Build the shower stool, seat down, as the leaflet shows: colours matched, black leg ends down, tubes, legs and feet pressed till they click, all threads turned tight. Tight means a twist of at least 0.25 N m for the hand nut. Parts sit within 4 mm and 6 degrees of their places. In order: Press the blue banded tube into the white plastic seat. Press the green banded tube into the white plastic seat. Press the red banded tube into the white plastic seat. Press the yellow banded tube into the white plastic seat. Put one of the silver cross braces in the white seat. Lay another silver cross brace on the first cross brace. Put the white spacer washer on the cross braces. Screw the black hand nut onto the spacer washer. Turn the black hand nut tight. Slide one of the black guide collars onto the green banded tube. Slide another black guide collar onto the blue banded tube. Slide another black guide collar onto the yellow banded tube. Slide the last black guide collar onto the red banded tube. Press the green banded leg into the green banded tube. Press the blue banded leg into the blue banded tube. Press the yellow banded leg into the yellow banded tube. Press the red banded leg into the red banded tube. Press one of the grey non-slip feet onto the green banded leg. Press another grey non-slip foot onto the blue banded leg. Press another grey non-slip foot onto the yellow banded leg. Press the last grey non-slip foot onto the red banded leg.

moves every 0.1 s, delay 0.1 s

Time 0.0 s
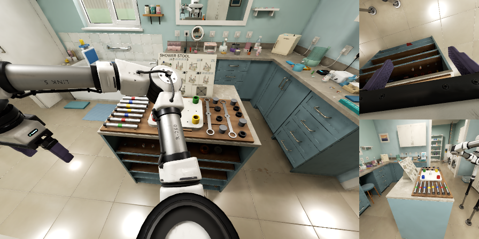C544 R406579293499600501401499515110e486544328

hold
R500497500
R500491500e500491500
R500483500e500482500
R500476500e500477500
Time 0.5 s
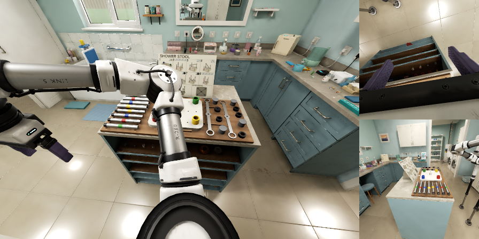C544 R406579293500600501401499515110e486545328

R500473500e500476499
R500476500e500478499
R500481500e500481500
R500483500e500482501
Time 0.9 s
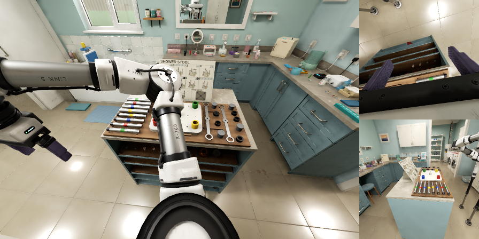C544 R406577293500600501401499515110e486544328

R500485500e500482501
Re500489501
hold
hold
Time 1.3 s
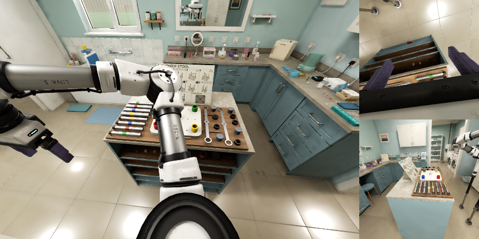C544 R406579293500600501401499515110e486545328

hold
hold
hold
B505503499
B514509496
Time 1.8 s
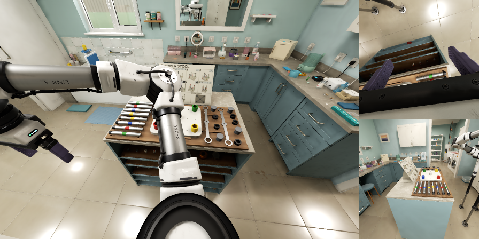C544 R406579293500600501401499515110e486544328

B525517493
B535523491
R499501502 B544528489
B550532487
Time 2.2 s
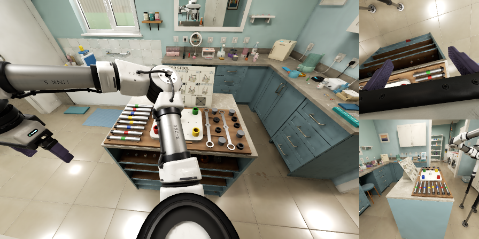C544 R406579293499600501401499515110e486544329

B553534486
B554535486
B552534486
B548531487
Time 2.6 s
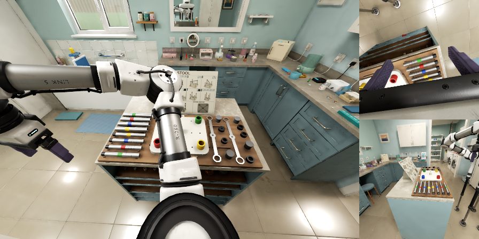C544 R406579293500600501401499515110e486544328

B543527488
B535522490
B525516493
B514510496
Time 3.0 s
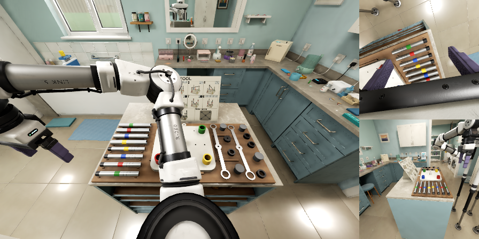C544 R406579293500600501401500515110e486544328

hold
B499505499
B497511498
B496519496
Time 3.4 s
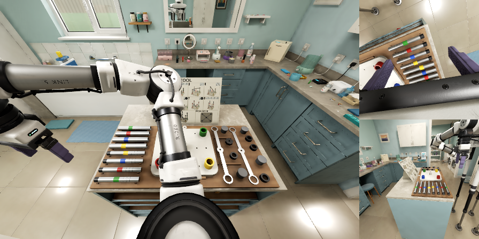C544 R406579293499600501401499515110e485544328

B495526495
B495531493
B494535492
B493538492
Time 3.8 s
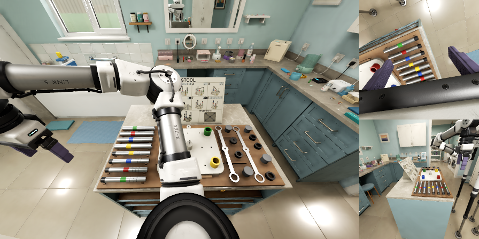C544 R406579293499600501401499515110e486544328

B493540492
B493540491
B493540491
B493538491
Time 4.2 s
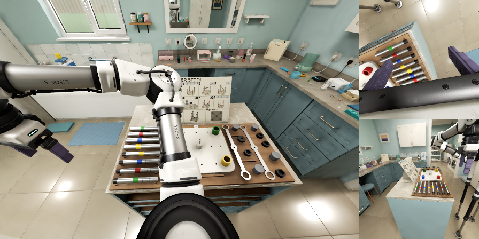C544 R406579293500600501401499515110e486544328

B493535492
B494530493
B495525495
B496519496
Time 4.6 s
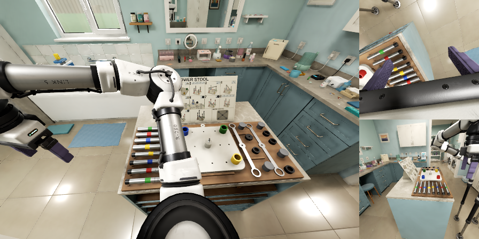C544 R406579293500600501401500515110e486544328

B497513497
hold
B499504499
B498508499
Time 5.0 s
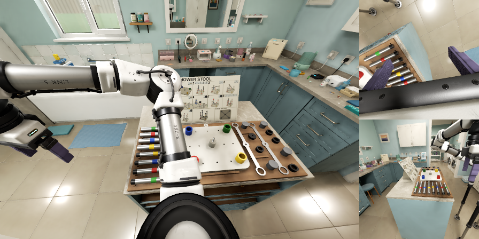C544 R406579293500600501401500515110e486544328

B496515497
B494522495
B492529494
B491534493
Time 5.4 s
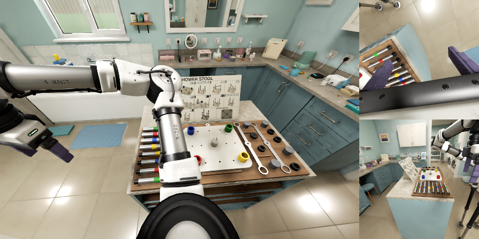C544 R406579293499600501401499515110e486544328

B490537492
B489539491
B488540491
B489540491
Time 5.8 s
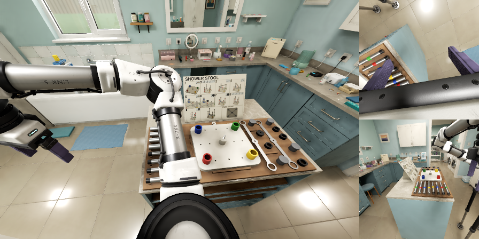C544 R406579293499600501401499515110e486544328

B489539492
B490536492
B491532493
B493527494
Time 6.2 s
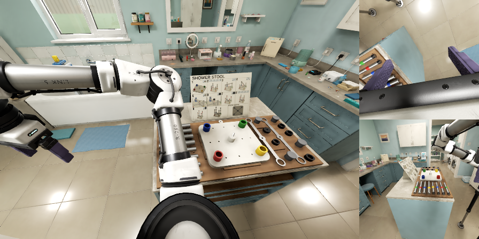C544 R406579293500600501401499515110e486544328

B494522495
B496515497
B498508498
B495503499
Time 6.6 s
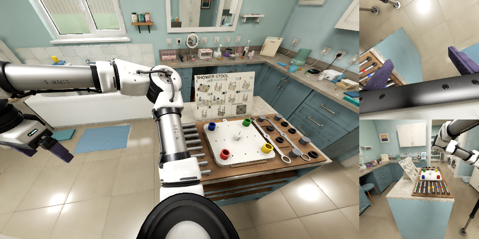C544 R406579293500600501401500515110e486544328

B484503497
B468506494
B457510491
B454511490
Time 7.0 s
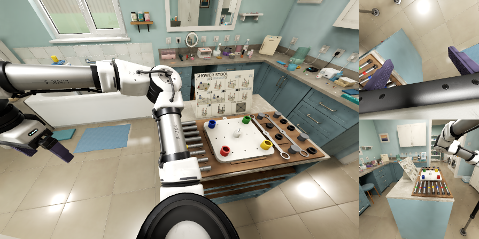C545 R406579293499600500401499515110e485544327

B461509492
B475505495
hold
hold
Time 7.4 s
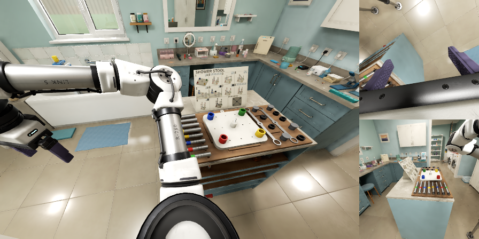C544 R406579294500600501401499515110e486545329

hold
hold
hold
hold
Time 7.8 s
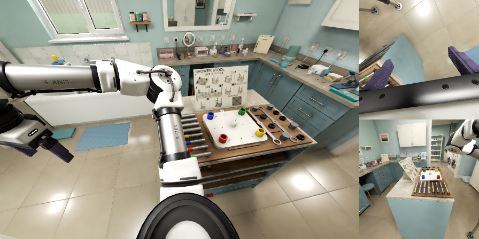C544 R406579293500600501401499515110e486544328

hold
hold
hold
R504501503500506500460
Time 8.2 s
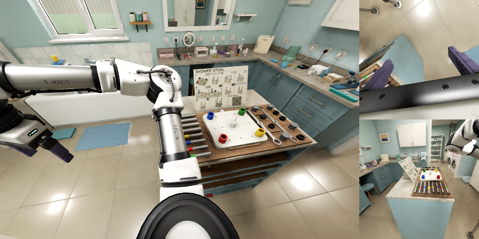C544 R406579293500600501401499515110e486544328

R508503507500513500460
R512505511501519499460
R514506513501523499500
R515507513501525499500
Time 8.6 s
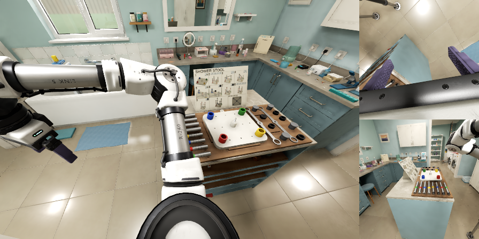C544 R409580296500600501405500532110e490543328

R516507514501525499460
R516507514501526499460
R517507515501526499464
R518507516501525499500e522501500
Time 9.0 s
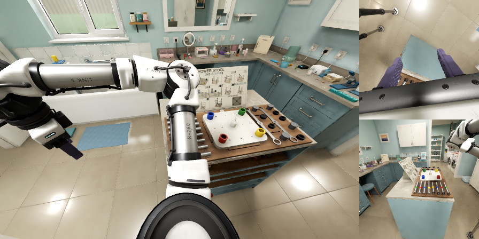C544 R416583302502600502424500565070e499541328

R518507516500525500500e519512505
R519508516500525499500e520512504
R520509517501526499500
R521509518501526498500
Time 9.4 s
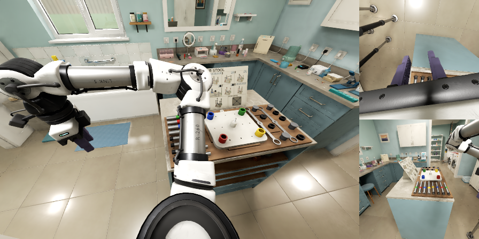C544 R424587309503600502453500588035e508543329

R521509518500525498500
R521510518500525499500
R522510519500525499500
R522509519500525499500
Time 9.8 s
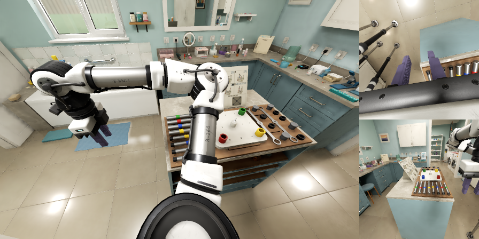C544 R433591317506600500490500600035e519542326

R522510519500526499500e522509498
R522510520500526499500e521519502
R523511521500525499500
R523511521500525498500
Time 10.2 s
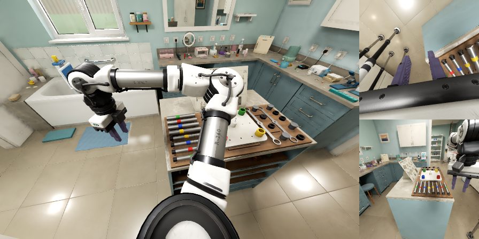C544 R443595325506600498529500596035e529546325

R523510520499525498500
R523510520499525499500
R523511521500526499500
R523511520500526499500
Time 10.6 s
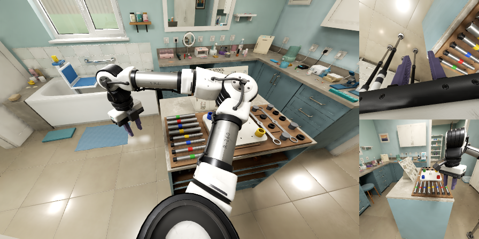C544 R453600334507600494562501578035e538547322

R523510520499525499500
R523510521499525499500
R523511521499526499500
R523511521500526500500
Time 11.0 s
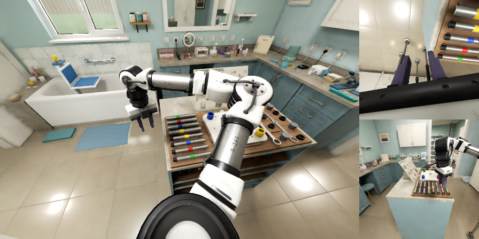C544 R463604343505599490587500549035e545548318

R523511520500525500500
R522511520499525499500
R521510520499525499500
R521510520499525500500e511506494
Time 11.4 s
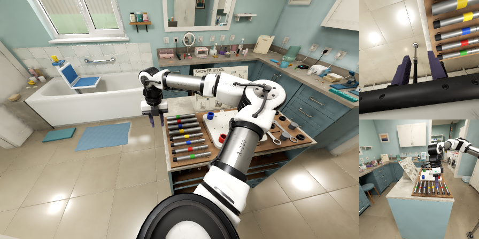C544 R473609351501599488599500512035e551548315

R521510520499526500500e511508495
R521511520499526500500e509505495
R520510519500525500500
R519509518500525500500
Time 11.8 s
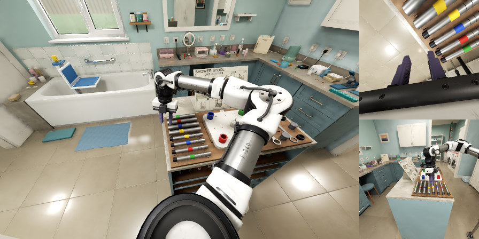C544 R482614360496599487597500474035e555551312

R519509518499526500500
R518509518499526500500
R517509517499525500500
R516508517500525500500
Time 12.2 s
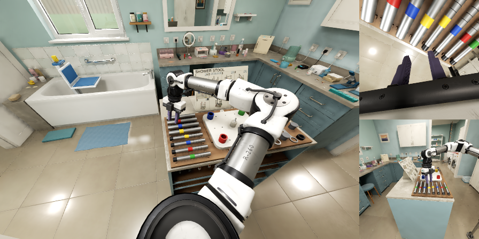C544 R490618368491599488579500439035e558552310

R516508516500525501500
R516508516500525501500
R516508516499526501500
R515509515499525500500
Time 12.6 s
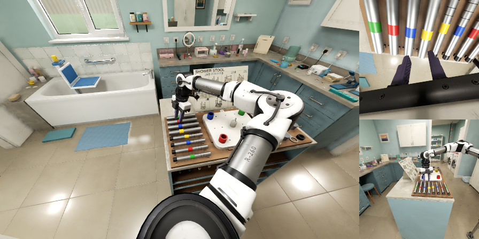C544 R497621375486599492551500414035e560552309

R513509514500523500500
R509512509500515500500
R505514504500508500500
R501510501
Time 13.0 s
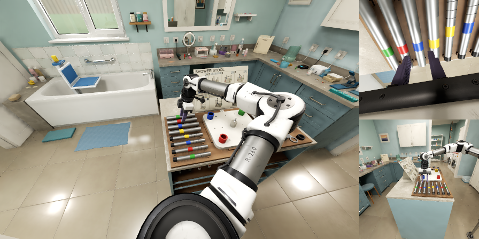C544 R503626380483598496522500402035e561553308

hold
hold
R500500500
R500501501
R502508501
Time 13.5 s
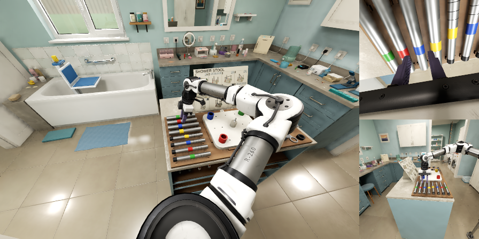C544 R503628381483598496519500402035e561554308

R503515501
R504522501
R504526502
R503526501
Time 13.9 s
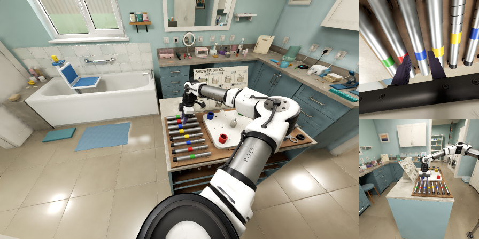C544 R505634381483598496519500402035e561557309

R501523500
R501518500
R501513500
R500507500
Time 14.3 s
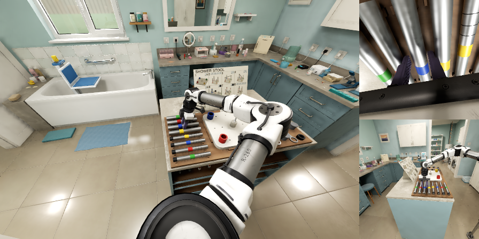C544 R505644381483598496519500402035e562562310

hold
hold
R500500500500501500466
hold
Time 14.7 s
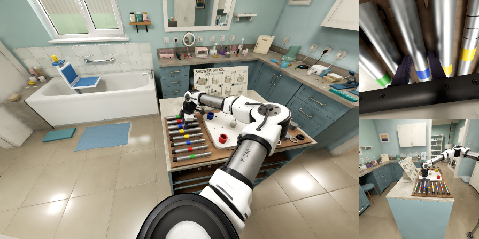C544 R505646381483598497519500402035e562563311

hold
hold
hold
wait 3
R500491500
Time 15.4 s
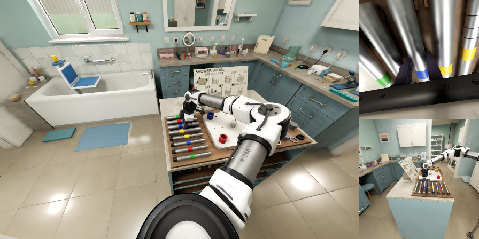C544 R505646381483598497518500402027e562563311

R501480500
R503472501501499499500
R507469502501499497500
R519473505502498491500e497483497
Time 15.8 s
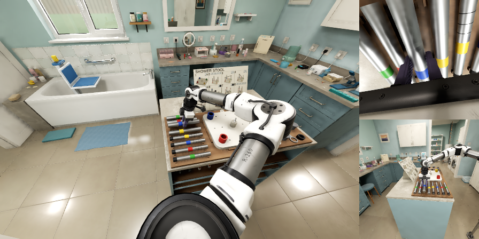C544 R506638382484599497519500402027e562559309

R530480508503496486500e494481498
R533485510504495484500e494484499
R530486511504496484500e496493501
R522489509503497487500e498500502
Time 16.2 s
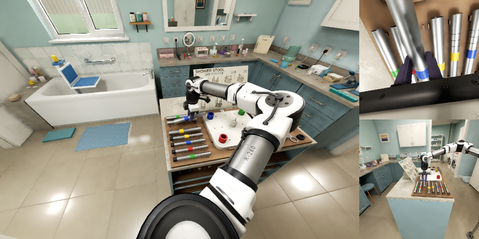C544 R517629384501600501524501403027e560551308

R515493506502498490500e499501501
R512494506502498491500e499501501
R512493506503498491500e498499502
R514490509504497488500e494493502
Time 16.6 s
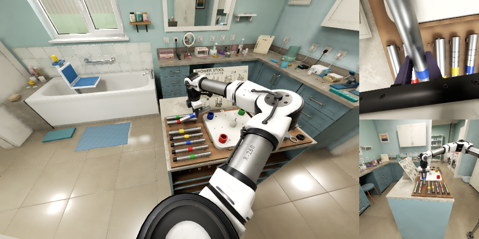C544 R525625388518598505527500404027e559552309

R516486511505497485500e492493504
R516485513505497483500e493498505
R513484513506497483500e493501507
R510485513506497483500e493502507
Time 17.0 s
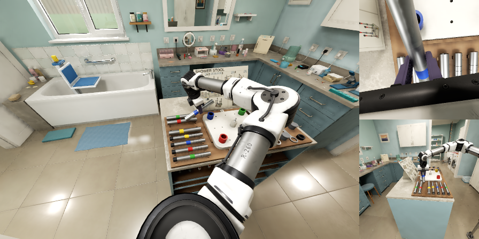C544 R531620392537592512531500405027e557550310

R507485513506496483500e489497508
R505486513507497483500e486493508
R502485513507497482500e486497509
R499486512507497483500e487503511
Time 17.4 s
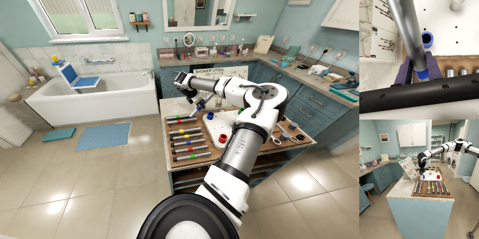C544 R535613398558578523536500407027e552549313

R496487511507497483500e485501511
R494488510507498483500
R492488510507498483500
R489489510508498483500
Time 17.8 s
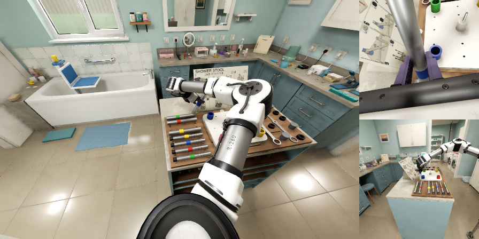C544 R533607403575558532539500408027e546549318

R486489509508498483500
R484490508507498483500
R483490507507498484500
R485492506506498487500
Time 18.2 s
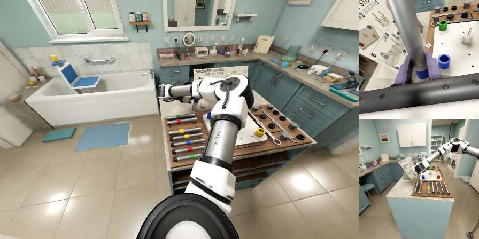C544 R528603407586533539542500409027e535549324

R489495504505499491500
R494497502503499495500
hold
hold
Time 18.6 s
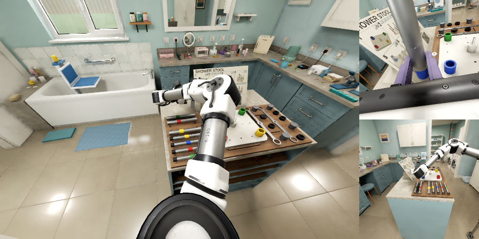C544 R523600408589518543544500410027e529550327

hold
R510501497
R521500493
R533500488
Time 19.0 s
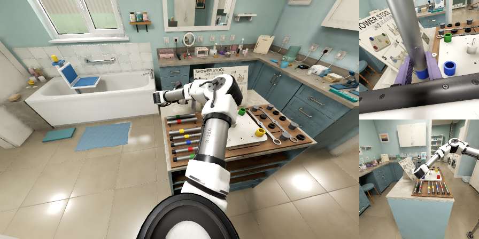C544 R525601407588518543544500410027e530550326

R540500486
R545500485
R544500485
R537502487500501501500e527497482
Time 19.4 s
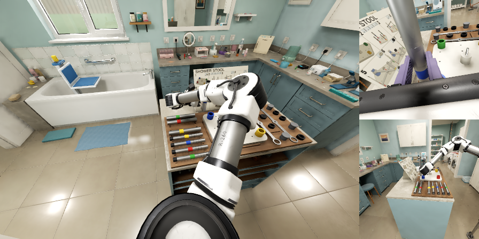C544 R543600402588517543544500410027e541546319

R528504490e525506486
R516509494
R506514498
R500515500
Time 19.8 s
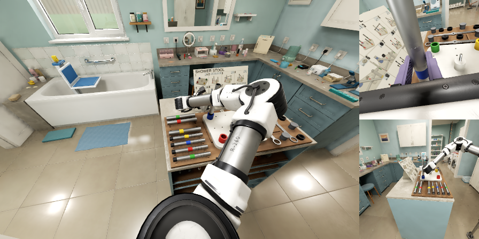C544 R553603398589518543543501410027e551547314

R500516500
R500518500
R500520500
R499519500
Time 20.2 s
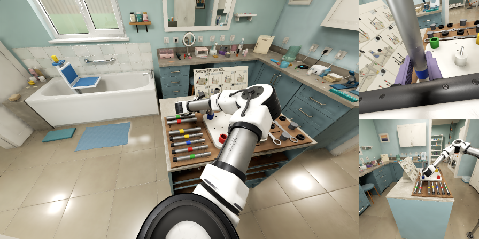C544 R553611398589518543543501410027e551551316

R499515500
R500512499
R501515499
R501515500
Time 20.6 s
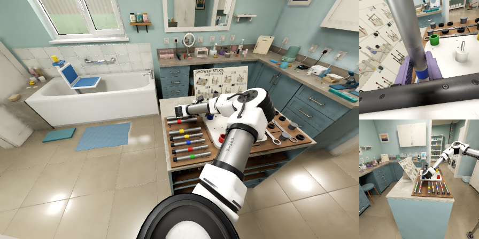C544 R553615399589516543543501410027e551556318

hold
hold
R501507500
R501501500
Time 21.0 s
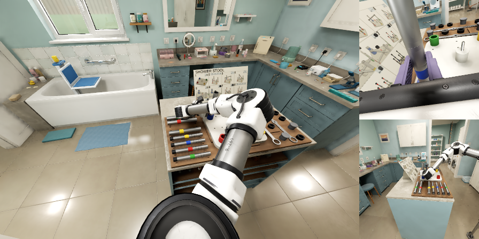C544 R553615399589515543543501410027e550556319

R501498500
R500497499
hold
R501497500
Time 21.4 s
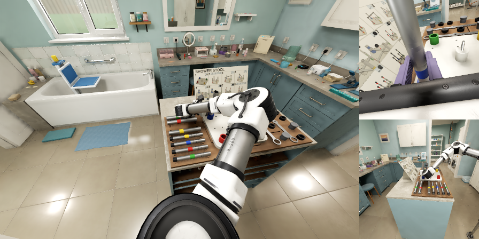C544 R553614398589518543543501410027e551555317

hold
R500498500
R500498500500500500510
R500498500500499500508
hold
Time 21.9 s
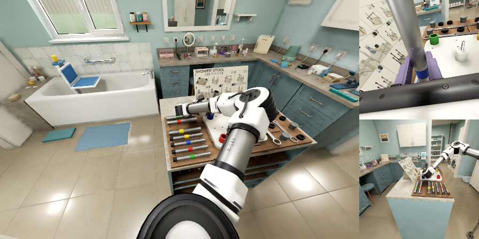C544 R553614398589518543543501410027e551554316

hold
hold
hold
hold
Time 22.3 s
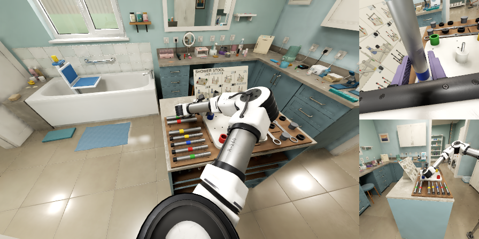C544 R553613398588518543544501410035e551554316

hold
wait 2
R491499495
R481497491
R475497491498501504500
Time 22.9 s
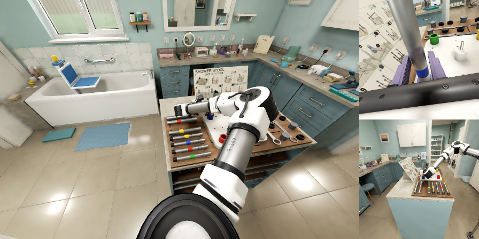C544 R550613397588518544544501410035e551554316

R475500492495503509500
R480503496494504514500
R484506501493504516500
R486507503492503517500
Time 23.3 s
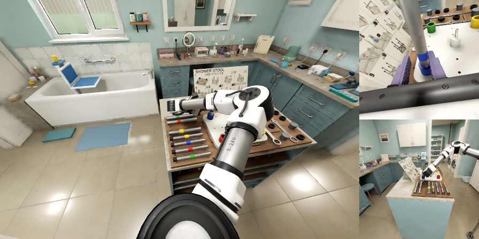C544 R541614394586534538540501409035e550554317

R485507503492503518500
R483507503493503518500
R482507504493504518500
R481507505493504518500
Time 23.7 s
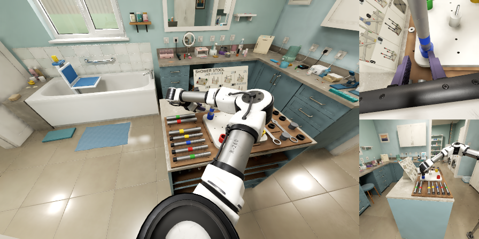C544 R534617396575560529536501407035e551556317

R480507504493503518500
R480506504494503518500
R480506504494503518500
R480506505494503518500
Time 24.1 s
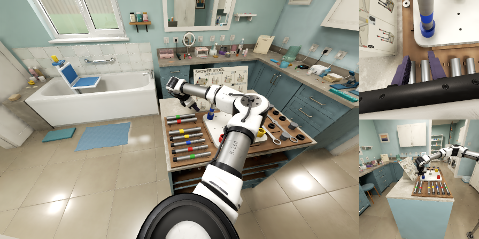C544 R525620398557580519531500405035e551561319

R479506504495504518500
R479505504495504518500
R479505504495503519500
R479504505495503519500
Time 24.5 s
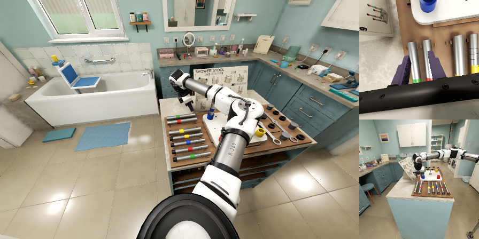C544 R517622399534594509526500403035e549566321

R480504504495504518500
R481504504496504518500
R482503504496503519500
R483503503496503519500
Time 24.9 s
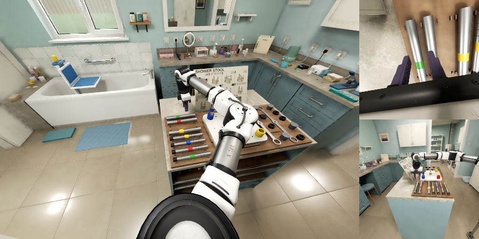C544 R508624401507600501520500402035e548572322

R485504503497503518500
R489509502498503513500
R494512501499502507500
R497509500499501503500
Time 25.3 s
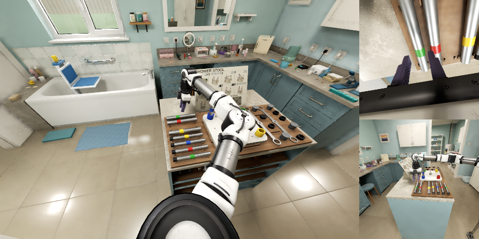C544 R502627402484599497517500401035e549579323

R500503500500500501500
hold
R500500500
R500502500
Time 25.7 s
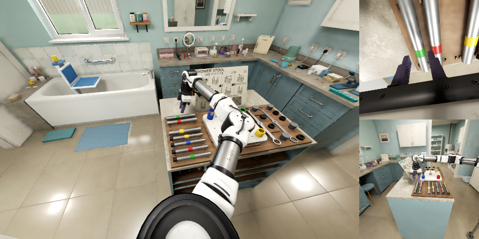C544 R502628402483598497516500401035e549581322

R500508501
R500515501500499500500
R499522500
R499526500500499500500
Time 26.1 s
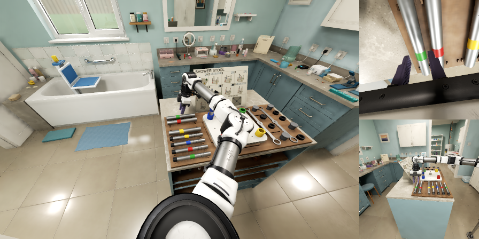C544 R502633403483598497517500401035e549582323

R500525501500499500500
R500523500
R500518500
R500513500
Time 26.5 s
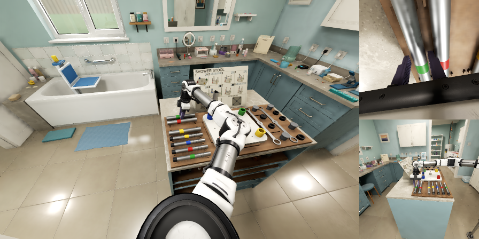C544 R502643403483598497518500402035e549587322

R500507500
hold
R500500500
hold
R500500500500500500465
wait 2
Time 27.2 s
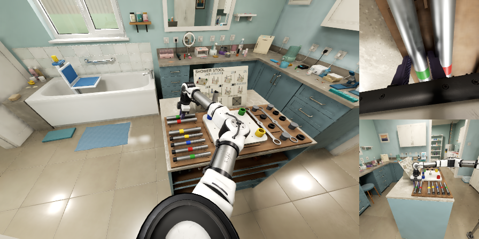C544 R502646403483598497518500402035e548589322

hold
hold
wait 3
R500490500
R500478500
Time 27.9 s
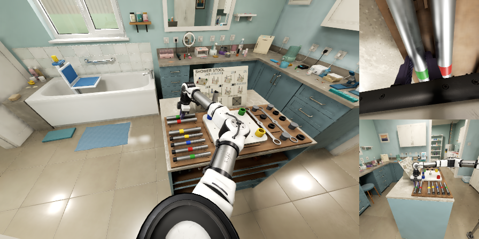C544 R502646403483598497518500402027e548589322

R501468499500499499500
R503464498501497498500
R509461495502492495500
R515459492503487492500
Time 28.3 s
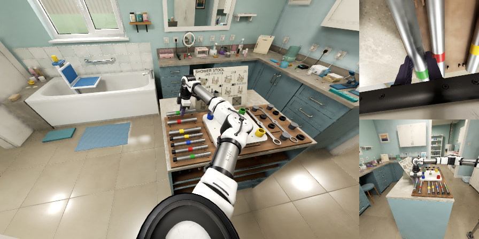C544 R502634402484599497520501402027e549583322

R518459491503484490500
R519461491504484489500
R521465491504485489500
R523467491505485490500
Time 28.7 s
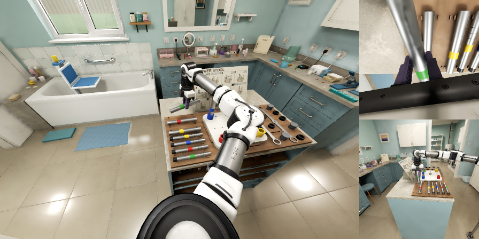C544 R510616399499600501541501409027e552571320

R524469491506485491500
R526471491507484491500
R527474492507484491500
R528476493507485491500
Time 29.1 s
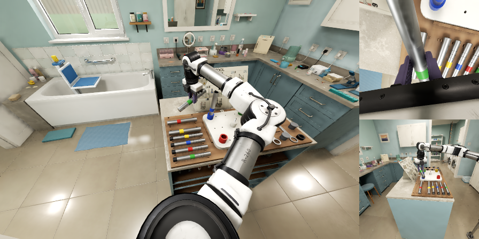C544 R520603395512599511561501421027e559561313

R528479493508486492500
R526483494508488493500
R519488496506491495500
R513492497504493497500e510501488
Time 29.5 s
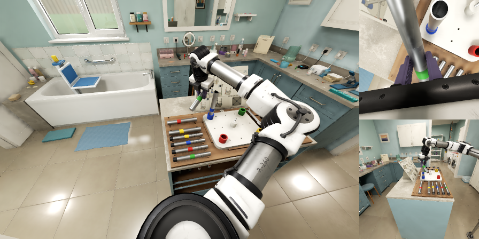C544 R532594392521594526576501435027e567556302

R514493497504493497500
R519492496506491496500
R525490495509489495500
R529489495511487494500
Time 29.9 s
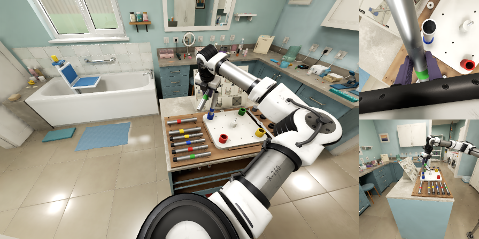C544 R539590390522591535583501445027e573556295

R531490495512485495500
R531492495512485495500
R531495495512486496500
R530497496512486497500
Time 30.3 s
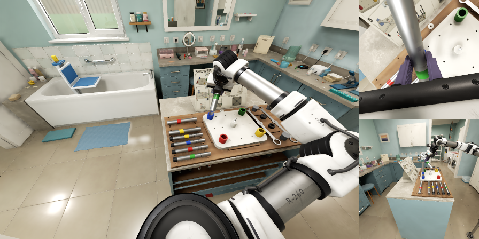C544 R552586388520581554593501464027e582560279

R529498496513486497500
R529500496513486498500
R528502496514486499500
R528504497514486499500
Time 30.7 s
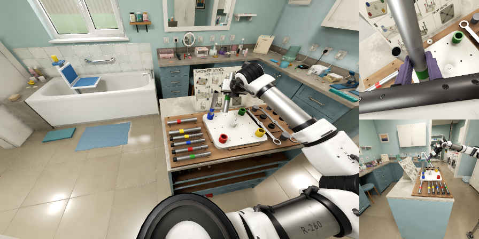C544 R564585386510569572599501484027e589572263

R527506497514486500500
R526507497514486501500
R525509497514486501500
R525511498514486501500
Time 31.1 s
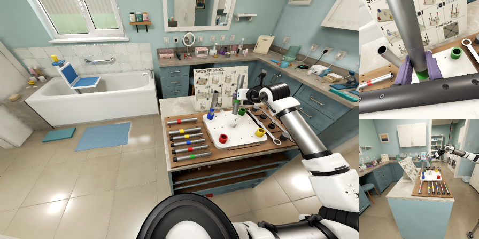C544 R576588384494553585600502506027e590589251

R524513498514486502500
R523515498513487503500
R522516498513487504500
R521516498513487504500
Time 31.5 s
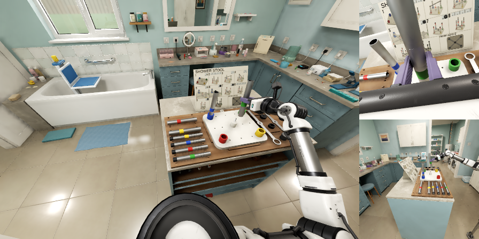C544 R587593383474535590596502527027e586608249

R517514499511489503500
R513510499508492501500
R506505499505496500500
hold
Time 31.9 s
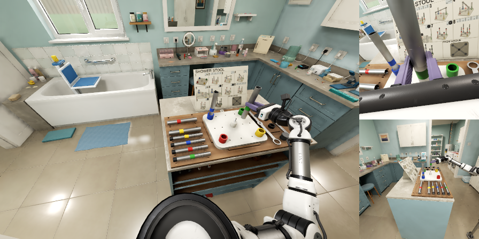C544 R594599382458519589591501542027e581620254

R500500500500500500500
hold
R501500502
R504500509
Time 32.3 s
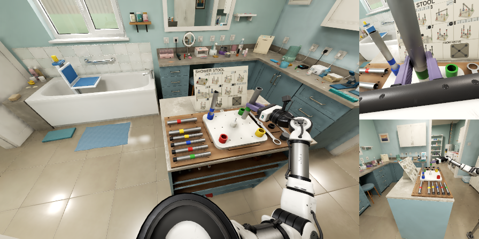C544 R595600382457517589590500543027e580621255

R508500518
R513501529
R516502538
R518502542
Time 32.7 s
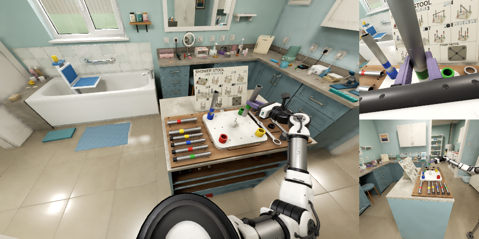C544 R598600389457517589590500544027e581617263

R518503541499501499500
R515504533
R511506524
R507510512
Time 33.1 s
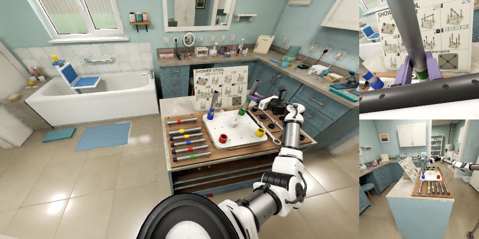C544 R605601406456518588590500544027e579607282

R503513504
R501515500
R500516500
R500521500
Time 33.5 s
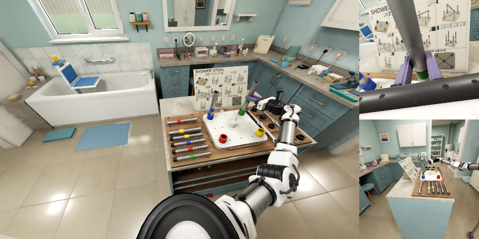C544 R607606409457518589590500544027e577606286

R500530501
R501536502
R502530502
R500510499
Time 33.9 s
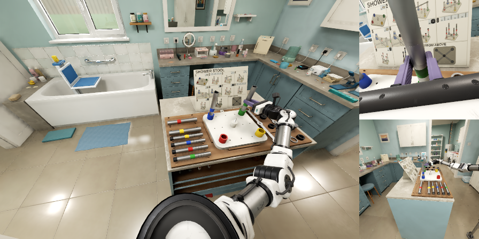C544 R606615409457518589590500544027e575610286

R500510499
R501511500
hold
hold
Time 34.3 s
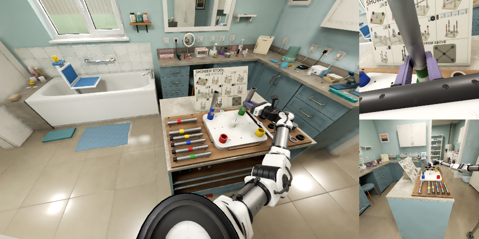C544 R607616409457516589590500544027e575610287

R501504500
R501500500
R501497500
hold
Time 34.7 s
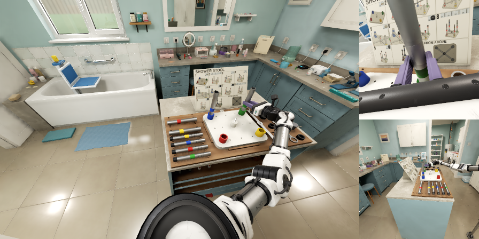C544 R606616409457517589590500544027e575610287

R502496499
hold
hold
R501496499500500501510
R501496500500500501508
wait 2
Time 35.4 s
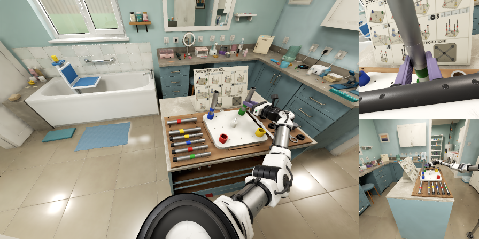C544 R606616409457518588590500544027e575610287

hold
hold
R500500500
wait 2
R504498491
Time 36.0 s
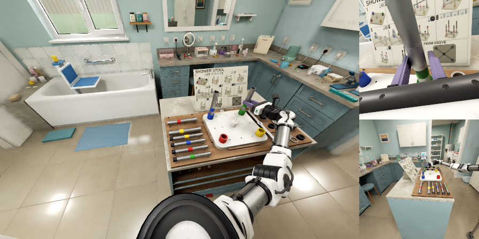C544 R607615409457517588590500544035e575609287

R508497482499501499500
R506496475496503499500
R499496474493506498500
R490498478490510496500
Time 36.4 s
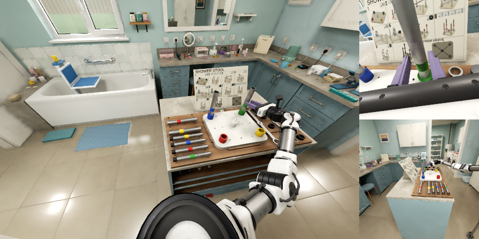C544 R609614403459520589591501542035e578612279

R483499483488512496500
R479500486487512497500
R478500487486512497500
R476501488486513497500
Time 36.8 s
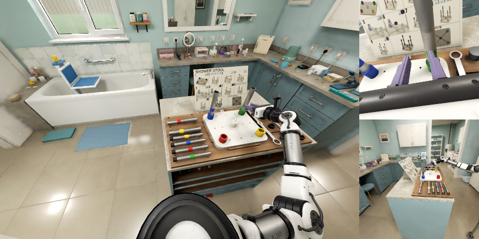C544 R603613395476537590597501525035e583612261

R475501488486513498500
R473502489486513499500
R472502490486513500500
R471503491486513501500
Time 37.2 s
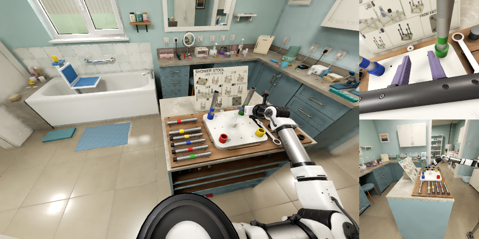C544 R592614390495556583600500506035e588599253

R470503491486514501500
R469502492487514501500
R468503493487514502500
R467503494487515503500
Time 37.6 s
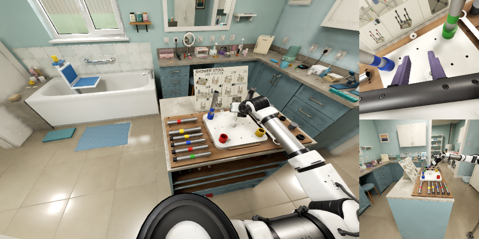C544 R579614386510571570599501485035e590588258

R466503494487515504500
R466503495487514504500
R465504496487514504500
R465504497488514505500
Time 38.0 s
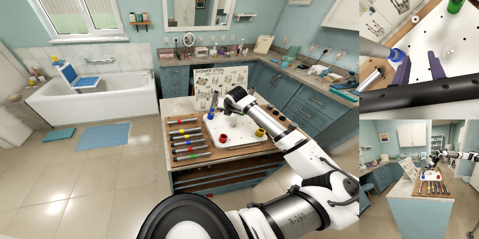C544 R565616384519583553593501464035e587580271

R465504498489515506500
R465504499489515506500
R465504500489515507500
R466504501490515507500
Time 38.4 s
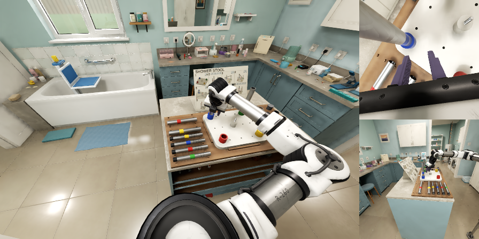C544 R549617383521592533583501444035e581575286

R467504502491514507500e481504531
R472503502493512506500
R479503502495509505500
R484502502496507504500
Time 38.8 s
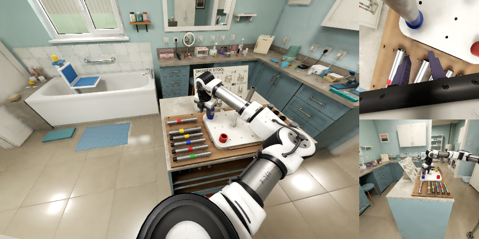C544 R536618384517597517569501428035e574575299

R485502501496507504500
R480503503496510506500
R473504505495513508500
R470505507494514509500
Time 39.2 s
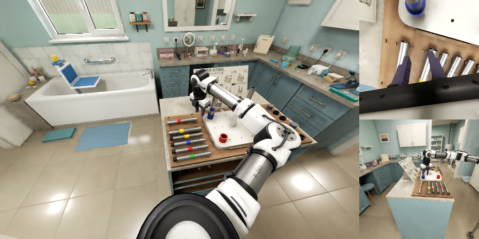C544 R528619385511599509560501420035e569576305

R470505508494515510500
R471505509495516510500
R472505509496516510500
R472506510496515510500
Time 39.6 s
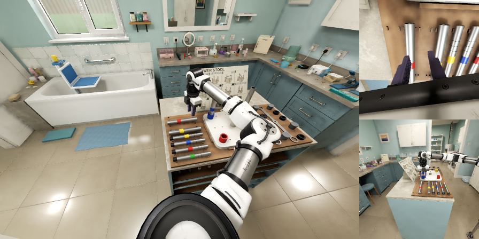C544 R515622388498600500540501408035e562580312

R474507510496514510500
R482511507497510507500
R491513503499506503500
R496509501
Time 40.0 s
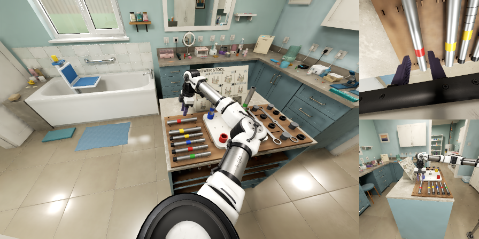C544 R505625392484599496521500402035e557584317

hold
hold
R501500500
hold
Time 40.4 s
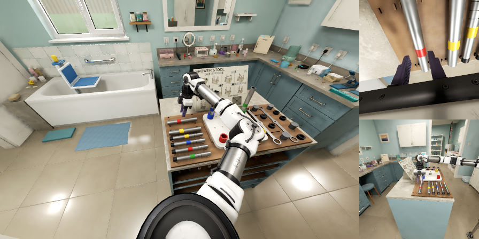C544 R504627392483599496519500402035e557585317

hold
R500507500
R500516499500500501500
R500523499
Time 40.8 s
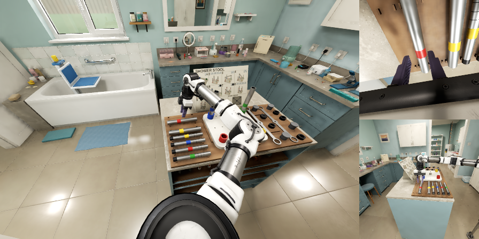C544 R504629392483599497519500402035e557586317

R500527499500501500500
R499526499e499516498
R500523500
R500518500
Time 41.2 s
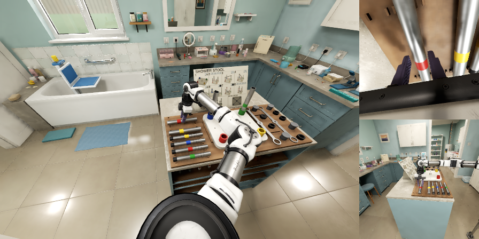C544 R504641392483598497518500402035e557593316

R500514500
R500507500
hold
hold
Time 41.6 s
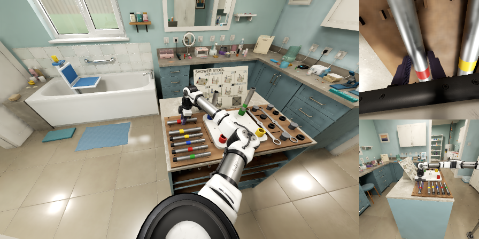C544 R504646392483598497518500402035e557596315

R500500500500500500466
hold
hold
hold
hold
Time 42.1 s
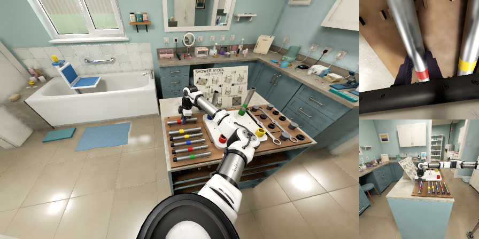C544 R504646392483598497518500402027e557596315

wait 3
R500490500
R500479500
R501470498501498499500
R504468497501495497500
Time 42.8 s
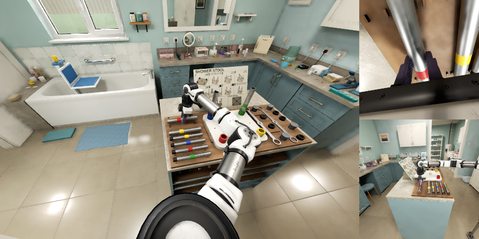C544 R504640392483599497518500402027e557594315

R510475494502490494500
R513484491503485492500
R515490489504483491500
R516491489505483491500
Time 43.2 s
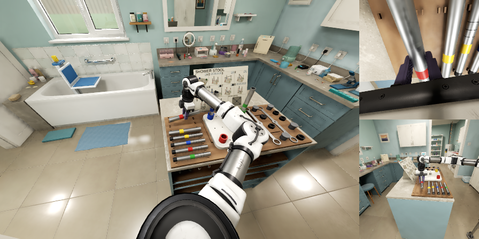C544 R508631389493600499535501406027e559586315

R516491489505483491500
R516490489505483491500
R516490488506483491500
R517490488506483492500
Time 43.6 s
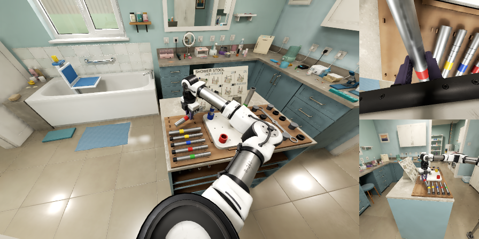C544 R515626384506600507558502418027e565581310

R517490487507483492500
R517491487507483493500e517496479
R518491487508483494500
R518490487508483494500
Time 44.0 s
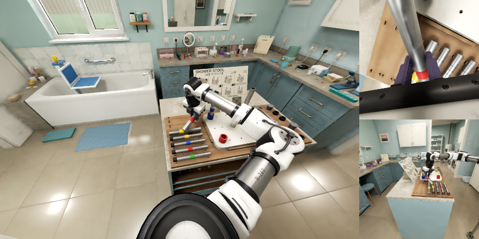C544 R522623378515597520577502436027e572578301

R518490487509483494500
R518490486509483495500
R518490486509483496500
R517490485509483497500
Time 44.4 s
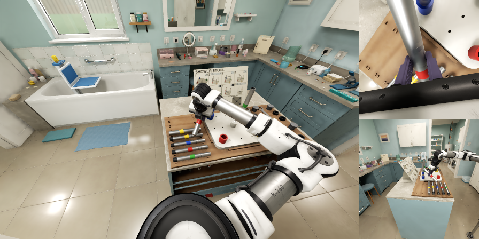C544 R530618372516592537591501458027e581577287

R517491485510483498500
R518491485510483498500
R518490485510483498500
R517490485510483499500
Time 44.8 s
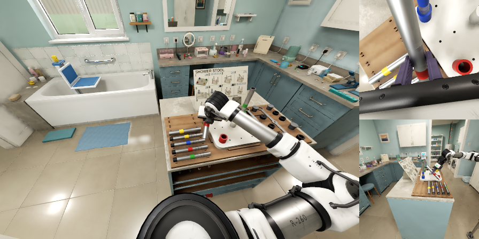C544 R538614366508585553599501483027e588580268

R516491484510483500500
R517491484510483501500
R517491484510483502500
R516492484511483502500
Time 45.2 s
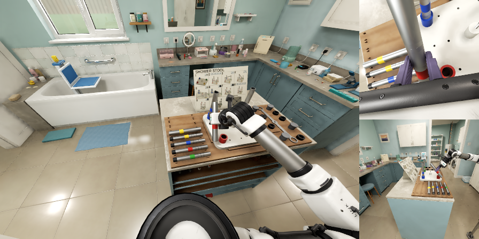C544 R545611359493576565600502509027e590588247

R516492484511483502500
R516492483510483503500
R516492483509482503500
R515493484509482504500
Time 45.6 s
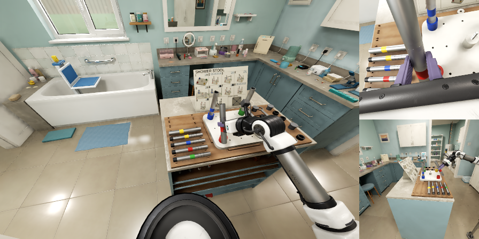C544 R552607351473565571594502534027e587600229

R514494484509483504500
R513495485508484504500
R510495488506488503500
R507497491504491503500
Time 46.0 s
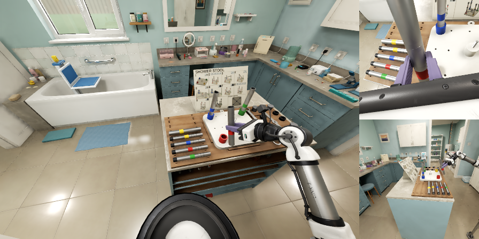C544 R558605344452554569583502556027e582612223

R506497492504492503500
R508497491504490503500
R510497488505487505500
R512496485506484506500
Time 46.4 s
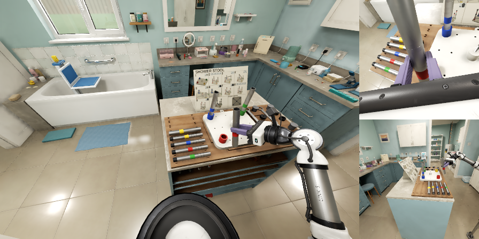C544 R561603340440547565574502567027e580616224

R512496484506483507500
R512496483506483508500
R511497483505482508500
R511497484505482508500
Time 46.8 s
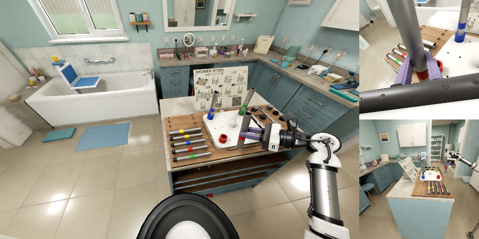C544 R566602333421534551555502584027e579620228

R511498485504482508500
R511498485504483508500
R509498487503486507500
R506499491502490505500
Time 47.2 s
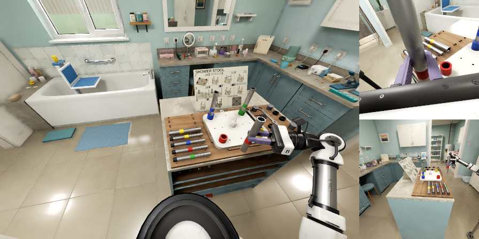C544 R571601326407521530531501595027e580620236

R503499496501494502500
hold
R500500500500500500500
hold
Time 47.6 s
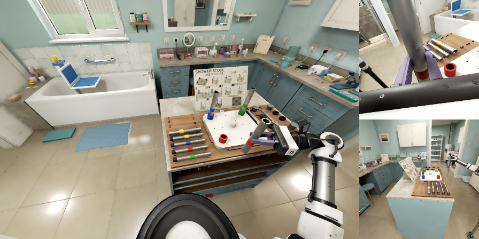C544 R572600324404517523524500597027e581620240

R499500501
R495500509
R489501518
R483502528
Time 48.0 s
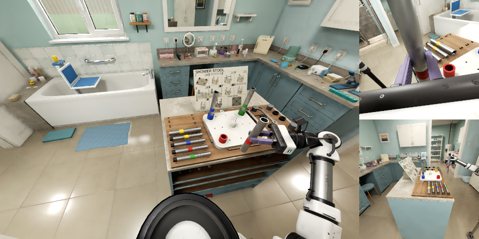C544 R571601327404517524524500597027e581620240

R479502535
R477502539
R477503539
R481504532e501497520
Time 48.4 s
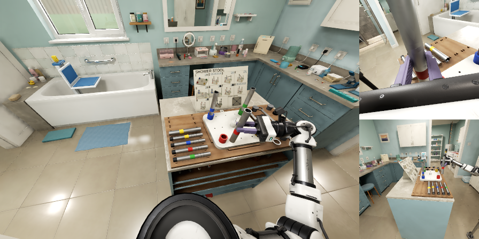C544 R562602342404517523524500597027e581620250

R486506523500501499500
R493509512
R498512504
R500515500
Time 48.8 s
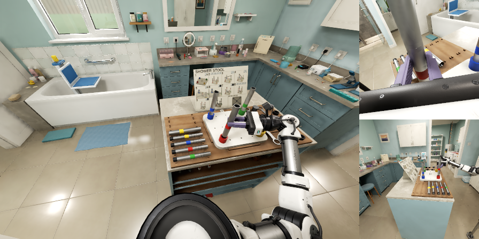C544 R557604351405518524525500597027e581619256

R500516500
R500519500
R500520500
R500518500
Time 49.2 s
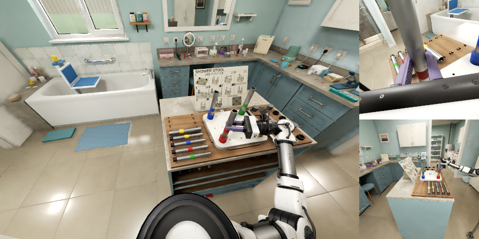C544 R557612351405518524525500597027e579623256

R500515500
R500512500
R500515500
R500515501
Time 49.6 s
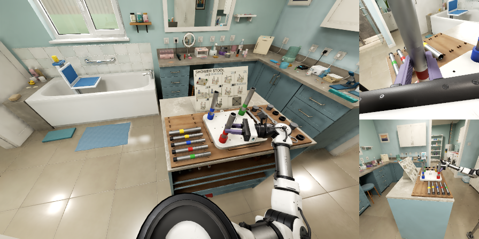C544 R557615351405516525525499597027e578625256

R500514501
hold
hold
R500505501
R500500501
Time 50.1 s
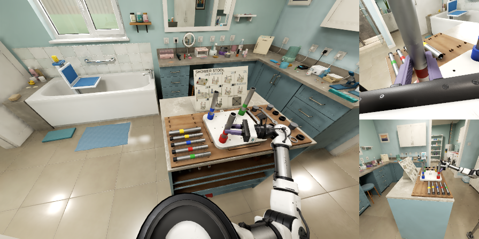C544 R557616351404516525525499597027e578626256

R500498501
R501497500
R501496500
hold
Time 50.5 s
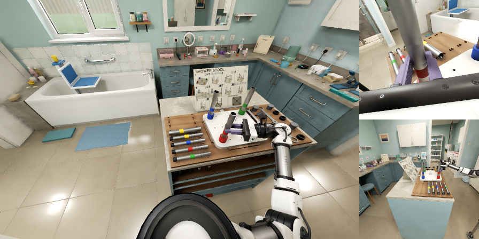C544 R557616350405518524525500597027e578625255

hold
hold
R500499499500499500510
R500499499500499500508
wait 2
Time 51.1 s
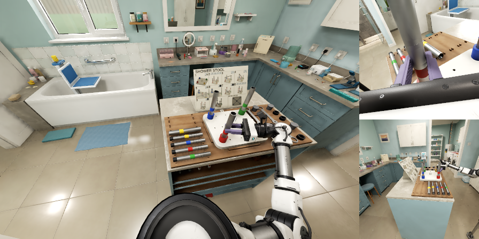C544 R557616351405518524525500597027e578625256

R500500500
hold
hold
hold
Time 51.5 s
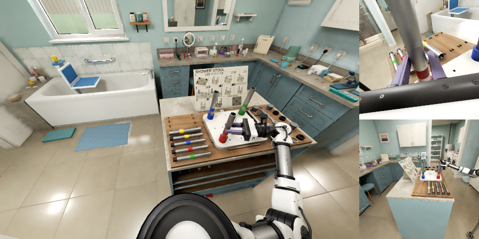C544 R557615351404518524524500597035e578625256

R510499498
R519497495500501499500
R521494492499505497500
R517492491497508494500
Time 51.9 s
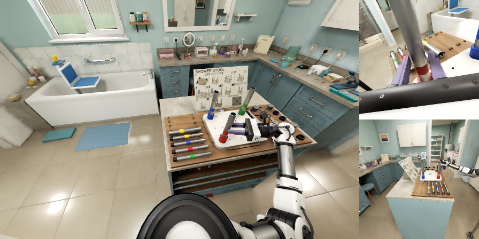C544 R561615350405518524524500597035e579623256

R508492491495511491500
R499493491494513489500
R495494491494514488500e504491467
R495494491494514488500
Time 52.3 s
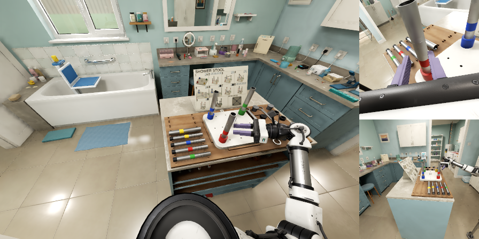C544 R565611346412531537539502592035e581621246

R495494492494514489500
R494494493493514490500
R494495493493514490500
R494495493492514490500
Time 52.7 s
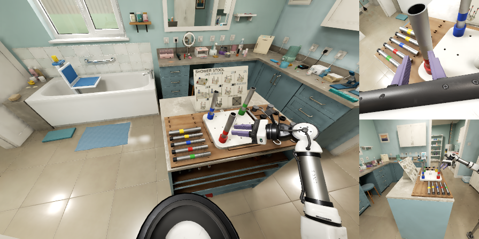C544 R562609342429549550558503581035e582615233

R493495493492515491500
R492496494491515492500
R492496494491515492500
R492496495491514493500
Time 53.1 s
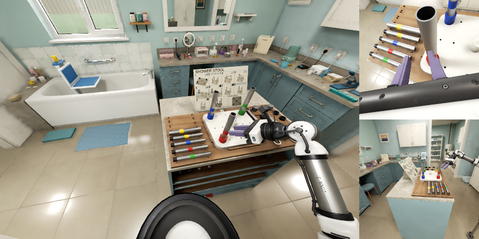C544 R559607340449564557575502566035e584606225

R492497496490515493500
R490498497490515494500
R489498497490515495500
R489498497490515495500
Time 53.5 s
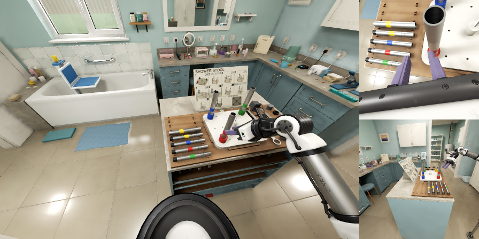C544 R556605338469577556588502547035e586592222

R489499498489515496500
R489500499489516497500
R488500500489516497500
R487500500490516498500
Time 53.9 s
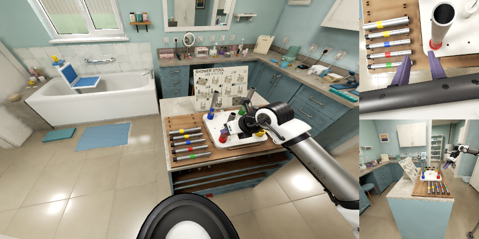C544 R551605337486586548597502525035e588576227

R487501501490516499500
R486501502490516499500
R485502503490517500500
R485502504490517500500
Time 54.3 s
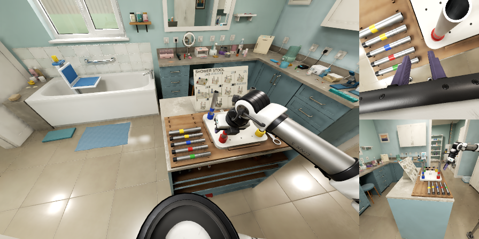C544 R545605338498593537600502501035e588561238

R485503504490517501500
R484503506491517502500
R484504507491517502500
R483505508491517502500e492490536
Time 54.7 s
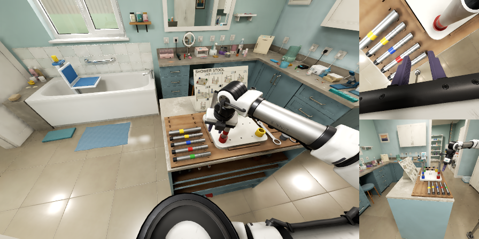C544 R538606340504597523597502475035e586551252

R483506509492517503500e496506536
R482506511493517503500e497511535
R482507512493517504500
R482508513493517504500
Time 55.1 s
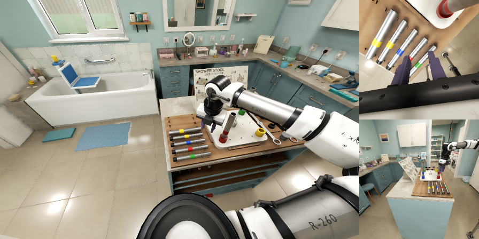C544 R531608344504599510587501451035e583551267

R482509514494518504500
R482509515495518504500
R483510516496518504500
R483511518496518504500
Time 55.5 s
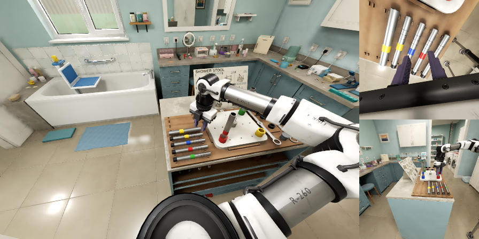C544 R523612350499600500571501429035e579551280

R482512520496518505500
R483513521497518505500
R484513522498518504500
R484513523498518504500
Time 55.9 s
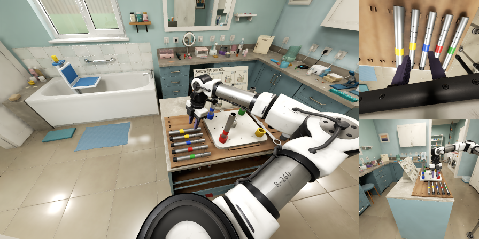C544 R516618358492600496549500413035e575554290

R484515523498518504500
R485517522499517504500
R490517515500512503500
R496515507500506501500
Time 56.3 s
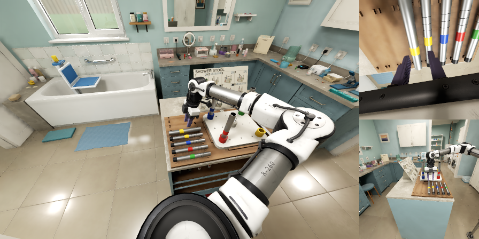C544 R509624368484599496524500403035e571558299

R499509502
hold
hold
hold
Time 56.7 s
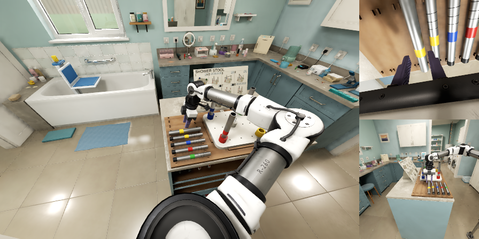C544 R508628370483599497519500402035e570560300

R500507500
R500516500
R500523501e502515502
R500526501
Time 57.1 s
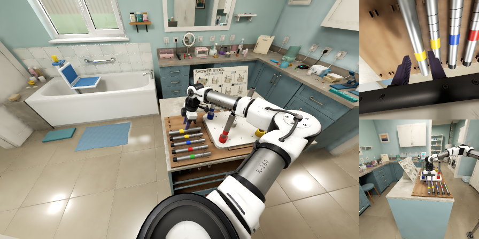C544 R508633370483599497519500402035e570562301

R500525500
R499522500
R500518500
R500513500
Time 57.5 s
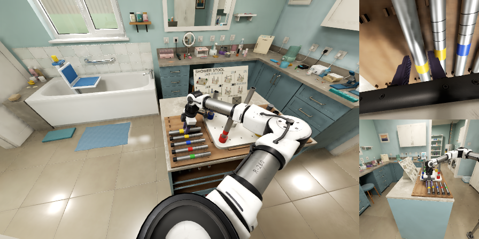C544 R508643371483599497519500402035e570567302

R500507500
hold
hold
R500500500500501500465
hold
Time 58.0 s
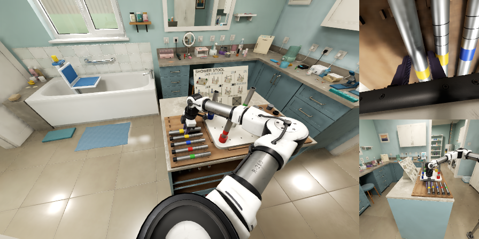C544 R508645370483599497519500402035e570569302

hold
hold
hold
hold
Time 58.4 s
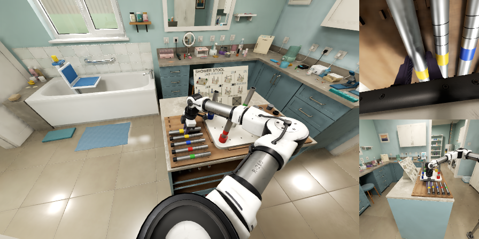C544 R508645370483599497518500402027e570569302

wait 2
R500490500
R501479500500499500500
R502470499501498500500
R502465498501496499500
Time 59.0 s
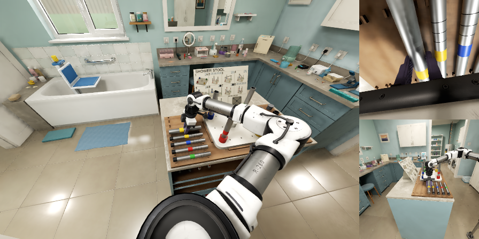C544 R508641370483599497519500402027e571567302

R506464496501492496500
R509466494502487493500
R511468493504484492500
R512469493504483492500
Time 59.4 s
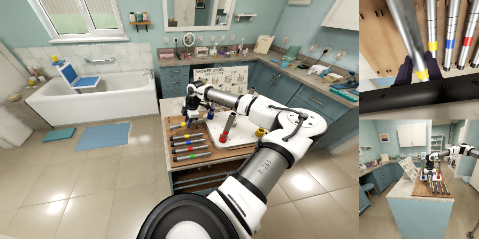C544 R510626369489599498530501405027e570558299

R513469493504483492500
R514469493504483492500e505491488
R515471492505483492500e509502488
R517473492505484492500
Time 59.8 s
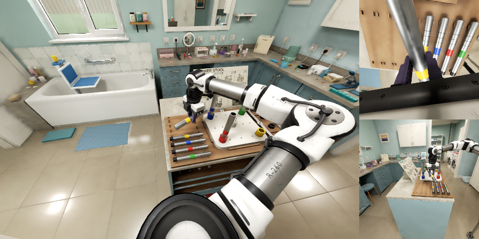C544 R516613366502600503554502416027e571550294

R519473492506484493500
R519474492507484493500e511497478
R521475492508484493500e514507478
R522477491508484493500e514506475
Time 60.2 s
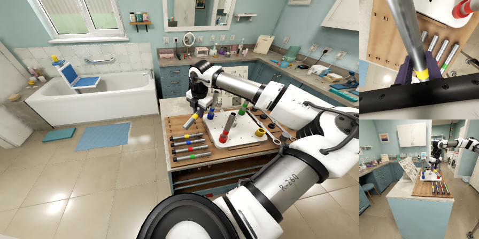C544 R523601362511598514573502431027e576549286

R523478491508484494500
R524479491509485494500
R526481491510485495500
R527482491510485496500
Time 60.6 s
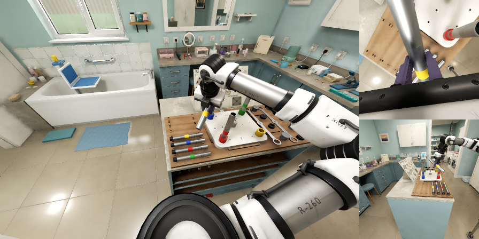C544 R533591358515594529587501451027e582550273

R528484490511485496500
R529486490512485496500e511516453
R530488490512486497500e509520452
R529489490512486498500
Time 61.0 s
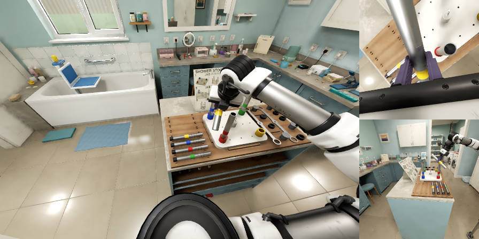C544 R546584354513587548596501472027e587556254

R527492491511488498500
R523495493509490498500
R516497495507493499500
R512498496505495500500
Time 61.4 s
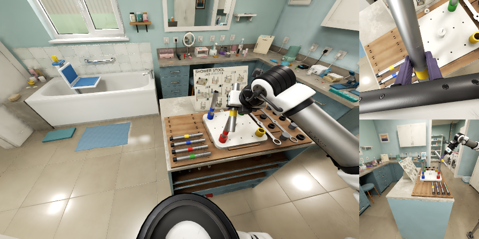C544 R557581350506578562599501490027e589569238

R516499495506494500500
R523499493509491500500
R530501490512489501500
R533503489514488501500
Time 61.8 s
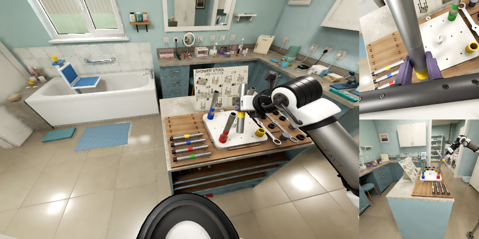C544 R565580347499571570600501500027e589580229

R535506489515488502500
R535509490515488502500
R535513490515489503500
R535517490515489503500
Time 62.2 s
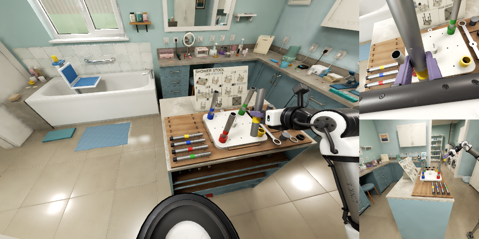C544 R579583342484555582598501519027e584603220

R535521490515490504500
R535524490515491505500
R533525491515491505500
R529525493513492504500
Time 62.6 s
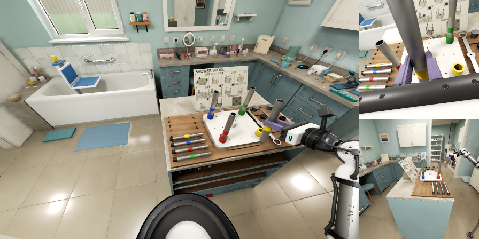C544 R595592337468534588594501534027e576623221

R521519495509494503500
R514512496506496502500
R507506498
hold
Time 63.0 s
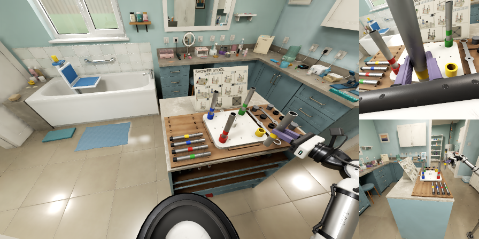C544 R604600335457518589590500543027e572631226

R500500500500500500500
hold
R501500501
R503500509
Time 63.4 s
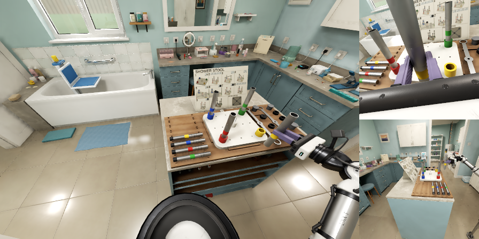C544 R605601335457517589590500544027e572631227

R507500519
R511501531
R514501539
R516501542
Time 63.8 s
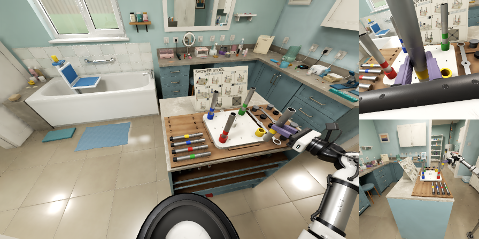C544 R608601344456517588590500544027e575628232

R516501541500501500500
R513503534
R509505525
R505509513
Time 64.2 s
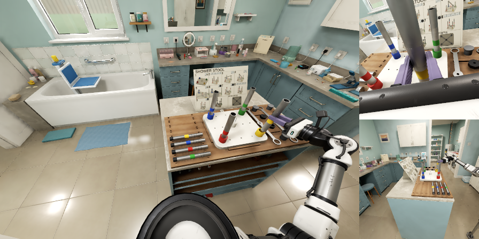C544 R614602360457517588590500544027e580622246

R502513505
R500515501
R500516500
R500518500
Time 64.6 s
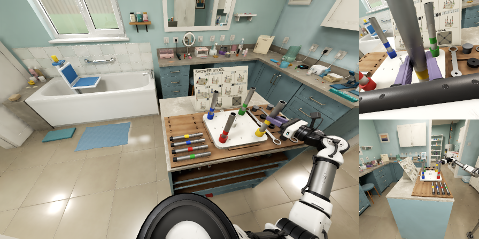C544 R615608363457517589590500544027e580622249

R500520500
R500518500
R500514500
R500512500
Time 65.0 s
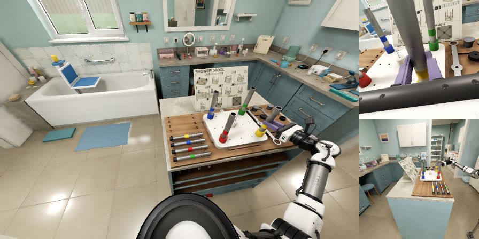C544 R615615362457517589590500544027e578626249

R500514500
R500515501
hold
hold
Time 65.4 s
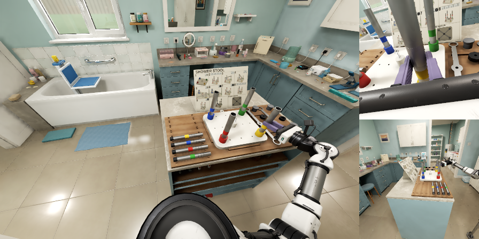C544 R615616363457515589590499543027e578627249

R501507501
R501500501
R501498500
R501497500
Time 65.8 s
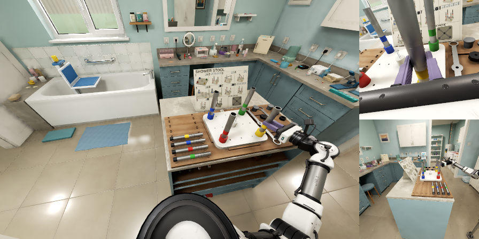C544 R615615362457516589590500544027e578627249

R501496500
hold
hold
hold
R502497500499500501510
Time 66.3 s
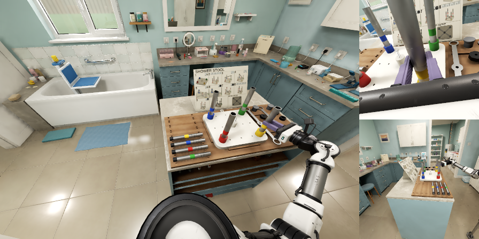C544 R615615362457517589590500544027e578626249

R502497500499500501507
hold
R500499500
R499500500500500500500
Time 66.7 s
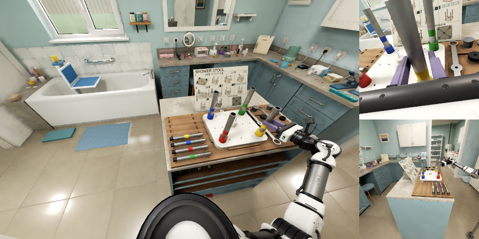C544 R615614363457517588590500544034e578625249

hold
hold
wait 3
R505498491
R509496482
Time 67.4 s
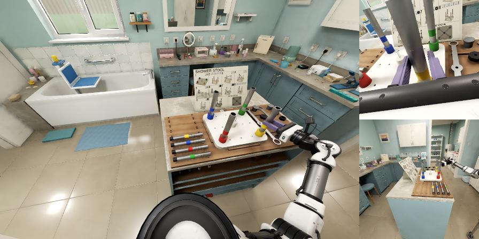C544 R615614362457517589590500544034e578626249

R511495476497502499500
R511494475493504497500
R509493476489506495500
R506492478486507494500
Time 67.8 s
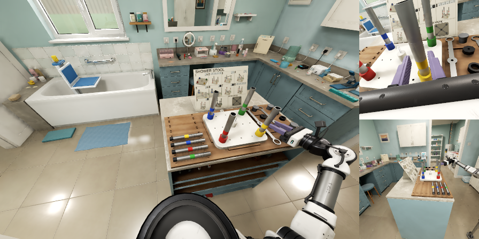C544 R619612353460522589591501541034e579624243

R505492479485508494500
R505491478485508494500
R505490477485507495500
R504491478485507496500e507472479
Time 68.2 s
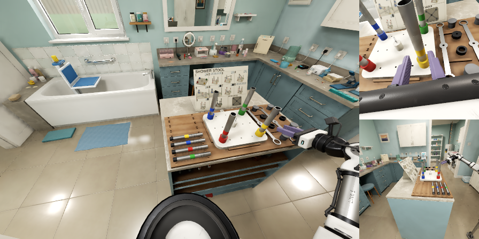C544 R622609344473544586595500530034e581617232

R503493484489506497500
R502495489492504498500
R502496490492503499500
R503496489491504498500
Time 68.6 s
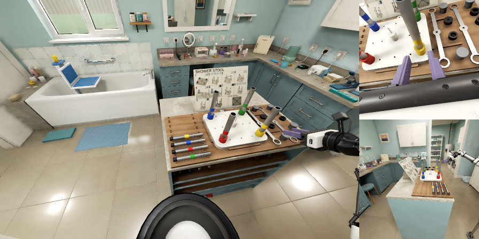C544 R623605336483559579598500521034e584608225

R503496489491504498500
R502496491492504499500
R501498494495503499500
hold
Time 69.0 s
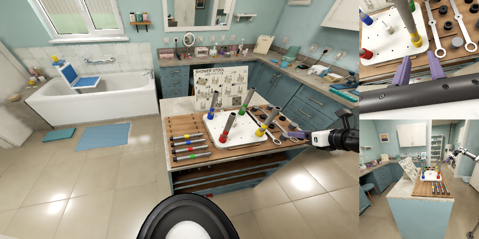C544 R624604332489569571599500515034e585601222

R500500500
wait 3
B501499500
B503495501
B506490503
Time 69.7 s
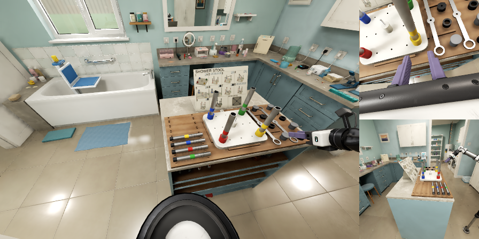C544 R624603331490570570599500514034e585600222

B509484505
B513479506
B516474507
B518470509
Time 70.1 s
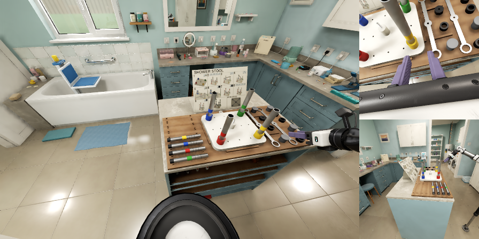C544 R624603331490570570599500514034e585600222

B520466510
B522463511
B523461511
B524459512
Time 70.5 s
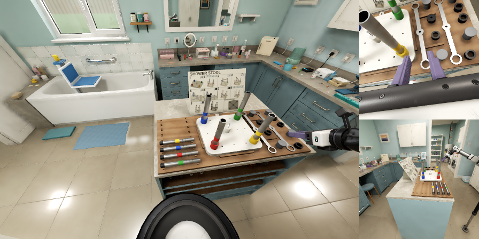C544 R624603331490570570599500514034e585600222

B525458512
B526458512
B525458512
B524459512
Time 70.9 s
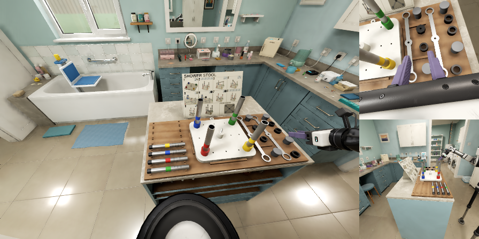C544 R624603331490570570599500514034e585600222

B523461512
B522463511
B521466510
B518470508
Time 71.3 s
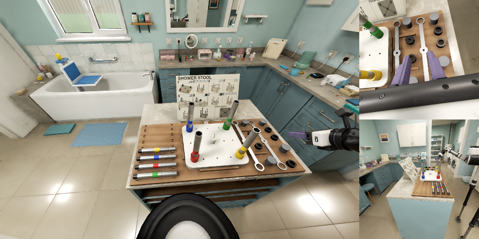C544 R624604331490570570599500514034e585600222

B515474507
B513478506
B510483505
B506489503
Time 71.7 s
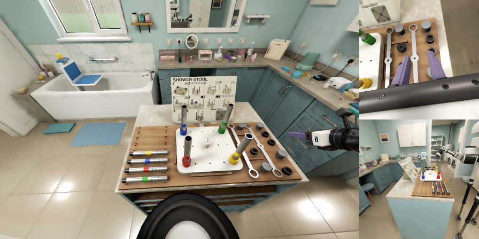C544 R624604331490570570599500514034e585600222

B503495502
hold
hold
hold
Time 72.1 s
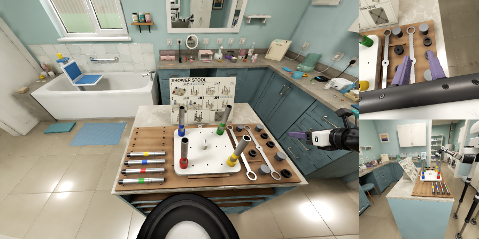C544 R624603331490570570599500514034e585600222

hold
R497505500495501499500
R494511501489501498500
R493512501487501498500
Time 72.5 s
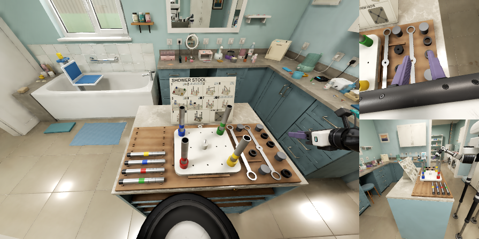C544 R624604331491572569599500514034e585599222

R494512501488501499500
R495510500491501499500
R494510500492501499500
R491514501489502499500
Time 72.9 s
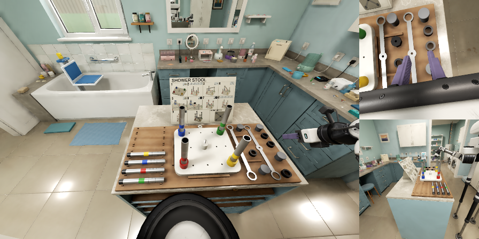C544 R621609332493583555599500512034e587593225

R489518503485502498500
R487521503483501498500
R486522502482502498500
R486522501482502498500
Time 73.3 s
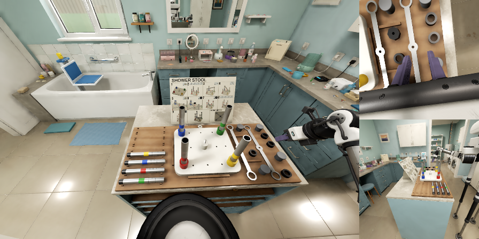C544 R617616333496592538600500510034e589588230

R487520501482502499500
R489519501482502499500
R490518500483502499500
R493516500488501499500
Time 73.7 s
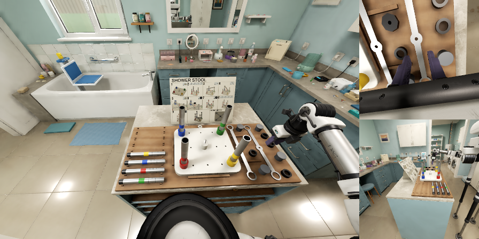C544 R611626333499599512600500506034e590582240

R497515500494501499500
R499509499
hold
R500500500
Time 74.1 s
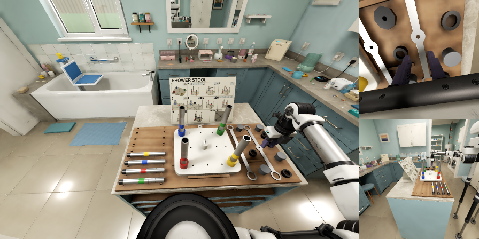C544 R609631333500600500600500505034e591581246

hold
R500502500
R501510498
R502519496
R502525496
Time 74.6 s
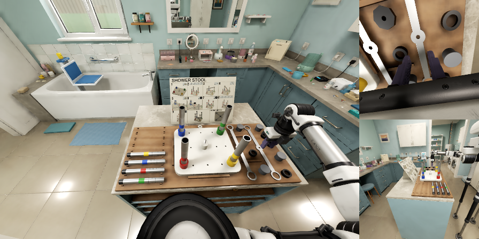C544 R609633333500600501600500505034e591582245

R502527497
R501524498
R500518500
R500510500
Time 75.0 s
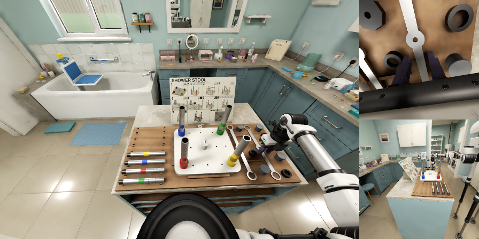C544 R610644332500600501600500505034e590588244

hold
hold
R500501500499500501466
hold
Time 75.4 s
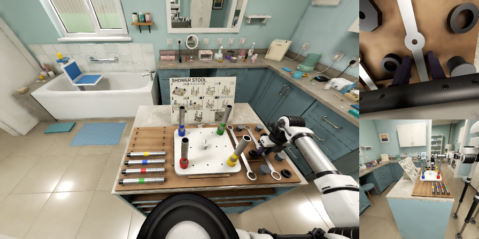C544 R610646332500600501600500505034e590589244

hold
hold
hold
hold
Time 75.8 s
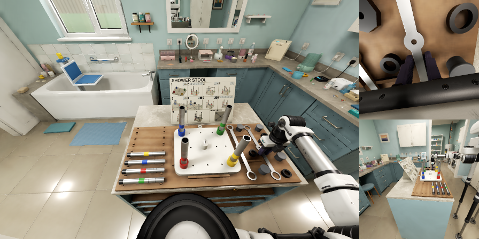C544 R610646332500600500600500505018e590588244

R499501501500500500500
hold
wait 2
R499492500
R499480500
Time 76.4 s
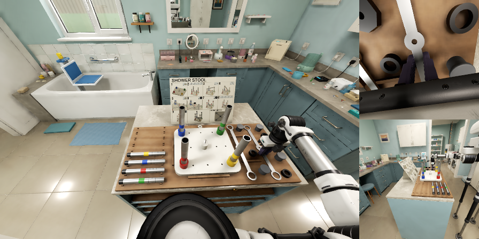C544 R610646332500600500600500505017e590588244

R500466500
R500456500e501481502
R500450501
R501447501
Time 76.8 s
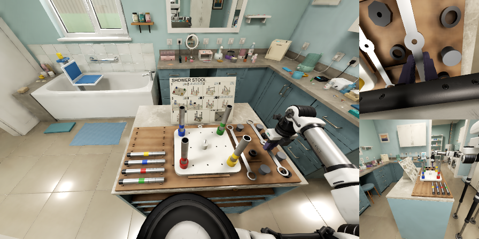C544 R610630332500600500600500505017e591582244

R501446500
R500447501500501500500e496462502
R495453505500503500500e495462505
R490461508500505500500e494465508
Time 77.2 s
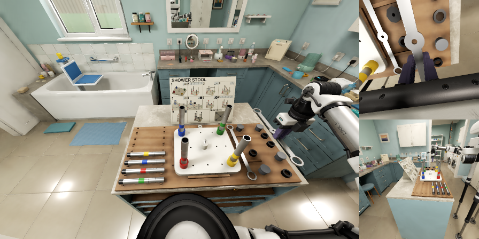C544 R610607332500600500600500504017e590569246

R488474510500506500500e494471508
R489485509500506500500e495480506
R490491508500505500500e497490506
R490493507500505500500
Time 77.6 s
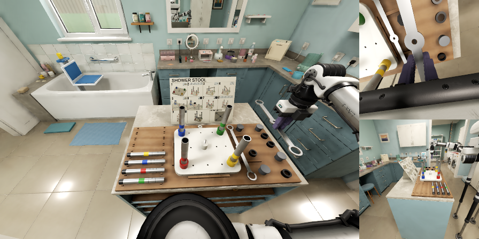C544 R605598336500600500600500495017e588557249

R483490511500507501500
R475486515500510500500
R465483516500512500500
R457482516500514500500
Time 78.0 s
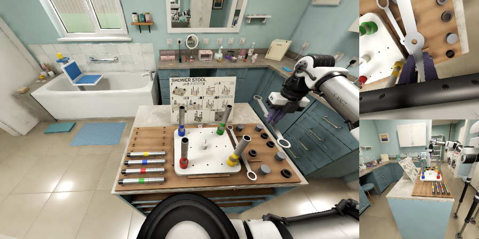C544 R596593341500600500599500483017e586553253

R453482514500515500500
R450484511500514500500e495491513
R449486506500513501500e496493511
R448488503500513501500e494489509
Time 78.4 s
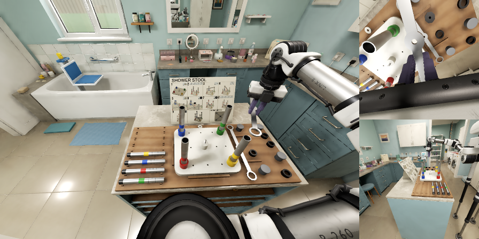C544 R575586347500600500593500462017e584547259

R448490500500513500500
R447492496500513500500
R448495492500513501500
R449497488499512501500e498500508
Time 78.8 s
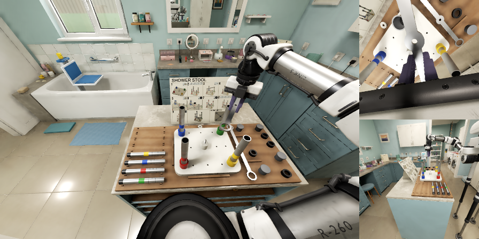C544 R553582346500600500583500445017e581541262

R450501484499512501500e500503508
R452505480500511500500e500502505
R459507477500510500500e500500501
R467510478500509501500e502507502
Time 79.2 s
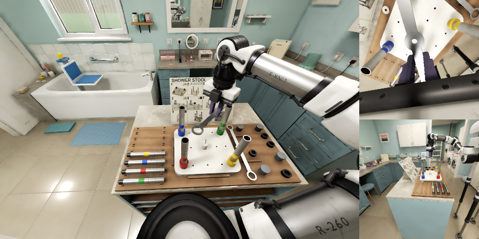C544 R532583339501600500573500431017e580540265

R480513486500506501500e505515506
R491514494e505515506
R497508498e503508503
hold
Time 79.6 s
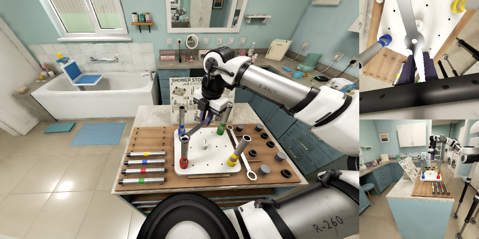C544 R524588334500600500568500426017e581545266

hold
hold
R503504500500501499500
R504508499
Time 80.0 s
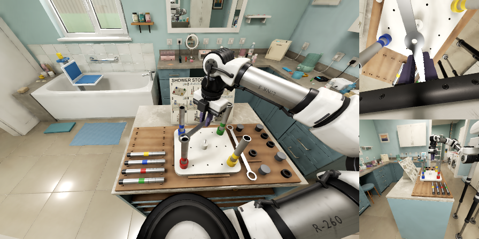C544 R524589334500600500568500426017e581546266

R502506499500501499500
R500503500
R500502500
R501502499
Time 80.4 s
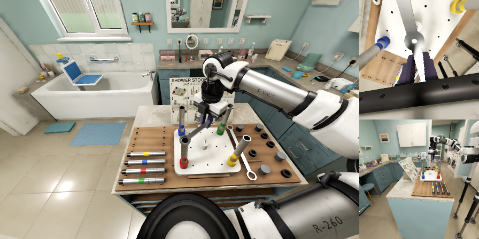C544 R525591334501600500567499425017e582546266

R502502498
R501502499
R500504500
R499506501
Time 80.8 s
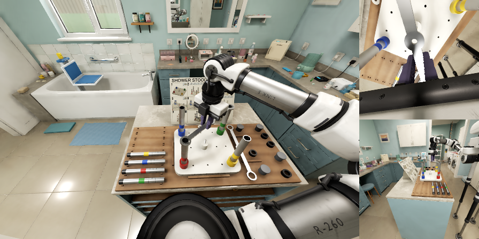C544 R525592334501600500567500426017e582547265

R499504501
R500501500
hold
hold
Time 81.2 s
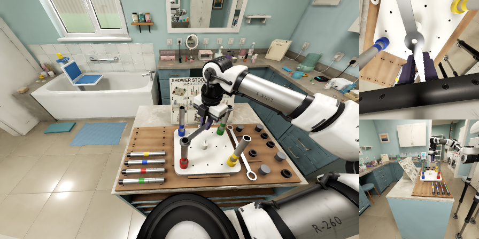C544 R525594334501600500567500425017e582547266

R500509500
R500520500
R500531500
R500538500
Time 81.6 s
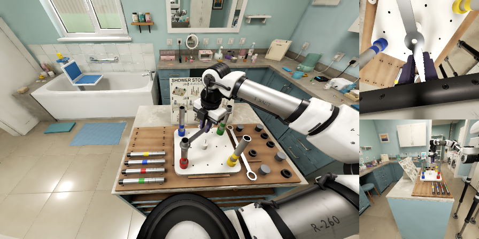C544 R525599334501600500567500425017e583549266

R500541500
R500540500
R500535499
R500527499e504516502
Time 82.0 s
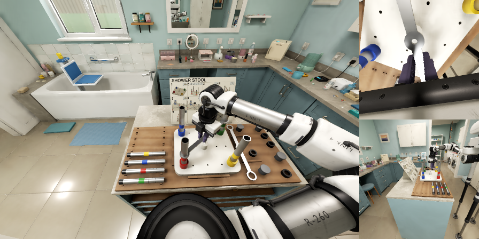C544 R525617334501600500567499425017e585556267

R501519500
R501515500
R500514500
R500514500
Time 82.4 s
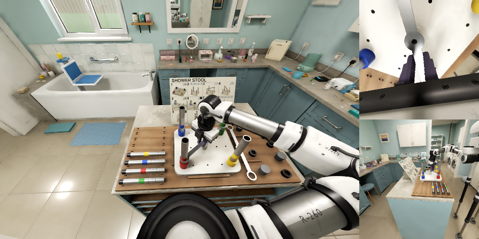C544 R525626334501600500567500426017e586561268

R500514500
R501512500
R500507499
hold
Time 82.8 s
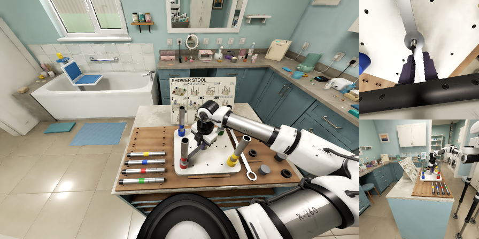C544 R525631334501600500567500426017e586564269

hold
R501500500
R501500500500500500515
hold
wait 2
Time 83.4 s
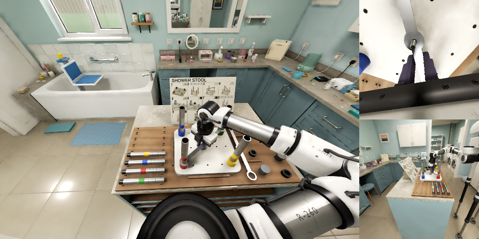C544 R525631334500600500567500426017e587564268

hold
hold
hold
hold
R500490500
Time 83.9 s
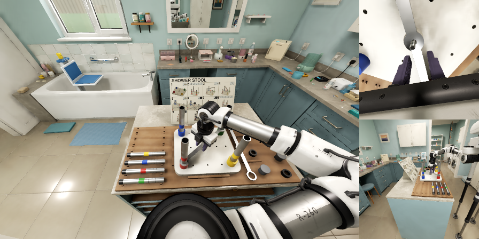C544 R526631334501600500567500426032e587564268

R500479500
R500466501
R500457501
R500451500
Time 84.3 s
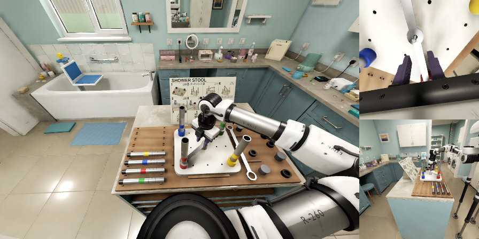C544 R526620334501600500567500425032e586560267

R501449500
R501450501e494480497
R502455502500499500500e495485499
R508471504500496500500
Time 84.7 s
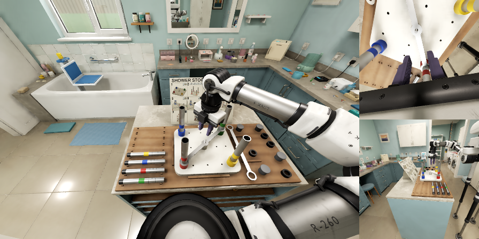C544 R526599334501600501567500426032e584550265

R513489506500493500500
R514500507500493500500
R512504506500494500500
R516509506500492500500
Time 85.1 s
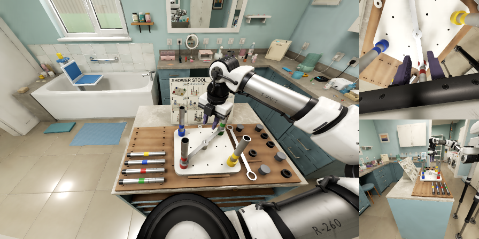C544 R531594336500600501573500432032e583550265

R524514508500489500500
R534519509500485500500
R541524508500483500500
R545527505500482500500
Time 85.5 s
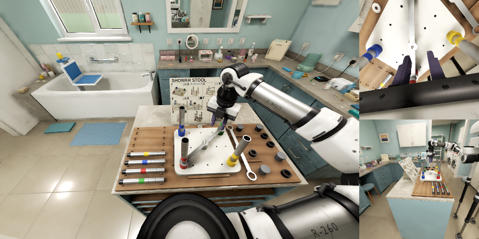C544 R543601340500600500585500447032e586556263

R545529502500482500500
R544529498501482500500
R544529495501482500500
R543529490500482500500
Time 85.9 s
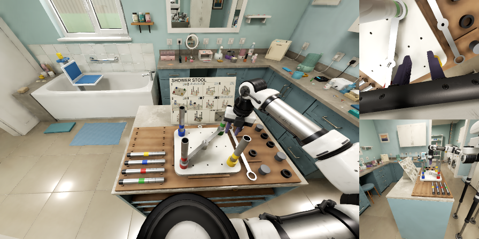C544 R562613340499600500596501471032e589567256

R539529486500482499500
R533527483501483499500
R525524482500484500500
R515520487500489500500
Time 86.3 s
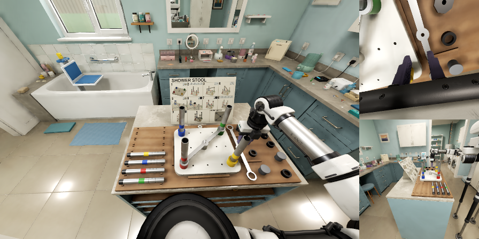C544 R578625333500600500600500497032e591575246

R506516494
R501510498500499500500
R500503500
hold
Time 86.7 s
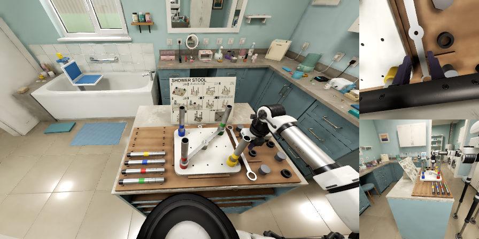C544 R581631331499600500600501504032e591579242

hold
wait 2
R501510501
R501520502
R500526502e500515500
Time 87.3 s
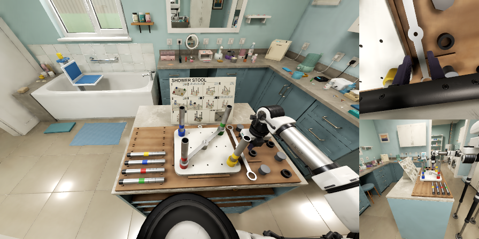C544 R581634331500600500600501504032e591580242

R500526501e499517502
R500523500
R500517500
R500511500
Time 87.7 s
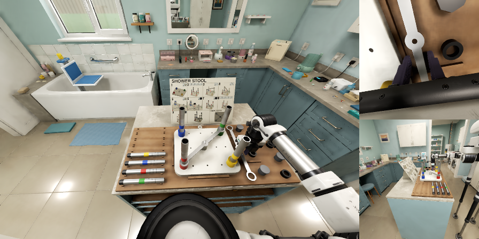C544 R581645331499600500600501504032e590587242

R500507500500501499500
hold
hold
R500503500500500499492
R500499500
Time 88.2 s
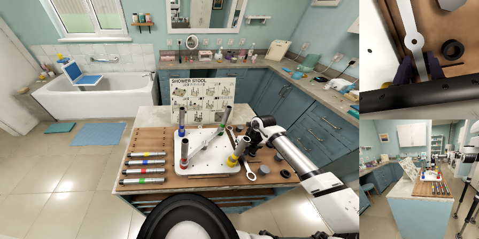C544 R581645332499600500600501503032e590588242

R500498500
hold
R500501500
R500504500
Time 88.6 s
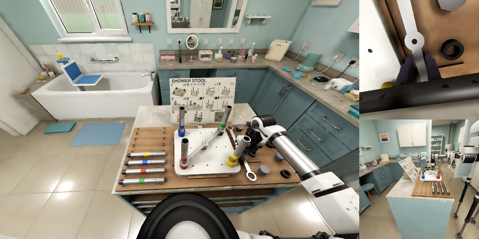C544 R581644331500600500600500503024e590587242

R500505500
R500504500
R500503500
hold
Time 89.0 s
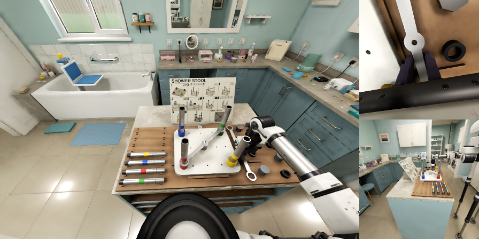C544 R581646331500600500600500503024e590588242

hold
hold
R500500500500500500476
hold
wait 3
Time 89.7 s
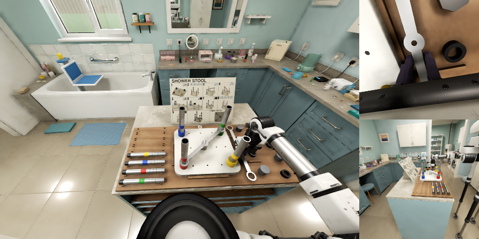C544 R581647331500600500600500503018e590588242

hold
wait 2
R500489500
R500477500
R500464501
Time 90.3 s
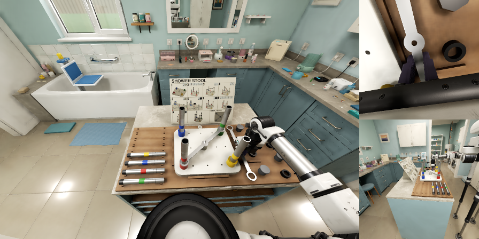C544 R581645331500600500600500503017e590587242

R500455500
R501448500
R501445500
R500445500e497464504
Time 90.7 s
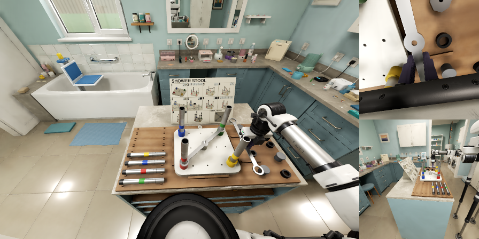C544 R581627331500600500600500503017e591577242

R500447500e495459503
R501455501500499500500e495467504
R501466502500497500500e495473503
R502478502500496500500e495478502
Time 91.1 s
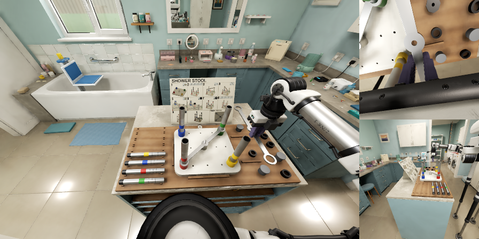C544 R581604332500600500600500504017e589562243

R501485503500495500500e495481502
R497484503500493500500e496486504
R493479504500489500500
R484477505500485500500
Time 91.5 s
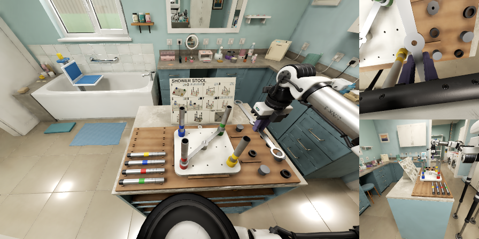C544 R581596333500600500599500512017e587554245

R475478505500482500500
R467481503500481500500
R463485502500481501500
R461490501500481501500
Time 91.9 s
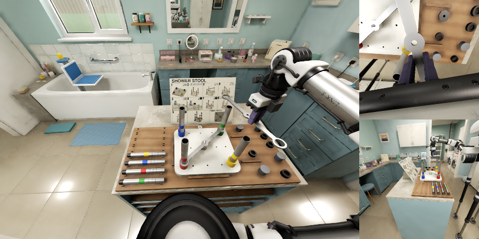C544 R571587335501600500593499537017e586550249

R460494501500481500500
R459497500500481500500
R460500500500481501500
R461504499500481501500
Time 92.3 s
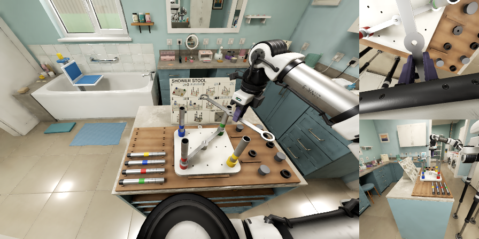C544 R554584335501600500579499562017e585549254

R465507499500482501500
R476511499500488500500
R488513499500494500500
R496509499
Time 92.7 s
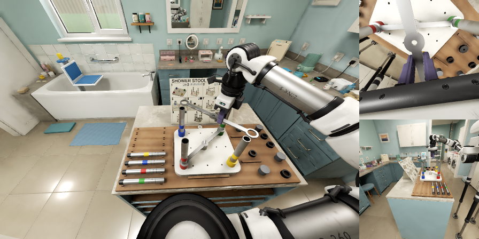C544 R540587335501600500561500579017e585551261

hold
R500500500
hold
hold
R500504500500501501500
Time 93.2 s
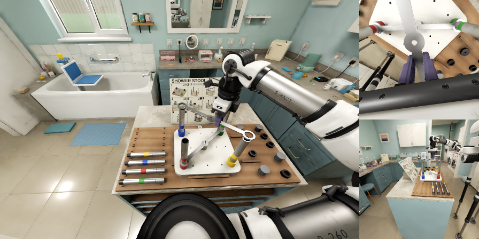C544 R538589335500600500560500580017e585552261

R499508499
R500508499
R500506499
R499505499
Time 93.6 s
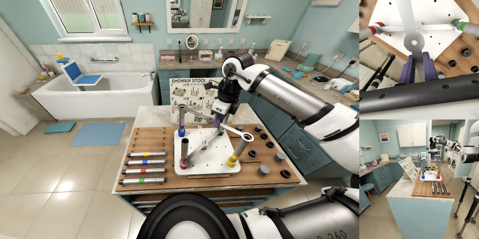C544 R538592334500600500561500580017e585553261

R499503499
R500501500
R502501502
R502502502
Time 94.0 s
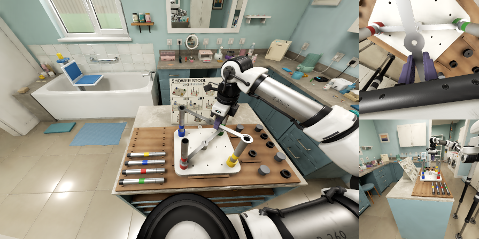C544 R538593334500600500561500580017e586554260

R500502501
R499505500
R499507500
hold
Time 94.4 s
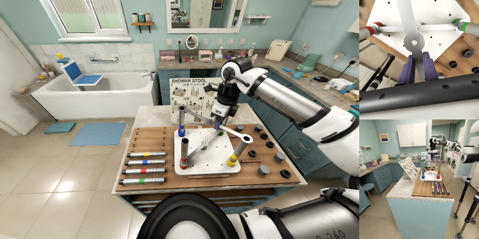C544 R538594335500600500561500580017e586555261

R500501499
hold
hold
R500508500
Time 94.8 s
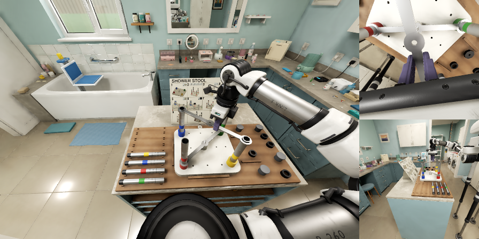C544 R538596334500600500561500580017e586555260

R500518500
R500528500
R500535500
R500539500
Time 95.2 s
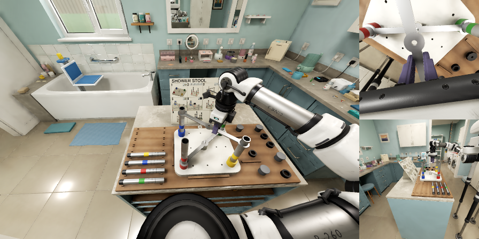C544 R538603334500600500561500580017e587558260

R500539500
R500534500
R499529500
R499521500
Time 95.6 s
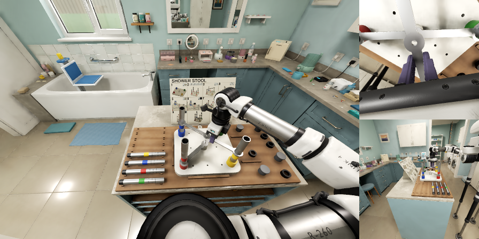C544 R538619334500600500561501580017e589566260

R500515500
R500512500
R500513499
R500513500
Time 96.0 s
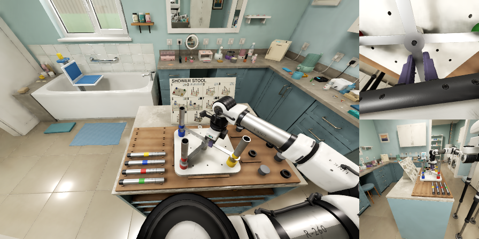C544 R538627335500600500561500580017e589570260

R500511500
R500506500
R500502500
hold
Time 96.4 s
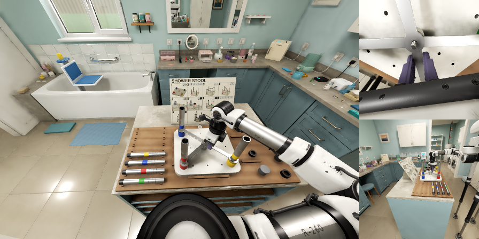C544 R538632335500600500561500580017e589572260

hold
R500500500500500500520
hold
hold
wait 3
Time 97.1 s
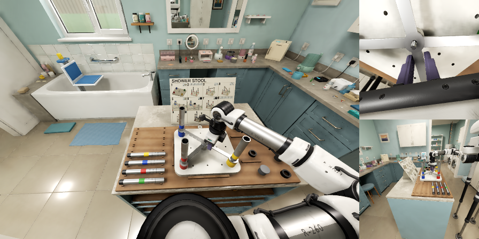C544 R538632335500600500561500580029e589572261

hold
hold
R500490500
R500478500
R500465501
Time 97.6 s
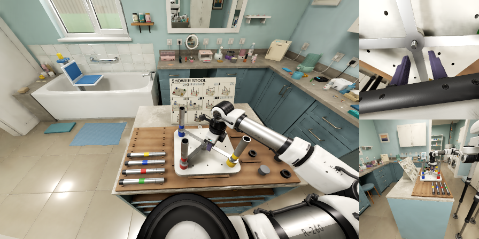C544 R538630334500600500561500580037e589571260

R500456500
R501450500
R501447501
R499449501500501500500
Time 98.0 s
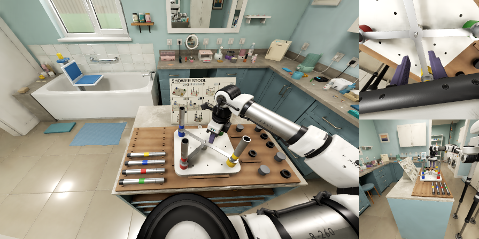C544 R538612335500600500561500580037e588562260

R497455502500502500500
R492469506500504500500
R488484510500506501500
R488495510500506501500
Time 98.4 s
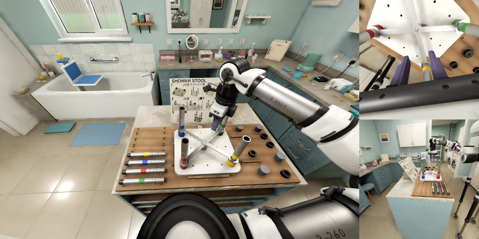C544 R537594336500600501563500578037e585553262

R489500510501505501500
R486504514501508501500
R481507521501512501500
R478513529502515501500
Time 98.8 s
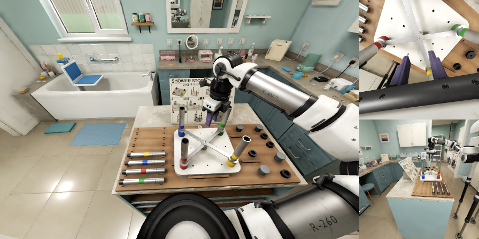C544 R531593341498600501571500571037e583550268

R479520535503518501500
R484526539503519502500
R490530540503519502500
R497534539503518501500
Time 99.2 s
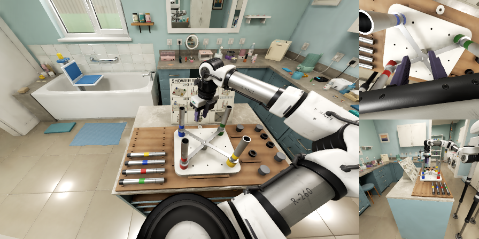C544 R523601355497600505586500551037e578550281

R504537538503518501500
R512539536503519501500
R518540532504519501500
R521538526504517500500
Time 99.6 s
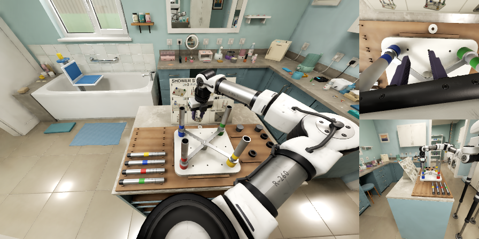C544 R524616372497600509597500525037e575556291

R520534519503514500500
R515527511502508500500
R508520505501503500500
R502510501
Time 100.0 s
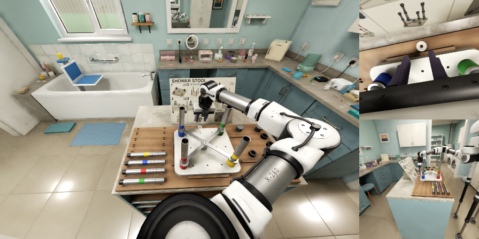C544 R532630380499599513600500506037e575563294

R500503500
hold
hold
R501509501e501508501
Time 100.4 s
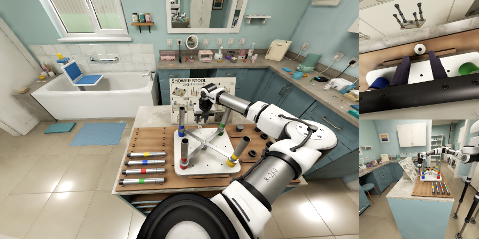C544 R532633380499599514600500505037e575564294

R501519501
R500524501
R500524501
R500521500
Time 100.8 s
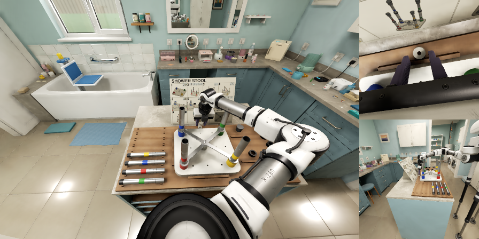C544 R532641381499599514600500505037e576569295

R500517500
R500509500
hold
hold
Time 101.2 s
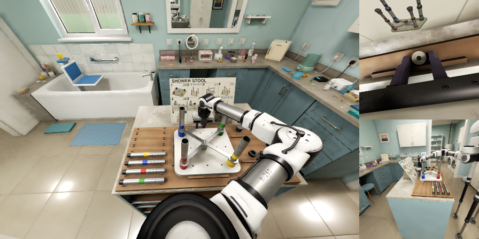C544 R533647381499599514600500505037e576572296

R500501500500501500463
hold
hold
hold
hold
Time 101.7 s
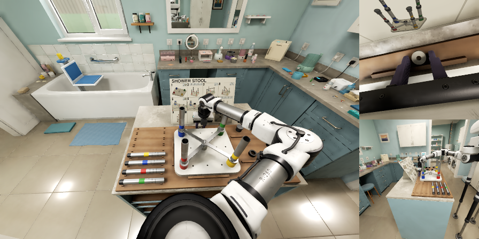C544 R533647381499599514600500504032e576572296

hold
hold
hold
R500491500
R500480500
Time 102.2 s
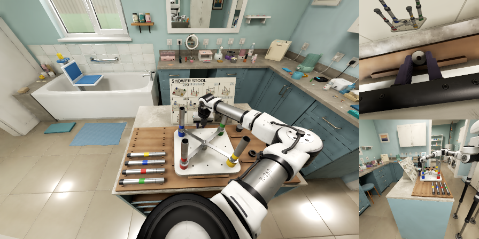C544 R533647381499599514600500504027e576572296

R501472498500499500500
R500472495500497500500
R500478493500496500500
R500487491500496500500
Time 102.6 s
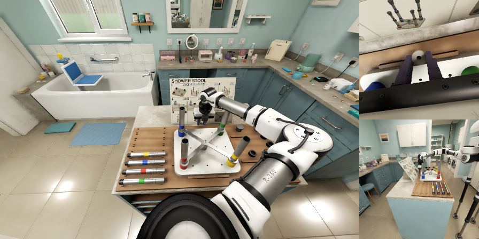C544 R533637380499599514600500506027e576567294

R501489489500496500500
R501487484500494500500
R501481475499492500500
R501475467499489500500
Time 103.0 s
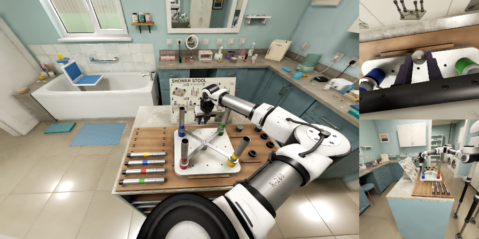C544 R533631375498599514599500513027e578563289

R502470461500488500500
R502468457500488500500
R502467456499488501500
R502467457499487501500
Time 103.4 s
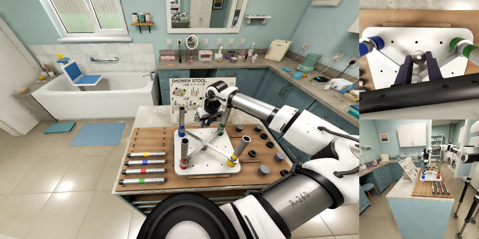C544 R533618359497599514595499530027e583557274

R502470462499488500500
R501475468499490500500
R501483477500492501500
R501490485500494500500
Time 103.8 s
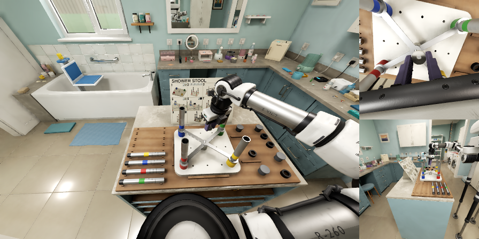C544 R534606342494599513589499546027e586553259

R500497489499495500500
R500504489499495500500
R500518493
R500530497
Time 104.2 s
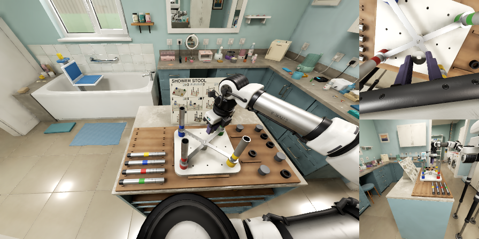C544 R534604336493599511585500553027e586553254

R500529500e505516500
R500520500
R500510500
R500503500
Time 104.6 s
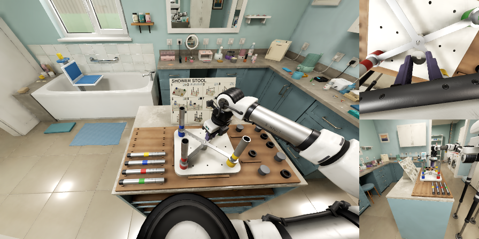C544 R534615335493599511584500554027e588559254

hold
hold
R497505504
R495510509
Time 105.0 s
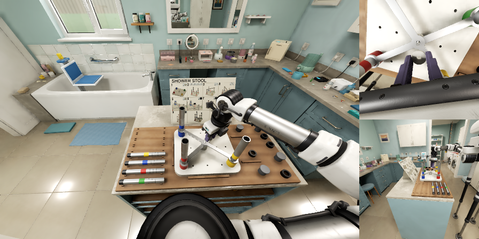C544 R534616336493599511585500553027e588560254

R494513510
R495514508
R497514503
R499512501
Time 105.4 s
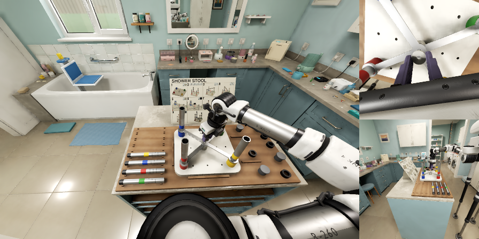C544 R532622339493599511584500554027e588561259

R500510500
R500508500
R500505500
hold
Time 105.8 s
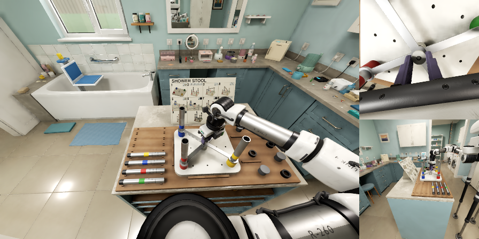C544 R532626340493599511585500553027e588563260

hold
hold
R500505500
R500510500
R500508500
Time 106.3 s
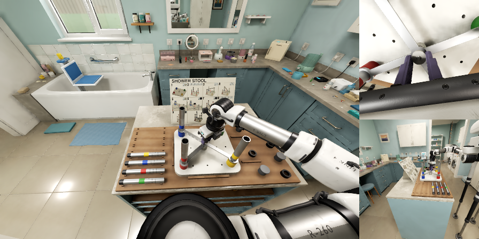C544 R532628340493599511585500553027e588564260

hold
hold
hold
R500500500500500500521
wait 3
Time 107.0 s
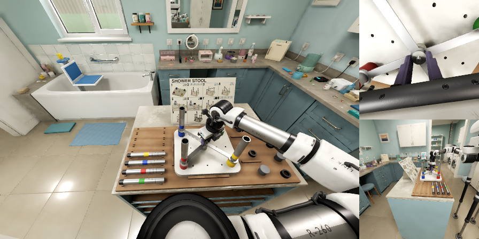C544 R532629340493599512584500553027e588565260

hold
hold
hold
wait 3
R500489500
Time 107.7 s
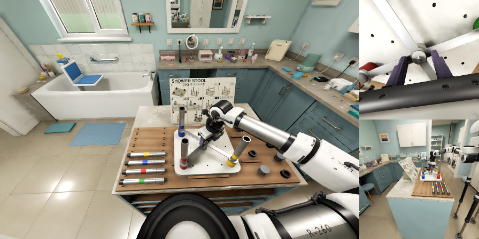C544 R532629340493599511584500553048e588565260

R500477500
R501463500
R501454500
R500449501
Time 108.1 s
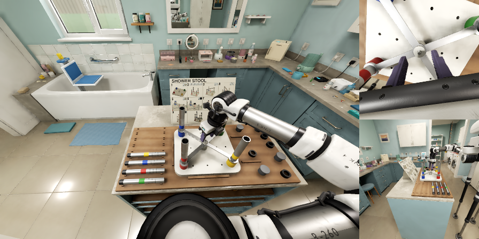C544 R532617339493599512585500553048e588561259

R501451501
R506465502500500499500
R512481503499501499500
R513494503
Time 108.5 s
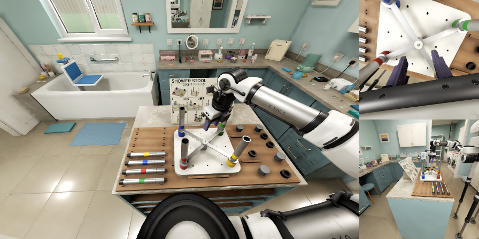C544 R534599340494599512585499553048e586552258

R513502503499501500500
R518509504499502499500
R527515506499503499500
R537520509498504499500
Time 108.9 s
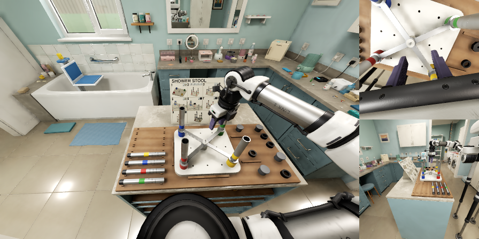C544 R541601341495599510586499551048e586552257

R545523511498504499500
R548525512498504498500
R549526511498504498500
R550525511498504498500
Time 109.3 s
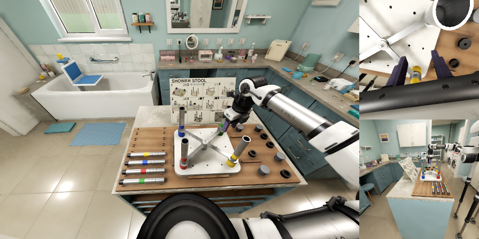C544 R560611346497600507589500546048e587558256

R550525512498504498500
R550525512498504498500
R549525512497505499500
R545524511497505499500
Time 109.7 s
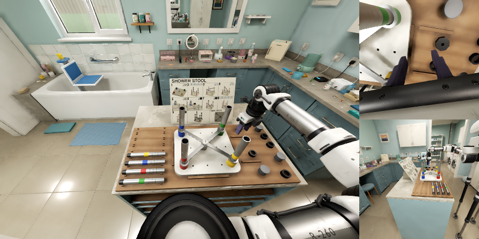C544 R582622350498600503592500540048e588564258

R539523510498504498500
R525521506499503498500
R511517503
R503509502
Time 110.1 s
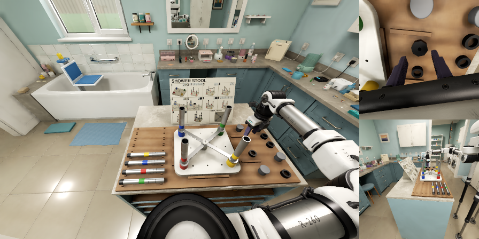C544 R596631353499600500594501535048e588569264

R501503501
hold
hold
R499509498
R498518497
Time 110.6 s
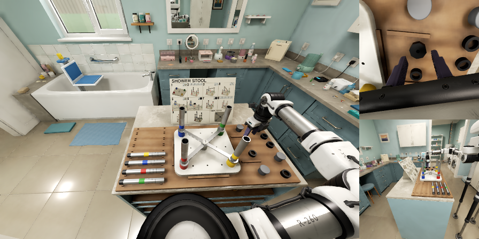C544 R596633354500600500594500535048e588570264

R498524497500499500500
R499525499
R499522499
R499516500
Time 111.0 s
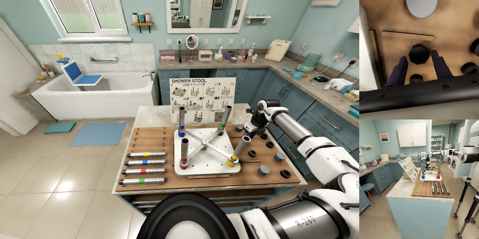C544 R596642353500600500593500536048e589574264

R500509500
R500503500
hold
hold
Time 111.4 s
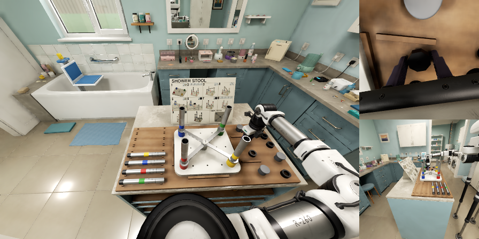C544 R596647353500600500593500536048e589577264

R500500500500500500460
R500500500500500500460
R500500500500500500460
hold
R500500500500500500460
R500500500500500500490
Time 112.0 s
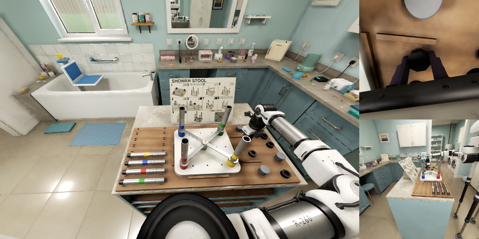C544 R596647353500600500593500536038e589577264

R500500500500500500490
R500500500500500500490
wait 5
R500490500
R499478500
R497469499500497500500
R493467498500493500500
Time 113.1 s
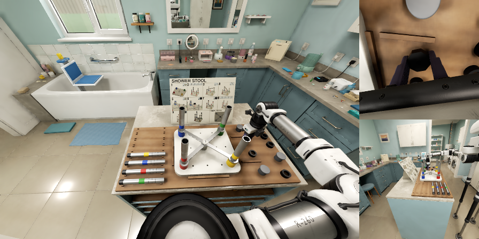C544 R595642353500600500593500536038e589574263

R487469497500488500500
R482473497500483500500
R479475496500481500500
R477476495500480500500
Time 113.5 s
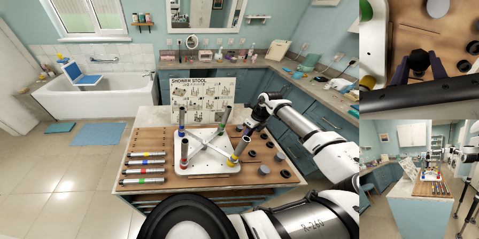C544 R590629352500600501586499551038e589568262

R475477495499480501500
R474476495499481501500e499493499
R472477495500481500500
R471478494500481500500
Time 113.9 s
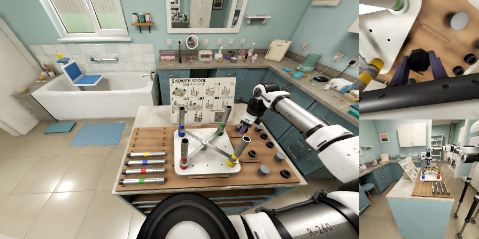C544 R580619350500600500567500574038e588563260

R471479493500481500500
R470480494500481501500
R469481494499480501500
R469483493499480500500
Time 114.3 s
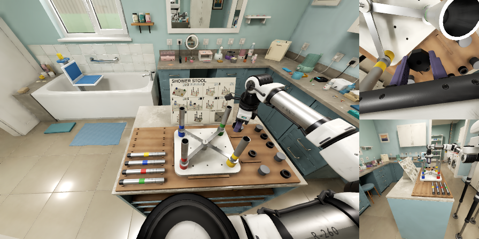C544 R567609347500600501543499590038e587559260

R469485494500481500500
R469486494500481501500
R470488494500481501500
R472491494500481500500
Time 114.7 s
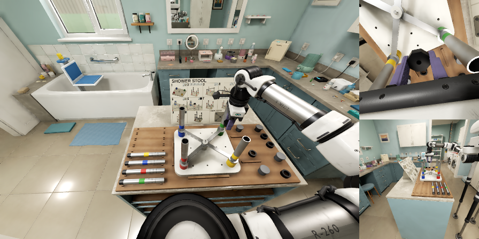C544 R553603344500600500515500599038e586557262

R474495494500481500500
R478498495500482500500
R484500497500487500500
R489501498500491501500
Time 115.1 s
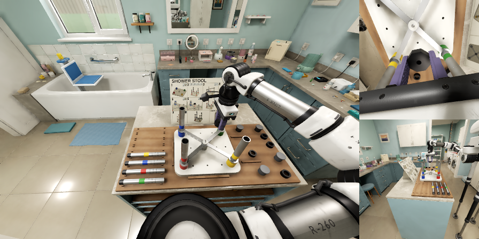C544 R542600342501600500487500599038e586556265

R490506498500491501500
R490513498500490500500
R492525499500493500500
R496533499500497500500
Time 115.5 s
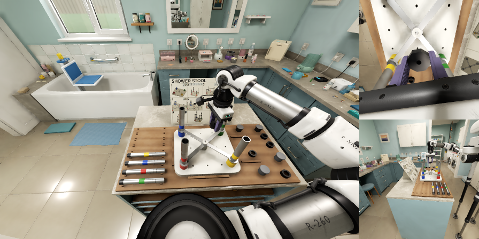C544 R537603341500600500472500596038e586559267

R499530499
R500521500
R500511500
hold
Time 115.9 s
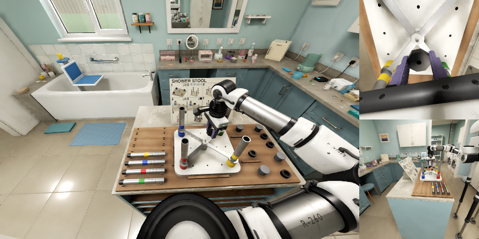C544 R536615341500600500470500595038e587564267

hold
hold
R494504498
R488510496
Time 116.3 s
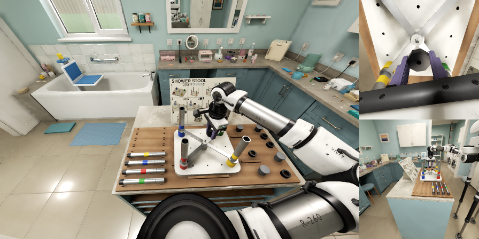C544 R536616341500600501470500595038e587565267

R488514496
R492516497
R496515498
R499513499
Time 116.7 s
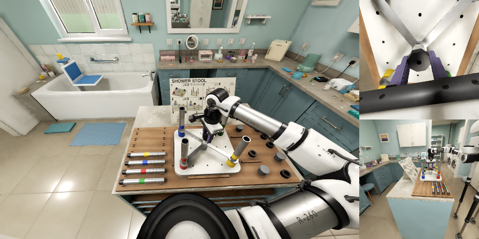C544 R532622340500600500470500595038e587567268

R500511500
R500508500
R500504500
hold
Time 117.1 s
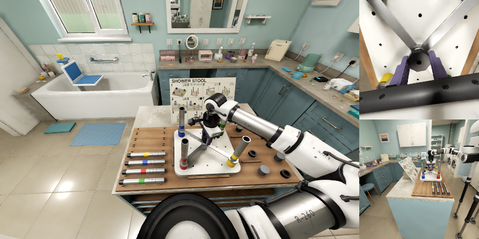C544 R532626340500600500470500595038e587569269

R500501500
hold
R500501500499503500500
R500501500499520500500
R500501500500539500500
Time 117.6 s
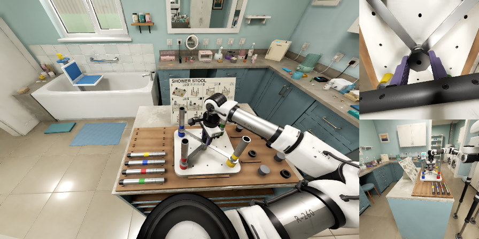C544 R532626340500600500471500596038e587569269

R500501500499549500500
R500501500499551500500
R500501500499551500500
R500501500499551500500
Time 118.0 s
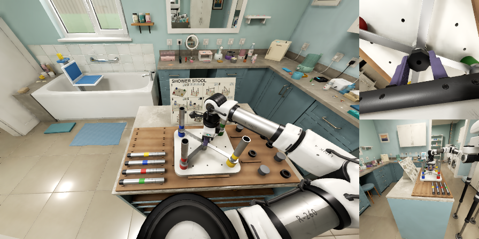C544 R532626340500600501535499594038e587566268

R500501500499550500500e498493501
R500501500499550500500
R500501501499551500500
R501502501499551500500
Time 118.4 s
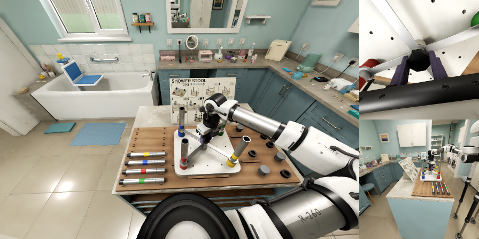C544 R532626339501600501590499544038e586562268

R501501501499550500500
R501501501499550500500
R501501501499551500500
R501501501499551500500e497492502
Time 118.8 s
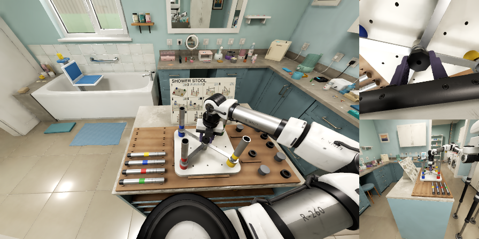C544 R532626339501600501596500471038e585556268

R501501500499550500500
R501501500499550501500
R502502500499551501500e497492500
R502502500499551500500e502505500
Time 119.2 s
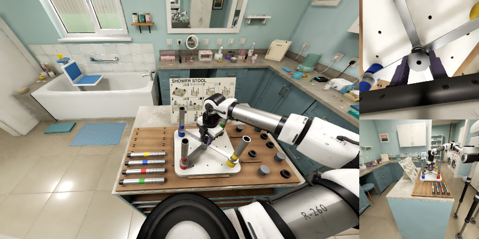C544 R531626339501600501551500414038e584552268

R502501500499550500500
R502501500499549500500e499496500
R502501500499540500500
R502501500499529500500
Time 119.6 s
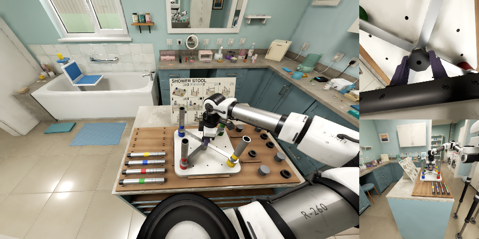C544 R531626340501600501479501402038e583551268

R502501499499516500500
hold
hold
R502501499499500500514
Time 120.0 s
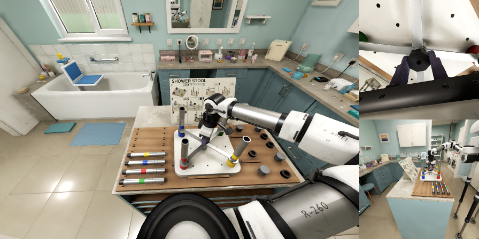C544 R531626340501600501453501412038e583549268

hold
hold
R501501500
R500500500500496501500
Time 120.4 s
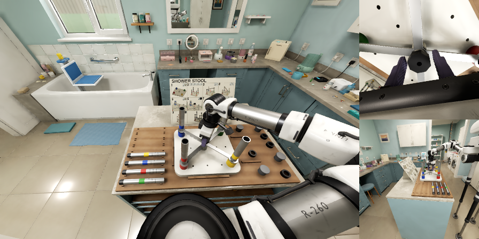C544 R532627339501600500453500412052e582549268

R499500500500477501500
R500500500500457500500
R500500500501447500500
R500500500500445500500
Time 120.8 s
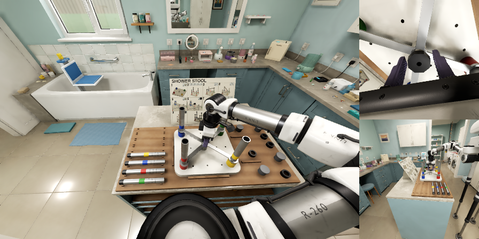C544 R532627340500600500484500401052e583552268

R500500500500445500500
R500500500500445500500
R500500500500446501500e504516500
R500500500500446501500
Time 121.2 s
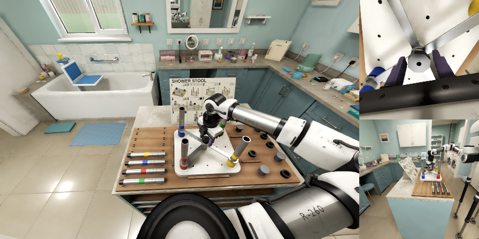C544 R532627339501600500561499421052e585557268

R500500500501445500500
R500500500501445500500
R500500500500446500500
R500500500500446500500
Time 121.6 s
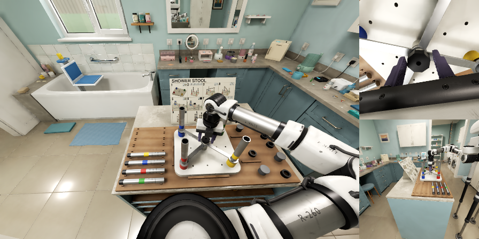C544 R532626339501600500599499490052e586562268

R500500500500445501500
R500500500500445501500
R500500500501446500500
R500500500501445500500
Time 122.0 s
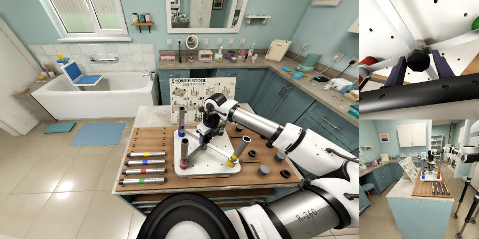C544 R532626340500600500576500565052e587566269

R500500500500445500500
R500500501500446500500
R500499501500446500500
R500499500500445501500
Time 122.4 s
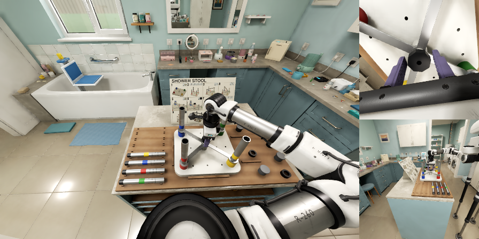C544 R532626340501600500505500600052e587570269

R499500500500445501500e501512501
R500501500500446500500
R500500500500446500500
R500500500500445500500
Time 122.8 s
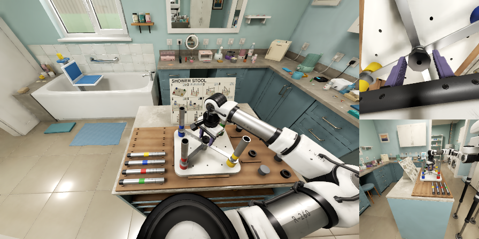C544 R532626340500600500431500572052e587574269

R500500500501445500500
R500500500501447500500
R500500500500457500500
R499500500500469500500
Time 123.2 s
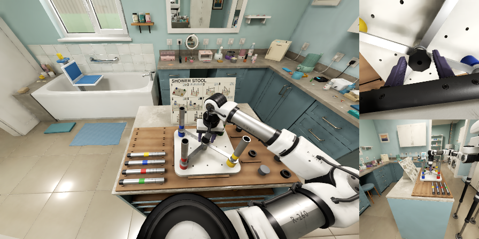C544 R532626340500600501400500500052e588576269

R500500500500483500500
hold
hold
hold
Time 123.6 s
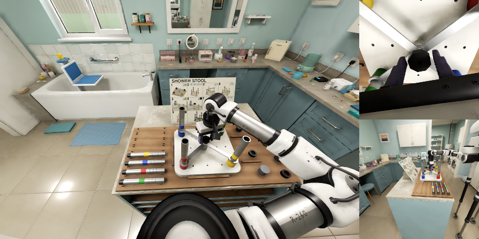C544 R532626340500600500404501470052e588577270

R500500500500500500460
R500500500500500500460
R500500500500500500460
R500500500500500500460
R500500500500500500461
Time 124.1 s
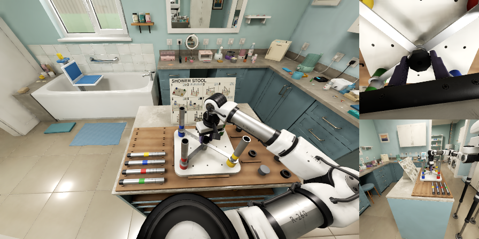C544 R532626340500600500404500470039e588577270

hold
R500500500500512500500
R501500500499534500500
R501500500499549500500
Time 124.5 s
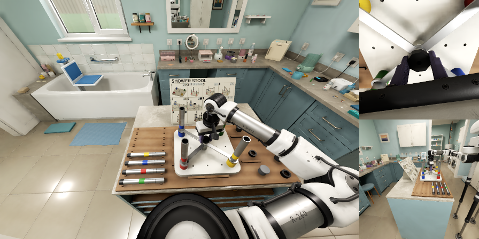C544 R532626340500600500401500484038e588577270

R501500500499554500500e499496501
R500500500499555500500
R500500500499555500500
R501500500499555500500
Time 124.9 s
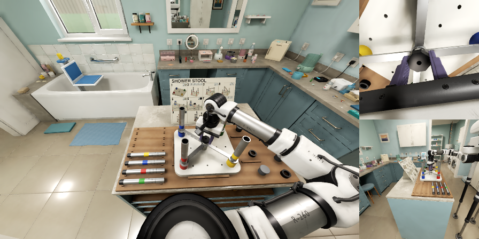C544 R532626340500600501419500559038e588575269

R501500500499555500500
R501500500499555500500e499496501
R501500500499555500500
R501500500499555500500
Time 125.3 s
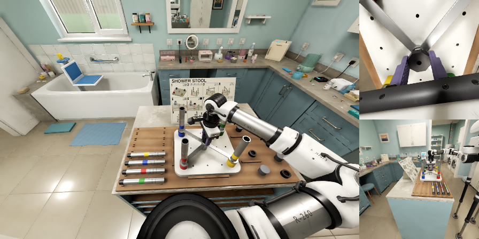C544 R532626340500600501488499599038e587572269

R501500500499555500500
R501500500499554500500
R501500500499554500500
R501500500499555500500
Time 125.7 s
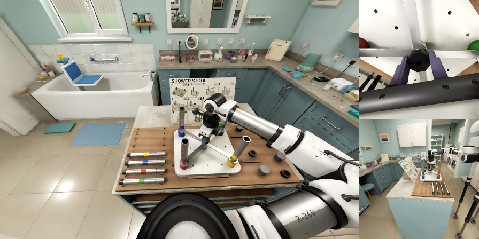C544 R532626340501600501563499577038e587568269

R501500500499555500500
R501500500499555501500e499493499
R501500500499555501500
R501500500499555501500
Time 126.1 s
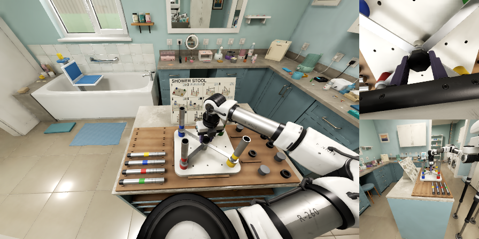C544 R532626340501600501600499507038e587564268

R501500500499555501500
R501500500499555501500
R501500500499555501500e498492499
R501500500499555501500
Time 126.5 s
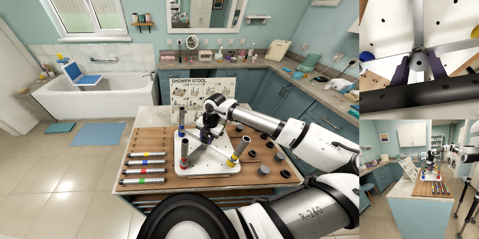C544 R532626340501600501573500432038e585558268

R501500500499555500500
R501500500500555500500
R501500500500554500500e497489499
R501500500499548500500
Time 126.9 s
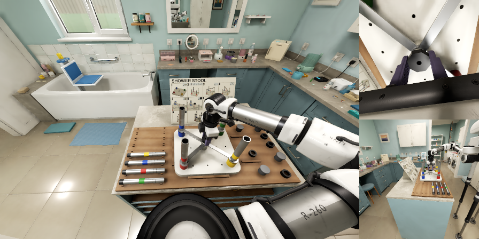C544 R532626340501600500501500400038e584553268

R501500500500538500500
R501500500500525500500
hold
hold
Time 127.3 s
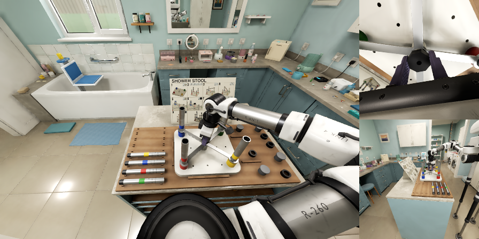C544 R532626340501600500454501411038e583549268

hold
R501500500500500500514
hold
hold
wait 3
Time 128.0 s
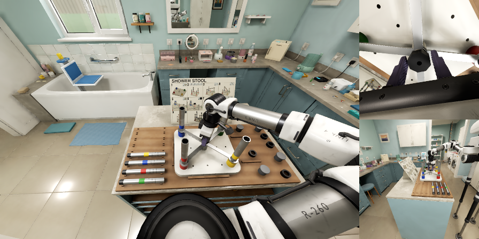C544 R532626340501600500453501412052e583549268

R500500500500487500500
R500500500500466500500
R500500500500451500500
R500500500500446500500
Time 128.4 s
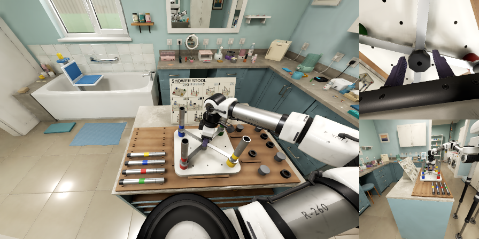C544 R532626340501600500475501403052e583551268

R500500500500445501500
R500500500500445500500
R500500500500446500500e504516501
R499500500500446500500
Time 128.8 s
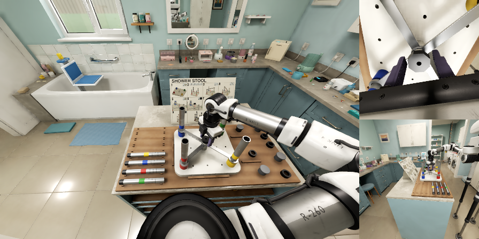C544 R532626340500600500553500415052e585556268

R500500500500445501500
R500500500501445500500
R500501500501446500500
R499500500500446500500
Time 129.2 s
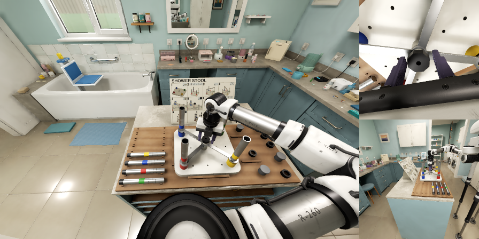C544 R532626340500600500598500480052e586562268

R500500500500445500500
R500500500500445500500
R500500500500445501500
R500500500500445501500
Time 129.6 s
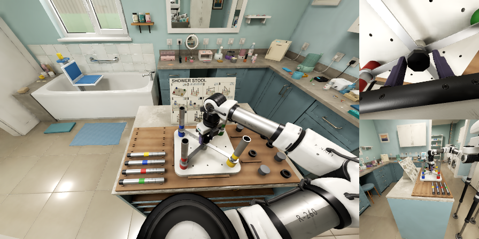C544 R532626340501600500582499558052e587566269

R500500500500446500500
R500500500500446500500
R500500500500445500500
R500500500501445501500
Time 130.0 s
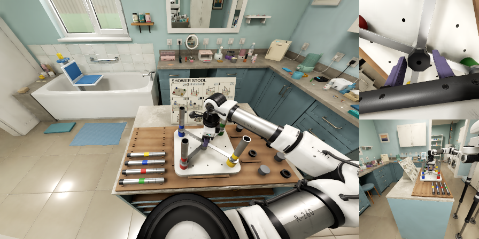C544 R532626340501600500514500599052e587570269

R500500500500446501500
R500500500500446500500
R500500500500445500500
R499500500500445500500
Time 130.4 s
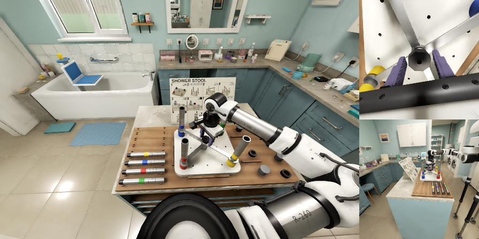C544 R532626340500600500438500578052e587573269

R500500500500446500500
R500500500501446500500
R500500500501451501500
R500500500500462500500
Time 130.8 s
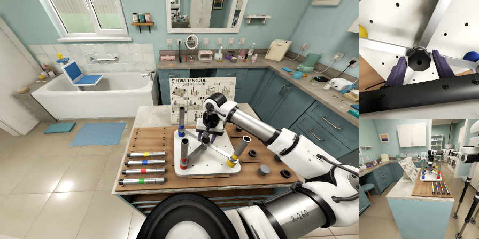C544 R532626340501600500400501509052e588575269

R500500500500476500500
R500500500500490500500
hold
hold
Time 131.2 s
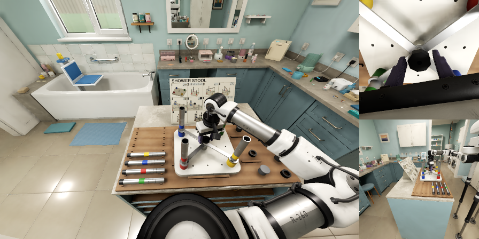C544 R532626340500600500405500470052e588577269

R500500500500500500460
R500500500500500500460
R500500500500500500460
hold
R500500500500500500460
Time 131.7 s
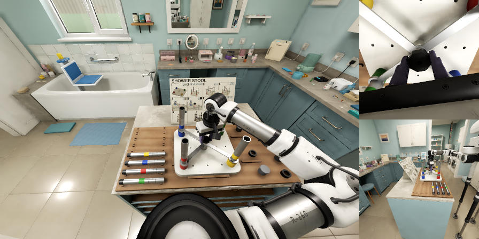C544 R532626339500600500405500470039e588577269

hold
R500500500500512500500
R500500500499534500500e499500502
R500500500499549500500
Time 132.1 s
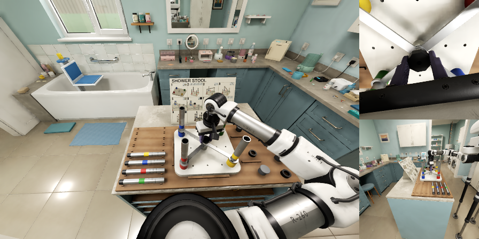C544 R532626339500600500401500483038e588576269

R500500500499554500500
R501500500499555500500
R501500500499555500500
R501500500499555500500e499494501
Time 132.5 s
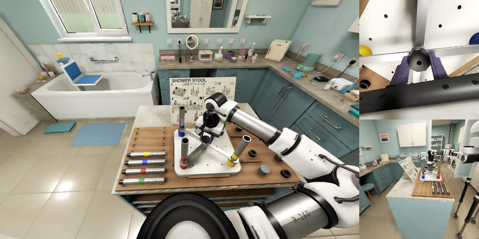C544 R532626340500600501419500559038e588574269

R501500500499555500500
R501500500499554500500
R501500500499554500500
R501501500499555500500e499496501
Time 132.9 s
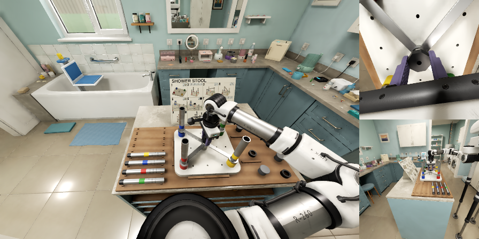C544 R532626340500600501487499599038e588572269

R501501500499555500500
R501501500499555500500
R501501500499555500500
R501501499499555500500
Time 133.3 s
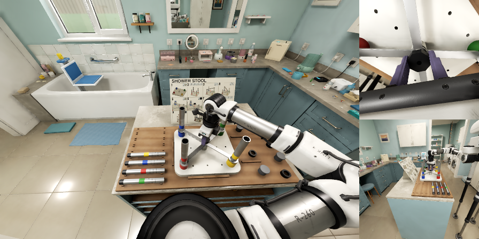C544 R532626340501600501563499577038e587569269

R501501499499555501500
R501500499499555501500
R501500499499555501500
R501501499499555501500e498493500
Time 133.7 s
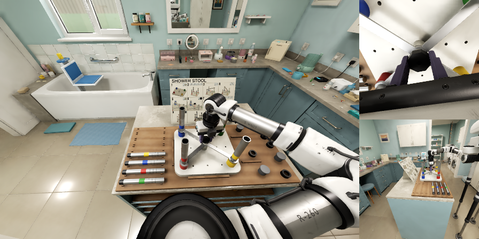C544 R532626340501600501600499507038e587564268

R501501499499555501500
R501501499499555501500
R501501499499554501500
R501501499499554501500e498491499
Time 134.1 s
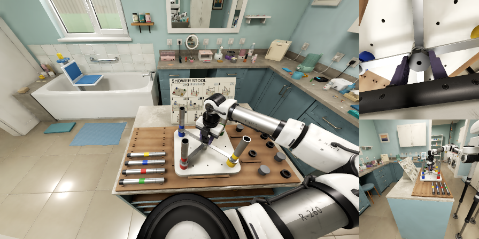C544 R532626340501600501573500432038e586559268

R501501499499555501500
R501501499500555501500
R501501500500555500500
R501501500500549500500e497491499
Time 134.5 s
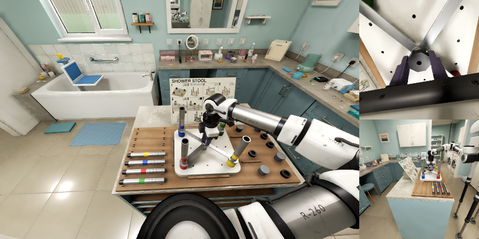C544 R532627340501600500501500400038e584554268

R501501500500538500500
R501500500500524500500
R501500500500511500500
hold
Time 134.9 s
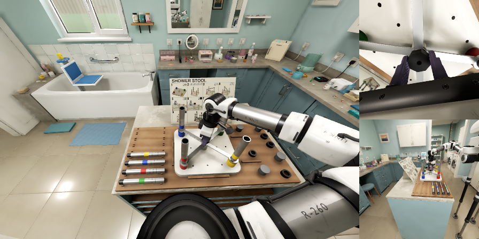C544 R532626340501600500455501411038e583550268

hold
R501500500500500500514
hold
hold
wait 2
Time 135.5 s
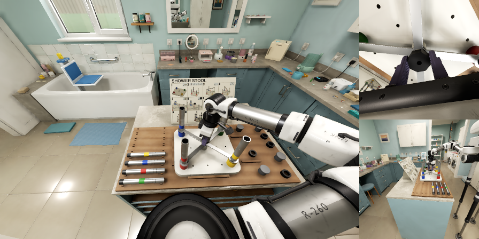C544 R532626340501600500453501412046e583550268

hold
R500500500500496500500
R500500500500477501500
R500500500500457501500
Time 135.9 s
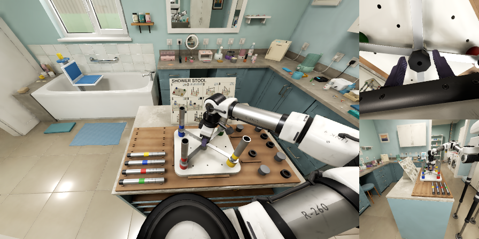C544 R532626340501600500455501411052e583550268

R500501500500447500500
R499500500500445500500
R499500500500445500500
R500500500501446500500
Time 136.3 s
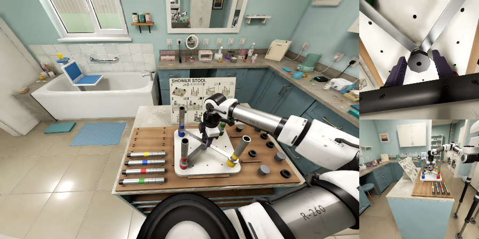C544 R532626340500600500525500403052e585555268

R500500500501446500500
R500500500500445500500
R500500500500445500500
R500500500500445501500e503516501
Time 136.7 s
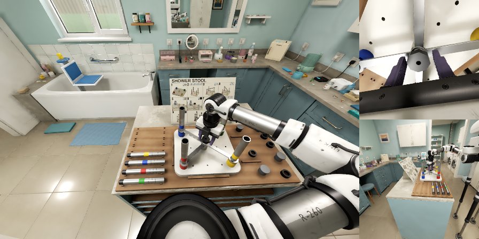C544 R532626340501600500588499452052e586560268

R500500500500445501500
R500500500500446500500
R500500500501446500500
R499500500500445500500
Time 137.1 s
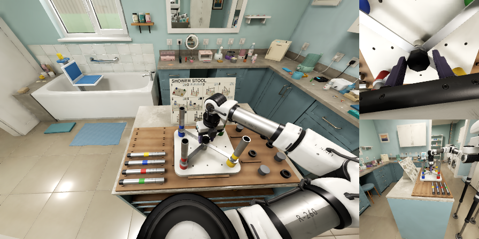C544 R532626340500600500595500531052e587566269

R500500500500445500500
R500500500500446501500
R500500500500446501500
R500500500501445500500
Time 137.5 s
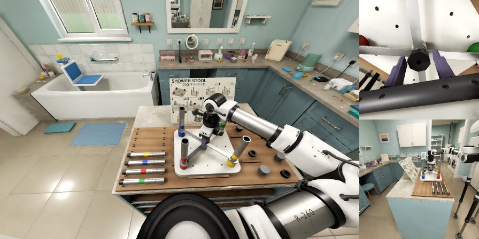C544 R532626339500600500543500590052e587569269

R500500500501445500500
R500500500500446500500
R500500500500446500500
R500500500500445500500
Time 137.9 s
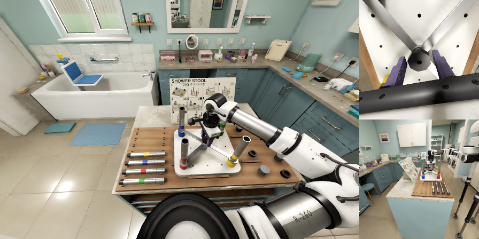C544 R532626340501600500464500593052e587572269

R500500500500445500500
R500500501500445500500
R500500500500446500500
R500500500500448500500e501509500
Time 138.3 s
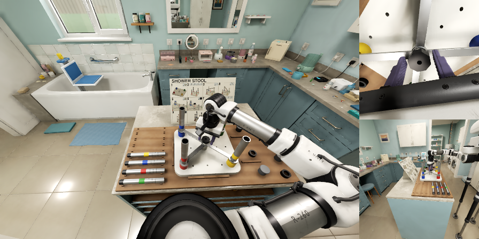C544 R532626340501600500407500538052e588575269

R500500500500457501500
R500501500500468500500
R500500500500483500500
hold
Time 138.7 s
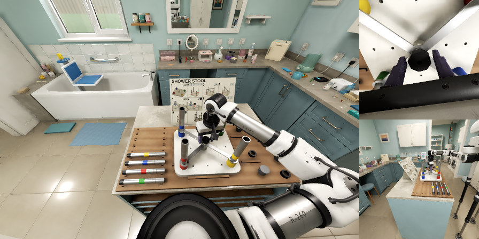C544 R532627340500600500403500475052e588578270

R500500500
R500500500500500500500
hold
R500500500500500500460
R500500500500500500460
R500500500500500500460
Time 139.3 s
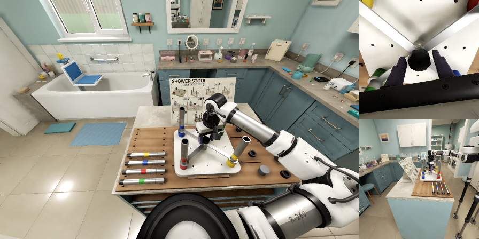C544 R532627340500600500405500470052e588578270

hold
R500500500500500500460
R500500500500500500490
R500500500500504499490
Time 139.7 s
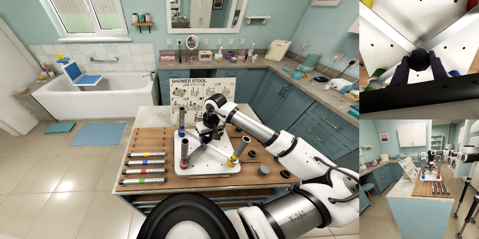C544 R532627340500600500405500470038e588578270

R500500500500523499490
R500500500500543500500
R501501500500552499500
R501501500499554499500
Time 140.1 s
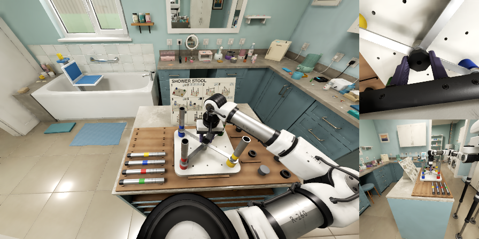C544 R532627340500600500401500512038e588577270

R500500500499555499500
R500500500499555499500e501496499
R501500500499555499500
R501500500499555499500
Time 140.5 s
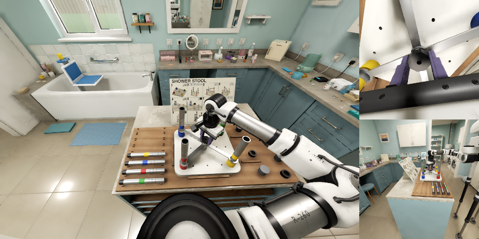C544 R532627340500600501440499580038e588574269

R501500500499555499500
R501501500499555500500
R501501500499554500500
R501501500498554500500
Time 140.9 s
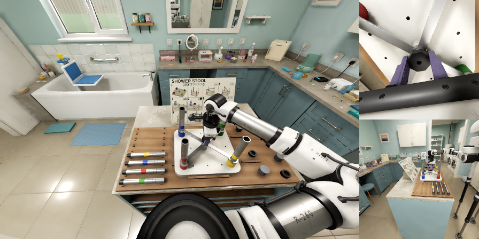C544 R532627340500600501518499598038e588571269

R501501500498555500500e499494501
R501501500498555500500
R501500500498555500500
R501500500499555500500
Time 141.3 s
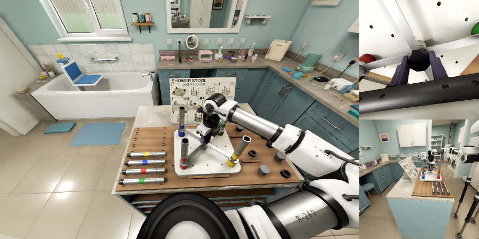C544 R532626340501600501583499555038e587568268

R501500500499555500500
R501500500499555500500e499493500
R501500500499555501500
R501500500499555501500
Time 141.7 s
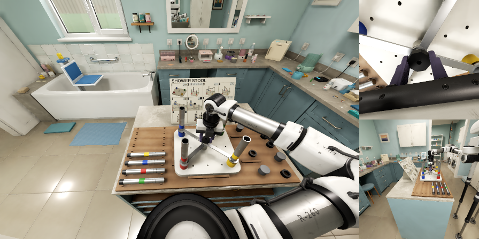C544 R532626340501600501597499477038e586563268

R501501500499555501500
R501501500499555501500
R501501500499555501500
R501501500499555501500e498490499
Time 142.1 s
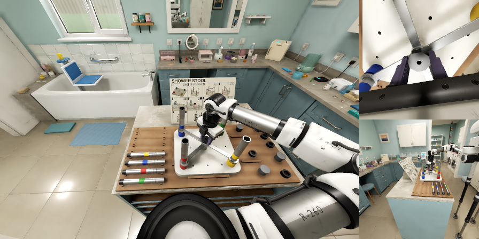C544 R532626340501600501550500413038e585558268

R501501500499555500500
R501501500499553500500
R501501500499543500500
R501500500499531500500e499495499
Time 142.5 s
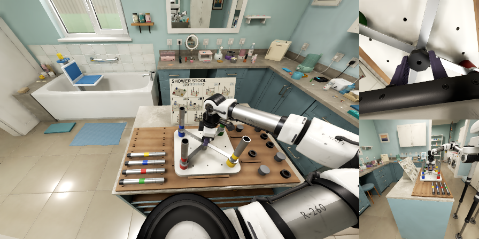C544 R532627340501600500474501403038e584553268

R501500500500517500500
hold
hold
R501500500500500500514
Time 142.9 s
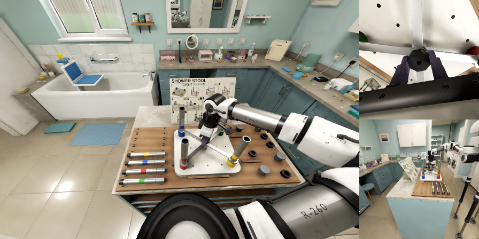C544 R532627340501600501454501411038e583551268

hold
hold
hold
R500500500500496500500
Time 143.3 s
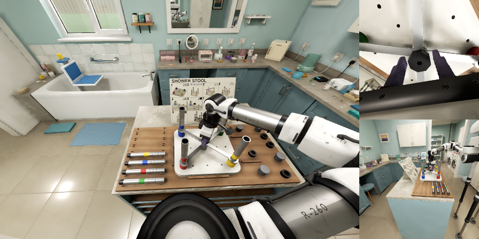C544 R532627340501600501454501411052e583551268

R500500500500477501500
R500500500500457501500
R500501500500448500500
R500500500500446500500
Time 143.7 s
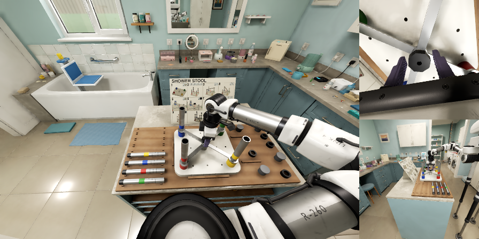C544 R532627340500600500495500400052e584554268

R499500500500445500500
R500500500500445500500
R499500500501445500500
R500500500501445500500
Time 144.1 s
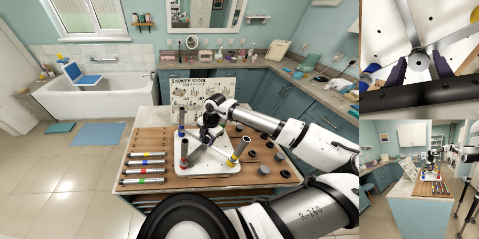C544 R532627340500600500569500428052e585559268

R500500500500445500500e503515501
R500500500500446500500
R500500500500446501500
R500500500500445501500
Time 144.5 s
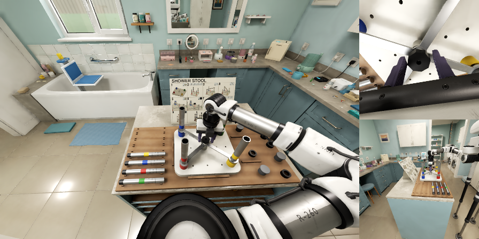C544 R532627340501600500600499501052e586564268

R500500500500445500500
R500500500500446500500
R500500500500446500500
R500500500501445501500
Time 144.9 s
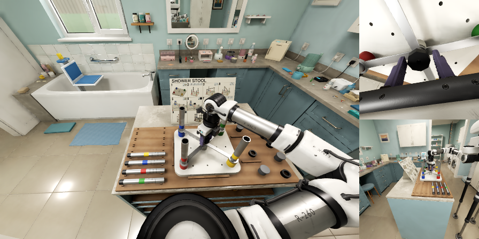C544 R532627340501600500568500573052e587568269

R500500500501445501500
R500500500500446500500
R499500500500446500500
R499500500500445500500
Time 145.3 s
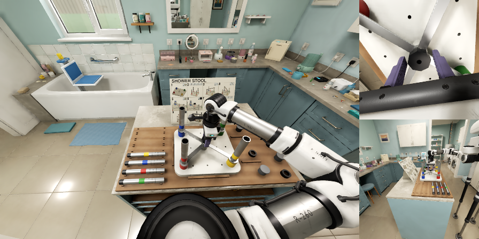C544 R532626340500600500494500600052e587571269

R500500500500445500500
R500500500500445500500
R500500500500446500500
R500500500500446500500
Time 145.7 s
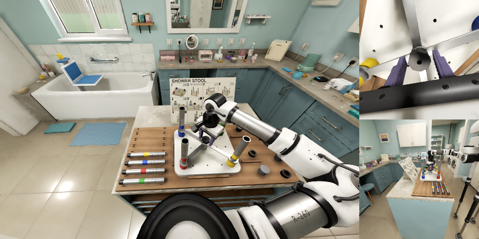C544 R532626339501600500423500564052e587574269

R500500500500445501500
R500500500500447501500
R500500500500457500500
R500500500500469500500
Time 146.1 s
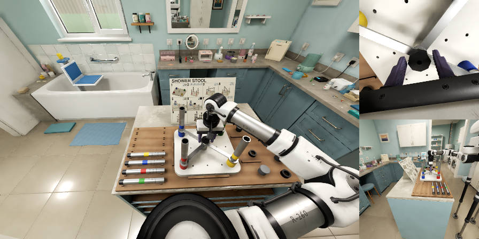C544 R532626339500600500400500491052e588576270

R500500500500483500500
hold
hold
R500500500500500500460
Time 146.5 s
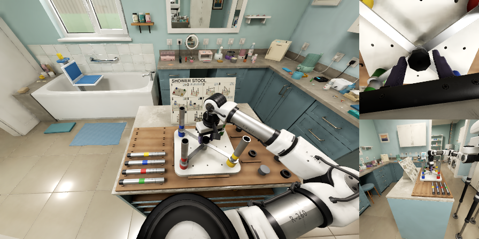C544 R532626340500600500405500470052e588577270

R500500500500500500460
R500500500500500500460
hold
R500500500500500500460
hold
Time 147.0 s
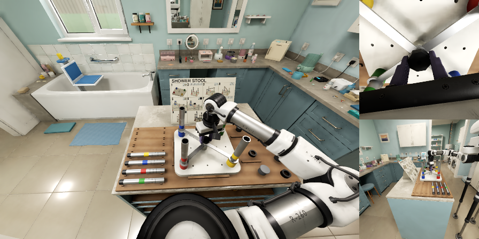C544 R532626340500600500405500469038e588577270

R500500500500504500500
R500500500500522500500e500502500
R500500500500541500500
R500500500500550500500
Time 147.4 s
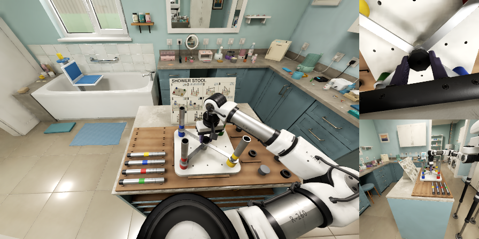C544 R532626340500600500400500491038e588577270

R500500500500552499500
R500500500500553499500
R501500500499553499500
R501500500499552499500e501496499
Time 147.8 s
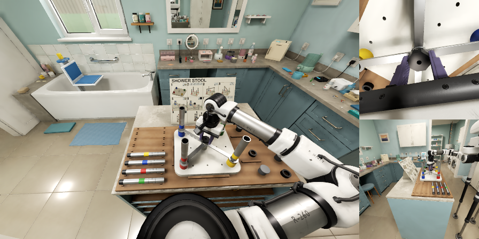C544 R532626340500600501423500563038e588574269

R501500500499552499500
R501500500499552499500
R501500500499552500500
R501500500499553500500
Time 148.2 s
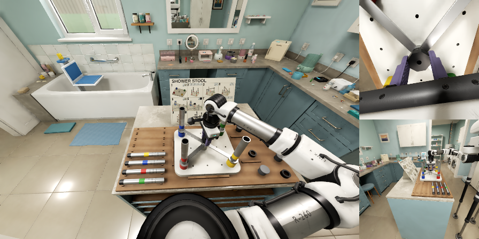C544 R532627340500600501489499599038e588573269

R501500500499553500500
R501500500498552500500
R501500500498552500500e500495500
R501500499498553500500
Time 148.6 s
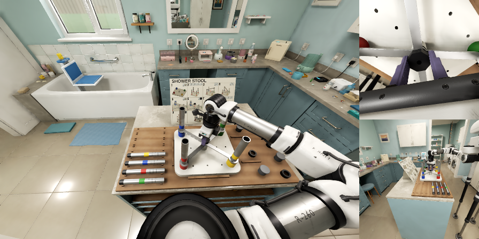C544 R532627340500600501562499579038e587569269

R501500499498553500500
R501500499498552500500
R501500499499552500500
R501500499499553501500
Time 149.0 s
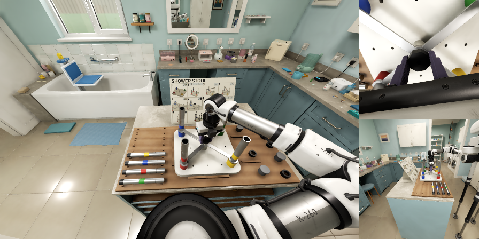C544 R532627340501600501599499512038e587566268

R501500499499553501500e498493500
R501500499499552501500
R501500499499552501500
R501500499499553501500
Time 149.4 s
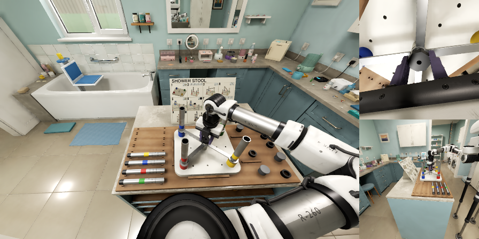C544 R532627340501600501579500439038e586561268

R501500499499553501500
R501500500499552501500e498492499
R501500500499551501500
R501500500499542501500
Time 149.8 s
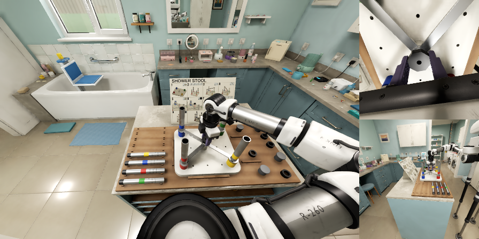C544 R532626340501600500514500401038e585556268

R501500500500531500500
R501500500500518500500
hold
hold
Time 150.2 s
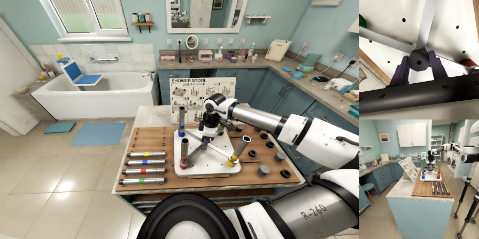C544 R532626340500600500478501402038e584553268

R501500500500502500510
R501500500500502500508
hold
hold
hold
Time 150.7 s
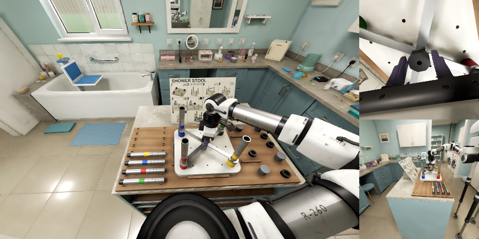C544 R532626340500600500477500403048e584553268

hold
hold
hold
R500490500
R500478500
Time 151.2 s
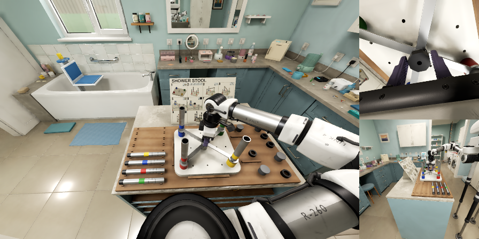C544 R532626340500600500476500403046e584553268

R500465500e497487495
R500455500e497487494
R500449500e499496498
R502451500e499497499
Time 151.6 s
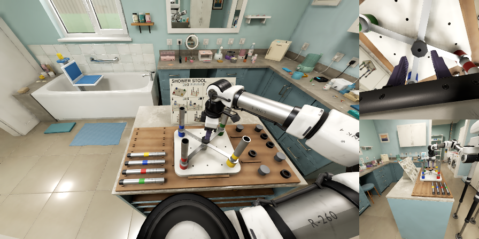C544 R532610340500600501476501403046e583548265

R511464500499502500500e499495495
R519479500499504500500
R518493500500504500500
R514500500500503500500
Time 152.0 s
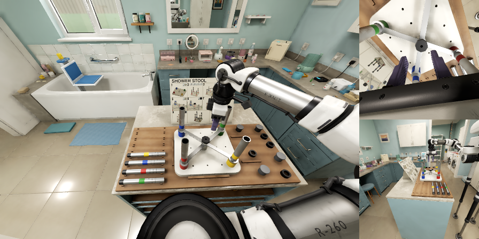C544 R537596339500600500472500404046e583547263

R516505500500503500500
R522508499500504500500
R533511497500506500500
R543514494500508500500
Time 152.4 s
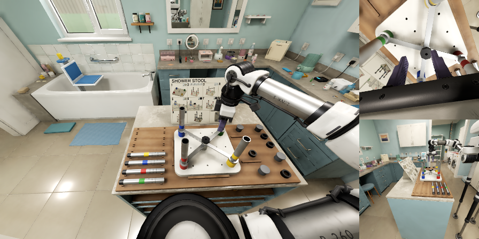C544 R545599339500600500467500406046e584548259

R548517491500508500500
R550518489500507500500
R551518487500507499500e505515475
R550518485500507499500e504515476
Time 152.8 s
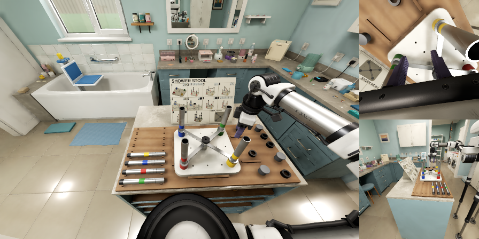C544 R566606335500600500457500410046e586553249

R549518483500507500500e502511476
R549518483500506500500e500505477
R549519481500506499500
R548518480500506499500
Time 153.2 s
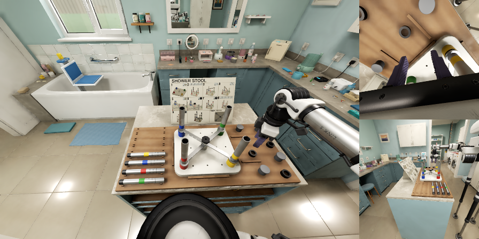C544 R588614327500600500448500415046e588558238

R547518478500506500500
R546519476500506500500
R545519474500507499500
R543518473500507499500
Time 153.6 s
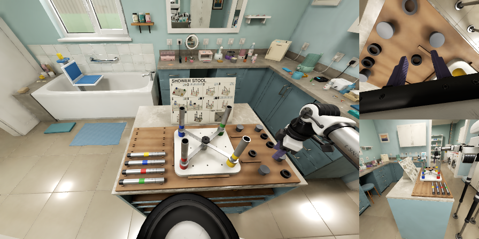C544 R608622317499600500440499420046e587562231

R538518473500506500500
R532517476500505500500
R520517484500504499500
R509515493
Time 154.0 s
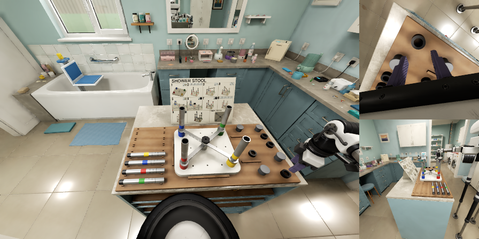C544 R623630306499600500433499426046e587567225

R502509498
R501503499
hold
R500500500
R499502501
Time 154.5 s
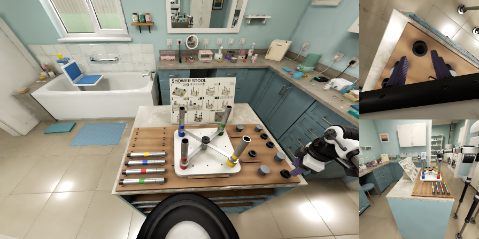C544 R625633305500600500433500426046e587569224

R498509501
R498518501
R498523500
R499525500
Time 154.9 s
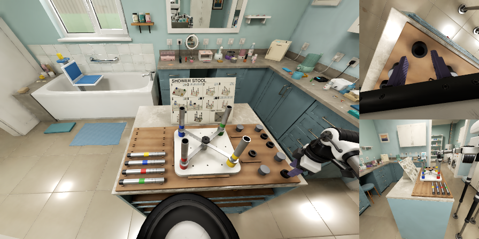C544 R624637305500600500433500426046e587571224

R500522500
R500517500
R500509500
hold
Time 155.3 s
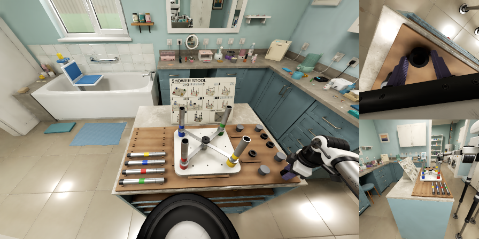C544 R624646305500600500433500426046e588575224

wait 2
R500500500500500500460
R500500500500500500460
R500500500500500500460
hold
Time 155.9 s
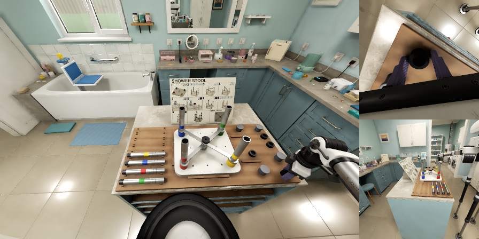C544 R624647305500600500433500426045e588575224

R500500500500500500490
R500500500500500500490
R500500500500500500490
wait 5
R500490500
R499479501
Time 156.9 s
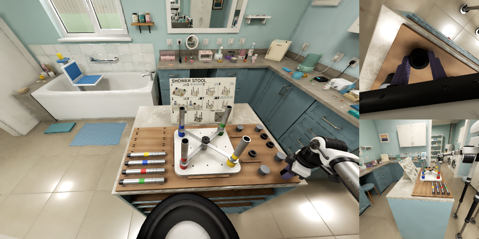C544 R624647305500600500433500426036e588575224

R497471503500499500500e499490499
R492467507500498500500e499487501
R481467517500495500500
R472469525500492500500
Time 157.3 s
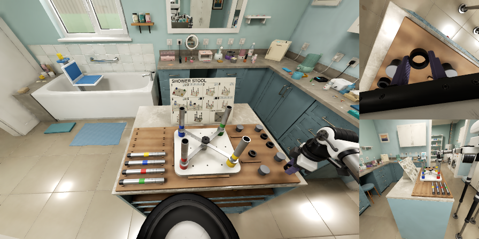C544 R621634307500600500434500425036e587571224

R467471529500491501500
R467471530500492501500
R466471530500493500500
R466470530500493500500
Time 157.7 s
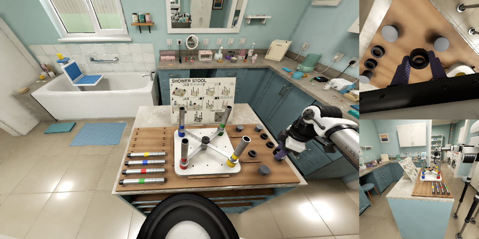C544 R607621320500600500444500417036e588564231

R467470530500493500500
R467471530500493501500
R467471530500494501500
R467471530500494500500
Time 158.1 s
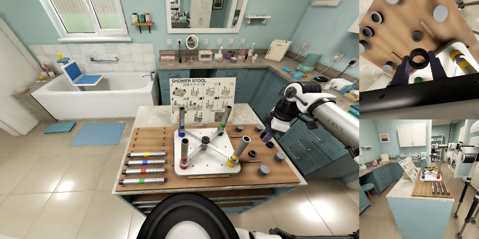C544 R593608333500600500453500412036e587556242

R466470530500493500500
R466470530500493500500
R467470530500494500500
R467471530500494500500
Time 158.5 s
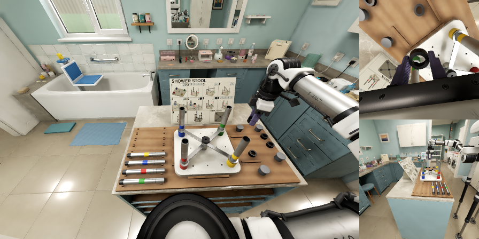C544 R578595346500600500462500407036e585549256

R467471530501493500500
R467471529501492500500
R470474527500492500500e486492533
R474479524500493500500
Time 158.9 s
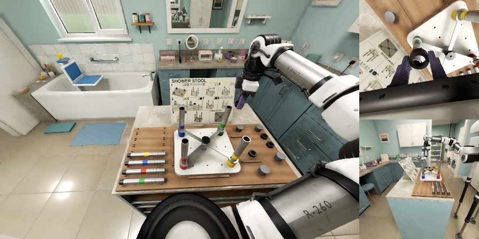C544 R564583359500600500472500404036e579543270

R482492516500495500500
R490504508500497500500
R497506503
hold
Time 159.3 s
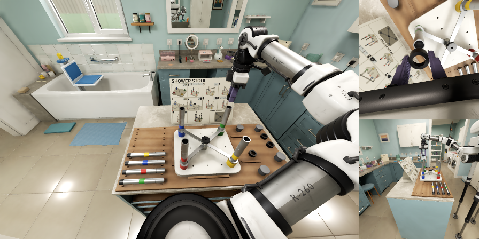C544 R557580365500600500479500402036e575542279

hold
hold
R503509498
R505518497
R504521497
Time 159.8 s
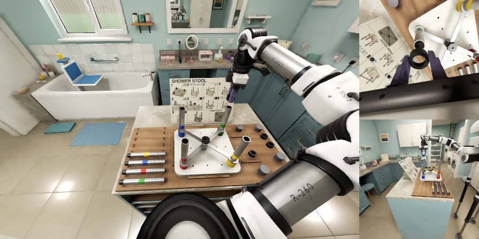C544 R558582365500600500479500402036e576543279

R502519498
R501517499
R500515500
R500512500
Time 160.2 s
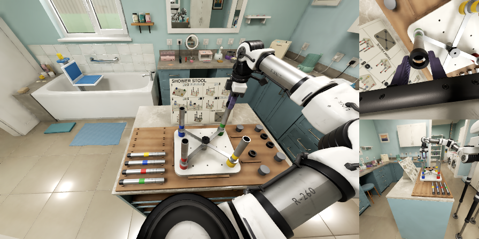C544 R559590364500600500479500402036e578546278

R500509500
R500505500
R500502500
hold
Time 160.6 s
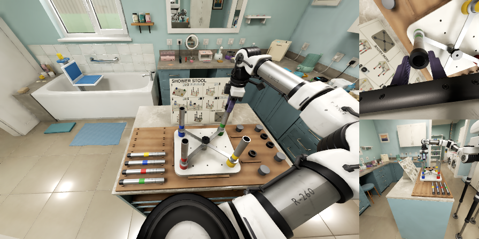C544 R559594364500600500479500402036e579548277

hold
R500501500500500500510
hold
hold
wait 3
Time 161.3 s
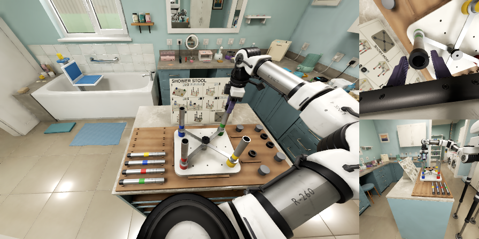C544 R559594364500600500479500402046e579548277

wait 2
R500490500
R502482500500499500500
R512485499500496500500
R524494498500493500500
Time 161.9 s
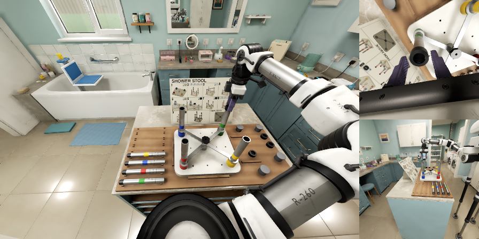C544 R559590364500600500479500402046e578546277

R535509497500492501500
R541522495500490500500
R543528493500490500500
R544528492500491500500
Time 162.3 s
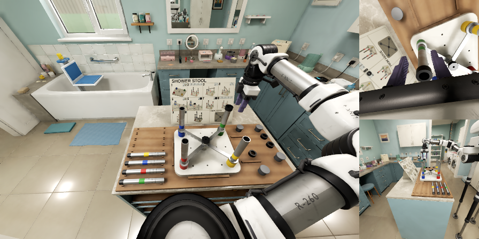C544 R573593362500600500491500400046e581550274

R543528491501492500500
R543528489501492499500
R543528489500492499500
R543528489500492499500
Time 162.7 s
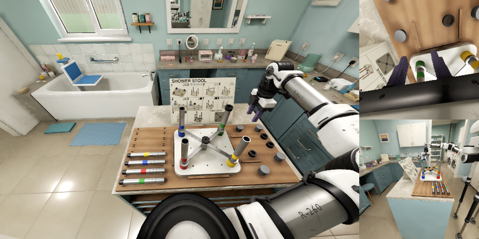C544 R592605358499600500504500400046e585558269

R542528489500492500500
R542528487500492500500
R542528486501491499500
R541527486501491499500
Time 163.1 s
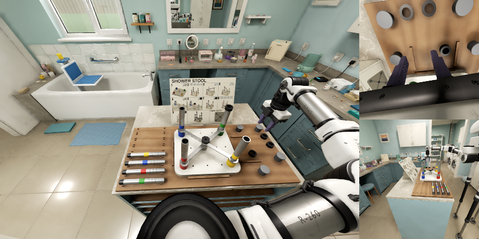C544 R610618353499600500516500401046e587565267

R536526486500492500500
R529524488500493499500
R518520492500495499500
R508516496
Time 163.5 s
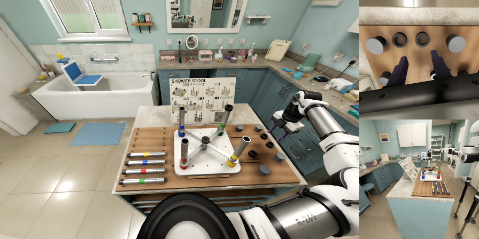C544 R625629347499600500529500404046e588572265

R502509499
hold
hold
hold
hold
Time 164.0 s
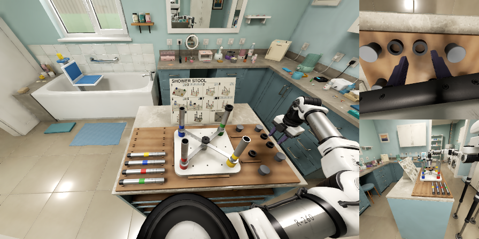C544 R627633346500600500530500405046e589574265

R500509500
R501518499
R500524498
R500525499
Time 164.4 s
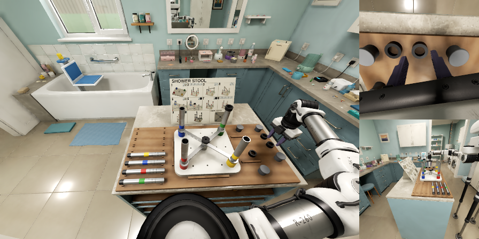C544 R628638346500600500530500405046e589576265

R500521500
R500517500
R500509500
R500503500
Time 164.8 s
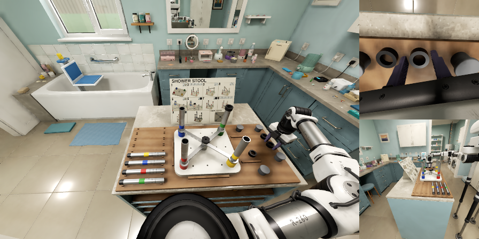C544 R628647346500600500530500405046e589580265

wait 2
R500500500500500500460
R500500500500500500460
R500500500500500500460
R500500500500500500463
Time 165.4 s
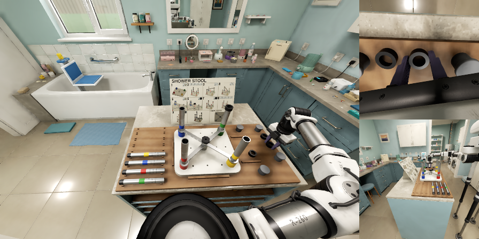C544 R628647346500600500530500405036e589581265

hold
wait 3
R500490500
R499479500500499500500
R494471499500497500500e501490495
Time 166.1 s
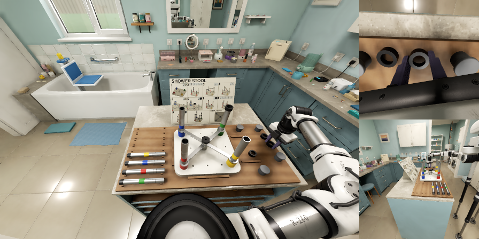C544 R628644346500600500530500405036e589580265

R487469498500494500500e501488490
R474473496500489500500
R462478495500484501500
R455480495500482501500
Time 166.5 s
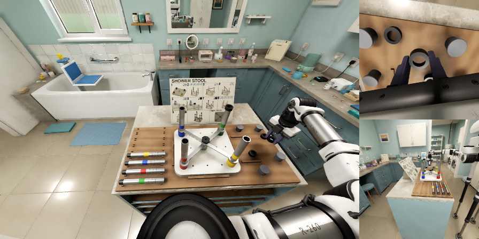C544 R619632344501600500542500409036e589574261

R452479496500482501500
R450478497500482501500
R450478499500483501500
R450478500500484501500
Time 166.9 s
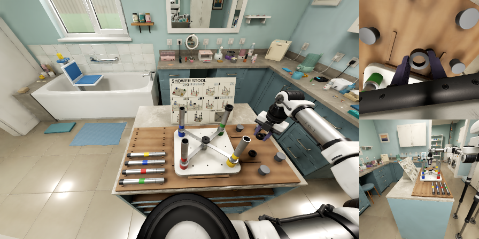C544 R599623343501600501565500424036e590569254

R450478501499484501500
R450477502499484500500
R450477503500484500500
R451477503500485501500
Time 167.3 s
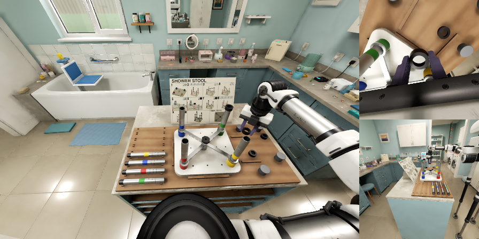C544 R578613344501600500581499441036e589563254

R451477504500485501500
R451477506500485501500
R451478506500485501500
R452477506500485500500e492490525
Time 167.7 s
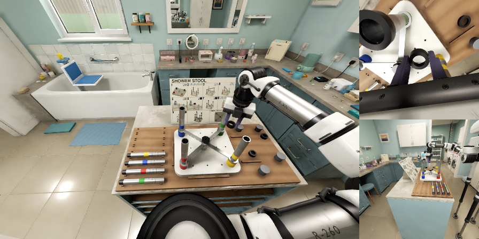C544 R556603346500600501592500461036e587557261

R452477507500485500500
R452477508499484500500
R452477509499484500500
R452477510500483501500
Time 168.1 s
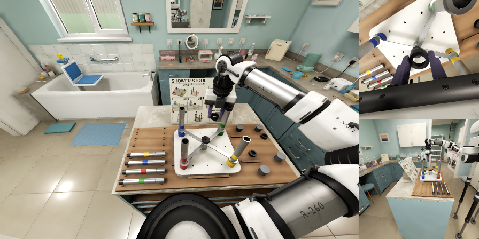C544 R536593349501600500599499483036e582552272

R453477511500483501500
R455477512500482500500
R458478513501482500500
R462481513501483501500
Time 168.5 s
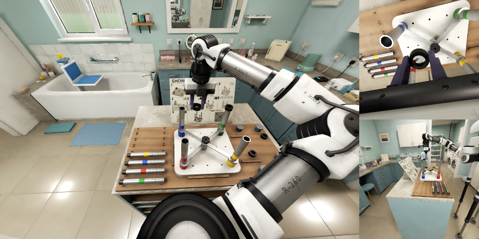C544 R516583354500600500600500510036e574546287

R467485512500484501500
R477496508500488500500
R488506505500494500500
R496507502500498500500
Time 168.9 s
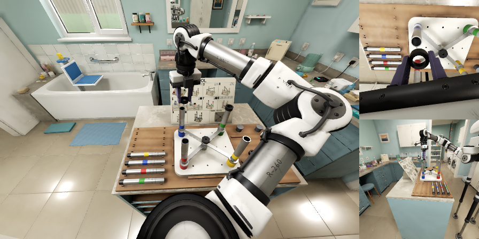C544 R503579359500600500595500530036e566544297

hold
hold
hold
R498508505
R497516509
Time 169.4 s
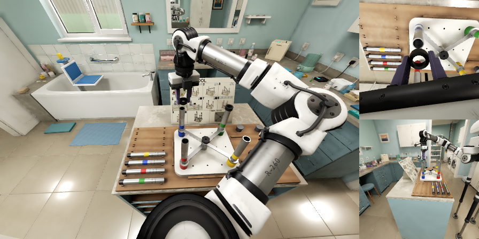C544 R503580359500600500595500531036e565545298

R498521508
R499520504
R499517501
R499514500
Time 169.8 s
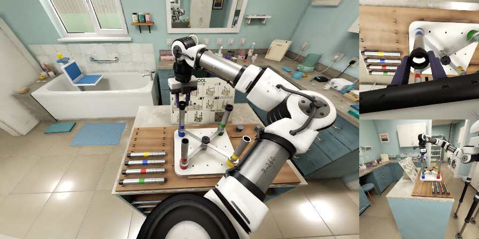C544 R502588362500600500595500530036e565548301

R500512500
R501511500
R501512500
hold
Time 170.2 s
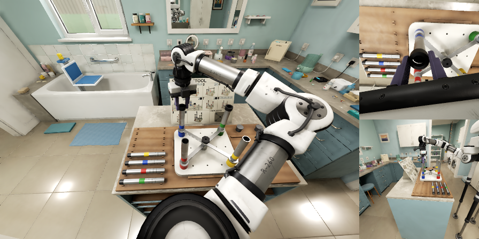C544 R502591362501600501595499530036e566549302

hold
hold
R500501500503500502500
R500502501505500503500
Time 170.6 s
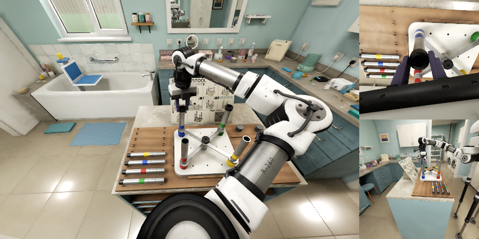C544 R502594362500600500595500530036e566551301

R500501500504500503500
hold
hold
R500501500500500500510
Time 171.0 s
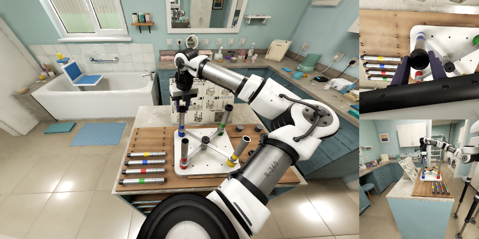C544 R502594362496600505595502531036e569552299

hold
hold
hold
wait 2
R500490500
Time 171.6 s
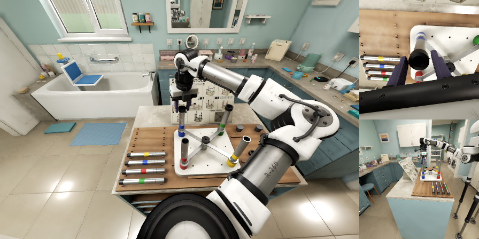C544 R502594362496600505595502531046e569552299

R503480499
R512478495499505499500
R524484491497510499500
R536495488496514499500e514499479
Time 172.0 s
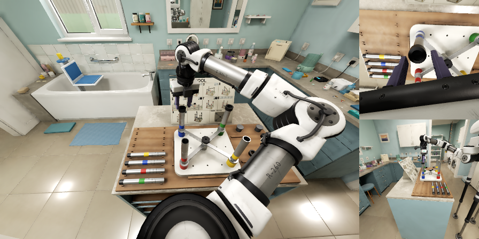C544 R504588361497600505596502528046e569549297

R544505486496517499500e519504473
R548512484496517499500e520507470
R549516484496516499500
R549518484496515500500
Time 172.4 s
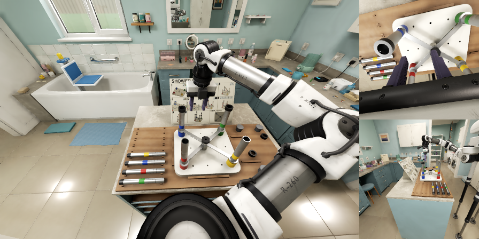C544 R522589355499600500600501505046e576550286

R548519485496514500500
R548521485496513500500
R548522485496513500500
R547522485497513500500
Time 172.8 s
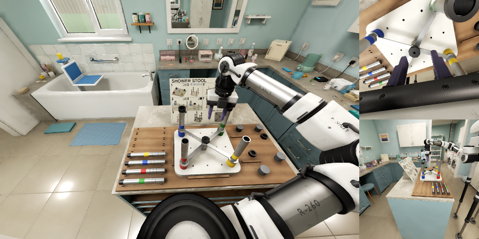C544 R543597348498600495599501483046e583555272

R546523486497512500500
R546524486497512500500
R546525486496513501500
R546526486497513501500
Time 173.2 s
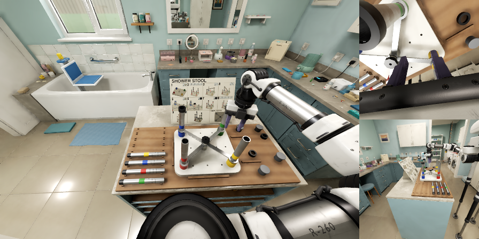C544 R563607342495599490594501465046e587560261

R545527487497513501500
R544528487497514501500
R542528488496514501500
R538528489497513501500
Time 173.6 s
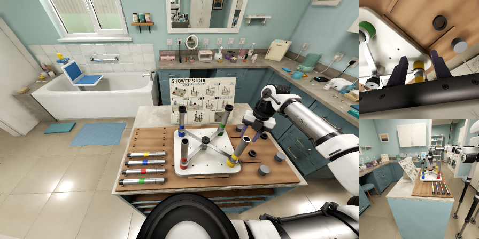C544 R582619336491599487585501447046e589566254

R531526491498511501500
R519523494498508501500
R509518497
R502510500
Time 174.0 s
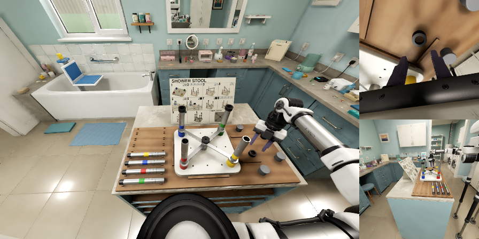C544 R595630331486598485575500433046e590572252

hold
R500499500
hold
hold
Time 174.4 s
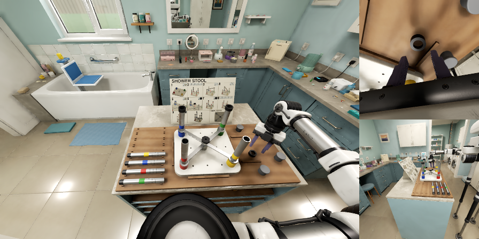C544 R596633331486598485574500433046e590573252

R500500500
R500505500e500506498
R500514501
R500521501
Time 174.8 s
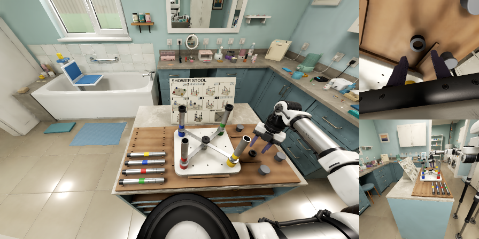C544 R596633331486598485574500433046e590573252

R500524501
R500524500
R500520500
R500513500
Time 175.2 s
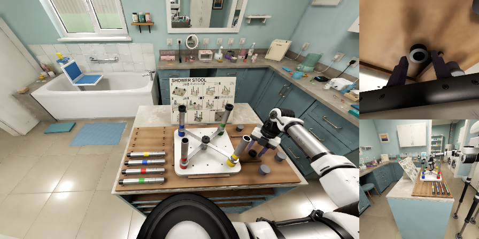C544 R596643332486598484574500433046e590578252

hold
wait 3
R500500500500500500460
R500500500500500500460
R500500500500500500460
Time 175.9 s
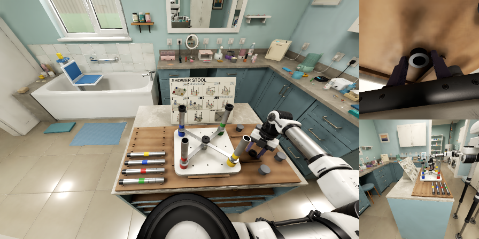C544 R596645332486598485574500433046e590579252

hold
R500500500500500500463
hold
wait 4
R500491500
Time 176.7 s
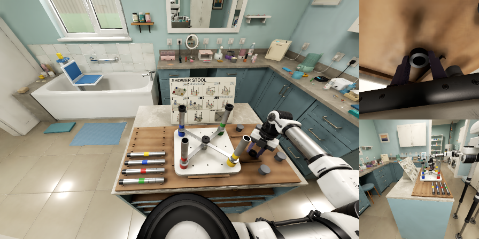C544 R596645332486598485574500433036e590579252

R500481500
R500473500500502500500
R499471500500503500500
R498475499500504500500
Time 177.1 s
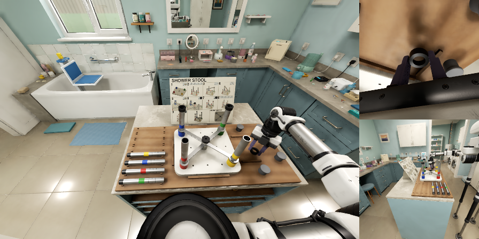C544 R596639332486598485574500432036e590576252

R498482498500505500500
R497486498500505500500
R496486498500506500500
R492478496500509501500
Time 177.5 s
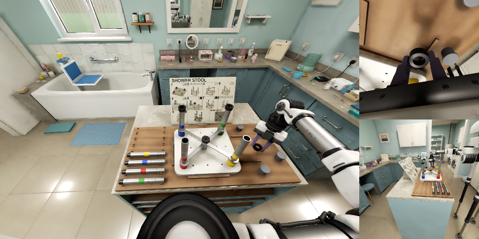C544 R595630331485598486569500428036e590571250

R488469494500512501500
R483462492499514500500e498483487
R480457490499515500500
R477455489500515501500
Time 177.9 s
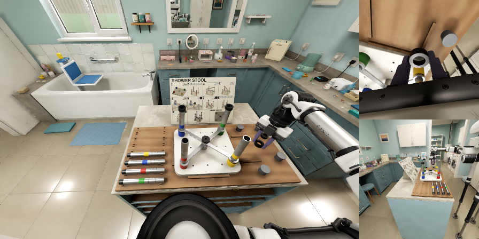C544 R590618329483598489556500417036e590566246

R475456489500514501500
R473457489499514501500
R472457489499515501500
R471458488500515500500
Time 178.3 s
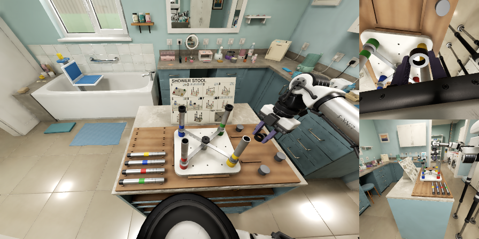C544 R579599324481598493536500407036e587555240

R470460488500515500500
R471464489500515501500
R474472491499513501500e494489491
R482488494499509501500e501504496
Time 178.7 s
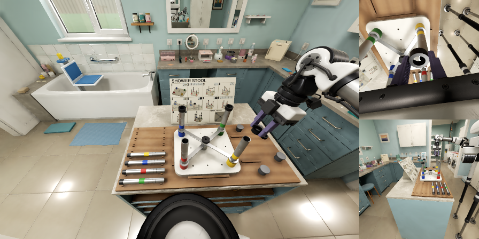C544 R567582319480598498514501401036e582544233

R490502497500505501500e505511498
R496505499500503501500e503507498
Re501503499
hold
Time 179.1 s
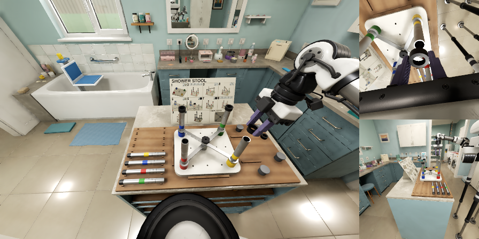C544 R561580317479598499505500400036e583546231

hold
R499509499
R498518497
R499521498
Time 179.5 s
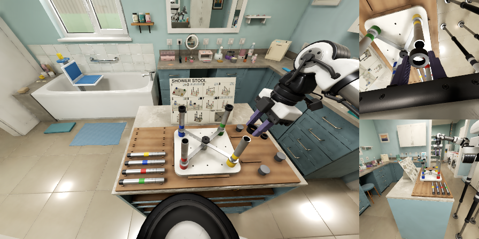C544 R561581317479598499505500400036e583547231

R500520499
R500517500
R500514500
R500511500
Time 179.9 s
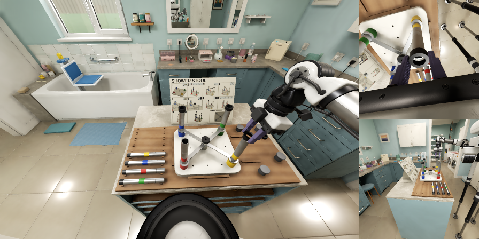C544 R561590316479598499505500400036e584551230

R500511500
R499510500
hold
hold
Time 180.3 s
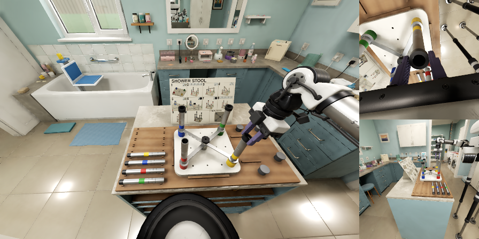C544 R561592317479598500504501400036e585552230

R498507500500499496500
R498507500500499491500
R498507500500500488500
R498507500500500488500
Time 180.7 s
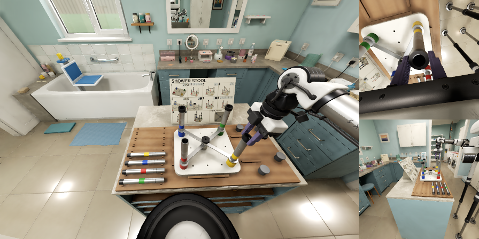C544 R561592317488599500505501400036e584550229

R498507500500500488500
R498506500500500489500
R498506499500500490500e499496503
R498506499500499492500e502502504
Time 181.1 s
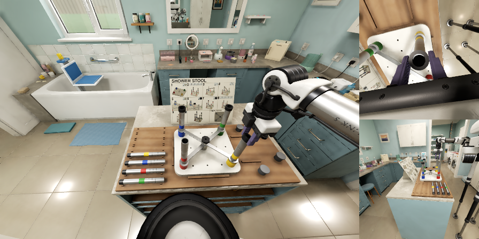C544 R562592317505600501504501400036e581544230

R498506500500499495500e502503503
hold
hold
hold
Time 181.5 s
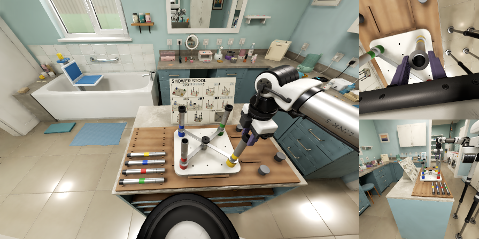C544 R562593317512599502505501400036e582544231

R498497500
R500488500
R502477501e503505505
R503472500e505508507
R504477500e502502505
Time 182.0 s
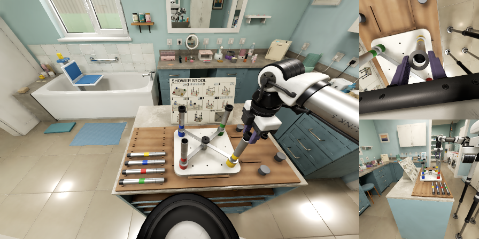C544 R562587317511599501505501400036e582544231

R503484500
R501492500
R500497500
hold
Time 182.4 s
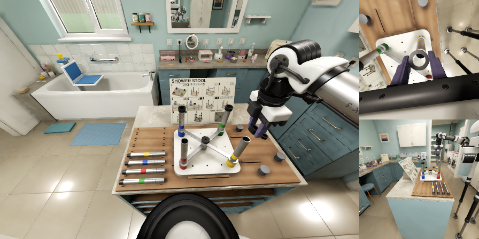C544 R563580316511599501505501400036e582544232

hold
R499505500500500495500
R499509500500500491500e501500504
R498511500500500488500e501500506
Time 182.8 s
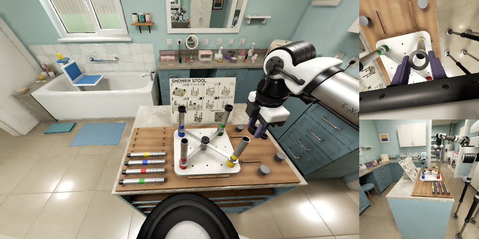C544 R563581316516599501505500400036e582543232

R498511499500500488500e499496505
R498511499500500488500e500498507
R497511500500500488500e501499510
R498510500500500489500e501499509
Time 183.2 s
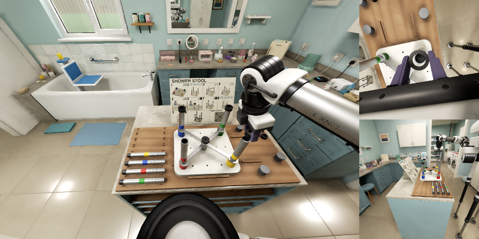C544 R562586316533594501505500400036e582543235

R498507500500500491500e501500508
R499504499501500495500e501502505
hold
R500500500500500500500
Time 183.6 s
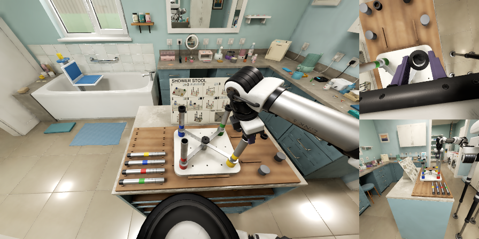C544 R561589316544590502505500400036e582543238

hold
R500501500
R500504500
R501507501500500499500
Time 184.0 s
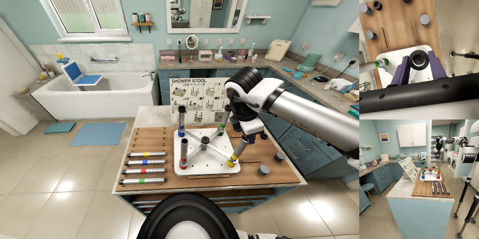C544 R561589316544590502505499400036e582543238

R501509501
R500509500
R499508500
R500507500
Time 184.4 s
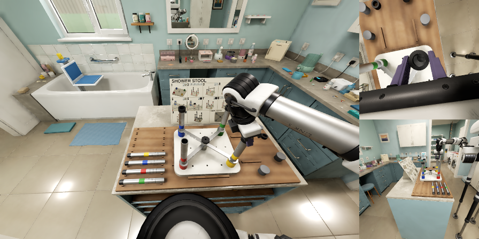C544 R562593316544590501505499400036e583544239

R500504500
hold
R500502500
hold
R500502500499500500510
hold
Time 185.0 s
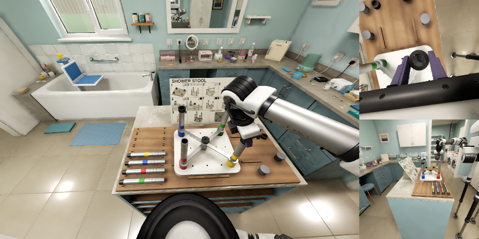C544 R562594317545589502505499400036e583544239

R500502500500500501500
hold
hold
hold
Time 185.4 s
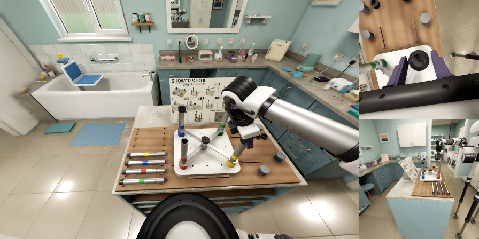C544 R562594316544590501505499400046e583544239

hold
R495491500
R493482501500501500500e500499508
R501480509500504503500e502503511
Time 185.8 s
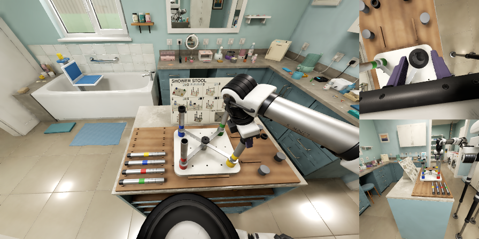C544 R560592317544590501505499400046e583544239

R512484517500507507500
R526494524500509510500
R536505528501509511500
R540513529501509511500
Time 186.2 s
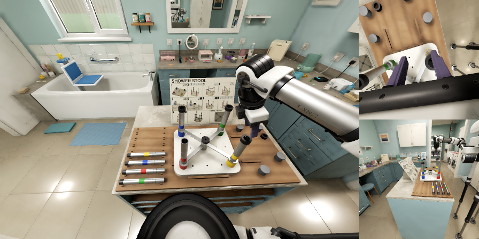C544 R568587324533594497494499400046e584545244

R540517529501509510500e505514514
R540520528502508509500e504513514
R540522527503507508500
R540524526503507508500
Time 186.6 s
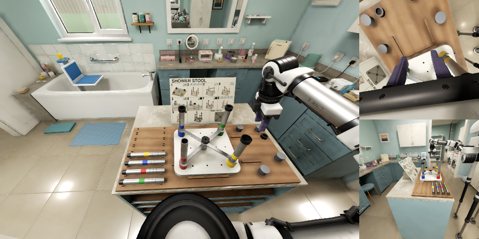C544 R585594336518598496482499402046e586552250

R540526525503507508500
R539527525503507508500
R538528524503507508500
R538530524503507508500
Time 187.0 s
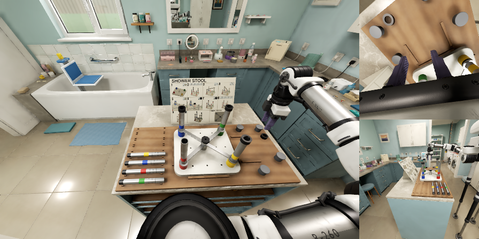C544 R602605347504600498471499404046e588561259

R537531523504507508500
R536533522505508509500
R535534520505508509500
R531533517504507508500
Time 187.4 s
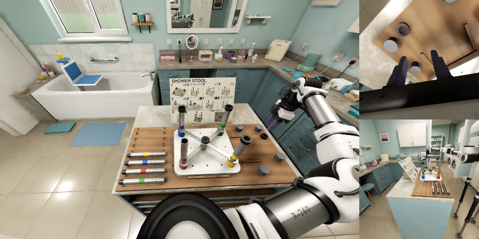C544 R618619356490599504461499408046e587570271

R525531514504506506500
R515526509503504504500
R507519504
R502510502
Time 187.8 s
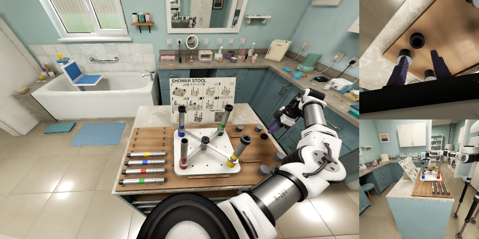C544 R626631361481598509454499411046e583578284

hold
hold
hold
R500509499
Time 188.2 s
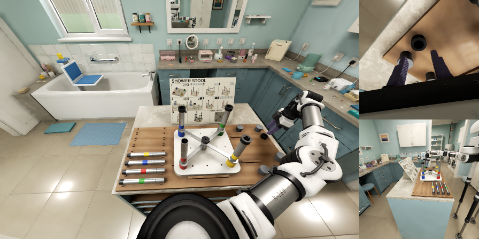C544 R626633361482598509454500411046e582579284

R500518499
R500524499
R500525500501500500500
R500522499
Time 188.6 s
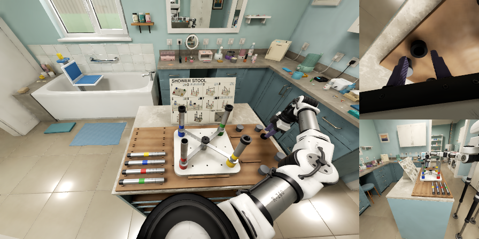C544 R626640361482598509454500411046e582582284

R500516500
R500509500
hold
hold
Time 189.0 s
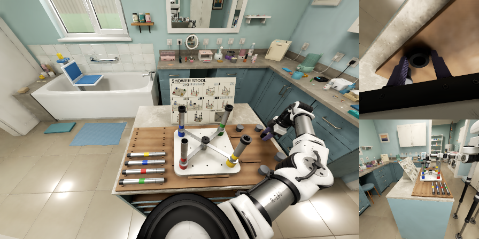C544 R626646361481598510454500411046e583586283

hold
R500500500500500500460
R500500500500500500460
R500500500500500500460
R500500500500500500463
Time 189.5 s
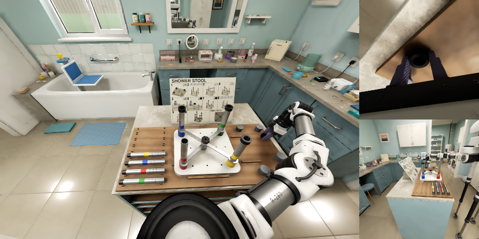C544 R627646360481598510454500411036e583586283

hold
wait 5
R500490500
R499479500
R494471498500499500500
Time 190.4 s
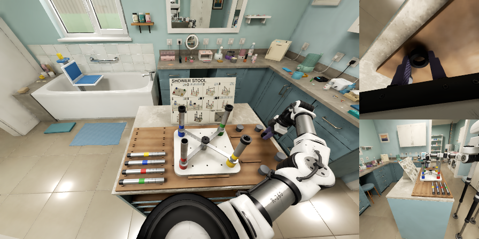C544 R626643361482598510454500411035e583586283

R486469496500498500500
R473471491500496500500
R459476486499493501500
R453478484500492501500
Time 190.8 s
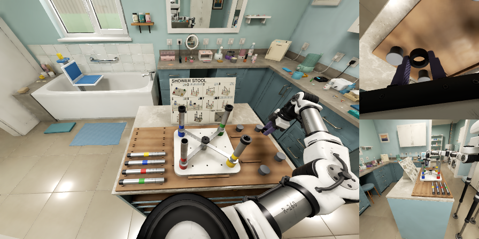C544 R618631358482598509458501409035e586580275

R452478484500493501500
R452478483499494501500e505496474
R452478482499494501500
R452478482500494502500
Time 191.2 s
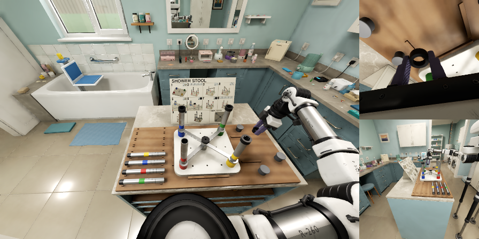C544 R598622351482598507467501405035e589577261

R452477483500494502500
R453478483499495501500
R453478483499495501500
R453477482500495501500
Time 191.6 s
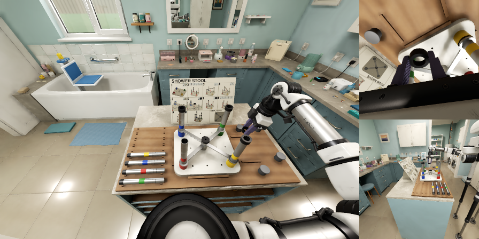C544 R577612344481598505475500403035e590573253

R453477482500495501500
R453477482499495501500
R453478482499495501500e499491499
R453478482500495501500
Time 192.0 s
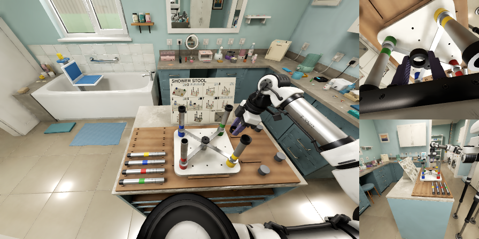C544 R557602336480598504482500402035e590568249

R453477482500495501500
R453476482500495501500
R453477482499494501500
R453477482499494501500
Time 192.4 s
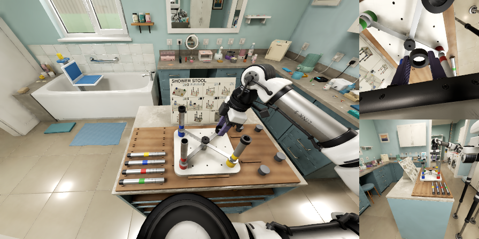C544 R537593328480598503489501401035e589562250

R454477482500495501500
R454477481500494501500e494483514
R454477481500494501500e493483517
R458479482499494501500
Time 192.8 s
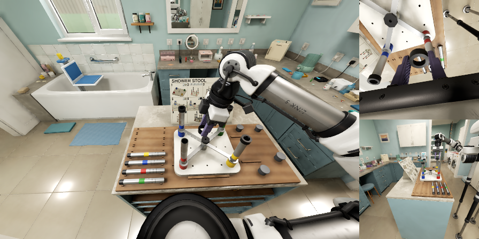C544 R517583320480598501498500400035e586554254

R463483484499495501500
R475494489500496501500
R487504495
R495506499
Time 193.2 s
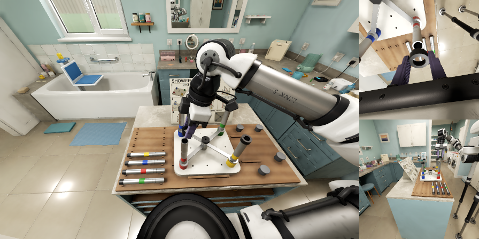C544 R504579314480598499504500400035e583547260

hold
hold
hold
R499509501
R498517502
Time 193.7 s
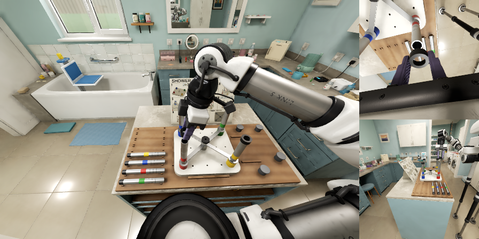C544 R503580314480598499504500400035e583547261

R498520501
R499519501
R500517500e504510501
R500514500
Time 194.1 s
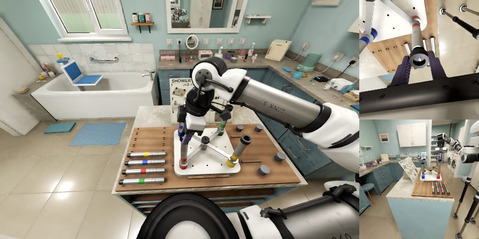C544 R503588315480598499505500400035e584550261

R500511500
R500509500
R500505500
hold
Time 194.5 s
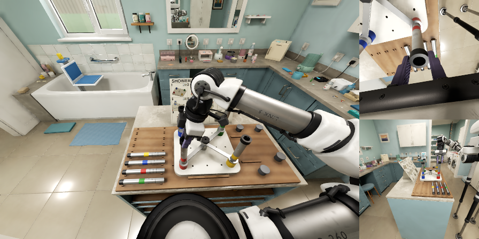C544 R503593315479598499504500400035e585553262

hold
R500500500500500500510
R500500500500500500507
hold
hold
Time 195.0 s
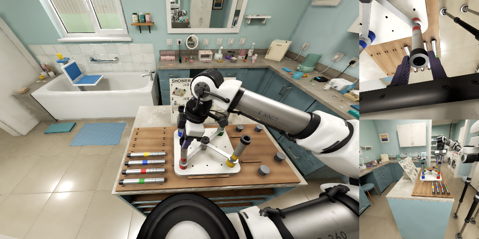C544 R503594315480598499504500400043e585553261

hold
hold
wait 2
R502491500
R504481500
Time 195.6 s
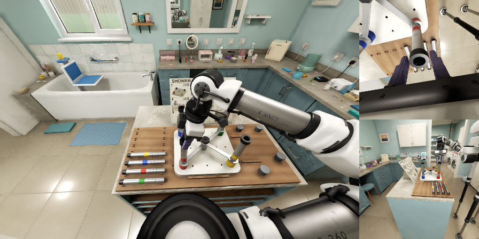C544 R503593315479598499504500400042e585553261

R506477500
R506479500500499500500
R505484500
R505488499500498501500
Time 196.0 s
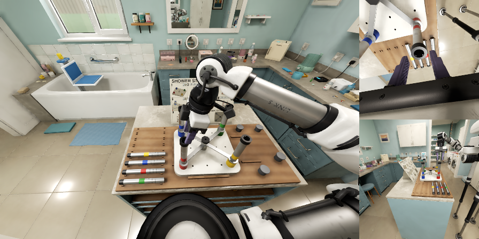C544 R505584315479598499505500400042e584550260

R509485497500498501500
R512481496500497500500
R511483496
R508488497499498500500
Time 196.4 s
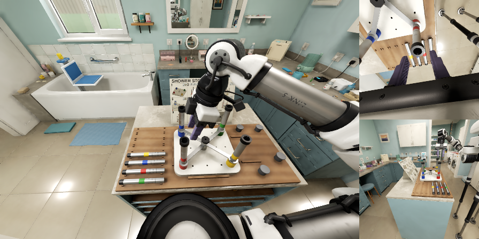C544 R509577313479598499509500400042e585549257

R506491498e501503500
R505491498500498500500
R503494499
hold
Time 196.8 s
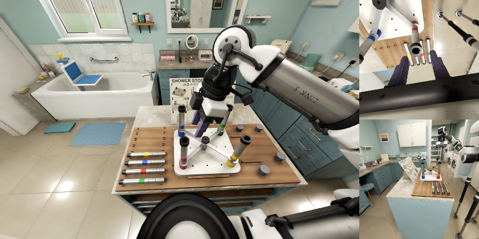C544 R512573312479598498511500401042e585550257

hold
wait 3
B499503499
B498509498
B496516497
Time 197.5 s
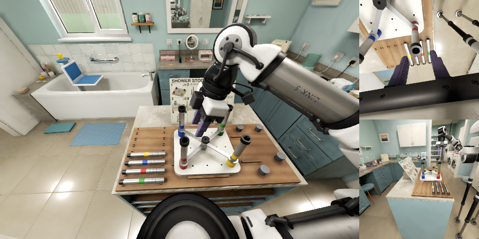C544 R512573312479598498511500401042e585550257

B494522496
B493527494
B492531493
R500500500 B491535492
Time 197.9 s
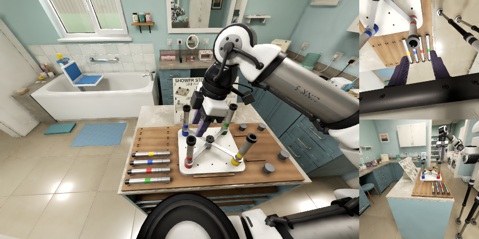C544 R512573312479598498511500401042e585550257

B490538492
B490540491
B489541491
B489542491
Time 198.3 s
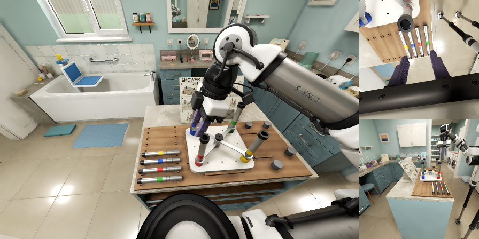C544 R512573312479598498511500401042e585550257

B490541491
B490539491
B491536492
B491533493
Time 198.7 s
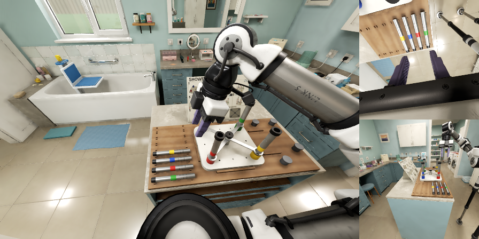C544 R512573312479598498511500401042e585550256

B493529494
B494524495
B495518496
B497512497
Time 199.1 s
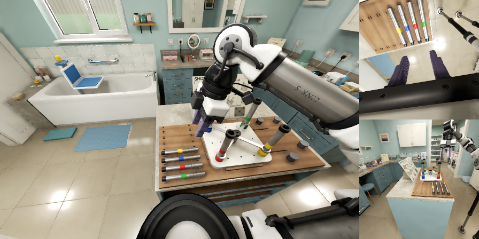C544 R512573312479598498511500401042e585550257

B498506499
B499503499
B498506498
B495513497
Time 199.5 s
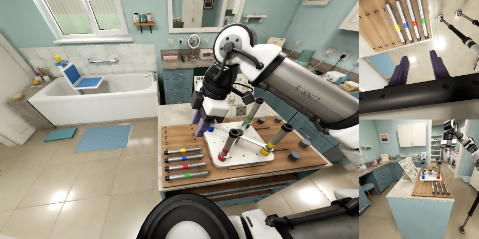C544 R512573312479598498511500401042e585550256

B492520496
B491526494
B489531493
B488535492
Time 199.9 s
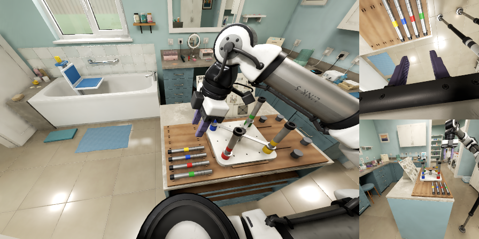C544 R512573312479598498511500401042e585550257

B486538491
B486540491
B485541491
B485541490
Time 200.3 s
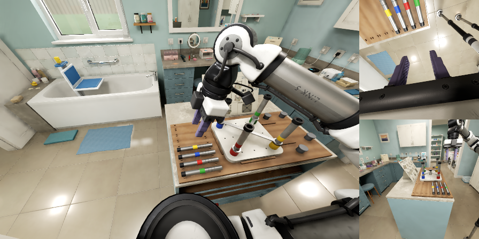C544 R512573312479598498511500401042e585550257

B485541490
B486539491
B487536492
B489532493
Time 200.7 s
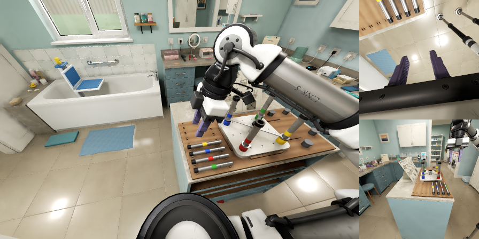C544 R512573312479598498511500401042e585550257

B491528494
B492522495
B494516496
B496510497
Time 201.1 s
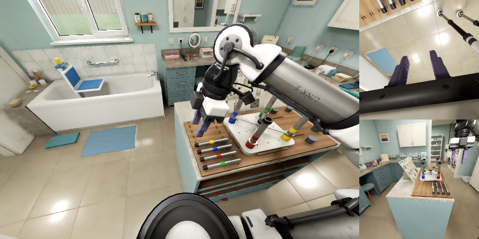C544 R512573312479598498511500401042e585550256

hold
hold
hold
R506507501500499500490
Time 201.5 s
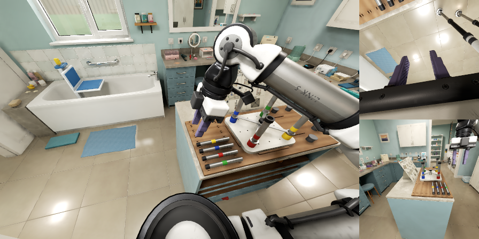C544 R512573312479598498511500401042e585550257

R511515502
R516521503500499499500
R519523503500498499500e505512487
R515519503e503504484
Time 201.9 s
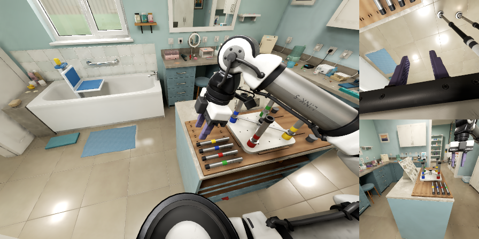C544 R516578313479598497512500401034e587554255

R510513502e500498487
R509511501
R510512502501499500500
R515519503
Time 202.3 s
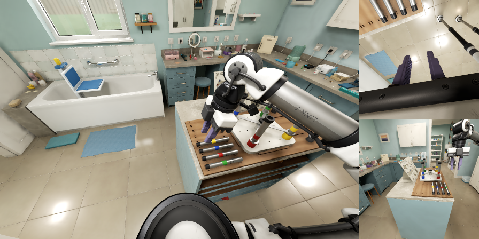C544 R522585314480598497514500401032e587555249

R521526504500499499500
R526533505500498499500
R530537506500498499500
R531539506500498499500
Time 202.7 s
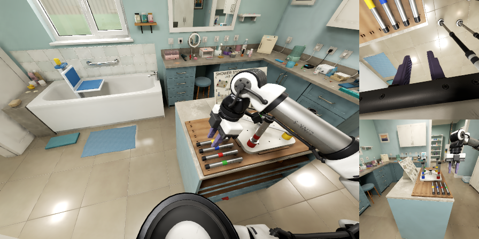C544 R530596316480598497516500401032e589564245

R532540506501498499500
R532540506501497499500
R531539506501497498500e501527490
R527536505
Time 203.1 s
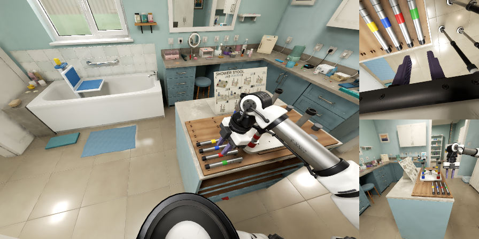C544 R544613318481598496520500402032e590575240

R522532504500499499500
R513525503500499499500
R506517502
R502508500
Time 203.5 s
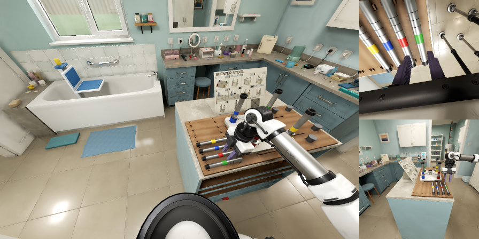C544 R553627320482598496522500402032e590584238

R500502500
hold
R500500500
R500501500
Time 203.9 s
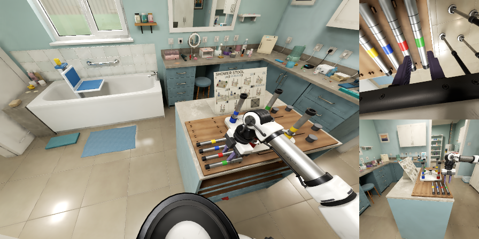C544 R554629320483598496522500402032e590585237

R501508499
R502515499
R503522499
R503527498
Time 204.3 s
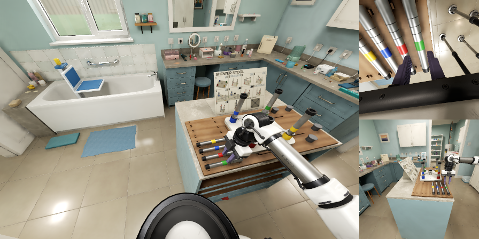C544 R554634320483598496522500402032e590586237

R502526498
R501523500
R500518500
R499514500e499510498
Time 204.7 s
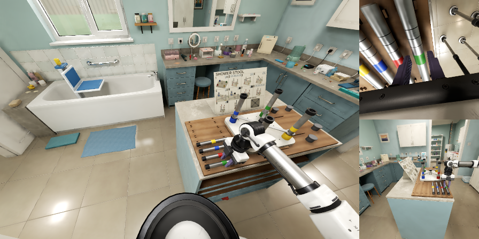C544 R555645319483598496522500402032e589592235

R500507500
hold
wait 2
R500501500500499500468
hold
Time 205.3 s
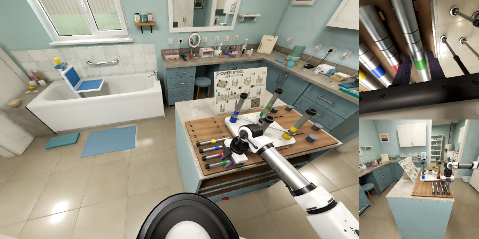C544 R555647319483598496522500402032e589594235

R500501500500500500500
hold
hold
hold
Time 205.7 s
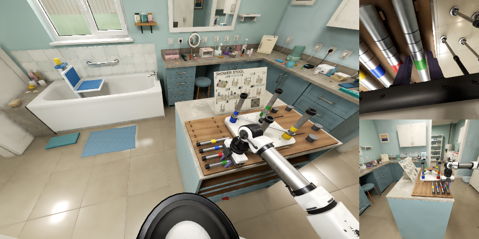C544 R555647319483598496523500403023e589594235

hold
hold
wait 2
R500491501
R500480501
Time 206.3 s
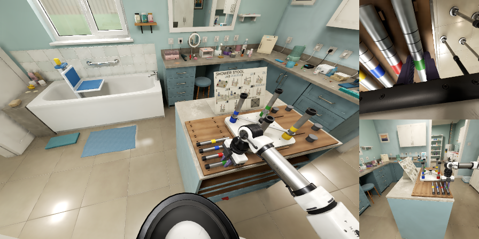C544 R555646319483598496522500403021e589594235

R501470503501499498500
R503467506501498496500
R508469515502495492500
R512474524504492487500
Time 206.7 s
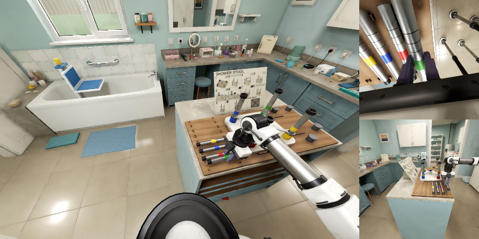C544 R556634321488599497525500403021e590587237

R515477528505491485500
R517477529506491484500
R519475531507491484500e499480521
R520473533507491484500
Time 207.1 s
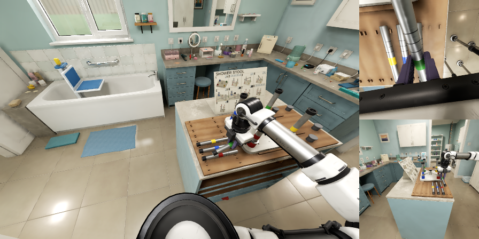C544 R563623333510599504538500407021e591576247

R522471534508491485500
R523470535509491485500
R524469536509492485500
R525468536509492485500
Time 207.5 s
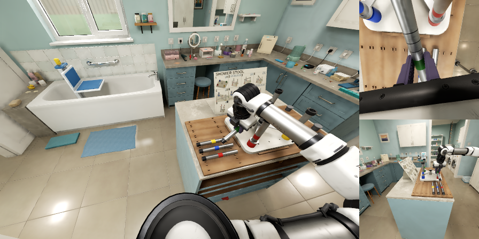C544 R573611348530594518550500413021e589567254

R525468536510491485500
R526467536511491486500
R527467536511491486500
R527467535511491486500
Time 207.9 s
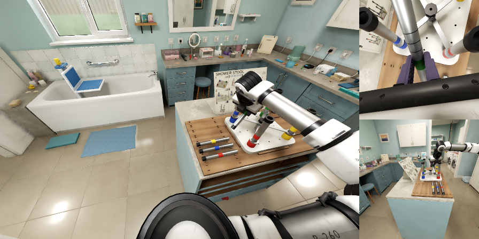C544 R584597364546582535560501420021e588561259

R527467534512492487500
R526468533512492488500
R524471529512492489500
R520476524511493490500
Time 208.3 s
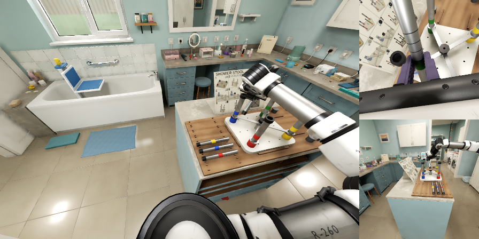C544 R595583378555565553570500428021e587558261

R515483516508495493500
R510489510505497495500
R509489510505497496500
R511487513507496495500
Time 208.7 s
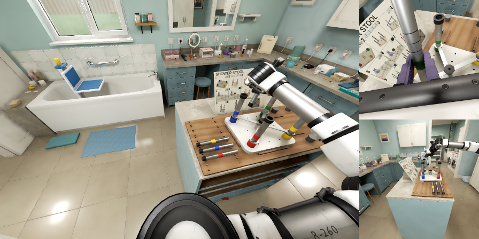C544 R601575384557553563574500433021e587559261

R517481517510495492500
R521477520512493490500
R521475520514492490500
R520476518514492490500
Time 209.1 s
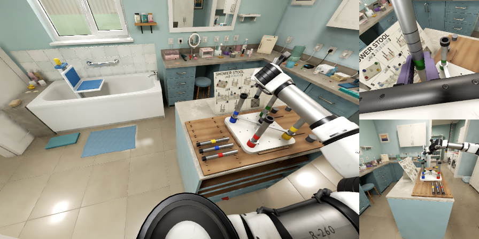C544 R608567392556536574580500440021e588562261

R517480514512494492500
R512486510509496494500e501509501
R506493506506497496500
hold
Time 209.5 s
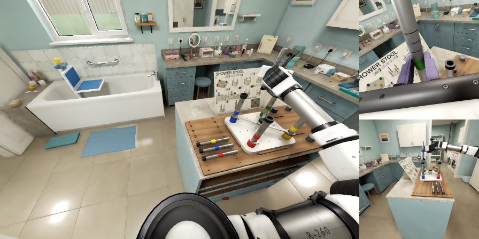C544 R615559397553518583584500446021e589567261

hold
hold
hold
R509499502
R521499504
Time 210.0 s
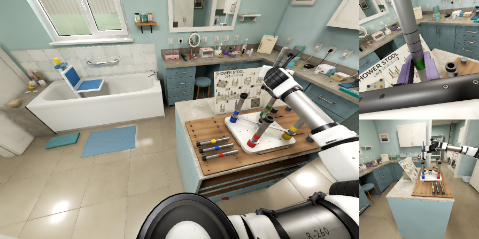C544 R615559398552517584585500447021e589568261

R533500506
R540500507e498494509
R544499508
R544499507499500500500
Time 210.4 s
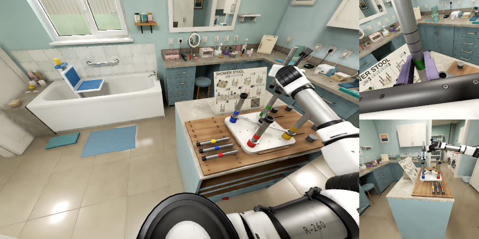C544 R630559401552517584585500447021e588567263

R538502506
R528504505
R515509502
R505513500
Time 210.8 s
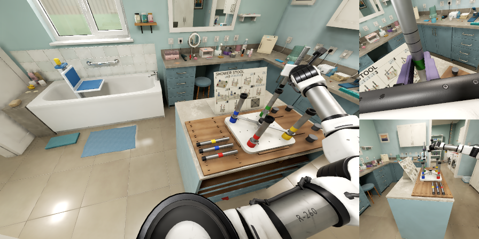C544 R645560403552518584585499447021e586565269

R501515500
R500515500
R499519500e502510499
R500523500
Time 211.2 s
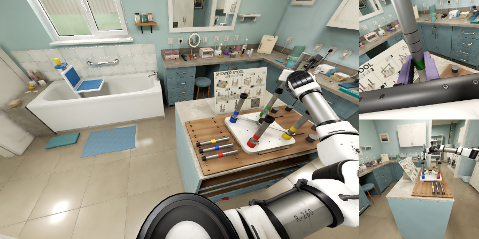C544 R645567403552518584585500447021e587569269

R500525500
R500523500
R499520500
R499516500
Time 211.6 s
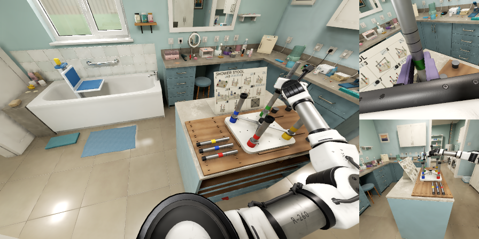C544 R645577403552518583585499447021e588576269

R500513500
R500510500
R500508500
hold
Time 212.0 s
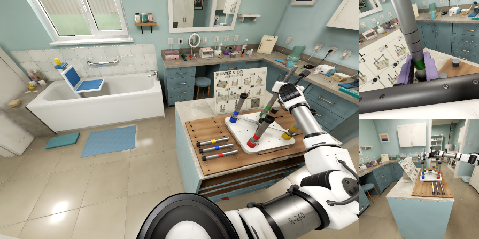C544 R645580403552517584585499447021e588581269

hold
R500503499
R500499499e501493499
R500497499e500490499
R500496499
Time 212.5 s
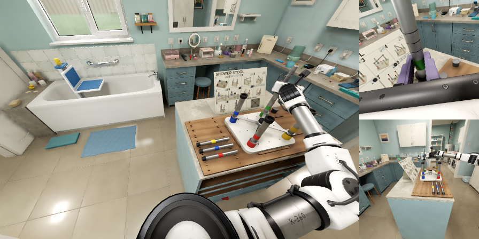C544 R645581403552518584585499447021e588581269

hold
hold
hold
R499496499500501501511
hold
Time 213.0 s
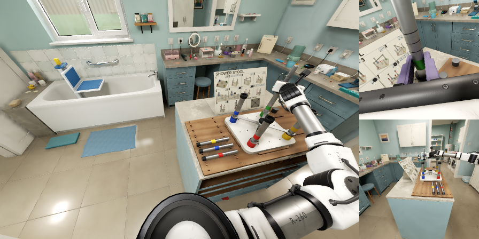C544 R645580403552518583585499447021e588579268

R499496500501500500500
hold
hold
hold
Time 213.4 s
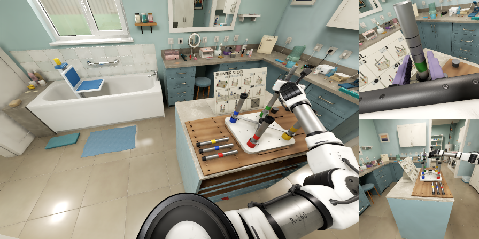C544 R645579403552518583585500447032e588579269

hold
hold
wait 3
R500501499
hold
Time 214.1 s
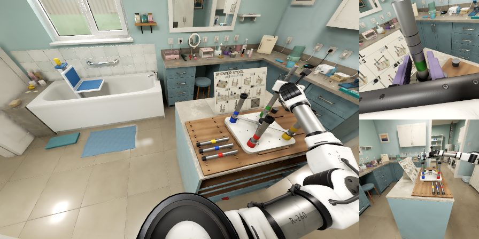C544 R645579403552518583585500447032e588579269

R500500500
hold
hold
R495498492
R489497483499500500500
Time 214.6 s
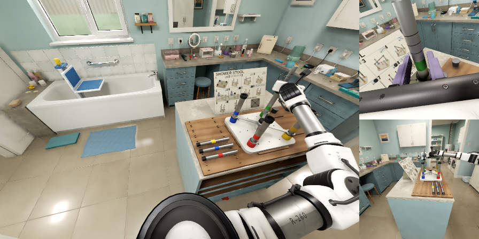C544 R645579403552518583585500447032e588579269

R484499476497502502500
R479501476494504505500e503490476
R476505479490506507500
R476510483487507509500
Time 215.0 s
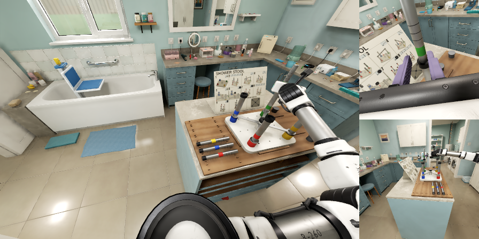C544 R637577393555525580582500443032e590576259

R474511484486508510500
R473514483486508511500
R470516482487508511500
R468517481487509511500
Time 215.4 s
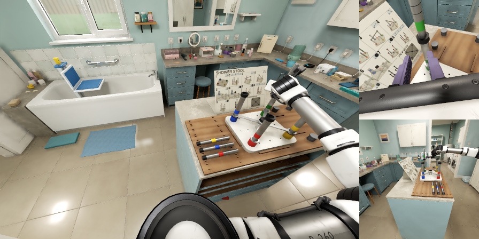C544 R626582386558548566575501434032e589567258

R466517480487509512500
R465518479488508512500
R464519478488508513500
R463519477488509513500
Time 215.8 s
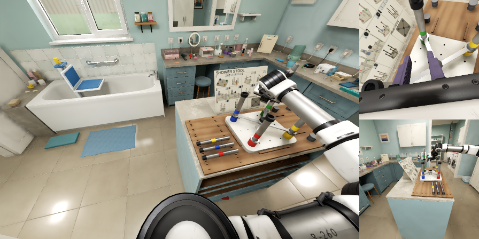C544 R611590377555567549567500425032e588562259

R461520476489509514500
R461521476489508514500
R461521476490508514500
R460521477490509514500
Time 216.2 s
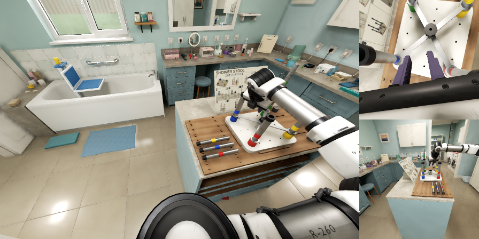C544 R595598367545584531557501418032e587561261

R460521477490509515500
R461521477491508516500
R462521477492508516500
R462521477492509515500
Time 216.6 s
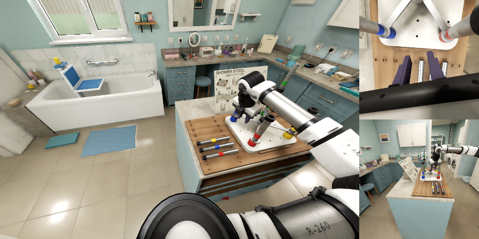C544 R578607357528595516546501411032e588563263

R463520479492509516500
R465519480493508516500
R468518481494508516500
R469518482494508516500
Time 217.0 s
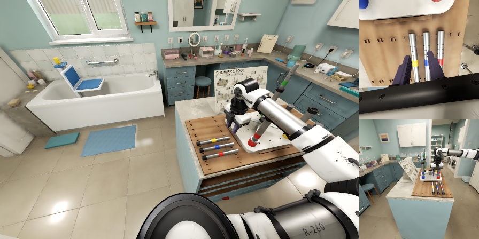C544 R563616348508600504535501406032e589570262

R471518484494508516500
R474518485495508515500
R483518490497505510500
R492516495499502505500
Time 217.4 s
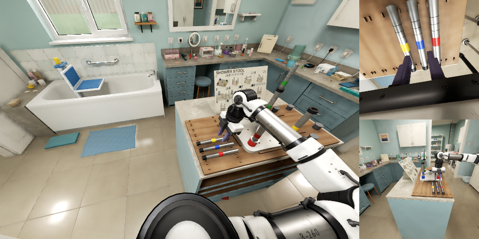C544 R551624341486599497523500403032e590579260

R498509499
hold
R500500500
hold
R500501500
R500508500
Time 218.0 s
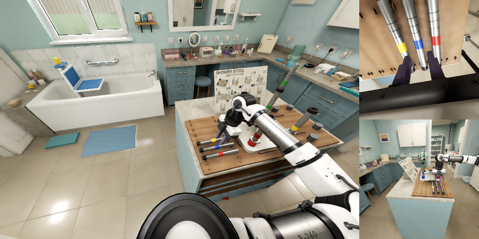C544 R550627340483599497523500403032e590582259

R500515500
R501522500499501500500
R501525500
R500525500
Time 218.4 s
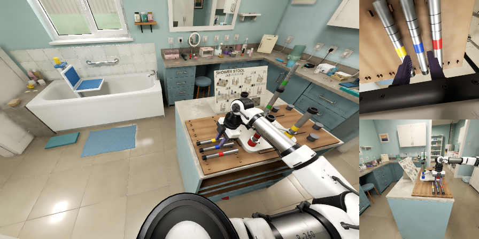C544 R550633341483599496522500402032e590585259

R500523500
R500518500
R500513500
R500507500
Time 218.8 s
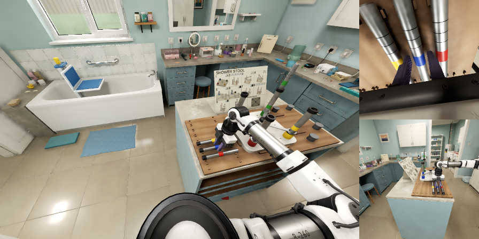C544 R550643340483598496522499402032e589589258

hold
hold
R500500500500500500468
hold
hold
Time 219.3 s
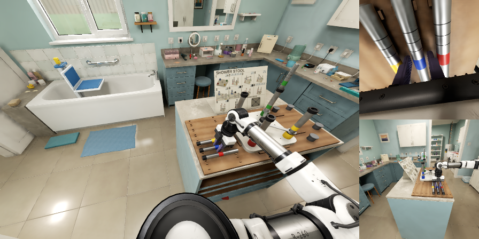C544 R550645340483598496522500402032e589590258

hold
hold
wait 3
R500491500
R500480501
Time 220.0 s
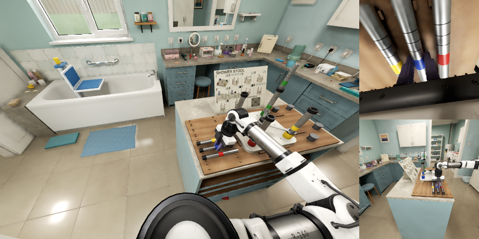C544 R550645340483598496522500402021e589590258

R501471501501499499500
R502468502501497497500
R504471504502494492500e500480507
R505476507504491488500e499482509
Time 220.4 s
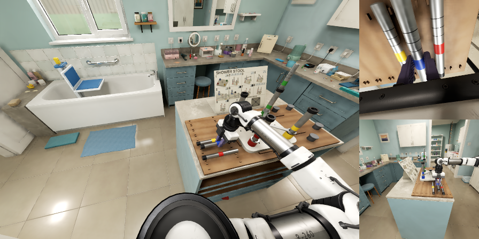C544 R551634341485599497524500403021e590584259

R507480508505490486500e499478506
R507480509506489486500e498476506
R507479510506489486500e498479505
R507477511506489486500
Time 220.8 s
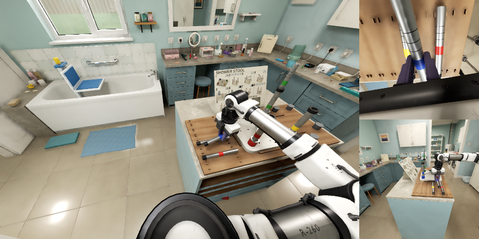C544 R553624344505600503538501407021e589574262

R507476511507489487500
R507475512508489487500
R507474512509489487500
R507473513509489488500
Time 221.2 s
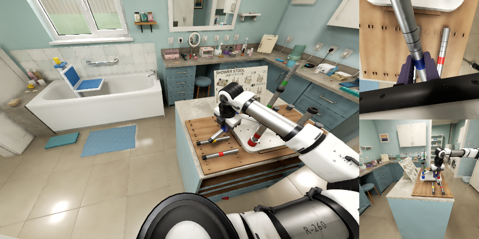C544 R556613349524596515553501415021e588566263

R507472513509489488500
R507471514510489488500
R506471514511489489500
R506471514511489489500
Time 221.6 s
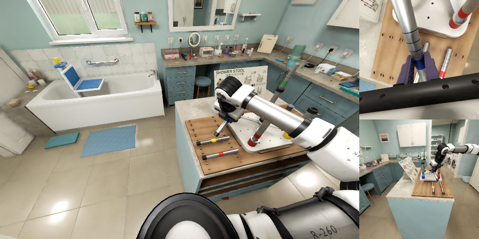C544 R559601355537587533566501425021e587559261

R505470514511489490500
R505470514512489490500
R505470515512489491500
R504471514513489491500
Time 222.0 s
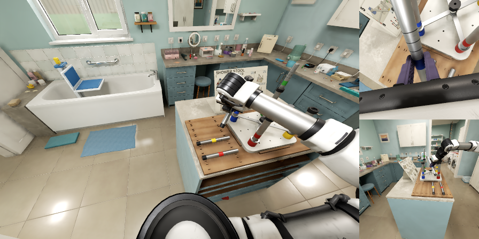C544 R562588361542574553578501437021e587556256

R503471514513489492500
R504471513514490492500
R503472512514489493500
R502474512514489493500
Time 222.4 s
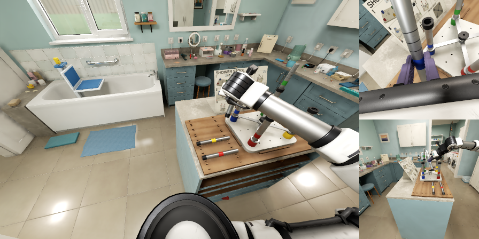C544 R563576367541556572587501450021e588558250

R502474512514489494500
R502475511515489495500
R501477510515489495500
R501479509514489495500
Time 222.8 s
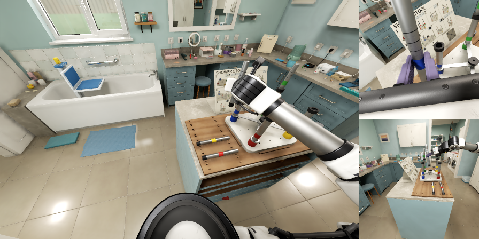C544 R564564372532536587594501465021e589565245

R501482507512491496500e501517493
R500486504509494498500
R500493502505497499500
hold
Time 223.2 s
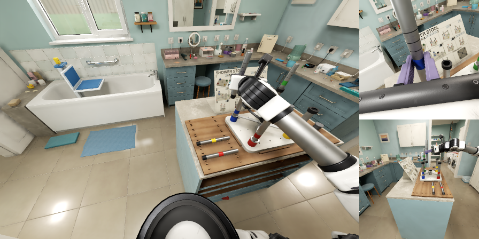C544 R564557375522519596597500478021e590573242

R500500500
hold
hold
hold
R508500506
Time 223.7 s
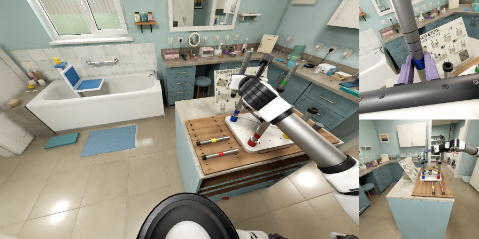C544 R565556375521518596598500478021e590574242

R517500512
R526501519
R533502523e500497509
R536502526
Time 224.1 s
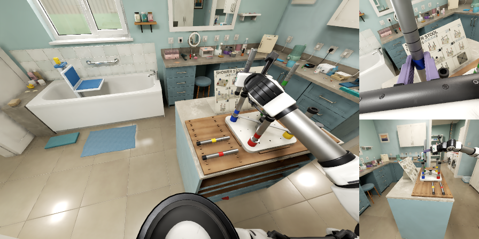C544 R573557381521518596598500479021e590574244

R536501525500500500500
R530503520
R521505514
R511509508
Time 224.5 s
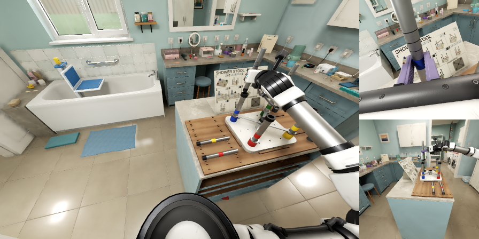C544 R587558390521518596598500479021e590573249

R503512503
R500514500e500507499
R500516499
R500519500
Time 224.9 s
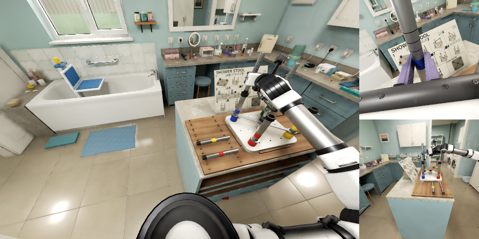C544 R589562392521518596598500479021e590574250

R499521500
R499524500
R500523500
R500520500
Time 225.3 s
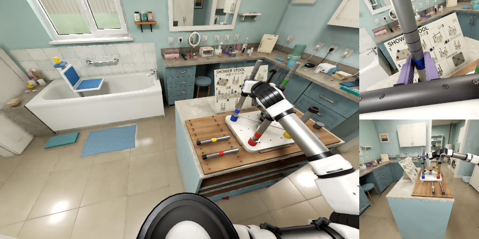C544 R589572392521518596598500479021e591582249

R500516500e499510498
R500513500
R499510500
R500509500
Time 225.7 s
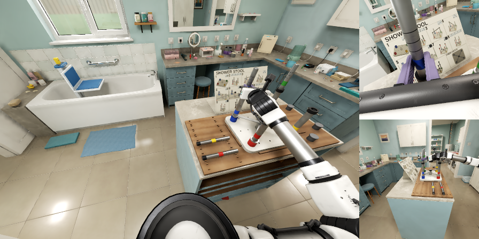C544 R589579392521517596598499479021e590589249

hold
hold
R501504501
R501500501
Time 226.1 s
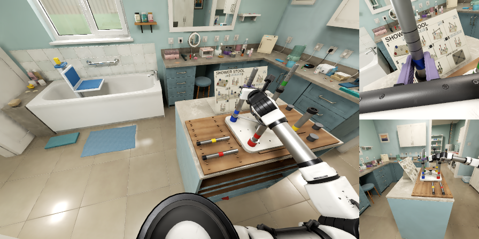C544 R589579392521516596598499479021e590590249

R501498500
R501497500
hold
hold
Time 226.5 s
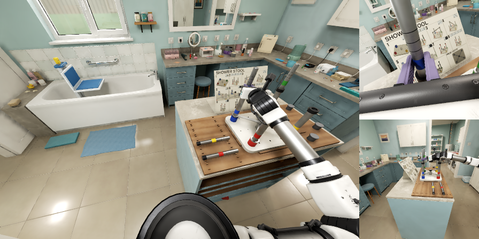C544 R589578392521518596598500479021e590588249

hold
R500497499500500501511
hold
hold
hold
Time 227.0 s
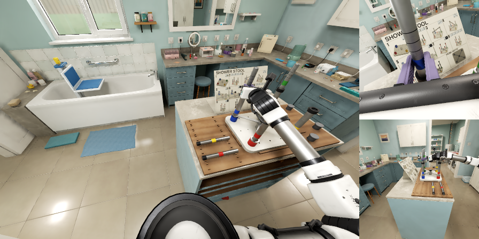C544 R589578392520518596598500479023e590588249

hold
hold
hold
R500500500
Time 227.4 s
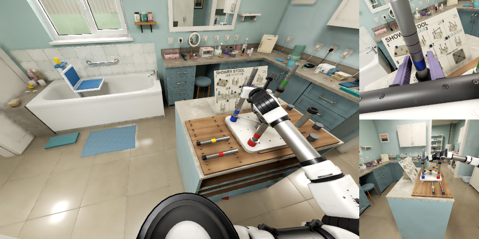C544 R589578392521518596598500479032e590588249

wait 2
R498498491
R496497481499501500500
R494500475496503501500e500494482
R492504476493505502500e501486483
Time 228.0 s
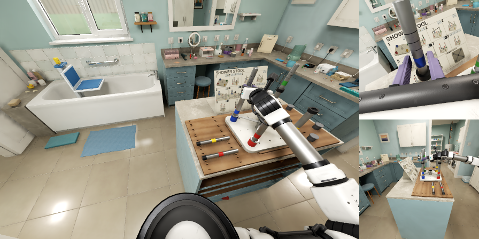C544 R588577388521519596598500478032e590588245

R492509482489508503500
R493513489486510504500
R492514492486510505500
R491516491486511506500
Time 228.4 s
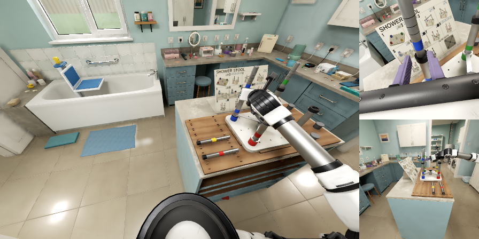C544 R584579380530533589595501468032e591579243

R490517490485511506500
R490517489485511506500
R489518489486511507500
R488519488487511508500
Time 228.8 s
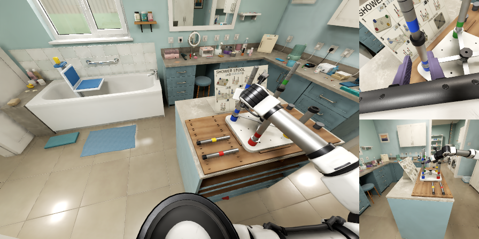C544 R580586376539554575588501453032e590571250

R488519488487511508500
R487518488487511508500
R486519487487511509500
R485519487488511510500
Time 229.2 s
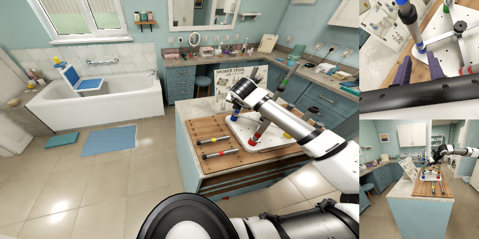C544 R575594371542571556579501439032e589566258

R485518487488511510500
R484518487489510510500
R485518488489511511500
R485518488490511512500
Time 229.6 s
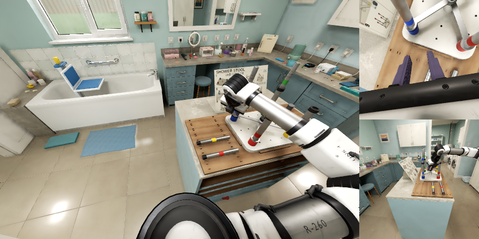C544 R568602365538585536568501427032e588565265

R484518488490511512500
R484517488491511512500
R484516489491511513500
R485516489492510513500
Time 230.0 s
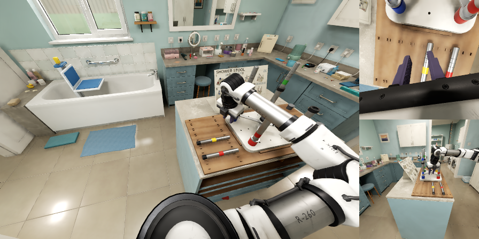C544 R561610360526595518555501416032e587568270

R485515489493510513500e500505503
R485514490493511514500e500499501
R485513491493511514500e501504499
R486513492494511514500e501511499
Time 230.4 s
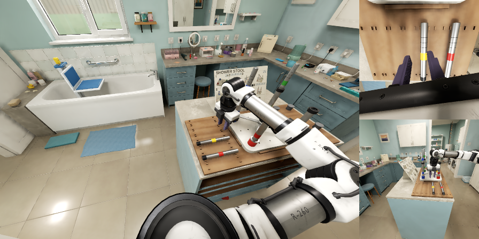C544 R555618355508600505541501409032e587572272

R487512492495511514500e502517496
R488512493495510513500
R492514496497507510500
R496515498499504505500
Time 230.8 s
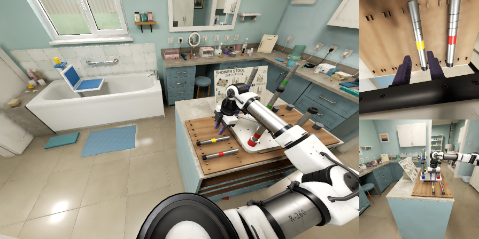C544 R549623352488599497526500403032e587578271

R498509499
hold
R500500500
hold
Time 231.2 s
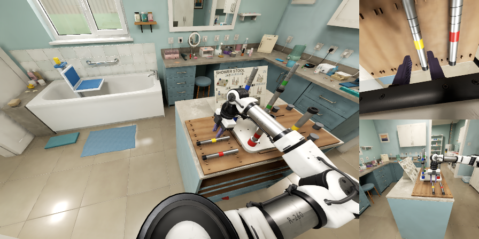C544 R548627351483599497522501402032e588582270

R500502500
R500508500
R500515500
R501522500499500500500
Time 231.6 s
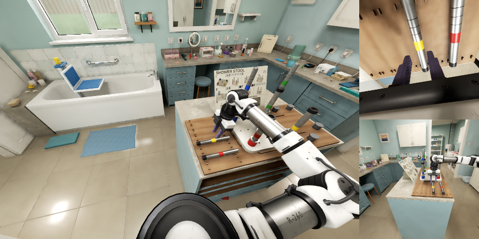C544 R548629351483599497522500403032e588582270

R501525499
R500525499
R500522500
R500518500
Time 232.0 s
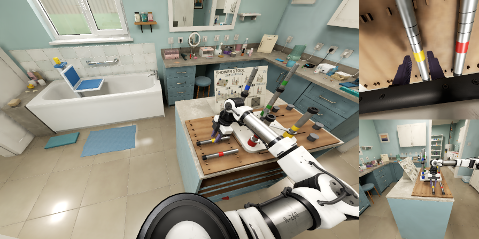C544 R548640351483598496522500403032e587587269

R500513500
R500507500
hold
R500500500
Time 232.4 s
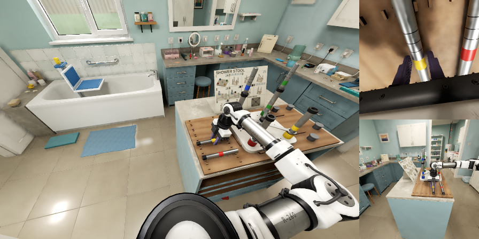C544 R548644351483598496522500403032e587590269

hold
R500500500500500500468
hold
hold
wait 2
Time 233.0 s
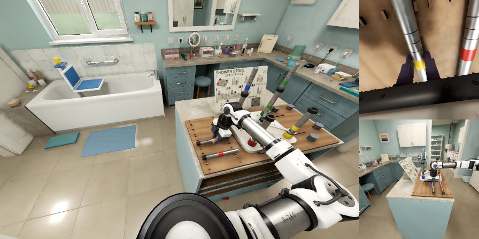C544 R548644351483598496522500403021e587590269

hold
R500490500
R500480500
R502472502501500499500
R505468503501499497500e500483504
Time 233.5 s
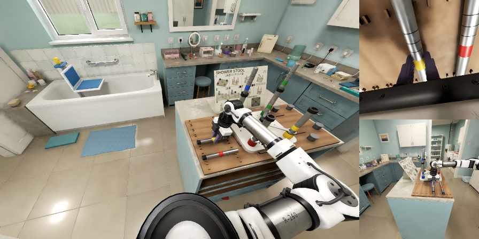C544 R548640351483599496522500403021e587587269

R512470508502497491500e499478507
R518474513504496486500e497475511
R523477515505495483500
R525477514505495483500
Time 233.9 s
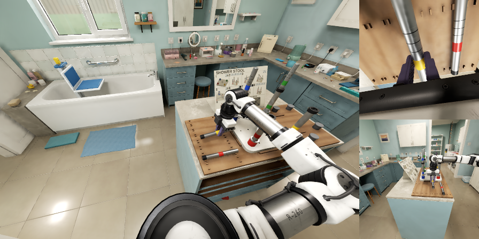C544 R553628355496600499526500403021e587579272

R527475513506494483500
R530473512506494483500
R532471510506494483500
R533470508507495484500
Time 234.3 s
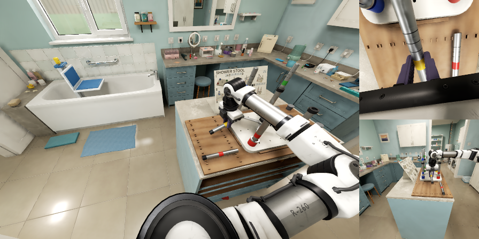C544 R564617360521598508534500406021e586567273

R534468507507494484500
R535467506507494484500
R535467504508494484500
R535467503509493484500
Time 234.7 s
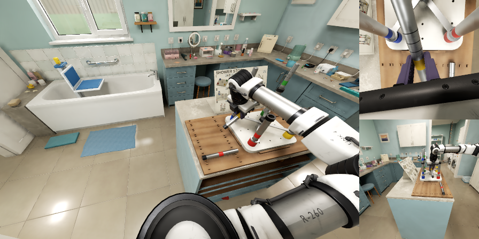C544 R579603363542589519542500409021e585558268

R536466502509493485500
R536465500509493485500
R535466499509493485500
R534468498509493486500
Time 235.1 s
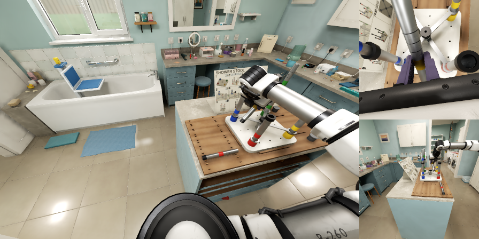C544 R595588364558574535551501414021e586552257

R530472497509494488500
R524477496508495490500
R516484497505496493500
R511489498504497495500
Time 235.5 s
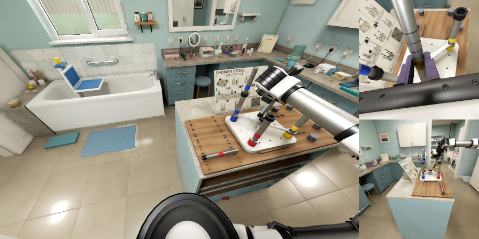C544 R607576362566557549559501419021e586552246

R512488498504497495500
R516485496506496493500
R521479493509494491500
R525475491511493489500
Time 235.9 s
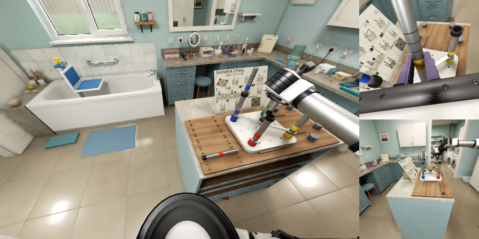C544 R613570361568547556563500422021e586553240

R526474489511492488500
R524476489511492488500
R519480491509494490500e499515478
R514486493507496493500e499511485
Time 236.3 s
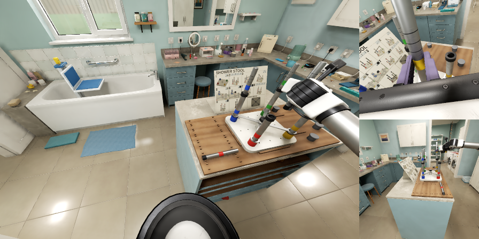C544 R624560357568526569571500430021e587560228

R507493496
R502498499501499499500
hold
hold
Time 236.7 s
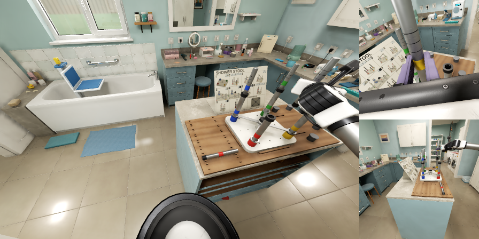C544 R627556355566517573574500433021e586563224

R509501501
R520501501
R532501502e501500504
R540501503e501498506
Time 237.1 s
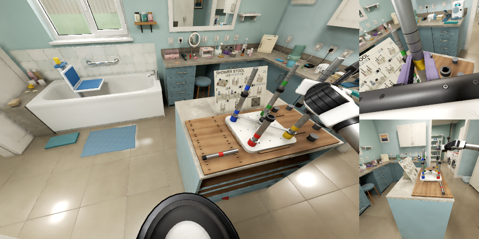C544 R633557355566518573574500433021e586564224

R543500503e502498510
R542501503e502498511
R534503502
R523506501
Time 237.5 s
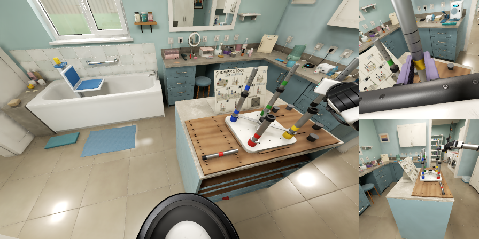C544 R651557356566518573574500433021e587563228

R511509500
R503512500
R500515500
R500517500
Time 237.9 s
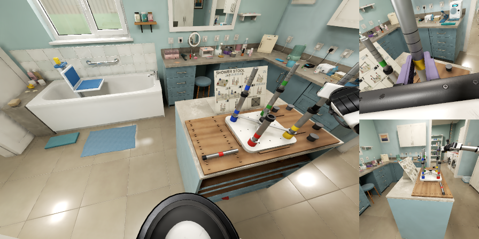C544 R656562356566518573574500433021e588566230

R500520500e501511498
R500523500e501514498
R500523500
R500522500
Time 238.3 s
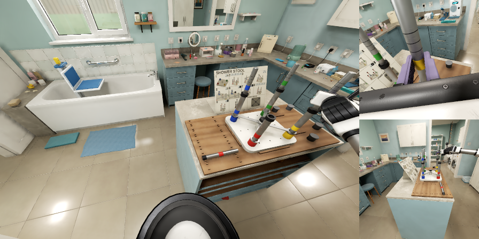C544 R656570356566518573574500433021e589571229

R500519500
R500516500
R500513500
R500510500
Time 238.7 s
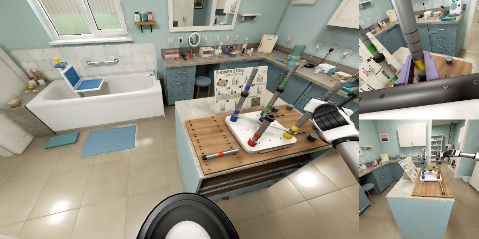C544 R656578356566518573574500433021e589579229

hold
hold
R501505501e501494500
R501501501
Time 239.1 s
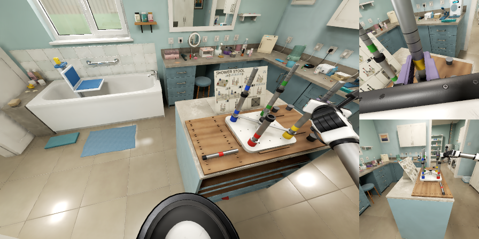C544 R656578357566516573574499433021e589581229

R501499500
R501498500
R501497500
hold
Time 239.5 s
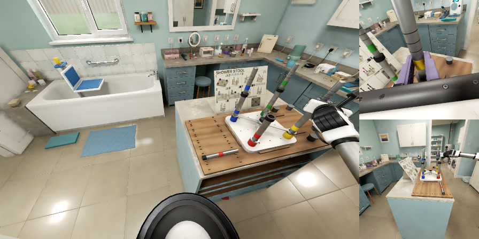C544 R655578356566518573574499433021e589579229

hold
R501497500500500501511
hold
hold
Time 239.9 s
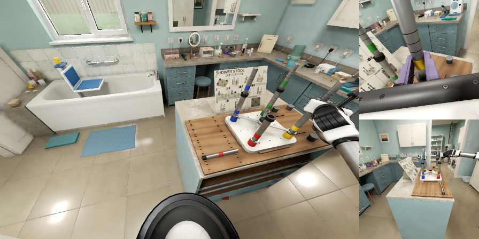C544 R655578356565518573575500433021e589578229

hold
hold
hold
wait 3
R493499493
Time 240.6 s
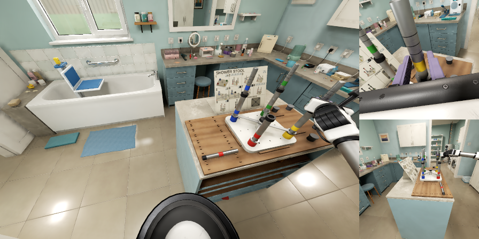C544 R656577356566518573574500433032e589578229

R486497485
R479499478497502503500
R475504476494503506500e493481478
R474509478491505509500
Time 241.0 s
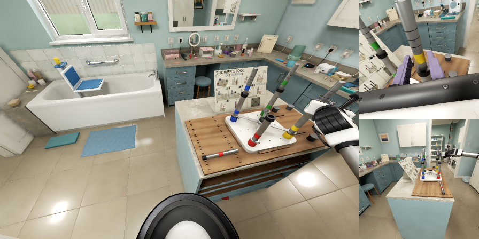C544 R650577351566521572574500432032e587577223

R475515481488506512500
R473518483487506513500
R471519483487506513500
R467520483487507514500
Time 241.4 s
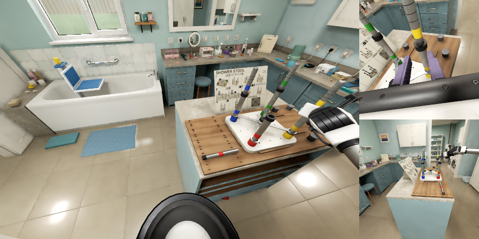C544 R639582342567541562568501427032e585566218

R464520484487507515500e496475505
R462521486488507515500
R461522487489507515500
R458522488489507515500
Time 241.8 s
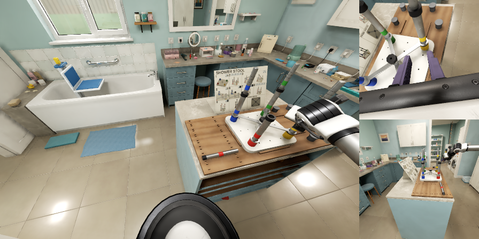C544 R624591336561564546560501420032e583557219

R456522488489507515500
R455522490489507516500
R455522491490507516500
R454522493491507516500
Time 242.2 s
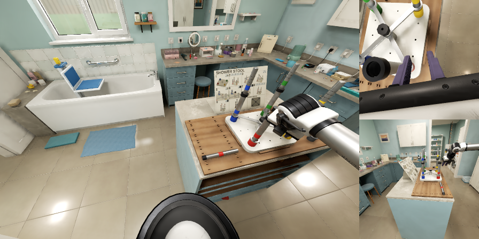C544 R605600330549582529551500414032e584553224

R454522493491507517500
R454521495491507517500
R454520497492507517500
R455519498493507517500
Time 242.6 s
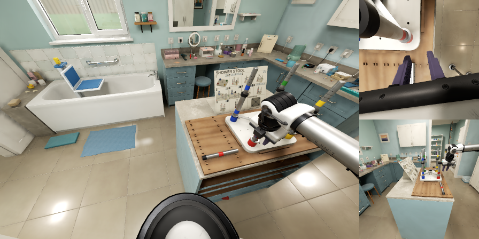C544 R586610328530594514542500409032e585554231

R457518499493507517500
R460517501493507517500
R461516504494507517500
R463515505495507517500
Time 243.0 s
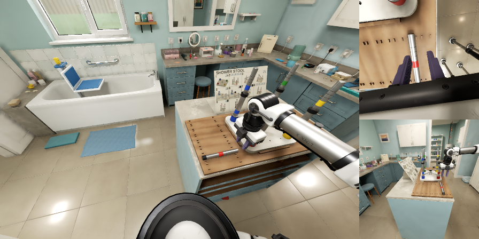C544 R567618328506600503532500405032e588558239

R467515505495507516500
R478516504497505511500
R489516502499502505500
R496510500
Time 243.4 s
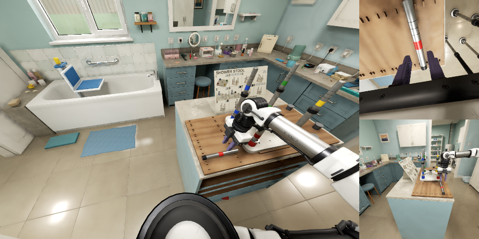C544 R554625330485599497523500403032e590566246

R499503500500500501500
hold
hold
hold
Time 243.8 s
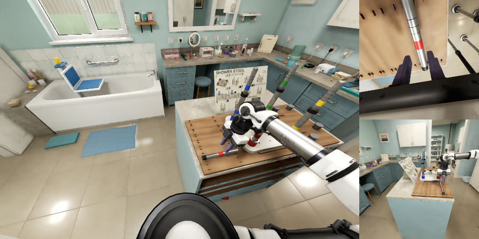C544 R553627330483598496522500403032e590567246

hold
R500499500
hold
R500499500
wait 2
R500508500
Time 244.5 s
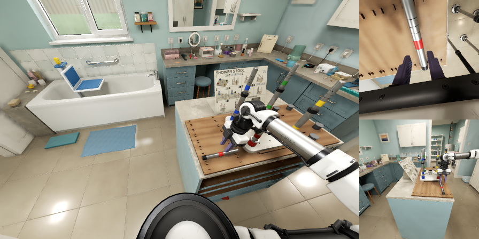C544 R553627330483598496522500403032e590567246

R500516500
R499523500
R500526500
R500526500
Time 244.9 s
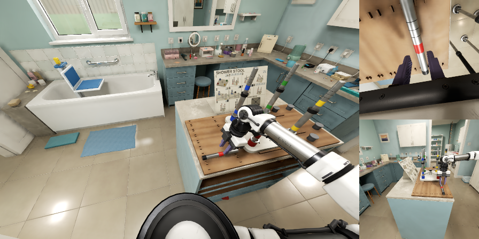C544 R553633330483598496522500403032e590570246

R500523500
R500518500
R500513500
R500508500
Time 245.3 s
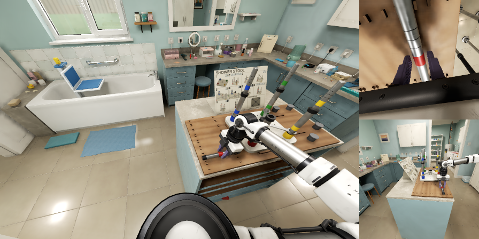C544 R553643330483598496522500403032e590575247

hold
hold
R500500500500501500468
hold
R500500500500500500500
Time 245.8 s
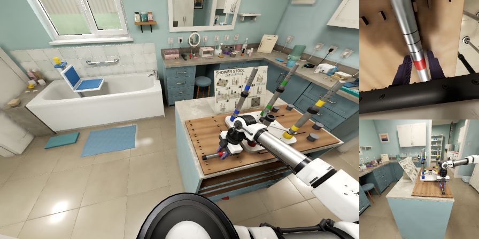C544 R553645330483598496522500402032e591575247

hold
hold
hold
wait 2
R500490500
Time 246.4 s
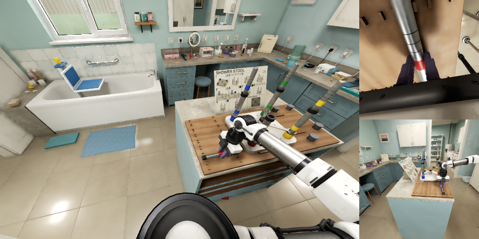C544 R553645330483598496522500402021e591575247

R500480500
R500471500500499499500
R501465500500498498500e499484498
R502459501502494495500
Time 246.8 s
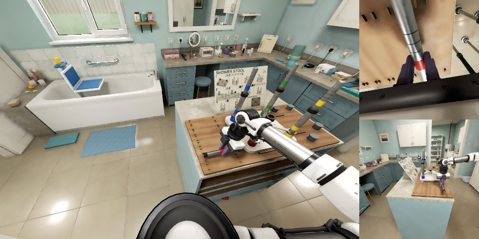C544 R553635330484599496523500403021e590571247

R503454501504489491500
R503452501505487489500
R504452501504486489500
R505453502505486489500
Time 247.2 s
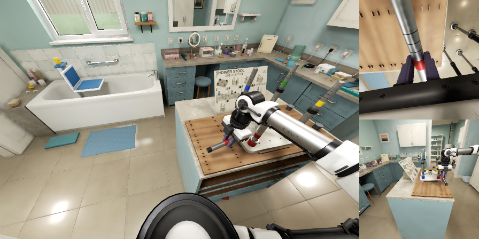C544 R554615330497600501538502408021e589560246

R505453502506486489500
R505454501506487489500
R505455501507487489500
R506456501508486489500e494488489
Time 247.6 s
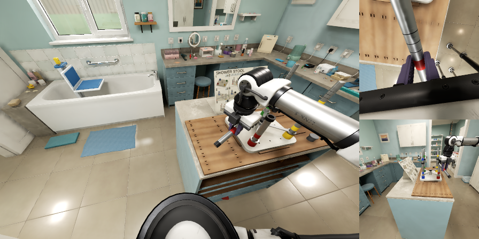C544 R556595331513599510556501417021e585548244

R507457501508486490500
R508458501509487491500
R508459500510487491500
R508461500510487491500
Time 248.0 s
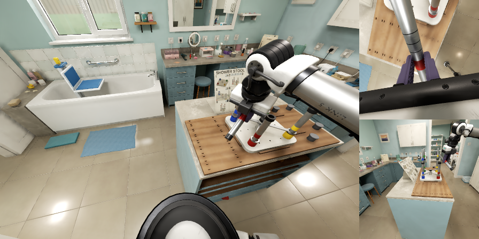C544 R559576331524593527572501431021e583544238

R508463500510487492500
R509465500511487492500
R509467499512487493500
R509469499512487493500
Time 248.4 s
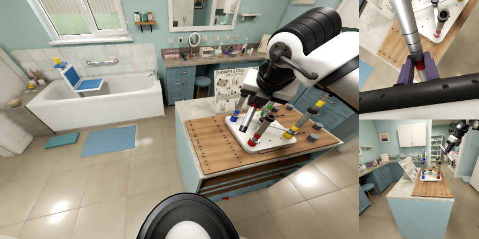C544 R562560330528584546585501447021e582545230

R509471499512487494500
R510474498513487494500
R511477497513488495500
R510481497514488496500
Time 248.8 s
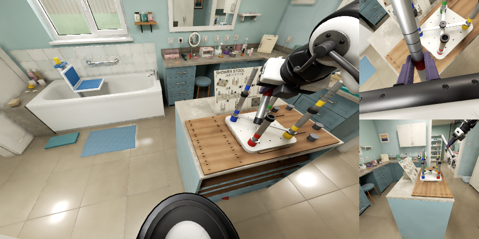C544 R567548329525572565593501464021e584554224

R510484497514488496500
R511489496514488496500
R510493495513489497500
R508497496510492498500
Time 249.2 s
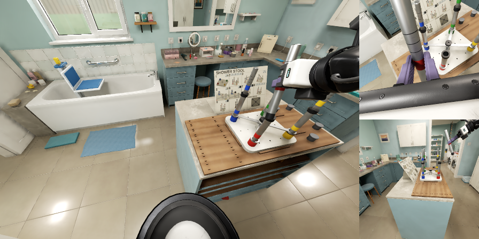C544 R571542328515556582598500481021e586569219

R506500497507494499500
R505501497507494500500
R507503496508493500500
R510509495511491500500
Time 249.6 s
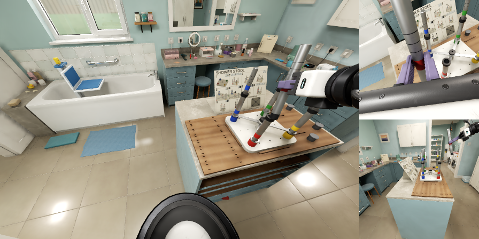C544 R574542326507545589600500492021e586582217

R512516493514490500500
R513523492515490500500
R512526492514490501500
R509522494511492501500
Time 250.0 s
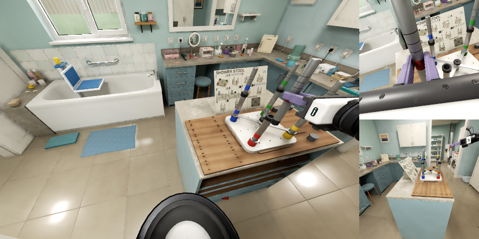C544 R579550323494526596600500506021e581607217

R507515496507495501500
R504508498503497500500
hold
hold
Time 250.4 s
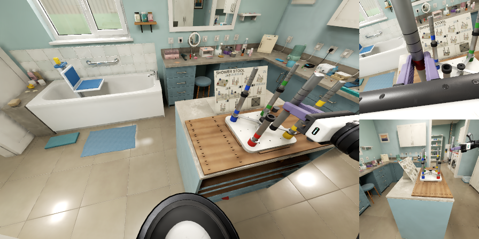C544 R582556321487517598599500514021e575623219

hold
R505501508
R511501517
R517502526
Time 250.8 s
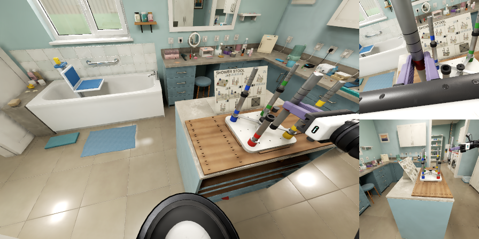C544 R583556324487518597599500514021e576622220

R522503533
R525503536500501500500
R524503536
R519505529
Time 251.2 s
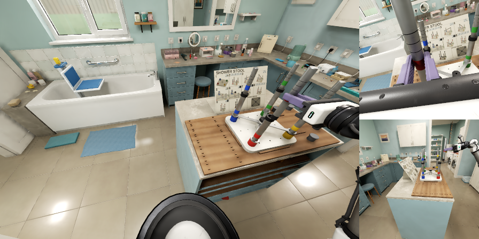C544 R593557338486518597599500514021e580619228

R513507520
R507510509
R503512503
R501514500
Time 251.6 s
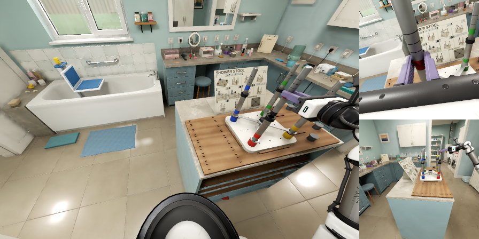C544 R598561345487518598599500513021e581618234

R500516499
R500519499
R499522500
R499524500
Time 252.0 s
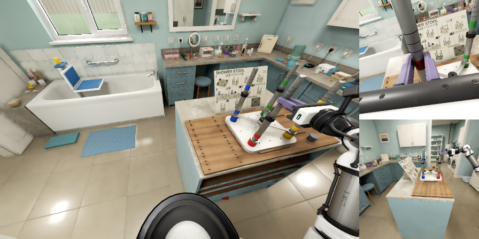C544 R598568345487518598599500513021e578624233

R500523500
R500519500
R500516500
R500512500
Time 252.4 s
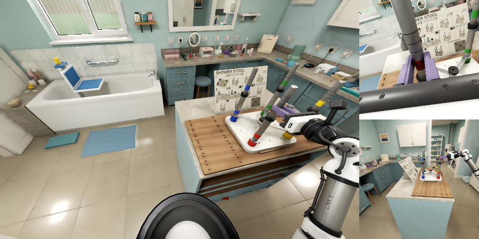C544 R598578345487518598599500513021e574631233

R500509500
hold
hold
R500504501
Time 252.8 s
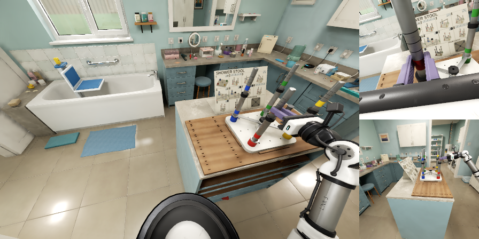C544 R598579345487516598599499513021e572633233

R500499501
R501497500
R501496499
hold
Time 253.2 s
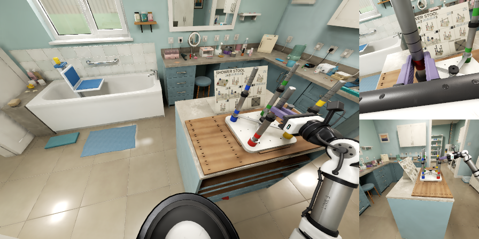C544 R598579345487518597599500514021e573632233

hold
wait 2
R500497498500500500530
hold
hold
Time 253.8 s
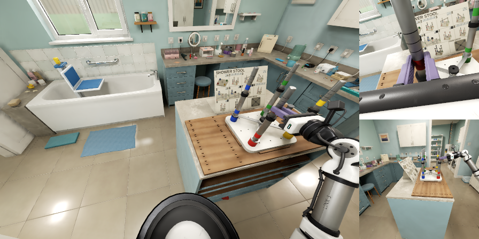C544 R598578345486518597599500514021e573631233

hold
hold
R500502501
hold
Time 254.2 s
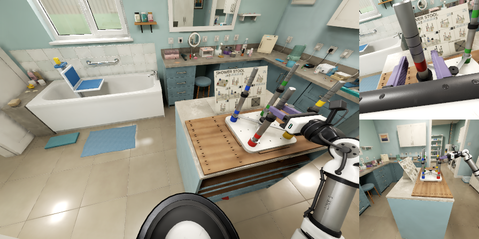C544 R598577345487518597599500514051e574631233

hold
hold
hold
R502499490
R503497480
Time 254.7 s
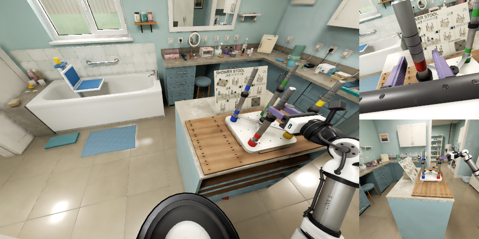C544 R598578345487518597599500514051e573631233

R505497476499499500500
R507499478497498500500
R508503485496498499500
R508506490496497499500
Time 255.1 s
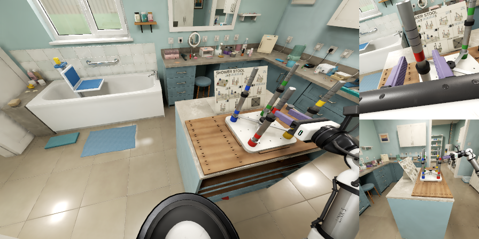C544 R600577336485520597599500515051e573631228

R512511492494495499500
R519516489492493498500
R527522484489491497500
R533527480487490497500
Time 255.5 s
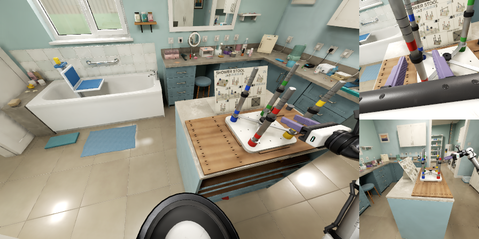C544 R605581331479529593598500522051e575627227

R532526481488491496500
R528522484490492496500
R519515488493495497500
R513510492495497498500
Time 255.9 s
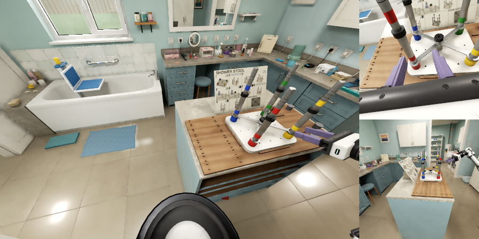C544 R618592323469545584594500535051e580618227

R512510493495496498500
R513511492494495497500
R513511492493495497500
R512510492494496497500
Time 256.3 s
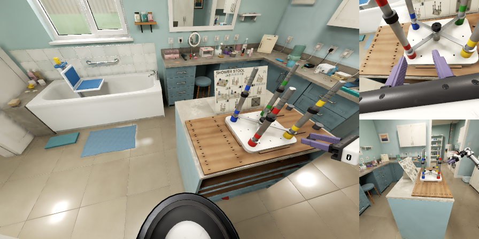C544 R624597319465552578591500541051e582612228

R508506495496497498500
hold
hold
hold
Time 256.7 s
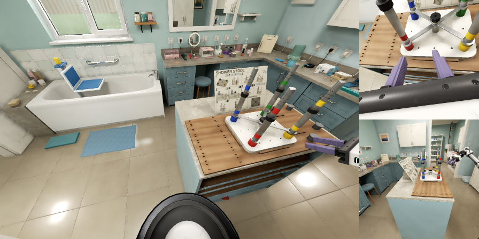C544 R627599317463558572589500546051e584608229

B500499500
B502495501
B505488503
B507480504
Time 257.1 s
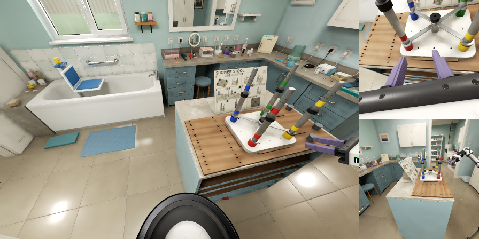C544 R627599317463558573589500546051e584609229

B509474505
B511469506
B513466507
B515463508
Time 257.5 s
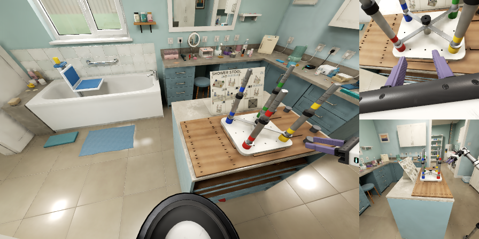C544 R627599317463558573589500546051e583608229

B515460508
B515459508
B515460508
B515461508
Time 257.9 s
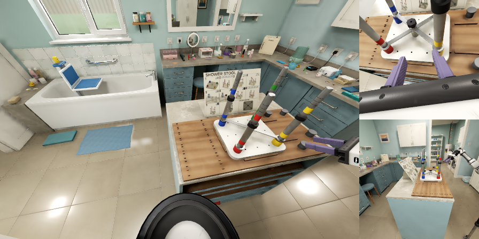C544 R627599317463558573589500546051e582608229

B514464508
B512467507
B510472506
B508477505
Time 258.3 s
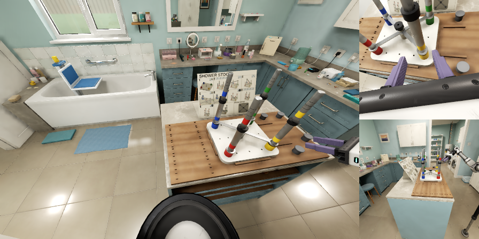C544 R627599317463558572589500546051e582608229

B506484504
B504490502
B502495501
B502496501
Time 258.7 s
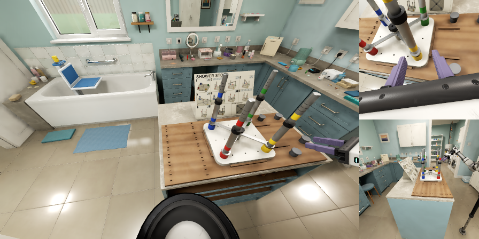C544 R627599317463558572589500546051e584608229

B503491502
B505483503
B507476505
B509471506
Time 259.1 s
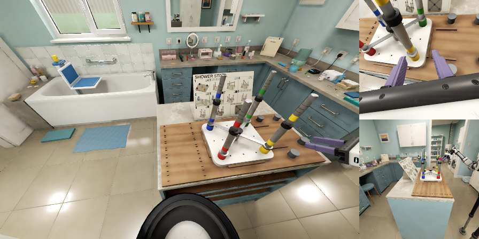C544 R627599317463558573589500546051e583608229

B510466508
B511463508
B512461509
B513460509
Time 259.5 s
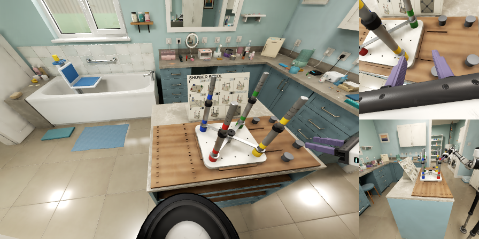C544 R627599317463558573589500546051e582608229

B513460509
B512461508
B511463508
B510466508
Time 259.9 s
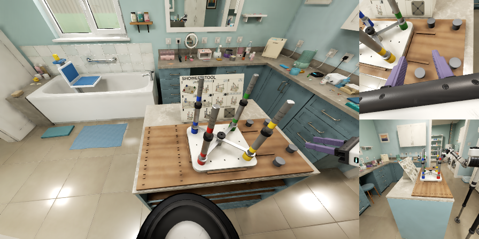C544 R627599317463558572589500546051e582608229

B509470507
B508476505
B506482504
B503489502
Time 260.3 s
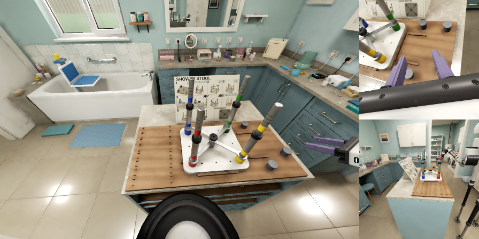C544 R627599317463558572589500546051e583608229

B501495501
B495494502
B485486504
B475477507
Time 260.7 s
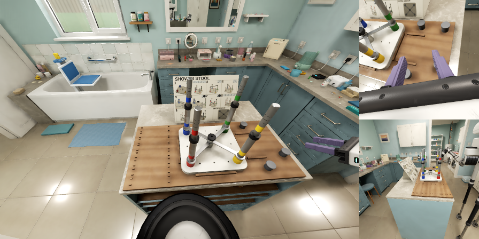C545 R627599317463558572589500546051e584608229

B469471508
B471472507
B478479505
B489490503
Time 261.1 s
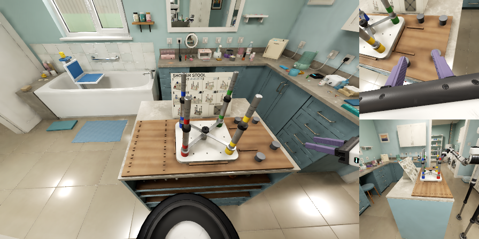C544 R627599317463558573589500545051e583609231

hold
hold
hold
hold
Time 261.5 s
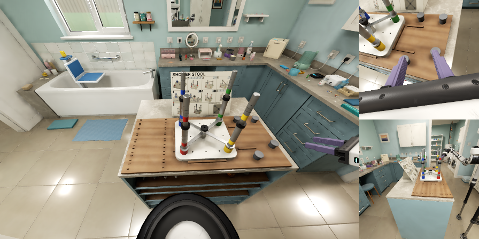C544 R627599317463558572589500546051e585608229

hold
hold
R499506507497497498500
R499512514495494497500
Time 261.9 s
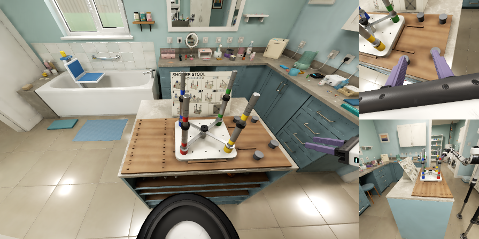C544 R627599317463558572589500546051e584608229

R499514515495494497500
R499512512496495498500
R499510511496496498500
R499511513496496497500
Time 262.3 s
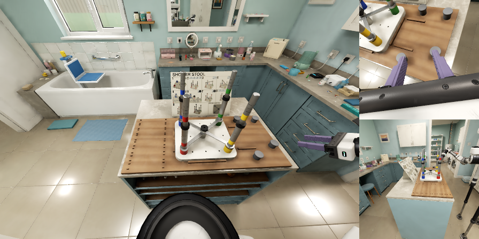C544 R627605323459565564585501553051e586606235

R499517520495494496500
R498523528494491495500
R498527532492490494500
R498528532492490493500
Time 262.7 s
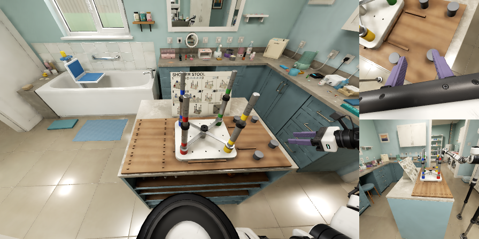C544 R626613333456572554578500562051e588602244

R499522526494491493500
R500516518495493495500
R500511511497495496500
R500510508498497497500
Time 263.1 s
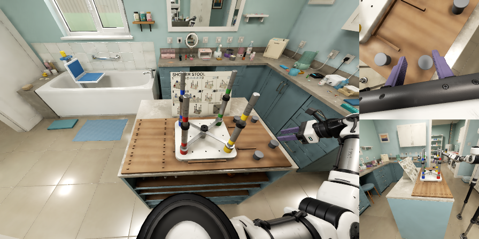C544 R626622343456580542570501572051e588597257

R500512505498498498500
R500514503
R500510502500499499500
hold
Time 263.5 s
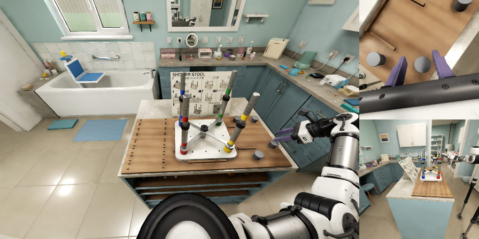C544 R626627345457582539568500574051e588597261

hold
hold
R501509497
R503518496
R503524497
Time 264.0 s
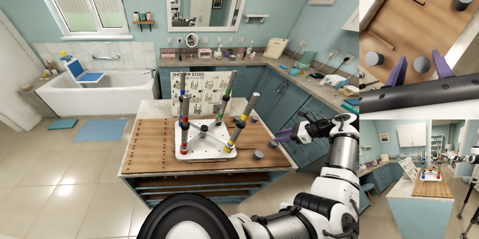C544 R626629345458582539567500574051e588598260

R501525498
R500522499
R500517500
R500509500
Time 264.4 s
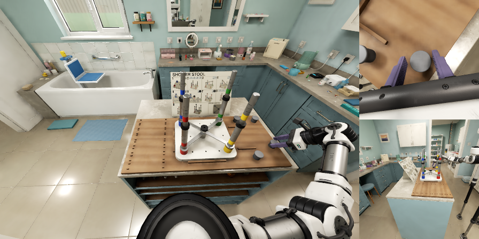C544 R626639344457582539567500574051e587603260

R500503500
hold
R500500500
R500500500500500500460
R500500500500500500460
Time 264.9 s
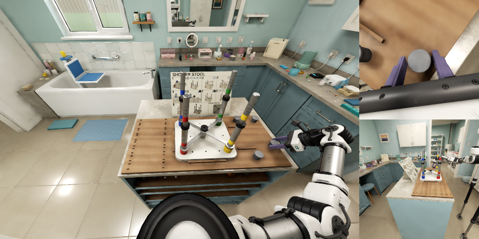C544 R627641344458582539567500574051e586604260

R500500500500500500460
R500500500500500500460
hold
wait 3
R500490500
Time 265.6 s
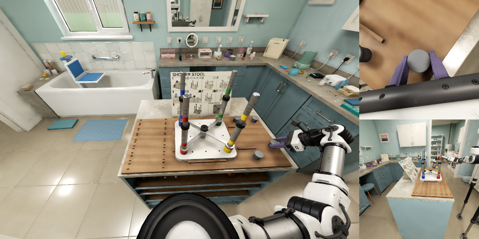C544 R627641344458582539567500574040e586604260

R500480500
R498470500
R495464501500501500500
R489458502500502500500
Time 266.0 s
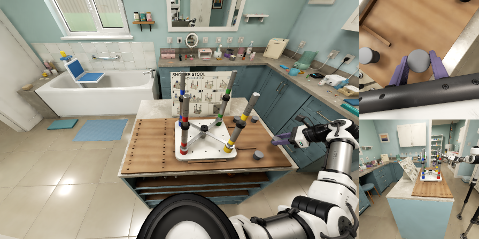C544 R626631344458582539568500574040e587601259

R482454502500503500500
R478453503500503501500
R476453505500503501500
R475454507500503501500
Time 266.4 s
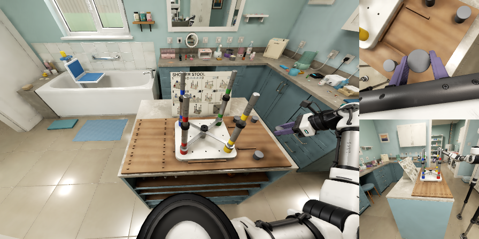C544 R618612345460582541571500571040e589595256

R474454508500502501500
R473455509500502500500e503475500
R472456510500503500500e502474499
R473456511500503500500
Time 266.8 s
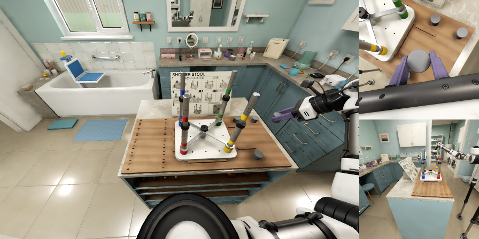C544 R607592349462582542574500568040e590587255

R472456512500503501500
R471458513500503501500
R470458514500502500500
R470458514500503500500
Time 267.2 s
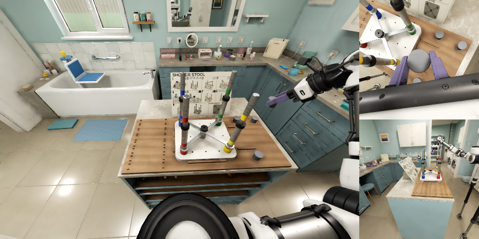C544 R595574355463582544577500564040e590577258

R470459515500503500500
R470461517500503500500
R468462518500503500500
R467463520501504500500
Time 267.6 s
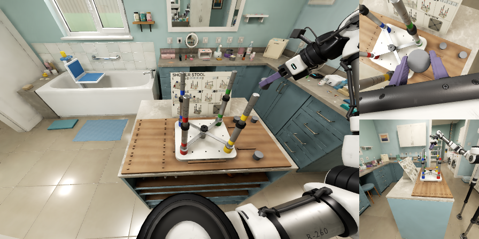C544 R581556361465582545579500561040e588566265

R468465521501505500500
R470471521500505500500
R473479520500504500500
R481493515
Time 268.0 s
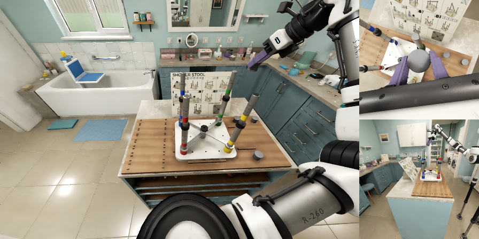C544 R568543370469582547583500555040e583554274

R490505508501501501500
R497507503500501501500
hold
hold
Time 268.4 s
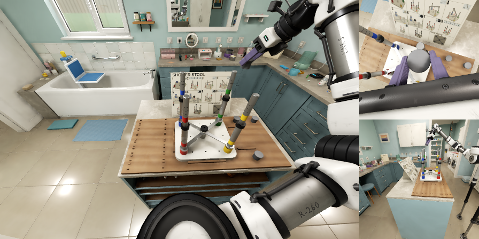C544 R564543374469582548584501554040e581553276

R496502508
R492505516
R488509521
R489510520
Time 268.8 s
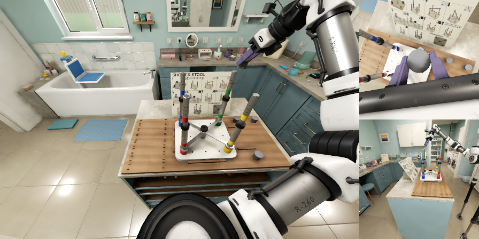C544 R562545378469582548584501554040e580553279

R493512513501500500500
R498513505
R500514500
R500515499
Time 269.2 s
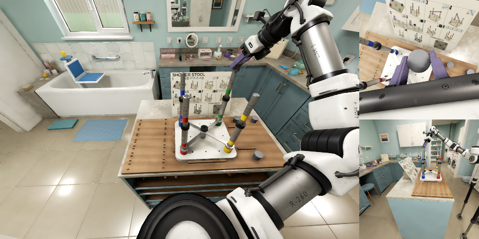C544 R559550383469582548584500554040e579555282

R500515500
R500515500
R500513500
R500511500
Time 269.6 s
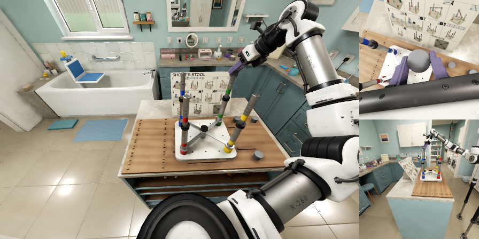C544 R559556383469581549584500554040e581560281

R500512500
hold
hold
R500506501
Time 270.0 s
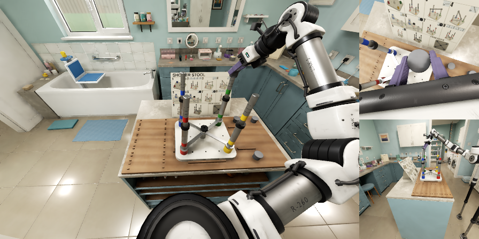C544 R559556383469581550584499554040e582561280

R500500501
R500498500
R500497500
R500496499499500500500
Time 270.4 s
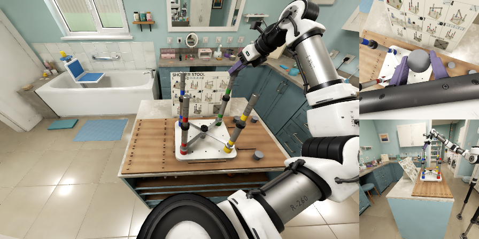C544 R559556383469582549584500554040e581559280

hold
hold
R500496499500500500511
hold
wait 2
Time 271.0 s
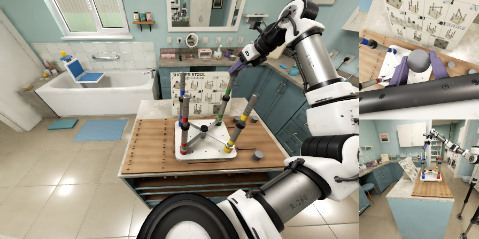C544 R559556383470582548584500554040e581559281

hold
hold
hold
hold
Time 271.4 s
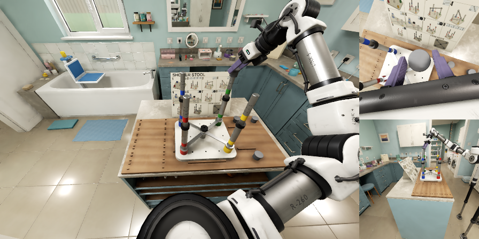C544 R559555383469582548584500554051e581558281

hold
hold
R503493496
R507485491500501500500
R517483490500505500500
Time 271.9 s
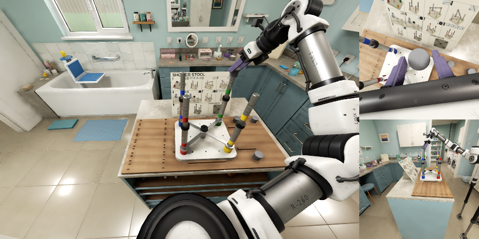C544 R560553381470582548584500554051e581558281

R526487493500510500500
R534498499500514500500
R538511505500517500500
R541522508500518500500
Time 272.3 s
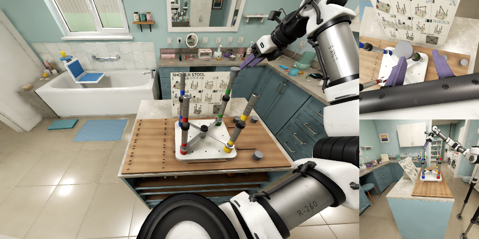C544 R572550380478582553592500539051e582555277

R542529509500518500500
R541535509500517500500
R539538508500516499500
R537540508500515499500e505521497
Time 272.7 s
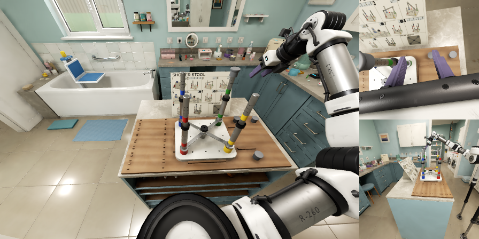C544 R590563383492582556599500514051e584559273

R534541509501514500500
R532543509501513500500
R531543508500513499500
R530544508500513499500
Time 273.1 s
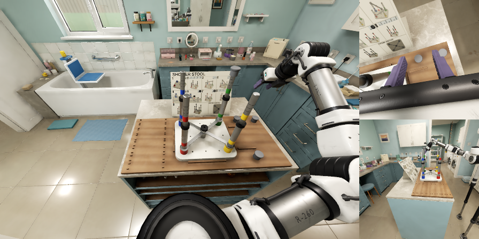C544 R604580387504582557600500494051e586567272

R528545509500513500500
R525546508500513500500
R524547508500513500500
R522548508500513500500
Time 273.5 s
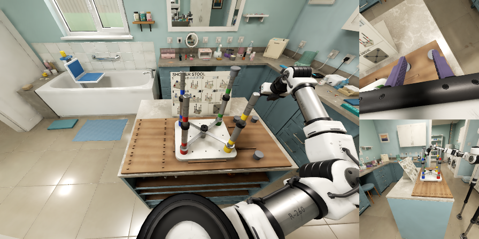C544 R616600390515582555597500474051e586575274

R519548508500513499500
R515545507500512499500
R512539505500510500500
R507529503501506500500
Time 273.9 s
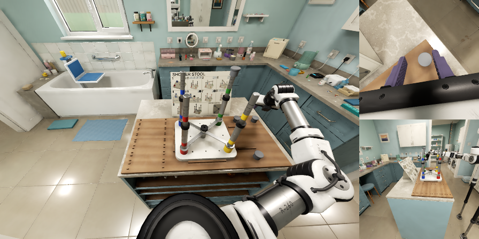C544 R624620393525582551590500457051e585583277

R503520501
R501509500
hold
hold
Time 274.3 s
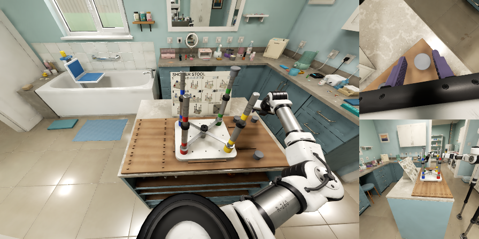C544 R625627394526582551589500454051e585587278

R501510500
R501519500
R501525501
R500525501
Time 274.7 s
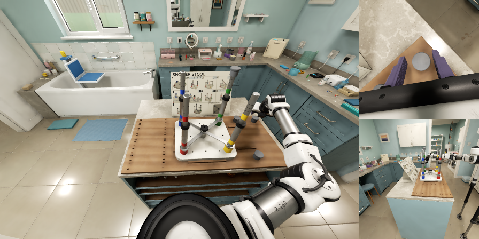C544 R626632394526582551589500454051e584589278

R500522500
R500517499
R500510499
R500503500
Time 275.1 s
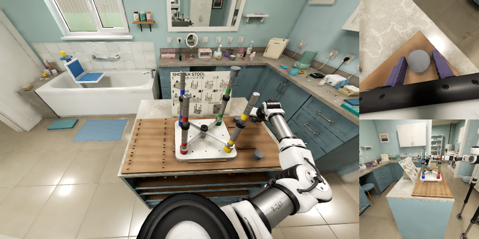C544 R626641394526582551589500454051e584594278

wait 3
R500500500500500500460
R500500500500500500460
R500500500500500500460
hold
R500500500500500500460
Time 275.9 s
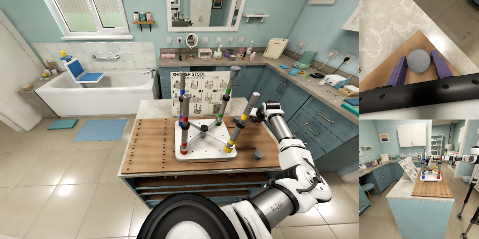C544 R626641394526582551589500454042e584594278

R500500500500500500490
R500500500500500500490
R500500500500500500490
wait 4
R500490500
R500480500
R497470498
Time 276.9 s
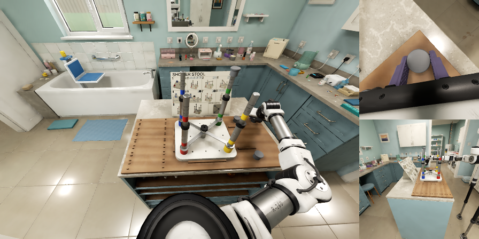C544 R626640394526582551589500454040e584594278

R492466495499498500500
R482463489500495500500
R472464483500492500500
R467464479500491500500
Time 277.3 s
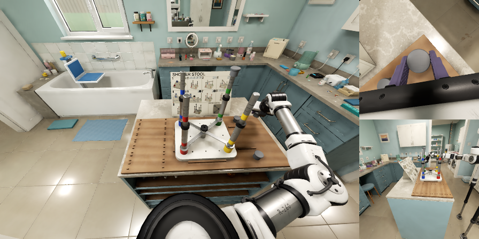C544 R622626392525582552590500457040e586587274

R465464480499490501500
R463465481499490501500
R462465482500491501500e504489483
R462465483500491501500e503490486
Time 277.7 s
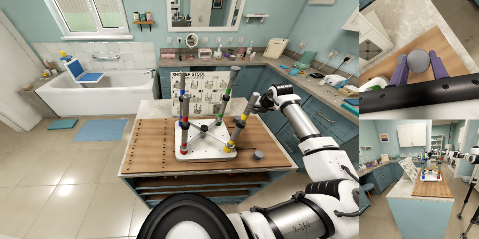C544 R607610383518582555595499470040e589581264

R462465484499491501500
R461465486499491500500
R460466487500491500500
R459466488500491501500
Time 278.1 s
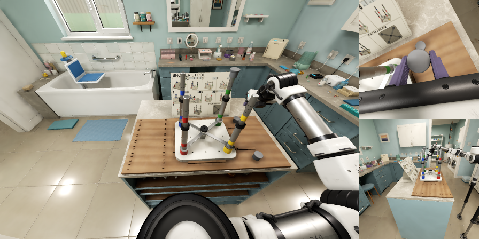C544 R591596377511582556598499482040e590577258

R459466488500491501500
R458466489500491501500
R458466490500490500500
R457467491499490500500
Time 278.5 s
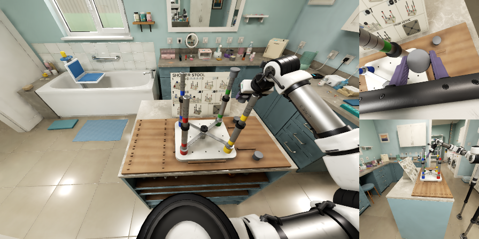C544 R573582371503582558600500495040e589570257

R457467492500490500500
R457467493500491501500
R456468493500490501500
R455469495500490500500
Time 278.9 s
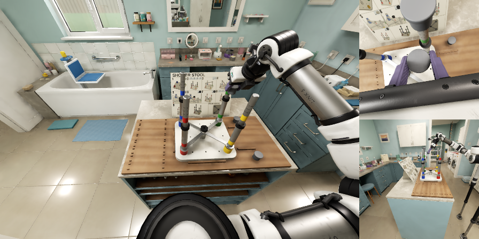C544 R554567368495582557600500509040e588562261

R455469497500489500500
R455470498500488500500
R454471500500488500500
R453473503500487500500
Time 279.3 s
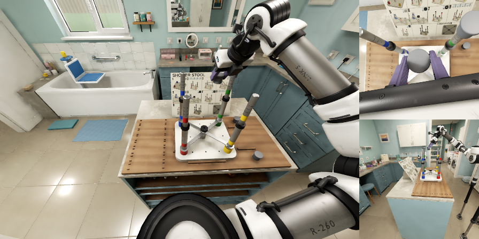C544 R535554366486582556597500526040e584553269

R453475506500485501500
R456480508500485501500
R461486509500486500500
R474497507500490500500
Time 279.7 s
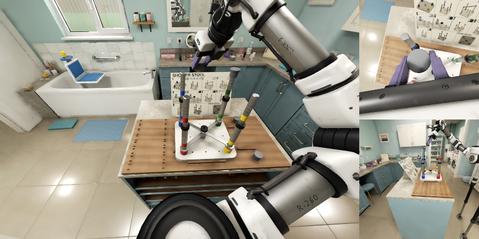C544 R515543369474582551589500545040e577546281

R487507504
R496507502
R499503500500499500500
Re499505502
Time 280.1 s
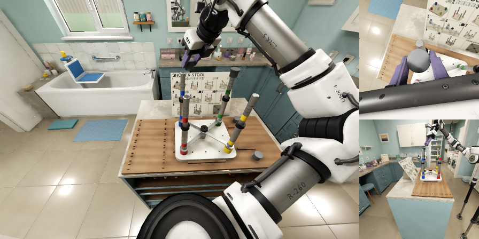C544 R507544371470582548585500553040e574546286

hold
hold
hold
hold
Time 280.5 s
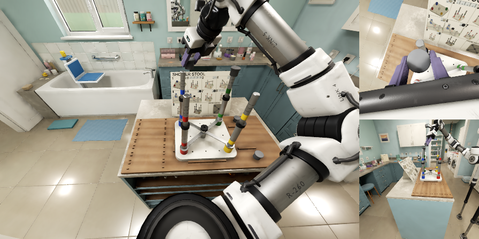C544 R507543371469582548584500554040e574546287

R496503509
R491505518
R487508524
R487509524
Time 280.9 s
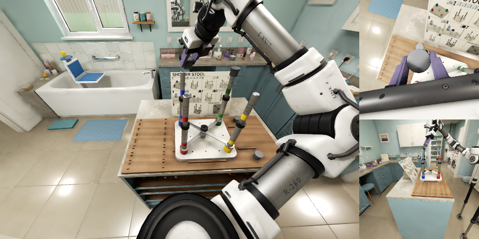C544 R506544374469582548584500554040e572546289

R492511516
R497514506
R499515501
R500515500
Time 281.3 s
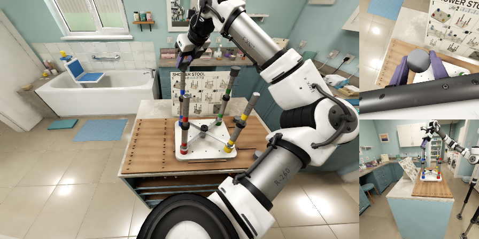C544 R502549381469582548584500554040e570547294

R500515500
R500515500
R500514499
R500511499
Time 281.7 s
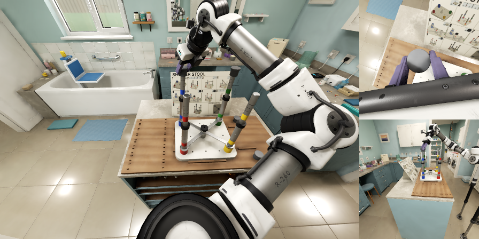C544 R502555381469582548584500554040e571550294

R500511500
hold
hold
R501505501
R501500501
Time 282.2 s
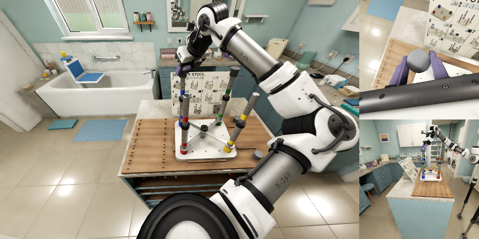C544 R502556381469581550584500554040e572551293

R500498501
R500496500
hold
hold
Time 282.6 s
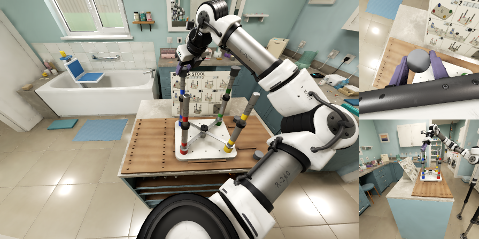C544 R502556381470582548584500554040e571550293

hold
hold
R500496499501500501511
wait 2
R500497499500500500500
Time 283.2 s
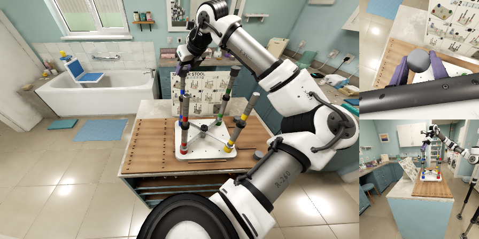C544 R502556381469582548585500553040e572550293

hold
hold
hold
hold
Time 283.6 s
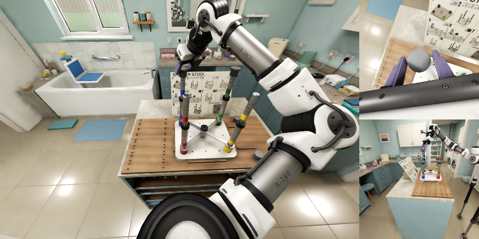C544 R502555381469582548585500553051e571550293

hold
R503492495
R508483491
R518477489499499499500
R528477489498498499500
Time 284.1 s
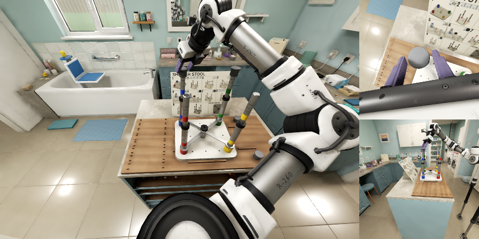C544 R503551379469582548585500553051e572549292

R540482492497497498500
R549489494497497498500
R552498492497497498500
R553507489496496497500
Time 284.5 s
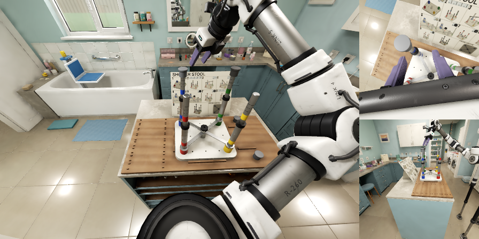C544 R519544375470585544582500557051e574547287

R551514486496496497500
R548518484497497498500
R546523482498498498500
R544526481498497498500
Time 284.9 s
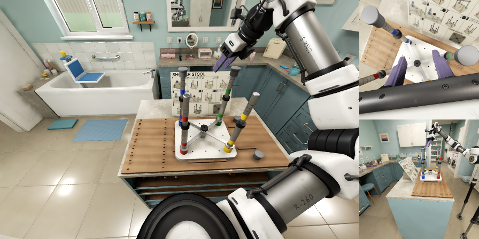C544 R541549369470588538579500561051e580552279

R542529481497497498500e513516474
R540532480497498498500e511510471
R538534479498498498500
R536535478498497498500
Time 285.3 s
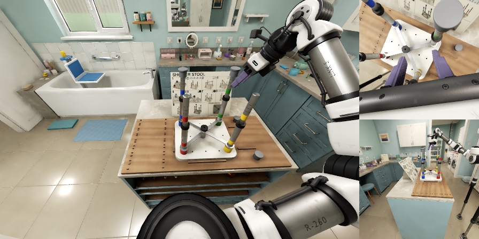C544 R560561361471590534577500564051e586560267

R534536479498497498500
R532538479498498498500
R530539478498498498500
R529540477498497498500
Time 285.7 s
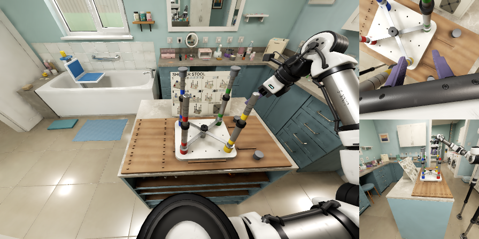C544 R575577351473591531574500567051e590570256

R527541477499497499500
R525542477499498499500
R523543477498498498500
R521544477498497498500
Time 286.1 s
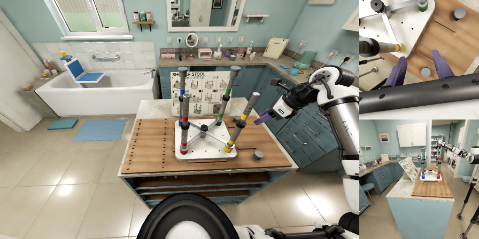C544 R586595341473592528572500570051e591581246

R518546477499497499500
R517546478499498499500
R515542480499498499500
R512537483499498499500
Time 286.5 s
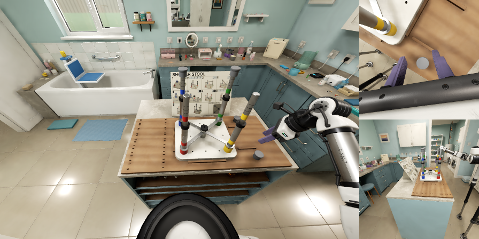C544 R595614332474593525569500572051e589592236

R507529489499499499500
R503520496
R501510499
hold
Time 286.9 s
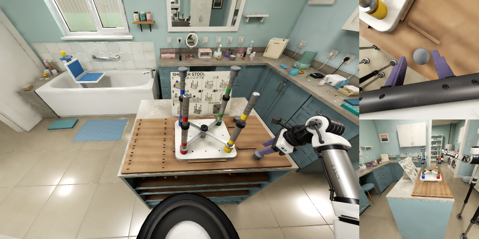C544 R598627327475594523568500574051e587599231

hold
R499509500
R500518501
R500523501
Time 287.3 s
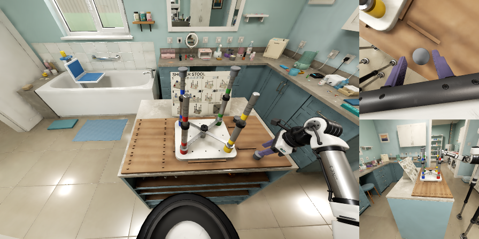C544 R598629326475594523568500574051e587600231

R500523500
R500521500
R500516500
R500508500
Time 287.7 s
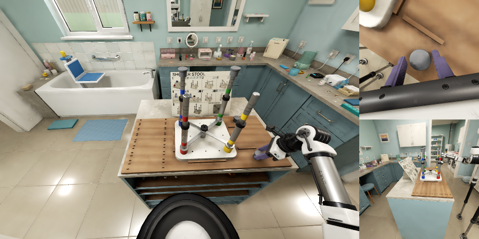C544 R598639327475594523568500574051e586605230

hold
R500500500
hold
R500500500500500500460
R500500500500500500460
R500500500500500500460
hold
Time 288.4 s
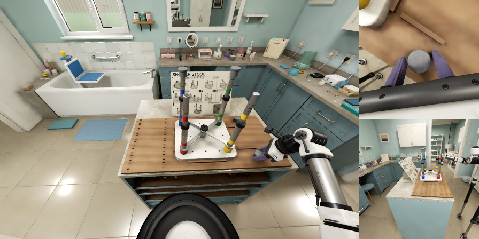C544 R598641327475594523568500574051e585606230

R500500500500500500460
hold
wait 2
R500490500
R500479500
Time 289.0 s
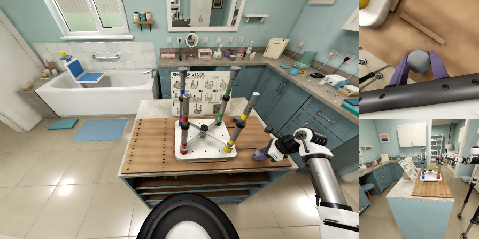C544 R598641327475594523568500574040e585606230

R499469500500501500500
R497463502500503500500
R492456505500506500500
R488451508500509500500
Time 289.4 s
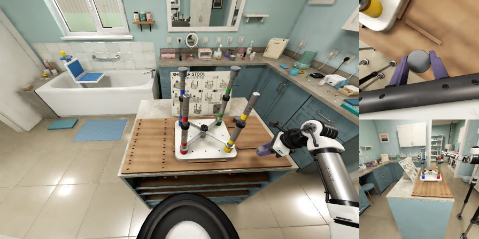C544 R598629327475594524569500572040e587599230

R485449507500510500500
R484448505500509501500e504476507
R483448504500509501500
R483449504499508500500e503462505
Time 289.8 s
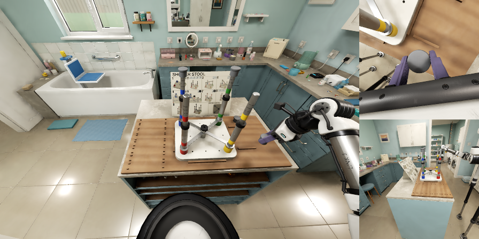C544 R592607330479594527579500562040e589589233

R482449503499508500500e500453499
R482449502500508500500e498456501
R481449500500507500500
R481449500500507500500
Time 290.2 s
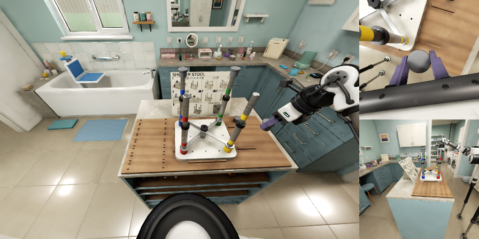C544 R584585331483594529586500551040e589571234

R480450499500507501500e492459501
R480451498500507501500e488453497
R479450497500507500500e487458499
R479451496500507500500e487465502
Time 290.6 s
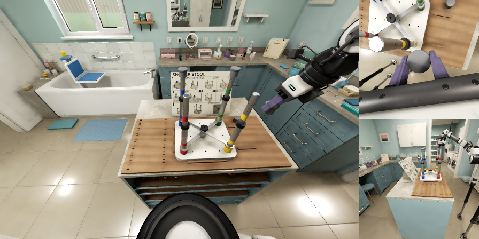C544 R575563331485594531591500542040e586553235

R480456495500507500500e490474505
R481463494500506500500e495486509
R486481495500505500500e499496506
R492497497
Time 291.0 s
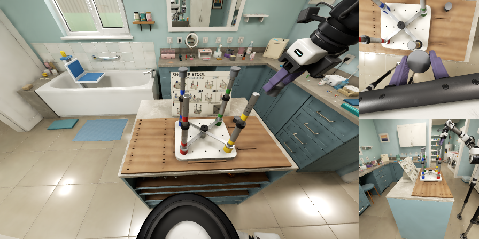C544 R566544329489594532595500533040e582542237

R497503498500501500500
hold
hold
hold
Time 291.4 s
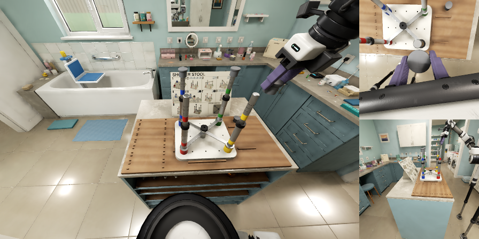C544 R564544327490594533595500530040e582542237

hold
hold
R500500501
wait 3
R497503508
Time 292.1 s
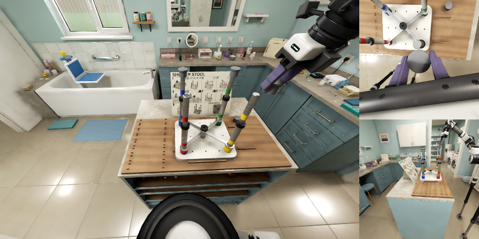C544 R564544328490594533595500530040e582542237

R494506515
R493509518
R495511515
R496512508
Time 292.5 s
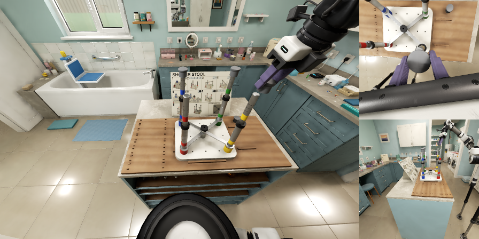C544 R562546333490594532595500530040e582542241

R499512502
R500513500
R500514500
R500515500
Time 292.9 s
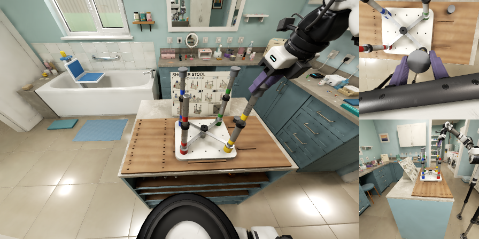C544 R561551335490594533595500530040e583544241

R500514500
R500512500
R500511499
R500512500499500501500
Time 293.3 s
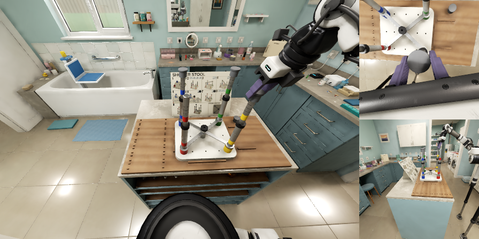C544 R561556335490594534595499530040e584547240

hold
hold
R501506501
R501500501
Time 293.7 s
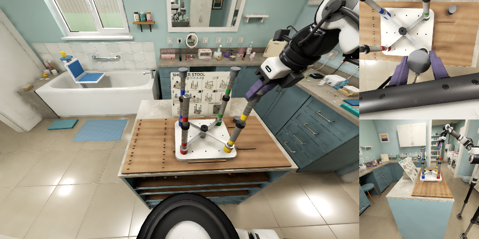C544 R561556335490593535595499530040e585548240

R500498500
R500496499
hold
hold
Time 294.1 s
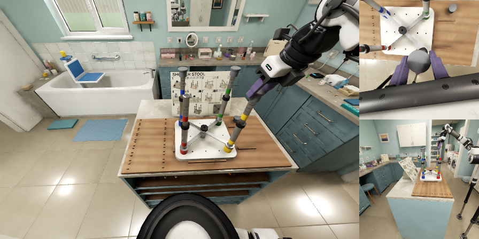C544 R561556335490594533595500530040e584547240

R500496499500500500500
hold
R500496499500500500511
hold
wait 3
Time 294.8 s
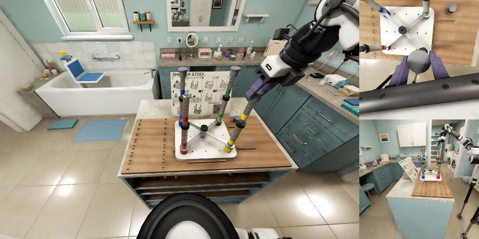C544 R561555335490594533595500530044e584547240

hold
hold
hold
hold
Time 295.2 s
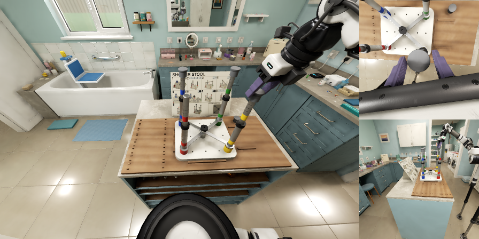C544 R561555335490594533595500530051e584546240

R501491497
R503482496
R509478506
R516482520
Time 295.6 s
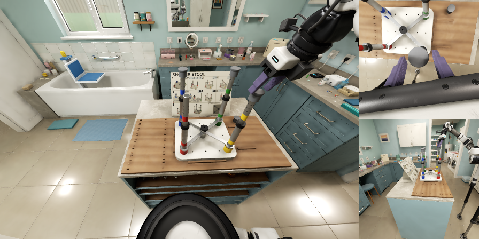C544 R562550334490594533595500530051e583544241

R522495535
R524508544
R524519546
R523527543
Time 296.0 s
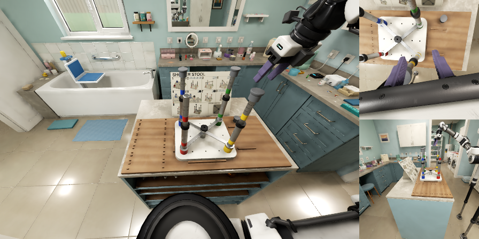C544 R572549350489594532595501530051e582542253

R521533541
R520537538
R518539536
R517542534
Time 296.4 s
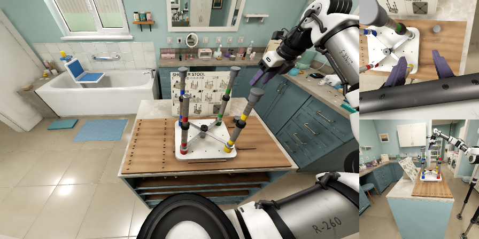C544 R581563366489594532595501530051e582547266

R516544532
R515546530
R513548527
R512550525
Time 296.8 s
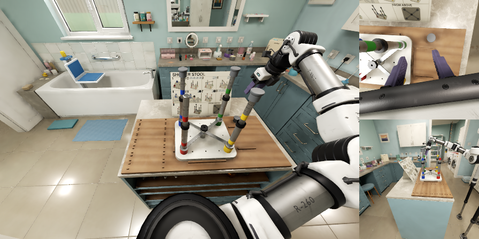C544 R587582380489594532595501530051e582556276

R511551522
R509552520
R508553517
R506552515
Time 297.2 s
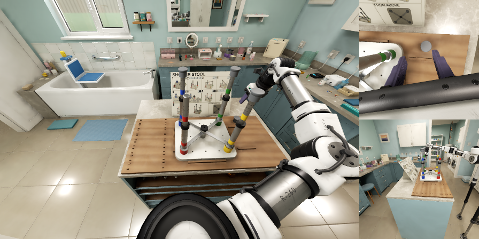C544 R592604389489594532595501530051e582567283

R505549511
R504544508
R502533505
R501522502
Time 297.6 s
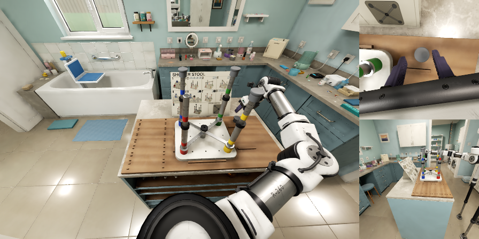C544 R594624394489594532595501530051e581577287

R500510500
R500503500
hold
hold
R500509500
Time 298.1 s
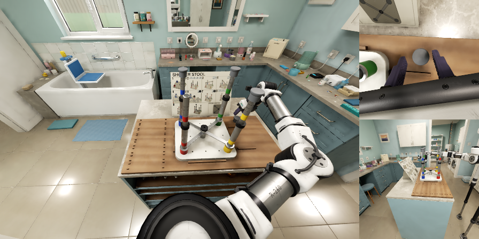C544 R594628394489594533595500530051e581580287

R500518499
R500523499
R500524500
R500521500500500499500
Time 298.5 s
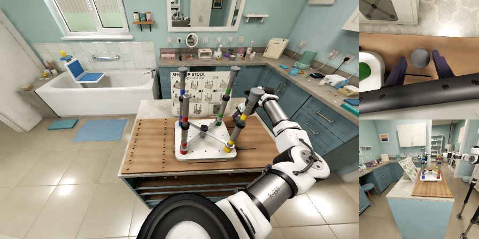C544 R594636394489594532595501530051e581583287

R500516500
R500509500
R500503500
hold
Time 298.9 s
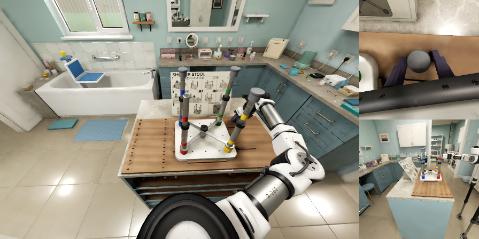C544 R594641394490594533595500530051e581587287

hold
R500500500500500500460
R500500500500500500460
R500500500500500500460
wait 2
R500500500500500500460
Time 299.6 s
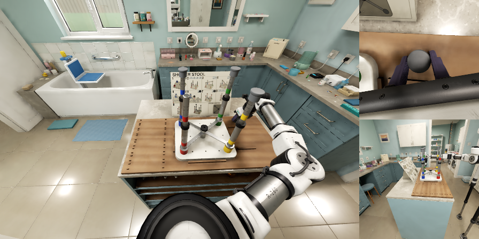C544 R594641394490594533595500530041e581587287

hold
hold
R500490500
R500479500
R498468498500499500500
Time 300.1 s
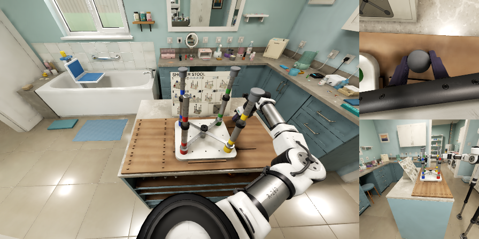C544 R594639394490594533595500530040e581586287

R495463495500498501500
R489457490500496500500
R483454485500493500500
R479452483500492500500
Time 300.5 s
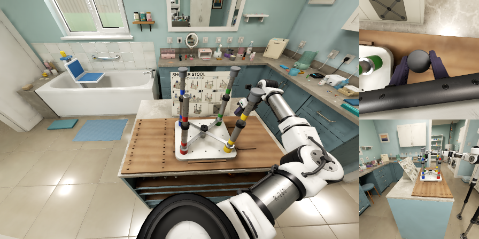C544 R591622391489594532594499534040e582578284

R479452481499492501500
R477453480499492501500
R476454480500492501500
R475456479500492500500
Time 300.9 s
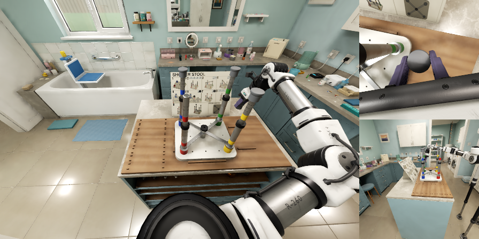C544 R581601383485594531589500545040e584569278

R473456478499492500500
R472457477499492501500
R471458477500492501500
R471460476500492501500
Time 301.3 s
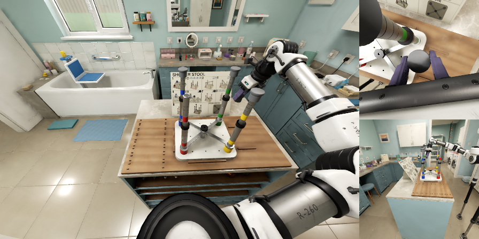C544 R570583373481594529583500555040e584560273

R469460475500493500500
R468461475499493500500
R468462474499492501500
R467464474500492501500
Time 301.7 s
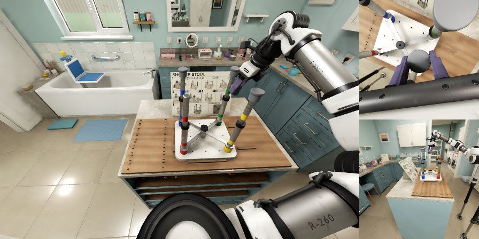C544 R556566362479594526577499564040e583552268

R466466473500492501500
R464467472499492501500
R463468472499491500500
R462471471500491500500
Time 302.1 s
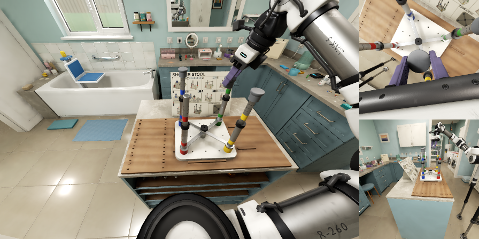C544 R541551351475594523569500573040e581545265

R461474470500490501500
R459479469500490501500
R457484468499489501500
R459493470499489501500
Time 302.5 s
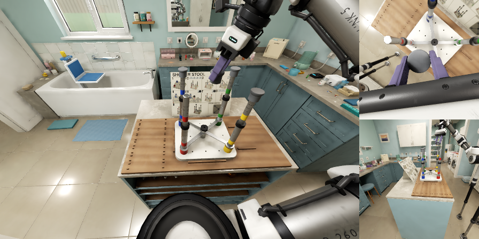C544 R524541338473594520558499582040e579539264

R465500474499490501500
R477508483500493501500
R489512492500496501500
R496509498
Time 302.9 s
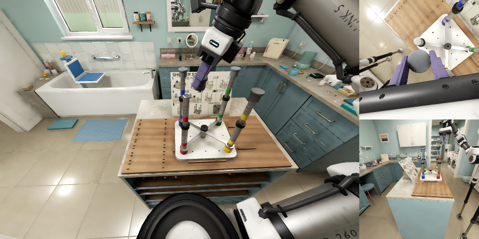C544 R511542328470594516547500588040e579538264

hold
hold
hold
R493502505
R486505509
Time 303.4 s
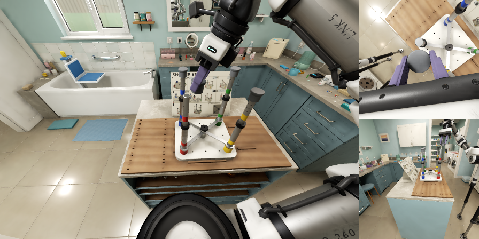C544 R511544328469594516546500589040e579540264

R482509511
R483511510
R490512506
R497513502
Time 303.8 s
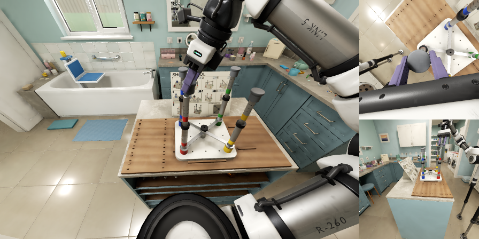C544 R504547332469594516546500589040e577538269

R500514500500500500500
R501514500
R500514500
R500514500
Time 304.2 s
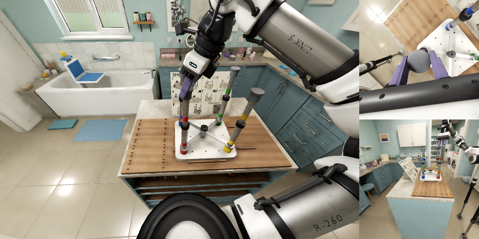C544 R503553333470594516546500589040e579541269

R500512499
R500511499
R500512500
hold
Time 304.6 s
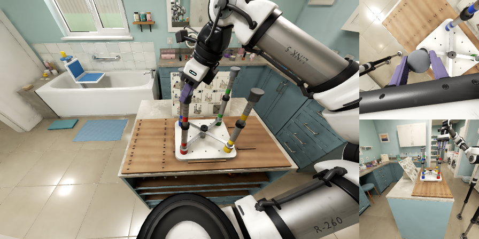C544 R503556333469594517546499589040e580543269

hold
R500505500
R500499500
R500497500
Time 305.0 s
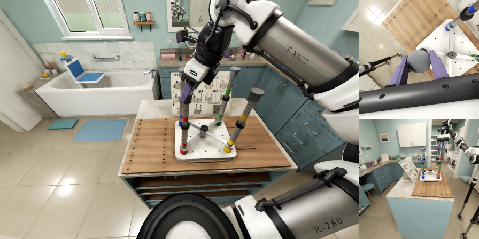C544 R503556333469594517546499589040e580543269

R500496500
hold
hold
R500496499500500500530
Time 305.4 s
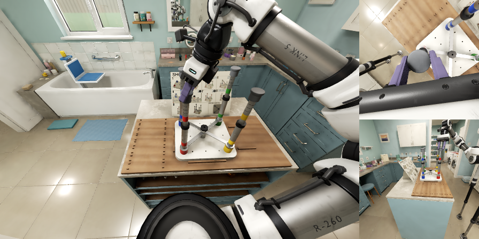C544 R503556333470594516546500589040e579542269

hold
hold
hold
hold
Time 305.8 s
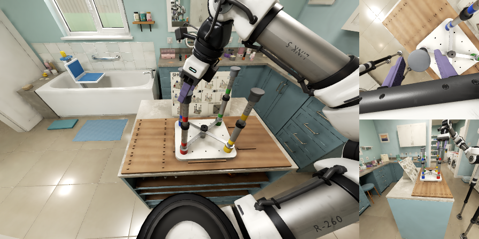C544 R503555333470594516546499589066e579542269

hold
hold
hold
R503490498
R506480495
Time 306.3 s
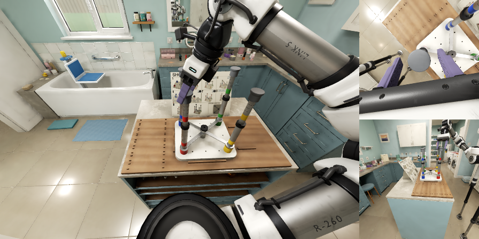C544 R503555333470594516546500589070e579542269

R507474486
R505473476
R502474466
R499477459
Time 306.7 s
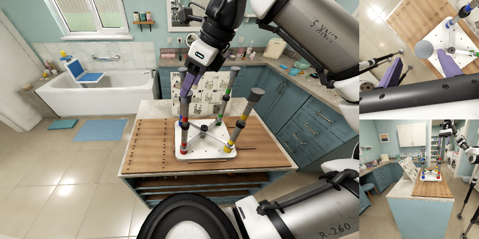C544 R505545327470594516546500589070e578539266

R497480457e501493476
R497483460e500495479
R498487469e501500492
R499491480e501502499
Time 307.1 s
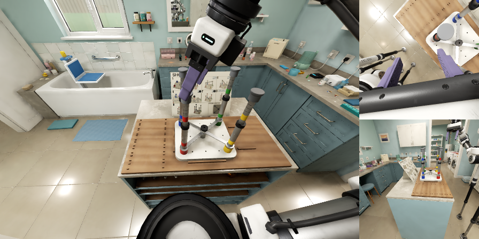C544 R505536310470594517546499589070e579536256

R499496491
R500499497
hold
hold
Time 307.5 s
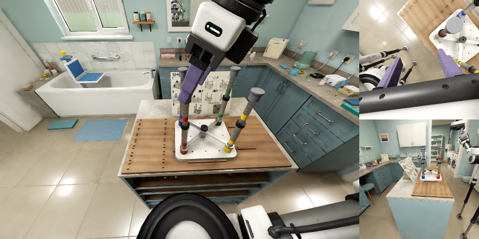C544 R504533304470594516546499589070e579536256

hold
hold
hold
hold
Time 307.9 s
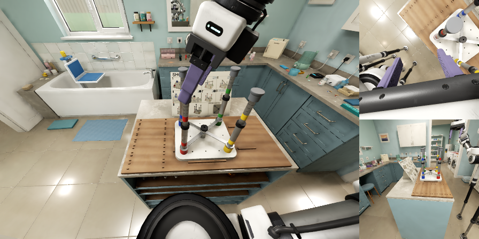C544 R504533304470594516546500589070e579536256

hold
hold
hold
hold
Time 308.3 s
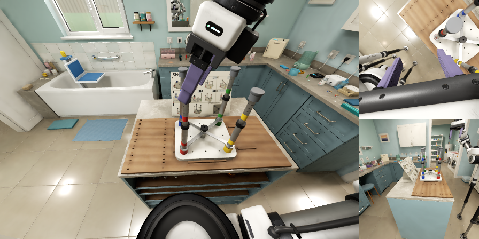C544 R504533304470594516546500589070e579536256

done
